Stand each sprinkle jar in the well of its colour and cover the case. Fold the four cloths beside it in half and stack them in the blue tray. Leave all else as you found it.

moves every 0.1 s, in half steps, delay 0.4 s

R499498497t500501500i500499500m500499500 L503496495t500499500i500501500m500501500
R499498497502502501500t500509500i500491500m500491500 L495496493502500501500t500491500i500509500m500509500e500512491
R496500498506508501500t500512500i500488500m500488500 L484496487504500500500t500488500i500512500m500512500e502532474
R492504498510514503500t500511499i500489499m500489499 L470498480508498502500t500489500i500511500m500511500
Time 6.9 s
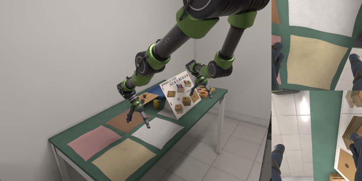C521 R612643569500600500421500562126t500425646i512574647m488574647e612572495 L490643489500600500579500438126t500575645i512426647m488426647e512541436

R487506498513518505500t500510499i500490499m500490499 L456498475510498503500t500489500i500511500m500511500
R483506498515524506500t500511500i500489500m500489500 L445500472513498505500t500489500i500511500m500511500
R480506499518528505500t500512500i500488500m500488500 L432500470516498504500t500489500i500511500m500511500
R479508498520532506500t500504500i500497500m500497500 L426500464516498504500t500489500i500511500m500511500
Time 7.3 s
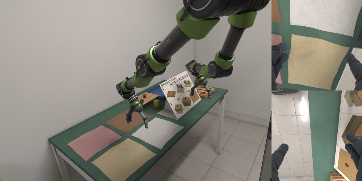C521 R611644569499600503424498565108t500437646i512562647m488562647e612573495 L487643488500600502579501438109t500564646i512438647m488438647e513546432

R479508496519534507500t500512500i500491500m500491500 L421498462515498506500t500489500i500511500m500511500
R480506494519536507500t500501500i500499500m500499500 L421498457516498508500t500489500i500511500m500511500
R480504494516536508500t500511500i500491500m500491500 L423498454516498508500t500497500i500503500m500503500
R482504491516536508500t500502500i500499500m500499500 L425496448516498508500t500487498i500510499m500510499
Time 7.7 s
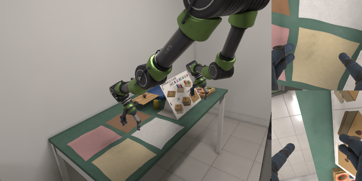C521 R607646570498599515438487577085t500449645i512550647m488550647e612574491 L474644483497599512580509440079t500549646i512452647m488452647e510552423

R483502489514536507500t500499500i500499500m500499500 L426494446514498507500t500497500i500502500m500502500
R482502486513538509500t500497500 L430494444513498509500t500487498i500510499m500510499
R482500486512538508500 L432492440512498511500t500503500i500499500m500499500
R483500485509538509500t500499500 L435490438512500511500
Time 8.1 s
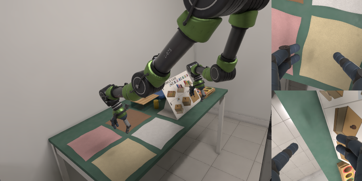C521 R604647569498597526458476587071t500457646i512544647m488544647e613576486 L460643475493597522580519442058t500537645i512462647m488462647e507557415

R484498483509538509500 L437490434511500510500
R486498479506538510500 L443488432511498510500
R487498477506538510500 L444488429510498512500
R488496476504538509500 L448484426510498512500
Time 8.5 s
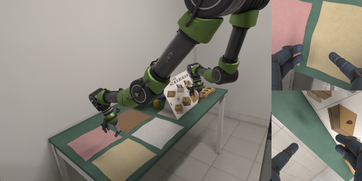C521 R601647568500595532478469592074t500454646i512545647m488545647e614578482 L449642466488595528579527445055t500536645i512464646m488464646e506561406

R487496473503538508500 L452484423509498514500
R487496473500538509500 L457482422509498514500
R486498470499538511500 L460482421507498513500
R486496470497540510500 L462480420507500513500
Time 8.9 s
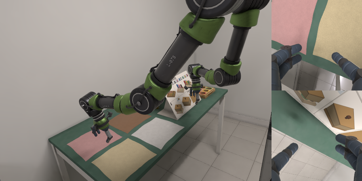C521 R598647564503593535506464593074t500454646i512545647m488545647e614579476 L437640453480592535577536447059t500539645i512462646m488462646e506565398

R486496466497540510500 L468480418505500512500
R485494463495538511500 L470478417504500513500
R484494460495538511500 L476478416504498513500
R484492460492538512500 L479476415504498513500
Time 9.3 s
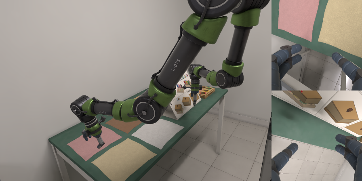C521 R595646559506594533530466589074t500453646i512545647m488545647e615580472 L429636439473588539574545450059t500539645i512462646m488462646e508569389

R484492460490538511500 L484474413504498513500
R483492458487536511500 L487474415502498514500
R482492457487536511500 L492472415502498514500
R483490455486534511500 L496474417500498513500
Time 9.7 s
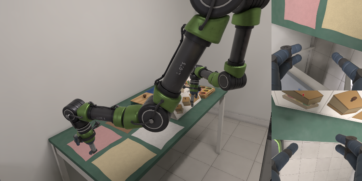C521 R592645552508596528553472580075t500453646i512545647m488545647e616581467 L424632424466584542571552452059t500539645i512462646m488462646e512573382

R481490454486534511500 L499474419500498513500
R483488455484532510500 L501474424498498513500
R482488457484530510500 L504474430499500511500
R484488460485526508500 L507476438498500508500
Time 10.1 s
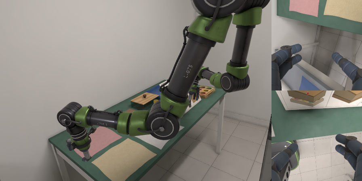C521 R589644544507598518571483568075t500453646i512545647m488545647e617581462 L422628408459581542566558453059t500539645i512462646m488462646e518576376

R484490465487524507500 L508480446498498508500
R487492469487520507500 L508482454498498508500
R490492475490516506500 L508486462
R492492480493512505500 L507488470498500504500
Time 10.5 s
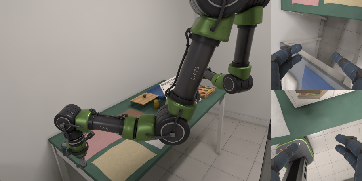C521 R586642537504600509582492557075t500453646i512545647m488545647e618582458 L423624397454578542563562453059t500539645i512462646m488462646e523578372

R495494484494510504500 L506490476498500504500
R497496489 L504494484
hold
hold
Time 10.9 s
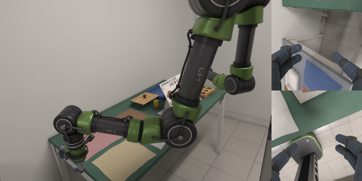C521 R583641532501600502588498547075t500453646i512545647m488545647e619582455 L424621390451577540561564453059t500539645i512462646m488462646e526578370

hold
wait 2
R504498497 L504496497
hold
hold
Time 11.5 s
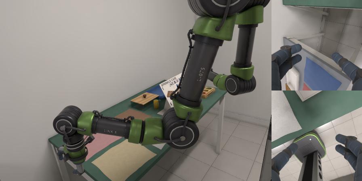C521 R583640531500600500589500545075t500453646i512545647m488545647e619582455 L424620388450577540560564452059t500539645i512462646m488462646e527579369

L503498499
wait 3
B501496500
B501489499
R504500502 B502481499
B503474498
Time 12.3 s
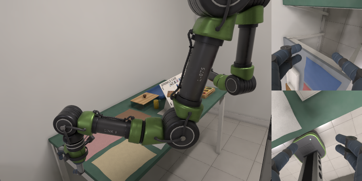C521 R583640530500600500589500545075t500453646i512545647m488545647e619582454 L424620388450577540560564452059t500539645i512462646m488462646e527579369

B505468497
B505461497
B506455497
B506450497
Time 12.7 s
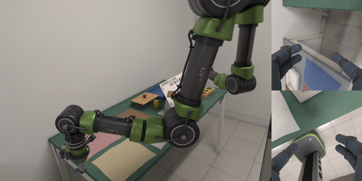C521 R587640536501600500589499545075t500453646i512545647m488545647e623582461 L427620394450577540560564452059t500539645i512462646m488462646e530579376

B507445496
B508441495
B508437495
B508434495
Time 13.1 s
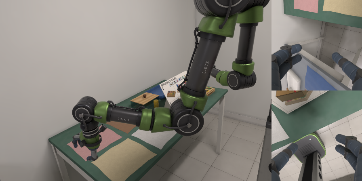C521 R598640553500600500590500544075t500453646i512545647m488545647e633582477 L437620412451577541560564452059t500539645i512462646m488462646e540579393

B509432495
B509431495
B509430495
B509430495
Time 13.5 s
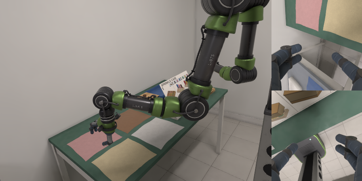C521 R612640573500600500590500543075t500453646i512545647m488545647e648582499 L449620434451577541559564451059t500539645i512462646m488462646e554579417

B509431495
B508433495
B508435495
B508438495
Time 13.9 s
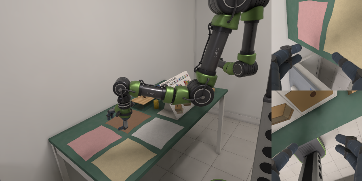C521 R630640599500600500591500542075t500453646i512545647m488545647e665582525 L466620463452577542558564450059t500539645i512462646m488462646e570579444

B508442496
B507447496
B506453497
B505458497
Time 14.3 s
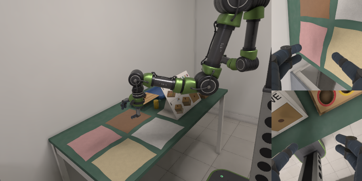C521 R651640626500600500592500540075t500453646i512545647m488545647e682582548 L484620493452577543557564449059t500539645i512462646m488462646e585579468

B505464497
B504470498
B503477498
B502484499
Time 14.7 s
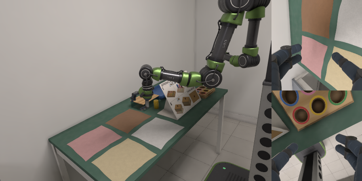C521 R662641642500600500592500539075t500453646i512545647m488545647e694582565 L495620511453577543557564448059t500539645i512462646m488462646e597579487

B501492499
B503497500
B512497500
B524493500
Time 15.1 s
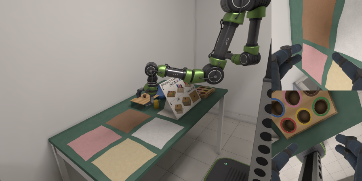C521 R671640653500600500592500539075t500453646i512545647m488545647e701582574 L502620522453577543557564448059t500539645i512462646m488462646e603579496

L498502506500500500500 B536489500
B545485500
B550484500
B550484499
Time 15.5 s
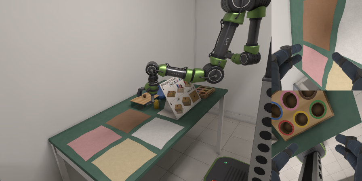C521 R669640654500600500592500539075t500453646i512545647m488545647e698582579 L501620524453576544556565449059t500539645i512462646m488462646e600579501

B546485499
B538488500
B528491500
B516495500
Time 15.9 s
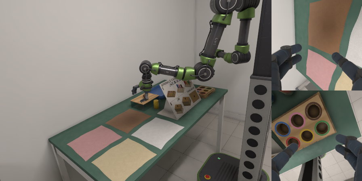C521 R659640674500600500592500539075t500453646i512545647m488545647e688582597 L490620543453577544556564448059t500539645i512462646m488462646e590579519

hold
hold
hold
hold
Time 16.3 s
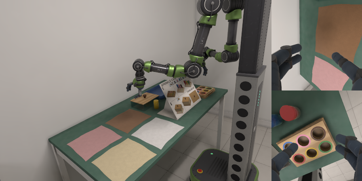C521 R651640688500600500592500538075t500453646i512545647m488545647e681582609 L482620558453577544557564448059t500539645i512462646m488462646e583579531

hold
hold
hold
hold
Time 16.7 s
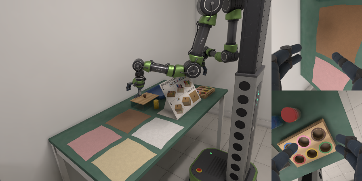C521 R651640687500600500592500538075t500453646i512545647m488545647e681582609 L482620556453576544556565448059t500539645i512462646m488462646e583579531

hold
R490500502500494500500
R475504509500490500500
R454506515500482500500
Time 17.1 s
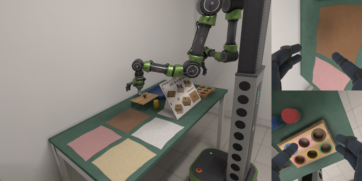C521 R651640688500600500592500538075t500453646i512545647m488545647e681582609 L482620558453577544556564448059t500539645i512462646m488462646e583579531

R441508516500478500500
R428508517500472500500
R418508515500468500500
R410506512501466503500
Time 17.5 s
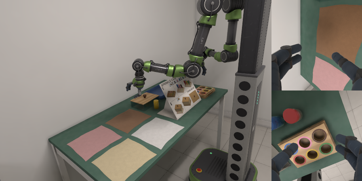C521 R647641689501600500590500543075t500453646i512545647m488545647e680582612 L482620557453577544556564448059t500539645i512462646m488462646e583579531

R408504507501466503500
R412502502499468502500
R418500498499472502500
R430500496499476502500
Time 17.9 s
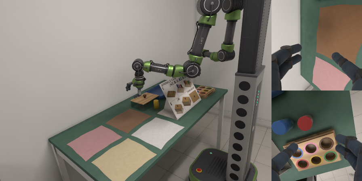C521 R632643692501600500580499560075t500453646i512545647m488545647e676581622 L482620557453577544556564448059t500539645i512462646m488462646e583579531

R440498494499480502500
R448498493500482500500
R457498493500486500500
R468498493501490503500
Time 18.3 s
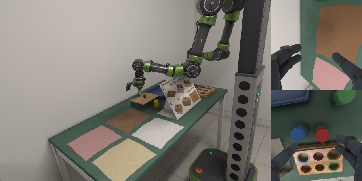C521 R617643692500600500568500573075t500453646i512545647m488545647e670579629 L482620557453577544556564448059t500539645i512462646m488462646e583579531

R478498495501492503500
R488498497
hold
R501498498
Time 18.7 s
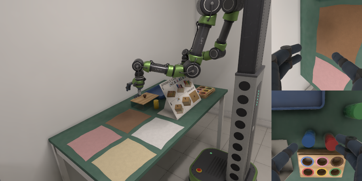C521 R608643691500600500561500579075t500453646i512545647m488545647e666578633 L482620557453577544556564448059t500539645i512462646m488462646e583579531

hold
hold
R490500492500496500500
R479502483500490500500
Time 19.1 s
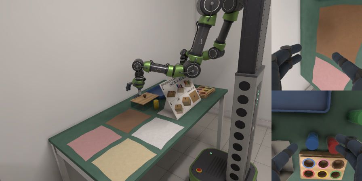C521 R607643691500600500559500581075t500453646i512545647m488545647e665577633 L482620557453577544556564448059t500539645i512462646m488462646e583579531

R464504472500484500500
R453506463498478499500
R440506453498474499500
R432508445500470500500
R431510438500468500500
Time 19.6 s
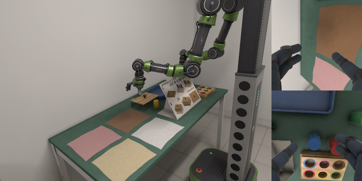C521 R602643688500600500553500585075t500453646i512545647m488545647e664577633 L482620557453577544556564448059t500539645i512462646m488462646e583579531

R433514433500468500500
R439518429499472502500
R446522427499476502500
R457524428499480502500
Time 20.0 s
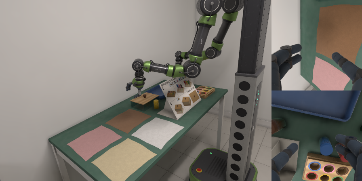C521 R591645679501600500539500592075t500453646i512545647m488545647e658576634 L482620557453577544556564448059t500539645i512462646m488462646e583579531

R462522432500482500500
R467520438500484500500 L502498501
R471518446499486502500
R477516456499488502500
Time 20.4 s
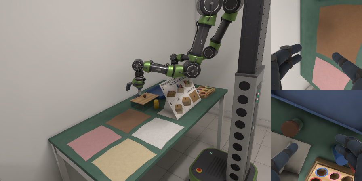C521 R580650665500600500522500597075t500453646i512545647m488545647e652574632 L482620557453577544556564448059t500539645i512462646m488462646e583579531

R481514462497490501500
R486510472
R491506479500496500500
R497502488
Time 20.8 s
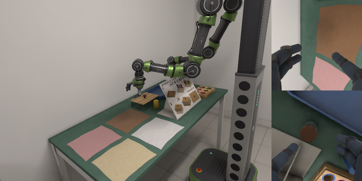C521 R575653656500600500514500599075t500453646i512545647m488545647e648574630 L482620557453577544557564448059t500539645i512462646m488462646e583579531

R500500494500498500500
hold
R502498501
hold
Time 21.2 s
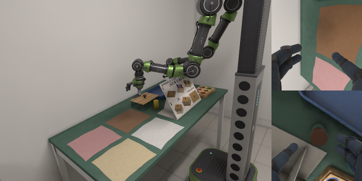C521 R572654652501600500511500599075t500453646i512545647m488545647e647573629 L482620557453577544556564448059t500539645i512462646m488462646e583579531

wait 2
R505508504t500501500i500499500m500499500
R507520509t500506500i500495500m500495500
R506530511501500503500t500501500i500499500m500499500
R507536509t500506500i500495500m500495500
R506536507t500501500i500499500m500499500
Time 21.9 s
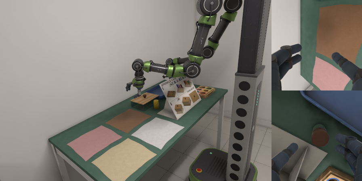C521 R572655652501600500511500599074t500454646i512545647m488545647e646573629 L482620557453577544556564448059t500539645i512462646m488462646e583579531

R505532504
R502524501t500498500i500501500m500501500
R503518499
R503510499t500499500
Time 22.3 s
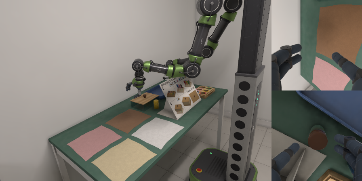C521 R573661654500600500511500599066t500458646i512541647m488541647e644572631 L482620557453577544556564448059t500539645i512462646m488462646e583579531

hold
hold
Rt500504500i500496500m500496500
Rt500505500i500495500m500495500
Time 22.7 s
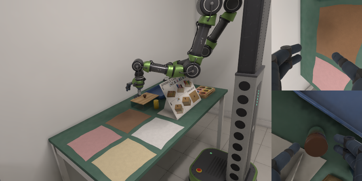C521 R573665654500600500511500599068t500457646i512542647m488542647e642570632 L482620557453577544556564448059t500539645i512462646m488462646e583579531

Rt500505500i500495500m500495500
Rt500505500i500495500m500495500
Rt500505500i500495500m500495500
Rt500505500i500495500m500495500
Rt500505500i500495500m500495500
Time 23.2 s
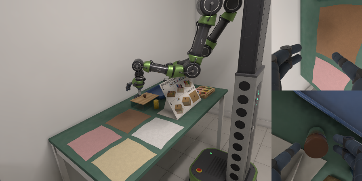C521 R573665654500600500511500599059t500461646i512538647m488538647e642570632 L482620557453577544556564448059t500539645i512462646m488462646e583579531

Rt500505500i500495500m500495500
Rt500506500i500495500m500495500
Rt500506500i500495500m500495500
Rt500506500i500495500m500495500
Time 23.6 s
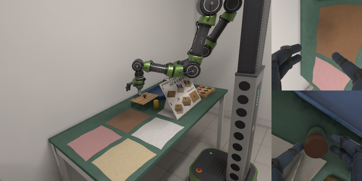C521 R573665654500600500511500599048t500467646i512532647m488532647e642570632 L482620557453577544557564448059t500539645i512462646m488462646e583579531

Rt500500499i500499500m500495500
Rt500502500m500499500
Rt500507498i500495499m500497499
Rt500513497i500491498m500494498
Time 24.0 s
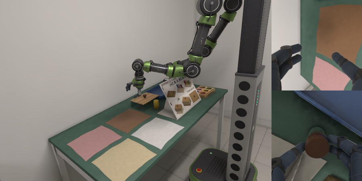C521 R573665654500600500511500599039t500472646i512528647m488527647e642570632 L482620557453577544556564448059t500539645i512462646m488462646e583579531

Rt500514496i500490497m500492497
Rm500491497
Rt500512497m500491498
Ri500489498
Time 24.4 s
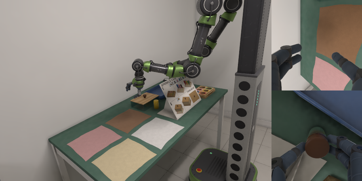C521 R573665654500600500511500599037t500473646i512528647m488526647e642570632 L482620557453577544556564448059t500539645i512462646m488462646e583579531

Rt500509497i500491498m500493498
hold
hold
R503486499m500493499
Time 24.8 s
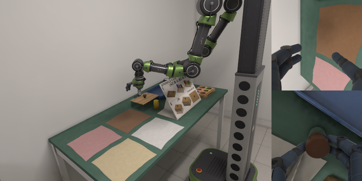C521 R573665654500600500511500599036t500474645i512528647m488526646e642570632 L482620557453577544556564448059t500539645i512462646m488462646e583579531

R502472501
R505454504
R509444510500502500500
R515432521500506500500t500511498i500490498m500492498
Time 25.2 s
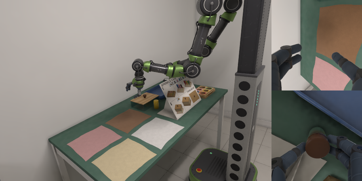C521 R573665654500600500511500599036t500474645i512528647m488526646e643571632 L482620557453577544556564448059t500539645i512462646m488462646e583579531

R518426534500510500500t500512497i500489497m500491497
R525426543500512500500t500513496i500488497m500490497
R529430549500516500500
R539446556501520498500
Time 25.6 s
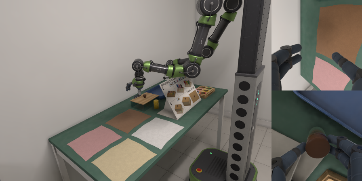C521 R574654656499600500513500599036t500474645i512528647m488526647e647573630 L482620557453577544556564448059t500539645i512462646m488462646e583579531

R550462562501526498500
R560478564498528499500
R565486567498530499500
R566490565500532500500
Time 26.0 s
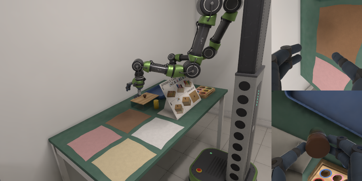C521 R580642666500600500523500597036t500474645i512528647m488525646e652575631 L482620557453577544556564448059t500539645i512462646m488462646e583579531

R568492561503534499500
R571494547503536499500
R572496535500536500500
R575498523500538500500
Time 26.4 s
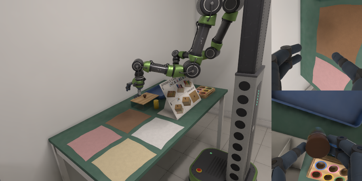C521 R591640678500600499542501591036t500474645i512528647m488525646e658576632 L482620557453577544556564448059t500539645i512462646m488462646e583579531

R576500521500538500500
R577500519500538500500
R575500517500538500500
R575500517501538498500
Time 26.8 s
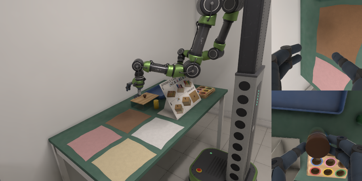C521 R604639684500600500562500579036t500474645i512528647m488525646e665578630 L482620557453577544556564448059t500539645i512462646m488462646e583579531

R575502517501540498500
R576502515501540498500
R574504510502540501500
R572508500502538501500
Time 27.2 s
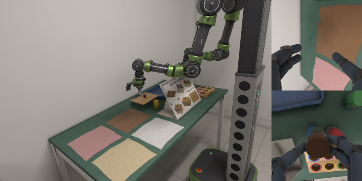C521 R615639687500600499577501564036t500474645i512528647m488525646e673580624 L482620557453577544556564448059t500539645i512462646m488462646e583579531

R571514491500538500500
R569518481501538498500
R568520477501538498500
R567520476501538498500
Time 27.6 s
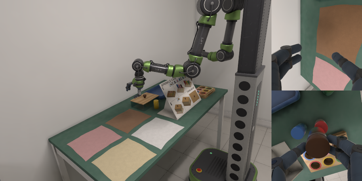C521 R629640689500600500590501543036t500474645i512528647m488525646e678581617 L482620557453577544556564448059t500539645i512462646m488462646e583579531

R564520477500538500500
R561518478500534500500
R554518479500532500500
R546518485501526498500
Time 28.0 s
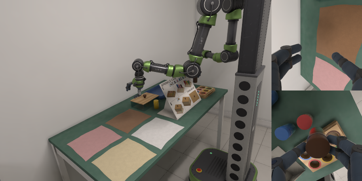C521 R642645685500600500598500518036t500474645i512528647m488525646e682582607 L482620557453577544556564448059t500539645i512462646m488462646e583579531

R536520487501520498500
R526522489500514500500
R518522493500510500500
R510522496
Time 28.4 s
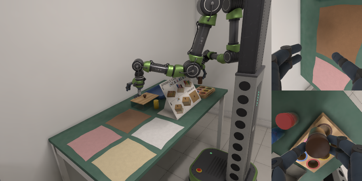C521 R651648682500600500600500500036t500474645i512528647m488525646e683581598 L482620557453577544556564448059t500539645i512462646m488462646e583579531

R505518498
R503512499
hold
hold
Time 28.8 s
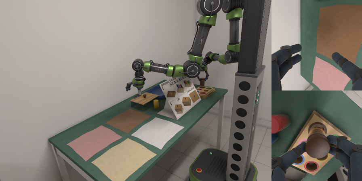C521 R654652681500600500600500493036t500474645i512528647m488525646e683581596 L482620557453577544556564448059t500539645i512462646m488462646e583579531

hold
R500506500502500501500
R500512500
R502518501
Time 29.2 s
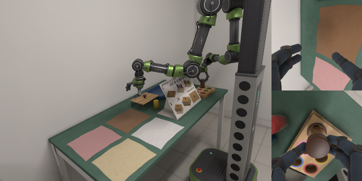C521 R654653681500600500600500493036t500474645i512528647m488525646e683581596 L482620557453577544556564448059t500539645i512462646m488462646e583579531

R503520499
R503520499
R503520499
R503520499
R502518501
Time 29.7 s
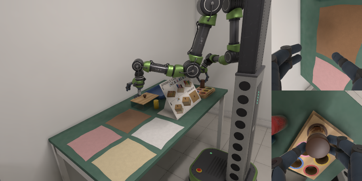C521 R654656681500600500600500493036t500474645i512528647m488525646e683581596 L482620557453577544556564448059t500539645i512462646m488462646e583579531

R500518500
R500514500
R501510498
hold
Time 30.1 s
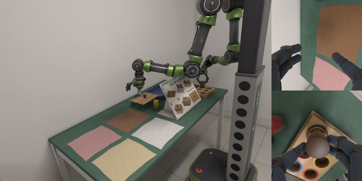C521 R654660681500600500600500493036t500474645i512528647m488525646e682581597 L482620557453577544556564448059t500539645i512462646m488462646e583579531

R503500499
hold
Rt500512497i500487496m500490497
Rt500509498i500490498m500492498
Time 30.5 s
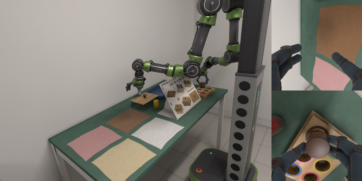C521 R654662681500600500600500493036t500474645i512528647m488525646e682581598 L482620557453577544556564448059t500539645i512462646m488462646e583579531

Rt500503499i500497499m500497499
Rt500499500i500501500m500501500
Rt500498500i500503500m500502500
Rt500497500i500504500m500504500
Rt500497500i500504500m500504500
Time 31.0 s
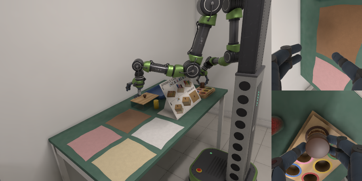C521 R654662681500600500600500493037t500473645i512528647m488525646e682581598 L482620557453577544556564448059t500539645i512462646m488462646e583579531

Rt500494500i500504500m500506500
Rm500505500
hold
hold
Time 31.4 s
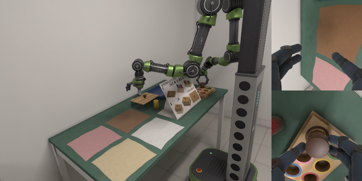C521 R654662681500600500600500493043t500470645i512532647m488529646e682581598 L482620557453577544556564448059t500539645i512462646m488462646e583579531

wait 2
R503486499
R500472500
R498454504
R494444508500502500500t500496500i500504500m500505500
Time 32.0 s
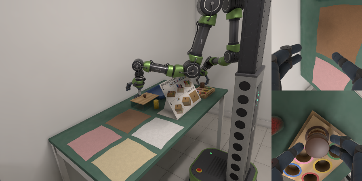C521 R654662681500600500600500493052t500465645i512534647m488534646e682581598 L482620557453577544556564448059t500539645i512462646m488462646e583579531

R484436522t500491500i500509500m500509500
R472436536
R461438551500504500500
R453444560
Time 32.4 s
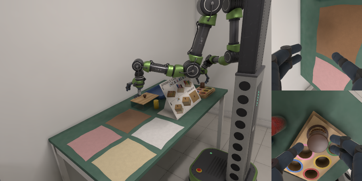C521 R654656682500600500600500493053t500464645i512535647m488534646e683581597 L482620557453577544556564448059t500539645i512462646m488462646e583579531

R449450565499506502500t500499500
R446456566m500501500
R442464567499506502500
R439472568502506501500
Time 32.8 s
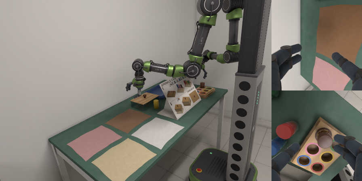C521 R646643691500600500600500490069t500457645i512542647m488542646e682582604 L482620557453577544556564448059t500539645i512462646m488462646e583579531

R436476569502506501500
R436480569502506501500
R434480568500506500500
R434480568500506500500
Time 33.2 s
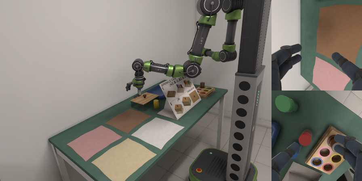C521 R635637704500600500599500487069t500456645i512543647m488543646e679581617 L482620557453577544556564448059t500539645i512462646m488462646e583579531

R434478568500506500500
R435478566502506501500
R434478568502506501500
R435480566502506501500
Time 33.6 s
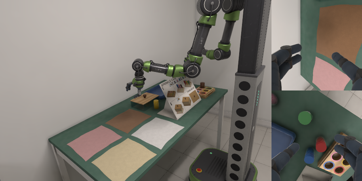C521 R623634716500600500599500483069t500456645i512543647m488543646e673579631 L482620557453577544556564448059t500539645i512462646m488462646e583579531

R436480569501506503500
R438480565501506503500
R441480562
R445480557500504500500
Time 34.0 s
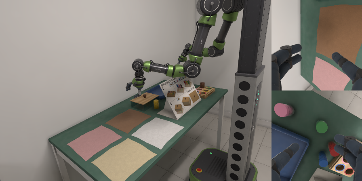C521 R611631729500600500598500479069t500456645i512543647m488543646e665574645 L482620557453577544556564448059t500539645i512462646m488462646e583579531

R451482549500504500500
R458484543502504501500
R466488535502504501500
R472490530
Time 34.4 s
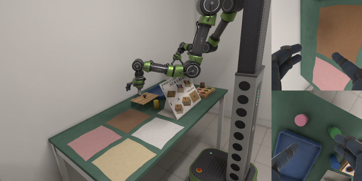C521 R601628739500600500597500477069t500456645i512543647m488543646e657565658 L482620557453577544556564448059t500539645i512462646m488462646e583579531

R478490521500502500500
R485492515
R492494510
hold
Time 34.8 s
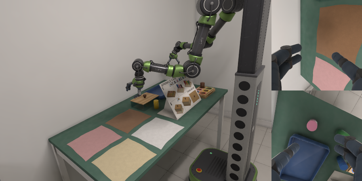C521 R594626746500600500597500474069t500456645i512543647m488543646e651557666 L482620557453577544556564448059t500539645i512462646m488462646e583579531

hold
hold
hold
hold
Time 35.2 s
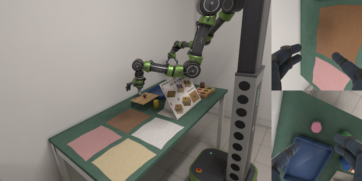C521 R592625749500600500597500474069t500456645i512543647m488543646e649553669 L482620557453577544556564448059t500539645i512462646m488462646e583579531

R502502496 L501502498
R502512496e497512501 L501512498e497514501
R502528496e497528501 L501528498e497530501
R503546499e498542504 L503546499e497544501
R503558499e496544505 L503558499e499550502
R503558499e496546505 L503560499e499550502
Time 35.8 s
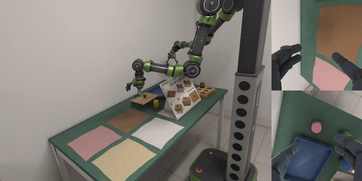C521 R592627749500600500597500474069t500456645i512543647m488543646e649554669 L482622557453577544556564448059t500539645i512462646m488462646e583579531

R501554498e497546503 L501556498e497550501
R501548498e497546503 L501548498e497550501
R501548498e497546503 L501548498e497550501
R503548499e498548504 L503548499e497550501
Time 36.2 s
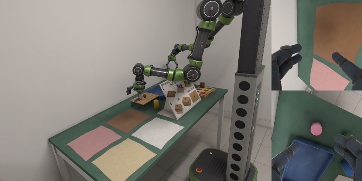C521 R592637749500600500597500474069t500456645i512543647m488543646e649562669 L482632557453577544556564448059t500539645i512462646m488462646e583588531

R503550499e498548504 L503552499e497550501
R503548499e499548502 L503548499e497550501
R501542498e500550500 L501542498e496550500
R501528498e500544500 L501528498e495542502
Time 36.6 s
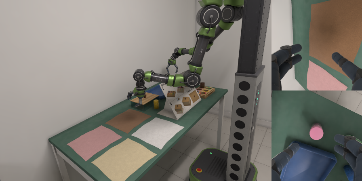C521 R592646749500600500597500474069t500456645i512543647m488543646e649572669 L482641557453577544556564448059t500539645i512462646m488462646e583597531

hold
hold
hold
hold
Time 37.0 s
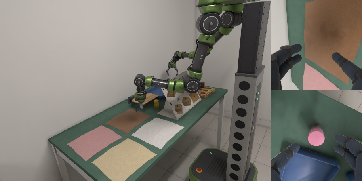C521 R592653749500600500597500474069t500456645i512543647m488543646e649581669 L482648557453577544556564448059t500539645i512462646m488462646e583606531

hold
R502510496t500502500i500498500m500498500
R502522496t500504500m500497500
R500534494500502500500t500501500i500499500m500499500
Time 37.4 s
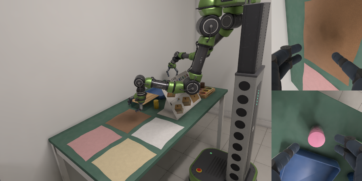C521 R592653749500600500597500474069t500456645i512543647m488543646e649582669 L482648557453577544556564448059t500539645i512462646m488462646e583607531

R500538496
R502538496t500499500
R502534496
R502526496
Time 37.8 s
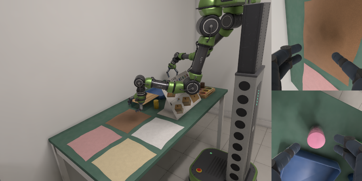C521 R592658748500600500596500474066t500459645i512541647m488541646e649582669 L482648557453577544556564448059t500539645i512462646m488462646e583607531

R503520497
hold
hold
hold
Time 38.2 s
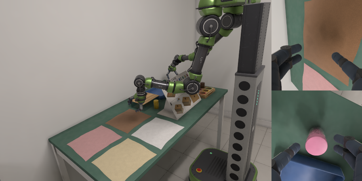C521 R592664748500600500596500473066t500458645i512541647m488541646e648579671 L482649557453577544556564448059t500539645i512462646m488462646e583607531

R502498496t500504500i500496500m500496500
Rt500505500i500495500m500495500
Rt500505500i500495500m500495500
Rt500505500i500495500m500495500
Rt500505500i500495500m500495500
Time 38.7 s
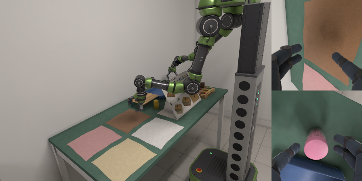C521 R592665748500600500596500473063t500460645i512540647m488540646e647578672 L482649557453577544556564448059t500539645i512462646m488462646e583607531

Rt500505500i500495500m500495500
Rt500505500i500495500m500495500
Rt500505500i500495500m500495500
Rt500505500i500495500m500495500
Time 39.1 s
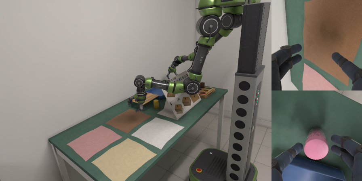C521 R592665748500600500596500473051t500466645i512534647m488534646e647578672 L482649557453577544556564448059t500539645i512462646m488462646e583607531

Rt500505500i500495500m500495500
Rt500505500i500495500m500495500
Rt500499500i500499500m500495500
Rt500505499i500496499m500497499
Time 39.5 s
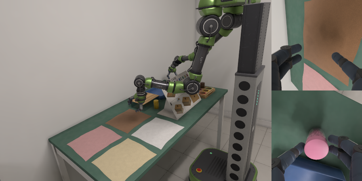C521 R592665748500600500596500473041t500471645i512529647m488529647e647578672 L482649557453577544556564448059t500539645i512462646m488462646e583607531

Rt500510497i500493498m500494498
Rt500511497
hold
Ri500492498m500493498
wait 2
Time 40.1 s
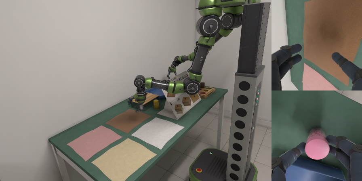C521 R592665748500600500596500473037t500473645i512527647m488526646e647578672 L482649557453577544556564448059t500539645i512462646m488462646e583607531

hold
Rt500510497
R502496496
Ri500491498
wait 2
R502484496t500511497m500492498
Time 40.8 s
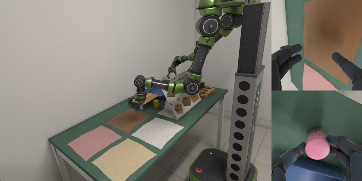C521 R592665748500600500596500473036t500473645i512527647m488526646e647578672 L482649557453577544556564448059t500539645i512462646m488462646e583607531

R502468496m500491498
R505452493500498500500i500490498
R507440488
R513430479500496500500t500513497i500489497m500490498
R518424468500494500500
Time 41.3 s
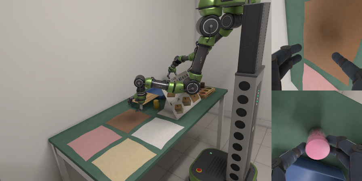C521 R592664748500600500596500473036t500474645i512527647m488526646e648580670 L482649557453577544556564448059t500539645i512462646m488462646e583607531

R525428456500494500500
R531440446500494500500
R539460434500494500500
R544476425498494499500
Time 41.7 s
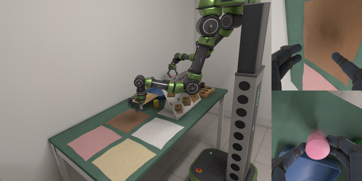C521 R593652745500600500597500476036t500474645i512527647m488526646e652587664 L482649557453577544556564448059t500539645i512462646m488462646e583607531

R549486421498494499500
R549490419
R549492419500494500500
R550492417
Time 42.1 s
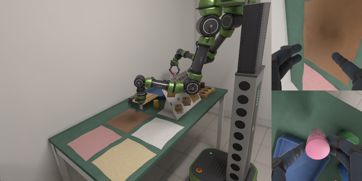C521 R599643734500600501598500479036t500474645i512527647m488526646e658596654 L482649557453577544556564448059t500539645i512462646m488462646e583607531

R550492417498494499500
R549490419498494499500
R551492420
R551492420498496499500
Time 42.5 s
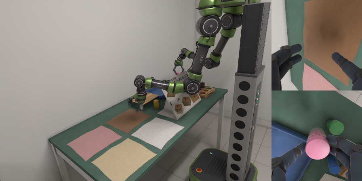C521 R608642719500600501598501482036t500474645i512527647m488526646e665604641 L482649557453577544556564448059t500539645i512462646m488462646e583607531

R552492418498494499500
R551492420
R551492420500494500500
R551494420500494500500
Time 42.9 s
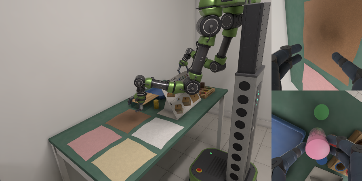C521 R616641707500600501599500485036t500474645i512527647m488526647e672608627 L482649557453577544556564448059t500539645i512462646m488462646e583607531

R551496420
R555500421498496499500
R556504424498496499500
R554508427498494499500
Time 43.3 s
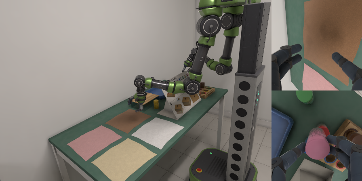C521 R626639690500600501599500489036t500474645i512527647m488526647e679610614 L482649557453577544556564448059t500539645i512462646m488462646e583607531

R547518440
R541528454
R531540468
R522544479
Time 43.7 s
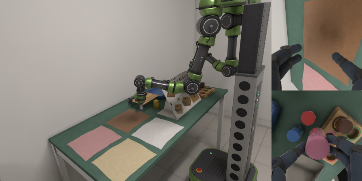C521 R636640676500600500600500492036t500474645i512527647m488526647e685610599 L482649557453577544556564448059t500539645i512462646m488462646e583607531

R514542487
R509538493
R506530496
R505524498
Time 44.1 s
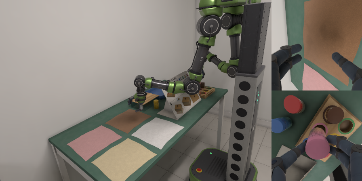C521 R641645670500600500600500493036t500474645i512527647m488526647e688608589 L482649557453577544556564448059t500539645i512462646m488462646e583607531

hold
hold
hold
hold
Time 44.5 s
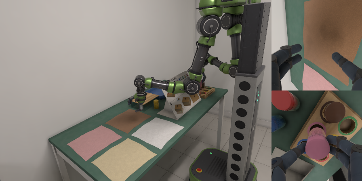C521 R643652669500600500600500493036t500474645i512527647m488526647e689607587 L482649557453577544556564448059t500539645i512462646m488462646e583607531

hold
R502500501
hold
hold
R502500501
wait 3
R500506500
R498514499
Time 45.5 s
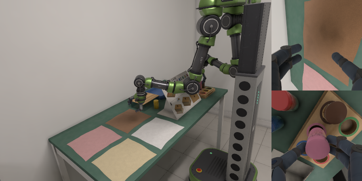C521 R643653669500600500600500493036t500474645i512527647m488526647e689607587 L482649557453577544556564448059t500539645i512462646m488462646e583607531

R500520500501498503500
R500520500
R502520501
R503520499500500500500
R502520501
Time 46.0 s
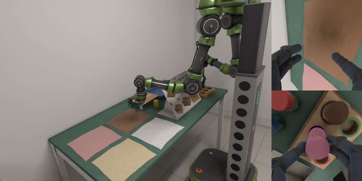C521 R642655669500600500600500493036t500474645i512527647m488526647e689607587 L482649557453577544556564448059t500539645i512462646m488462646e583607531

R503520499
R503520499
R503516499
R500510500
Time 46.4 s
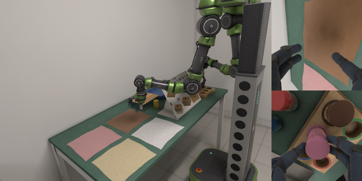C521 R642660669499600500600501493036t500474645i512527647m488526647e689607587 L482649557453577544556564448059t500539645i512462646m488462646e583607531

R500504500
hold
hold
R503498499
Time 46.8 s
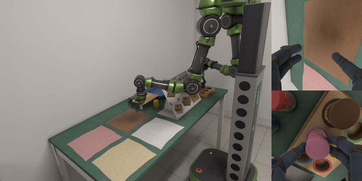C521 R642663669499600500600501493036t500474645i512527647m488526647e689607587 L482649557453577544556564448059t500539645i512462646m488462646e583607531

Rt500509498i500492498m500492498
Rt500503499i500497499m500497499
Rt500499500i500501500m500501500
Rt500498500i500502500m500502500
Rt500497500i500503500m500503500
Rt500496500i500504500m500504500
Rt500496500m500504500
Rm500503500
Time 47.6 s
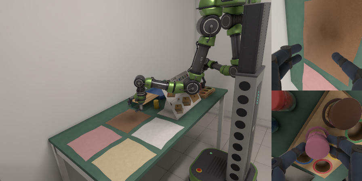C521 R642663669499600500600501493039t500472645i512528647m488527647e689607587 L482649557453577544556564448059t500539645i512462646m488462646e583607531

hold
Rt500499500
hold
hold
R503488499
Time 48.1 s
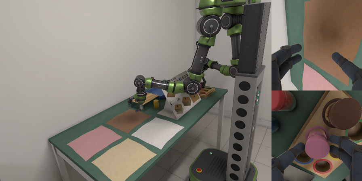C521 R642663669499600500600501493048t500467645i512532647m488532647e689607587 L482649557453577544556564448059t500539645i512462646m488462646e583607531

R503474499
R502458501
R497450501499502497500t500496500i500504500m500504500
R482450507499504497500t500489500i500511500m500511500
R463458515498506499500
R442472523500508500500
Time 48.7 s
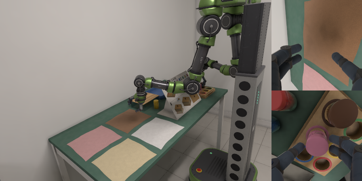C521 R642659669499600500600501493048t500467645i512532647m488532647e689607587 L482649557453577544556564448059t500539645i512462646m488462646e583607531

R428484531500512500500
R421492532500512500500
R421494532499512502500
R427494530501510503500
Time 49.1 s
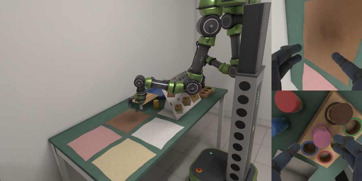C521 R635651672501600500599499489069t500456645i512542647m488542647e689608592 L482649557453577544556564448059t500539645i512462646m488462646e583607531

R435496527501510503500
R445500522502508501500
R457504519500508500500
R469508513
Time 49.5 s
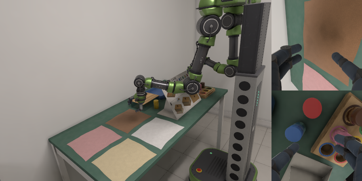C521 R621650678500600500598499482070t500456645i512543647m488543647e685610603 L482649557453577544556564448059t500539645i512462646m488462646e583607531

R481512509
R490516504
R497516501
hold
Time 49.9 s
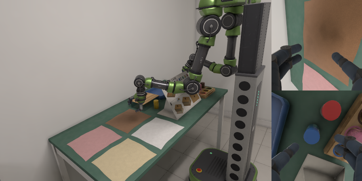C521 R613651681501600500598499478070t500456645i512543647m488543647e681610609 L482649557453577544556564448059t500539645i512462646m488462646e583607531

R503504499500502500500
hold
R503500499
hold
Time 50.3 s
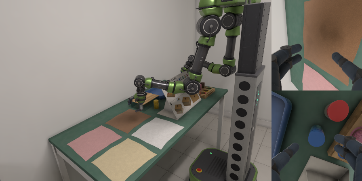C521 R612653682501600500598499478070t500456645i512543647m488543647e680610610 L482649557453577544556564448059t500539645i512462646m488462646e583607531

R503502499t500501500i500499500m500499500
R503510499t500505500i500497500m500496500
R502522496501500503500t500501500i500499500m500499500
R502534494t500505500i500496500m500496500
R502540494t500499500i500499500m500501500
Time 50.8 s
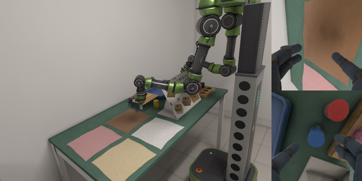C521 R612654682501600500597499477070t500456645i512543647m488543647e681610610 L482649557453577544556564448059t500539645i512462646m488462646e583607531

R502538496i500501500m500501500
R501534498i500501500m500501500
R502526501
R502520501
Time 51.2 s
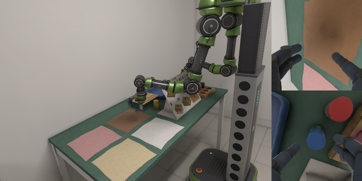C521 R612659681500600500597500477063t500460645i512540647m488540647e682610609 L482649557453577544556564448059t500539645i512462646m488462646e583607531

R502510501
hold
hold
Rt500504500i500496500m500496500
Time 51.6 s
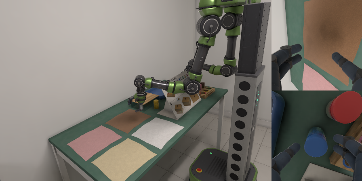C521 R612664681500600500597500477066t500458645i512541647m488541647e682610609 L482649557453577544556564448059t500539645i512462646m488462646e583607531

Rt500505500i500495500m500495500
Rt500505500i500495500m500495500
Rt500505500i500495500m500495500
Rt500505500i500495500m500495500
Rt500505500i500495500m500495500
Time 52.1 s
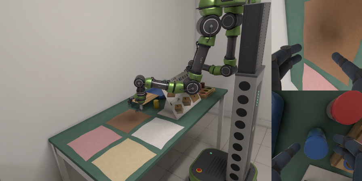C521 R612665681500600500597500477060t500461645i512538647m488538647e682610608 L482649557453577544556564448059t500539645i512462646m488462646e583607531

Rt500505500i500495500m500495500
Rt500505500i500495500m500495500
Rt500505500i500495500m500495500
Rt500505500i500495500m500495500
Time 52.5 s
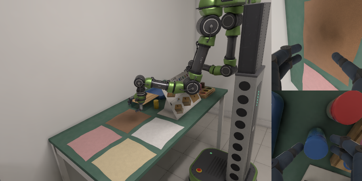C521 R612665681500600500597500477048t500467645i512532647m488532647e682610608 L482649557453577544556564448059t500539645i512462646m488462646e583607531

Rt500505500i500495500m500495500
Rt500501500i500499500m500499500
Rt500505499i500496499m500496499
Rt500511497i500492498m500492498
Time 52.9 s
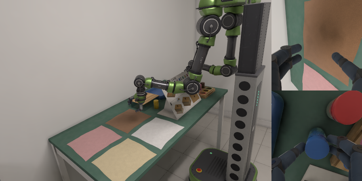C521 R612665681500600500597500477037t500473646i512527647m488526647e682610608 L482649557453577544556564448059t500539645i512462646m488462646e583607531

Rt500514496i500489497m500490497
Rt500513496m500490497
Rt500513496i500488497m500489497
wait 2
R503486499
R503472499
R503454499
R503440499
R508432492500498500500
R514434482500496500500
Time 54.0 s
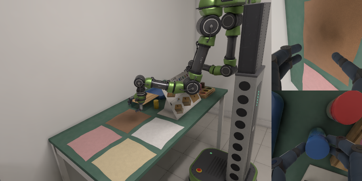C521 R612663681500600500597500477036t500474645i512526647m488526647e682610608 L482649557453577544556564448059t500539645i512462646m488462646e583607531

R531452463500492500500
R545472445500490500500
R555488432500486500500
R557494426500486500500
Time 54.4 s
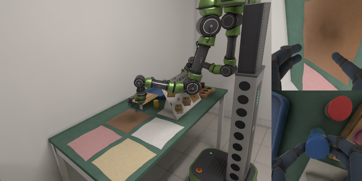C521 R613652680500600500598501478036t500474645i512526647m488526647e682610608 L482649557453577544556564448059t500539645i512462646m488462646e583607531

R553496431500486500500
R550496439498488499500
R541502450498490499500
R532508461498492499500
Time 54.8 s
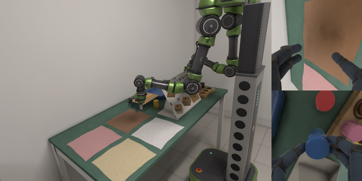C521 R620649671499600501599501484036t500474645i512526647m488526647e689609598 L482649557453577544556564448059t500539645i512462646m488462646e583607531

R522516473
R516520483
R510522491
R503520497
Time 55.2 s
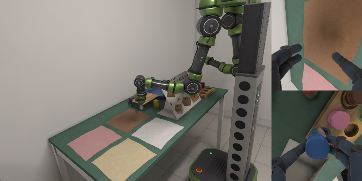C521 R628649660500600500600501492036t500474645i512526647m488526647e696607588 L482649557453577544556564448059t500539645i512462646m488462646e583607531

R503512499
hold
hold
hold
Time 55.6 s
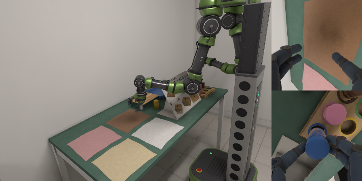C521 R630652657500600500600500493036t500474645i512526647m488526647e697606586 L482649557453577544556564448059t500539645i512462646m488462646e583607531

R503508499
R503516499503498499500
R503520499
R502520501
R502518501
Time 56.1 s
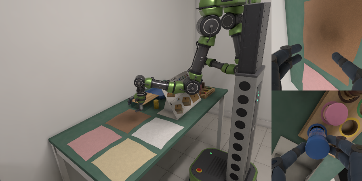C521 R630653657500600500600500493036t500474645i512526647m488526647e698606586 L482649557453577544556564448059t500539645i512462646m488462646e583607531

R500520500
R501520498
R503520499
R503518499
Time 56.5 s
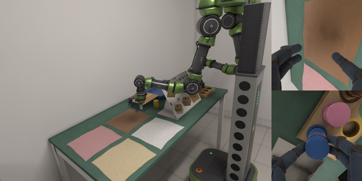C521 R631658657500600501600500494036t500474645i512526647m488526647e698606585 L482649557453577544556564448059t500539645i512462646m488462646e583607531

R503514499
R503508499
hold
R502500501
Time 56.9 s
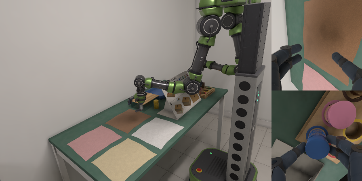C521 R630661657500600501600500494036t500474645i512526647m488526647e698605585 L482649557453577544556564448059t500539645i512462646m488462646e583607531

hold
hold
Rt500507499i500494499m500494499
Rt500500501i500499500m500499500
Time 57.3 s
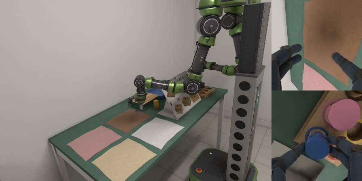C521 R630663657500600501600500494036t500474645i512526647m488526647e698605585 L482649557453577544556564448059t500539645i512462646m488462646e583607531

Rt500498500i500501500m500502500
Rt500498500i500503500m500503500
Rt500497499i500504500m500504500
Rt500495500i500505500m500505500
Rt500496500
Ri500502500m500502500
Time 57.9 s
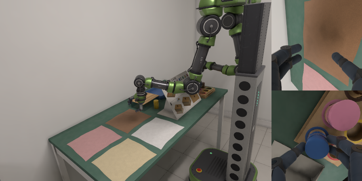C521 R630662657500600501600500494040t500471646i512528647m488528647e698606585 L482649557453577544556564448059t500539645i512462646m488462646e583607531

hold
hold
hold
hold
R503488499
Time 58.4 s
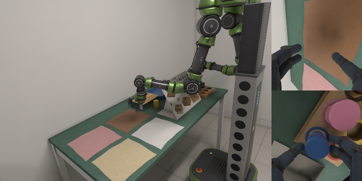C521 R630663657500600501600500494049t500467646i512532647m488532647e698606585 L482649557453577544556564448059t500539645i512462646m488462646e583607531

R503474499499502502500
R502458501
R500448504497502501500t500496500i500504500m500504500
R499450523t500489500i500511500m500511500
R496460542
R492474564
R490486580
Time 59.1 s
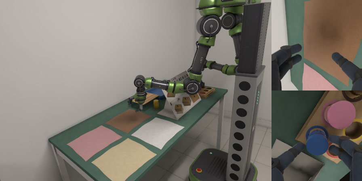C521 R630656657500600500600501493050t500466646i512533647m488533647e698606585 L482649557453577544556564448059t500539645i512462646m488462646e583607531

R488494590
R490496591
R490496591
R490496591
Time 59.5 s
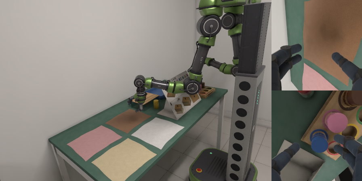C521 R629651666500600500600500493069t500456646i512543647m488542647e691608593 L482649557453577544557564448059t500539645i512462646m488462646e583607531

R488496590
R488496590
R488496590
R490496591
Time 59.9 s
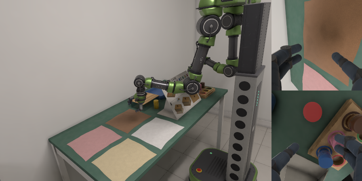C521 R627650682500600499600500493070t500456646i512543647m488543647e682610607 L482649557453577544556564448059t500539645i512462646m488462646e583607531

R491496589
R489496587
R490496580
R489496571
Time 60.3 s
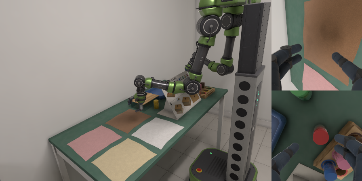C521 R624650701500600499600500493070t500456646i512543647m488543647e676609622 L482649557453577544556564448059t500539645i512462646m488462646e583607531

R492500560
R495504548
R496510535
R499512523
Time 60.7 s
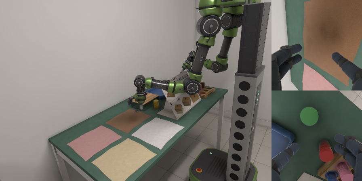C521 R622650716500600499600500493070t500456646i512543647m488543647e671606635 L482649557453577544556564448059t500539645i512462646m488462646e583607531

R499516513
R500516504
hold
hold
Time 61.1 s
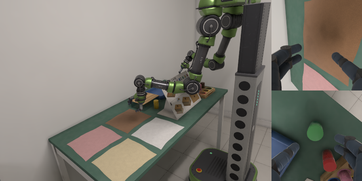C521 R621651723500600499600500493070t500456646i512543647m488543647e669604642 L482649557453577544556564448059t500539645i512462646m488462646e583607531

hold
hold
R501510498t500502500i500499500m500498500
R502522496t500507500i500495500m500495500
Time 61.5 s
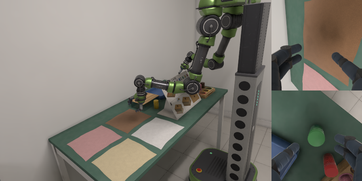C521 R621654724500600500600500493070t500456646i512543647m488543647e669604642 L482649557453577544556564448059t500539645i512462646m488462646e583607531

R502536496t500503500i500498500m500498500
R502540496501500498500t500499500
R501538498t500498500
R502532496
R501526498
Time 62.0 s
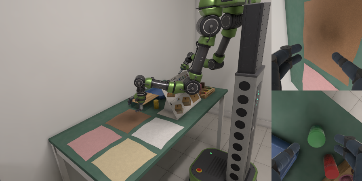C521 R621657724500600500600500493063t500460646i512540647m488540647e669604642 L482649557453577544556564448059t500539645i512462646m488462646e583607531

R501518498
R503510499
R503504499
hold
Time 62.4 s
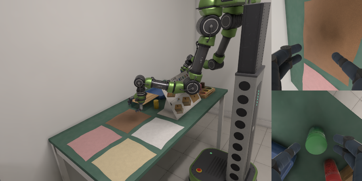C521 R621664724501600500600499493065t500458646i512541647m488540647e669604641 L482649557453577544556564448059t500539645i512462646m488462646e583607531

Rt500504500i500496500m500496500
Rt500505500i500495500m500495500
Rt500505500m500495500
Rt500505500i500495500m500495500
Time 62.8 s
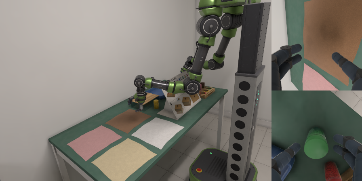C521 R621665724501600500600499493065t500458646i512541647m488540647e669604642 L482649557453577544556564448059t500539645i512462646m488462646e583607531

Rt500505500i500495500m500495500
Rt500505500i500494500m500495500
Rt500505500i500494500m500495500
Rt500505500i500494500m500495500
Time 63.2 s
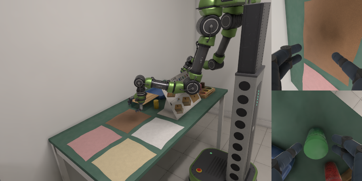C521 R621665724501600500600499493056t500463646i512536647m488536647e669604642 L482649557453577544556564448059t500539645i512462646m488462646e583607531

Rt500505500i500494500m500495500
Rt500505500i500494500m500494500
Rt500501500i500499500m500494500
Rt500501499i500498499m500499499
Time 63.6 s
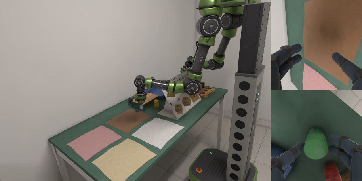C521 R621665724501600500600499493044t500469646i512530647m488530647e669604642 L482649557453577544556564448059t500539645i512462646m488462646e583607531

Rt500507498i500494498m500497499
Rt500512497i500491498m500493498
Rt500515496i500488497m500490497
hold
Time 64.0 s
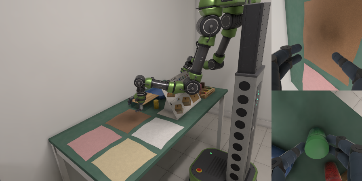C521 R621665724501600500600499493039t500471646i512527647m488526647e669604642 L482649557453577544556564448059t500539645i512462646m488462646e583607531

hold
R501484498
R501470498
R503454497
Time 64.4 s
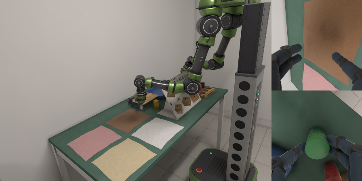C521 R621665724501600500600499493036t500473645i512526647m488525646e669604642 L482649557453577544556564448059t500539645i512462646m488462646e583607531

R508444492
R520434484
R531430474
R542432463499500502500
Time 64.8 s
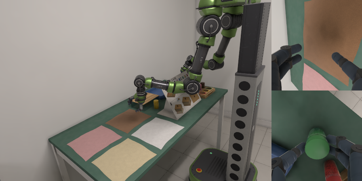C521 R621661724500600500600500493036t500473645i512526647m488525646e669604641 L482649557453577544556564448059t500539645i512462646m488462646e583607531

R549434456
R554446449
R556458443
R558472435
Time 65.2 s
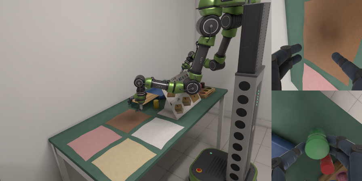C521 R626648719500600500600500493036t500473645i512526647m488525646e671606637 L482649557453577544556564448059t500539645i512462646m488462646e583607531

R560482430
R561488428
R561490428
R561490428
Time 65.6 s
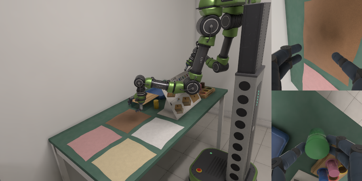C521 R636641708499600500600501493036t500473645i512526647m488525646e676608628 L482649557453577544556564448059t500539645i512462646m488462646e583607531

R561490428
R558492425
R557496422
R557498422
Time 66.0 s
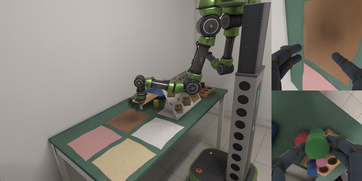C521 R646639697499600500600501493036t500473645i512526647m488525646e680610615 L482649557453577544556564448059t500539645i512462646m488462646e583607531

R556500424
R553502427
R548506431
R538520446
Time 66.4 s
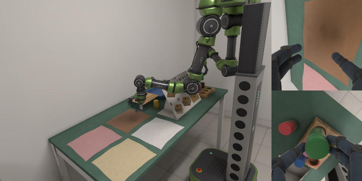C521 R656638683499600500600501493036t500473645i512526647m488525646e682610600 L482649557453577544556564448059t500539645i512462646m488462646e583607531

R526534465
R514546482
R507550494
R505548498
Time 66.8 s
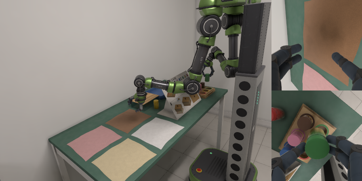C521 R665640670499600500600501493036t500473645i512526647m488525646e680608587 L482649557453577544556564448059t500539645i512462646m488462646e583607531

R503540499
R503532499
R503524499
hold
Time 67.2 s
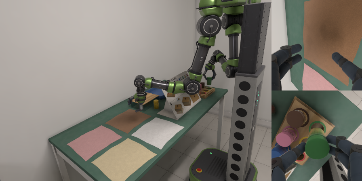C521 R666648669500600500600500493036t500473645i512526647m488525646e679606583 L482649557453577544556564448059t500539645i512462646m488462646e583607531

R502504501
hold
hold
R502506501
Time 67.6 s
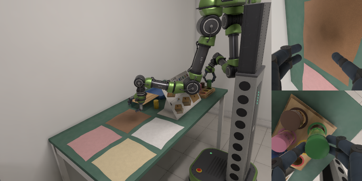C521 R666653669500600500600500493036t500473645i512526647m488525646e679606582 L482649557453577544556564448059t500539645i512462646m488462646e583607531

R504514502
R504520502
R504520502501498498500
R502520501
R502520501
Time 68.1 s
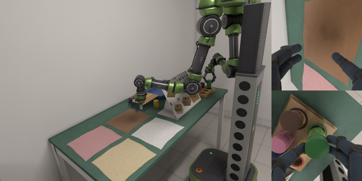C521 R666654669500600500600500493036t500473645i512526647m488525646e679606582 L482649557453577544556564448059t500539645i512462646m488462646e583607531

R503522499
R503522499
R503520499
R501516498
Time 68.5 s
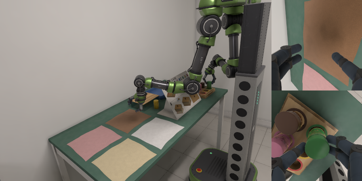C521 R667658670501600500600499493036t500473645i512526647m488525646e679606582 L482649557453577544556564448059t500539645i512462646m488462646e583607531

R501510498
hold
hold
hold
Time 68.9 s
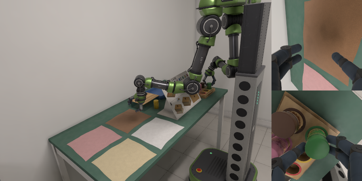C521 R667662670501600500600499493036t500473645i512526647m488525646e679606582 L482649557453577544556564448059t500539645i512462646m488462646e583607531

Rt500507499i500494499m500495499
Rt500500499i500499500m500499500
Rt500499500i500502500m500501500
Rt500498500i500503500m500503500
Rt500497500i500504500m500504500
Rt500495500i500505500m500506500
Rt500497500m500504500
Rt500498500i500502500
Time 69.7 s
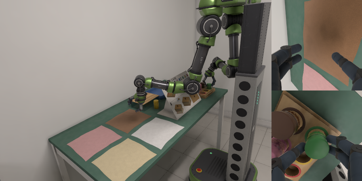C521 R667663669501600500600499493040t500471645i512528647m488527647e679606582 L482649557453577544556564448059t500539645i512462646m488462646e583607531

Rm500501500
hold
hold
hold
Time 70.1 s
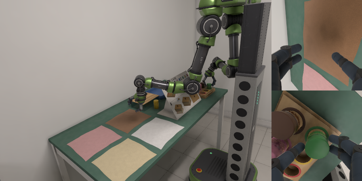C521 R667663669501600500600499493049t500467645i512533647m488532647e679606582 L482649557453577544556564448059t500539645i512462646m488462646e583607531

R502486501
R502472501
R500454500499502502500
R496444498499500502500t500496500i500504499m500504500
R484438502499498502500t500493500i500506499m500507500
R466440503500494500500i500506500
R445448507500490500500
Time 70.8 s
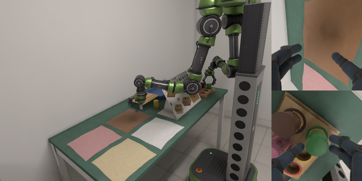C521 R666657670500600500600500493049t500466645i512533647m488532647e679606582 L482649557453577544556564448059t500539645i512462646m488462646e583607531

R427458508500486500500
R417464511499482502500
R413466511499482502500
R411468510499482502500
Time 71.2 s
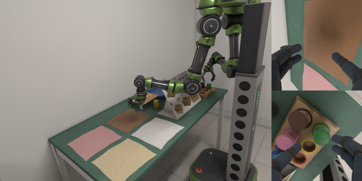C521 R659647670500600500600500497062t500460645i512539647m488538647e682607585 L482649557453577544556564448059t500539645i512462646m488462646e583607531

R411468510499482502500
R411468510499482502500
R413468511499482502500
R414468509499482502500
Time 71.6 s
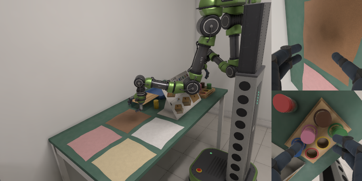C521 R643641672500600500600500508062t500460645i512539647m488539647e685609594 L482649557453577544556564448059t500539645i512462646m488462646e583607531

R412468508501482503500
R413468507501482503500
R412470502499480502500
R412474493499476502500
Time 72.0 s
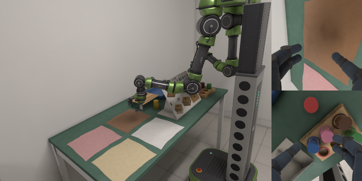C521 R627635674500600500598500520062t500460645i512539647m488539647e683610606 L482649557453577544556564448059t500539645i512462646m488462646e583607531

R411478484500472500500
R412482478500470500500
R411484473499470502500
R410484471499470502500
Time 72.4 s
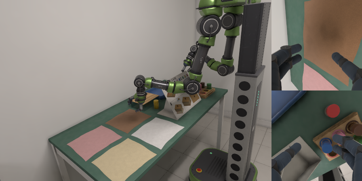C521 R612631675500600500595500531062t500460645i512539647m488539647e676610616 L482649557453577544556564448059t500539645i512462646m488462646e583607531

R411484469499468502500
R414486466499468502500
R417488461499468502500
R422494454499470502500
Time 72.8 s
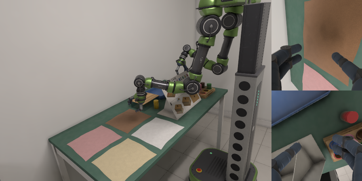C521 R596628671500600500588500548062t500460645i512539647m488539647e667608624 L482649557453577544556564448059t500539645i512462646m488462646e583607531

R426496445500470500500
R430500440500470500500
R431500436499468502500
R432502434499468502500
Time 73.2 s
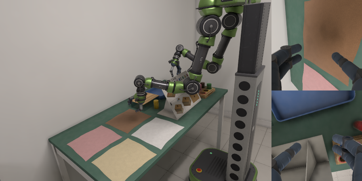C521 R578626663500600500575500566062t500460645i512539647m488539647e657605628 L482649557453577544557564448059t500539645i512462646m488462646e583607531

R432502434499468502500
R432502434499470502500
R432502434499470502500
R432502434499470502500
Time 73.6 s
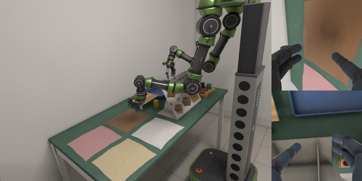C521 R567627653500600500562500578062t500460645i512539647m488539647e648603628 L482649557453577544556564448059t500539645i512462646m488462646e583607531

R432502434499470502500
R432502434499470502500
R432504434499470502500
R437508434500472500500
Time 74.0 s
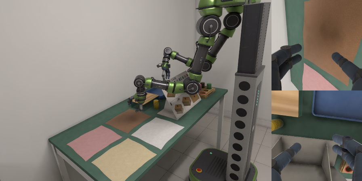C521 R554627641500600500546500589062t500460645i512539647m488539647e639599626 L482649557453577544557564448059t500539645i512462646m488462646e583607531

R443516435500474500500
R453528432499480502500
R462538430499486502500
R469546428499490502500
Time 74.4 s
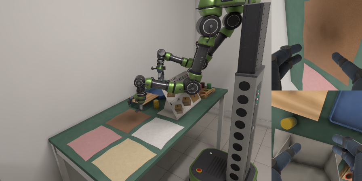C521 R541628629500600500529500596062t500460645i512539647m488539647e628593624 L482649557453577544557564448059t500539645i512462646m488462646e583607531

R475548431499492502500
R480552439499494502500
R483550452499496502500
R488548467501496503500
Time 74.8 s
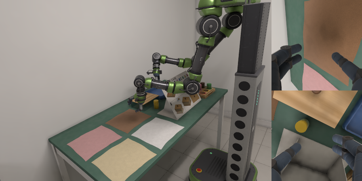C521 R533635616501600499519500598062t500460645i512539647m488539647e621588620 L482649557453577544557564448059t500539645i512462646m488462646e583607531

R492546477
R498544488
R500540494500500500500
R503532499
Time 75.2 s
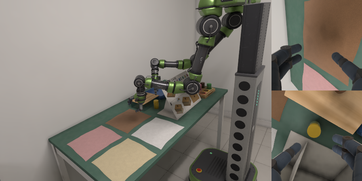C521 R529644607500600499515501599062t500460645i512539647m488539647e618586616 L482649557453577544557564448059t500539645i512462646m488462646e583607531

R503522499
R504512500
hold
hold
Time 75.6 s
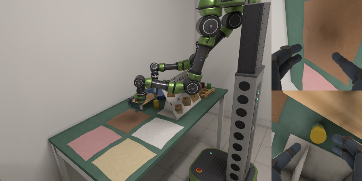C521 R529652605500600500515500599062t500460645i512539647m488539647e617585615 L482649557453577544556564448059t500539645i512462646m488462646e583607531

hold
hold
R502498501
R502502501500502500500t500501500i500499500m500499500
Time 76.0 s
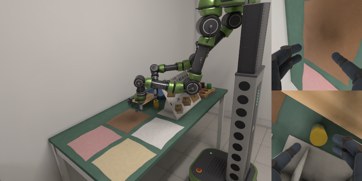C521 R529654605500600500515500599062t500460645i512539647m488539647e617585615 L482649557453577544556564448059t500539645i512462646m488462646e583607531

R503510503500504500500t500505500i500496500m500496500
R504518506500508500500t500503500m500497500
R503524508499508502500t500503500m500497500
R504526506499508502500t500509499i500493499m500493499
R503526503t500503500i500497500m500498500
R504524502t500499500i500501500
R502524501i500502500m500502500
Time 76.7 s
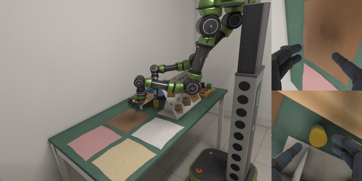C521 R529657606500600500518500598056t500463645i512536647m488536647e617585616 L482649557453577544557564448059t500539645i512462646m488462646e583607531

R504522502i500502500
R504518502m500501500
R502512501
hold
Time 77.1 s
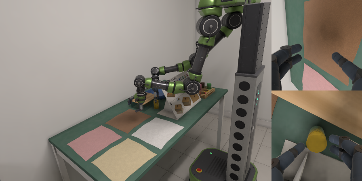C521 R529662606500600499520501598051t500465645i512534647m488533646e616584616 L482649557453577544556564448059t500539645i512462646m488462646e583607531

R503500499
hold
Rt500505500i500495500m500495500
hold
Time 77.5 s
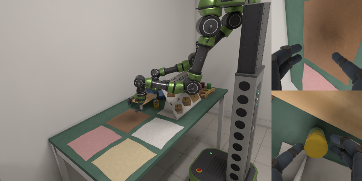C521 R529665607500600500520501598053t500465645i512534647m488534646e615583616 L482649557453577544557564448059t500539645i512462646m488462646e583607531

Ri500495500m500495500
Rt500504500i500495500m500495500
Rt500504500i500495500m500495500
Rt500504500i500495500m500495500
Rt500499500i500495500m500495500
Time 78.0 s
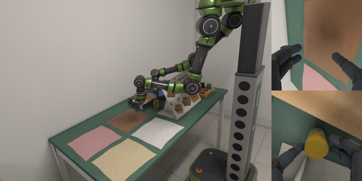C521 R529665606500600500520501598044t500469645i512530647m488530647e615583616 L482649557453577544556564448059t500539645i512462646m488462646e583607531

Rt500502499i500498499m500498499
Rt500508498i500495498m500496498
Rt500514497i500492498m500493498
Rt500514497i500491498m500492498
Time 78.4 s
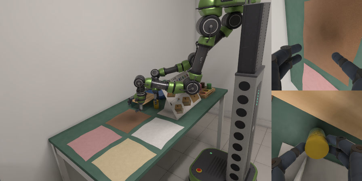C521 R529665606500600500520501598038t500470645i512525647m488525647e615583616 L482649557453577544557564448059t500539645i512462646m488462646e583607531

Rm500491498
Ri500489497m500490498
hold
hold
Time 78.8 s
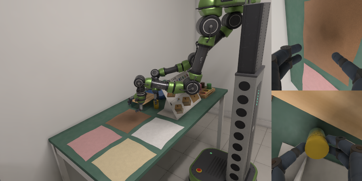C521 R529665606500600500520501598036t500473645i512526647m488526646e615583616 L482649557453577544557564448059t500539645i512462646m488462646e583607531

hold
hold
hold
hold
R504494500 L502494501
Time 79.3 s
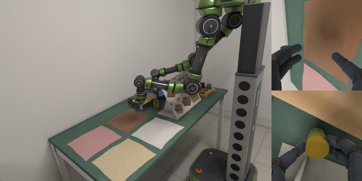C521 R529665606500600500520501598035t500473645i512526647m488526646e615583616 L482649557453577544557564448059t500539645i512462646m488462646e583607531

R504484500e497482501 L502484501e497484501
R504468502e497464501 L502468501e497468501
R504450502e497450501 L504450500e497454501
R504436500e500450500 L504438500e496450500
R504436500e500450500 L504438500e496448500
R504442500e498448499 L503444499e496448500
R504448500e496446500 L502448501e497448501
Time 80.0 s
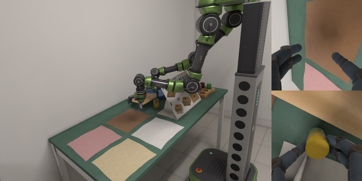C521 R529659607500600499520501598035t500473645i512526647m488526646e615579616 L482643557453577544556564448059t500539645i512462646m488462646e583603531

R503446499e496446500 L502448501e497448501
R503448499e496446500 L502448501e497448501
R504448500e496446500 L503448499e497450501
R504450502e496444500 L504450500e497450501
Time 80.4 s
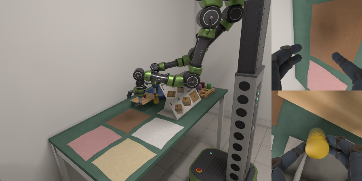C521 R529648606500600500520501598035t500473645i512526647m488526646e616571616 L482632557453577544557564448059t500539645i512462646m488462646e583594531

R504458502e491442501 L504456500e498450499
R504472502e488450502 L504472500e500460500
R504486500
hold
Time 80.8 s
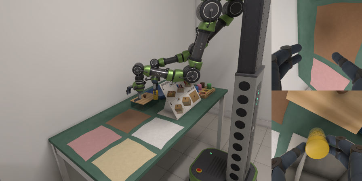C521 R529640606500600500520501598035t500473645i512526647m488526646e616562616 L482625557453577544557564448059t500539645i512462646m488462646e583585531

L502496501
hold
hold
hold
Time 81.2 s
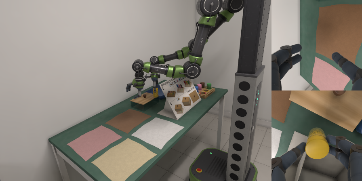C521 R529637607500600500520501598035t500473645i512526647m488526646e615556616 L482622557453577544557564448059t500539645i512462646m488462646e583580531

R511496509500502500500
R521494522500504500500
R532492537500506500500
R543492548500506500500
R551490560500508500500
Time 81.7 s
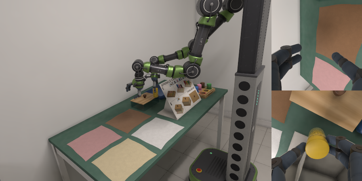C521 R529637607500600500521501598035t500473645i512526647m488526646e616556616 L482621557453577544556564448059t500539645i512462646m488462646e583580531

R558490568503508499500
R562490574503510499500
R564490575501510498500
R564490575500512500500
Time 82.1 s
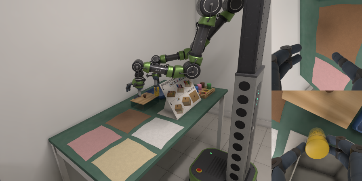C521 R535636615500600499525501597035t500473645i512526647m488526646e624563619 L482621557453577544556564448059t500539645i512462646m488462646e583580531

R565492573500514500500
R567494572500518500500
R570496571500522500500
R571498569500524500500
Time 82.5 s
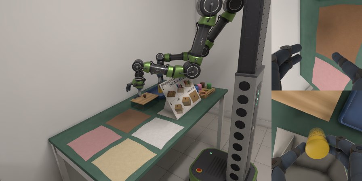C521 R546634628500600500531500595035t500473645i512526647m488526647e635570622 L482621557453577544556564448059t500539645i512462646m488462646e583580531

R571498569501526498500
R569498568501526498500
R568498570501526498500
R569500568500526500500
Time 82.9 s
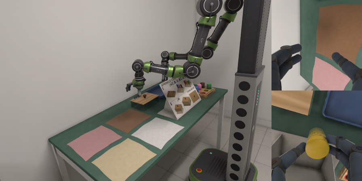C521 R558634641500600500542500591035t500473645i512526647m488526646e646575624 L482621557453577544556564448059t500539645i512462646m488462646e583580531

R571498569502526501500
R572498567502526501500
R574498562500524500500
R580500553501524498500
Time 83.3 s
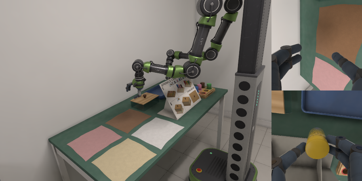C521 R569634652500600500555500584035t500473645i512526647m488526647e655578625 L482621557453577544556564448059t500539645i512462646m488462646e583580531

R585502545501526498500
R591502536501526498500
R593502531500526500500
R594502529500526500500
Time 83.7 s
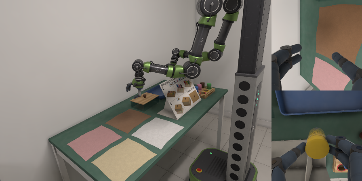C521 R581634664500600500568501574035t500473645i512526647m488526647e663580624 L482621557453577544556564448059t500539645i512462646m488462646e583580531

R593502526500526500500
R593502522503524499500
R592504513503522499500
R593506496501520498500
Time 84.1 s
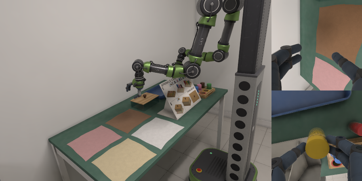C521 R599635671500600500580500560035t500473645i512526647m488526647e672582619 L482621557453577544556564448059t500539645i512462646m488462646e583580531

R591506480500516500500
R589508468500512500500
R590508462500510500500
R589508459501510498500
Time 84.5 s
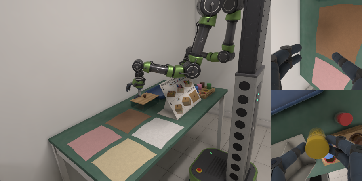C521 R616636674500600500588500548035t500473645i512526647m488526647e680583611 L482621557453577544556564448059t500539645i512462646m488462646e583580531

R586508460501512498500
R580508464501510498500
R575508466500510500500
R566506472500508500500
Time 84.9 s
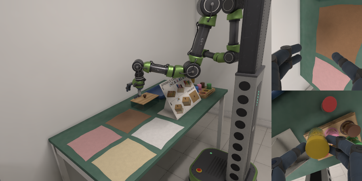C521 R630637669499600500591501542035t500473645i512526647m488526647e687582598 L482621557453577544556564448059t500539645i512462646m488462646e583580531

R559506473500506500500
R551504478501506498500
R543504481
R534502486499504497500
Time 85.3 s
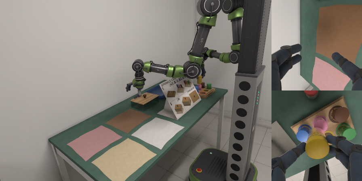C521 R645639662499600500594500535035t500473645i512526647m488526647e688579586 L482621557453577544556564448059t500539645i512462646m488462646e583580531

R524502490
R513500495
R508500497
hold
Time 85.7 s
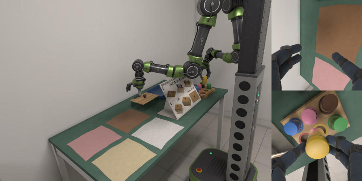C521 R653639659500600501594500533035t500473645i512526647m488526647e687578580 L482621557453577544556564448059t500539645i512462646m488462646e583580531

hold
hold
hold
hold
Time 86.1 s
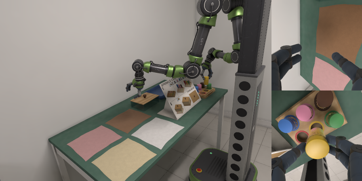C521 R655640658501600500595499532035t500473645i512526647m488526647e686577579 L482621557453577544556564448059t500539645i512462646m488462646e583580531

hold
R500500500t500511497m500489497
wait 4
R504498502 B500501500
R507498503 B500503500
R510500507 B500504500
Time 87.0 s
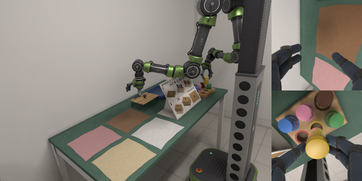C521 R655640658501600500595499532035t500473645i512526647m488525646e686577579 L482621557453577544556564448059t500539645i512462646m488462646e583580531

R511500509 B500506500
R512498512 B500508500
R515498515 B500510500
R517498516 B500511500
R520500519 B500512500
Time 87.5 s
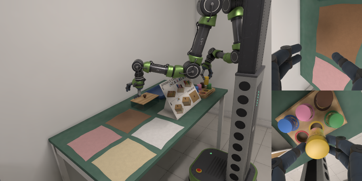C521 R655640658501600500595500532035t500473645i512526647m488525646e684578578 L481621556453577544556564448059t500539645i512462646m488462646e582580530

R524498521 B500514500
R526498526 B500515500
R526498526 B500515500
R526500526 B500515500
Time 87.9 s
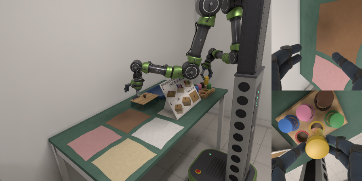C521 R654640657501600500595500532035t500473645i512526647m488525646e679579577 L477621553453577544556564448059t500539645i512462646m488462646e579580527

R528500527 B500516500
R530498528 B500517500
R530498528 B500517500
R528498527 B500516500
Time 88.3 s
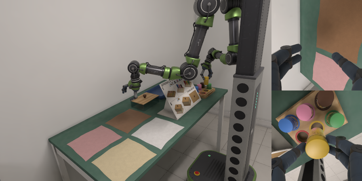C521 R654640657500600500595500532035t500473645i512526647m488525646e673580577 L473621548453577544556564448059t500539645i512462646m488462646e574580522

R528500527 B500516500
R526500526 B500515500
R524500525 B500514500
R522498525 B500513500
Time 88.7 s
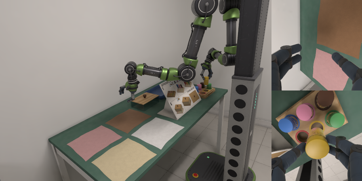C521 R654640657500600500595500532035t500473645i512526647m488525646e666581577 L469621543453577544556564448059t500539645i512462646m488462646e569580516

R522498520 B500512500
R521498517 B500511500
R517498516 B500509500
R514500513 B500507500
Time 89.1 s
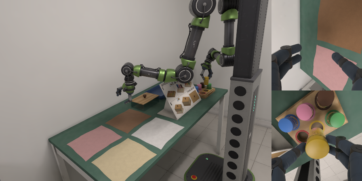C521 R654640657501600500595499532035t500473645i512526647m488525646e662582577 L464621539453577544556564448059t500539645i512462646m488462646e565580512

R512500512 B500505500
R510500508 B500504500
R507500505
hold
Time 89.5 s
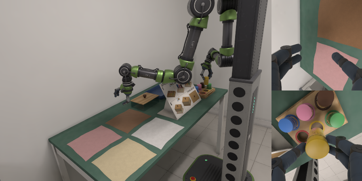C521 R654640657501600500595499532035t500473645i512526647m488525646e659582578 L461621535453577544556564448059t500539645i512462646m488462646e562580509

hold
R503504499500506500500
R501508498500512500500
R501514498500518500500
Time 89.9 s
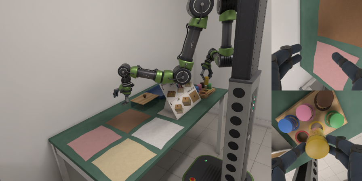C521 R655640658501600500595499532035t500473645i512526647m488525646e659582578 L461621534453577544556564448059t500539645i512462646m488462646e562580508

R501518498502522501500
R503522499502524501500
R503522499502526501500
R503522499500528500500
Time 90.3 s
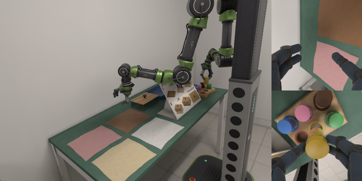C521 R655641658501600500596499526035t500473645i512526647m488525646e658582577 L461621534453577544556564448059t500539645i512462646m488462646e562580508

R503522499499528502500
R501522498499526502500
R501520498502522501500
R501520498502518501500
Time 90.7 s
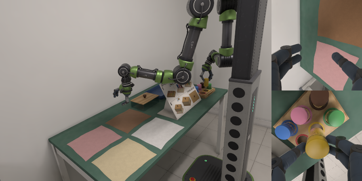C521 R655645658501600500599499511035t500473645i512526647m488525646e658582575 L461621534453577544556564448059t500539645i512462646m488462646e562580508

R503520499502512501500
R503522499500508500500
R503520499
hold
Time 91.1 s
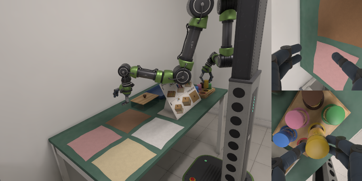C521 R655650658500600500600500496035t500473645i512526647m488525646e657582573 L461621534453577544556564448059t500539645i512462646m488462646e562580508

hold
R501500498
hold
hold
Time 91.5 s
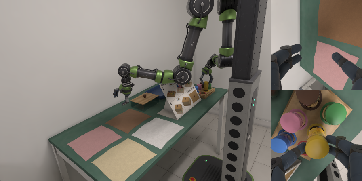C521 R655653658500600500600500492035t500473645i512526647m488525646e657582573 L461621534453577544556564448059t500539645i512462646m488462646e562580508

hold
R501506498
R502514496
R503520497500498500500
R503520499
R502520501
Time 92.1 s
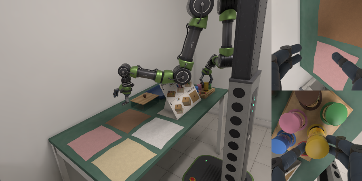C521 R655653658500600500600500493035t500473645i512526647m488525646e657582573 L461621534453577544556564448059t500539645i512462646m488462646e562580508

R500518500
R503518499
R503518499
R503518499
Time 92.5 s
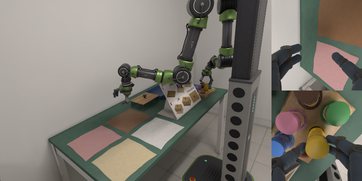C521 R655657657500600500600500493035t500473645i512526647m488525646e657582574 L461621534453577544556564448059t500539645i512462646m488462646e562580508

R500516500
hold
hold
R503500499
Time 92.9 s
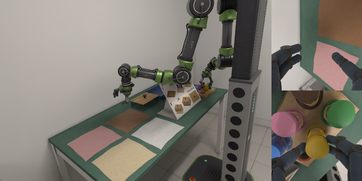C521 R655661657500600500600500493035t500473645i512526647m488525646e658582575 L461621534453577544556564448059t500539645i512462646m488462646e562580508

hold
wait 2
Rt500508498i500492498m500492497
Rt500503499i500497499m500497499
Rt500499500i500501500m500501500
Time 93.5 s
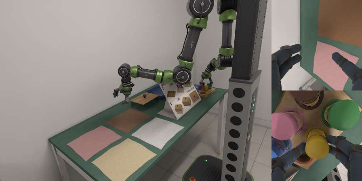C521 R655662658500600500600500493035t500473645i512526646m488525646e658582575 L461621534453577544556564448059t500539645i512462646m488462646e562580508

Rt500498500i500502500m500502500
Rt500497500i500504500m500504500
Rt500496500i500505500m500505500
Rt500496500i500505500m500505500
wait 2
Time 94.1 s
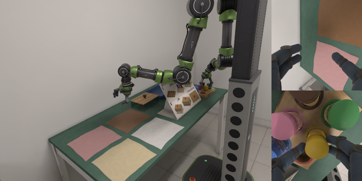C521 R655662658500600500600500493040t500470645i512528647m488528646e658582575 L461621534453577544556564448059t500539645i512462646m488462646e562580508

hold
hold
R501486498
R501472498
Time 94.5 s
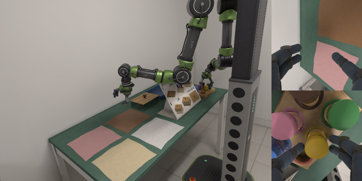C521 R655662658500600500600500493049t500467645i512532647m488532646e658582575 L461621534453577544556564448059t500539645i512462646m488462646e562580508

R500456500
R498448506t500495500i500505500m500505500
R486452522500502500500t500489500i500511500m500511500
R473462539
R458476558i500506500
R450488568
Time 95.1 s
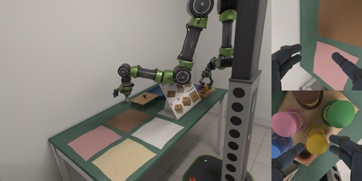C521 R655656658500600500600500493051t500466645i512533647m488533646e657582574 L461621534453577544556564448059t500539645i512462646m488462646e562580508

R445494574
R445496574501500503500
R445496574
R446496571
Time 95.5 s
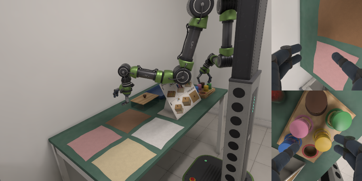C521 R649651665501600500600499493069t500456645i512542647m488542646e659582580 L461621534453577544556564448059t500539645i512462646m488462646e562580508

R449494565
R455496561
R461498551
R470504541
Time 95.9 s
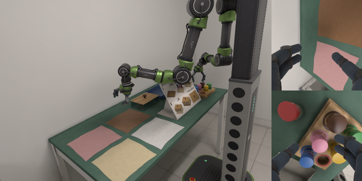C521 R638650680500600500600500493070t500456645i512542647m488543646e660582594 L461621535453577544556564448059t500539645i512462646m488462646e562580508

R478508527
R485512520
R493516510
R498516504
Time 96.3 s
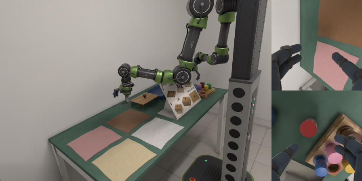C521 R630650690500600500600500493070t500456645i512542647m488543646e658581604 L461621535453577544556564448059t500539645i512462646m488462646e562580508

hold
hold
R501500498
hold
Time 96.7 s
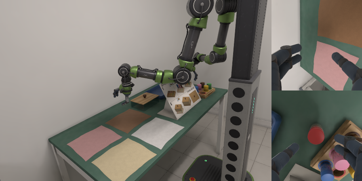C521 R628653693500600500600500492070t500456645i512542647m488543646e657580608 L461621534453577544556564448059t500539645i512462646m488462646e562580508

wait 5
R501510498t500503500i500498500m500498500
R502522496t500507500i500495500m500495500
R501534498t500503500i500498500m500498500
R503538499t500499500
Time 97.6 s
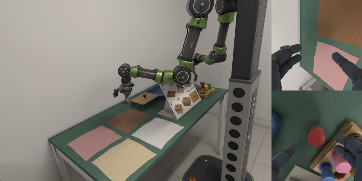C521 R628654693499600500600501493070t500456645i512542647m488543646e657580608 L461621534453577544556564448059t500539645i512462646m488462646e562580508

R503538499501498498500i500501500
R503534499
R501526498i500501500
R501518498
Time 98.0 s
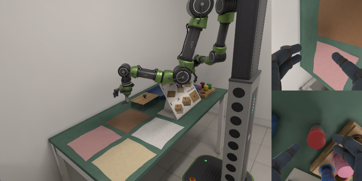C521 R628660693500600500600500493064t500459645i512540647m488540646e657580609 L461621534453577544556564448059t500539645i512462646m488462646e562580508

R501510498
hold
hold
Rt500505500i500496500m500496500
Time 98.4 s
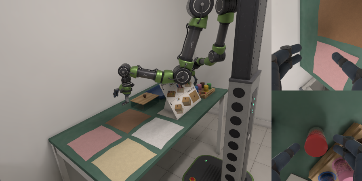C521 R628664693500600500600500493066t500458645i512540647m488540646e657579611 L461621535453577544556564448059t500539645i512462646m488462646e562580508

Ri500495500m500495500
Rt500505500i500495500
Rt500505500i500495500m500495500
Rt500505500i500495500m500495500
Rt500504500i500495500m500495500
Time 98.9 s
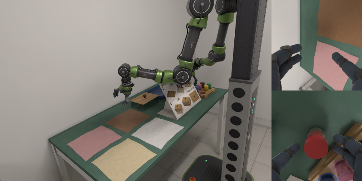C521 R628665693500600500600500493060t500461645i512538647m488538646e657579611 L461621534453577544556564448059t500539645i512462646m488462646e562580508

Rt500504500i500495500m500495500
Rt500504500i500495500m500495500
Rt500504500i500495500m500496500
Rt500504500i500495500m500495500
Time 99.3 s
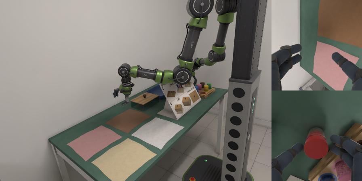C521 R628665693500600500600500493049t500466645i512532647m488532646e657579611 L461621534453577544556564448059t500539645i512462646m488462646e562580508

Rt500504500i500495500m500496500
Rt500499500i500499500m500496500
Rm500496500
Rt500505499i500496499m500498500
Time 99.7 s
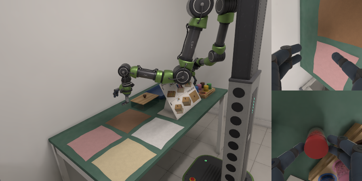C521 R628665693500600500600500493041t500470645i512527647m488528646e657579611 L461621534453577544556564448059t500539645i512462646m488462646e562580508

Rt500511498i500492498m500495499
hold
Rm500495498
Rt500509498i500491498m500494498
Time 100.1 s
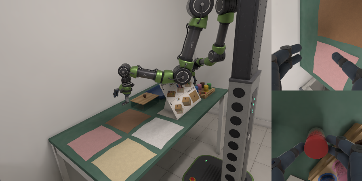C521 R628665693500600500600500493036t500472645i512526647m488525646e657579611 L461621534453577544556564448059t500539645i512462646m488462646e562580508

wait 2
R503486499t500510498m500493499
R501472498
R501454498t500510497m500493498
R501440498i500490497
R504426495t500512497i500489497m500491497
R505418487i500488497
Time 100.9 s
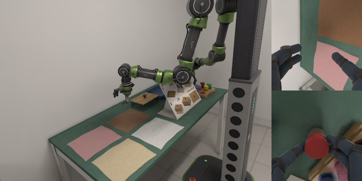C521 R628662693500600501600500493036t500472645i512526647m488525647e657580610 L461621535453577544556564448059t500539645i512462646m488462646e562580508

R511420470497502501500
R517428455
R522444438t500513497
R525458426
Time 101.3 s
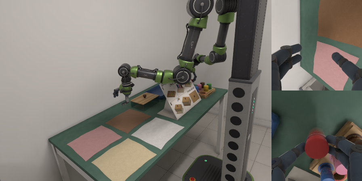C521 R628649692500600501600500493035t500472645i512525647m488524646e657581606 L461621535453577544556564448059t500539645i512462646m488462646e562580508

R529476417
R530488413
R529496410
R529498410
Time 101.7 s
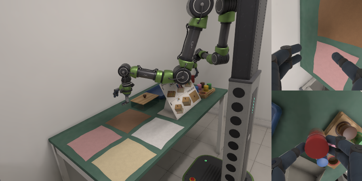C521 R632639681500600500600500493035t500473645i512525647m488524646e659582595 L461621534453577544556564448059t500539645i512462646m488462646e562580508

R529500410
R529500410
R528500412
R528504418
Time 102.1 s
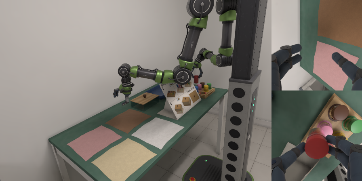C521 R637639665500600500600500493035t500473645i512525647m488524646e660582579 L461621534453577544556564448059t500539645i512462646m488462646e562580508

R522518438
R516532457
R509546478
R504552491
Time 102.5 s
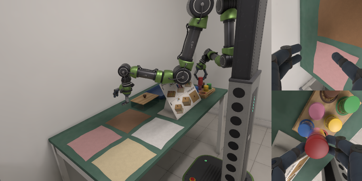C521 R641639651500600500600500493035t500473645i512525647m488524646e660580563 L461621534453577544556564448059t500539645i512462646m488462646e562580508

R503548499
R502542501
R502532501
R503524499
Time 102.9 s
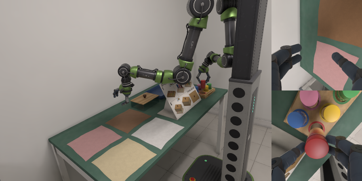C521 R643646645500600499600500492035t500473645i512525647m488524646e659579559 L461621534453577544557564448059t500539645i512462646m488462646e562580508

hold
hold
hold
R500506500
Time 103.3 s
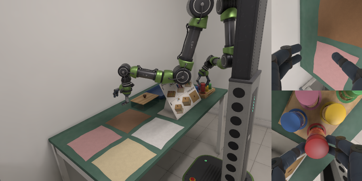C521 R643653645500600499600500493035t500473645i512525647m488524646e659579560 L461621534453577544556564448059t500539645i512462646m488462646e562580508

R500514500
R500520500502500501500
R503520499
R503520499
R503520499
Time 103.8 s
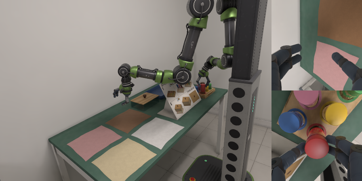C521 R643654645500600499600500493035t500473645i512525647m488524646e659579560 L461621534453577544556564448059t500539645i512462646m488462646e562580508

R502520501
R501520498
R501518498
R503514499
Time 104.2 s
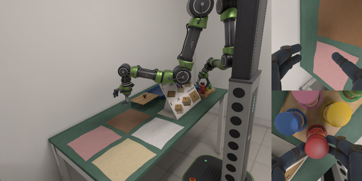C521 R643658645500600500600500493035t500473645i512525647m488524646e659579561 L461621534453577544556564448059t500539645i512462646m488462646e562580508

R502508501
hold
hold
R503500499
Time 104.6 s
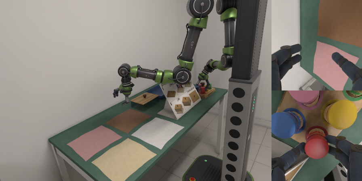C521 R643662645500600500600500493035t500473645i512525647m488524646e659579562 L461621534453577544556564448059t500539645i512462646m488462646e562580508

hold
Rt500509497i500491498m500493498
Rt500503499i500497499m500498499
Rt500499500i500501500m500501500
Rt500498500i500502500m500502500
Rt500497500i500503500m500503500
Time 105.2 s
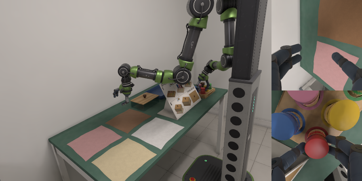C521 R643662645500600500600500493036t500472645i512526647m488524646e659579562 L461621534453577544556564448059t500539645i512462646m488462646e562580508

Rt500496500i500504500m500504500
Rt500496500i500505500m500506500
Rt500498500
hold
hold
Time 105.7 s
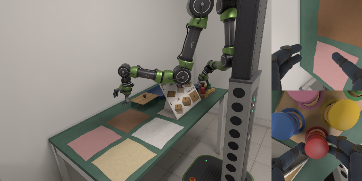C521 R643662645500600500600500493043t500468645i512529647m488528646e659579562 L461621534453577544556564448059t500539645i512462646m488462646e562580508

R503488499
R503474499
R502458501500498500500
R501446503t500496501i500504500m500504501
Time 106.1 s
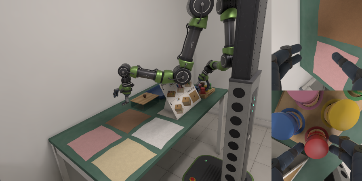C521 R643662645500600500600500493049t500467645i512532647m488532646e659579562 L461621534453577544556564448059t500539645i512462646m488462646e562580508

R500438511
R498434521498496499500t500497500i500503500m500503500
R496436542498494499500
R493442558500490500500
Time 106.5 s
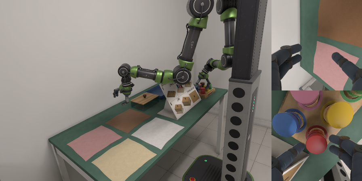C521 R643655646500600500600500493052t500465646i512534647m488534647e659579561 L461621534453577544556564448059t500539645i512462646m488462646e562580508

R489452571500490500500
R485460572500488500500
R482468568500490500500
R481472561500490500500
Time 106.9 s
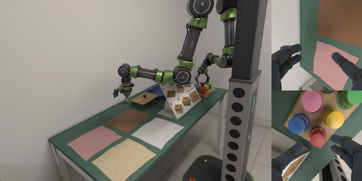C521 R642644653500600500600500498056t500463645i512536647m488536647e660580566 L461621534453577544556564448059t500539645i512462646m488462646e562580508

R481478555499492502500
R484480548499492502500
R487484540
R490486533500494500500
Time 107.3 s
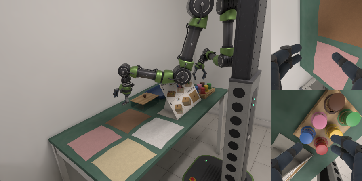C521 R639638664501600500600499503056t500463645i512536647m488536647e660582579 L461621535453577544556564448059t500539645i512462646m488462646e562580508

R494488526
R496492520
R497494512502498501500
hold
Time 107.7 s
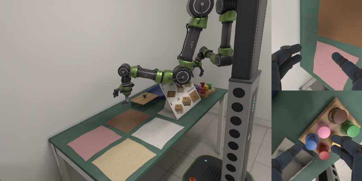C521 R636635673500600499600500508056t500463645i512536647m488536647e660583588 L461621534453577544556564448059t500539645i512462646m488462646e562580508

hold
hold
R490498502
R475496507
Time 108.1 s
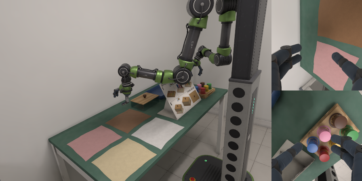C521 R635634675500600500600500509056t500463645i512536647m488536647e660583591 L461621534453577544556564448059t500539645i512462646m488462646e562580508

R458494513
R445492516
R431492521500498500500
R421490523
R414488524
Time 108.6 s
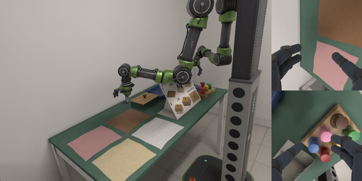C521 R632634676500600500600500509056t500463645i512536647m488536647e659583592 L461621534453577544556564448059t500539645i512462646m488462646e562580508

R412488524502498501500
R410490518
R411490510
R410492497499498502500
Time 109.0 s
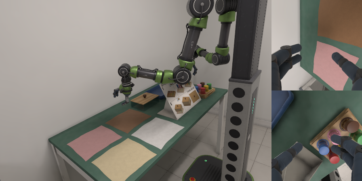C521 R619633680501600500599499510056t500463645i512536647m488536647e657582599 L461621534453577544556564448059t500539645i512462646m488462646e562580508

R411494484
R413496474
R414498466
R414498462
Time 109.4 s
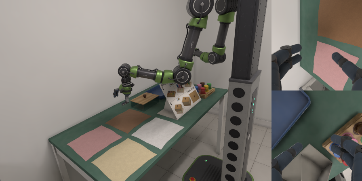C521 R603631683501600500599499511056t500463645i512536647m488536647e652580605 L461621535453577544556564448059t500539645i512462646m488462646e562580508

R412498461
R412498461
R414498462
R414498462
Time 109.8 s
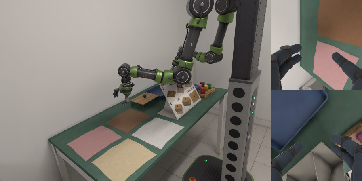C521 R587631679501600500599499512056t500463645i512536647m488536647e648580607 L461621534453577544556564448059t500539645i512462646m488462646e562580508

R415500460
R415500460
R415498460
R415498460
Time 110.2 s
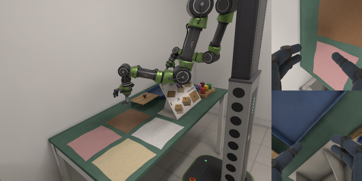C521 R568631671501600500599499512056t500463645i512536647m488536647e642579607 L461621534453577544556564448059t500539645i512462646m488462646e562580508

R416500458
R420502453
R423504450
R426506445
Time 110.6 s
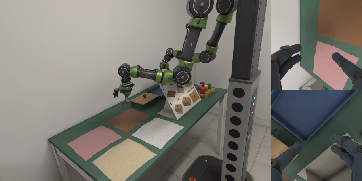C521 R555631665501600500599499512056t500463645i512536647m488536647e635577609 L461621534453577544556564448059t500539645i512462646m488462646e562580508

R427510441
R428510439
R430510440
R430508440
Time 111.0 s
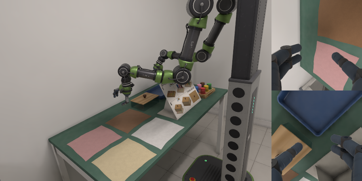C521 R538632655501600500599499512056t500463645i512536647m488536647e627574609 L461621534453577544556564448059t500539645i512462646m488462646e562580508

R432510441
R436508445
R442508452
R449506457
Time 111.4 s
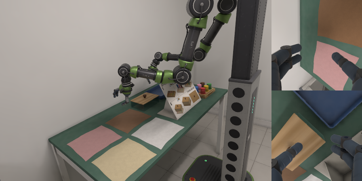C521 R526634646501600500599499512056t500463645i512536647m488536647e619571607 L461621534453577544556564448059t500539645i512462646m488462646e562580508

R456506460
R464504467
R470502472
R478502480
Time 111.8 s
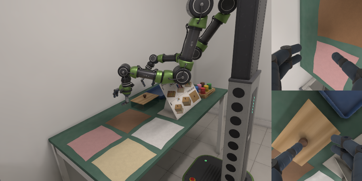C521 R514636636501600500599499512056t500463645i512536647m488536647e610566606 L460621534453577544557564448059t500539645i512462646m488462646e562580508

R485500485
R492500492
hold
hold
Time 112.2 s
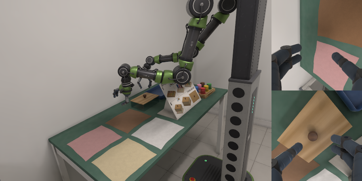C521 R506637629500600500599500512056t500463645i512536647m488536647e604562605 L461621534453577544557564448059t500539645i512462646m488462646e562580508

hold
R504498500
hold
R504502500 L503502499
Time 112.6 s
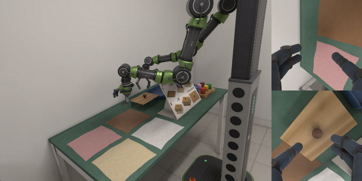C521 R505637629500600500599500512056t500463645i512536647m488536647e603561605 L461621534453577544556564448059t500539645i512462646m488462646e562580508

R504516500e497516501 L503516499e497518501
R503534499e497534501 L502534501e497536501
R503548499e497548501 L504546502e497550501
R502546501e497548501 L502544501e497550501
R502534501e497536501 L502534501e497538501
hold
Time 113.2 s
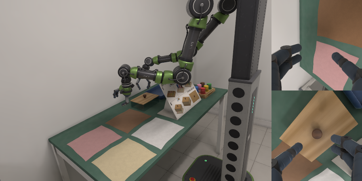C521 R505641628500600500599500512056t500463645i512536647m488536647e603564605 L461626534453577544557564448059t500539645i512462646m488462646e562582508

hold
hold
hold
hold
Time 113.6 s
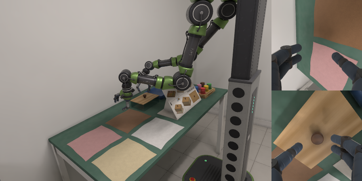C521 R505647629500600500599500512056t500463645i512536647m488536647e603572605 L460631534453577544556564448059t500539645i512462646m488462646e562590508

hold
R504508500t500501500i500499500
R505518498t500507499i500495499m500495499
R505528498t500503500i500497500m500497500
R503532497t500507499i500494499m500494499
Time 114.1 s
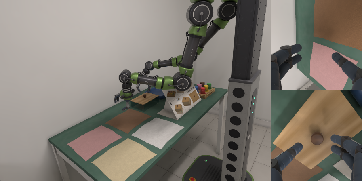C521 R505647628500600500599500512056t500463645i512536647m488536647e603571605 L461631534453577544556564448059t500539645i512462646m488462646e562590508

R503532497t500499500i500500501m500500501
R505528498502500501500i500501500
R503520499t500497501
R503514499
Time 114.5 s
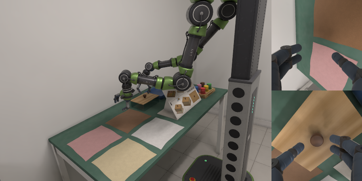C521 R505651628500600500599500512048t500468645i512532646m488532646e602570605 L460631534453577544556564448059t500539645i512462646m488462646e562590508

R502508501
R504502500
hold
Rt500504500i500496500m500495500
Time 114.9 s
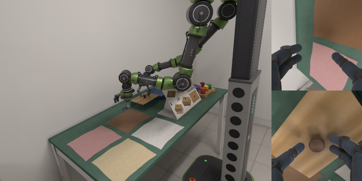C521 R505656628500600500599500512050t500466645i512533646m488533647e600569605 L460631534453577544557564448059t500539645i512462646m488462646e562590508

Rt500505500i500495500m500494500
Rt500505500m500494500
Rt500505500i500495500m500494500
Rt500505500i500495500m500494500
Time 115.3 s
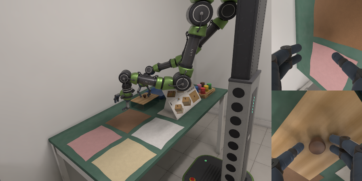C521 R505657628500600500599500512050t500466646i512533646m488533647e600569605 L460631534453577544556564448059t500539645i512462646m488462646e562590508

Rt500505500i500495500m500494500
Rt500505500i500495500m500494500
Rt500505500i500496500m500494500
Rt500505500i500496500m500494500
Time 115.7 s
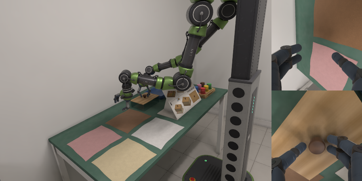C521 R505657628500600500599500512035t500473646i512526646m488525647e600569605 L460631534453577544557564448059t500539645i512462646m488462646e562590508

Rt500500499i500496500m500499499
Rt500500499i500495500m500499499
Rt500510497i500495498m500491497
Rt500519493i500490496m500485495
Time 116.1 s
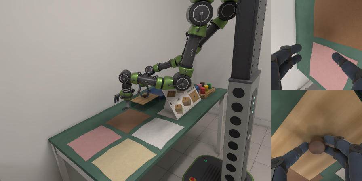C521 R505657628500600500599500512026t500476645i512520647m488519647e600569605 L460631534453577544556564448059t500539645i512462646m488462646e562590508

Rt500519493i500489496
hold
Rt500517494m500486495
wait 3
R504486502
R504472502
R502456501
R503446499i500488496
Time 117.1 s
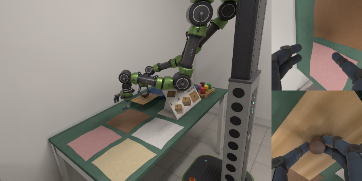C521 R505657628500600500599500512023t500479645i512519646m488518647e600569605 L460631534453577544557564448059t500539645i512462646m488462646e562590508

R503440499t500518493i500486495m500484494
R503442497t500521492i500484494m500482494
R503448499t500523490i500483493m500481492
R503458499
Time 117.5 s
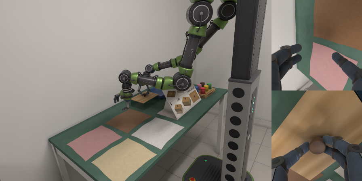C521 R505651628500600501599500512022t500479645i512520646m488518647e603571605 L460631534453577544556564448059t500539645i512462646m488462646e562590508

R504466502m500480492
R504474502t500522491
R504482502
hold
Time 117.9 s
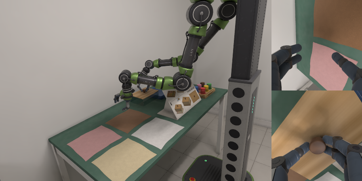C521 R505642628500600501599500512022t500480645i512519646m488518647e605573604 L460631534453577544557564448059t500539645i512462646m488462646e562590508

R503494499
hold
hold
R511492509
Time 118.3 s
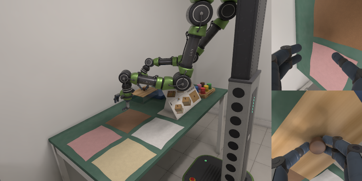C521 R505639628500600500599500512022t500480645i512519646m488518647e605573604 L460631534453577544556564448059t500539645i512462646m488462646e562590508

R522488520
R536482533498502499500
R548478542499504497500
R557474550
R563472557499504497500
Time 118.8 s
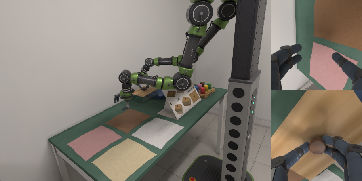C521 R507638630500600500599500512022t500480645i512519646m488518647e606574604 L460631534453577544557564448059t500539645i512462646m488462646e562590508

R568476559
R569480562
R572486561501502498500
R574490562
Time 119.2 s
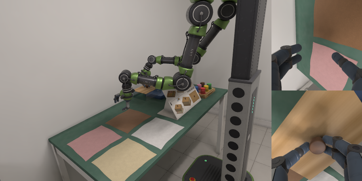C521 R517634639501600500600499509022t500480645i512519646m488518647e613578606 L461631534453577544556564448059t500539645i512462646m488462646e562590508

R575492560
R575494560
R573492559
R575494560
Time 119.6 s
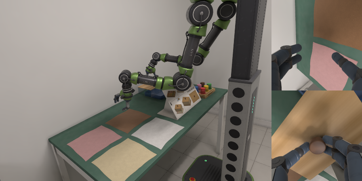C521 R528632649502600500600498508022t500480645i512519646m488518647e620581609 L460631534453577544556564448059t500539645i512462646m488462646e562590508

R575492560i500482492
R575494560
R573492559
R573492559
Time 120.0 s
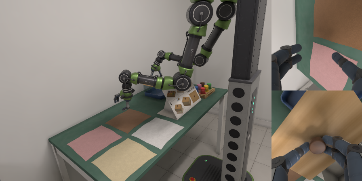C521 R542632661502600500600498508022t500480645i512519646m488518647e627584611 L461631534453577544556564448059t500539645i512462646m488462646e562590508

R573492559
R573494559
R573494559
R573494559
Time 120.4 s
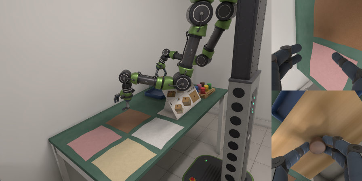C521 R554631671502600500600498508022t500480645i512519646m488518647e633585613 L461631534453577544556564448059t500539645i512462646m488462646e562590508

R573494559
R572494561
R572494561
R572494561
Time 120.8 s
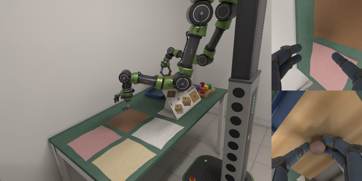C521 R568631683502600500600498508022t500480645i512519646m488518647e637585616 L461631535453577544556564448059t500539645i512462646m488462646e562590508

R573494559
R572494561
R573496559
R571496558
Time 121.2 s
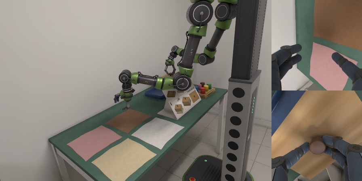C521 R581630694502600500600498508022t500480645i512519646m488518647e640584620 L461631535453577544556564448059t500539645i512462646m488462646e562590508

R572494550
R571494537
R573496513
R572494489
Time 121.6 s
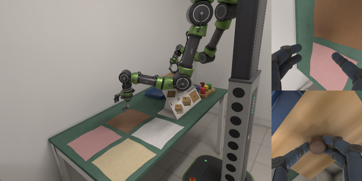C521 R594630705502600500600498508022t500480645i512519646m488518647e643582626 L461631535453577544556564448059t500539645i512462646m488462646e562590508

R572494463
R571496445
R569496438
R570496436
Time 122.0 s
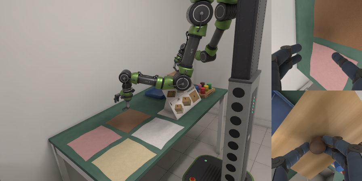C521 R607630707502600500600498508022t500480645i512519646m488518647e647583627 L461631535453577544556564448059t500539645i512462646m488462646e562590508

R572496437
R572498437
R572498437
R571498439
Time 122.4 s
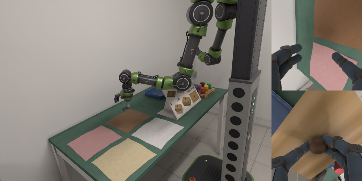C521 R619629697502600500600498508022t500480645i512519646m488518647e653588616 L461631535453577544556564448059t500539645i512462646m488462646e562590508

R570498436
R568498436
R562498435
R552498437
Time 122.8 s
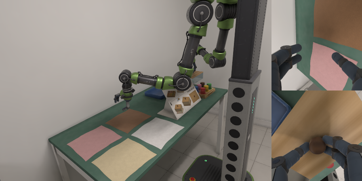C521 R632630686502600500600498508022t500480645i512519646m488518647e658591604 L461631535453577544556564448059t500539645i512462646m488462646e562590508

R543498440t500521492
R535500443
R527500451
R520500458
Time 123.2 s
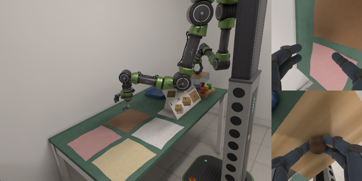C521 R643630675502600500600498508022t500480645i512519646m488518647e660593593 L461631535453577544556564448059t500539645i512462646m488462646e562590508

R516498468
R513498475
R508498486
hold
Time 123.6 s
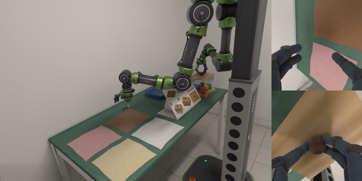C521 R647630667502600500600498508022t500480645i512519646m488518647e660593584 L461631535453577544556564448059t500539645i512462646m488462646e562590508

R502498496
hold
hold
R503508499497500501500
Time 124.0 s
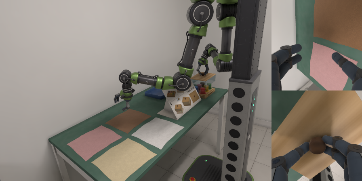C521 R649630664502600500600498508022t500480645i512519646m488518647e659593581 L461631535453577544556564448059t500539645i512462646m488462646e562590508

R503520499
R503530499497500501500
R501532498
R501534498
R501536498
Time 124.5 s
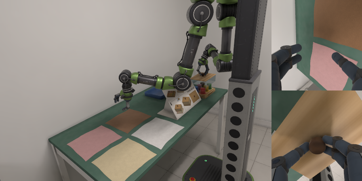C521 R649633664502600499600498508022t500480645i512519646m488518647e659593581 L461631535453577544556564448059t500539645i512462646m488462646e562590508

R503534497
R503532497
R503524499
R500518500
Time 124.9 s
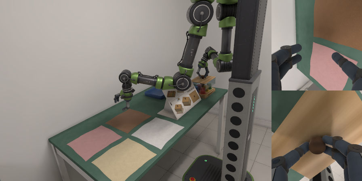C521 R648640664502600498600498508022t500479645i512519646m488518647e659593581 L461631535453577544556564448059t500539645i512462646m488462646e562590508

R500508500
hold
hold
hold
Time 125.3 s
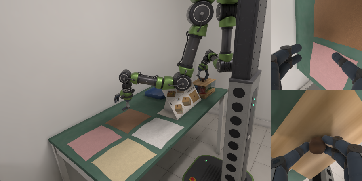C521 R649644664502600498600498508022t500479645i512519646m488518647e659592580 L461631535453577544556564448059t500539645i512462646m488462646e562590508

R501502498
R501506498502502501500
R501508498
R503508499
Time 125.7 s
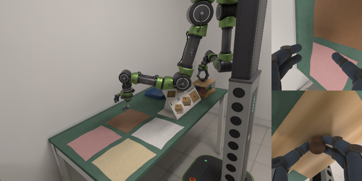C521 R649645664502600498600498508022t500479645i512519646m488518647e659592580 L461631535453577544556564448059t500539645i512462646m488462646e562590508

R503508499
R503508497
R501508498
R501508498
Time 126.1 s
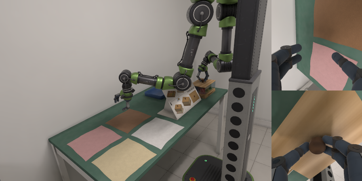C521 R648647664502600499600499507022t500479645i512519646m488518647e659592579 L461631535453577544556564448059t500539645i512462646m488462646e562590508

R501508498
R503506499
R503504499
hold
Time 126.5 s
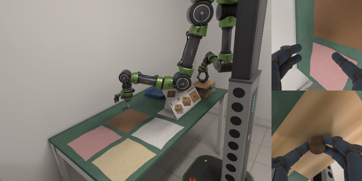C521 R648649663502600499600499507022t500479645i512519646m488518647e659592579 L461631535453577544556564448059t500539645i512462646m488462646e562590508

hold
hold
R501500498t500511497i500490497m500490497
Rt500499500i500499500m500499500
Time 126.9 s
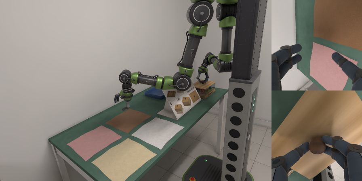C521 R649650663502600499600499507023t500478645i512520646m488518647e659592579 L461631535453577544556564448059t500539645i512462646m488462646e562590508

Rt500499500i500501500m500501500
Rt500498500i500503500m500503500
Rt500497500i500504500m500504500 L503498499
Rt500492500i500508500m500511500
Rt500492500i500508500
Rt500495500i500505500
hold
Ri500501500
hold
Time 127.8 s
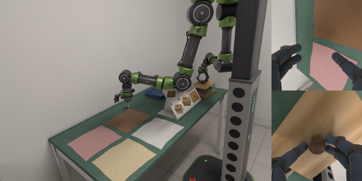C521 R648650663502600499600498507042t500470645i512528646m488529647e659592579 L461631534453577544556564448059t500539645i512462646m488462646e562590508

hold
R503486499 L500500504t500492500i500505500m500505500
R502470501501498503500 L499500513t500490500
R497456503 L498500521501500498500t500495500i500505500m500505500
R492450510501494503500m500499499 L497500527t500496500i500505500m500505500
R476454520501488503500t500504499i500497500m500496499 L497502533500500496500i500505500m500505500
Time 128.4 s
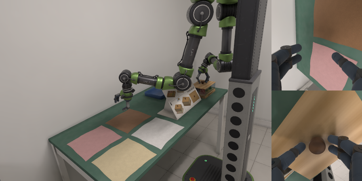C521 R649649663502600499600499508044t500469645i512530646m488530647e659592579 L461631535453577544556564448054t500535645i512464647m488464647e562590508

R464460535501482503500t500502500i500498500m500498500 L497502538i500502500m500502500
R447472549500478500500t500505499i500496499m500496499 L497502544500500496500t500490498i500507499m500507499
R436482560500474500500t500500501i500500501m500500501 L497502549500500496500t500497500i500503500m500503500
R430490564500472500500i500501500m500501500 L497502553500500496500t500492498i500508499m500508499
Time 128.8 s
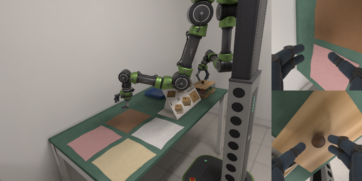C521 R646641666500600500599500512041t500471645i512529646m488528646e660593581 L460632540454577544558563448043t500530645i512470647m488470647e560589510

R429492566499470502500 L498500556500500496500t500505501i500499500m500499500
R430492564499470502500t500499500 L500502556498500495500
R428490563499472502500 L503502555498500495500
R429490561502472501500 L503502555498500495500
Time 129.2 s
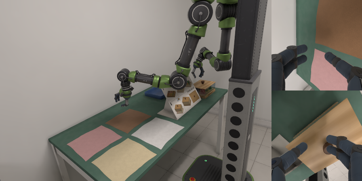C521 R636638675500600500597500526039t500472646i512528647m488528647e659592594 L459632548456579543559562448033t500524644i512474646m488474646e556588512

R431492560502470501500 L505502556500500496500
R434494554504468500500 L506500557500500496500
R436498549505466498500 L509500556498500495500
R440502540508464497500 L511498557498502495500
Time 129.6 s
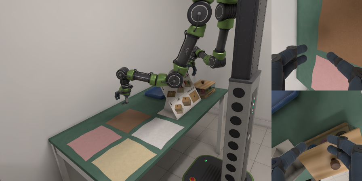C521 R623637687500600499590500543040t500471646i512528646m488528646e655590610 L459633558459581542561559447039t500529645i512473646m488473646e553586516

R440504533509462495500 L511498557498502495500
R441504527510460496500 L512500555498500495500
R441502523510460496500 L513500556498500495500
R438500517508460497500 L516498555498500495500
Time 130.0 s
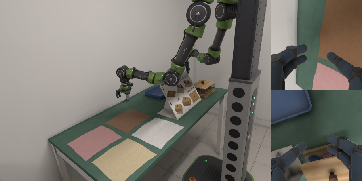C521 R609637697502600503577497563041t500471646i512528646m488528646e649585623 L460633570462583541563556446039t500529645i512473646m488473646e550584521

R437498515508460497500 L516498555497500497500
R436496512508460497500 L518498555497500497500
R435496510506460496500 L521498554497500497500
R435494505506460496500 L521496552497500497500
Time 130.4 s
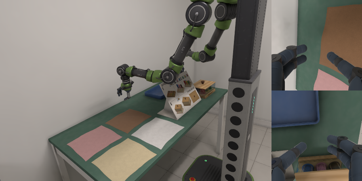C521 R598637702503600509559491580041t500471646i512528646m488528646e642580630 L463633581464585540565553445039t500529645i512473646m488473646e547582526

R435492501505460498500 L523496553495502496500
R434490496505460498500 L524496551495500496500
R433488494503460497500 L524496551495500496500
R432488491503460497500 L527496550497500497500
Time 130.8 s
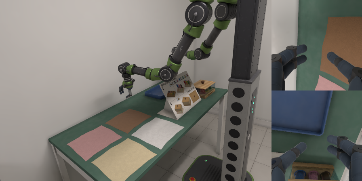C521 R586637704503599514537486592041t500471646i512528646m488528646e634575636 L466633591466586537566550444039t500529645i512473646m488473646e546580531

R434488487503460497500 L528496551497502497500
R434486481503460499500 L531496550495502496500
R436486477503460499500 L532494548
R436486471504460500500 L530492547494500498500
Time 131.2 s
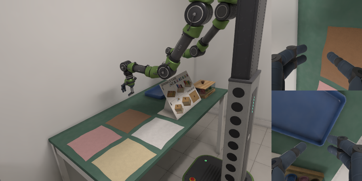C521 R575636703501599516515484598041t500471646i512528646m488528646e625569639 L470633599468588535567547443039t500529645i512473646m488473646e545578536

R437490465506460500500 L533494546494500498500
R435492458509460504500 L533494544494500498500
R436494451510460507500 L533494540
R437494448510462507500 L532494537496500498500
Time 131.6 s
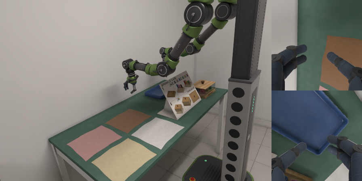C521 R562634699497598518487481597041t500471646i512528646m488528646e617563640 L476633609470590532568544441039t500529645i512473646m488473646e545575542

R440494447511462505500 L529494534496500498500
R441492445511462505500 L528494531496500498500
R443494444511462505500 L526494526496500498500
R450494444508464506500 L524494525
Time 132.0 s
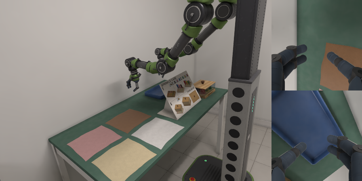C521 R551633692490597522467476591041t500471646i512528646m488528646e612564635 L481632616471591530568542440039t500529645i512473646m488473646e545573547

R455494448508468506500 L523494523496500498500
R461492453507472505500 L522496520
R466494457507474503500 L519496517
R472494462506478502500 L516496513498502499500
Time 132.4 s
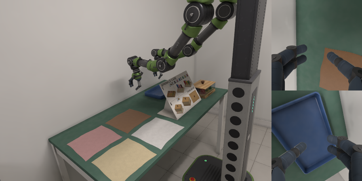C521 R539632682481595525446468578041t500471646i512528646m488528646e609566628 L486631622472592528568539439039t500529645i512473646m488473646e546571551

R479496467504482502500 L514496513
R484496476504486502500 L511496509
R488496482502490501500 L510496507
R494496489
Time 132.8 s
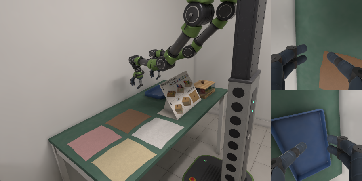C521 R533631674475593526435464567041t500471646i512528646m488528646e607568623 L489631626472593526568538438039t500529645i512473646m488473646e546569554

hold
hold
hold
hold
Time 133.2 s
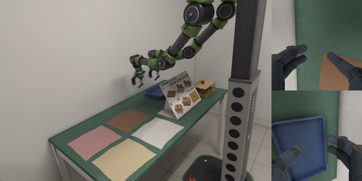C521 R530631671473593525431463563041t500471646i512528646m488528646e606568621 L490630627473593526568538437039t500529645i512473646m488473646e547569555

hold
hold
L502498496
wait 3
B500502500
B502509500
B504519500
L498500495500500500500 B506529500
L492502492 B507538500
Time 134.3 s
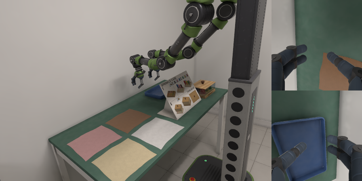C521 R530631671473593525431463563041t500471646i512528646m488528646e606568621 L490630627473593526568538437039t500529645i512473646m488473646e547569555

B509546500
B510552500
B512558500
B512562500
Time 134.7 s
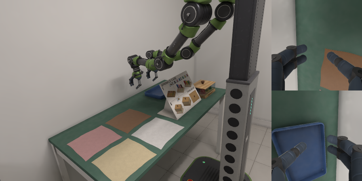C521 R522631665473593525432463563041t500471646i512528646m488528646e597568614 L481631620472593525568538437039t500529645i512473646m488473646e537569548

B513564500
B513565500
B513565500
B512563500
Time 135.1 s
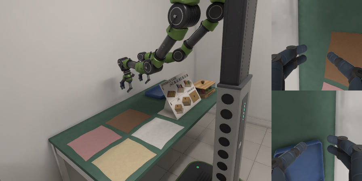C521 R498631648473593525431463563041t500471646i512528646m488528646e577568600 L458631603473593526568538437039t500529645i512473646m488473646e517569533

B512560501
B511555501
B510549500
B508541500
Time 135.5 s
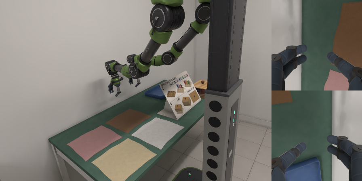C521 R475631631473593525431463563041t500471646i512528646m488528646e554568583 L435631586473593526568538437039t500529645i512473646m488473646e494569516

B506533500
B505524500
B503514500
hold
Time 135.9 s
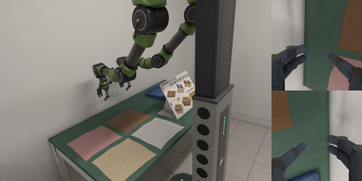C521 R459631619473593525431463563041t500471646i512528646m488528646e536568570 L419631575473593526568538437039t500529645i512473646m488473646e477569503

hold
hold
hold
hold
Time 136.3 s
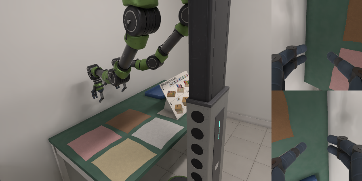C521 R454631615473593525431463563041t500471646i512528646m488528646e530568565 L414631571473593526568538437039t500529645i512473646m488473646e471569499

hold
R506508492499500497500 L506508492499500497500
R516518487497500497500 L515518489497500497500
R527530483495500496500 L529530484495500496500
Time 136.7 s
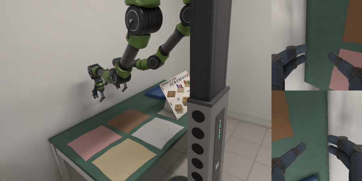C521 R455631616473593525431463563041t500471646i512528646m488528646e531568566 L415631571472593526568538437039t500529645i512473646m488473646e471569499

R534538477494500493500 L536538481494500493500
R540550471492500492500 L543548475493500491500
R543558464491500490500 L547558470491500490500
R547562461489500489500 L551564463489500489500
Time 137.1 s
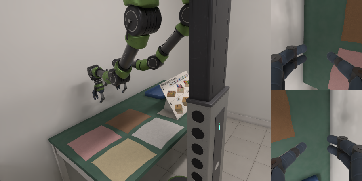C521 R457635614475594523431466563041t500471646i512528646m488528646e531569565 L417635569475594524569535437039t500529645i512473646m488473646e472569499

R551562461489500489500 L553562462489502489500
R554562460489500489500 L555562458488500486500
R557560459489500489500 L557560459488500486500
R554556460489500489500 L555558458490500487500
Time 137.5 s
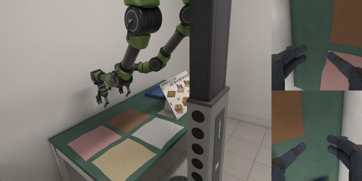C521 R464644608480596519429473565041t500471646i512528646m488528646e535572563 L424644565480596519571528435039t500529645i512473646m488473646e475572497

R554554460489500489500 L553556457489500489500
R551550463489500489500 L549550460489500489500
R548546464491500490500 L547544461491500492500
R542538468493500491500 L541538465492500492500
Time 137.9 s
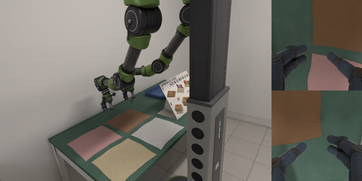C521 R475656600488599511427483567041t500471646i512528646m488528646e539576560 L435656557489599512573516433039t500529645i512473646m488473646e478575494

R538532471492500492500 L535532469494500493500
R532526475494500493500 L531526474494500493500
R526520480495500496500 L525522476493500495500
R520516484497500497500 L520516483495500496500
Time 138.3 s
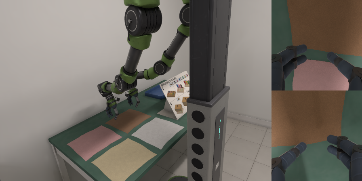C521 R482664595493600507427491567041t500471646i512528646m488528646e542578558 L443664551493600507573509433039t500529645i512473646m488473646e480578492

R516512487497500497500 L514512487
hold
L504500495
R503498497
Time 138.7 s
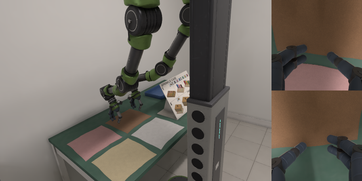C521 R487668591497600503426495567041t500471646i512528646m488528646e543579557 L447669546497600503573504432039t500529645i512473646m488473646e481578491

hold
hold
hold
hold
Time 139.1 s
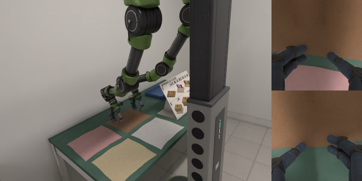C521 R488669590498600502426497567041t500471646i512528646m488528646e544579557 L448669546497600503574504432039t500529645i512473646m488473646e482579490

hold
L503500499
hold
R503498499
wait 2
R502504501 L503504499498500499500
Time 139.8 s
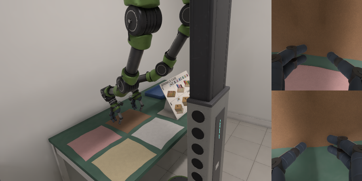C521 R488669590498600502426497567041t500471646i512528646m488528646e544580557 L448670546497600503574504432039t500529645i512473646m488473646e482579490

R502512501 L503510499
R502516501498500499500 L503514499
R502518501 L503516499499500497500
R502516501 L505516498
R504516500 L503516499
R504518500 L503516499
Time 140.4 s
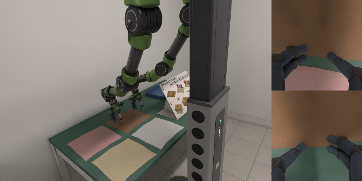C521 R488671591498600502426497567041t500471646i512528646m488528646e543579558 L449671546498600502574503432039t500529645i512473646m488473646e481578492

R503516499 L503518499
R501516498 L503516497
R501512498 L502512496
R501506498
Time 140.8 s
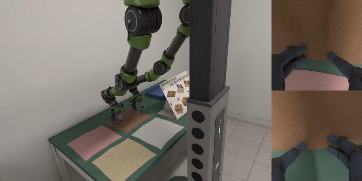C521 R489674591498600501426498567041t500471646i512528646m488528646e540577560 L449674546499600501574502432039t500529645i512473646m488473646e479575495

R501504498500500500500
hold
hold
Lt500501501
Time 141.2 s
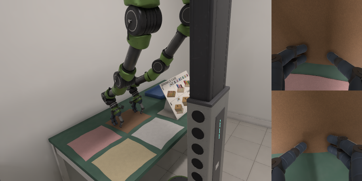C521 R489677591498600501426498567041t500471645i512528646m488528646e538574562 L449677546499600501574501432039t500529645i512473646m488473646e477573497

Rt500504500i500497500m500496500 Lt500497501i500503501m500503501
Rt500510500i500490500m500490500 Lt500493501i500506501m500506501
Rt500509498i500494499m500494499 Lt500491498i500506499m500506499
Rt500519494i500489497m500487496 L501504498t500481494i500514496m500514496
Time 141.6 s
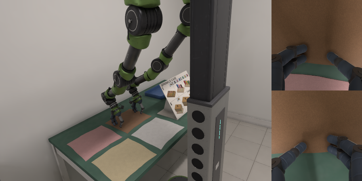C521 R489677591499600501426499567041t500470645i512528646m488528646e537574562 L449677546499600501574501432039t500529645i512473646m488473646e477572498

Rt500525490i500484494m500482494 Lt500474489i500518493m500519493
Rm500483495 Lt500480492i500516495
R503498497t500512496i500489497m500487497 Lt500488496i500511497m500512497
Rt500505500i500494500 Lt500515508i500490505m500490505
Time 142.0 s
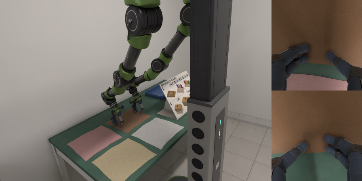C521 R489677591499600501426498567028t500477645i512521646m488523646e537574562 L449677546499600501574501432029t500524645i512478646m488478646e477572498

Rt500506499i500493499 Lt500512509i500493506m500493506
Rt500509497i500490497m500490497 Lt500507506i500497504m500497504
Rt500510496i500489496m500489496
Rm500488496 Lt500498502i500504501m500503501
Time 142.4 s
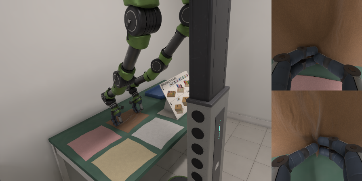C521 R488678591499600501426498567000t500494639i512510642m488510643e537574562 L449678546499600501574502432000t500503638i512494642m488494641e477573497

Rt500511495i500488496 Lt500497501i500504500m500504500
Ri500488495m500488495 Lt500498500i500505500m500505500
Rt500512494i500487495m500487495 Lt500501500i500506500m500505500
Lt500502500i500505500m500505500
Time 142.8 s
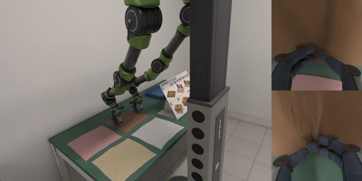C521 R489677591498600501426498567000t500494640i512510644m488510644e537574562 L449677546499600501574502432005t500511645i512489646m488489646e477573497

Li500506500m500505500
Rt500513494 Li500506499m500505500
Lt500496498i500504498m500503498
Lt500486494i500510495m500510495
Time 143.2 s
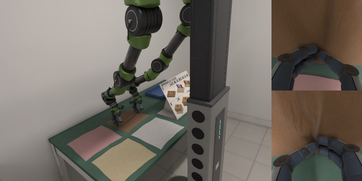C521 R489677591498600501426498567000t500494641i512510644m488509644e537574562 L449677546499600501574502432000t500512645i512494647m488494647e477573498

Lt500479490i500515492m500516492
Lt500481489i500515491m500516491
Lt500483491
Lm500514493
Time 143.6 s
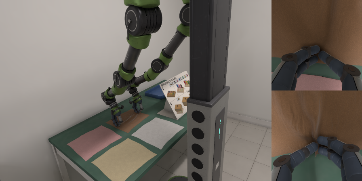C521 R488677591499600501426498567000t500494641i512510645m488509645e537574562 L449677546499600502574502432000t500508644i512499646m488497646e477573498

Rm500487494 Lt500485492m500513493
hold
hold
L503492497
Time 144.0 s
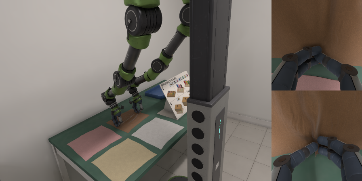C521 R488677591499600501426498567000t500494641i512510645m488509645e537574562 L449677546499600501574502432000t500504642i512501645m488500645e477573498

L503486497t500486492i500513493m500513493
L504484500t500496496i500503497m500502497
L503484499t500515502i500482502m500482502
L503490499t500526503i500468502m500469502
Lt500524504i500471502
L502502501t500518502i500480501m500481501
L503508499i500491500m500491500
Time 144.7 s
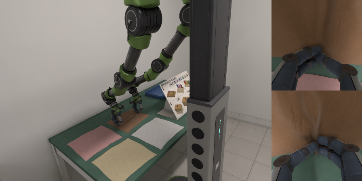C521 R488677591499600501426498567000t500494641i512510645m488509645e537574562 L449675546499600501574502432000t500506642i512498644m488497644e479575495

L503512499
L502512496
L501510498
L501508498
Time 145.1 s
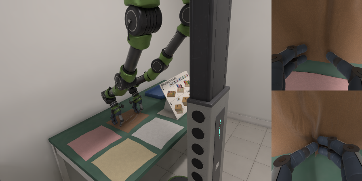C521 R488677591499600501426498567000t500494641i512510645m488509645e537574562 L449675546499600501574502432046t500532646i512468647m488469647e479575496

hold
hold
hold
Lt500497500i500502500m500502500
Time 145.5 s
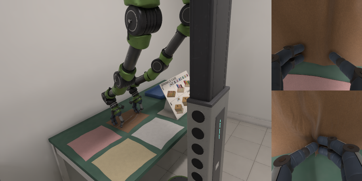C521 R489677591498600501426498567000t500494641i512510645m488509645e537574562 L449677546499600501574501432049t500534645i512467647m488468647e477572498

Lt500492499i500507499m500506499
Lt500482496i500513497m500513497
Lt500475493i500518496m500519496
Lt500476493i500515496m500517496
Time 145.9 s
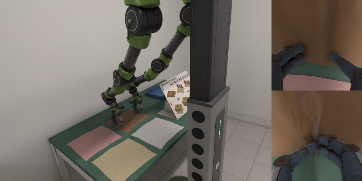C521 R489677591498600501426498567000t500494641i512510645m488509645e537574562 L449677546499600501574501432049t500534645i512468647m488468646e476572499

Lt500485496i500511498m500513498
Lt500497501i500505500m500507500
Lt500503504i500500502m500503502
Lt500505504m500501502
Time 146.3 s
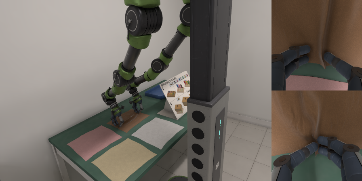C521 R489677591499600501426498567000t500494641i512510645m488509645e537574562 L449678546499600501574501432013t500513640i512484643m488482643e476572499

Lt500504503i500498502
Lt500504502m500500501
Lt500506502i500497501m500497501
Lt500510503i500492502m500493502
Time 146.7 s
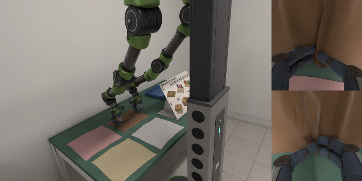C521 R489677591498600501426498567000t500494641i512510645m488509645e537574562 L449677547498600502574502432008t500512642i512487644m488486645e477572499

Lt500512503i500490502m500491502
Lt500512503i500489502m500490502
Lt500513503i500489502m500489502
Lt500513503i500490502m500490502
Lt500514503i500491502m500490502
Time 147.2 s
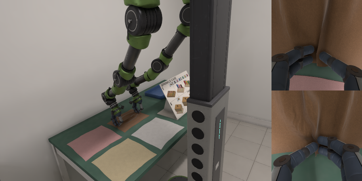C521 R489677591498600501426498567000t500494641i512510645m488509645e537574562 L449677547499600501574502432012t500515643i512485645m488485645e477572498

Lt500508502i500496501m500495501
Lt500498500i500503500m500503500
Lt500489497i500510498m500510498
Lt500481493i500516495m500516495
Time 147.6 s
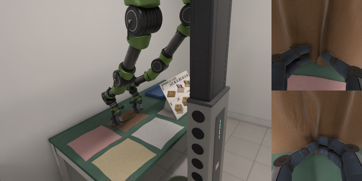C521 R489677591498600501426498567000t500494641i512510645m488509645e537574562 L449677547499600502574502432026t500521644i512477646m488478646e477572498

Lt500481492i500516494m500517495
Lt500487495i500512496m500515496
Lt500495500i500505500m500508499
Lt500497501i500505500m500505500
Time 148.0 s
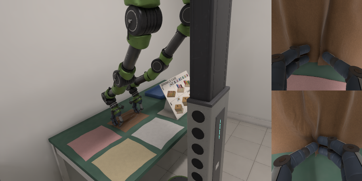C521 R489677591498600501426498567000t500494641i512510645m488509645e537574562 L449677547499600502574502432012t500512641i512485644m488481645e477572499

Lt500494498i500508498m500507498
Lt500492497i500510497m500508497
Lm500509497
Lt500492496i500510496
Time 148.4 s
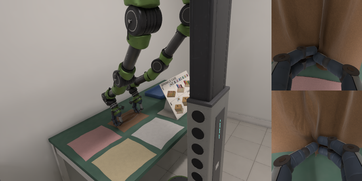C521 R489677591498600501426498567000t500494641i512510645m488509645e537574562 L449678546499600501574502432000t500502639i512492643m488493643e477572498

Lt500492496m500509497
Lt500491496i500509496
Lt500508507i500497504m500497504
Lt500508507m500498504
Lt500516505i500488503m500488503
Lt500527503i500480501m500477502
Lt500537502i500471501m500465501
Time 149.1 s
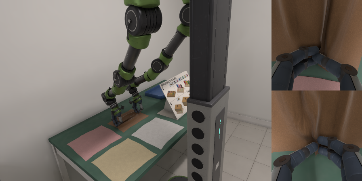C521 R489677591499600501426498567000t500494641i512510645m488509645e537574562 L449678546499600501574502432000t500501641i512495644m488495643e477572498

Lt500540501i500466500m500465500
Lt500537500i500472499m500471499
Lt500527499i500479498m500479499
Lt500510501i500493500m500493500
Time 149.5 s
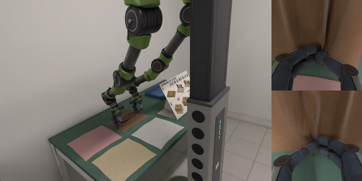C521 R489677591499600501426498567000t500494641i512510645m488509645e537574562 L449677547499600502574502432019t500516643i512480646m488480645e477572499

Lt500485500i500514500m500513500
Lt500472497i500526499m500525499
Lt500468495i500527498m500528498
Li500520497
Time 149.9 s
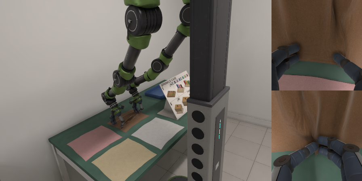C521 R488677591499600501426498567000t500494641i512510645m488509645e537574562 L449677547499600501574502432075t500545643i512453645m488453645e476572499

Lt500489498i500514498m500515498
Lt500499502i500506500m500510500
Lt500503504i500501502m500506501
Lt500505504i500498502m500504501
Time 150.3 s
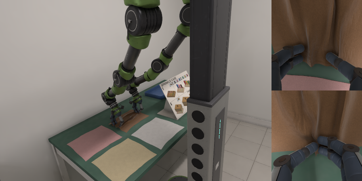C521 R488677591499600501426498567000t500494641i512510645m488509645e537574562 L449678547498600502574502432022t500515640i512478644m488474644e477572498

Lm500503501
Lt500504502i500499501
Lt500505502i500498501m500502501
hold
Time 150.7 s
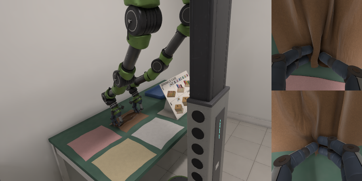C521 R489677591499600501426498567000t500494641i512510645m488509645e537574562 L449677547498600502574503432017t500514642i512483644m488478645e477572498

Li500498501m500501501
Lt500505502
hold
Li500498501
L506502492t500510502i500493501m500496501
L506500492t500521503i500482502m500485502
Lt500529502i500475501m500478501
L504500495t500528501i500477500m500477500
L502502496t500525500i500482499m500481499
Lt500520499i500492499m500487499
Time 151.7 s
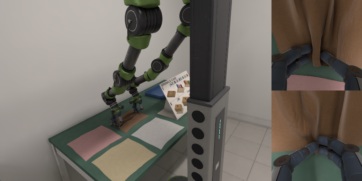C521 R489677591498600501426498567000t500494641i512510645m488509645e537574562 L449677547498600502574502432023t500518644i512479646m488477646e477573498

L502502496t500516499i500498500m500497500
Li500501500m500502500
L501500498t500496500i500503500
L501500498t500482500i500508500m500509500
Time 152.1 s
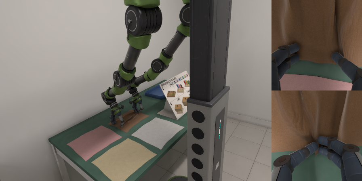C521 R488677591499600501426498567000t500494641i512510645m488509645e537574562 L449677547499600501574502432073t500544645i512454647m488453646e477572498

Lt500472499i500515500m500516500
L500500500t500472497i500518499m500519499
Lt500481497m500515499
L501500498t500491499i500512499m500512499
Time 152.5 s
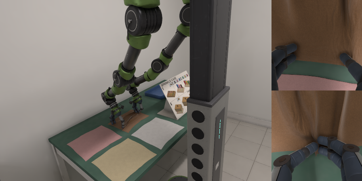C521 R489677591498600501426498567000t500494641i512510645m488509645e537574562 L449677547499600501574502432079t500550645i512454646m488452646e476572499

L502500496498500499500t500498501
Lt500501502
Li500504500m500504500
L502500494t500502501
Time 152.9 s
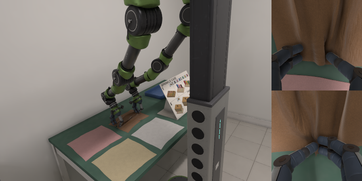C521 R488677591499600501426498567000t500494641i512510645m488509645e537574562 L448677548498600502574502432039t500524642i512468646m488467646e475570500

Lm500501501
Lt500502501i500502500
L505500493t500502501
hold
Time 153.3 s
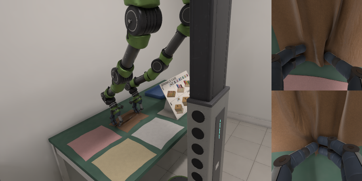C521 R489677591499600501426498567000t500494641i512510645m488509645e537574562 L448677548499600501574502432035t500524644i512471646m488471646e474568502

Lt500502501
L505500493
L504492495500500500500t500503501
L505478493502500501500t500504501i500500501
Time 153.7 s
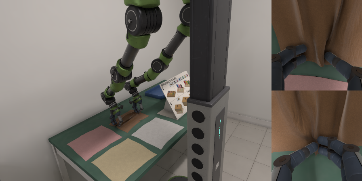C521 R489677591498600501426498567000t500494641i512510645m488509645e537574562 L448677548499600501574502432035t500524644i512472646m488472646e473567503

L502464494505500504500t500504501
L500456496506500507500
L494464504507500509500
L487476510511500511500
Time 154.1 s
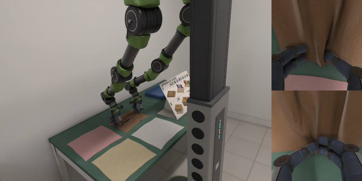C521 R488677591499600501426498567000t500494641i512510645m488509645e537574562 L448677548499600501574502432037t500526645i512473646m488472646e476571500

L480486516512500512500
L476490516513500514500
L476490516515500515500
L479492515515500515500
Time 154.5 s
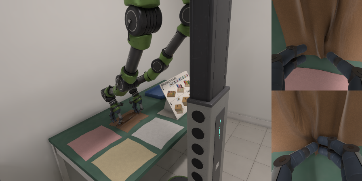C521 R489677591498600501426498567000t500494641i512510645m488509645e537574562 L447670548494600505573507433039t500529646i512472647m488472646e482578491

L478492517515500515500
L476494516513500516500
L475496518513500516500
L477502518513500514500
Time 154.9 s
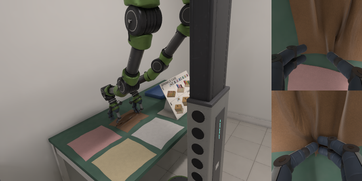C521 R488677591499600501426498567000t500494641i512510645m488509645e537574562 L443668551486598513572519434039t500529646i512472647m488472646e484581488

L480514517513500514500
L480524516511500511500
L486528512508500508500
L492526508
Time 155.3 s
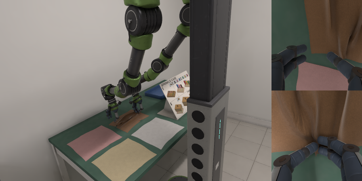C521 R488677591499600501426498567000t500494641i512510645m488509645e537574562 L438667555477595521570531436039t500529646i512472647m488472646e485582486

L499522502
L500518500501500503500
L497510503503500503500
L492504508505500504500t500501500
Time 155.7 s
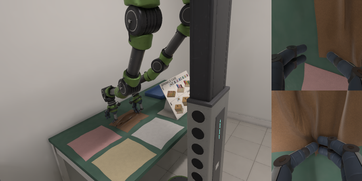C521 R489677591499600501426498567000t500494641i512510645m488509645e537574562 L434672558471592527568540438039t500529646i512472647m488472646e484581488

L486502512505500504500
L483502515506500507500
L482502516506498507500
L484502513506498507500
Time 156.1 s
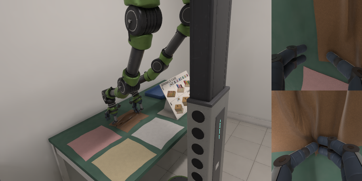C521 R489677591498600501426498567000t500494641i512510645m488509645e537574562 L434674558470591528567541438039t500528645i512472647m488472646e483580489

L483502515508500508500
L483502515508500508500
L483502515508500508500
L483502515508500508500t500500501
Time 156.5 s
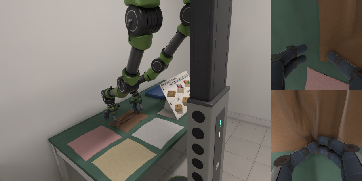C521 R489677591499600501426498567000t500494641i512510645m488509645e537574562 L432674560468590530566544440040t500530645i512472647m488472646e482579490

L483502515508500508500
L484502513506500507500t500500501
L490502509504500506500
L494502504t500500501
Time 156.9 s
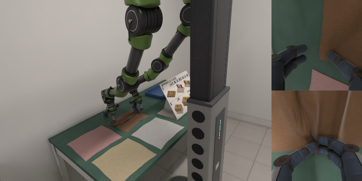C521 R489677591498600501426498567000t500494641i512510645m488509645e537574562 L429674563465588533565548441040t500529645i512472647m488472646e481578491

hold
hold
L498490499
L501478498
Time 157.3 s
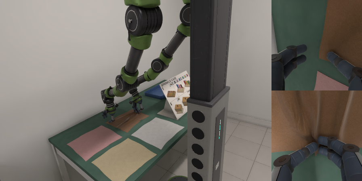C521 R489677591498600501426498567000t500494641i512510645m488509645e537574562 L427673565462586535563552442040t500529645i512472647m488472646e481577492

L508472491497500497500
L520472483493500491500t500500499
L534482471487500484500
L542494463481500479500
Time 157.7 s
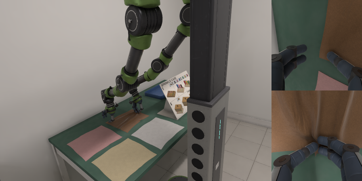C521 R489677591499600501426498567000t500494641i512510645m488509645e537574562 L426671565461585535563552443040t500529646i512472647m488472646e481578491

L546500459477500477500
L548502459478500475500
L549502460478500475500
L548502459480502476500
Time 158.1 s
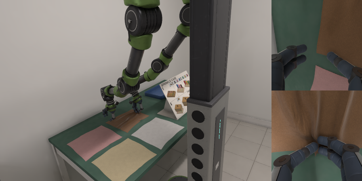C521 R489677591499600501426498567000t500494641i512510645m488509645e537574562 L432669560470592527568540438040t500529645i512472647m488472646e483580488

L543502464481502479500
L538502466482500481500
L531502472485500485500
L527502477488500486500
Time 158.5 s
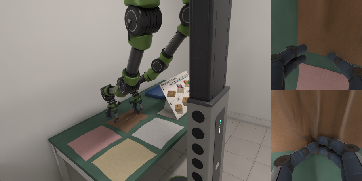C521 R489677591499600501426498567000t500494641i512510645m488509645e537574562 L441670552485598515572521434040t500529645i512472647m488472646e483580489

L521502481491500490500
L517500485492500492500
hold
L504498495
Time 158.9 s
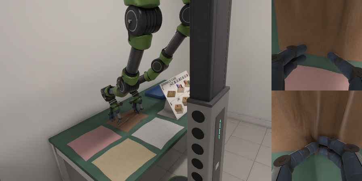C521 R489677591499600501426498567000t500494641i512510645m488509645e537574562 L446670548493600507573510433040t500529645i512472647m488472646e482579490

hold
hold
hold
L500508500499500497500
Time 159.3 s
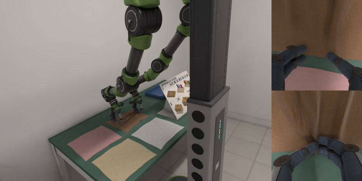C521 R489677591499600501426498567000t500494641i512510645m488509645e537574562 L448670546497600503574505432040t500529645i512472647m488472646e482579490

L500514500
L497518501499500497500
L498520499498500499500
L498520499498500499500
L501520498
L501516498
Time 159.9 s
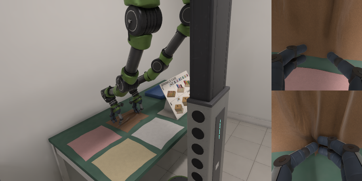C521 R489677591499600501426498567000t500494641i512510645m488509645e537574562 L448673546498600503574503432040t500529645i512472647m488472646e480577493

L502512496
L501506498
hold
Lt500500501i500499500
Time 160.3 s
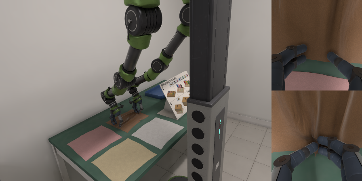C521 R489677591499600501426498567000t500494641i512510645m488509645e537574562 L448677546498600502574502432040t500529645i512472647m488472646e477573497

hold
hold
Lt500497500i500503500m500502500
Lt500490497i500509498m500508498
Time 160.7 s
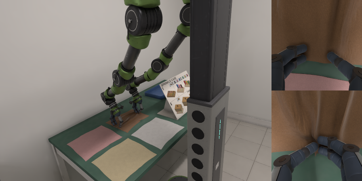C521 R489677591498600501426498567000t500494641i512510645m488509645e537574562 L448677546499600502574502432040t500529645i512473647m488472646e476571499

Lt500483495i500514496m500513497
Lt500483495i500514496m500514497
Lt500492498i500509498m500508498
Lt500499501i500503501m500505500
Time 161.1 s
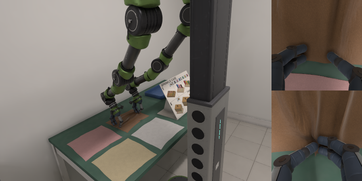C521 R489677591498600501426498567000t500494641i512510645m488509645e537574562 L448677546499600501574502432037t500527645i512474647m488473646e475571499

Lt500504503i500499502m500502501
Lt500504503
Lt500506502i500495501m500498501
Lt500509503i500492502m500495502
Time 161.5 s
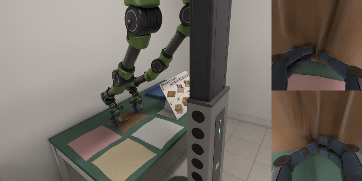C521 R489677591499600501426498567000t500494641i512510645m488509645e537574562 L448677547498600502574503432013t500514641i512486644m488482645e476571499

Lt500510503i500491502m500494502
Lt500510503i500492502m500493502
Lt500511502i500493501m500492501
Lt500512503i500493501m500492501
Lt500512503i500493501m500493501
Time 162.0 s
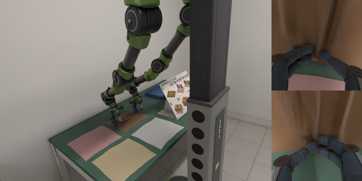C521 R489677591499600501426498567000t500494641i512510645m488509645e537574562 L448677547498600502574503432018t500517643i512482646m488482645e476571499

Lt500506502i500498501m500497501
Lt500498500i500505499m500504499
Lt500492498i500510498m500510498
Lt500487495i500515496m500514496
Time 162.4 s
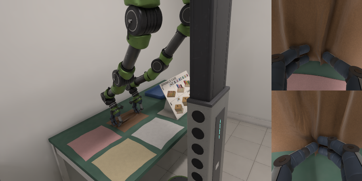C521 R489677591499600501426498567000t500494641i512510645m488509645e537574562 L447677547498600502574503432029t500521644i512475647m488475646e476571499

Lt500489496i500512497m500510497
Lt500495499i500506499m500505499
Lt500502502i500501501m500500501
Lt500504503i500499501m500498502
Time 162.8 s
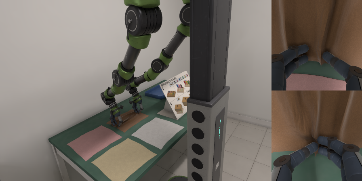C521 R489677591498600501426498567000t500494641i512510645m488509645e537574562 L448677546498600502574502432021t500518643i512479646m488480645e476571499

Lt500504502i500499501
Lt500504502i500498501m500497502
hold
Lt500499500i500502500m500501500
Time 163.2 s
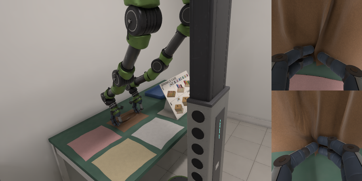C521 R489677591499600501426498567000t500494641i512510645m488509645e537574562 L448677547498600502574503432008t500511642i512486644m488487644e476571499

Lt500492497i500508498m500507498
Lt500484493i500514495m500513496
Lt500485493i500514495m500513495
Lt500488494i500512495m500511496
Lt500488494i500512496
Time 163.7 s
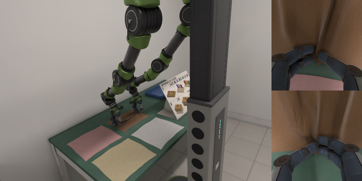C521 R489677591499600501426498567000t500494641i512510645m488509645e537574562 L448677547498600502574503432003t500508641i512488644m488489644e476571499

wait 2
Lt500487494m500512495
hold
R503494499 L502494496i500511495
R501480498501500503500 L501482498
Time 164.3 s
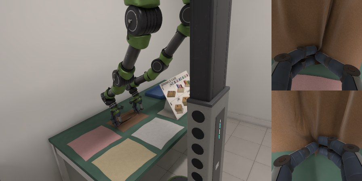C521 R489677591499600501426498567000t500494641i512510645m488509645e537574562 L448677546498600502574502432000t500506641i512492644m488491644e476571499

R500466500503500503500i500486494 L500466500503500503500i500512495
R497452501506502507500 L500452500504500506500
R497446501509502508500 L498446499507500509500
R497448503511500511500 L495446502511500511500
R492452508513500514500 L492452508513500514500
R489456511515500517500 L489456511515500517500
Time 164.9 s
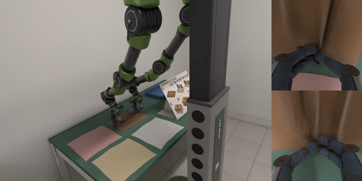C521 R488673592497600503426496568000t500494641i512510645m488509645e543579558 L447673547497600503574504432000t500505641i512492645m488492644e480577493

R486458513515500517500 L486458512515500517500
R485458515513500514500 L483458515513500514500
R481456520512500512500 L479456519512500512500
R475458522511500511500 L475456522511500511500m500512495
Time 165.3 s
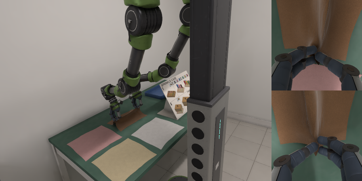C521 R487665593490599509427486567000t500494641i512510645m488509645e550584553 L446665548490599509573514433000t500505641i512492645m488492644e486582485

R472458525509500510500 L472456525509500510500
R471458527508500508500 L471458527509500510500
R471458527508500508500 L471458527508500508500
R471458527508500508500 L471458527508500508500t500487493i500513494
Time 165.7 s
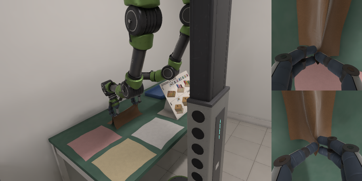C521 R483657596481597517429474566000t500494641i512510645m488509645e553585551 L442657551482597517571525435000t500505641i512491645m488492644e488584482

R469458528506500507500 L469460528506500507500
R468460530506500507500 L468462530506500507500
R466464529 L465464531
R465468531503500503500 L465466531503500503500
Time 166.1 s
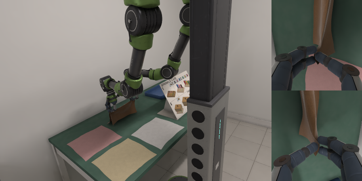C521 R477649602475594522431467564000t500494641i512510645m488509645e551584553 L436649557476594522569533436000t500505641i512492645m488492644e486583484

R464468533503500503500 L463466532503498503500
R464468533t500513494 L463468530m500512495
R464466533503500503500 L465468531503500503500
R467468532 L465468531
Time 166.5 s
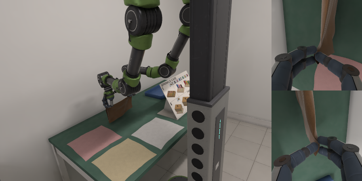C521 R471642607473593525432463563000t500495641i512509645m488509645e546581556 L430642563473593525568537437000t500505641i512492645m488492644e482580489

R470470529504500502500m500486494 L469470528503500503500
R474474526504500502500t500513493 L472472525
R478478521 L479478519
R483482515501500503500i500486494 L483482515
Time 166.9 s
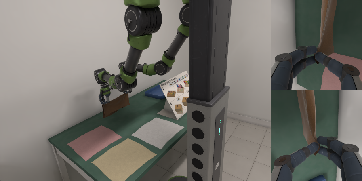C521 R465637613471592526432461563000t500495641i512509645m488509645e540576561 L424637568471592526568539438000t500505641i512492645m488492644e478575495

R489486511 L490488509502500501500
hold
hold
hold
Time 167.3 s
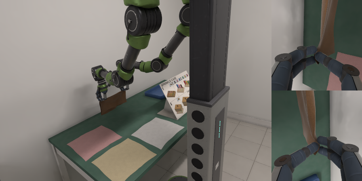C521 R459633618470591527433460562000t500495641i512509645m488509645e536572564 L418633573470592527568540438000t500505641i512492645m488492644e474570499

hold
hold
hold
hold
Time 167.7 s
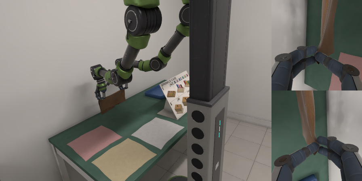C521 R458632619470591527433459562000t500495641i512509645m488509645e535571565 L418632574470591527568541439000t500505641i512492645m488492644e474570499

hold
hold
hold
hold
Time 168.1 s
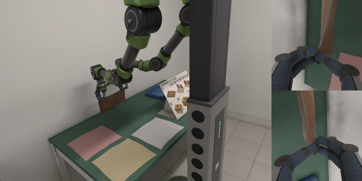C521 R458632619470591527433459562000t500495641i512509645m488509645e535571565 L418632574470591527568541439000t500505641i512492645m488492644e474570499

hold
L501498498
hold
hold
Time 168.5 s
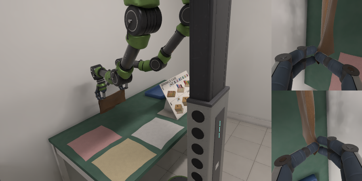C521 R458632619470591527433459562000t500495641i512509645m488509645e535571565 L418632574470591527568541439000t500505641i512492645m488492644e474570499

hold
hold
hold
B500499500
B500495500
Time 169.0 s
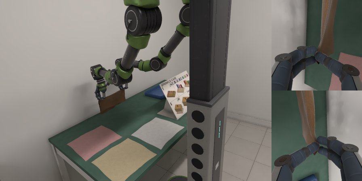C521 R458632619470591527433459562000t500495641i512509645m488509645e535571565 L418632574470591527568541439000t500505641i512492645m488492644e473570499

B500488500
B500481500
B500475500
B500468499
B500462499
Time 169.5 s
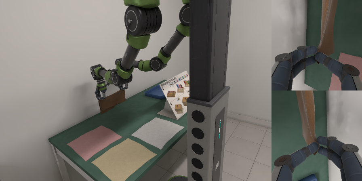C521 R459632620470591528433459562000t500495641i512509645m488509645e537571566 L419632575470591528568541439000t500505641i512492645m488492644e475570501

B500457499
B500452500
B500447499
B500443499
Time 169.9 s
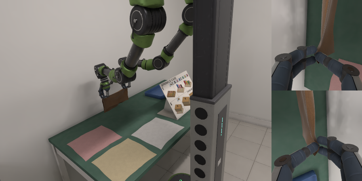C521 R467632628470591527433459562000t500495641i512509645m488509645e546571576 L426632584470591528568541439000t500505641i512492645m488492644e484570511

B500439499
B500436499
B500434499
B500432499
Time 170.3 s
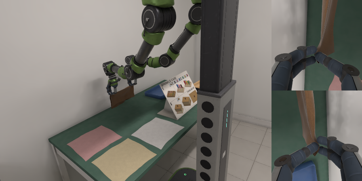C521 R484632647470591528433459562000t500495641i512509645m488509645e561571593 L443632602470591528568541438000t500505641i512492645m488492644e499570527

B500431499
B500431499
B500432499
B501432499
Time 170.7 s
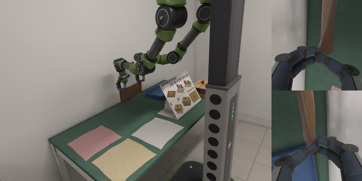C521 R501632665470591527433459562000t500495641i512509645m488509645e580571614 L460632621470591528567541438000t500505641i512492645m488492644e518570549

B501434499
B500436500
B500439500
B500443499
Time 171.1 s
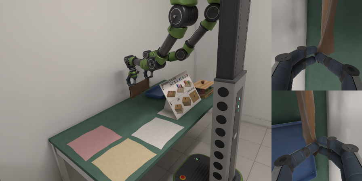C521 R525632690470591528434459563000t500495641i512509645m488509645e601571636 L484632646470591528567541438000t500505641i512492645m488492644e539570571

B500447499
B500452499
B500457499
B500463499
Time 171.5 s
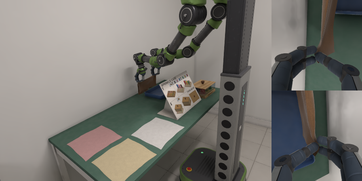C521 R541632708470591527434459563000t500495641i512509645m488509645e619571655 L500632664470591528567541438000t500505641i512492645m488492644e557570590

B500468500
B500475500
B500482500
B500488500
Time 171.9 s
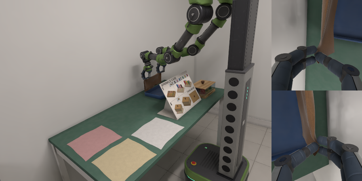C521 R557632724470591528434459563000t500495641i512509645m488509645e632571669 L515632680470591528567541438000t500505641i512492645m488492644e570570604

hold
hold
hold
hold
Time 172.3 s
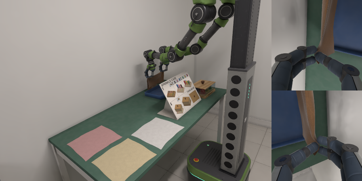C521 R562632730470591528434459563000t500495641i512509645m488509645e638571675 L521632686470591528567541438000t500505641i512492645m488492644e576570611

hold
hold
hold
hold
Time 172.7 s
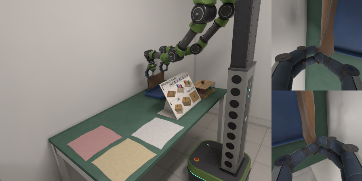C521 R562632730470591528434459563000t500495641i512509645m488509645e638571675 L521632686471591528567541438000t500505641i512492645m488492644e576570611

hold
R491500505503500503500 L491500505503500503500
R483502515505500504500 L483502515504500506500
R476504527506498507500 L475504524506500507500
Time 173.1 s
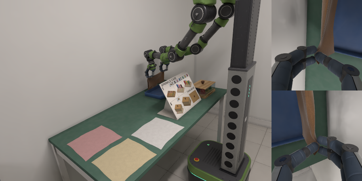C521 R562632731470591528434459563000t500495641i512509645m488509645e638571676 L521632687470591528567541438000t500505641i512492645m488492644e576570611

R473506530508498507500 L473504530507500509500
R471506534508498507500 L470506531509498510500
R471508529508498507500 L473506530509498510500
R474510526508500507500i500486493 L478514523508500507500
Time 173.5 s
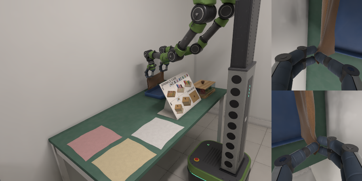C521 R559633733468590530435456562000t500495641i512509645m488509645e636570677 L518633689468590530566544439000t500505641i512492645m488492644e574568613

R482520518508500507500 L482520517506500507500
R491528511506500507500 L491532507506500507500
R498538504504500506500 L497536501
R506540496503500503500 L507542494
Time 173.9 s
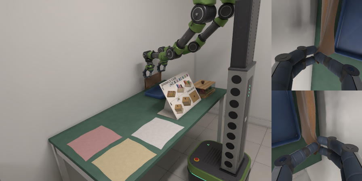C521 R554634738464587533436451559000t500495641i512509645m488509645e633565680 L513634694463587533564549441000t500505641i512492645m488492644e572564616

R510540491 L511538489
R518534483499500497500 L518534482499500497500
R524528477495500496500 L525528476495500496500
R528526473494500493500 L529524471494500493500
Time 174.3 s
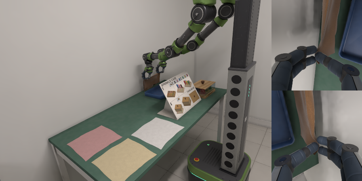C521 R552641741461585536438447558000t500495641i512509645m488509645e632564681 L511641696461585536562553443000t500505641i512492645m488492644e571562618

R532526470494500493500 L531522472494500493500
R531524472494500493500 L531524472494500493500
R531526472494500493500 L531526472492500493500
R530526473492500493500 L528526473494500493500
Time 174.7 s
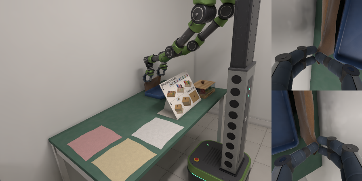C521 R556647738463586534437449559000t500495641i512509645m488509645e633566680 L515647693462586534563551441000t500505641i512492645m488492644e572564616

R530528473494500493500 L528528473494500493500
R530528473494500493500 L528528473494500493500
R530528473494500493500 L528528473494500493500
R528526475494500493500 L529528471494500493500
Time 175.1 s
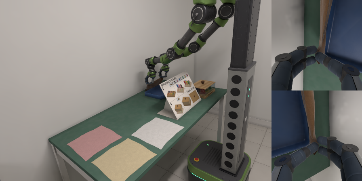C521 R560652733466589531435454560000t500495641i512509645m488509645e636569678 L520651689466589531565546440000t500505641i512492645m488492644e574567614

R528528473494500493500 L529528471494500493500
R528528473494500493500 L528528473494500493500
R530528473494500493500 L528526475494500493500
R530528473492500493500 L528526473492500493500
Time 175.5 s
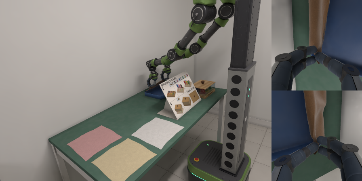C521 R566658728470592527433460562000t500495641i512509645m488509645e637571676 L525658684470592527567540438000t500505641i512492645m488492644e576569612

R530528473492500493500 L528526473492500493500
R530526473492500493500 L529528471493500491500
R530526473493500491500 L529526471493500491500
R531526472491500490500 L529526471491500490500
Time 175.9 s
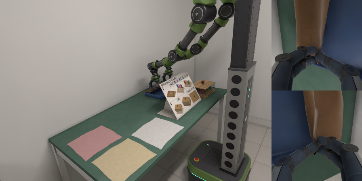C521 R571663724474594524431465564000t500495641i512509645m488509645e639572675 L530663679474594523569535437000t500505641i512492645m488492644e577571611

R528524473491500490500 L528524473490500492500
R528522473490500492500 L526522474492500493500
R527518476492500493500 L526518474492500493500
R524512479494500493500 L522512477494500493500
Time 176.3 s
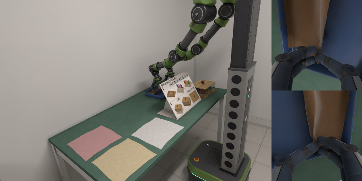C521 R576669719480596519429472565000t500495641i512509645m488509645e639573675 L535669674479596519571528435000t500505641i512492645m488492644e577571611

R520508482496500494500 L518506482496500494500
L512502487497500497500
hold
hold
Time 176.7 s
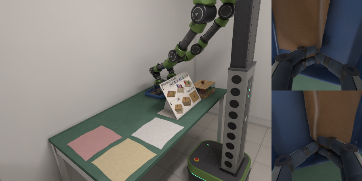C521 R581673715484598514428479566000t500495641i512509645m488509645e639572675 L540673670484598514572521434000t500505641i512492645m488492644e577570612

hold
hold
hold
R502496496
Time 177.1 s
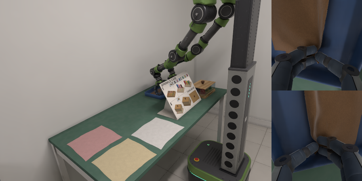C521 R582673714486598513428481567000t500495641i512509645m488509645e639573674 L541673669486598513572519434000t500505641i512492645m488492644e577570612

L502496494
hold
hold
R503498497
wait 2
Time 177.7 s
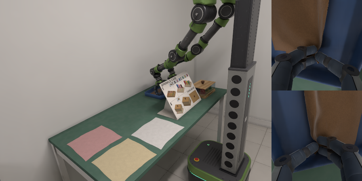C521 R582673713486598513428481567000t500495641i512509645m488509645e639573674 L541673669486598513572519434000t500505641i512492645m488492644e578571611

R506496496499500497500t500511495i500488495m500488495 L504496495499500497500t500489495i500511495m500510496
R509494493497500497500t500501499i500497498m500497498 L506496491497500497500t500499500i500502498m500502499
R511494489495500496500t500490503i500507501m500507501 L508496490496500494500t500510504i500493501m500493502
R512494487493500495500t500485504i500510501m500510501 L509496489496500494500t500515504i500490502m500489502
R512492487494500493500t500485504i500511502m500511502 L511492489496500494500t500515503i500489502m500489502
R511490489496500494500t500492502i500506501m500506501 L511490489496500494500t500508501i500494501m500494501
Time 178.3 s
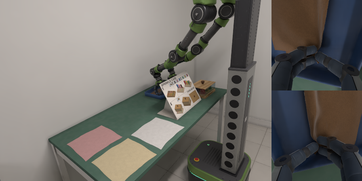C521 R582673713487598512428482567000t500495641i512509645m488509645e639573674 L541673668487598512572518433000t500505641i512491645m488492644e577570611

R511488489t500498501 L511488489495500496500t500502501
R510488491497500497500 L511486489
R507484494 L510484491
R503482497500500500500 L507484494
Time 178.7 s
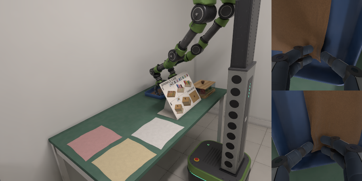C521 R584672711490599509427487567021t500480645i512518646m488518646e639573674 L543673667490599510573514433021t500520645i512482646m488482646e577570612

R500482500503500503500 L501482498502500501500
R500482500 L497482501504500502500
R499480502503500503500 L497480501503500503500
R499480502503500503500 L497480503503500503500
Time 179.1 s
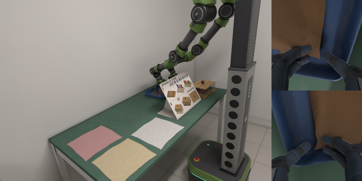C521 R585670710492599508427489567022t500480646i512519647m488519646e641574673 L544670666491599508573512433022t500520646i512481646m488481646e579573609

R499482502503500503500 L499482502503500503500
R497482503503500503500 L497482501503500503500
R497482503503500503500 L497482501503500503500
R497484501503500503500 L497482501503500503500
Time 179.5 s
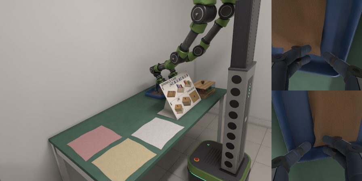C521 R585667711490599509427486567022t500480646i512519647m488519646e644577671 L543667666490599509573514433022t500520646i512481646m488481646e580575607

R500488500
hold
hold
hold
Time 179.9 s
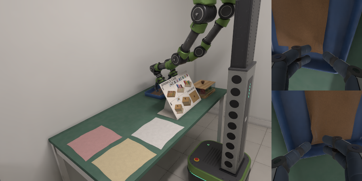C521 R584664712488599511428484567022t500480646i512519647m488519646e645578670 L543664667488599511573516433022t500520646i512481646m488481646e582577605

hold
hold
R501498498 L500498500
R501500498
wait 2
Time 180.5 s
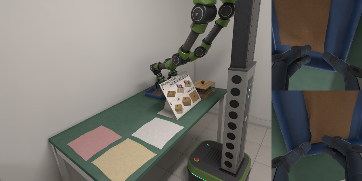C521 R584663712487599511428483567022t500480646i512519647m488519646e646578670 L542664667488599512573517433022t500520646i512481646m488481646e582577604

R501498498
hold
hold
L498504506503500503500t500498499
L494508510506500507500t500492498i500505499m500505499
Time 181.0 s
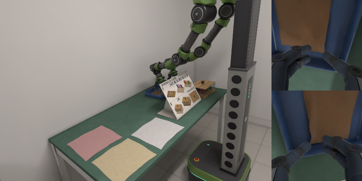C521 R583664712487599511428483567022t500480646i512519647m488519646e645578670 L542664667488599512573517433022t500520646i512481646m488481646e582577604

L490510515507500509500t500496500i500503500m500503500
L487512516509500510500t500495498i500504499m500504499
L487512516509500510500t500488495i500510497m500510497
L487514516509500510500t500498500i500501500m500501500
L487512516509500510500t500495499i500504499m500504499
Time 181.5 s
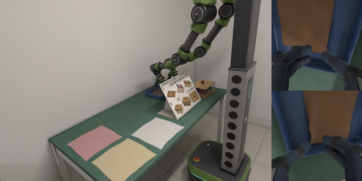C521 R583664712487599511428483567022t500480646i512519647m488519646e645578670 L541665670484598515572522434014t500515645i512484646m488484646e582576605

L487512516510500508500t500507503i500497502m500496502
L490514513508500507500
L492518510506500507500
L496522505504500506500
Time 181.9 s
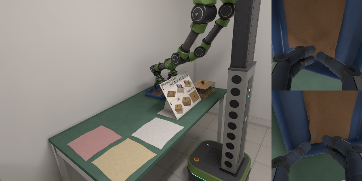C521 R583664712487599511428483567022t500480646i512519647m488519646e645578670 L538668673478595520570530435003t500509643i512488645m488489645e581575606

L500524500503500503500i500499500
L503520499
L503514497502500501500
hold
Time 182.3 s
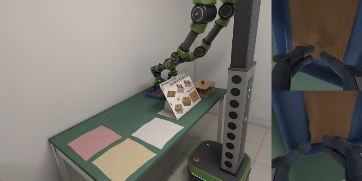C521 R583664712487599511428483567022t500480646i512519647m488519646e645578670 L536672675474594523569535437012t500515645i512486646m488486647e580574608

L502502496
hold
Lt500502501
hold
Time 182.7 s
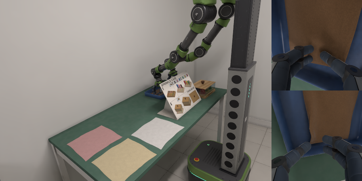C521 R583664712487599511428483567022t500480646i512519647m488519646e645578670 L536674675474593524569536437012t500514645i512486646m488486647e579572610

hold
L504500495t500503502
L505500493498500499500
L507502492t500503502
L507502492497500497500
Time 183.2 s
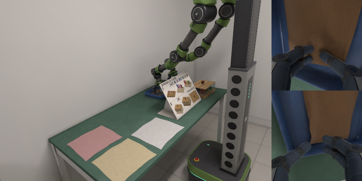C521 R583664712487599511428483567022t500480646i512519647m488519646e645578670 L536674675474594524569535437012t500514645i512486646m488486647e579572610

L508502490t500505501
L509502489497500497500t500506502
L509502489497500497500t500507502
L511500489497500497500t500508502
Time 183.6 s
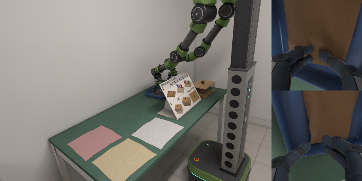C521 R583664712487599511428483567022t500480646i512519647m488519646e645578670 L537674675475594523569534436010t500512645i512486646m488486647e579572610

L511500489497500497500
L508502490497500497500t500508502
L508502490t500508502
hold
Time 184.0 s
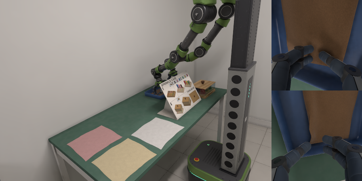C521 R583664712487599511428483567022t500480646i512519647m488519646e645578670 L538674674476595522570532436011t500514645i512486646m488486647e579572610

hold
hold
Lt500508502
hold
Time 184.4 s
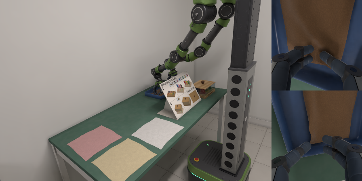C521 R583664712487599511428483567022t500480646i512519647m488519646e645578670 L538674674477595521570531436012t500515645i512486646m488486647e579572610

L506504491498500499500
L508504490497500497500
L509504489t500507503
L509502489497500497500t500508503
L511502489497500497500
L512504487495500496500
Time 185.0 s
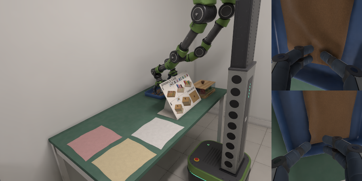C521 R583664712487599511428483567022t500480646i512519647m488519646e645578670 L539674673478595520570530436013t500515645i512486646m488486647e579572610

L512504487
L509504489497500497500
L510504487497500497500
L510504487497500497500t500509503
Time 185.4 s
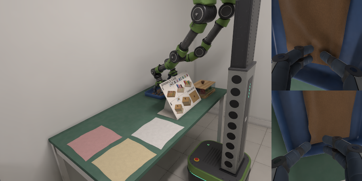C521 R583664712487599511428483567022t500480646i512519647m488519646e645578670 L539674673480596519571528435012t500515645i512486646m488486647e579572611

L512504487495500496500
L511504489
Lt500510503
L508504490
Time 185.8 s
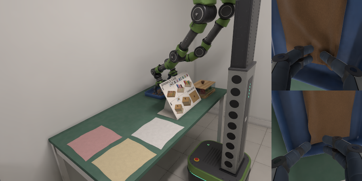C521 R583664712487599511428483567022t500480646i512519647m488519646e645578670 L540674672481597517571526435012t500515645i512486646m488486647e579571611

hold
hold
hold
R497492503502500501500t500496500i500504500m500504500 L505492493
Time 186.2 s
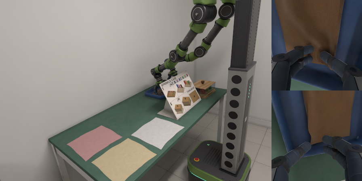C521 R583664712487599511428483567022t500480646i512519647m488519646e645578670 L541674671482597516572524435012t500515646i512486646m488486647e578571611

R491486507503500503500t500491500i500509500m500509500 L503480493
R485478511507500505500 L502464494500502500500
R479474513506500507500 L496450498t500506500i500496500m500496500
R476468516508500507500 L488442504503502503500t500507498i500487500m500487500
R473464519509500510500 L479440509505500504500t500505497i500487500m500487500
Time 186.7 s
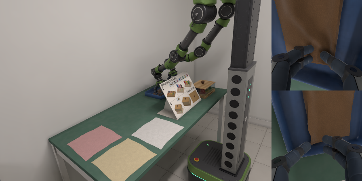C521 R583663712487598512428482567030t500476646i512523647m488523647e645578670 L541673671482597516572524434018t500521648i512486646m488486647e580573610

R472464521510500508500 L473442513506500507500
R475468520508500507500 L472446517506500507500
R478472517508498507500 L472452515506500507500
R481474514506498507500 L475458514504500506500
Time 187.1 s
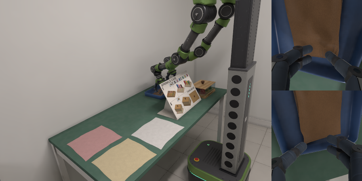C521 R578657716482597517429476566040t500471646i512528647m488528647e645578670 L539664672481597518571526434035t500529646i512476647m488476647e582576605

R485478511506500507500 L479464509505500504500
R485480509 L484468508505500504500
R491484507503500503500 L487476505
R491488505503500503500 L491482505501500503500
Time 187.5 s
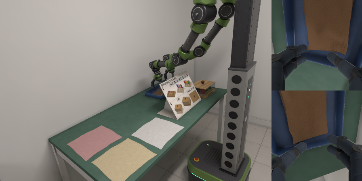C521 R574653719478595521430470564040t500471646i512528647m488528647e644577670 L535656674478595521570530435040t500530645i512472646m488472647e582577604

R497492503 L495488502
hold
hold
hold
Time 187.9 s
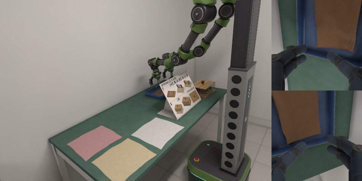C521 R571650721475594523430466564040t500471646i512528647m488528647e643577671 L531650676476594523569533436041t500530645i512472646m488472647e581576605

hold
B500503500
B500508501
B501514501
B501519501
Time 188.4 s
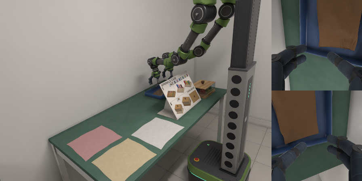C521 R571649721475594523431466563040t500471646i512528647m488528647e643577671 L531650676476594523569533436041t500530645i512472646m488472647e581576605

B502525502
B502531503
B502536503
B502540503
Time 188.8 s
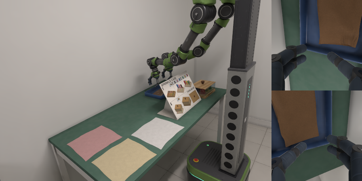C521 R566649717475594523431466563040t500471646i512528647m488528647e639577667 L526650672475594522569533436041t500530645i512472647m488472647e577576601

B503544503
B503549503
B503553504
B503557504
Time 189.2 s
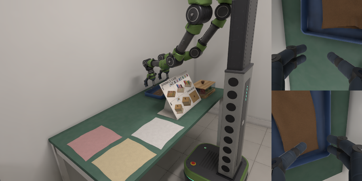C521 R555649707474594523430466563040t500471646i512528647m488528647e628577656 L515650661475594522570533436041t500530645i512472646m488472647e566576590

B504560505
B504563505
R499498497 B504565505
B504568505
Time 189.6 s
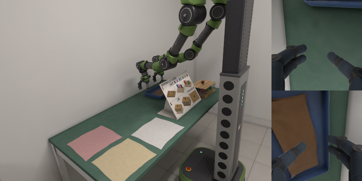C521 R535649687474594523429466562040t500471646i512528647m488528647e611577641 L496650642475594522570533437041t500530645i512472646m488472647e550576573

B504570505
B504571505
B504571505
B504572506
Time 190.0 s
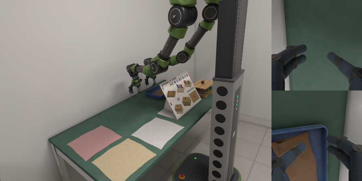C521 R512649666474594522428466561040t500471646i512528647m488528647e589577621 L474650619475594522571533438041t500530645i512472646m488472647e529576552

B504572506
B504571505
B504570505
B504569505
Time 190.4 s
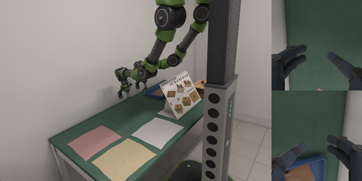C521 R488649642474594522427466560040t500471646i512528647m488528647e567577598 L451650594474594521572533440041t500530645i512472647m488472647e508576529

B504567505
B504565505
B504563505
B504559504
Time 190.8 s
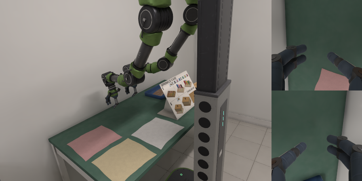C521 R466649618473594522426466558040t500471646i512528647m488528647e544577575 L429650570474594521573533441041t500530645i512472646m488472647e486576505

B503555504
B503552504
B503548504
B503543503
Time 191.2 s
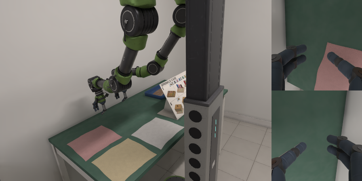C521 R446649597473594521426466557040t500471646i512528647m488528647e525577555 L410650549474594521574533442041t500530645i512472647m488472647e468576484

B502538503
B502534503
B502529502
B501523501
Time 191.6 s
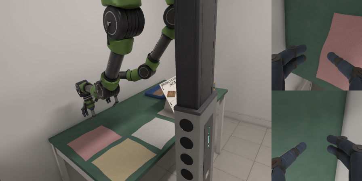C521 R431649581473594521425466557040t500471646i512528647m488528647e510577539 L396650532474594520575533443041t500530645i512472647m488472647e454576467

B501517501
B501512501
B501507501
hold
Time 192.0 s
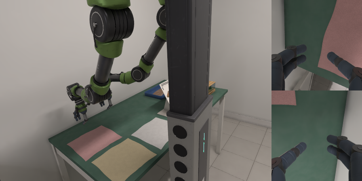C521 R423649571473594521425466556040t500471646i512528647m488528647e501577529 L387650522474594520575533443041t500530645i512472646m488472647e445576457

hold
hold
hold
hold
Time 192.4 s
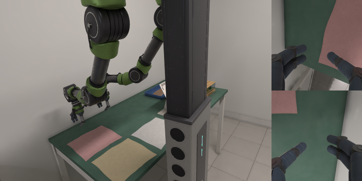C521 R421649569473594521425466556040t500471646i512528647m488528647e498577527 L386650520473594520575533443041t500530645i512472647m488472647e443576454

hold
R502504488498500499500t500501500i500499500m500499500 L501504489498502499500t500499500i500501500m500502500
R503510477496502498500 L501510480496502498500t500494499i500505499m500505499
R506518463496504495500 L502518467496504495500t500498500i500502500m500502500
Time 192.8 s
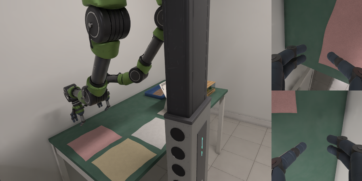C521 R421649570472594521425466556040t500471646i512528647m488528647e498577527 L386650521473594520575533443041t500530645i512472647m488472647e443576454

R508524450494504494500 L504524459494504494500i500500501m500499500
R512530439490506493500 L502530449490504493500t500502501i500498501
R514536431489506492500 L504536441490506490500i500499500m500499500
R517538425490506490500 L505538435490506490500
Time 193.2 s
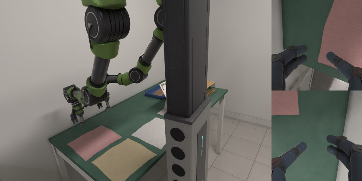C521 R422652565475595519425468558039t500472646i512527647m488527647e498577526 L386652517475595518575531441035t500526645i512475646m488475646e443576453

R521540423490506490500 L509540432490508488500
R523536424488506489500 L511536433490506488500
R525534427489508487500 L513534437490506488500
R525532432490506488500 L512530443490506490500
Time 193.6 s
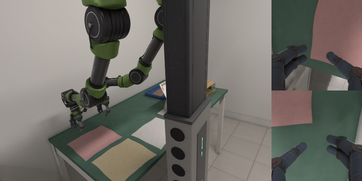C521 R424657555480597515425475562039t500472646i512527647m488527647e499578522 L386658508481597514574524437038t500528646i512473647m488473646e442578451

R524530438492506489500 L514526448491506491500
R524526447493506492500 L513522455493504492500
R523520453493506492500 L513520459495504493500
R522516459495504493500 L511516467495504493500
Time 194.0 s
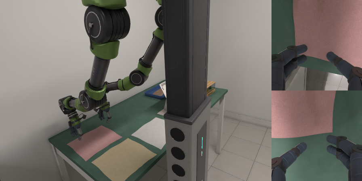C521 R428664541488599509427485566039t500472646i512527647m488527647e499579519 L388665497488599509573515433038t500528646i512473647m488473646e442579447

R518512466495502493500 L510512473
R514510474 L507508479497502496500
R510508481497502496500 L507506483497502496500
R507504488 L506502489
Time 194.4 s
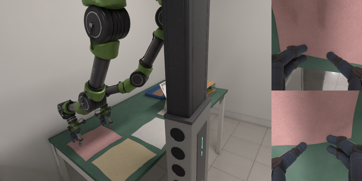C521 R432669532493600506428491569039t500472646i512527647m488527647e500580516 L390669489494600505572508431038t500528646i512473647m488473646e442580445

hold
R503498499
hold
hold
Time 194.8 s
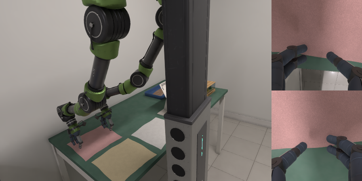C521 R433670528496600504429494570039t500472646i512527647m488527647e500580515 L391671486496600504571505430038t500528646i512473647m488473646e442580444

hold
hold
R504498500
L502498501
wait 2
L503498499
hold
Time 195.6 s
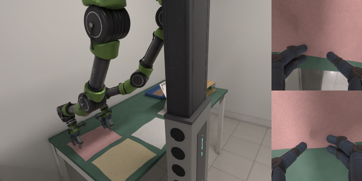C521 R434670528496600504429495570039t500472646i512527647m488527647e500580515 L391671486496600504571505430038t500528646i512473647m488473646e442580444

R501500498 L503500499
R500508500498500499500 L503506499
R497514501 L501514498498498499500
R497518501497500496500 L500518500497498496500
R498520499 L500520500
R498520499 L503520499
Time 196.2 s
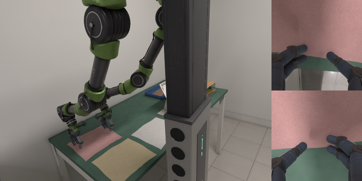C521 R434671528497600503429495570039t500472646i512527647m488527647e499580515 L392671486496600504571505430038t500528646i512473647m488473646e442580445

R501520498498500499500 L504520497498500499500
R501516498 L503516499
R503514499 L503512499
hold
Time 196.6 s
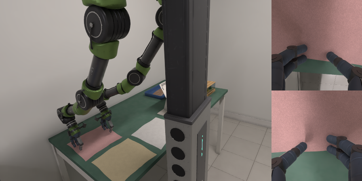C521 R433675528498600502429497570039t500472646i512527647m488527647e494577517 L391675486498600502572503430038t500528646i512473647m488473646e438577448

hold
hold
hold
Rt500506499i500495499m500495499 Lt500494499i500505499m500504499
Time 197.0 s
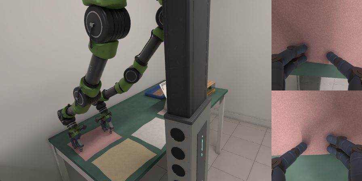C521 R433677528499600501429498570038t500473645i512527647m488527647e490573518 L391677486498600501572502430037t500527645i512473647m488473646e435574450

Rt500513497i500490498m500491498 Lt500488497i500510498m500509498
Rt500518494i500487496m500487496 Lt500483495i500513497m500513497
Rt500519493i500487496m500487496 Lt500481494i500513497m500513497
Rt500514496i500490498m500490498 Lt500487496i500510497m500511497
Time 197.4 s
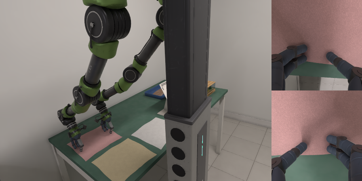C521 R433677528499600501429499570037t500472645i512526646m488526646e489573519 L391677486499600501572502430036t500527645i512474646m488474646e434574451

Rt500503501i500496501m500496501 Lt500512505i500492503m500494503
Rt500484507i500512505m500512505 Lm500490504
Rt500483506i500516505m500516505 Li500489503m500487504
Ri500517504m500517504 Lt500511503i500491502m500488503
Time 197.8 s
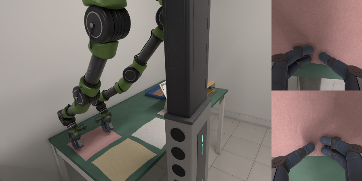C521 R432678529499600502429498570002t500493639i512512643m488512643e489573519 L391678487498600502572502430004t500508640i512489643m488486643e435574451

Rt500489503i500515503m500514503 Lt500510502i500493501m500490502
Rt500490502i500512502m500512502 Lt500510502
R500500500t500489503m500511502 L500500500t500510503m500492502
Rt500489503i500509502 Lt500510503m500493502
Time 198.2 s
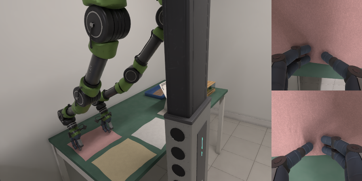C521 R433677528498600502429497570022t500482644i512521646m488521646e490574518 L391677486498600502572503430024t500519644i512478646m488478646e435574450

Rt500489502 Lt500510503i500499501
Rt500489502i500504501m500504501 Lt500509502i500502500m500496501
Ri500503501m500502501 Lm500497501
Ri500501500m500500501 Li500503499m500499500
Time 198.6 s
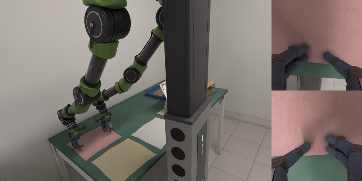C521 R432677529498600502429497570033t500478645i512528648m488528647e490574518 L391677487498600502572503430032t500523645i512474647m488474647e435574450

R506500497i500499500m500499500 L507500495m500501500
R506496497t500489501i500503499m500502499 L506496494t500510501i500498500m500498500
R507494495i500500499m500502499 L507496495t500511500i500496500m500497499
R509494496i500499499m500500499 L508496493t500509500m500500499
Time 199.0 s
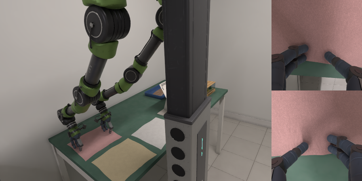C521 R432677529498600502429497570038t500474646i512529648m488529648e490574518 L391676487498600502572503430034t500525646i512476647m488472648e435574450

R509496496t500497500i500497499m500497499 L508496493i500498500
R509498496t500503500 L508498493t500499500
R506502497t500507499 L506500494t500493499
R505504498t500507499m500499500 L505504496m500501500
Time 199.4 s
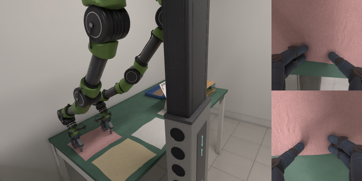C521 R433676528499600502429498570048t500464646i512529647m488530647e492575517 L391676486498600502572502430046t500536646i512473647m488471647e436575449

R503506499 L501506498t500494499
R502508501t500504499 L502506501t500499500
L500508500t500495499i500504499m500504499
R499510502t500504500 L500510500t500491498i500507498m500507498
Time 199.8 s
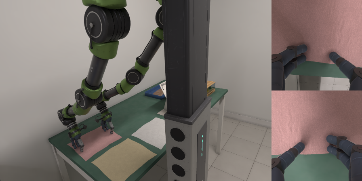C521 R434676528499600501429498570042t500469646i512527646m488527646e493576517 L392677485498600502572502430041t500531646i512473647m488472647e437576448

Ri500498500m500498500 Lt500488497i500509498m500509497
Rt500509499i500494499m500493499 L499510502i500506499m500508498
Rt500515496i500490497m500489497 Lt500492499i500502500m500504500
Ri500491497 Lt500494500i500499501m500500501
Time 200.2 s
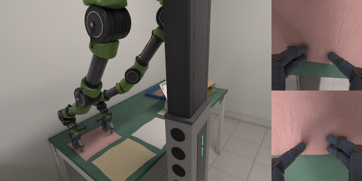C521 R434677527499600501429499570041t500470645i512527646m488527646e491574518 L392677485499600501572502430038t500530645i512476646m488474646e436575449

R497510505t500511498i500495499m500495499 Lt500496500i500498501m500498501
Rt500504500i500500501m500500501 Lt500496501i500497501m500497501
Rt500501501i500502502m500502502 Lt500497501
R498506504t500501501 Li500497501m500496501
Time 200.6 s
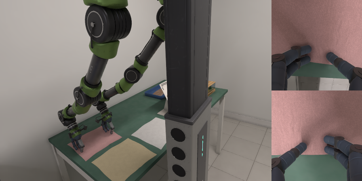C521 R434677527499600501429499570025t500476643i512519644m488518644e490574518 L393677484499600501572501430030t500528644i512481645m488481645e435574450

Rt500500501i500502501m500503501 Lt500497500
Rt500500501 Lt500497500
Ri500502501m500503501 Li500498500
Rt500500501i500502501 Lt500497500
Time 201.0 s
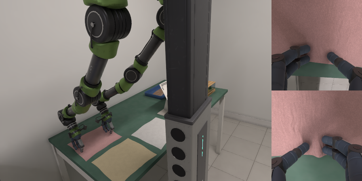C521 R434677527499600501429499570025t500476644i512519645m488518645e490574518 L392677485499600501572501430034t500530645i512478646m488479646e435574450

R501506503i500502501m500503501 L499508502t500498500
R501502503t500499501i500503501 L499504502
R501498503 L499498502m500498501
R501494503 L499494502
R499490502 L498490504t500496500m500499500
R498488504 L498488504
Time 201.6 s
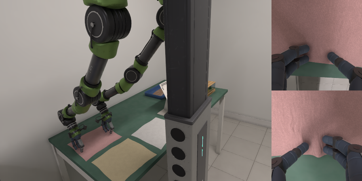C521 R434677528499600501429499570028t500475644i512520646m488520646e491574518 L392677485499600501572501430036t500530645i512477646m488478646e435574450

R498490504t500497500i500505500m500505500 L498490504t500500501i500496500m500497500
R498494504 L499494502
Lt500501500
hold
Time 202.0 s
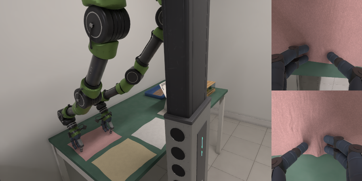C521 R433676528499600501429498570030t500475645i512522647m488522646e493576517 L391676486499600502572502430034t500527645i512477646m488476646e437576448

Lm500499500
hold
L503498499
hold
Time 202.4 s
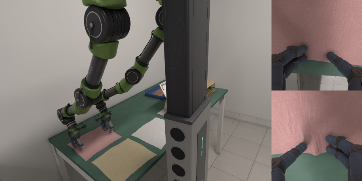C521 R432675529498600502429498570038t500472645i512526647m488526646e492575518 L391675486498600502572502430038t500528646i512473646m488474646e436576449

hold
R505502498 L504502497
R506506497 L506506497
R507508495 L506508497
R506508497 L506508497
R504506497 L504506497
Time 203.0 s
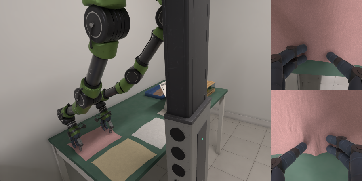C521 R432676529498600502429498570038t500472645i512527647m488527646e492575518 L391676486498600502572502430038t500528645i512473646m488473646e436576449

R503506499t500500501 L504506497
hold
Lt500501501
hold
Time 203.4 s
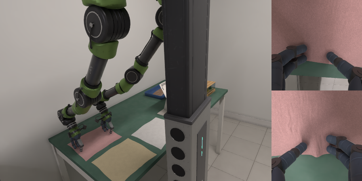C521 R433677528498600502429498570038t500472645i512527647m488527646e491574518 L391677486498600502572502430038t500527645i512473646m488473647e436575449

Rt500499501
hold
Rt500503501i500496500m500496500 Lt500497501i500503500m500504500
Rt500504500i500495500 Lt500496500i500504500m500505500
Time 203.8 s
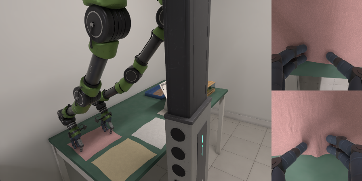C521 R433677528499600501429498570037t500472645i512527647m488527646e490574518 L391677486499600501572502430038t500527645i512473646m488473647e435574450

Rt500505500i500495500m500496500
Rt500499500i500495500m500496500 Lt500501500i500504500m500505500
Rt500499500i500495500m500496500 Lt500501500i500504500m500505500
Ri500495500m500496500 Li500504500m500505500
Ri500495500m500496500 Lt500501501i500504501m500505500
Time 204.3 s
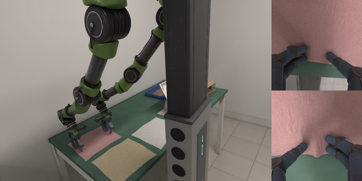C521 R433677528499600501429499570032t500474645i512523647m488523646e490573518 L392677485499600501572502430033t500526645i512476646m488477647e435574450

Rt500499500i500495500m500495500 Li500504501m500505500
Ri500495500 Lt500501500i500505500m500506499
Ri500494499m500495500 Li500506500m500506500
Rt500499500i500494499m500495500 Li500506500m500506500
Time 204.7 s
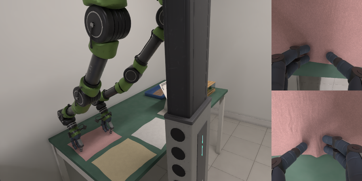C521 R433677528499600501429498570030t500472645i512518647m488519646e490573518 L391677486499600501572502430031t500528645i512480646m488480647e435574450

Ri500499499m500495500 L504506497i500506500
Rt500499501m500495500 Lt500501500i500506499m500506499
Ri500501500m500494500 Li500507499m500507499
Rt500507499i500494499m500494498 Li500507499
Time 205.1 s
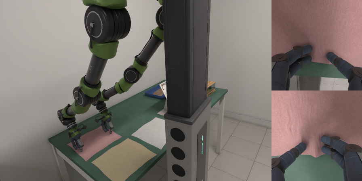C521 R433677529498600501429498570027t500471645i512515647m488514647e490574518 L391677486498600502572502430027t500529645i512485647m488485647e435574450

Rt500517495i500487495m500487494 Lt500501501i500506500m500506500
Rt500524492i500482493m500481491 Li500506500m500501500
Rt500522493i500485494 Li500505499m500501499
Rt500513495i500489496m500490496 Li500506499
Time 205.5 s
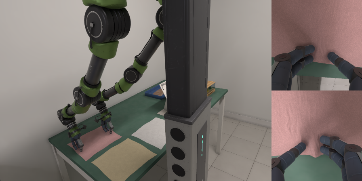C521 R432677529498600502429498570027t500470645i512515646m488513647e490574518 L391677486498600502572503430025t500530645i512490647m488488647e435574450

Rt500510497i500491497m500491497 Lt500492498i500506497m500509497
Rm500490497 Lt500483495i500511494m500516494
Rt500511496i500491497 Lt500477492i500514491m500520491
Rt500512495i500490496m500489496 Lt500480493i500512494m500515493
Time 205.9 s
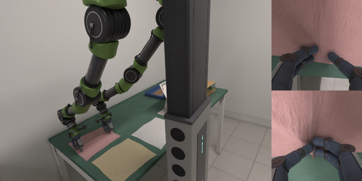C521 R433678528499600502429498570000t500487640i512500641m488500642e490574518 L391677486498600502572502430021t500530645i512496647m488487647e435574450

Rt500513495m500489495 Lt500488496i500509496m500510496
Rt500514494i500490495m500489495 Li500509497m500507498
Ri500490495 Lt500490497i500509496m500507498
Rm500489495 Lt500489496m500507497
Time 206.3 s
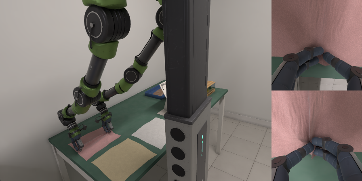C521 R433677528498600502429498570000t500487642i512499643m488499643e491574518 L391678486498600502572502430000t500513640i512507641m488505640e435574450

Lm500508497
Lt500488495i500509495
Rt500515494i500489495 Lm500509496
Rm500489494
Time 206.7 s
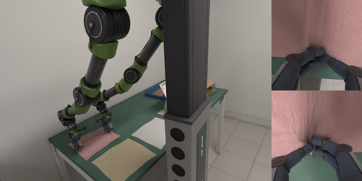C521 R433677528498600502429498570000t500486642i512498643m488499643e491574518 L391678486498600502572502430000t500513641i512508642m488506641e435575450

Rm500488494 L503496499t500488495
L503492499
L504486500t500490496i500505497m500505497
L507482499t500499500i500490502m500490502
Ri500489494 L509482500t500511503i500477503m500475504
L509486500t500516504i500473503m500470504
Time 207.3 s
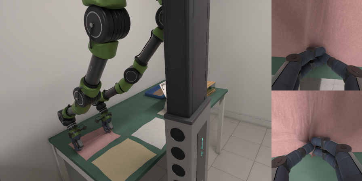C521 R433677528498600502429498570000t500486642i512498643m488498644e491574518 L391677486498600502572502430000t500512641i512508642m488507642e436575449

L505488503i500479502m500475502
Li500483502m500486501
L504496500i500490501
hold
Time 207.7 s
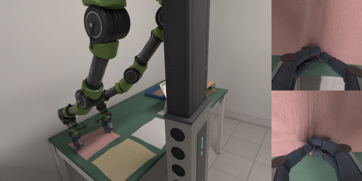C521 R433677528498600502429498570000t500486642i512498643m488498644e491574518 L392675486498600502572502430015t500521644i512490645m488487646e439577447

hold
Lm500499500
hold
hold
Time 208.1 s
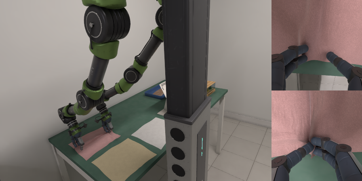C521 R433677528498600502429498570000t500486642i512498643m488498644e491574518 L393674486498600502572502430037t500528646i512473647m488474647e439578447

R505498498
R505492498
R505486498t500516493
R504482497
R503480499
R503480499i500488494m500487493
R503482499
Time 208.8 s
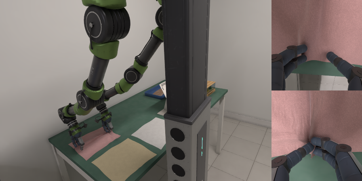C521 R433676528498600502429498570000t500487642i512498643m488498644e492575518 L393674486498600502572502430038t500528646i512473647m488473647e439578447

R500484500
hold
hold
hold
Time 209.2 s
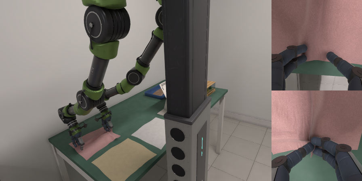C521 R433674528498600502429498570000t500487642i512498644m488498644e495577517 L393674486498600502572502430038t500528646i512473647m488473647e439578447

L502502501
L503506504
L503510504
L503512504
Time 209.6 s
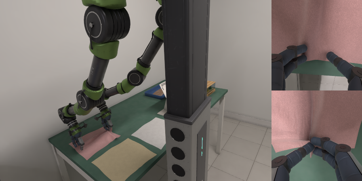C521 R433672528498600502429498570000t500487642i512498644m488498644e496578516 L393674486498600502572502430038t500528646i512473647m488473647e439578447

L502512501
L502510501
L503508499
R503498499 L503508499
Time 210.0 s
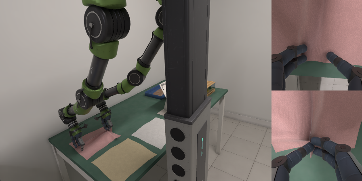C521 R433672528498600502429498570000t500487642i512498644m488498644e496578516 L393676487498600502572502430038t500528646i512473647m488473647e438576449

hold
hold
hold
Lt500496500i500505500m500505500
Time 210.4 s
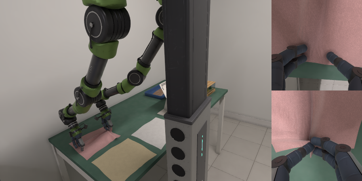C521 R433672528498600502429498570000t500487642i512498644m488498644e496577517 L393677487499600501572502430038t500528645i512473647m488473647e436574451

hold
Lt500501500i500505500
Li500505500m500506500
Li500505500
L506508497t500501501i500505500m500506500
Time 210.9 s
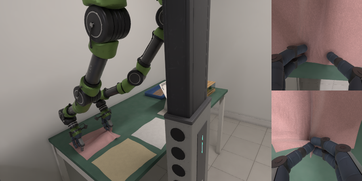C521 R433672528498600502429498570000t500487642i512498644m488498644e495577517 L393677487499600501572502430037t500529645i512476647m488474647e435574451

Li500505500m500501500
Li500505500
Li500505500
Li500505500
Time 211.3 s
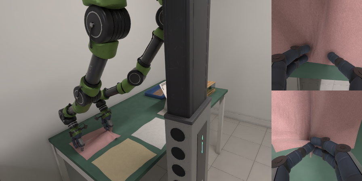C521 R433672528498600502429498570000t500487642i512498644m488498644e496577517 L392677488498600501572502430035t500531645i512481647m488476647e435574451

Li500506500
Lt500501500i500506499
Li500504499
Lt500491498i500508497m500507498
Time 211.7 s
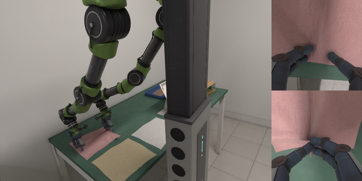C521 R433672528498600502429498570000t500487642i512498644m488498644e496578517 L392677488498600501572502430032t500530645i512487647m488476647e435574451

Lt500482495i500514494m500514496
Lt500475492i500518491m500519493
Lt500478493i500514494
Lt500486495i500511496m500511496
Li500510497m500507499
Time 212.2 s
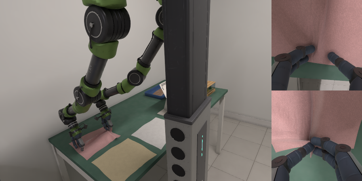C521 R433672528498600502429498570000t500487642i512498644m488498644e496578517 L393677487499600501572502430015t500522643i512496644m488484645e436574451

Lt500490497i500511497
Lt500489496i500511496m500505499
Lt500488495i500512495m500506498
Lt500487495i500513494
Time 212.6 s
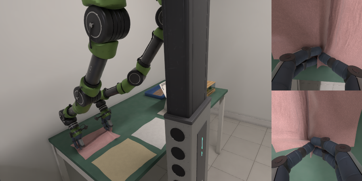C521 R433672528498600502429498570000t500487642i512498644m488498644e496578517 L393678487498600502572502430000t500512640i512501642m488495641e436574451

Lm500506498
R502492501502500501500 L504494497502502501500
R502480501503500504500 L504482497t500486494
R501468503505498507500 L501466498503502504500i500514494m500506498
R498460508510498510500 L500452500503500504500
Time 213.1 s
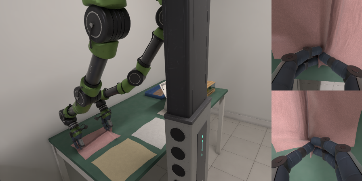C521 R433672528498600502429498570000t500487642i512498644m488498644e496578517 L393678487498600502572502430000t500512642i512501644m488497642e436574451

R496456512513498514500 L501446503505500507500t500486494i500515493m500506498
R494456515515498515500 L500448504507500508500m500506497
R494458520515498515500 L499452506510500512500t500485493i500515492m500507497
R490462522515498515500 L495456509513498514500
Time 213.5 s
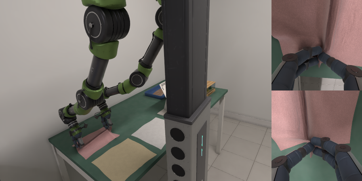C521 R432667529494600506428491569000t500487643i512498644m488498644e501581515 L393672488497600504571505430000t500512642i512502645m488498642e441579446

R489464526513498514500 L493458512517498516500
R486462531511498513500 L492460516517498516500
R484462534509496509500 L489460521513498514500
R482462538508496506500 L488460527511496513500
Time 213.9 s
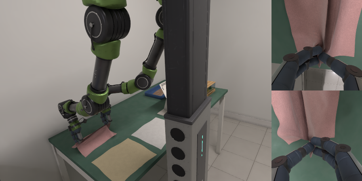C521 R431660532486598514429480568000t500487643i512498644m488498644e508584512 L392664489491599509571513430000t500512642i512502645m488499642e447583441

R481464540508496506500 L485460533510496512500
R483464541508498506500 L484462534508496511500
R483464541507498508500 L481460535507496508500
R480466542505496507500 L481460535507496508500
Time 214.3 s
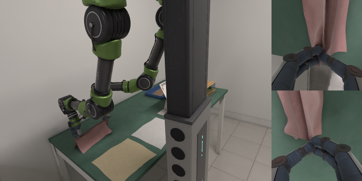C521 R427653538479596519429471565000t500487643i512498644m488498644e508585513 L390657493482597517570525433000t500512642i512502645m488499642e451586438

R477470542506496506500 L480460537507496508500t500484493
R475474543506496506500 L479464539505496507500
R474478545506498506500 L476470541505498507500i500516492
R473480547504498505500 L473476542505498507500
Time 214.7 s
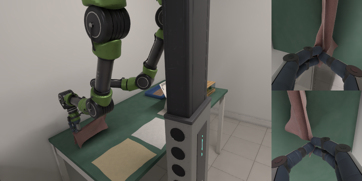C521 R423647546474594522430466562000t500487643i512498644m488498644e507584515 L387650500476595522570532436000t500512642i512502645m488499642e450585439

R471482546504498505500 L472478544505498507500m500508496
R471482546504498505500 L470480543504498505500t500484492
R471484546504498505500 L469482545504498505500
R471484546504498505500 L469482545504496505500
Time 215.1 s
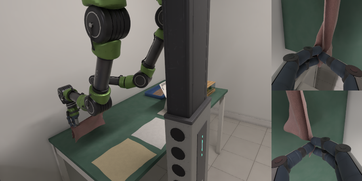C521 R417643555470592525430461560000t500487643i512498644m488498644e503581518 L382644508471593525570538439000t500512643i512502645m488498643e448583443

R471484546504496505500 L471482546505496507500
R472482544504496505500 L471482546505496507500
R472482544503498506500 L471482546503498506500
R472482544503498506500 L469480545503498506500
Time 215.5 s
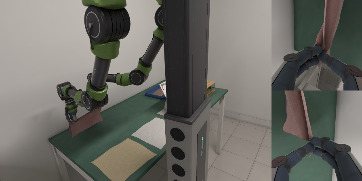C521 R412640562468591527430458558000t500487643i512498644m488498644e497577522 L377641515469591526570541441000t500512643i512502645m488499643e443578449

R472484544504498505500 L470480543504498505500
R472482544506498506500 L473482542504498505500
R475484539504498505500 L475484539504498505500
R478486533504498505500 L477484535504498505500
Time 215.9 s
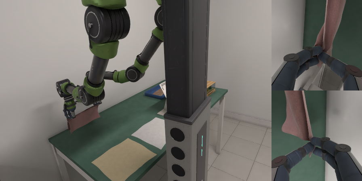C521 R406637571464589528431454556000t500487643i512497644m488498644e492573526 L371638525464589528569546444000t500512643i512502645m488499643e438573455

R481488526 L483486527504498505500
R487490520503498504500 L487488520
R493492512 L493492512
hold
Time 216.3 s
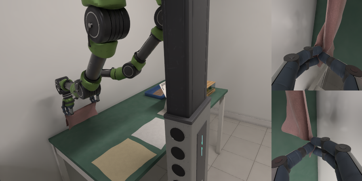C521 R401635578462587530431451554000t500487643i512497644m488498644e488568531 L366635532462588530569548446000t500512643i512502645m488499643e434567461

R502496501
hold
hold
hold
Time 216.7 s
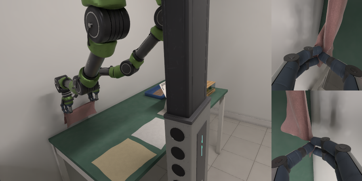C521 R399634581460586531432450553000t500487643i512497644m488498644e486565532 L364634535461587531568550447000t500512643i512502645m488499643e432564464

hold
R504498497 L502498496
hold
hold
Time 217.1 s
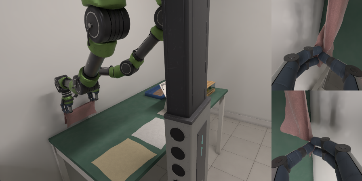C521 R399634581460586531432450553000t500487643i512497644m488498644e486565533 L364634535461587531568550447000t500512643i512502645m488499643e432564464

L502498496
hold
hold
hold
hold
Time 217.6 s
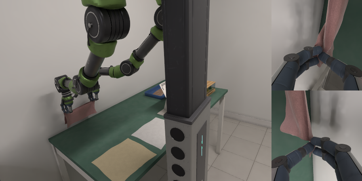C521 R399634581460586531431450553000t500487643i512497644m488498644e486565532 L364634535461587531568550447000t500512643i512502645m488499643e432564463

hold
B500499500
B500495500
B499490499
R504498500 B499484499
B498479498
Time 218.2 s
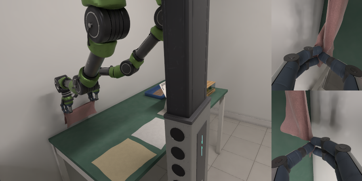C521 R399634581460586531431450553000t500487643i512497644m488498644e486565532 L364634535461587531568550447000t500512643i512502645m488499643e432564464

B498474498
B498469498
B498464498
B498459497
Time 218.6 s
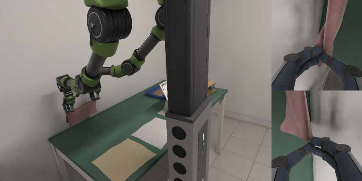C521 R403634585460586531432450553000t500487643i512497644m488498644e490565537 L368634539461587531568550447000t500512643i512502645m488499643e436564468

B497455497
B497451497
B496448496
B496444496
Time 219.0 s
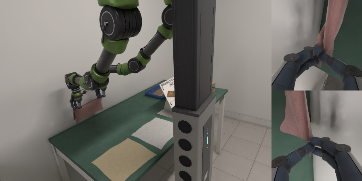C521 R416634600460586531432450553000t500487643i512497644m488498644e501565549 L380634554461587531568550446000t500512643i512502645m488499643e446564481

B496441496
B496438496
B496435495
B496433495
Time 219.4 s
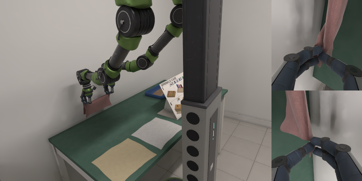C521 R433634618461586531433450554000t500487643i512497644m488498644e517565566 L397634573461587532567550445000t500512643i512502645m488499643e462564498

B496431495
B495430495
B495429495
B495429495
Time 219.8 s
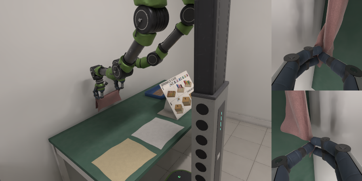C521 R452634638461586532433450555000t500487643i512497644m488498644e537565587 L415634594462587532566550444000t500512643i512502645m488499643e481564520

B495429495
B495429495
B495430495
B496431495
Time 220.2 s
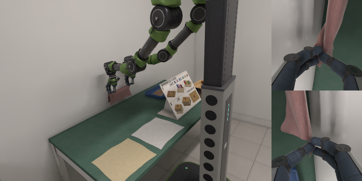C521 R475634662461586532434450556000t500487643i512497644m488498644e559565610 L437634618462587533566550443000t500512643i512502645m488499643e502564544

B496433496
B496434496
B496437496
B496439495
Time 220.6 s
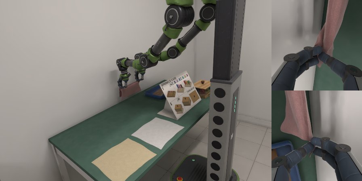C521 R498634686462586533435450557000t500487643i512497644m488498644e582565632 L460634643463587533565550442000t500512643i512502645m488499643e523564567

B496442496
B496446496
B497450497
B497454497
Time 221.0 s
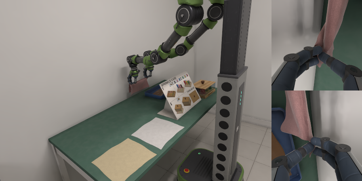C521 R520634707462586533436450558000t500487643i512497644m488498644e602565652 L481634664463587534564550441000t500512643i512502645m488499643e543564588

B497458497
B497462497
B498467497
B498472498
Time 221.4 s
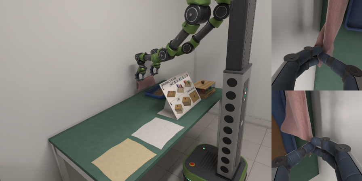C521 R537634724463586534436450558000t500487643i512497644m488498644e619565668 L498634681463587534563550441000t500512643i512502645m488499643e559564604

B499477499
B499482499
B499487499
B499493499
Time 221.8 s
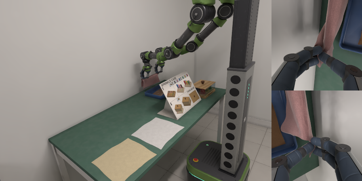C521 R549634735463586534437450559000t500487643i512497644m488498644e630565679 L509634693464587534563550440000t500512643i512502645m488499643e570564615

hold
hold
hold
hold
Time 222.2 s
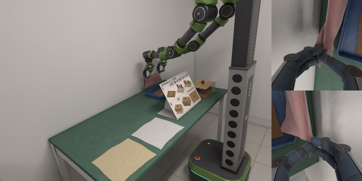C521 R554634740463586534437450559000t500487643i512497644m488498644e635565683 L514634697464587534563550440000t500512643i512502645m488499643e575564619

hold
hold
hold
hold
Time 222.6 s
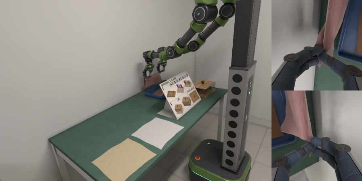C521 R553634739463586534437450559000t500487643i512497644m488498644e635565683 L513634697464587534563550440000t500512643i512502645m488499643e575564619

hold
hold
R494508498502500501500 L495508496501500503500
R487520499503500503500 L486518497503498503500
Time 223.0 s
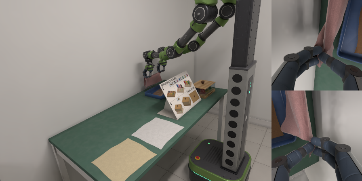C521 R554634739463586534437450559000t500487643i512497644m488498644e635565683 L514634697464587534563550440000t500512643i512502645m488499643e575564619

R483530499505500504500 L483530495505498504500
R486536498505498504500 L484536496505498504500
R493540497 L492540494
R503540493 L501538492
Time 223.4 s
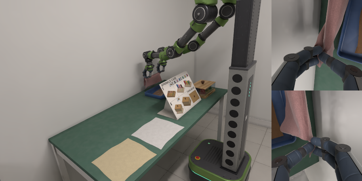C521 R552636739463586535437449559000t500487643i512497644m488498644e634564683 L513636697463586535562551441000t500512643i512502645m488499643e574564620

R515534485498500499500 L513534484500500500500
R524528479497500497500 L524528478497500497500
R530524474494500493500 L531524472493500495500
R534522471492500492500 L532522470494500493500
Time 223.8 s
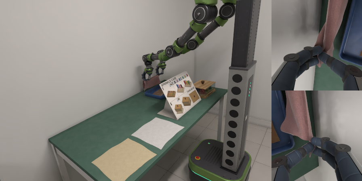C521 R550644739461585536438447557000t500487643i512497644m488498644e631562684 L511644696461585536562553442000t500512643i512502645m488499643e573562620

R532522470492500492500 L532524470492500492500
R531524472494500493500 L530524469492500492500
R531526472494500493500 L529524471494500493500
R530526474494500493500 L529526471494500493500
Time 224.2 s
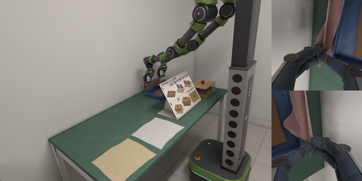C521 R555649735464587533436451559000t500487643i512497644m488498644e633564682 L516649692464587533564549441000t500512643i512502645m488499643e575565618

R531526472494500493500 L529526473494500493500
R531526472494500493500 L531528472494500493500
R530526474494500493500 L531528472494500493500
R530528474494500493500 L529526473494500493500
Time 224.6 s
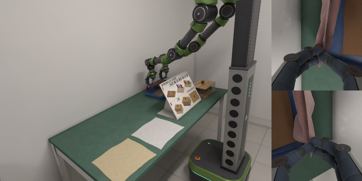C521 R560654730468590530434456561000t500487643i512497644m488498644e636568680 L521654687468590530566544439000t500512643i512502645m488499643e577569615

R530528474494500493500 L529526473494500493500
R531528472494500493500 L529528471494500493500
R531526472492500492500 L529528471492500492500
R531526472492500492500 L529526473492500492500
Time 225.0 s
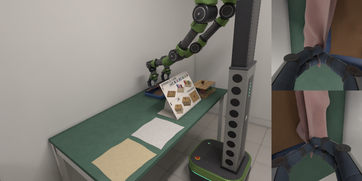C521 R565659726471592527433461562000t500487643i512498644m488498644e638570678 L525658683471592527567539437000t500512643i512502645m488499643e579571614

R530524474490500492500 L531524472492500492500
R530526474491500490500 L531524472490500492500
R530524474491500490500 L531524472491500490500
R530524474493500491500 L529524471491500490500
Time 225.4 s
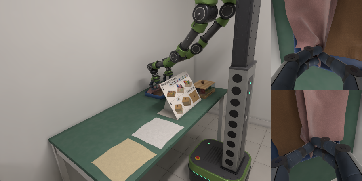C521 R570664721476594523431467564000t500487643i512498644m488498644e640571677 L530664678476594523569533436000t500512643i512502645m488499643e580572613

R530520474492500492500 L529522473493500491500
R528516475492500492500 L526518474492500492500
R524512478494500493500 L523512477494500493500
R518508483496500494500 L518508482495500496500
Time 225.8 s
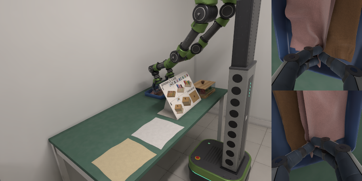C521 R576670715482597517429475566000t500487643i512498644m488498644e639571677 L536669673482597517571525434000t500512643i512502645m488499643e580572612

R513504490497500497500 L511504489497500497500
hold
hold
hold
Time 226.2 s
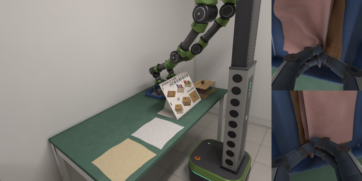C521 R579672712486598514428480567000t500487643i512498644m488498644e640572677 L540672669486598514572520433000t500512643i512502645m488499643e581573612

hold
R505498493498500499500 L504498495
R508498490497500497500 L506500492498500499500
R511498489495500496500 L506500490496500498500
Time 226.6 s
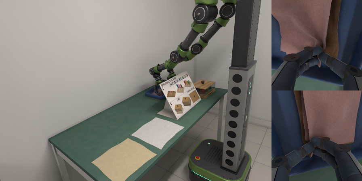C521 R580672712486598513428481567000t500487643i512498644m488498644e640572677 L540672669486598513572519433000t500512643i512502645m488499643e580572612

R511498489494500493500 L506500492
R511500489 L505498493497500497500
R511500489496498494500 L506498492i500515491
R513496488493498495500t500511496i500496497m500495497 L508496490497500497500t500489496i500507495m500502499
R513490488493500495500t500502500i500509501m500508501 L512494486495500496500t500499500i500493499m500492502
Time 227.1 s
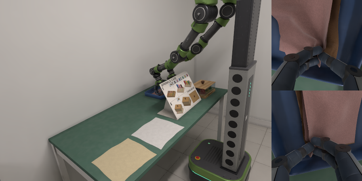C521 R581673710489599510428484567000t500487643i512498644m488498644e639571677 L541673668487598512572517433000t500512643i512502645m488499643e580573612

R515484489496500494500t500496503i500518503m500518503 L514488486494500493500t500506503i500487500m500486504
R513482490498500495500t500494503i500518502m500518502 L514484486494500493500t500508503i500482501m500486503
R508480492i500513502 L511482489i500485502
R504480495i500505501m500505501 L508482492i500492501m500496501
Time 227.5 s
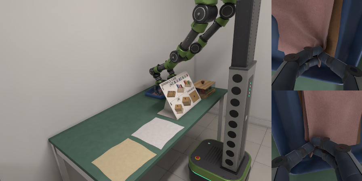C521 R582673709491599507427489567000t500487643i512499644m488499644e638570678 L542673667489599510573515433000t500511643i512501645m488498643e580573612

R500480500501500503500m500501500 L503480497t500501500
R499480502502500505500 L500480500501500503500
R498480504504500506500 L498478504503500503500
R497478503506500507500 L499478502504500506500
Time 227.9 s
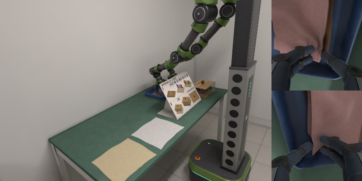C521 R584669707494600506427492568018t500482645i512517647m488517646e640573676 L544670665492599507573511433018t500518645i512483646m488483646e582574610

R497480503507500505500 L499478502505500504500
R497480503507500505500 L497480501505500504500
R497480503505500504500 L497480501505500504500
R497482503504500506500 L497482501504500506500
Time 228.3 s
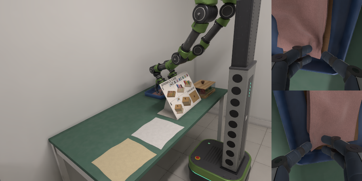C521 R583666708491599508427488567018t500482646i512517647m488517646e644576674 L543666666490599508573513433018t500518645i512483646m488483647e584577608

hold
hold
hold
hold
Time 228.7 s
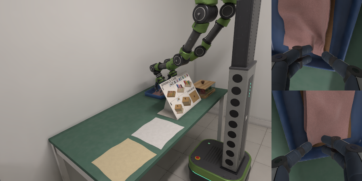C521 R582663709488599511427484567018t500482646i512517647m488517646e647578672 L543663666488599511573516433018t500518645i512483646m488483647e586579605

hold
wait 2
R500498500
hold
hold
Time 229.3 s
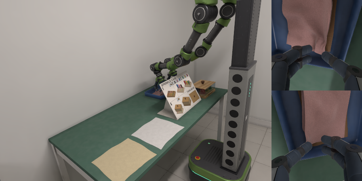C521 R582662709487598512428483567018t500482646i512517647m488517646e647578672 L542662666487598512572518433018t500518645i512483646m488483647e586579605

hold
R499502497 L493502506504502502500
R496508498 L487508512505502504500
R492514499 L477512519508500508500
R490516498 L475516520508500508500
R487516499 L474516522509500510500
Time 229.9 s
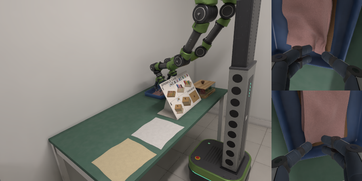C521 R582662709487598512428483567018t500482646i512517647m488517646e647578672 L542663666487598512572518433018t500518645i512483646m488483647e586579605

R490516498 L475516520509500510500
R492514499 L477512519510500508500
R494510498 L481512516508500508500
R499510497 L487510510
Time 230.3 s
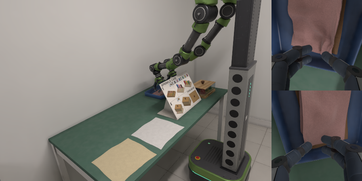C521 R579666709487598512428483567018t500482646i512517647m488517646e644576674 L537666670482597517571524434018t500518645i512483646m488483647e583576608

R501510498 L493508506503500503500
R503510497 L499508502503500503500
R503510497 L500508500
R503510497 L500510500503500503500
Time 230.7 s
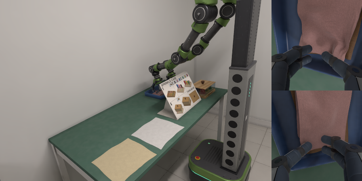C521 R578668709487598512428482567018t500482646i512517647m488517646e640573675 L533668674478595521570531435018t500518645i512483646m488483647e581574610

R503510497 L500508500
R503510497 L500508500
R506508496 L499508502504500502500
R506506496501500498500 L500508500503500503500
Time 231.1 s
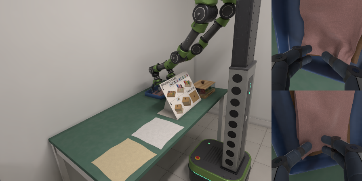C521 R578671709487598512428483567018t500482646i512517647m488517646e639571676 L533670674476594522569533436018t500518645i512483646m488483647e581573611

R507504494499500497500 L500506500
R508500492 L497502501501500503500
R509500493497500497500 L494498504503500503500
R510500491497500497500 L493498506
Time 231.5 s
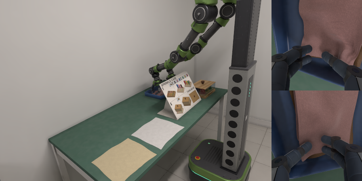C521 R578672709487598512428483567018t500482646i512517647m488517646e637570677 L532672675475594524569534436018t500518645i512483646m488483647e580573612

R509498493495500496500 L493498506503500503500
R510498491 L496496505
R509496493497500497500 L497494503
L497492501
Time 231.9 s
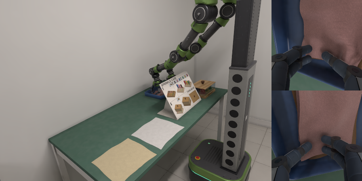C521 R579673708489599510427485567018t500482646i512517647m488517646e636569677 L531673676473593525568537437018t500518645i512483646m488483647e579572613

R506492496 L500488500t500500501
R503488497 L501486498
R503484497 L503486499
R503484497 L503486499
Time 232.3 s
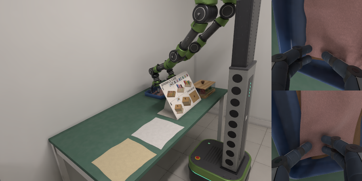C521 R580674707491599508427488567018t500482646i512517647m488517646e635568678 L530673677473593526568537437018t500518645i512483646m488483647e579571614

R503484499 L501486498t500500499
R502484501502502501500 L502488496
R499484502t500496500i500504500m500504500 L501486498t500504500i500497501m500496500
R498482506503500503500t500490500i500510500m500510500 L501484498t500510500i500490500m500490500
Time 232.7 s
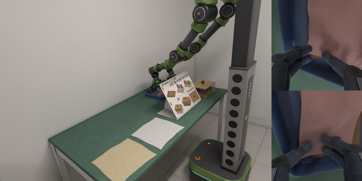C521 R580672707491599508427488567018t500482646i512517647m488517646e637570676 L530671677473593526568538437018t500518646i512483646m488483647e580572612

R491476511504500506500m500510500 L500476500i500491500
R487470521508500508500 L500470500
R483462525509500510500 L499464502499500497500
R479458530509500510500 L497460503
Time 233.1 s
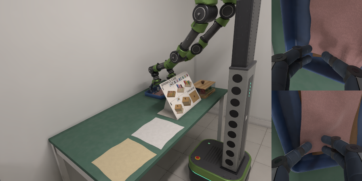C521 R580669707491599509428487568022t500480646i512519647m488518646e640572675 L530669677473593526568538437022t500520646i512481647m488481647e580573611

R476456531509500510500 L497456503
R476456531511500511500 L497454503
R477456529511500511500 L497456503
R480458528509500510500 L497460503
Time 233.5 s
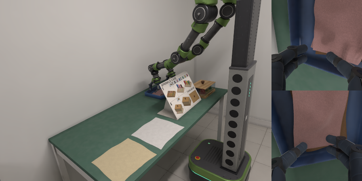C521 R577663712485598514428480567038t500472646i512527647m488527646e642574675 L529663678474593525568537437038t500528645i512473647m488473647e581574610

R480460527509500510500 L497464503
R483466525508500508500 L497470501
R487472521508500508500 L499474502498500499500
R489478515 L500480500
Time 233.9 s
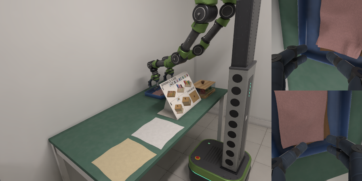C521 R572655718479596519430471565038t500472646i512527647m488527646e643575675 L528655679474593525568536437038t500528645i512473647m488473647e582575609

R494484510505500504500 L500484500
R496490505
hold
hold
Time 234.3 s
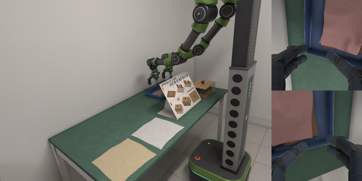C521 R569650722475594524431466564038t500472646i512527647m488527646e643575675 L528650679474593524568536436038t500528645i512473647m488473647e582575609

hold
B500504500
R503498499 B499510500
B499517500
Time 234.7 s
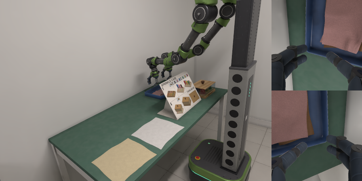C521 R568649723474593525432464564038t500472646i512527647m488527646e643575675 L527649679474593524568536436038t500528645i512473647m488473647e582575609

B499523499
B498530499
B497537499
B497542500
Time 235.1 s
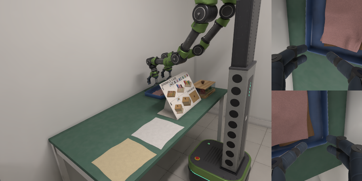C521 R566649720474593524432464564038t500472646i512527647m488527646e641575672 L525649676474593524568536436038t500528645i512473647m488473647e579575606

B497547500
B497552499
L501498498 B497557499
B497560499
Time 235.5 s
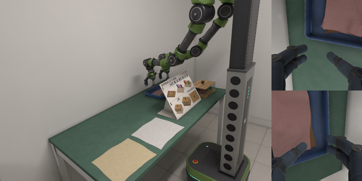C521 R555649707474593525432464564038t500472646i512527647m488527646e631575661 L514649663474593524568536436038t500528645i512473647m488473647e570575594

B496563499
B496566499
B496568499
B496569499
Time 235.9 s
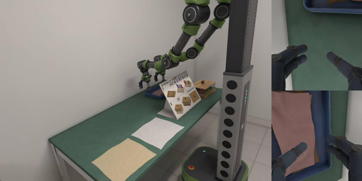C521 R540649688474593525432464564038t500472646i512527647m488527646e616575642 L498649645474593524568536436038t500528645i512473647m488473647e554575576

B495570499
B495570499
B496569498
B496567498
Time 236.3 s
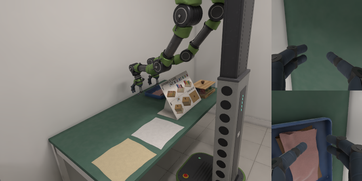C521 R523649669474593525432464564038t500472646i512527647m488527646e598575620 L482649625474593525568536436038t500528645i512473647m488473647e536575554

B496564499
B496561499
B497558499
B497554499
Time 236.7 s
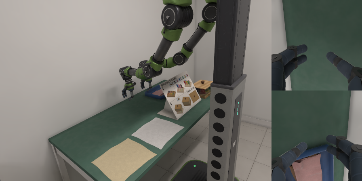C521 R502649643475593525432464564038t500472646i512527647m488527646e579575597 L461649600475593525568536435038t500528645i512473647m488473647e517575532

B497549500
B497544499
B498539499
B498533499
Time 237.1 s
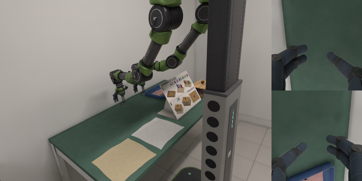C521 R487649625475593525433464565038t500472646i512527647m488527646e563575578 L445649582475593525567536435038t500528645i512473647m488473647e500575513

B498526500
B499519500
B499512500
B499506500
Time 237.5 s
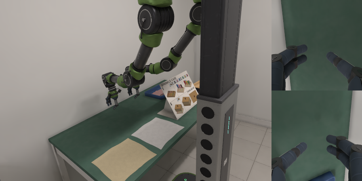C521 R478649614475593525433464565038t500472646i512527647m488527646e552575565 L436649571475593525567536435038t500528645i512473647m488473647e489575500

B495502500
B485501500
B471501500
B458503500
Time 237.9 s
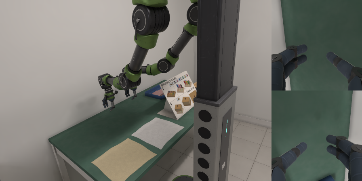C521 R474649609475593525433464565038t500472646i512527647m488527646e548575560 L432649566475593525567535435038t500528645i512473647m488473647e486575495

B448504500
B441504500
B437504500
B437504500
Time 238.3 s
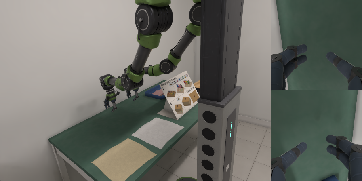C521 R481650603475594525433465565038t500472646i512527647m488527646e556575552 L439650559475594524567535435038t500528645i512473647m488473647e494576486

B440504500
B445503500
B452503500
B462503500
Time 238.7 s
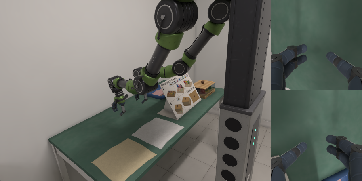C521 R502649579474593525433464565038t500472646i512527647m488527646e574575532 L460649536474593525567536435038t500528645i512473647m488473647e511575467

B474502500
B487501500
hold
hold
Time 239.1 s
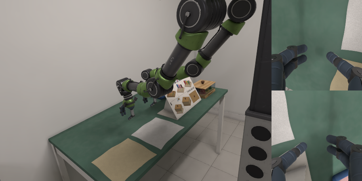C521 R514649566474593525433464565038t500472646i512527647m488527646e587574517 L472649523474593525567536435038t500528645i512473647m488473647e525575452

hold
hold
hold
hold
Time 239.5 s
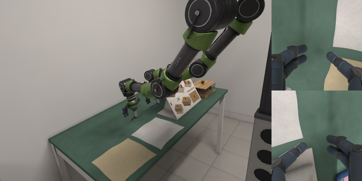C521 R515650564475593525433464565038t500472646i512527647m488527646e589574515 L474650521475594525567535435038t500528645i512473647m488473647e527575450

hold
hold
hold
hold
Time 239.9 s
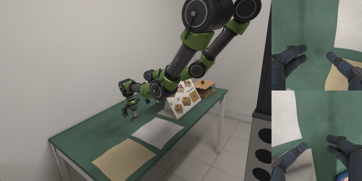C521 R516649563474593525433464565038t500472646i512527647m488527646e590575514 L474649520474593525567536435038t500528645i512473647m488473647e527575449

hold
R510502491498500499500 L511502489498500499500
R519508484497500497500 L520508482497500497500
R529516475496498494500 L531516476496498494500
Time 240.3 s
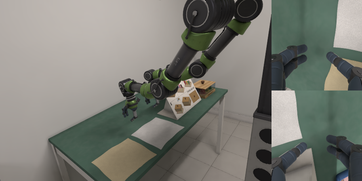C521 R515649564475593525433464565038t500472646i512527647m488527646e590575515 L474650521475594525567535435038t500528645i512473647m488473647e527575449

R534520468494498493500 L538520470494498493500
R540524464492498493500 L544526464492498493500
R543528461491500490500 L545526462491498490500
R546528460491498490500 L548528459491498490500
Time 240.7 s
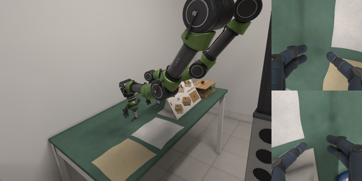C521 R519651561477594523432467565038t500472646i512527647m488527646e591576514 L478651518477595523568533435038t500528645i512473647m488473647e528576448

R546530458489498489500 L548528461491498490500
R546530460489498489500 L550530460491500490500
R546532460489500489500 L548530461491500490500
R542534463491500490500 L545534462489500489500
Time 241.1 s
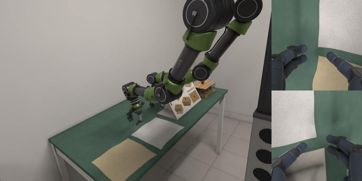C521 R526657554482597518429475566038t500472646i512527647m488527646e595579511 L486657511482597517571525434038t500528645i512473647m488473647e532580444

R539536466491500490500 L540536464489498489500
R533534470491498490500 L536536469491498490500
R530534473490500492500 L532534474493500491500
R526528478492500493500 L526528478494500493500
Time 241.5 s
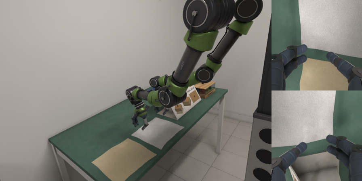C521 R534663547488599511428483567038t500472646i512527647m488527646e599582508 L494663504488599511572517433038t500528645i512473647m488473647e535582440

R522524483494500493500 L523524481494500493500
R518518488 L518518486495500496500
R513514490497500497500 L513514488497500497500
R509508493
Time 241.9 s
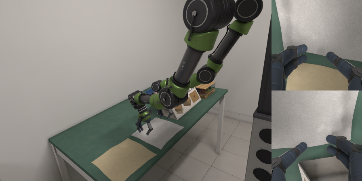C521 R539669543493600506427491568038t500472646i512527647m488527646e599582508 L499669499493600507573510433038t500528645i512473647m488473647e536583440

L504502495
hold
hold
R501504498499500497500 L503502499498500499500
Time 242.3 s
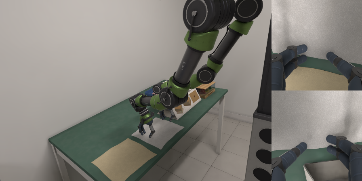C521 R541671541495600504427494568038t500472646i512527647m488527646e599582508 L501671498495600505574507433038t500528645i512473647m488473647e536583440

R503512499497500497500 L503504499
R503516499497500497500 L503508499497500497500
R503518499497500497500 L501508498
R503518499 L501508496
R501518498 L503506497499500497500
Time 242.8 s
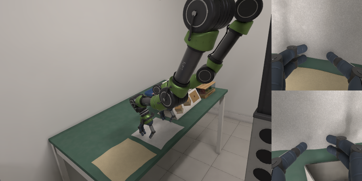C521 R542673541497600503427495568038t500472646i512527647m488527646e598581509 L502672498495600504574506433038t500528645i512473647m488473647e536583440

R503516497 L503504497
R503512499 L503502499
R503510499 L503502499
hold
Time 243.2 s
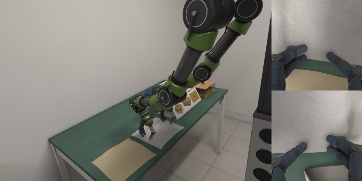C521 R542677541498600502427497568038t500472645i512527647m488527646e595579511 L502674497497600503574504433038t500528645i512473647m488473647e535582442

hold
Rt500499501
hold
hold
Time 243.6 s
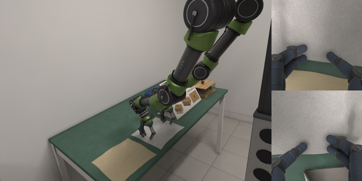C521 R542677541499600502426498568038t500472645i512527647m488527646e593577512 L502674497498600503574504433038t500528645i512473647m488473647e534581443

Ri500500499 L501498498
Rt500504501i500494500m500496501
Ri500495500
Rt500499500i500495500m500495500
Rt500499500i500495500m500493499
Ri500495500
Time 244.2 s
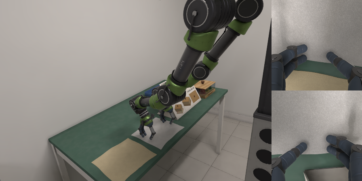C521 R542677541499600501426498568036t500472645i512524647m488527647e593577512 L502674497498600503574504432038t500528645i512473647m488473647e534581443

Ri500495500m500497499
Rt500499501i500495500m500499500
Ri500495500
Ri500495500
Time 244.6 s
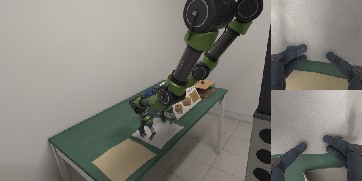C521 R541677541499600502426498568034t500471645i512519647m488524647e593577512 L502674497498600503574503432038t500528645i512473647m488473647e534581443

Ri500495500
Ri500494500
Ri500494500
Ri500493499
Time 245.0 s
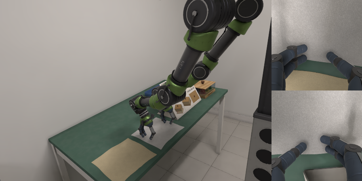C521 R542677541499600502426498568031t500471645i512514647m488524647e593577512 L502674497498600503574504432038t500528645i512473647m488473647e534581443

Rt500505499i500495498m500496499
Rt500514496i500489495m500489497
Rt500523492i500483491m500483494
Rt500523492i500484492m500484494
R500504500t500517494i500489495m500488496
Rt500511497i500491497m500491498
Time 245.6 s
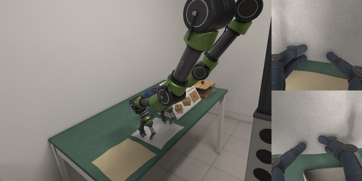C521 R542677541499600502427498568028t500471645i512510647m488522646e593577512 L502674497498600503574504432038t500528645i512473647m488473647e534581443

Ri500490497
Rt500511496i500489496m500493498
Rt500512495i500488495m500493497
Rt500512495
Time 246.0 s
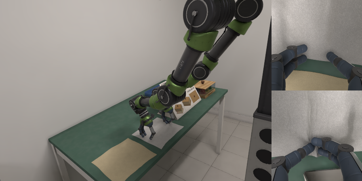C521 R542678541498600502427497568000t500488640i512498642m488506642e593578512 L502674497498600503574503433038t500528645i512473647m488473647e534581443

Rt500512495i500487494m500494498
Rt500511496m500495499
Rt500511496i500486494
Rt500512495i500486493m500496499
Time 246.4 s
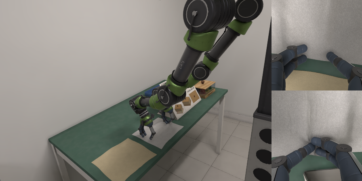C521 R542677541498600502426497568000t500489641i512498643m488504642e593578512 L502674497498600503574503432038t500528645i512473647m488473647e534581443

hold
R505502498t500512495i500486493m500495498
R505496498
R505490498
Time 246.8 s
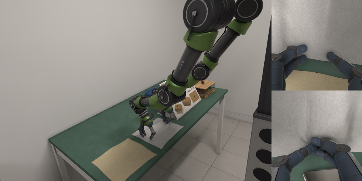C521 R541677541498600502427497568000t500492641i512497644m488500641e593578512 L502674497498600503574504432038t500528645i512473647m488473647e534581443

R505484498t500512495m500494498
R506478496t500511495i500488493m500495498
R509478495t500503499i500500498m500503501
R512484492t500490503i500512501m500516504
R509490493t500484504i500526502m500518504
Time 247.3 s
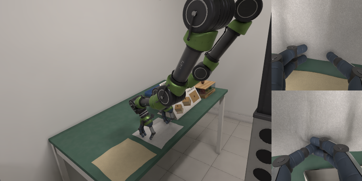C521 R542676541498600502427497568000t500493641i512496645m488500642e595579511 L502674497498600503574503432038t500528645i512473647m488473647e534581443

R509494495t500484504i500523502m500519503
Ri500516501
hold
Rt500499500
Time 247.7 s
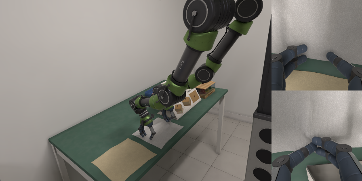C521 R543673540498600502427497568014t500482644i512512646m488514646e598581508 L502674497498600503574503432038t500528645i512473647m488473647e534581442

hold
R501498498
hold
hold
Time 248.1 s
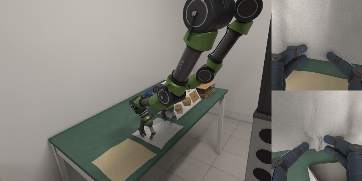C521 R544673540498600502427497568030t500476645i512523646m488523646e599582508 L502674497498600503574503432038t500528645i512473647m488473647e534581443

R500504500t500498500i500502500m500502500
R499508502501500503500
R499512504i500502500
R499512504501500503500
R499512502
R503514499
R503512499
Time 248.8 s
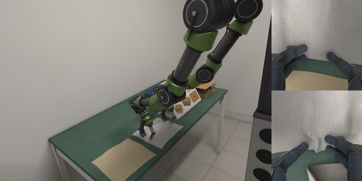C521 R543674540497600502427496568033t500474646i512524646m488525646e598581509 L502674497498600503574503432038t500528645i512473647m488473647e534581443

R503510499
hold
hold
Rt500499501
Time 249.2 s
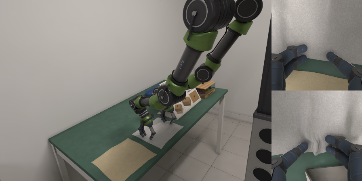C521 R543677541497600503427496568034t500474645i512525646m488525646e597580510 L502674497498600503574504432038t500528645i512473647m488473647e534581443

hold
Rt500499501
Rt500503501i500496500m500496500
Ri500495500
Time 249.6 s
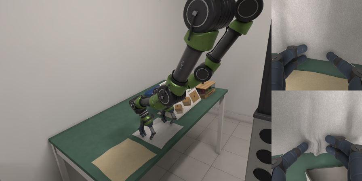C521 R543677541497600502427496568034t500474645i512525646m488525646e596579510 L502674497498600503574504432038t500528645i512473647m488473647e534581443

Rt500504500m500495500
Rt500505500i500495500m500495500
Ri500495500m500495500
Ri500495500m500495500
R499508502503500503500t500505500i500495500m500495500
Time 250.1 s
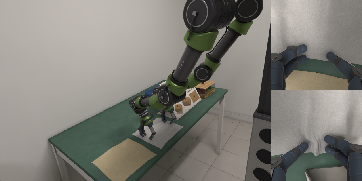C521 R543677541497600502427497568029t500475645i512521646m488521646e596579510 L502674497498600503574504432038t500528645i512473647m488473647e534581443

Ri500495500m500495500
Ri500495500m500495500
Rt500501500i500495500m500495500
Ri500495500m500495500
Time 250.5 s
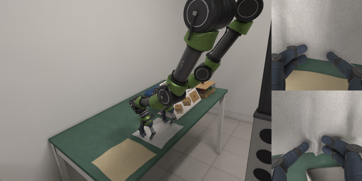C521 R543677540498600502427497568023t500476646i512515647m488516647e596579510 L502674497498600503574504432038t500528645i512473647m488473647e534581443

Ri500495500m500495500
Rt500501500i500495500m500495500
Rt500501500i500495500m500495500
Rt500501500i500495500m500494500
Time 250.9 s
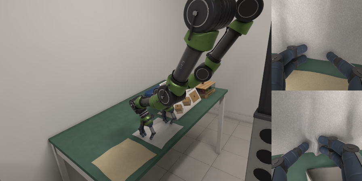C521 R543677541497600502427497568018t500475646i512510647m488511647e596579510 L502674497498600503574504432038t500528645i512473647m488473647e534581443

Rt500501500i500495500m500494500
Ri500499500m500498499
Rt500512497i500493497m500492496
Rt500521493i500488493m500485492
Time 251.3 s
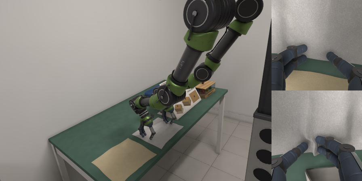C521 R543677541497600502427496568016t500473646i512505647m488507647e596580510 L502674497498600503574504432038t500528645i512473647m488473647e534581443

Rt500525490i500484490m500482490
Rt500519492i500488493m500487493
hold
hold
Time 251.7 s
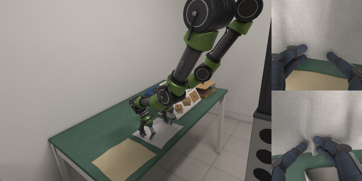C521 R543677541497600503427496568001t500480644i512497644m488499644e596580510 L502674497498600503574504432038t500528645i512473647m488473647e534581443

hold
R500496500
R499490502
R497484503501500503500
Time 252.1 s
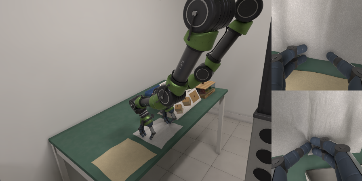C521 R543677541497600503427496568000t500481643i512497644m488497643e596580510 L502674497498600503574504432038t500528645i512473647m488473647e534581443

R497482501
R497480501
R500482500502500501500
R499482502504500501500
R497484501
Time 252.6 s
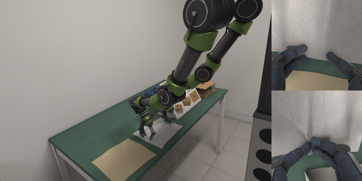C521 R542675541496600503427495568000t500482643i512497644m488497643e598581509 L502674497498600502574503432038t500528645i512473647m488473647e534581443

R497488501
hold
hold
hold
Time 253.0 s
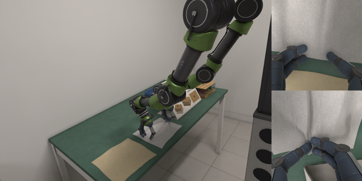C521 R542673542495600504427493568000t500482643i512497644m488497643e599582508 L502674497498600503574503432038t500528645i512473647m488473647e534581442

L504502501t500504500i500496500m500496500
L505504504499502502500
L506506507501502503500
L507508505
L506510502
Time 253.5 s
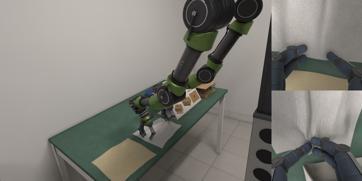C521 R541672542495600505427493568000t500482643i512497644m488497643e599582508 L502674498498600503574503432041t500530645i512471647m488471647e534581443

L502510501
L501510498
L501510498
hold
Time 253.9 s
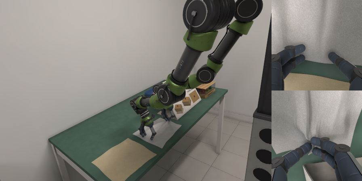C521 R542672542495600505427493568000t500482643i512497644m488497643e599582508 L503676499497600503573504432045t500532645i512469647m488469647e534580444

hold
hold
Lt500497501i500504500m500505500
Lt500496501i500505500
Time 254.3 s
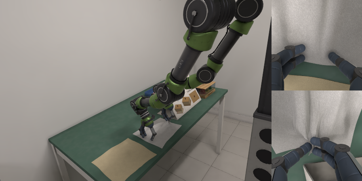C521 R542672542495600505427493568000t500482643i512497644m488497643e599582508 L503677499497600502573504432045t500532645i512469647m488469647e533579446

Li500505500m500505500
Lt500501500i500505500m500505500
Li500505500m500505500
Li500505500m500505500
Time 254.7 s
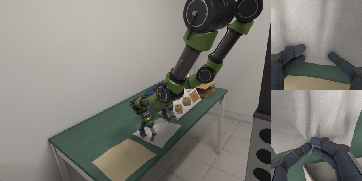C521 R542672542495600505427493568000t500482643i512497644m488497643e599582508 L503677499498600502573503432042t500531645i512472647m488472647e533579446

Li500505500m500506500
Lt500501501i500505500m500506500
Li500505500m500506500
Li500505500m500507499
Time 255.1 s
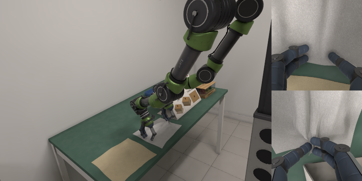C521 R542672542495600505427493568000t500482643i512497644m488497643e599582508 L503677499497600502573503432037t500533645i512478647m488478647e533579446

Li500505500m500507499
Li500505500m500506499
Li500505500m500505500
Li500505500m500505500
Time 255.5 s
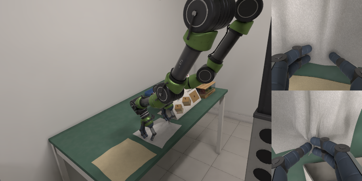C521 R542672542495600505427493568000t500482643i512497644m488497643e599582508 L503677499497600502573504432032t500533645i512484647m488483647e533579446

Li500505500m500505500
Li500505500m500505500
Li500505500m500505500
Li500505500m500506500
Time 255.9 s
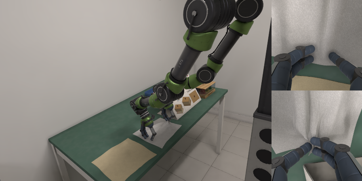C521 R542672542495600505427493568000t500482643i512497644m488497643e599582508 L503677499497600502573503432026t500533645i512490647m488489647e533579446

Li500505500m500507500
Lt500499500i500501499m500503499
Lt500489498i500507497m500509496
Lt500479495i500512493m500515492
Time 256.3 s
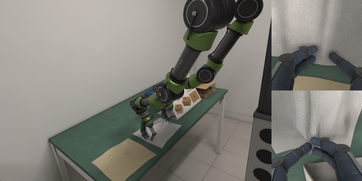C521 R542672542495600505427493568000t500482643i512497644m488497643e599582508 L502677499497600502573504432023t500534645i512496647m488492648e533579446

Lt500474492i500516491m500519490
hold
Lt500487496i500509497m500509497
Lt500490497
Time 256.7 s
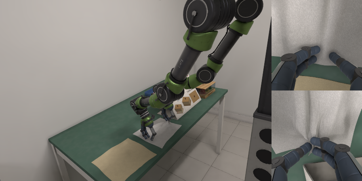C521 R542672542495600505427493568000t500482643i512497644m488497643e599582508 L503677498497600502573503432012t500530644i512502644m488500644e533579446

Lm500508497
Lt500504504i500491505m500491505
Lm500491505
Lt500503504
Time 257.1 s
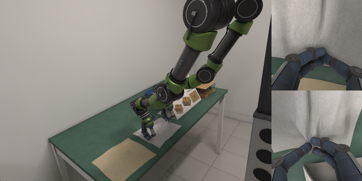C521 R541672542495600505427493568000t500482643i512497644m488497643e599582508 L503678499497600503573504432000t500515641i512510641m488509641e533579445

Lt500501503
L501500498t500500502
Lt500499501
Lt500498501
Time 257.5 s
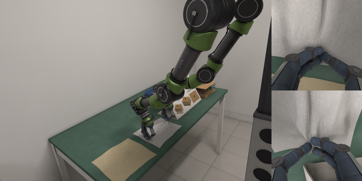C521 R542672542495600505427493568000t500482643i512497644m488497643e599582508 L503677499497600503573504432000t500516644i512502645m488503645e533579445

Lt500497501
Lt500499500i500501500m500501500
R501498498 L500502500t500490495i500508496m500508496
R501496498 L500498500t500482491i500514492m500514492
R501492498 L500490500t500482491
R501486498502500501500 L503486499t500494497i500499498m500499498
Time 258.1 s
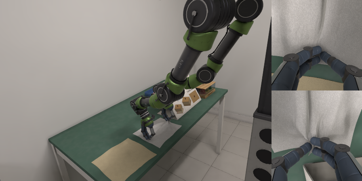C521 R542672542495600505427493568000t500482643i512497644m488497643e599582508 L503677499497600503573504432000t500515645i512501646m488501646e533580445

R501482498503500503500 L504484500t500509502i500484502m500487501
R499482497503500503500 L504486500t500517503i500477502m500474502
R496484499503500503500 L506488500i500481502m500479502
R496486500503500503500 Li500483501m500482501
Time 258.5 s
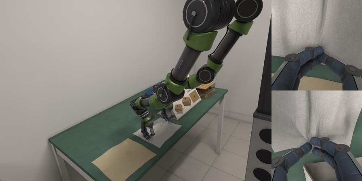C521 R541671542495600505427493568000t500482643i512497644m488497643e600582508 L503676499497600503573504432000t500509642i512504644m488504644e534580444

R498490499503500503500 L504498501m500491501
R498494499
hold
Lm500499500
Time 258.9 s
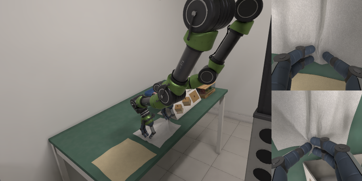C521 R541668542493600507427490567000t500482643i512497644m488497643e602583506 L503674499496600503573505432024t500524645i512484646m488482646e535581444

hold
hold
L498500499t500503500i500497500m500496500
L496504500
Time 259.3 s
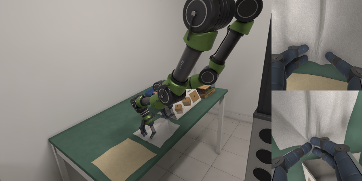C521 R540667542492599508427489567000t500482643i512497644m488497643e602584506 L503674500497600503573505432033t500526645i512475646m488475647e535581444

L493506502499498497500i500497500
L496508500m500499500
L496508500
L501510498
L501510498
L501510498
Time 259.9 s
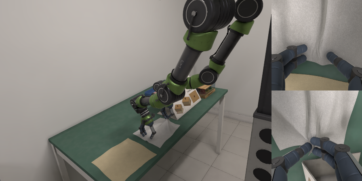C521 R540667542492599508427489567000t500482643i512497644m488497643e602584506 L502675500497600502573504432039t500529645i512472647m488472647e533579446

hold
hold
hold
Lt500497501i500504500m500504500
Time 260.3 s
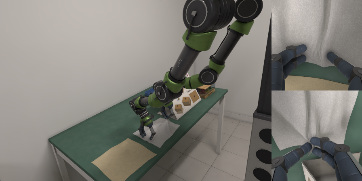C521 R540667542492599508427489567000t500482643i512497644m488497643e602584506 L502677500498600502574503432040t500529645i512472647m488472647e532577448

Lt500496501i500505500m500505500
Li500505500
Lt500501500i500505500m500505500
Li500505500m500505500
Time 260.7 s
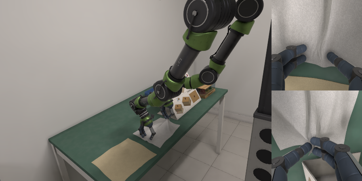C521 R540667542492599508427489567000t500482643i512497644m488497643e602584506 L502677500498600502574502433040t500529645i512472647m488472647e531577449

Li500505500m500505500
Li500505500m500506500
Li500505500
Lt500501500i500505500m500506499
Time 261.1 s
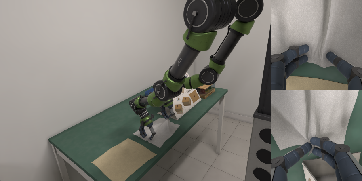C521 R540667542492599508427489567000t500482643i512497644m488497643e602584506 L502677500498600502574502433034t500528645i512478647m488476647e531577449

Li500505500m500501499
Li500505500
Li500505500
L504506495t500501501i500505500
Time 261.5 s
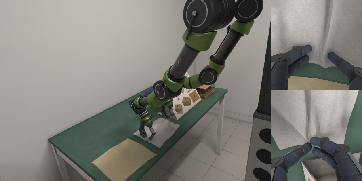C521 R540667542492599508427489567000t500482643i512497644m488497643e602584506 L502677500498600502574503433032t500531645i512485647m488479647e531577448

Li500506500m500500501
Lt500496499i500504498m500503499
Lt500486497i500511495m500510497
Lt500477493i500517492m500517494
Lt500477493i500516493m500516495
Lt500484494i500512495m500513496
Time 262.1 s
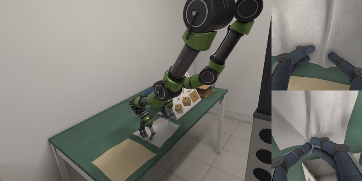C521 R540667542492599508427489567000t500482643i512497644m488497643e602584506 L502677501498600503574503433030t500531645i512489647m488479647e531577448

Lt500490497i500511497m500509498
Lt500490497i500512496
Lt500489496m500505498
Lt500487495i500513494m500506497
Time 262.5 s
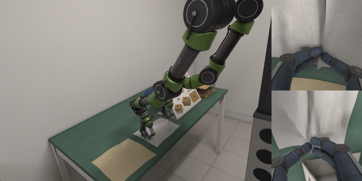C521 R540667542492599508427489567000t500482643i512497644m488497643e602584506 L502678500498600502574503433000t500513640i512501642m488496641e531577448

Lm500507498
Li500514494
R501496498 L501498498t500487494m500507497
R499488502501500503500 L501488498501500503500t500486494i500514493
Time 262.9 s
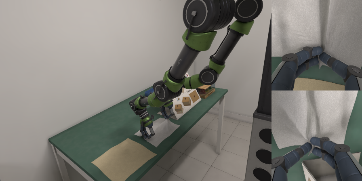C521 R540667542492599508427489567000t500482643i512497644m488497643e602584506 L502678500498600502574503433000t500513642i512502644m488499642e531577448

R497478503504500506500 L501474498504500506500i500514493
R493466508507500509500 L500456496505500509500m500507497
R490460509511500511500 L497444497507500509500i500515493
R485458511513500511500 L494442498509500510500t500485494
R482458514512500513500 L493442502510500513500m500507496
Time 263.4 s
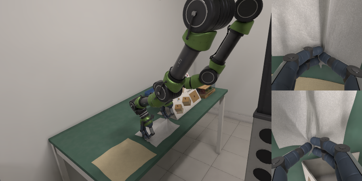C521 R540666543490599508427487567000t500482643i512497644m488497643e603584505 L502676500497600503574505433000t500513642i512502644m488500642e533579446

R476460518510500513500 L487446506514500514500t500484493m500508496
R475462520509500510500 L480448512513500516500
R474462522508502507500 L477452515514502514500
R474462522508502507500 L474454518512502513500
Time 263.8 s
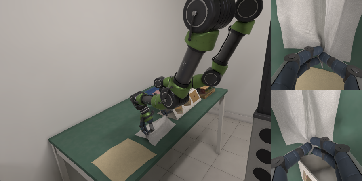C521 R537658545483597515428477566000t500482643i512497644m488497644e606586503 L501666500490599508573513433000t500513642i512503645m488500643e539584438

R472462523508502507500 L470456521511502511500
R472464523508500507500 L469456524509500510500
R471466525506500507500 L468458526507500509500
R471470525506500507500 L468460528507500509500
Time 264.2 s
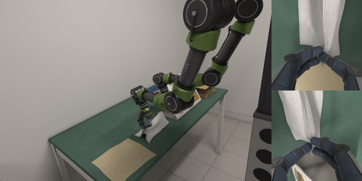C521 R532652549478595520430470565000t500482643i512497644m488497644e605585504 L497657503482597517571525434000t500513643i512503645m488500643e541586433

R469474529504502506500 L468462528506502507500
R469478531505502504500 L465464529506502507500
R469482531505502504500 L464470531506502507500
R466482532505500504500 L461476534506500507500
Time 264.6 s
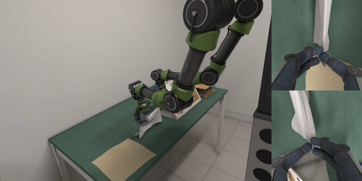C521 R526646554474594524432465564000t500482643i512497644m488497644e602584506 L491650508476595522569532435000t500513643i512503645m488500643e540585435

R466484532504500506500 L460478536506500507500
R466484532504500506500 L460480536506500507500
R465484534505500504500 L462480537504500506500
R466482532505500504500 L459480538504500506500
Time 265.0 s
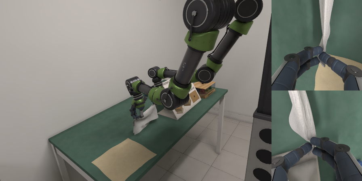C521 R520642560472592527433461563000t500482643i512496644m488497644e597581509 L484644514473593525567537436000t500513643i512503645m488500643e536583440

R466482532505500504500 L459480538504500506500
R466484532504500506500 L460482536506500507500
R466484532504500506500 L460482536507502505500
R468484533505500504500 L460482536507502505500
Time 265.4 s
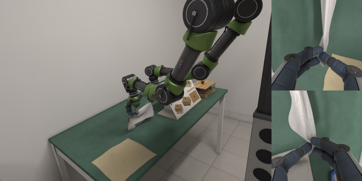C521 R513639567469590530435457562000t500482643i512496644m488497644e592576513 L475640522469591528566542437000t500513643i512503645m488500643e531579446

R469482531505500504500 L461480539505500504500
R469484529505500504500 L463482535504500506500
R473486524505500504500 L466482532504500506500
R479488520 L473486526
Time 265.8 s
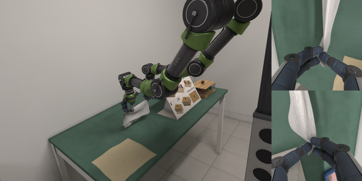C521 R506637573466589532436454561000t500482643i512496644m488497644e586571517 L468638529467589532564546438000t500513643i512503645m488500643e526573451

R483488515503502503500 L479486522503500503500
R489492511 L484490513
R493494506 L491494505
L497496501502500501500
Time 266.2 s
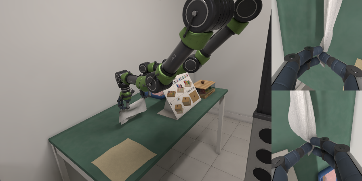C521 R501635577465587534437451560000t500482643i512496644m488497644e582566521 L461635535464587534563549439000t500513643i512503645m488500643e522567457

hold
hold
hold
hold
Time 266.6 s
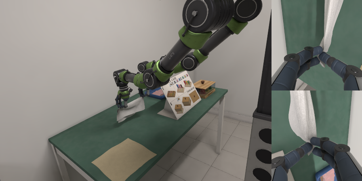C521 R499634579464587535438450560000t500482643i512496644m488497644e580564522 L459634537464587534562550440000t500513643i512503645m488500643e520565459

hold
R505498498
hold
hold
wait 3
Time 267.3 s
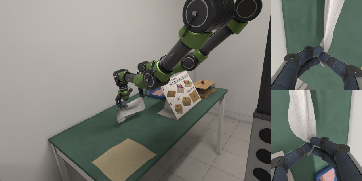C521 R500634579464587535438450560000t500482643i512496644m488497644e580564522 L459634537464587535562550440000t500513643i512503645m488500643e520565459

B504500500
B511499500
R500498500 B520499501
B527498502
B534498502
B540497501
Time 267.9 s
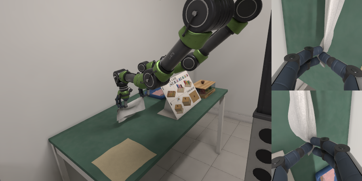C521 R499634579464587535438450560000t500482643i512496644m488497644e579564523 L459634537464586535562550440000t500513643i512503645m488500643e519565460

B544497501
B546497502
B547497503
B548497502
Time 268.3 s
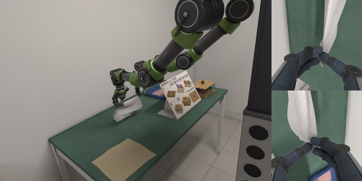C521 R490634588464587534437450560000t500482643i512496644m488497644e569564534 L450634546464587534563550440000t500513643i512503645m488500643e509564471

B547497502
B544497502
B540497502
B534498501
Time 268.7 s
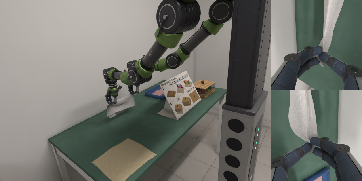C521 R474634604464587534437450560000t500482643i512496644m488497644e555564548 L434634562463587534563550441000t500513643i512503645m488500643e495565485

B528498501
B521499501
B513499501
B505499500
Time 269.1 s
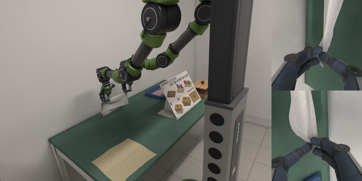C521 R462634616464587534437450559000t500482643i512496644m488497644e543565561 L422635573463587534563550441000t500513643i512503645m488500643e483565497

B501496500
B500491500
B501484500
B502476500
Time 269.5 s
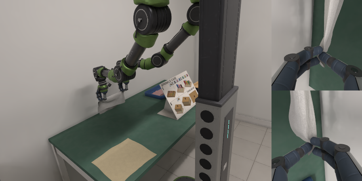C521 R456634621464587534437450559000t500482643i512496644m488497644e538565565 L417634579463587534564550441000t500513643i512503645m488500643e479565501

B503469500
B503463500
B503458500
B503453501
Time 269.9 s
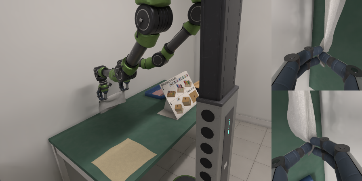C521 R460634625464587534437450559000t500482643i512496644m488497644e542564570 L421634582463586534563550441000t500513643i512503645m488500643e483565506

B503448501
B503443500
B504439500
B504436500
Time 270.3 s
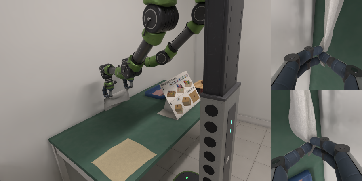C521 R471634640464587534437450559000t500482643i512496644m488497644e553564584 L432634597463587534563550441000t500513643i512503645m488500643e494565520

B504434500
B504432500
B505431501
B505431501
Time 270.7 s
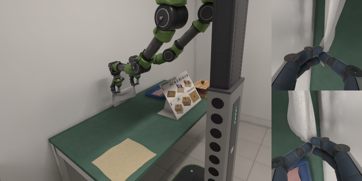C521 R485634656464587534436450559000t500482643i512496644m488497644e569564604 L446634614463587534564550441000t500513643i512503645m488500643e510565540

B505431500
B504432500
B504433500
B504435501
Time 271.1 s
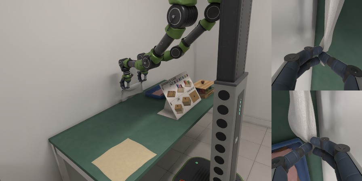C521 R506634682463587534436450559000t500482643i512496644m488497644e588564627 L467634640463587534564550441000t500513643i512503645m488500643e529565563

B504438500
B504443500
B504447500
B503452501
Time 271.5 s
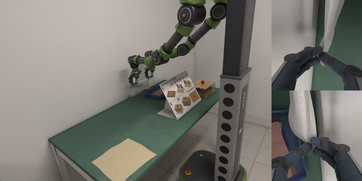C521 R522634702463587534436450559000t500482643i512496644m488497644e606564650 L483634660463587534564550441000t500513643i512503645m488500643e547565585

B503457501
B502463500
B502468500
B501475500
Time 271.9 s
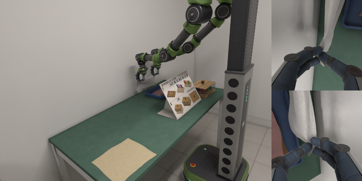C521 R538634722463587534436450559000t500482643i512496644m488497644e621564668 L499634679463587534564550441000t500513643i512503645m488500643e562565604

B501482500
B501489500
hold
hold
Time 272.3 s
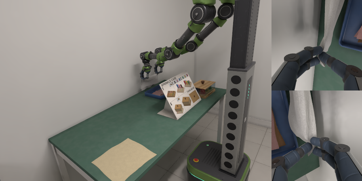C521 R547634733463587534436450559000t500482643i512496644m488497644e630564679 L508634691463587534564550441000t500513643i512503645m488500643e571565614

hold
hold
hold
hold
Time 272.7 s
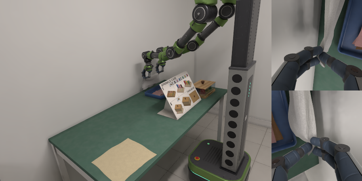C521 R550634736463587534436450559000t500482643i512496644m488497644e631564681 L510634694463587534564550441000t500513643i512503645m488500643e573565617

hold
hold
hold
hold
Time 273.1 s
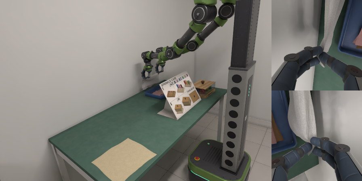C521 R549634736463587534436450559000t500482643i512496644m488497644e631564681 L510634693463587534564550441000t500513643i512503645m488500643e573565617

hold
hold
hold
R501506507501500503500 L500506506501500503500
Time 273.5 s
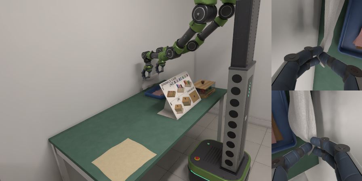C521 R549634736463587534436450559000t500482643i512496644m488497644e631564681 L510634693463587534564550441000t500513643i512503645m488500643e573565617

R500516515503500503500 L497516516503502503500
R500526522506500507500 L497524523504502506500
R501530524506502507500 L497530523506502507500
R503536519506502507500 L500534515506500507500
R504538510505500504500 L501538507507500505500
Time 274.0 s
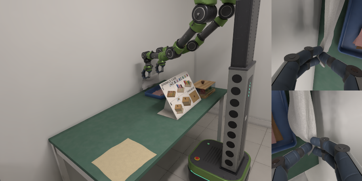C521 R549635737463586534437450559000t500482643i512496644m488497644e631564682 L510635694462586534563551442000t500513643i512503645m488500643e572564618

R507540499505500504500 L505538498
R510536491 L509536489
R519532482498500499500 L517530481498500499500
R527526477496500494500 L523526475495500496500
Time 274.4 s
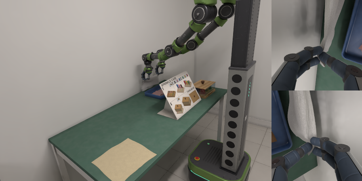C521 R549642741460584537439445557000t500482643i512496644m488497644e631562683 L509642698459583537561555443000t500513643i512503645m488500643e571560621

R531522472492500492500 L529520471492500492500
R531518472493500491500 L532518470491500490500
R531518472491500490500 L533518468491500490500
R532520470493500491500 L533520468492500492500
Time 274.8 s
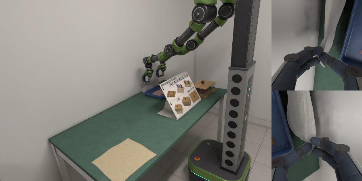C521 R551648739460584537439445557000t500482643i512496644m488497644e632564683 L511648696460584537561555443000t500513643i512503645m488500643e572561620

R531520472492500492500 L530522469492500492500
R531522472492500492500 L529522471494500493500
R531522472492500492500 L529522471494500493500
R531524472492500492500 L529524471494500493500
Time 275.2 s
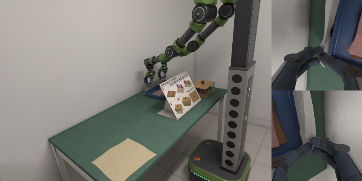C521 R556652734465588533436452560000t500482643i512496644m488497644e633566681 L517652691465588533564548440000t500513643i512503645m488500643e574564618

R531524472494500493500 L529524471492500492500
R531524474494500493500 L529522471492500492500
R531524472494500493500 L529522471492500492500
R531522474492500492500 L530524469492500492500
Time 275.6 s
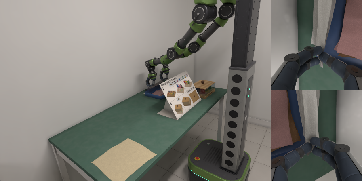C521 R562657729469591529434458562000t500482643i512496644m488497644e636569679 L522657686469590529566543438000t500513642i512503645m488500643e576567616

R531522472492500492500 L530522469492500492500
R531522472491500490500 L530522469492500492500
R532522470491500490500 L529520471493500491500
R532520470491500490500 L530520469491500490500
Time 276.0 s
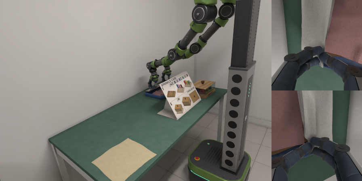C521 R566661725472593526432462563000t500482643i512496644m488497644e638571677 L526661682472593525568537437000t500513642i512503645m488500643e577569614

R532520470490500492500 L530520469491500490500
R531518472490500492500 L532520470490500492500
R531518474492500492500 L529518471490500492500
R530514476493500491500 L529514473492502492500
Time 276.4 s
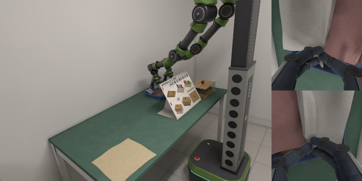C521 R572666719478596520430471565000t500482643i512496644m488497644e639572677 L532666677478596520570530435000t500513642i512503645m488500643e578571613

R525510478 L522510479494502493500
R518506484496500494500 L518506484495500496500
R511504489 L511502489
R507500494
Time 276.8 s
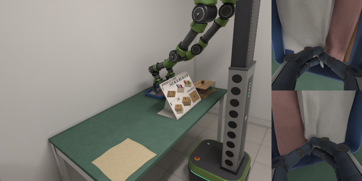C521 R577670715483597515429478567000t500482643i512496644m488497644e640573676 L537670672484598515571522433000t500513642i512503645m488500643e579571612

hold
hold
hold
R504500495498500499500 L502498494501500498500
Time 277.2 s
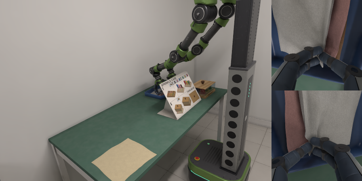C521 R580671712486598513428481567000t500482643i512496644m488497644e640574675 L540671670485598513572519433000t500513642i512503645m488500643e580572612

R505500493 L503500493499500497500
R507502494498498499500 L504502491499500497500
R508500492499498497500 L504500491499500497500
R511498489497500497500t500513496i500496497m500496497 L507498488497500497500t500489496i500507495m500502498
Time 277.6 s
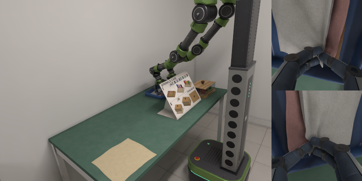C521 R580671712486598513428481567000t500482643i512496644m488497644e640574675 L540671670486598513572519433000t500513642i512503645m488500643e580572612

R514494486495500496500t500505500i500510501m500509501 L511494485496500494500t500498500i500492499m500491502
R516492487495500496500t500500503i500519503m500518503 L512492486496500494500t500505503i500484501m500484504
R514490486496500494500t500497503i500519503m500518503 L512488486495500496500t500507503i500482501m500484503
R511486489i500514502 L511484489t500507503i500486502m500490502
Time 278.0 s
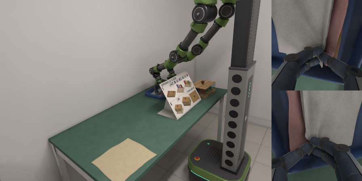C521 R581672711487599511428483567000t500483643i512497644m488498644e640574675 L540672668488599512572517433000t500512643i512502645m488500643e579572612

R508482492i500506501m500505501 L508482492t500503501i500493501
R503482499501500503500i500501500m500501500 L503482499502502501500
R497482501503500503500 L499482502503502503500
R494482504505500504500 L496482505505500504500
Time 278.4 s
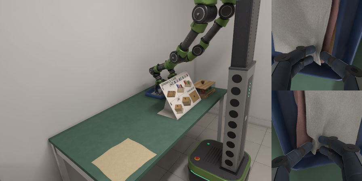C521 R583670709490599509428487568017t500482645i512516647m488516647e642575674 L542670666491599509573513432016t500517645i512485646m488484646e580573610

R492482508505500504500 L493482506505500504500
R492482508504500506500 L492484508507500505500
R492484508506500507500 L492484508506500507500
R492484508506500507500 L492484508506500507500
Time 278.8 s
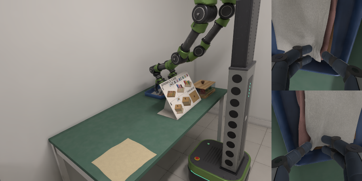C521 R583667709489599510428485567018t500482646i512517647m488517647e644577673 L542667667489599510572515432018t500518646i512483647m488483646e582576608

R493484506507500505500 L492482508506500507500
R493482506505500504500 L493482506
R493484506505500504500 L494486504505500504500
R496490505503500503500 L497490503
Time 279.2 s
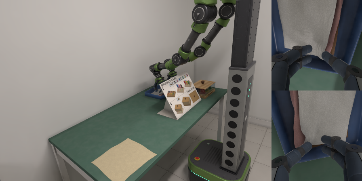C521 R581665711485598513428480567018t500482646i512517647m488517647e646578671 L540664668486598514571520433018t500518646i512483647m488483646e583577606

hold
hold
hold
R496504498501500503500 L496502505501500503500
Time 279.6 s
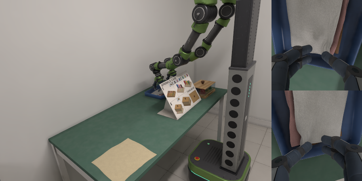C521 R579662713483597516429476566018t500482646i512517647m488517647e647579671 L539662670483597517571524433018t500518646i512483647m488483646e584578605

R491508501 L490508509502500505500
R486512503 L483512515504500506500
R483514504503500503500 L482516516506500507500
R483516504 L480516517506498507500
R486516503503500503500 L480514516506498507500
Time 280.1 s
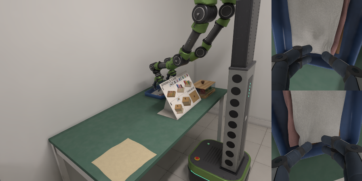C521 R579663713482597516429476566018t500482646i512517647m488517647e647579671 L538662670482597517571524434018t500518646i512483647m488483646e584577606

R486512503 L483512515504500506500
R488510502503500503500 L486510512505500504500
R493510501 L492510508503500503500
R497510501502500501500 L497510503
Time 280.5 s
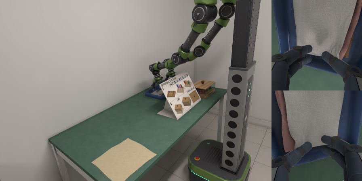C521 R576666714481597518430474566018t500482646i512517647m488517647e643576673 L535665674479596520570529435018t500518646i512483647m488483646e581575609

R501510498 L500512500
R503508499 L503512499502500501500
R503508499 L503510499
R503508499 L503510497
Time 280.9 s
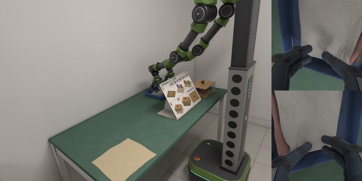C521 R573668714479596519430472566018t500482646i512517647m488517647e640574674 L532668676476595522569532436018t500518646i512483647m488483646e579572612

R503508499 L503508497
R503508497 L505506493
R504506495498500499500 L508502492498500499500
R507504494 L509500489497500497500
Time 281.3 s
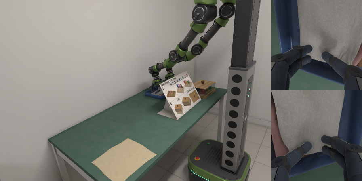C521 R573670714479596519430472566018t500482646i512517647m488517647e639573675 L532671676476594523569533436018t500518646i512483647m488483646e578570613

R508500492497500497500 L512498488495500496500
R510498491 L512498488495500496500
R508496492 L512498488495500496500
R509496493498500499500 L511498489497500497500
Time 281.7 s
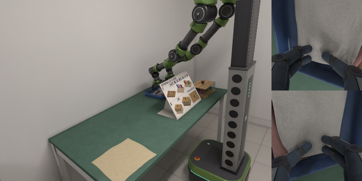C521 R574672714480596518430473566018t500482646i512517647m488517647e638572676 L533672676476595522569532435018t500518646i512483647m488483646e578570614

R507492494 L510494491497500497500
R506490496 L508492492
R503488497 L507490494
R501488498 L504486495
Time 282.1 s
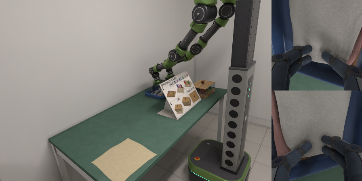C521 R575672713481597517429474566018t500482646i512517647m488517647e638572675 L534672674479596519570529435018t500518646i512483647m488483646e578570613

R501486498 L503484497
R501486498 L501484498
R503486499 L501486498
R503486499t500496500i500504500m500504500 L501484498502500501500t500504500i500496500m500496500
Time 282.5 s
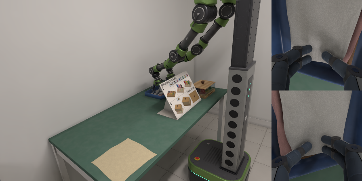C521 R575671713481597517429475566018t500482646i512517647m488517647e640574674 L535671673480596518570527434018t500518646i512483647m488483646e579572612

R498482504502500501500t500490500i500510500m500510500 L496478500t500510500i500490500m500490500
R492476508503500503500 L492474503503500503500
R486466514505500504500 L485466509503500503500
R483458519507500505500 L482458512503500503500
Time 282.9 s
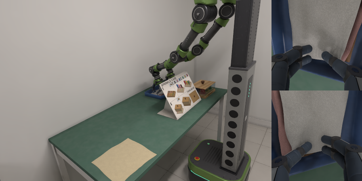C521 R575669713481597517429475566019t500482646i512517647m488517647e641575674 L535669673480596518570527434019t500518646i512483647m488483646e580573610

R479450524506500507500 L477452514505500504500
R479450524506500507500 L477450514504500506500
R480452522506500507500 L478454512504500506500
R481456520507500505500 L480456511505500504500
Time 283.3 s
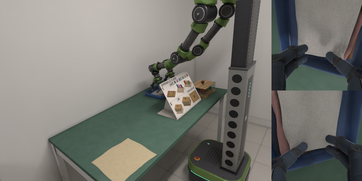C521 R573663715479596519430472565038t500472646i512527647m488526647e642575673 L533663675478595520570530435038t500528646i512473647m488473647e581574609

R484462517505500504500 L483462510505500504500
R486466514505500504500 L487468510
R490474509 L491474507
R493480506 L493480506501500503500
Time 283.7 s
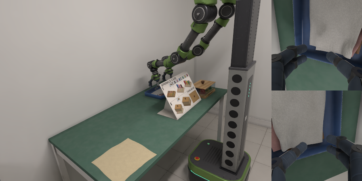C521 R569656719476595522431467565038t500472646i512527647m488527647e642575674 L529656677475594522569533436038t500528646i512473647m488473647e580574609

R497488503 L497488501
hold
hold
L501498498
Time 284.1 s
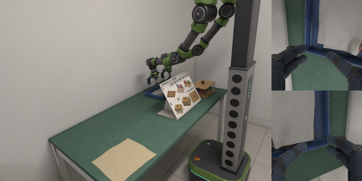C521 R566650722474593524432464564038t500472646i512527647m488527647e641574674 L526650679474593524568536436038t500528646i512473647m488473647e580574609

hold
R503500497t500505500i500495500m500495500 L501500498t500495500i500504500m500504500
R506508496i500494500 L505506498i500510500m500510500
R508516490t500506500m500495500 L509516495t500494500i500505500m500505500
R512526486498500499500t500506500i500494500m500494500 L514526493499500497500t500494500i500505500m500505500
R515534485496500498500t500501500i500499500m500499500 L514534493t500497500i500501500m500501500
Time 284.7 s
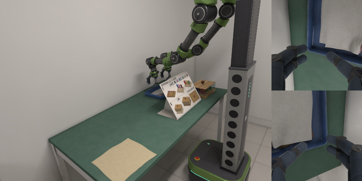C521 R566649722474593524432464564038t500472646i512527647m488527647e641574675 L525649679473593524568536436038t500528646i512473647m488473647e580574609

R515536485497500497500t500507497i500494498m500494498 L516536494t500494498i500506499m500505499
R518538484497500497500t500502500i500497500m500497500 L516538494499500497500t500498500i500503500m500503500
R516538483t500507498i500495499m500495499 L516538492t500494498i500505499m500504499
R519538482497500497500t500512496i500491497m500491497 L514536493t500501500i500499500m500499500
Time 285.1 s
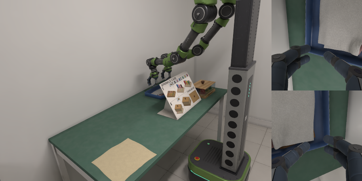C521 R568654720474594523431465564023t500479646i512520647m488520647e642575674 L527654679474594524568535436023t500520646i512480647m488480647e580574609

R516536483t500499501i500500501m500501501 L514534493498500499500i500499500m500499500
R515532485497500497500i500503501m500503501 L514532493t500502501
R512528488 L513528495
R511522489 L511524494501500498500
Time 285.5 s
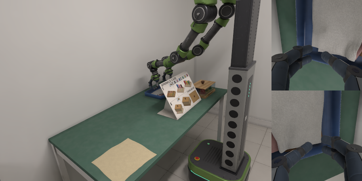C521 R570660718476595522431467565014t500485644i512516646m488516646e642575674 L529660678475594523569534436015t500516644i512484646m488484646e580573610

R508516492 L508516497
R506512496 L504512495
R503508497 L502510496
R503508499 L501510498
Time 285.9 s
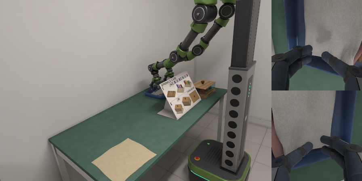C521 R572667715478595521430470565017t500483645i512517646m488517646e641575674 L532667677476594522569533436018t500518645i512483646m488483646e579572612

R503508499 L500510500501500503500
R503508499 L503510499
R503508499 L503510497
R501508498 L503508497
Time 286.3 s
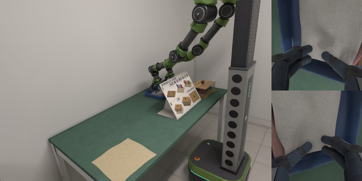C521 R573669715478595521430470565018t500482646i512517646m488517646e640574674 L532669677476594523569533436018t500518645i512483646m488483646e578571613

R501508498 L504506495
R503506497498500499500 L508504492499500497500
R504504495 L509502489
R507502494499500497500 L511498489497500497500
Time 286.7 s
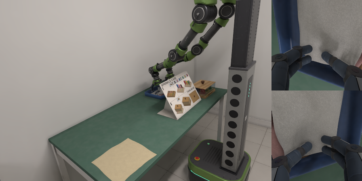C521 R573671715478595521430470565018t500482646i512517646m488517646e639573675 L532672677475594523569534436018t500518645i512483646m488483646e577569615

R508500492499500497500 L512498488497500497500
R510498491497500497500 L511496489497500497500
R511498489 L512498488497500497500
R510498491497500497500t500499500 L511498489497500497500
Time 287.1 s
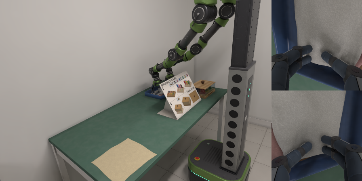C521 R573673715479596520430471565018t500482646i512517646m488517646e638572676 L533673676477595522569532436017t500517645i512483646m488483646e577569614

R510498491 L512498488495500496500
R508494492 L511496489t500501501
R507492494498500499500 L508494490
R503488497 L508490492498500499500
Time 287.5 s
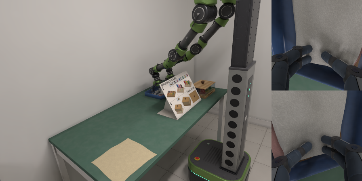C521 R574673714480596518430473566018t500482646i512517646m488517646e638572675 L534673675479595521570530435017t500517645i512483646m488483646e578570614

R503486499 L504488495t500501500
R503486499 L503486499500500500500
R503488499 L501484498
R501488498 L501484498
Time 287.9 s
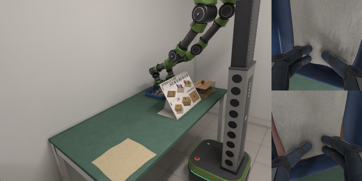C521 R575672713481597517429474566018t500482645i512517646m488517646e639573675 L536672673480596519570527435018t500518646i512483646m488483646e579571612

R501488498 L502484496t500499500
R500486500t500496500i500505500m500505500 L501484498t500504500i500495501m500495501
R498480504502500501500t500490500i500510500m500510500 L497480501501500503500t500510500i500490501m500490501
R494474508503500503500 L491474505503500503500t500509500i500491500m500491500
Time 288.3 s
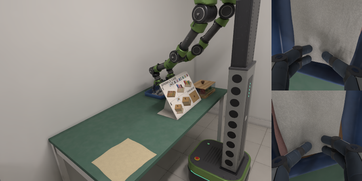C521 R575670713481597517429475566018t500482646i512517646m488517646e640574674 L536670673480596519570527434019t500519646i512483646m488483646e580573611

R488464514505500504500 L485466509505500504500
R481456518504500506500 L480456511505500504500
R478450521506500507500 L477450514505500504500m500499500
R477450523506500507500 L475448513505500504500
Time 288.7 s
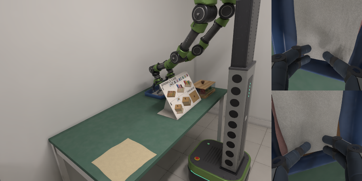C521 R574667714481596518429474566034t500474646i512524646m488524646e641575674 L535667674479596519570528435034t500526646i512476647m488475647e581574609

R480452522507500505500 L475452513505500504500
R481454520507500505500 L478456512503500503500
R484460517505500504500 L482462512503500503500
R488466514503500503500 L485466509503500503500
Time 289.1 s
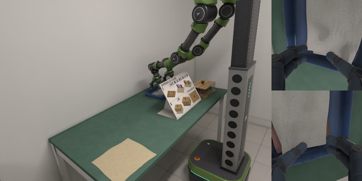C521 R570659718477595521431469565038t500472646i512527646m488527646e642575674 L531659676477595522569532435038t500528646i512473647m488473646e581575608

R491474511503500503500 L490474504503500503500
R493480506 L492480503
R497488503 L497488501
hold
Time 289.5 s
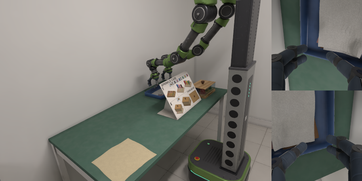C521 R567652721475594523431466564038t500472646i512527646m488527646e641575674 L527652678475594524569534436038t500528646i512473647m488473646e580574609

hold
hold
B500502500
B500507500
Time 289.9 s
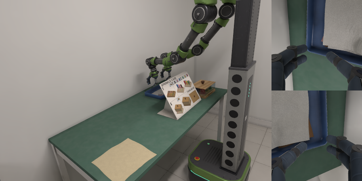C521 R566649723474593524432464564038t500472646i512527646m488527646e641574675 L526649679474593525568536436038t500528646i512473647m488473646e579574609

B499513500
B499520500
R499496493502500501500 B498527500
B498535500
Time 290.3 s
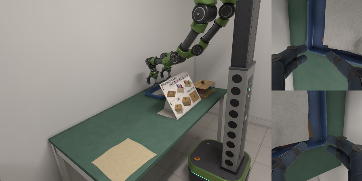C521 R565649722474593524432464564038t500472646i512527646m488527646e640574674 L525649678474593524568536436038t500528646i512473647m488473646e579574608

B497541501
R500498496 B497546501
B497550500
B497555500
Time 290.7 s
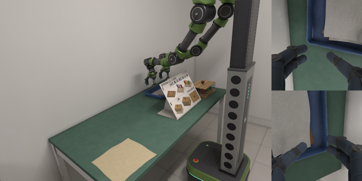C521 R558649713473593525432464564038t500472646i512527646m488527646e633575665 L518649670474593524568536436038t500528646i512473647m488473646e572574599

B497559501
B496563501
B496565500
B496567500
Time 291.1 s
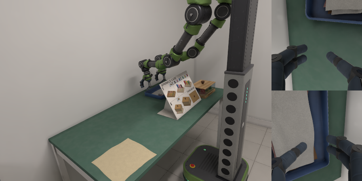C521 R545649696473593525432464563038t500472646i512527646m488527646e620575648 L504649653474593524569536436038t500528646i512473647m488473646e558574583

B496569501
B495570501
B495570500
B496569500
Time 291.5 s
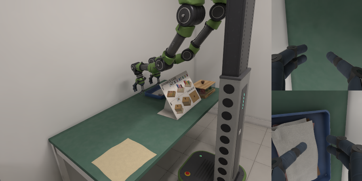C521 R524649671473593525432464563038t500472646i512527646m488527646e602575627 L484649628474593524569536437038t500528646i512473647m488473646e541574561

B496567501
B496564501
B497561501
B497558500
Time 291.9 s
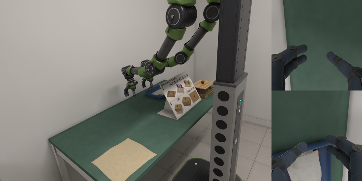C521 R507649650473593525432464563038t500472646i512527646m488527646e583575603 L467649607474593525569536437038t500528646i512473647m488473646e522574537

B497554500
B497549500
B497544501
B497538501
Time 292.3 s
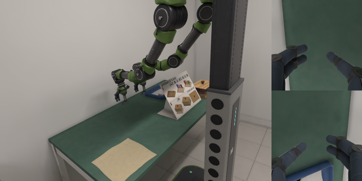C521 R488649627473593525431464563038t500472646i512527646m488527646e566575582 L448649584474593525569536437038t500528646i512473647m488473646e505574516

B498532500
B499525500
B499519500
B499512500
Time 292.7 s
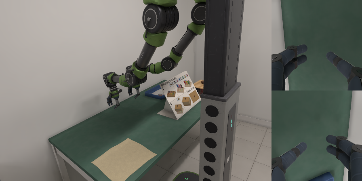C521 R477649612473593525431464563038t500472646i512527646m488527646e554575567 L437649569474593525569536437038t500528646i512473647m488473646e493574501

hold
B497504500
B493509499
B487518498
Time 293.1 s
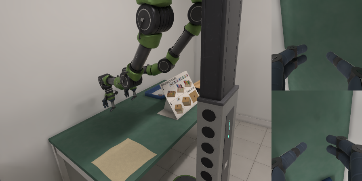C521 R472649607473593525431464563038t500472646i512527646m488527646e548575560 L432649563474593525569536437038t500528646i512473647m488473646e487574494

L499496491 B482525498
L497496488502500501500 B476532498
B472538497
B469544496
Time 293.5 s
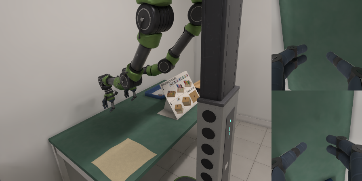C521 R473650604473593524432464563038t500472646i512527646m488527646e548575555 L433649561474594524569535436038t500528646i512473647m488473646e487574489

B466547496
B463550496
B460553496
B459556495
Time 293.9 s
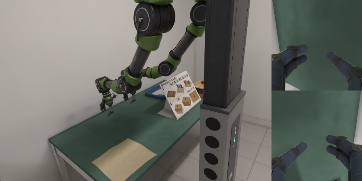C521 R471649581473593525432464564038t500472646i512527646m488527646e547575536 L431649538474593525568536436038t500528646i512473647m488473646e485574470

B458557495
B459557496
B459556496
B461553496
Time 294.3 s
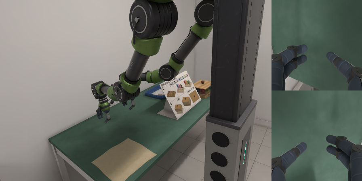C521 R470649554474593525433464565038t500472646i512527646m488527646e545575508 L429649512474593525567536435038t500528646i512473647m488473646e482574444

L502500501 B463550496
B467546496
B470542496
B473536497
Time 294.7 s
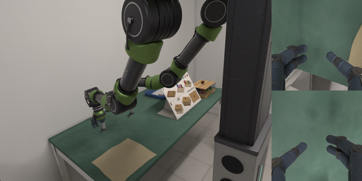C521 R468649529474593526434463565038t500472646i512527646m488527646e542574479 L426649487475593526566536434038t500528646i512473647m488473646e478574415

B477530498
B483523498
B488517499
B494509499
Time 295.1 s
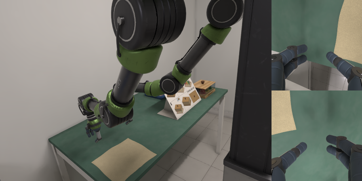C521 R466649507474593526434463566038t500472646i512527646m488527646e539574457 L424649466475593526566536434038t500528646i512473647m488473646e475574394

hold
hold
hold
hold
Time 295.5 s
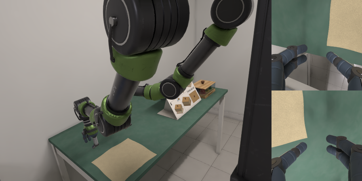C521 R465649498475593526435463566038t500472646i512527646m488527646e538574448 L423649457475593526565536433038t500528646i512473647m488473646e473574385

hold
hold
hold
hold
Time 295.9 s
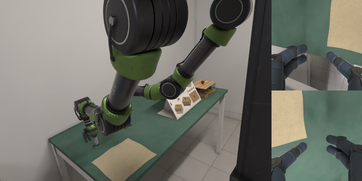C521 R465649500474593526435464567038t500472646i512527646m488527646e538575448 L423649458475593526565536433038t500528646i512473647m488473646e474574385

hold
hold
hold
hold
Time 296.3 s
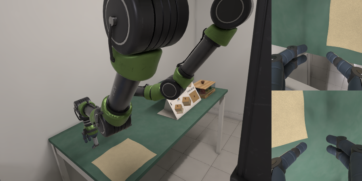C521 R465649499474593526435464566038t500472646i512527646m488527646e538575447 L423649457475593526565536433038t500528646i512473647m488473646e474574385

R510504491499500497500t500494500i500506500m500506500 L510504491499500497500t500506500i500494500m500494500
R516512485495500496500 L516512485497500497500
R526522475494500493500 L526522475494500493500
R533528469492500493500 L534528470490500492500
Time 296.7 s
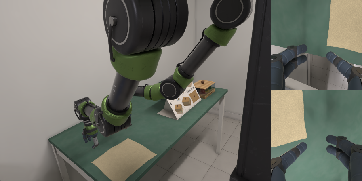C521 R465649499474593526435464567038t500472646i512527646m488527646e538575448 L423649458475593526565536433038t500528646i512473647m488473646e474574385

R539532463491500490500 L541532464489500490500
R544534461489500490500 L544534463489500490500
R544536461488500487500 L544538461489500490500
R544538461487500489500 L544538461489500490500
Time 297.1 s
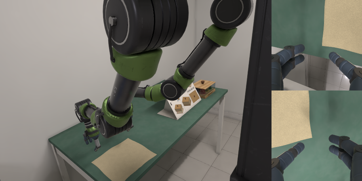C521 R470654495478595522433469568049t500466646i512532646m488532646e540576446 L428654453479595522567530432049t500534646i512468647m488468646e475575383

R542540462488500487500 L542538460487500489500
R541540464487500489500 L539540463488500487500
R535538468489500490500 L536538466490500488500
R532536471489500490500 L532536471489500490500
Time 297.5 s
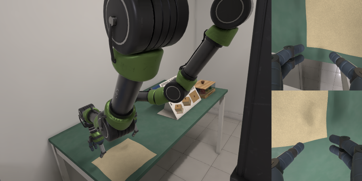C521 R476660489485598516432478570050t500466646i512533646m488532646e542578445 L435660447484598516568522430049t500534646i512467647m488467646e477577381

R526530475491500490500 L526530475490500492500
R520524480492500493500 L522526480492500493500
R517518483494500493500 L516520485494500493500
R514514486 L513514488
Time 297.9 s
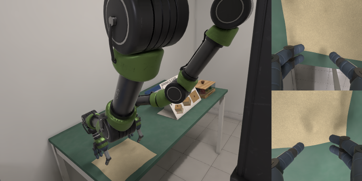C521 R483667483491599509431488571050t500466646i512533646m488533646e543578444 L441667441492599509570512429049t500534646i512467647m488467646e478577381

R509508493497500497500
R504502495
L503498497
hold
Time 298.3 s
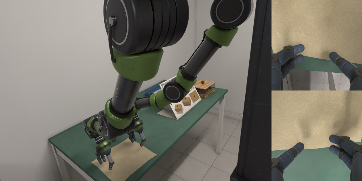C521 R487672479496600504430494571050t500466646i512533646m488533646e541577445 L444672438496600504570506429049t500534646i512467647m488467646e477576383

hold
hold
R503498499
R503502499 L501502498
R503510499e497508503 L501510498e493506506
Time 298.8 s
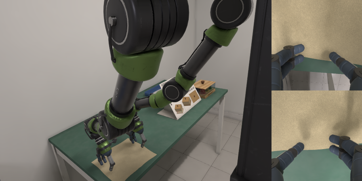C521 R487672479497600504430495571050t500466646i512533646m488533646e541577446 L445672438496600504570506429049t500534646i512467647m488467646e477576383

R503516499e497516503 L501516496e495514507
R503514499e499518502 L503514497e496516505
Le496508505
R501500498
L501498498500500500500
L501498498
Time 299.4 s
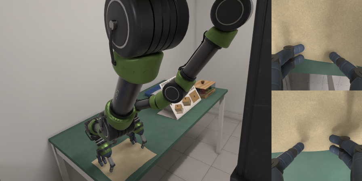C521 R487675479496600504430495571050t500466646i512533646m488533646e541579446 L445675438496600504570506429049t500534646i512467647m488467646e477578383

hold
hold
R500500500 L503500499
R500504500 L503504499499500497500
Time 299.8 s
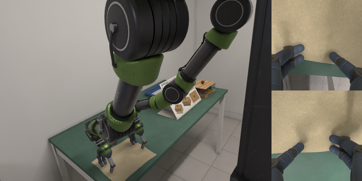C521 R487675479497600504430495571050t500466646i512533646m488533646e541579446 L445675438496600504570506429049t500534646i512467647m488467646e477579383

R500508500 L503508499
R503512499498500499500 L501510498499500497500
R502510501 L501510498
R502508501 L501510496
R503508499 L501510496500500500500
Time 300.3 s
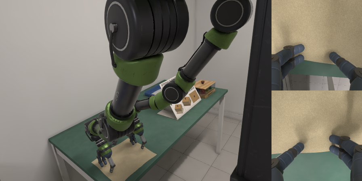C521 R486675479496600504430495571050t500466646i512533646m488533646e539578446 L445675438497600503570505429049t500534646i512467647m488467646e475577385

Rt500501500
Lt500501500
hold
Lt500502501
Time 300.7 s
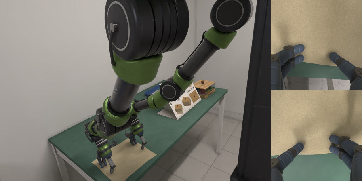C521 R486677479497600502430496571050t500465645i512533646m488533646e537576448 L445677438498600503570503429049t500533645i512467647m488467646e474574388

Ri500499500m500499500 Lt500501501i500501500m500501500
Rt500504500i500495500m500495500 Lt500496501i500505500m500505500
hold
Ri500495500m500495500 Li500505500m500505500
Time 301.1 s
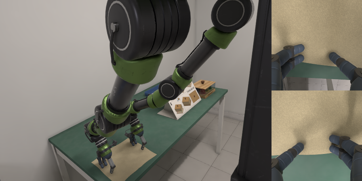C521 R486677479497600502430497571050t500466645i512533646m488533646e536575449 L445677438499600502570503429049t500533645i512467647m488467646e473574389

Rt500504501i500495500m500495500 Lt500501500i500505500m500505500
Ri500495500m500495500 Li500505500m500505500
Rt500499500i500495500m500495500 Li500505500m500505500
R500508500i500495500m500495500 Li500505500m500505500
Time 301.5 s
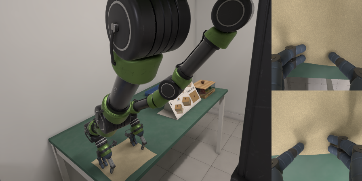C521 R487677479497600502430497571045t500467645i512528646m488528646e536575449 L445677438499600502570502429043t500532645i512472647m488472646e473574389

Ri500495500m500495500 Lt500501501i500505500m500505500
Ri500495500m500495500 Li500505500m500505500
Rt500500501i500495500m500495500 Lt500501501i500505500m500506500
Rt500500501i500495500m500495500 Li500505500m500506500
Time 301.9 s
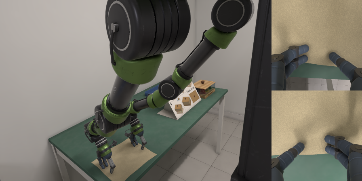C521 R486677479497600502430497571040t500465645i512522646m488522647e536575449 L445677438498600502570503429039t500534645i512479647m488476647e473574389

Rt500500501i500495500m500494500 Li500505500m500506500
Ri500495500m500494499 Li500505500m500507499
Ri500495500m500493499 Li500505500m500504499
Ri500495500m500493499 Li500505500m500502499
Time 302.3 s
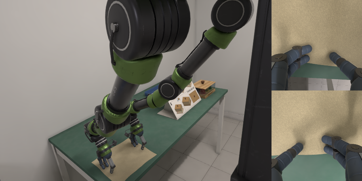C521 R486677480497600502430496571037t500464645i512517647m488520647e536575449 L445677438498600502570503429036t500534645i512484647m488479647e473574389

Ri500495500m500495500 Li500505500
Ri500495500m500495500 Li500505500
Ri500495500m500495500 Li500505500
Ri500495500m500495500 Li500505500
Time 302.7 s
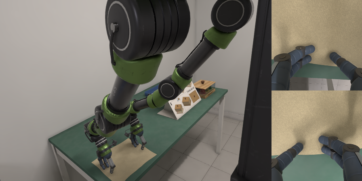C521 R486677479497600502430497571030t500465645i512510647m488513646e536575449 L445677438498600502570503429030t500534645i512490647m488483647e473574389

Rt500499500i500495500m500494500 Li500506500
Ri500495500m500494500 Lt500500501i500501499
Rt500505499i500497498m500495498 Lt500490498i500508496m500507498
Rt500516497i500491495m500489495 Lt500480495i500513493m500514495
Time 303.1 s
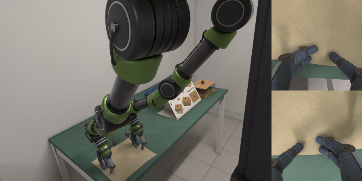C521 R486677480497600502430497571027t500464645i512505647m488510647e536575449 L445677438498600502570503429028t500534645i512494647m488483647e473574389

Rt500525494i500486492m500483491 Lt500475492i500516491m500517493
Rt500525493i500486492m500483491 Li500512494m500513495
Rt500519495i500489495m500488495 Lt500487496i500510496m500510497
Rt500513496m500490497 Lt500507506i500492506m500492506
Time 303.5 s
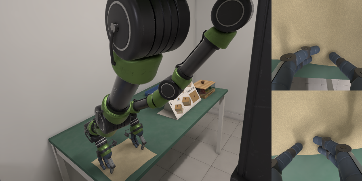C521 R487677479497600502430497571015t500468644i512497644m488503645e536576449 L445677438499600502570502429009t500524643i512504643m488492644e473574388

Lt500506506m500493507
R503498497t500513496m500491496 L503496497t500504504m500495505
R503498499500500500500m500490496 Lt500501503m500500502
Rt500513496 L503502497t500500502m500502501
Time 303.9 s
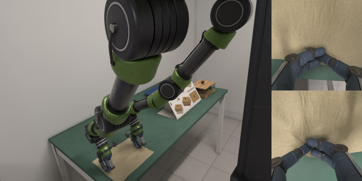C521 R486677479497600503430496571000t500482641i512491641m488494642e536576449 L444677438498600503570503429000t500515642i512505644m488497643e473574388

R503500499 Lt500499502m500503501
Rt500512496 Lt500497501
Rt500512495m500492495 Lt500499500
R503496499 L503502497t500492496i500506497m500507496
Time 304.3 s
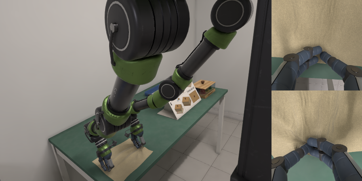C521 R486677479497600503430496571000t500485642i512491642m488491642e536576449 L444677438498600503570504429000t500515645i512501646m488497646e474575388

R503490499 L503498497t500484493i500512494m500513493
R503484499 L504492495t500489495i500507496m500508495
R502478501 L505484498t500504500i500490501m500490501
R502478501t500509497i500497498m500497497 L505482498t500516502i500480501m500475502
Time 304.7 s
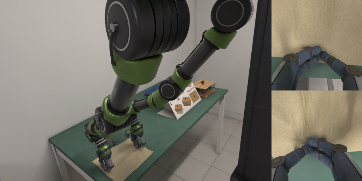C521 R486677479497600503430496571000t500485642i512491642m488491642e537576448 L444677438498600503570504429000t500511644i512502645m488501645e474575388

R501480503t500500501i500513502m500513502 L506482500t500520503i500476502m500478502
R499486502t500491503i500524504m500523504 L506488502t500515502i500479501m500479501
R499490502t500487504i500527504m500527504 Li500485501
Ri500522503m500522503 L502496501
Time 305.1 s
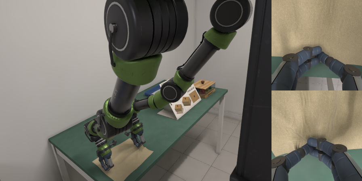C521 R486674480497600503430496571000t500485642i512492642m488492642e539578447 L445675438498600503570504429011t500518644i512491646m488488646e475577385

Rt500494501i500516501m500516501
Li500498500
hold
hold
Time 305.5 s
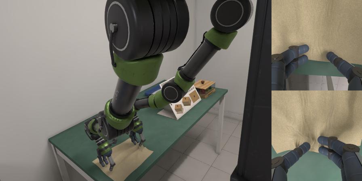C521 R486672481497600502430496571029t500474646i512520646m488519647e540578447 L445674439498600503570504429038t500529645i512473647m488473646e476577385

hold
R503500499
R503502497
R506506496498500499500
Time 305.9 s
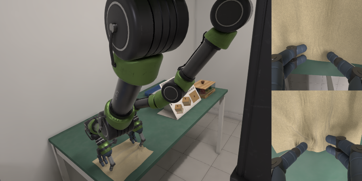C521 R486672480497600503430496571037t500473645i512526646m488526647e540578447 L445674439498600503570504429040t500529645i512472647m488472646e476578385

R507510494499500497500
R507510494
R506510496
R506510496
R503512497
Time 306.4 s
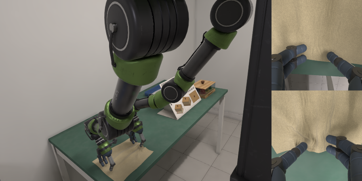C521 R486674480498600502430497571037t500473645i512526646m488526647e539578447 L445674439498600503570504429040t500529645i512472647m488472646e476578385

R503512497
R503512499
R503508499
R503508499500500500500
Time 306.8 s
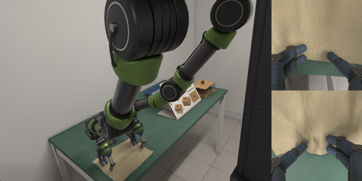C521 R487676480498600502430497571037t500473645i512526646m488526647e538577448 L445674439498600503570504429040t500529645i512472647m488472646e476578385

hold
R503508499t500500501
Rm500499500
Rt500503500i500497500m500497500
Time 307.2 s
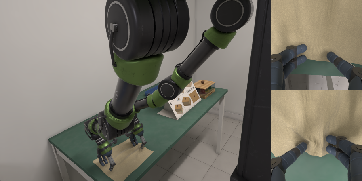C521 R487677480499600501430498571037t500473645i512526646m488526647e536575449 L445674438498600503570504429040t500529645i512472647m488472646e476577385

Rt500508499i500494499m500494499
Rt500516496i500488497m500488497
Rt500523491i500483494m500482494
Rt500523492i500485495m500484495
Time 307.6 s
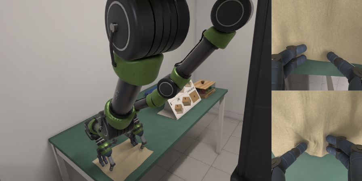C521 R487677480499600501430499571036t500473645i512525646m488525647e535574450 L445674438498600503570504429040t500529645i512472647m488472646e476577385

Rt500514495i500488497m500487496
Rt500508498i500492499m500490498
Rt500508498i500492498m500490498 L503496497
Rt500510496i500491497m500489497
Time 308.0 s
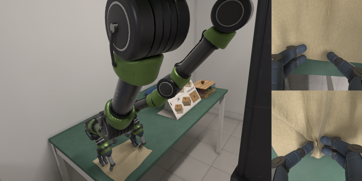C521 R487678480499600501430498571002t500492639i512511642m488512642e535574450 L445674439498600503570504429040t500529645i512472647m488472646e476577385

Ri500490497
R504492495t500511496m500488496
R504482495501500503500
R502474494t500512495i500489496m500488496
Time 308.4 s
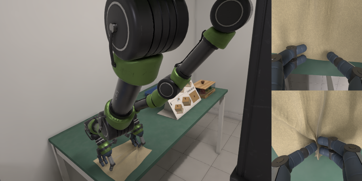C521 R487678480498600502430497571000t500493640i512509643m488511644e535574450 L445674439498600503570504429040t500529645i512472647m488472646e476578384

R500468494503500503500i500488495m500487495
R498468495505500504500t500513494i500487495
R498470495505500504500
R497470497506500507500m500486494
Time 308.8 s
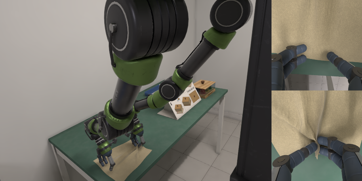C521 R487675480497600503430496571000t500493641i512509644m488510644e539578447 L445674439498600503570504429040t500529645i512472647m488472646e476578385

R495472496506500507500t500514493i500487494
R495472496508502507500
R496472494506502507500
R498474495506500507500
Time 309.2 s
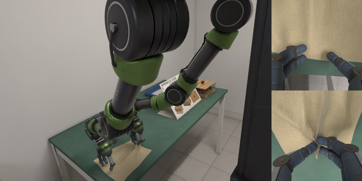C521 R486670479495600505430492571000t500493642i512509645m488509645e544582443 L445674439498600503570504429040t500529645i512472647m488472646e476578385

R498478495504500506500
R500486496503500503500
hold
hold
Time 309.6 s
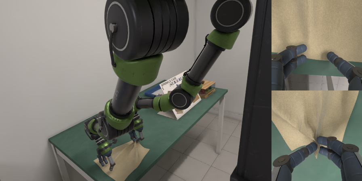C521 R485665478490599510431486571000t500493642i512509645m488509645e548585440 L445674439498600503570504429040t500529645i512472647m488472646e476578385

hold
hold
hold
R500500500
hold
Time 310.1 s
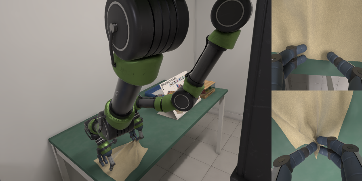C521 R484664478489599511431485571000t500493642i512509645m488509645e549586438 L445674439498600503570504429040t500529645i512472647m488472646e476578385

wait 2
R501498498
L503498499t500504500i500496500m500496500
L504500501t500507500i500493500m500493500
L507500505
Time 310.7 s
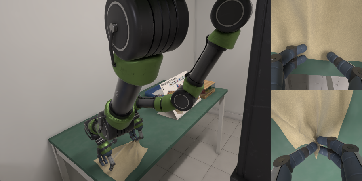C521 R484664478489599511431485571000t500493642i512509645m488509645e549586439 L445674439498600503570504429040t500529645i512472647m488472646e476578385

L508502507
L508502507
L507504505498500499500
L506504502
L504506501
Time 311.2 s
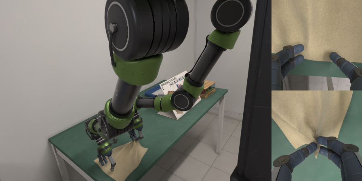C521 R484664478489599511431485571000t500493642i512509645m488509645e549586439 L446674440498600503570504429052t500535645i512466647m488466646e476577386

L504508500
L503508499
L503508499
L501508496
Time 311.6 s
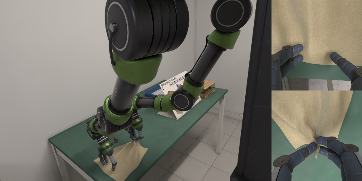C521 R484664478489599511431485571000t500493642i512509645m488509645e549586439 L447675441498600502570503429053t500536645i512465647m488466646e475574389

L501508496
hold
hold
hold
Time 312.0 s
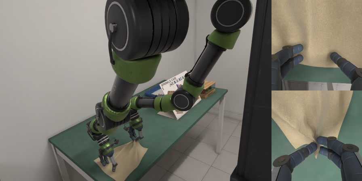C521 R484664478489599511431485571000t500493642i512509645m488509645e549586439 L447677441498600502570502429053t500536645i512465647m488466646e473571392

Lt500496501i500504500m500504501
Li500505500
Li500505500m500505500
Lt500501500i500505500m500506500
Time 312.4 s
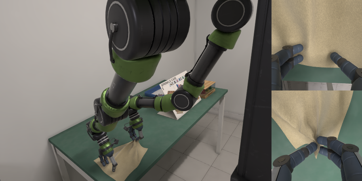C521 R484664478489599511431485571000t500493642i512509645m488509645e549585439 L447677441499600501570502429053t500536645i512465647m488466646e472569394

Li500506500
Lt500501500i500506500m500506500
Li500506500m500506500
Li500506500m500506500
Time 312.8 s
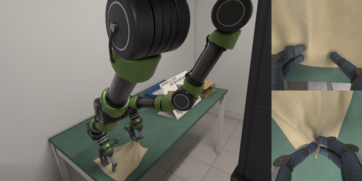C521 R484664478489599511431485571000t500493642i512509645m488509645e549585439 L447677441499600501570502429048t500536645i512471647m488470647e472569394

Lt500500501i500506499m500506499
Li500506499m500507499
Li500506499
Lt500501500i500505500m500505500
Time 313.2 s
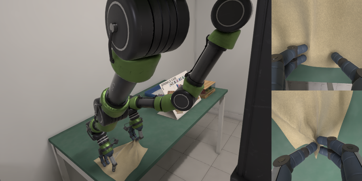C521 R484664478489599511431485571000t500493642i512509645m488509645e549586439 L446677441498600502570502429046t500538645i512476647m488473647e472569394

Li500505500m500505500
Li500505500m500505500
Li500505500m500505500
Li500505500m500506500
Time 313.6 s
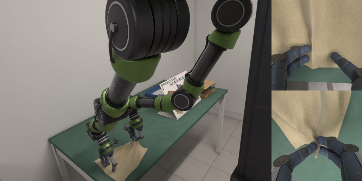C521 R484664478489599511431485571000t500493642i512509645m488509645e549586439 L447677441499600501570502429039t500538645i512482647m488481647e472569394

Li500505500
Li500505500m500501499
Li500505500m500501499
Lt500500501i500505500
Lt500501501i500505500
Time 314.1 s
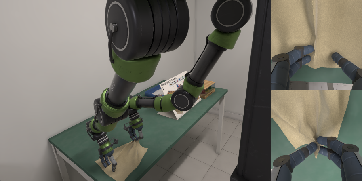C521 R484664478489599511431485571000t500493642i512509645m488509645e549586439 L446677442498600502570503429037t500539645i512487647m488483647e472570393

Li500505500
Li500506499
Lt500499500i500502499
Lt500490499i500507497m500507498
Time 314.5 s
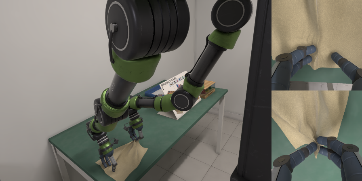C521 R484664478489599511431485571000t500493642i512509645m488509645e549586439 L446677441498600502570502429033t500538645i512492647m488484646e472569394

Lt500481496i500513493m500513495
Lt500475493i500517491m500517493
Lt500477494i500514494m500514495
Lt500485496i500510497m500510497
Lt500491498i500508498m500508498
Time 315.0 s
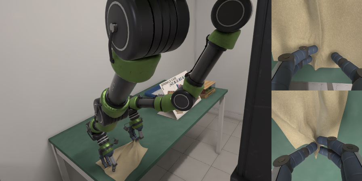C521 R484664478489599511431485571000t500493642i512509645m488509645e549586439 L447677441499600501570501429023t500534644i512498644m488489644e472570393

Lt500491498i500508497m500507499
hold
Lt500490497i500508496m500505499
Lt500489496m500506498
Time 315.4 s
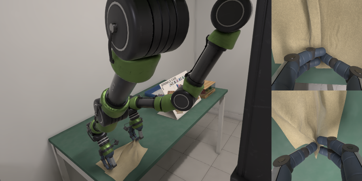C521 R484664478489599511431485571000t500493642i512509645m488509645e549586439 L447678441498600502570502429000t500515640i512509641m488504640e472570393

hold
hold
L501494498
L501488498m500506497
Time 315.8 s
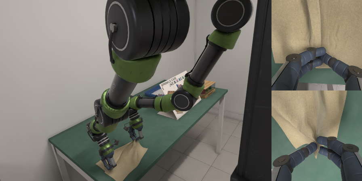C521 R484664478489599511431485571000t500493642i512509645m488509645e549586439 L447678441498600502570503429000t500514641i512509642m488506641e472570393

L501482496
L503478492t500489496i500507496
L503476491t500494498i500498499m500497500
L505480487t500504502i500487502m500481504
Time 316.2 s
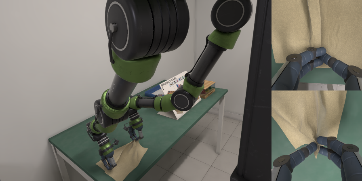C521 R484664478489599511431485571000t500493642i512509645m488509645e549586439 L447677441498600502570503429000t500514641i512509642m488507641e473571392

L502484488t500512504i500474504m500475505
L502490490t500513504m500477504
L501494492i500478503m500482502
Lm500490501
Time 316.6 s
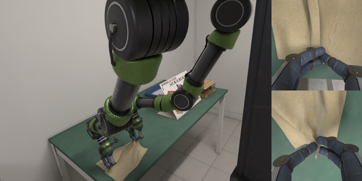C521 R484664478489599511431485571000t500493642i512509645m488509645e549586439 L447674440498600502570503429000t500513642i512505642m488502642e476577386

hold
hold
hold
L503504497
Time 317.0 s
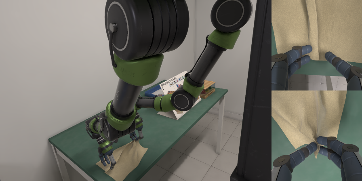C521 R484664478489599511431485571000t500493642i512509645m488509645e549586439 L447672439498600502570503429031t500526645i512478647m488477646e477579384

L503508497
L503512497
L504514495
L503514497
L503514497
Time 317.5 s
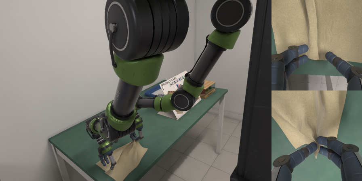C521 R484664478489599511431485571000t500493642i512509645m488509645e549586439 L447673439498600502570503429033t500526646i512475647m488476647e477578384

L503512499
L501510498
L501508496
hold
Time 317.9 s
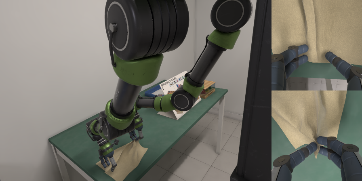C521 R484664478489599511431485571000t500493642i512509645m488509645e549586439 L447676438498600502570503429033t500526646i512475647m488476647e476577386

hold
hold
Lt500497501i500505500m500504500
Lt500496501i500506500m500505500
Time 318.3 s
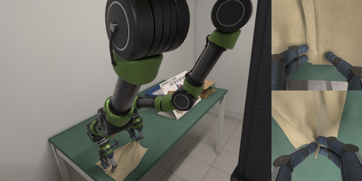C521 R484664478489599511431485571000t500493642i512509645m488509645e549585439 L448677438498600502570502429033t500526645i512475647m488475647e475575387

Lt500501501
Lt500501500i500506500m500505500
L501508498i500506500m500505500
Li500506500m500505500
Li500507499m500506500
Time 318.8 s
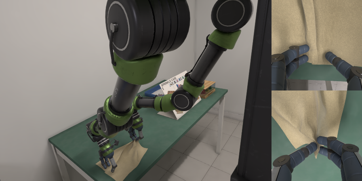C521 R484664478489599511431485571000t500493642i512509645m488509645e549585439 L448677438499600501570502428030t500525646i512479647m488478647e475575388

Lt500499500i500507499m500506499
Lt500499500i500507499m500507499
Li500506499m500502499
Lt500500501i500506499
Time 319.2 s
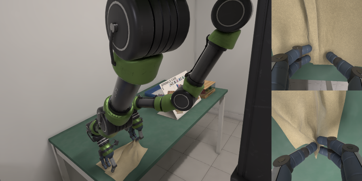C521 R484664478489599511431485571000t500493642i512509645m488509645e549585439 L447677439498600502570502429028t500528645i512483647m488482647e475575388

L505508493502500501500i500504499
Lt500492498i500508497m500508498
Lt500483494i500514494m500514495
L504508495t500476491i500519491m500519492
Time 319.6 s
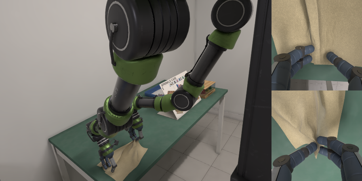C521 R484664478489599511431485571000t500493642i512509645m488509645e549586439 L447677439498600502570503429025t500528645i512487647m488484647e475575388

Li500516493
Lt500488496i500511496m500511496
hold
Li500511496m500508498
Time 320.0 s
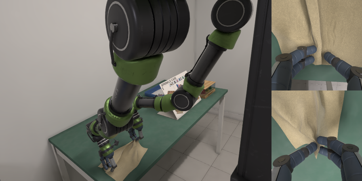C521 R484664478489599511431485571000t500493642i512509645m488509645e549586439 L447678438498600502570503429000t500512640i512499642m488497642e475576387

Lt500490496i500512495m500509497
Lt500490496
Lt500490496i500513494m500509496
Lt500490496
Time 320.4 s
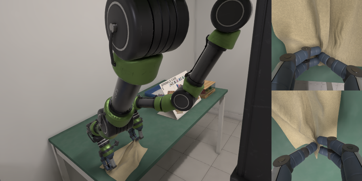C521 R484664478489599511431485571000t500493642i512509645m488509645e549586439 L447677438498600503570504429000t500509640i512500644m488500642e476576387

Li500513494
Lt500489496
Lm500509496
Lt500489495i500513493
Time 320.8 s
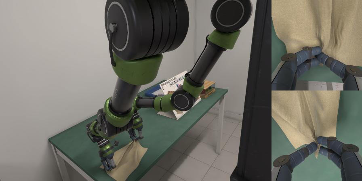C521 R484664478489599511431485571000t500493642i512509645m488509645e549586439 L447677439498600503570504429000t500509640i512501644m488502642e475576387

Li500514493m500510496
Lt500488495
L504500495
L503492497499500502500t500488494i500514493m500510495
L503486497501500503500t500487494
L503480499
L500480500503500503500i500513493m500510495
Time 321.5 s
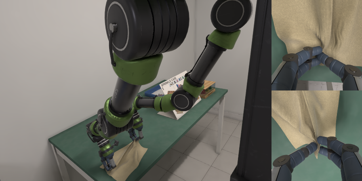C521 R484664478489599511431485571000t500493642i512509645m488509645e549586439 L447677439498600503570504429000t500508641i512502644m488503643e475576387

L496482505505500504500m500511495
L495486507505500504500t500487494i500513493
L492488510506500507500m500511494
L491492512506500507500m500511494
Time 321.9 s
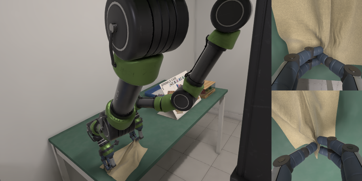C521 R484664478489599511431485571000t500493642i512509645m488509645e549586439 L447675439497600503570505429000t500508641i512504644m488503643e478579383

L490494511506500507500t500486493
L490494511506500507500
L490492509506500507500i500509493m500510494
L493494506507500505500t500487494i500508494m500509495
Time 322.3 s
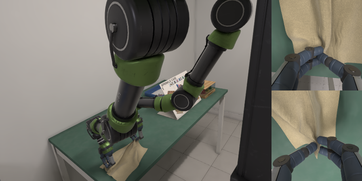C521 R484664478489599511431485571000t500493642i512509645m488509645e549586439 L446673440493600506570509429000t500508642i512504644m488503644e479580382

Lt500494497i500503496m500504497
Lt500501500i500499499m500499500
Lt500507503i500495502m500495502
hold
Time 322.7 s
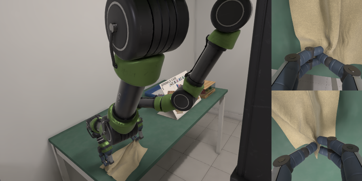C521 R484664478489599511431485571000t500493642i512509645m488509645e549586439 L444672443489599511569515429000t500507642i512503644m488503644e479581381

hold
L497500501501500503500t500500502i500496502m500496502
L492502505502500505500i500497501m500497501
L489502507504500506500t500497501
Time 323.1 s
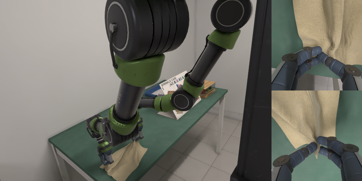C521 R484664478489599511431485571000t500493642i512509645m488509645e549586439 L443672443489599512569516430000t500511643i512500645m488500645e479581381

L487502506504500506500t500495500i500500499
L487502506506500507500t500495500i500501500
L486502508506500507500t500495500
L489502507t500496498i500503499m500504499
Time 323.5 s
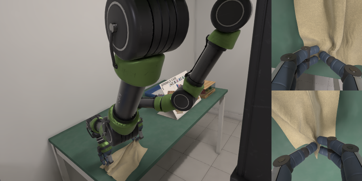C521 R484664478489599511431485571000t500493642i512509645m488509645e549586439 L442672444487598512569518430000t500513646i512496647m488496647e479581381

L492500504503500503500t500488493i500510495m500510495
Lt500481489i500515492m500516492
Lt500484491i500513493m500513493
Lt500492496i500507497m500507497
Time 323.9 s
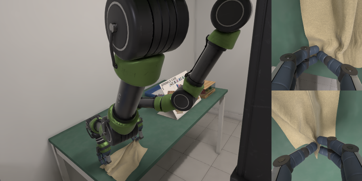C521 R484664478489599511431485571000t500493642i512509645m488509645e549586439 L440673445484597516568523430000t500507646i512496647m488496647e479581381

L500500500502500501500t500499500i500501500m500501500
L497502501503500503500t500502501i500499501m500499501
L496506500505500504500i500499500m500499500
L496508500505500504500
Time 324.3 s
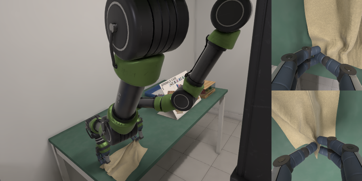C521 R484664478489599511431485571000t500493642i512509645m488509645e549586439 L439673446483597517568524430000t500504643i512499645m488499645e479581381

L496510500505500504500
L495510502505500504500
L495512502505500504500
L494512504505500504500i500501500m500501500
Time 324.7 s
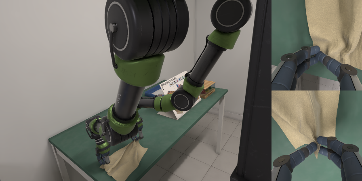C521 R484664478489599511431485571000t500493642i512509645m488509645e549586439 L438674446481596519567527431000t500506644i512497646m488497646e479581381

L494510504505500504500
L493506506504500506500t500497499i500504499m500504499
L492504510504500506500t500489495i500510495m500510495
L489502513506500507500t500482490i500516492m500516492
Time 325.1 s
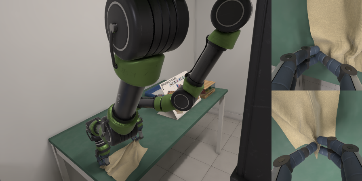C521 R484664478489599511431485571000t500493642i512509645m488509645e549586439 L436677447479595522567530432000t500506644i512497646m488497646e479581381

L489502513t500481489i500516491m500516491
L490500511505500504500t500483490
L490500511506500507500
L490500511506500507500m500514493
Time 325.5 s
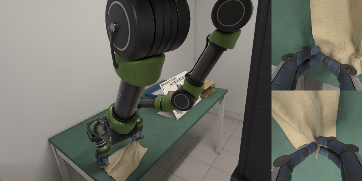C521 R484664478489599511431485571000t500493642i512509645m488509645e549586439 L435677449476594524566534433000t500503643i512499645m488499645e478580382

L490500511506500507500
L490498511507500505500
L490496509505500504500
L493492506
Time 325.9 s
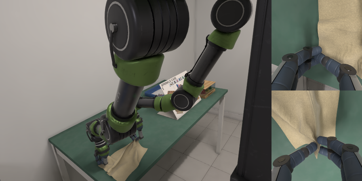C521 R484664478489599511431485571000t500493642i512509645m488509645e549586439 L433677451473592527564539434000t500503642i512501644m488501645e478580382

L497486503
L501482498m500514492
L503480497498500499500
L504480495
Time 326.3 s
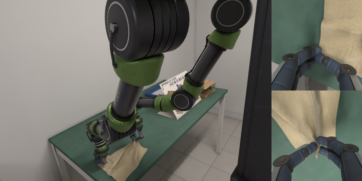C521 R484664478489599511431485571000t500493642i512509645m488509645e549586439 L431677453471591530564542435000t500503642i512501645m488501645e477579383

Lt500485492i500512494m500512493
Lt500491495i500506496m500507496
Lt500497499i500501499m500502499
Lt500504502i500497501m500497501
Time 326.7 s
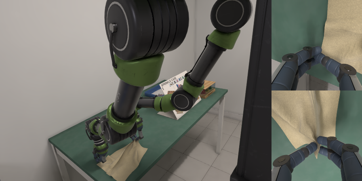C521 R484664478489599511431485571000t500493642i512509645m488509645e549586439 L431674453471591529564541435000t500503642i512501645m488501645e478580382

Lt500503501
Lt500503500m500498500
Lt500502500i500499500
L507496494499500497500
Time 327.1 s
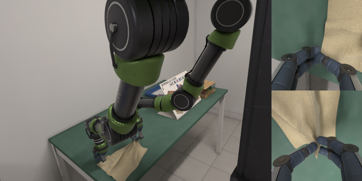C521 R484664478489599511431485571000t500493642i512509645m488509645e549586439 L431673453471591529564541435000t500505644i512498646m488498646e478580381

L515496488496500494500
L524496481492500493500
L529498479491500490500
L530498477491500490500
L530498475491500490500
L530498475491500490500
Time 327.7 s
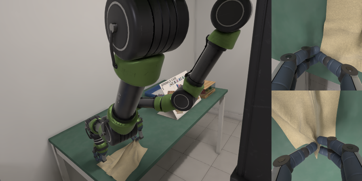C521 R484664478489599511431485571000t500493642i512509645m488509645e549586439 L433673452474593527565538434000t500506643i512497646m488497646e479581380

L530496475491500490500
L525496477491500490500t500500501
L521498482492500493500m500501500
L515502488
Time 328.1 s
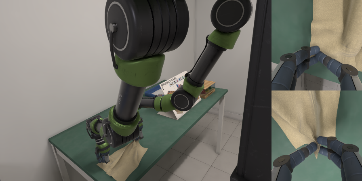C521 R484664478489599511431485571000t500493642i512509645m488509645e549586439 L438673448479595522567531432000t500506643i512497646m488497646e481582379

L511510493497500497500
L506512496i500501500
L503514497
L501514496
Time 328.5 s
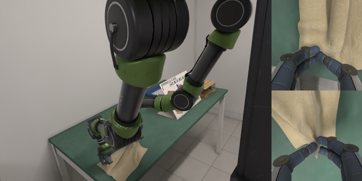C521 R484664478489599511431485571000t500493642i512509645m488509645e549586439 L442673444484597517568523431000t500506644i512497646m488497646e481583378

L501512496t500494497i500507497m500507497
L500510500t500486493i500513494m500513494
L497506503501500503500t500481489i500517491m500517491
L493502506503500503500
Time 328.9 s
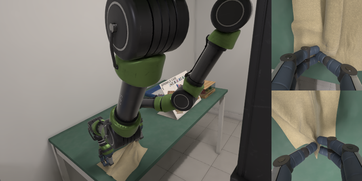C521 R484664478489599511431485571000t500493642i512509645m488509645e549586439 L443676444485598516568522430000t500506644i512497646m488497646e481582379

L493502508505500504500
L490500511507500505500
L488500510506500507500t500484491
L488500510
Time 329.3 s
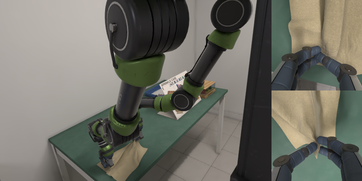C521 R484664478489599511431485571000t500493642i512509645m488509645e549586439 L442677444484597517568523431000t500503642i512501645m488501645e480581380

L490498509503500503500
L495494507
L499488502
L501484498
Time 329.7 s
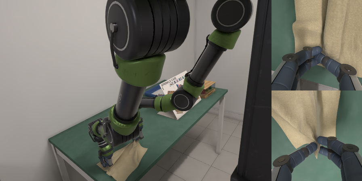C521 R484664478489599511431485571000t500493642i512509645m488509645e549586439 L441677446481596519567527431000t500503642i512501645m488501644e480581381

L504482495
L504482495
L503482497498500499500
Li500513493m500513493
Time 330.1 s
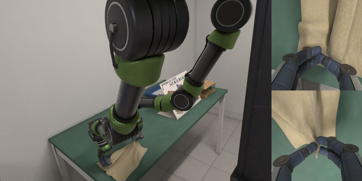C521 R484664478489599511431485571000t500493642i512509645m488509645e549586439 L440676447481596520567528431000t500503642i512501645m488501645e480581380

L500492500
Lt500485492i500512493m500512493
Lt500491495i500507496m500507496
L503498497t500498499i500502499m500502499
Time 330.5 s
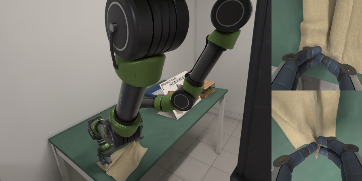C521 R484664478489599511431485571000t500493642i512509645m488509645e549586439 L440673447481596520567528431000t500503642i512501645m488501645e481582379

Lt500504502i500497501m500497501
Lt500503501
L505496493499500497500t500506501i500494501m500494501
L509494488496500494500t500514501i500485501m500485501
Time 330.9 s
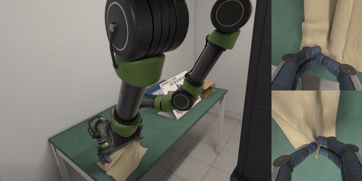C521 R484664478489599511431485571000t500493642i512509645m488509645e549586439 L440673447481596519567527431000t500503643i512499645m488499645e481582379

L512492485494500493500t500521502i500478501m500482501
L513490483492500493500t500517501i500481500m500481500
L513492481492500493500
L514492480492500493500i500495500m500493500
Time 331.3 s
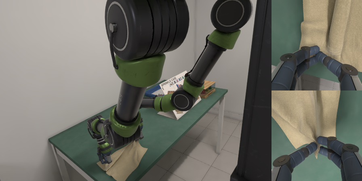C521 R484664478489599511431485571000t500493642i512509645m488509645e549586439 L441673446482597518568526431001t500511644i512493647m488493646e481582379

L516496480492500493500t500501500
L516496478491500490500
L518500479491500490500t500499500i500501500m500501500
L518500479492500493500
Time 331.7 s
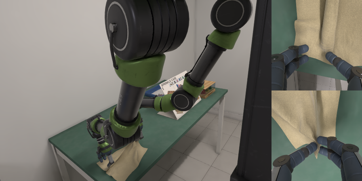C521 R484664478489599511431485571000t500493642i512509645m488509645e549586439 L443671442487598513569518430035t500527645i512475647m488475647e481583378

L518500479492500493500
L519500477492500493500
L518500479494500493500
L515500482494500493500
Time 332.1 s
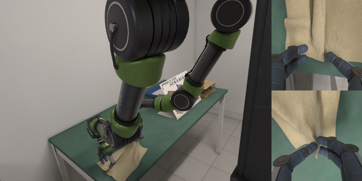C521 R484664478489599511431485571000t500493642i512509645m488509645e549586439 L446671439492599508569512429035t500527645i512475647m488475647e481583378

L510500489
hold
hold
hold
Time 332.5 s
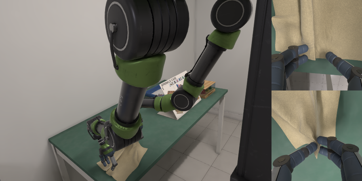C521 R484664478489599511431485571000t500493642i512509645m488509645e549586439 L449672436497600504570505429034t500526645i512475647m488475647e482583377

L497502501
L497506503
L494510504498500499500
L496510505
L496510505
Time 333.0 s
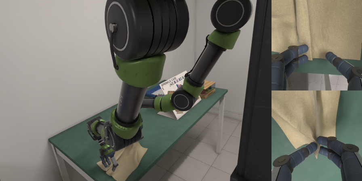C521 R484664478489599511431485571000t500493642i512509645m488509645e549586439 L450672435497600503570504429034t500526645i512475647m488475647e481583378

L500512500
L500514500
L501514498
L501512498
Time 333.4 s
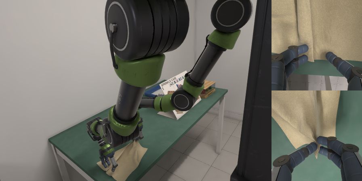C521 R484664478489599511431485571000t500493642i512509645m488509645e549586439 L449674436498600502570503429034t500526645i512475647m488475647e479581381

L501510498
Lm500499500
Lm500499500
Lt500499501
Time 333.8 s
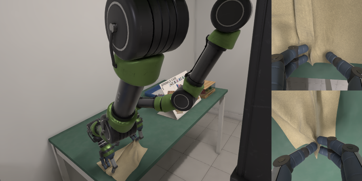C521 R484664478489599511431485571000t500493642i512509645m488509645e549586439 L448677437498600502570503429034t500526645i512475647m488475647e478579383

hold
hold
L500508500t500496501i500505500m500505500
L497508503t500496500
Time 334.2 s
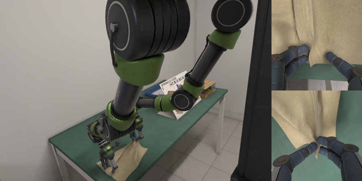C521 R484664478489599511431485571000t500493642i512509645m488509645e549585439 L448677437498600502570503428034t500526645i512475647m488475646e477578384

L493508506t500495500i500506500
L491508507i500506500m500505500
L490508509i500506500m500505500
L490508509505500504500i500506500m500505500
L488508510t500493499i500506500m500505500
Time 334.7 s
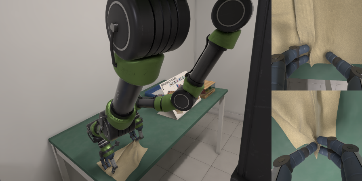C521 R484664478489599511431485571000t500493642i512509645m488509645e549585439 L448677437498600501570502428031t500527646i512479647m488479647e476577386

L488508509507500505500t500493499i500506500m500505500
L488510509506500507500t500497499i500506500m500505500
L490510509506500507500t500498499i500506500m500505500
L490510509506500507500t500498499i500506500m500505500
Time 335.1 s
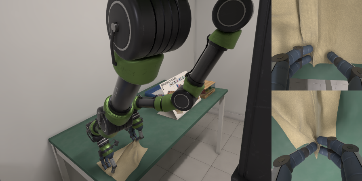C521 R484664478489599511431485571000t500493642i512509645m488509645e549585439 L447677438499600501570502428028t500531646i512487647m488485647e474575388

L490510509506500507500t500499500i500506500m500505500
L491508507506500507500t500499500i500506500m500505500
L492510505506500507500t500499500m500505500
L495510502t500499500i500503499m500505500
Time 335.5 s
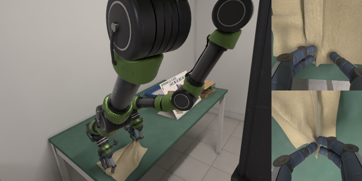C521 R484664478489599511431485571000t500493642i512509645m488509645e549585439 L446677439498600502570503428028t500537646i512493647m488490647e473573389

Lt500499500m500503500
Lt500489499i500507496m500505497
Lt500479497i500513493m500511493
Lt500472495i500516491m500515491
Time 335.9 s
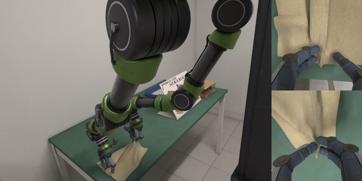C521 R484664478489599511431485571000t500493642i512509645m488509645e549585439 L444677440496600503570505429029t500543645i512499647m488495647e473573390

Lt500473495
Lt500481496i500506497m500509497
Lt500489497i500502499
hold
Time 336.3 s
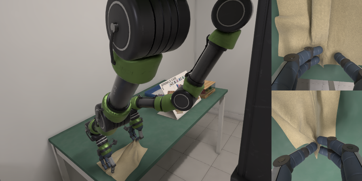C521 R484664478489599511431485571000t500493642i512509645m488509645e549586439 L444677440496600504570506429006t500531643i512511641m488507641e473573390

Lt500490497
hold
Lt500490497
hold
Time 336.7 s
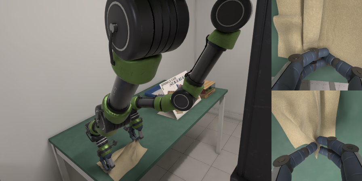C521 R484664478489599511431485571000t500493642i512509645m488509645e549586439 L444678440495600505570507429000t500520641i512513639m488513639e474574389

L499496502504500501500
L499486502
L502478501503500503500m500504498
L503474499503500503500t500491497
L501474503504500506500
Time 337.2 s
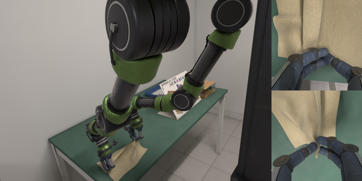C521 R484664478489599511431485571000t500493642i512509645m488509645e549586439 L444677441495600506570508429000t500519641i512513640m488512640e474574388

L497478508506500507500t500504504i500478507m500478506
L495484513506500507500t500503504
L494490517508500507500t500501503
L493492519508500507500t500498501i500491502m500491502
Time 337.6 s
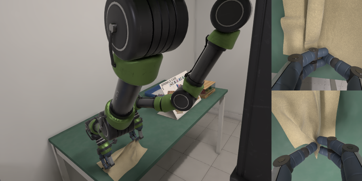C521 R484664478489599511431485571000t500493642i512509645m488509645e549586439 L444674441493599507570510429000t500519641i512512640m488512640e477579383

L492492521508500507500t500496500
L492492521508500507500t500496500
L492492521509500510500t500496500
L492494516507500509500t500496500
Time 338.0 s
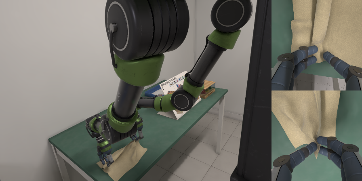C521 R484664478489599511431485571000t500493642i512509645m488509645e549586439 L442671445488599512569517430012t500520645i512491647m488491646e479580382

L494494515506500507500t500496500
L497496509505500504500i500501500
Lt500492497i500507497m500507498
L500498500t500498500i500500499m500500501
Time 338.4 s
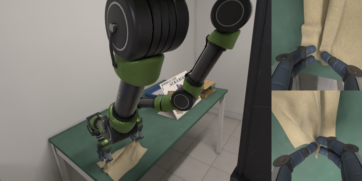C521 R484664478489599511431485571000t500493642i512509645m488509645e549586439 L440670449483597517568524431008t500515645i512490647m488490646e479580382

Lt500495498i500504498m500504498
Lt500502502i500497502m500497501
hold
Li500497501
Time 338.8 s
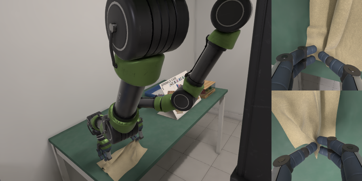C521 R484664478489599511431485571000t500493642i512509645m488509645e549586439 L440670450482597518568526431000t500509644i512493645m488493646e480580382

hold
Li500499500 B503500500
B512500500
B522500500
B524500500
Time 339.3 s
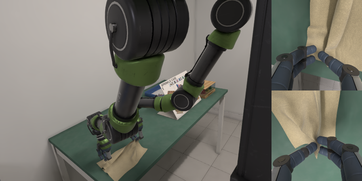C521 R484664478489599511431485571000t500493642i512509645m488509645e549586439 L440670450482597518568526431003t500511646i512491646m488490647e479580382

B517500501
hold
hold
hold
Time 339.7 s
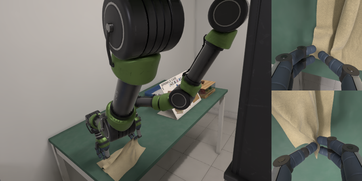C521 R478664485489599511431485571000t500493642i512509645m488509645e543585444 L434670456482597518568526431004t500511646i512490647m488490647e474580388

hold
hold
hold
hold
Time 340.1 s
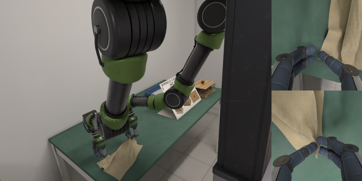C521 R478663484489599511431484571000t500493642i512509645m488509645e543586445 L434669455482597519568526431004t500511646i512490647m488490647e474581388

hold
hold
hold
hold
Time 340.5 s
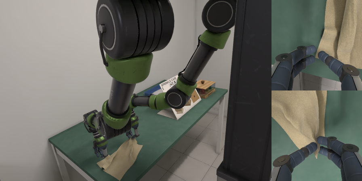C521 R477664485489599511431485571000t500493642i512509645m488509645e542585445 L433670456482597518568526431004t500511646i512490647m488490647e473580389

hold
hold
hold
hold
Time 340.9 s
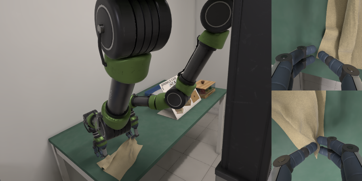C521 R478664484489599511431485571000t500493642i512509645m488509645e543586445 L434670456482597519568526431004t500511646i512490647m488490647e473580388

hold
hold
L504504495
L505510493
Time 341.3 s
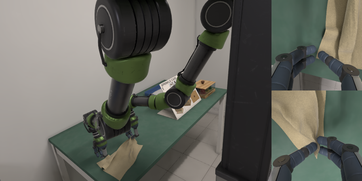C521 R478664485489599511431485571000t500493642i512509645m488509645e542586445 L433670456482597518568526431004t500511646i512490647m488490647e473580389

L505514491
L505514491
L505516491
L507516494
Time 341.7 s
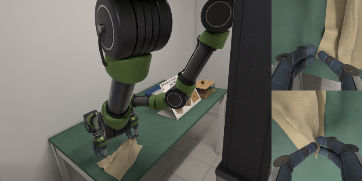C521 R478664484489599511431485571000t500493642i512509645m488509645e543586445 L434671456482597518568526431004t500511646i512490647m488490647e473580388

L504516495
L503514497
L501512498502500501500
L497508503503500503500
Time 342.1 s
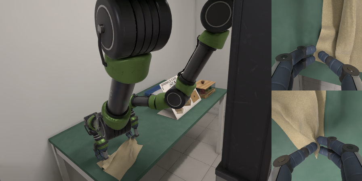C521 R478664485489599511431485571000t500493642i512509645m488509645e543586445 L434674455482597518568526431004t500511646i512490647m488490647e473580388

L492504505505500504500
L488504508504500506500
L485504512506500507500
L483504513506500507500
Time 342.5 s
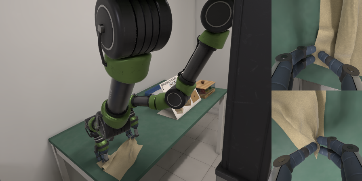C521 R478664484489599511431485571000t500493642i512509645m488509645e543586445 L434676455481596519568527431004t500511645i512490647m488490647e473580389

L483502513506500507500
L483502513506500507500
L485502512506500507500
L485502512506500507500
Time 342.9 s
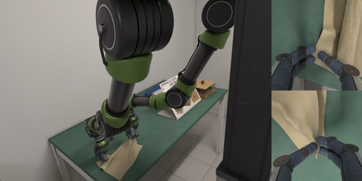C521 R478664484489599511431485571000t500493642i512509645m488509645e542585445 L433676456479595522567530432004t500511645i512490647m488490647e472579390

L485502512506500507500
L483502511506500507500
L483502511506500507500
L485502512506500507500
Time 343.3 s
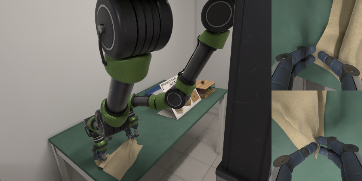C521 R478664484489599511431485571000t500493642i512509645m488509645e542585445 L430676459476594525566535433004t500511645i512490647m488490647e472579390

L485502512507500505500
L486502510507500505500t500501501
L489502507
hold
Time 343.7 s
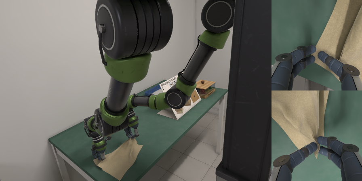C521 R478664484489599511431485571000t500493642i512509645m488509645e542585445 L427676461472592528564539434003t500511645i512490647m488490647e471578391

Lt500502501
L497502501
hold
Lt500502501
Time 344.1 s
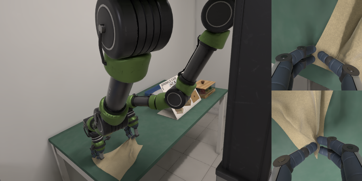C521 R478664484489599511431485571000t500493642i512509645m488509645e542585445 L426676462471591530564542435003t500511645i512490647m488490647e470577392

hold
R507500492502500501500
R516500487503500503500
R521502482505500504500
R524502481505500504500
R522502480505500504500 Lt500502501
R521500482503500503500
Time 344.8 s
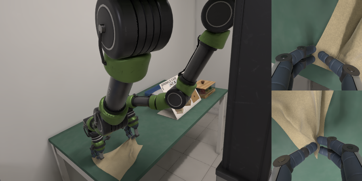C521 R479664484488599512431484571000t500493642i512509645m488509645e544587444 L426676462471591530564542435004t500511645i512490647m488490647e470577392

R521502482503500503500
R521502482505500504500
R519502484505500504500
R518502485503500503500
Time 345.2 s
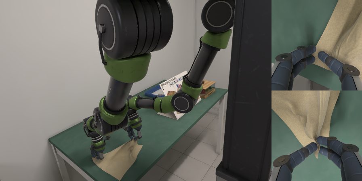C521 R483664480486598515432480570000t500493642i512509645m488509645e550590439 L426676462471591530564542435004t500511645i512490647m488490647e470577392

hold
R506500496
hold
hold
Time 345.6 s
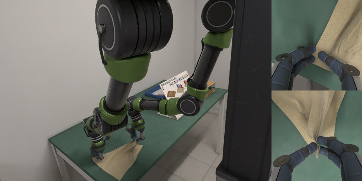C521 R487665477484597517432476570000t500493642i512509645m488509645e556592436 L426676462471591530564542435004t500511645i512490647m488490647e470577392

hold
L501504496500500500500
L505504493498500499500
L508504490496500499500
L511502487497500497500
L511500487497500497500
L511496487497500497500t500504502
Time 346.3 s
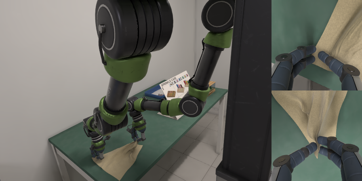C521 R487665477483597517432476570000t500493642i512509645m488509645e557592435 L426676462471591530564541435003t500510645i512490647m488490647e470577392

L508492490t500505502
L507488494t500505502
L503486497
L503486499t500500499
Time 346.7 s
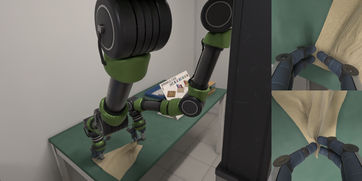C521 R487665477483597517432476570000t500493642i512509645m488509645e557592435 L427676461473592528564539434003t500510645i512490647m488490647e471578391

L501484498498500499500t500498499
L501486496t500501499i500496500m500496500
L508486490495500496500t500510499i500488500m500488500
L515490482494500493500t500513500i500486500m500485500
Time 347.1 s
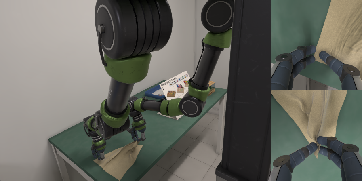C521 R487665477484597517432476570000t500493642i512509645m488509645e557592435 L428674460473592527564538434006t500513646i512490647m488490647e472579389

L521490478491500490500t500511500i500489500
L522492474489500490500m500494500
L522492474489500490500
L523492472489500490500
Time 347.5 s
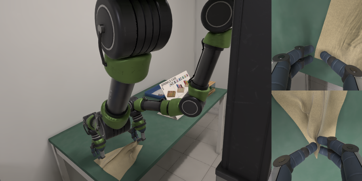C521 R487665477483597517432476570000t500493642i512509645m488509645e557592435 L429672458476594524565534433027t500523646i512479647m488479647e473580388

L524494470490500488500
L526496471490500488500
L526498471489500490500
L526500471489500490500
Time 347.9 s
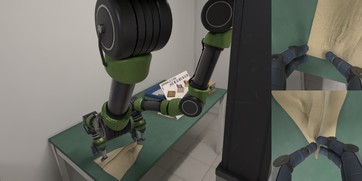C521 R487665477483597517432476570000t500493642i512509645m488509645e557592435 L433671454482597518567525430034t500526646i512475647m488475647e473581387

L526502471489500490500
L527502472491500490500
L527504472490500492500
L525502473490500492500
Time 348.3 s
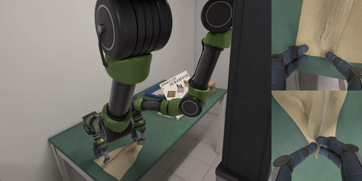C521 R487665477483597517432476570000t500493642i512509645m488509645e557592435 L438671448489599511569516429034t500526646i512475647m488475647e474582386

L521502478492500493500
L518500481494500493500
hold
L505500493
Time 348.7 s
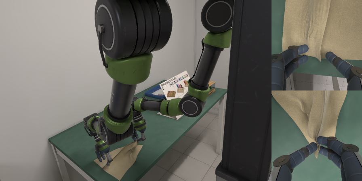C521 R487665477483597517432476570000t500493642i512509645m488509645e557592435 L442672444494600506569508429034t500526646i512475647m488475647e475583384

hold
hold
hold
hold
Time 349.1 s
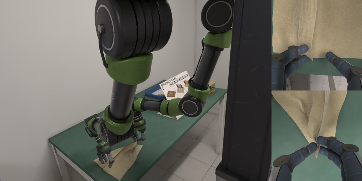C521 R487665477483597517432476570000t500493642i512509645m488509645e557592435 L444672442497600503570504428034t500526646i512475647m488475647e476583384

hold
hold
L500498500
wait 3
L499500502t500496500i500504500m500504500
L496502505t500494498i500504499m500504499
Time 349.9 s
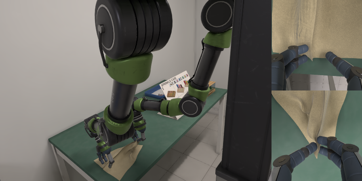C521 R487665477483597517432476570000t500493642i512509645m488509645e557592435 L444672442497600503570504428034t500526646i512475647m488475647e475583384

L495504509498498499500t500497500i500503500m500503500
L493506508t500493498i500505499m500505499
L493506508t500501500i500499500m500499500
L493506506499500497500t500501500i500499500m500500501
L496506505t500503501
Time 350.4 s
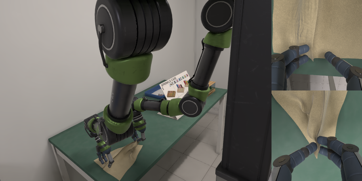C521 R487665477483597517432476570000t500493642i512509645m488509645e557592435 L443673443497600503570504429026t500522645i512479646m488478646e474582386

L497508501t500501501
L501512498
L501512498
L501510498
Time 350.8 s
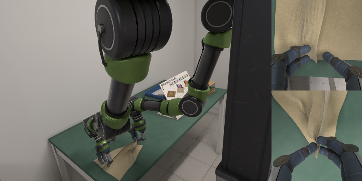C521 R487665477483597517432476570000t500493642i512509645m488509645e557592435 L442674444498600502570503429026t500522645i512479646m488479647e471578390

L501510498m500500499
hold
hold
hold
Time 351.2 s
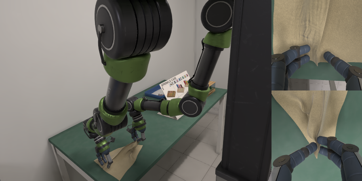C521 R487665477483597517432476570000t500493642i512509645m488509645e557592435 L442676445498600502570502429026t500522645i512479646m488479647e470577392

hold
Lt500496500i500504500m500504500
hold
R501498498 Lt500501500m500504500
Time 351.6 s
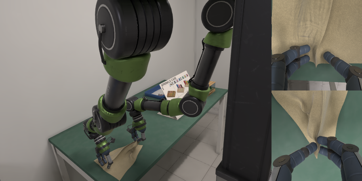C521 R487665477483597517432476570000t500493642i512509645m488509645e557592435 L442677445499600501570502429026t500522645i512479646m488479646e469575394

Li500504500m500504500
Li500504500m500504500
Lm500505500
Lt500501500i500504500m500505500
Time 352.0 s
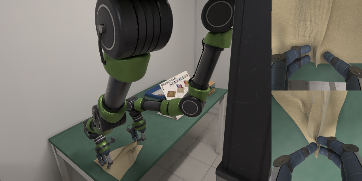C521 R487665477483597517432476570000t500493642i512509645m488509645e557592435 L442677444499600501570502429022t500521645i512482646m488482646e469575394

L503504497i500504501m500505500
Lt500501501i500504501m500506500
Li500505500m500501500
Li500506499
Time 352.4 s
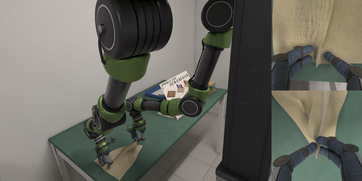C521 R487665477483597517432476570000t500493642i512509645m488509645e557592435 L441677445498600502570502429021t500524645i512487646m488485647e469575394

Li500506499
Lt500501500i500505500
Li500504500
Li500505500
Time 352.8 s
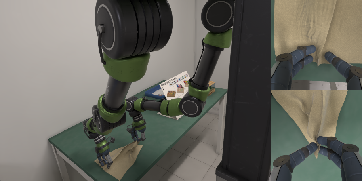C521 R487665477483597517432476570000t500493642i512509645m488509645e557592435 L441677445498600502570502429018t500524645i512492646m488485647e469575394

Lt500497500i500502499m500504499
Lt500488496i500508496m500511496
Lt500479492i500513492m500517493
Lt500478491i500514492m500518492
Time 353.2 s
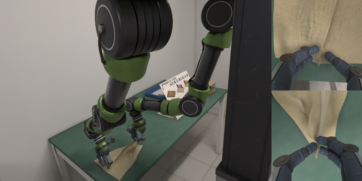C521 R487665477483597517432476570000t500493642i512509645m488509645e557592435 L441677445498600502570502429016t500524645i512497647m488485647e469575394

Li500513493m500512495
Lt500487495i500514494
hold
hold
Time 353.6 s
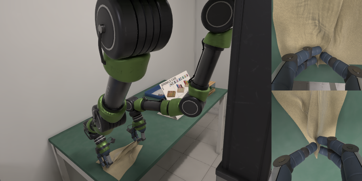C521 R487665477483597517432476570000t500493642i512509645m488509645e557592435 L442677445498600502570503429000t500513641i512501644m488498642e469575394

Lt500486494i500514493m500509496
R501496498 L502498494
R501488498e497488501 L502490494e499488502
R501482498e499482502 L502484494i500515493e499480504
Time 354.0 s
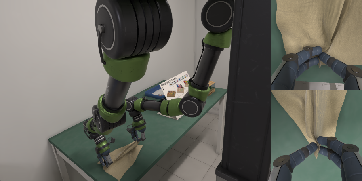C521 R487665477483597517432476570000t500493642i512509645m488509645e557592435 L442677445498600502570503429000t500512642i512502645m488498643e469575394

R501482498e497480501 L501482496t500485494i500515492m500509496e496476505
hold
Lt500485493m500510495
Lt500485493
hold
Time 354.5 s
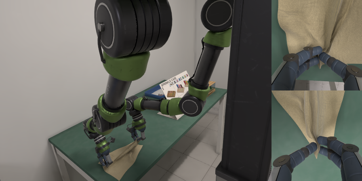C521 R487662477483597517432476570000t500493642i512509645m488509645e557590435 L442675445498600502570502429000t500512642i512502645m488499643e469574393

hold
R500498500 L501496498
R495498509 L498486499505500504500
R485498518 L496472500508502507500
R477496528 L494462500511502510500
R471494532499502497500 L491454501512502513500
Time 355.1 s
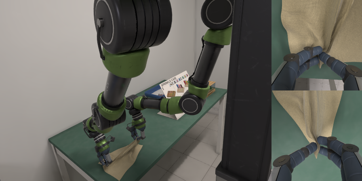C521 R487662477483597517432476570000t500493642i512509645m488509645e557590435 L442675445498600502570502429000t500512642i512502645m488499643e469573393

R470492534 L490452503514500514500
R471486532502500501500 L490452505514500514500
R474480529505498504500 L487456506512500513500
R476474525506498507500 L485458507510500512500
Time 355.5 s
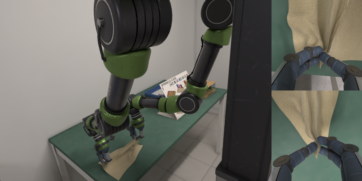C521 R484662481484597517432477570000t500493642i512509645m488509645e552588439 L440670445494600507569509429000t500512642i512502645m488499643e474580385

R478470524506500507500 L481458512511500510500
R476466523508500507500 L477460515509500510500
R476464523508500507500 L474462518509500510500
R477464521508498507500 L474464518508500507500
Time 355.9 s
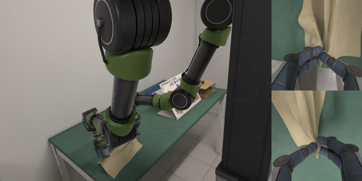C521 R478659487483597518432475569000t500493642i512509645m488509645e547585442 L437661447485598516568522430000t500512642i512502645m488499643e479584378

R477466521506500507500 L475464521508498507500
R477466521506500507500 L475464521506498507500
R476466523506500507500 L475464521506500507500
R476466523506498507500 L475466521506500507500
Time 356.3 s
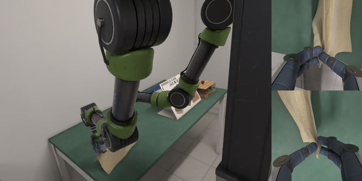C521 R473653492478595522433469568000t500493642i512509645m488509645e545584444 L433654450479596521566530431000t500512642i512502645m488499643e478584378

R474470524507500505500 L475468523506500507500
R474474524505500504500 L472470524506500507500
R471478528505500504500 L471474528504500506500
R471480528504500506500 L469480527505500504500
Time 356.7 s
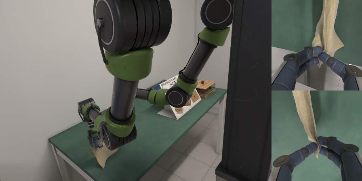C521 R469648495475593525434465567000t500493641i512509645m488509645e543583445 L429648454476594524566534433000t500512642i512502645m488499643e477583380

R470482529504500506500 L468482529505500504500
R470484529505500504500 L468482529505500504500
R470484529505500504500 L468482529504500506500
R468484529505500504500 L468482529504498506500
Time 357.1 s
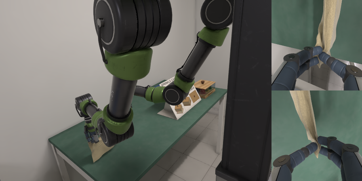C521 R463643501472592528435460565000t500493641i512509645m488509645e539581448 L423643460473592528564539434000t500512642i512502645m488499643e474581383

R467482531505500504500 L466482530
R468482529505500504500 L467482531505500504500
R470482529505498504500 L468482529505500504500
R470484529504498506500 L468482529505500504500
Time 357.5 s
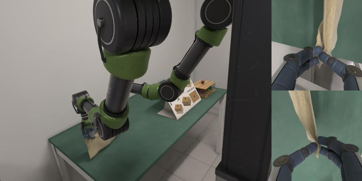C521 R457640507470590531437457564000t500493641i512509645m488509645e534577452 L416640465470590530564543436000t500512642i512502645m488499643e470577388

R470482529 L468482529504500506500
R470484529502500505500 L468482529504500506500
R471482528505500504500 L471484528505500504500
R474486524505500504500 L474486524503500503500
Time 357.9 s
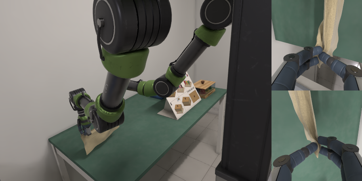C521 R452638512468589533437454563000t500493641i512509645m488509645e529572456 L411638470468589532563545437000t500512642i512502645m488499643e466572393

R480488518 L478488520503500503500
R486490514 L484488513i500515492
R493492508 L491492507
hold
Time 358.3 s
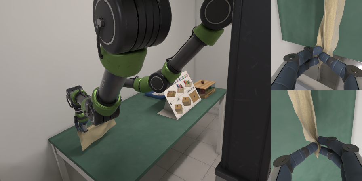C521 R445635518465587535438451561000t500493641i512509645m488509645e525567459 L404635477466587535562549438000t500512642i512502645m488499643e462567397

hold
hold
R503498497
hold
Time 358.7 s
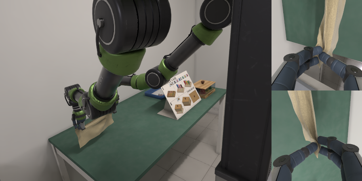C521 R443634520465587535439450561000t500493641i512509645m488509645e522564461 L402634479465587535561550439000t500512642i512502645m488499643e461564400

hold
hold
hold
hold
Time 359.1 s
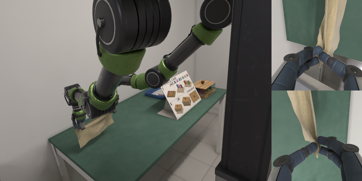C521 R443634520465587535439450561000t500493641i512509645m488509645e522564461 L402634479465587535561550439000t500512642i512502645m488499643e461564400

B501499500
B504494500
B509486501
B515477502
R505502508499500502500 B520469502
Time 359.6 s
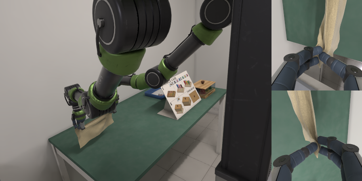C521 R443634520465587535439450561000t500493641i512509645m488509645e522564461 L402634479465587535561550439000t500512642i512502645m488499643e461564400

B525462502
B529457502
B532452503
B534448503
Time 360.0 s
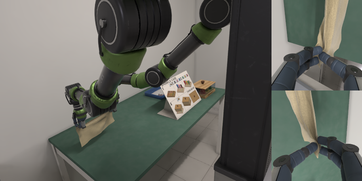C521 R444634529464586536438450560000t500493641i512509645m488509645e524564472 L403634488465587535562550439000t500512642i512502645m488499643e462564410

B536444504
B538443503
R504498500 B538442503
B537443503
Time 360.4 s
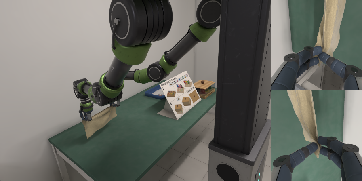C521 R448634553464586535438450560000t500493641i512509645m488509645e528564495 L407634511464587535562550439000t500512642i512502645m488499643e467564433

B536445504
B534449503
B531453503
L501498492502500501500 B528458502
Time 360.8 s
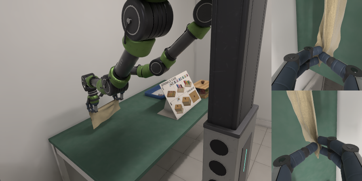C521 R452634578463586535438450560000t500493641i512509645m488509645e533564524 L412634536464587534562550440000t500512642i512502645m488499643e473564461

B524464502
B519471502
B513479502
B508487501
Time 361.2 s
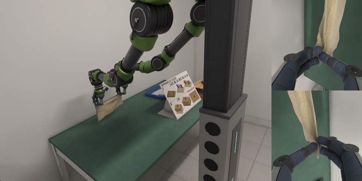C521 R455634605463586534437450559000t500493641i512509645m488509645e537565548 L416634563463587534563550441000t500512642i512502645m488499643e477565484

hold
B501496500
B500491500
B501483500
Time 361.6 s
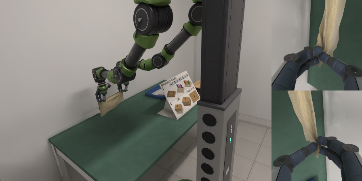C521 R457634616463586534437450559000t500493641i512509645m488509645e539565559 L418634574463586534563550441000t500512642i512502645m488499643e479565495

B502475500
B503468500
B503462500
B504457499
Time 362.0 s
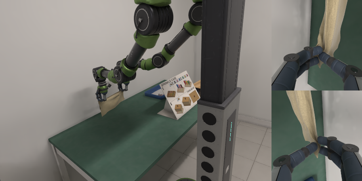C521 R458634616463586535437449558000t500493641i512509645m488509645e541565562 L418634574463586535563550441000t500512642i512502645m488499643e481565498

B504453500
B504448500
B504444500
B505440500
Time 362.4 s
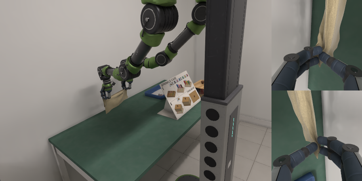C521 R469634631463586534437450559000t500493641i512509645m488509645e551565575 L430634589463586534563550441000t500512642i512502645m488499643e491565511

B506437500
B506434499
B505432499
B505431500
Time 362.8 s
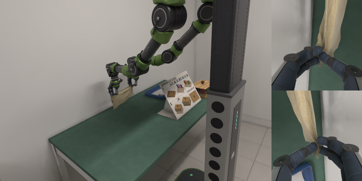C521 R483634649463586534437449559000t500493641i512509645m488509645e565565593 L444634606463586535563550441000t500512642i512502645m488499643e506565529

B506431500
B506432500
B505433500
B505434500
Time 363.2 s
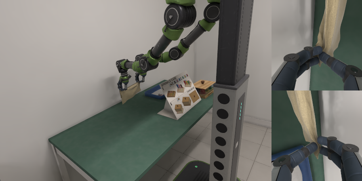C521 R500634670463586534437450559000t500493641i512509645m488509645e584565616 L460634627463586534563550441000t500512642i512502645m488499643e524565552

B505437500
B505440500
B505444500
B505448500
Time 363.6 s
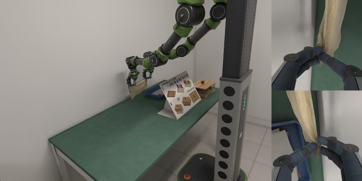C521 R520634695463586534437450559000t500493641i512509645m488509645e602565639 L481634653463586534563550441000t500512642i512502645m488499643e542565575

B504453499
B503458499
B503464500
B502470500
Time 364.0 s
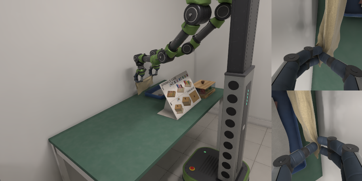C521 R534634713463586534437449559000t500493641i512509645m488509645e617565659 L495634671463586534563550441000t500512642i512502645m488499643e558565595

B502477500
B501483500
B501490500
L498498495
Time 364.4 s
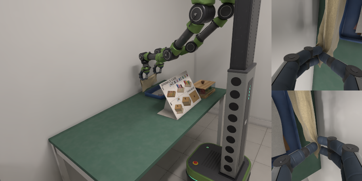C521 R546634728463586534437450559000t500493641i512509645m488509645e628565671 L507634686463586534563550441000t500512642i512502645m488499643e568565607

hold
hold
hold
hold
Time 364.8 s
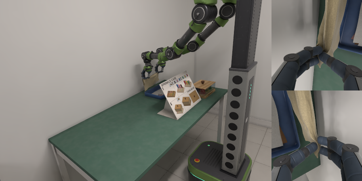C521 R549634732463586534437450559000t500493641i512509645m488509645e631565675 L510634689463586534563550441000t500512642i512502645m488499643e571565611

hold
R504500510501500503500 L503498508501500503500
R504500521503500503500 L502498516503500503500
R505502530505500504500 L503498525505500504500
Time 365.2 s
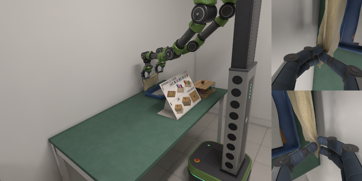C521 R549634731463586534437449559000t500493641i512509645m488509645e630565675 L509634689463586535563550441000t500512642i512502645m488499643e571565611

R504502532505500504500 L502498527505500504500
R505504530507500505500 L502498527505500504500
R507508526506502507500 L503500525504500506500
R508516518 L502506520
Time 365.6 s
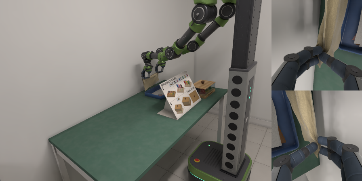C521 R549634734462585535438448558000t500493641i512509645m488509645e631564676 L509634692462585536562552442000t500512642i512502645m488499643e571563613

R506522511505500504500 L502510516502500505500
R505526504505500504500 L501518507503500503500
R504530500 L501522503505500504500
R504532495503500503500 L501526498
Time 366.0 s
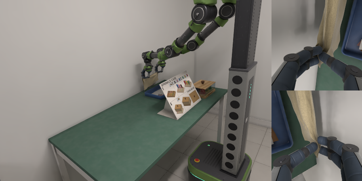C521 R549636739459583538440444557000t500493641i512509645m488509645e631563678 L509634696460584538561555443000t500512642i512502645m488499643e570560616

R504532495503500503500 L503528497503502503500
R504532495505500504500 L504526495503502503500
R506530496 L504524495503500503500
R504526495503500503500 L504520495503500503500
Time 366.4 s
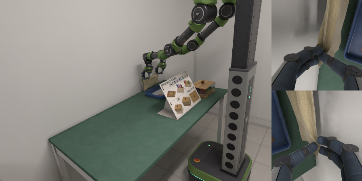C521 R550642741457581540441442556000t500493641i512509645m488509645e631563678 L509639699458582539560558444000t500512642i512502645m488499643e570558618

R504520495 L502516494
R504510495501500503500 L502508494
hold
hold
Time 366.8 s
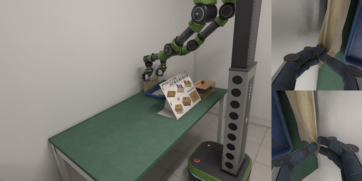C521 R550647740456580542442440555000t500493641i512509645m488509645e631563678 L509643699457580541559559445000t500512642i512502645m488499643e570558618

hold
hold
hold
R505496498
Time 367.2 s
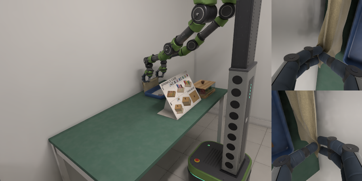C521 R550649740455579542443438554000t500493641i512509645m488509645e631563678 L509645699456580541558560445000t500512642i512502645m488499643e569557619

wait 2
R503494497
hold
R503496497
hold
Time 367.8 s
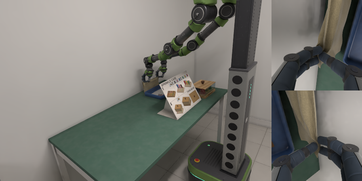C521 R550649740455579542443438554000t500493641i512509645m488509645e631563678 L509645699456580541558560445000t500512642i512502645m488499643e569557619

hold
R507498492499500497500 L508500490498500499500
R515502484496500494500 L516504483497500497500
R522506477492500493500 L526510474494500493500
R528510473491500490500 L530512469493500491500
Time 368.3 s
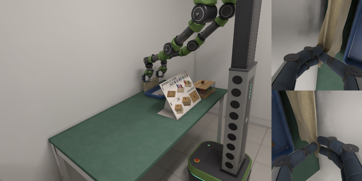C521 R550649740455579542443438554000t500493641i512509645m488509645e631563678 L509645699456580541558560445000t500512642i512502645m488499643e569557619

R529512471489500489500 L531514467491500490500
R530514469490500487500 L531516465490500492500
R529514471489500489500 L531516467492500493500
R530516473491500490500 L530518469492500493500
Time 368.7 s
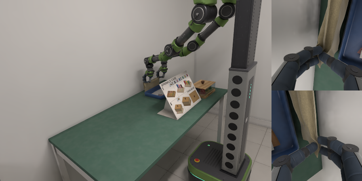C521 R553651737458582539440443556000t500493641i512509645m488509645e632565677 L513647695459583539560556443000t500512642i512502645m488499643e571560616

R530516473492500493500 L529520471493500491500
R530518473492500493500 L530522469492500493500
R528520473492500493500 L530524469492500493500
R528518475492500493500 L529522471492500493500
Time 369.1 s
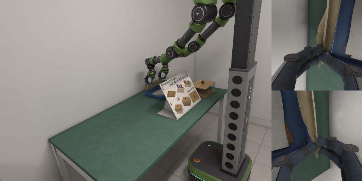C521 R558654732464587534437451560000t500493641i512509645m488509645e633566676 L518651690464587534563550441000t500512642i512502645m488499643e573565613

R528518473492500493500 L529524471492500493500
R530520473492500493500 L529524471492500493500
R528520473494500493500 L529522471492500493500
R528518473495500491500 L529522471492500493500
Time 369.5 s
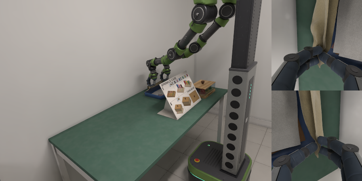C521 R563658727469590529434457562000t500493641i512509645m488509645e635569675 L523655685468590530565544438000t500512642i512502645m488499643e575567611

R528516473495500491500 L529522471492500493500
R530516473492500493500 L529522471493500491500
R530518473492500493500 L529520471493500491500
R530516473492500493500 L530518469492500493500
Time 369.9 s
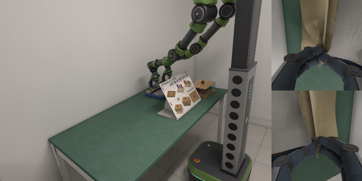C521 R568662722474593525432463564000t500493641i512509645m488509645e637571673 L529660680473593525568537436000t500512642i512502645m488499643e576569610

R530516473493500491500 L530518469492500493500
R531516472493500491500 L532520470492500493500
R531514472492500493500 L532518470493500491500
R531512472492500493500 L532516470492500493500
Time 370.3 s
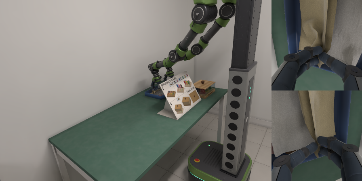C521 R573665718477595521431469565000t500493641i512509645m488509645e639573672 L533664675477595521569531435000t500512642i512502645m488499643e578571608

R528508475492500493500 L530512469492500493500
R525506476492500493500 L529510471492500493500
R522504479494500493500 L525506476494500493500
R518504483496500494500 L521504480496500494500
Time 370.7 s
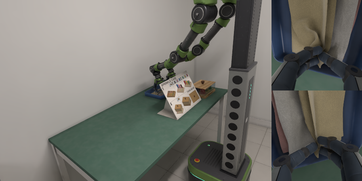C521 R579669712483597516429476567000t500493641i512509645m488509645e641575670 L540668669483597516571524434000t500512642i512502645m488499643e579573606

R513502488497500497500 L514502486497500497500
hold
hold
hold
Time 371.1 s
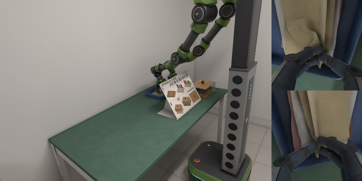C521 R582670709487598513428481567000t500493641i512509645m488509645e642576669 L543670666486598513572519433000t500512642i512502645m488499643e581575604

R503498497 L502498494
R506498496t500511495i500490495m500489495 L505498493t500487495i500511494m500506497
R507498494t500501500i500498499m500498499 L506500491t500496499i500497498m500496500
R509498493t500490503i500507501m500506501 L506500491t500504503i500484501m500487503
R509500493t500488504i500509502m500509502 L506500491t500507503i500483501m500485503
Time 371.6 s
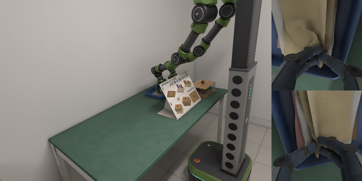C521 R583670709487598512428482567000t500493641i512509645m488509645e643576669 L544670665487598512572518433000t500512642i512502645m488499643e581575604

R507500494t500488504i500509502 L507498492500502500500t500508503i500483501m500488503
R505496493t500495502i500505501m500505501 L507496494t500504501i500492501m500494501
R505494493 L507496494
R507494492 L505494493
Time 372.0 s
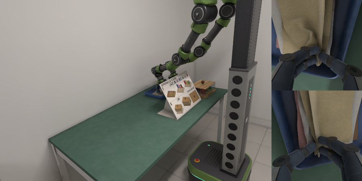C521 R584670708487598512428482567011t500486644i512514646m488513646e644577667 L545670664487598512572518433008t500514644i512490646m488489645e582576602

R507494494 L507494494i500501500
R507494494 L507494494
R505492493 L507492494
R504488495 L503486497
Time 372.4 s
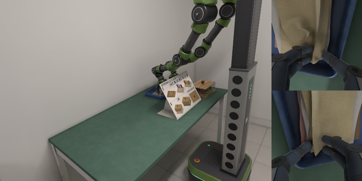C521 R585670707487598512428482567021t500481646i512518647m488518647e646578666 L546670663487598512571518432019t500518645i512482647m488483646e584578601

R503482497 L501482498
R500476500 L498478499
R500474500 L498476499
R500474500502500501500 L500474500501500503500
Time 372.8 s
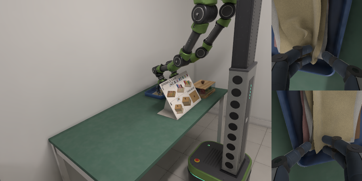C521 R586669706487598512428482567021t500481646i512518647m488518647e647580665 L547668662487598512571518432018t500518645i512483647m488483646e585579599

R501476498 L500476500
R501480498 L500478500
R501484498 L500482500
R500490500
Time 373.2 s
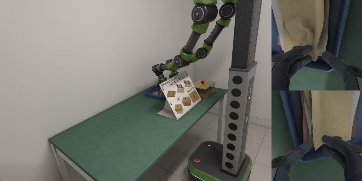C521 R585664706487598513428482567021t500481646i512518647m488518647e649581664 L546664663487598512571518432018t500518645i512483647m488483646e585580598

R500494500
L501498498
hold
hold
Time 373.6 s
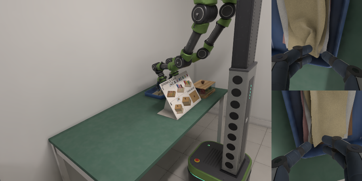C521 R585662706487598513428482567021t500481646i512518647m488518647e649581664 L546661663486598513571519432018t500518645i512483647m488483646e586580597

hold
hold
R501500498
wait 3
L495498507504500502500
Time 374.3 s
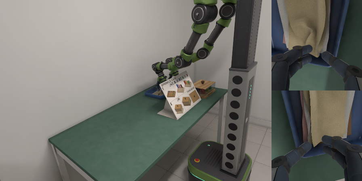C521 R585661706487598513428482567021t500481646i512518647m488518647e649581664 L546661663486598513571519432018t500518645i512483647m488483646e586580597

L488498514507500505500
L480498522508498507500
L479500526508498507500
L477498530510500508500
L478500528509500510500
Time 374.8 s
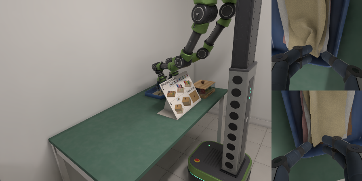C521 R585662706487598513428482567021t500481646i512518647m488518647e649581664 L545661664486598514571520432018t500518645i512483647m488483646e586580598

L476500527509500510500
L479504526509500510500
L481510525510500508500
L485518522508500507500
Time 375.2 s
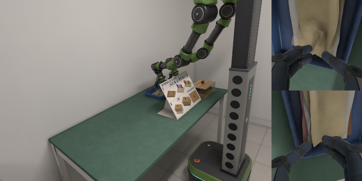C521 R585662706487598513428482567021t500481646i512518647m488518647e649581664 L541662669481596519570527434018t500518645i512483647m488483646e584578600

L489522517506500507500
L494524510505500504500
L496522505503500503500
L498518499
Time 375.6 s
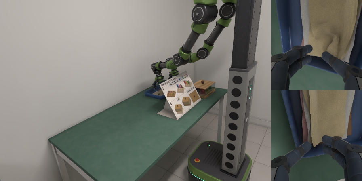C521 R585662706487598513428482567021t500481646i512518647m488518647e649581664 L537663674476594524569534436018t500518645i512483647m488483646e582576603

L501512498
L502508496
L503506499
L502508496
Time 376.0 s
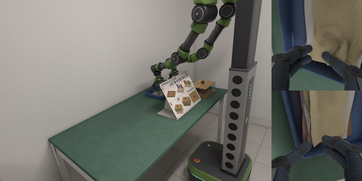C521 R585662706487598513428482567021t500481646i512518647m488518647e649581664 L535668676473593526568537437018t500518645i512483647m488483646e581573606

L501508498
L502508496
L498502499502500501500
L495498502504500502500
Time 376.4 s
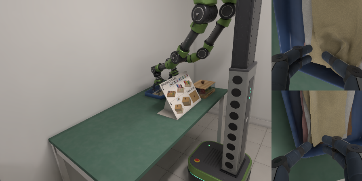C521 R585662706487598513428482567021t500481646i512518647m488518647e649581664 L535670676473593526568538437018t500518645i512483647m488483646e580572607

L492496503503500503500
L490496503503500503500
L490498503503500503500
L492498503503500503500
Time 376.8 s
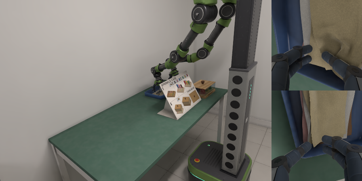C521 R585662706487598513428482567021t500481646i512518647m488518647e649581664 L535671677472592527567538437018t500518645i512483647m488483646e579571608

L492498503503500503500
L493496501503500503500
L496496500
hold
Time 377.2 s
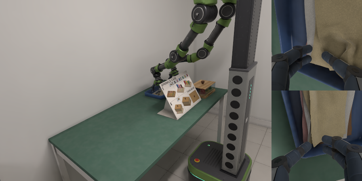C521 R585662706487598513428482567021t500481646i512518647m488518647e649581664 L533671678471591528567540438018t500518645i512483647m488483646e578570609

hold
hold
hold
hold
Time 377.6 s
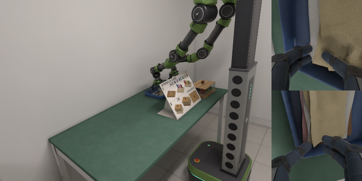C521 R585662706487598513428482567021t500481646i512518647m488518647e649581664 L531671678469591529566542438018t500518645i512483647m488483646e578570609

hold
L502496494
hold
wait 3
L500498500502500501500
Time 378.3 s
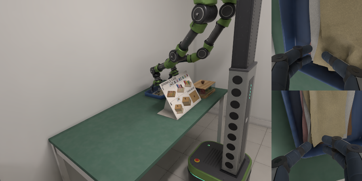C521 R585662706487598513428482567021t500481646i512518647m488518647e649581664 L531671678469591529566542438018t500518645i512483647m488483646e578571609

L497498503503500503500
L496498505
L493496506503500503500
L493496506503500503500
L493496506503500503500
L493496506503500503500
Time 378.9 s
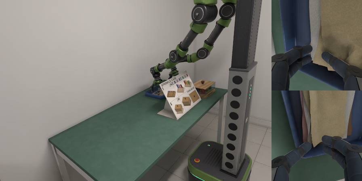C521 R585662706487598513428482567021t500481646i512518647m488518647e649581664 L531671679468590530566544439018t500518645i512483647m488483646e578570609

L494496504503500503500
L495498502503500503500
L497498503503500503500
L497498501
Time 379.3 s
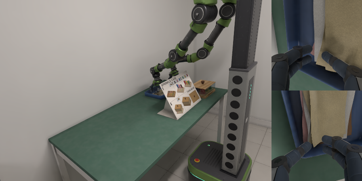C521 R585662706487598513428482567021t500481646i512518647m488518647e649581664 L529671681467589532565546439018t500518645i512483647m488483646e577569611

L500496500
hold
hold
hold
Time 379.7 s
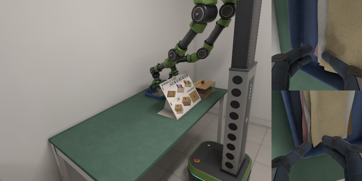C521 R585662706487598513428482567021t500481646i512518647m488518647e649581664 L528671681465588533564548440018t500518645i512483647m488483646e576568611

hold
L501496498501500503500
L497498501503500503500
L497498503503500503500
L497496503503500503500
L497496503503500503500
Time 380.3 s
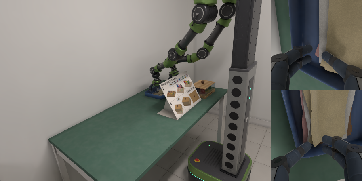C521 R585662706487598513428482567021t500481646i512518647m488518647e649581664 L528671682464587533564549440018t500518645i512483647m488483646e576568612

L497496501
L500486500
L501474498498500499500
L506468491497500497500
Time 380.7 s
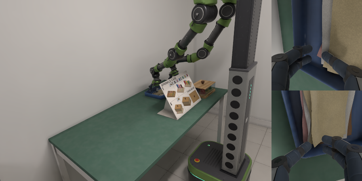C521 R585662706487598513428482567021t500481646i512518647m488518647e649581664 L527671683463586535563551441018t500518645i512483647m488483646e576567612

L508464490496500494500
L513468484494500493500
L514468482492500493500
L515472480490500492500
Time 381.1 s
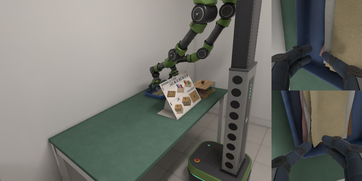C521 R585662706487598513428482567021t500481646i512518647m488518647e649581664 L527667683464587534563550441018t500518645i512483647m488483646e578569610

L515474480491500490500
L513478484492500493500
L510482487496500494500
L506488491
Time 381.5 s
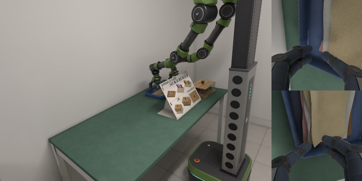C521 R585662706487598513428482567021t500481646i512518647m488518647e649581664 L529662680467589530565545439018t500518645i512483647m488483646e580573606

hold
hold
hold
hold
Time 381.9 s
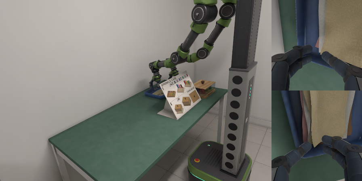C521 R585662706487598513428482567021t500481646i512518647m488518647e649581664 L530659678471592527567540437018t500518645i512483647m488483646e580574605

hold
hold
L501500498
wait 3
L504506495
L506516491498500499500
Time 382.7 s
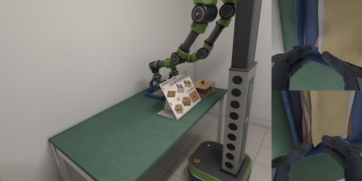C521 R585662706487598513428482567021t500481646i512518647m488518647e649581664 L530659678471592527567540437018t500518645i512483647m488483646e580574605

L508526486
L508528486
L507528488
L506526490
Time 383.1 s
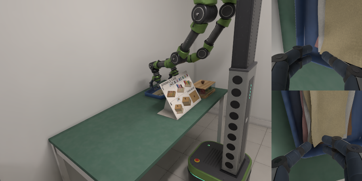C521 R585662706487598513428482567021t500481646i512518647m488518647e649581664 L531661677471592527567539437018t500518645i512483647m488483646e580574605

L503520493
L502516496
L501512498
L501508498
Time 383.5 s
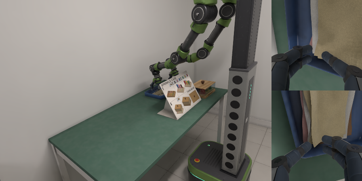C521 R585662706487598513428482567021t500481646i512518647m488518647e649581664 L532666676472592526567539437018t500518645i512483647m488483646e580574605

L503508497
L502506496
L501506498
L501506498
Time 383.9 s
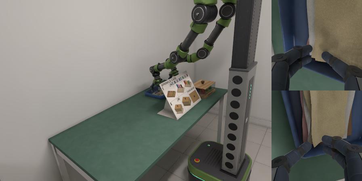C521 R585662706487598513428482567021t500481646i512518647m488518647e649581664 L532669675472592526567539437018t500518645i512483647m488483646e579572607

L500502500
L498500504501500503500
L496498505503500503500
L496498505505500504500
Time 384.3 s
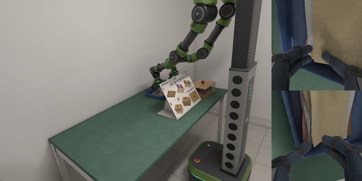C521 R585662706487598513428482567021t500481646i512518647m488518647e649581664 L531671676472592527567539437018t500518645i512483647m488483646e578571608

L494496504
L494496504503500503500
L494496504503500503500
L496496505503500503500
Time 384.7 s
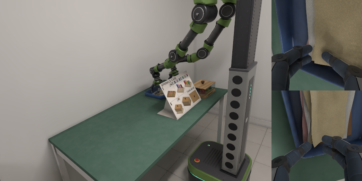C521 R585662706487598513428482567021t500481646i512518647m488518647e649581664 L531671677470591528566541437018t500518645i512483647m488483646e577570609

L496496505503500503500
L496494505503500503500
L497486501
L501476498500500500500
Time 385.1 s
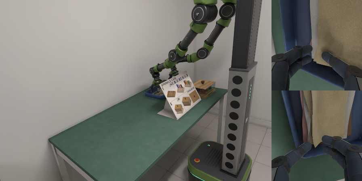C521 R585662706487598513428482567021t500481646i512518647m488518647e649581664 L529671678469590529566543438018t500518645i512483647m488483646e577569610

L506466491497500497500
L510464487495500496500
L516466481494500493500
L521470476493500491500
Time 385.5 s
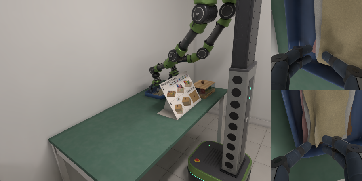C521 R585662706487598513428482567021t500481646i512518647m488518647e649581664 L529668679468590530565544438018t500518645i512483647m488483646e578570609

L524474473491500490500
L525480469489500489500
L525484469489500489500
L526490467489500489500
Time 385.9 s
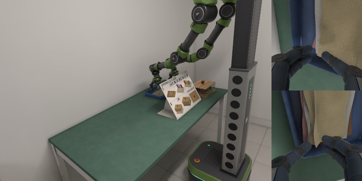C521 R585662706487598513428482567021t500481646i512518647m488518647e649581664 L531663675472592527567539437018t500518645i512483647m488483646e580574604

L525496469492500493500
L521500474494500493500
L519500480495500496500
L513500484495500496500
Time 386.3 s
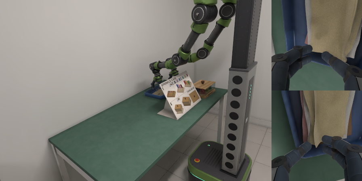C521 R585662706487598513428482567021t500481646i512518647m488518647e649581664 L536660670478595520569530435018t500518645i512483647m488483646e582577601

hold
L504500495
hold
hold
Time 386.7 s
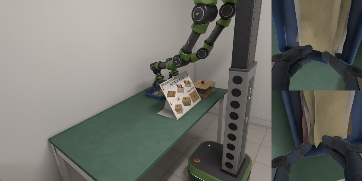C521 R585662706487598513428482567021t500481646i512518647m488518647e649581664 L539661667480596518570526434018t500518645i512483647m488483646e584579599

R497488503503500503500t500492500i500507500m500507500 L497488501502500501500t500508500i500491500m500491500
R493476508506500507500t500484500i500516500m500516500 L493478506505500504500t500517500i500483500m500483500
R488464514509500510500t500477500i500523500m500523500 L489466511506500507500t500523500i500476500m500476500
R486456518510500513500t500477500i500523500m500523500 L487462512508500507500t500523500i500476500m500476500
R485454520510500513500t500485499m500516499 L485458511508500507500
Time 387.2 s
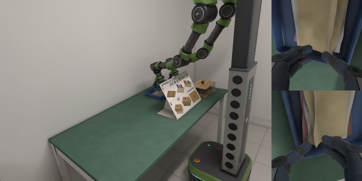C521 R585661707486598514429480567028t500477646i512522647m488522647e649581664 L539660667481597518570526434027t500523646i512479647m488479647e584579599

R485454520511500511500 L483458510510500508500
R485456522511500511500 L482456512509500510500
R484456524511500511500t500499500 L480456511509500510500m500499500
R486458524511500511500 L481458510509500510500
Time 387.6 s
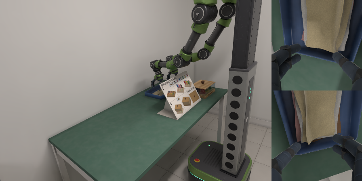C521 R582653710479596519430471566076t500453646i512546647m488546647e652583662 L536653669477595522569532435076t500547646i512454647m488454647e585580597

R485458526511500511500 L482458508510500508500
R487458527510500513500 L482458508509500510500
R487458527512500513500 L480456507509500510500
R489458528513500512500 L480458507511500511500
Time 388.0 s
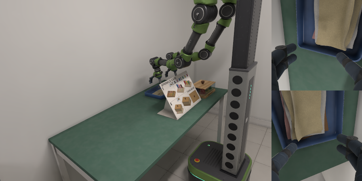C521 R579647714473593525432464564080t500451646i512547647m488548646e653583662 L533646671472592527567539437079t500549646i512452647m488452647e585581596

R489458528511500511500 L478458506511500511500
R486458529511500511500 L478458506509500510500
R487460527511500511500 L480460507509500510500
R488462525511500511500 L483464506510500508500
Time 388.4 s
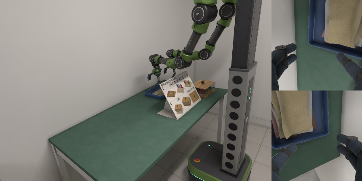C521 R576638721466588532435453561080t500451646i512547647m488548646e654583662 L528638673466588533564548440079t500549646i512452647m488452647e586581594

R491468522509500510500 L485468505508500507500
R493474517506500507500 L488474502506500507500
R495480511505500504500 L491480501
R497486507503500503500 L496488500503500503500
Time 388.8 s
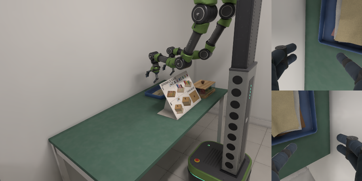C521 R573631726460584537439446557080t500451646i512547647m488548646e654583663 L524631675461584538561554443079t500549646i512452647m488452647e586582594

L498494499
hold
hold
hold
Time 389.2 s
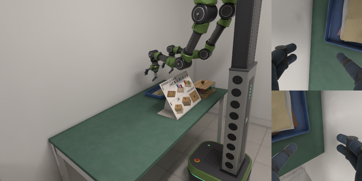C521 R572628728458582539440442556080t500451646i512547647m488548646e653583664 L523628675458582540560557444079t500549646i512452647m488452647e586582593

hold
hold
hold
hold
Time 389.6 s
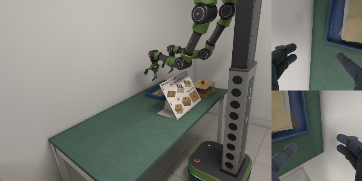C521 R572628728458582539441442556080t500451646i512547647m488548646e654583664 L523628675458582540559558444079t500549646i512452647m488452647e586582593

hold
hold
hold
hold
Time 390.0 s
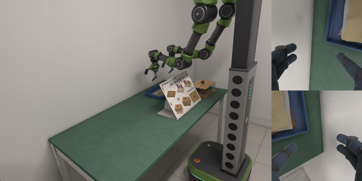C521 R572628728458582539441442556080t500451646i512547647m488548646e654583664 L523628675458582540559558444079t500549646i512452647m488452647e586582593

done
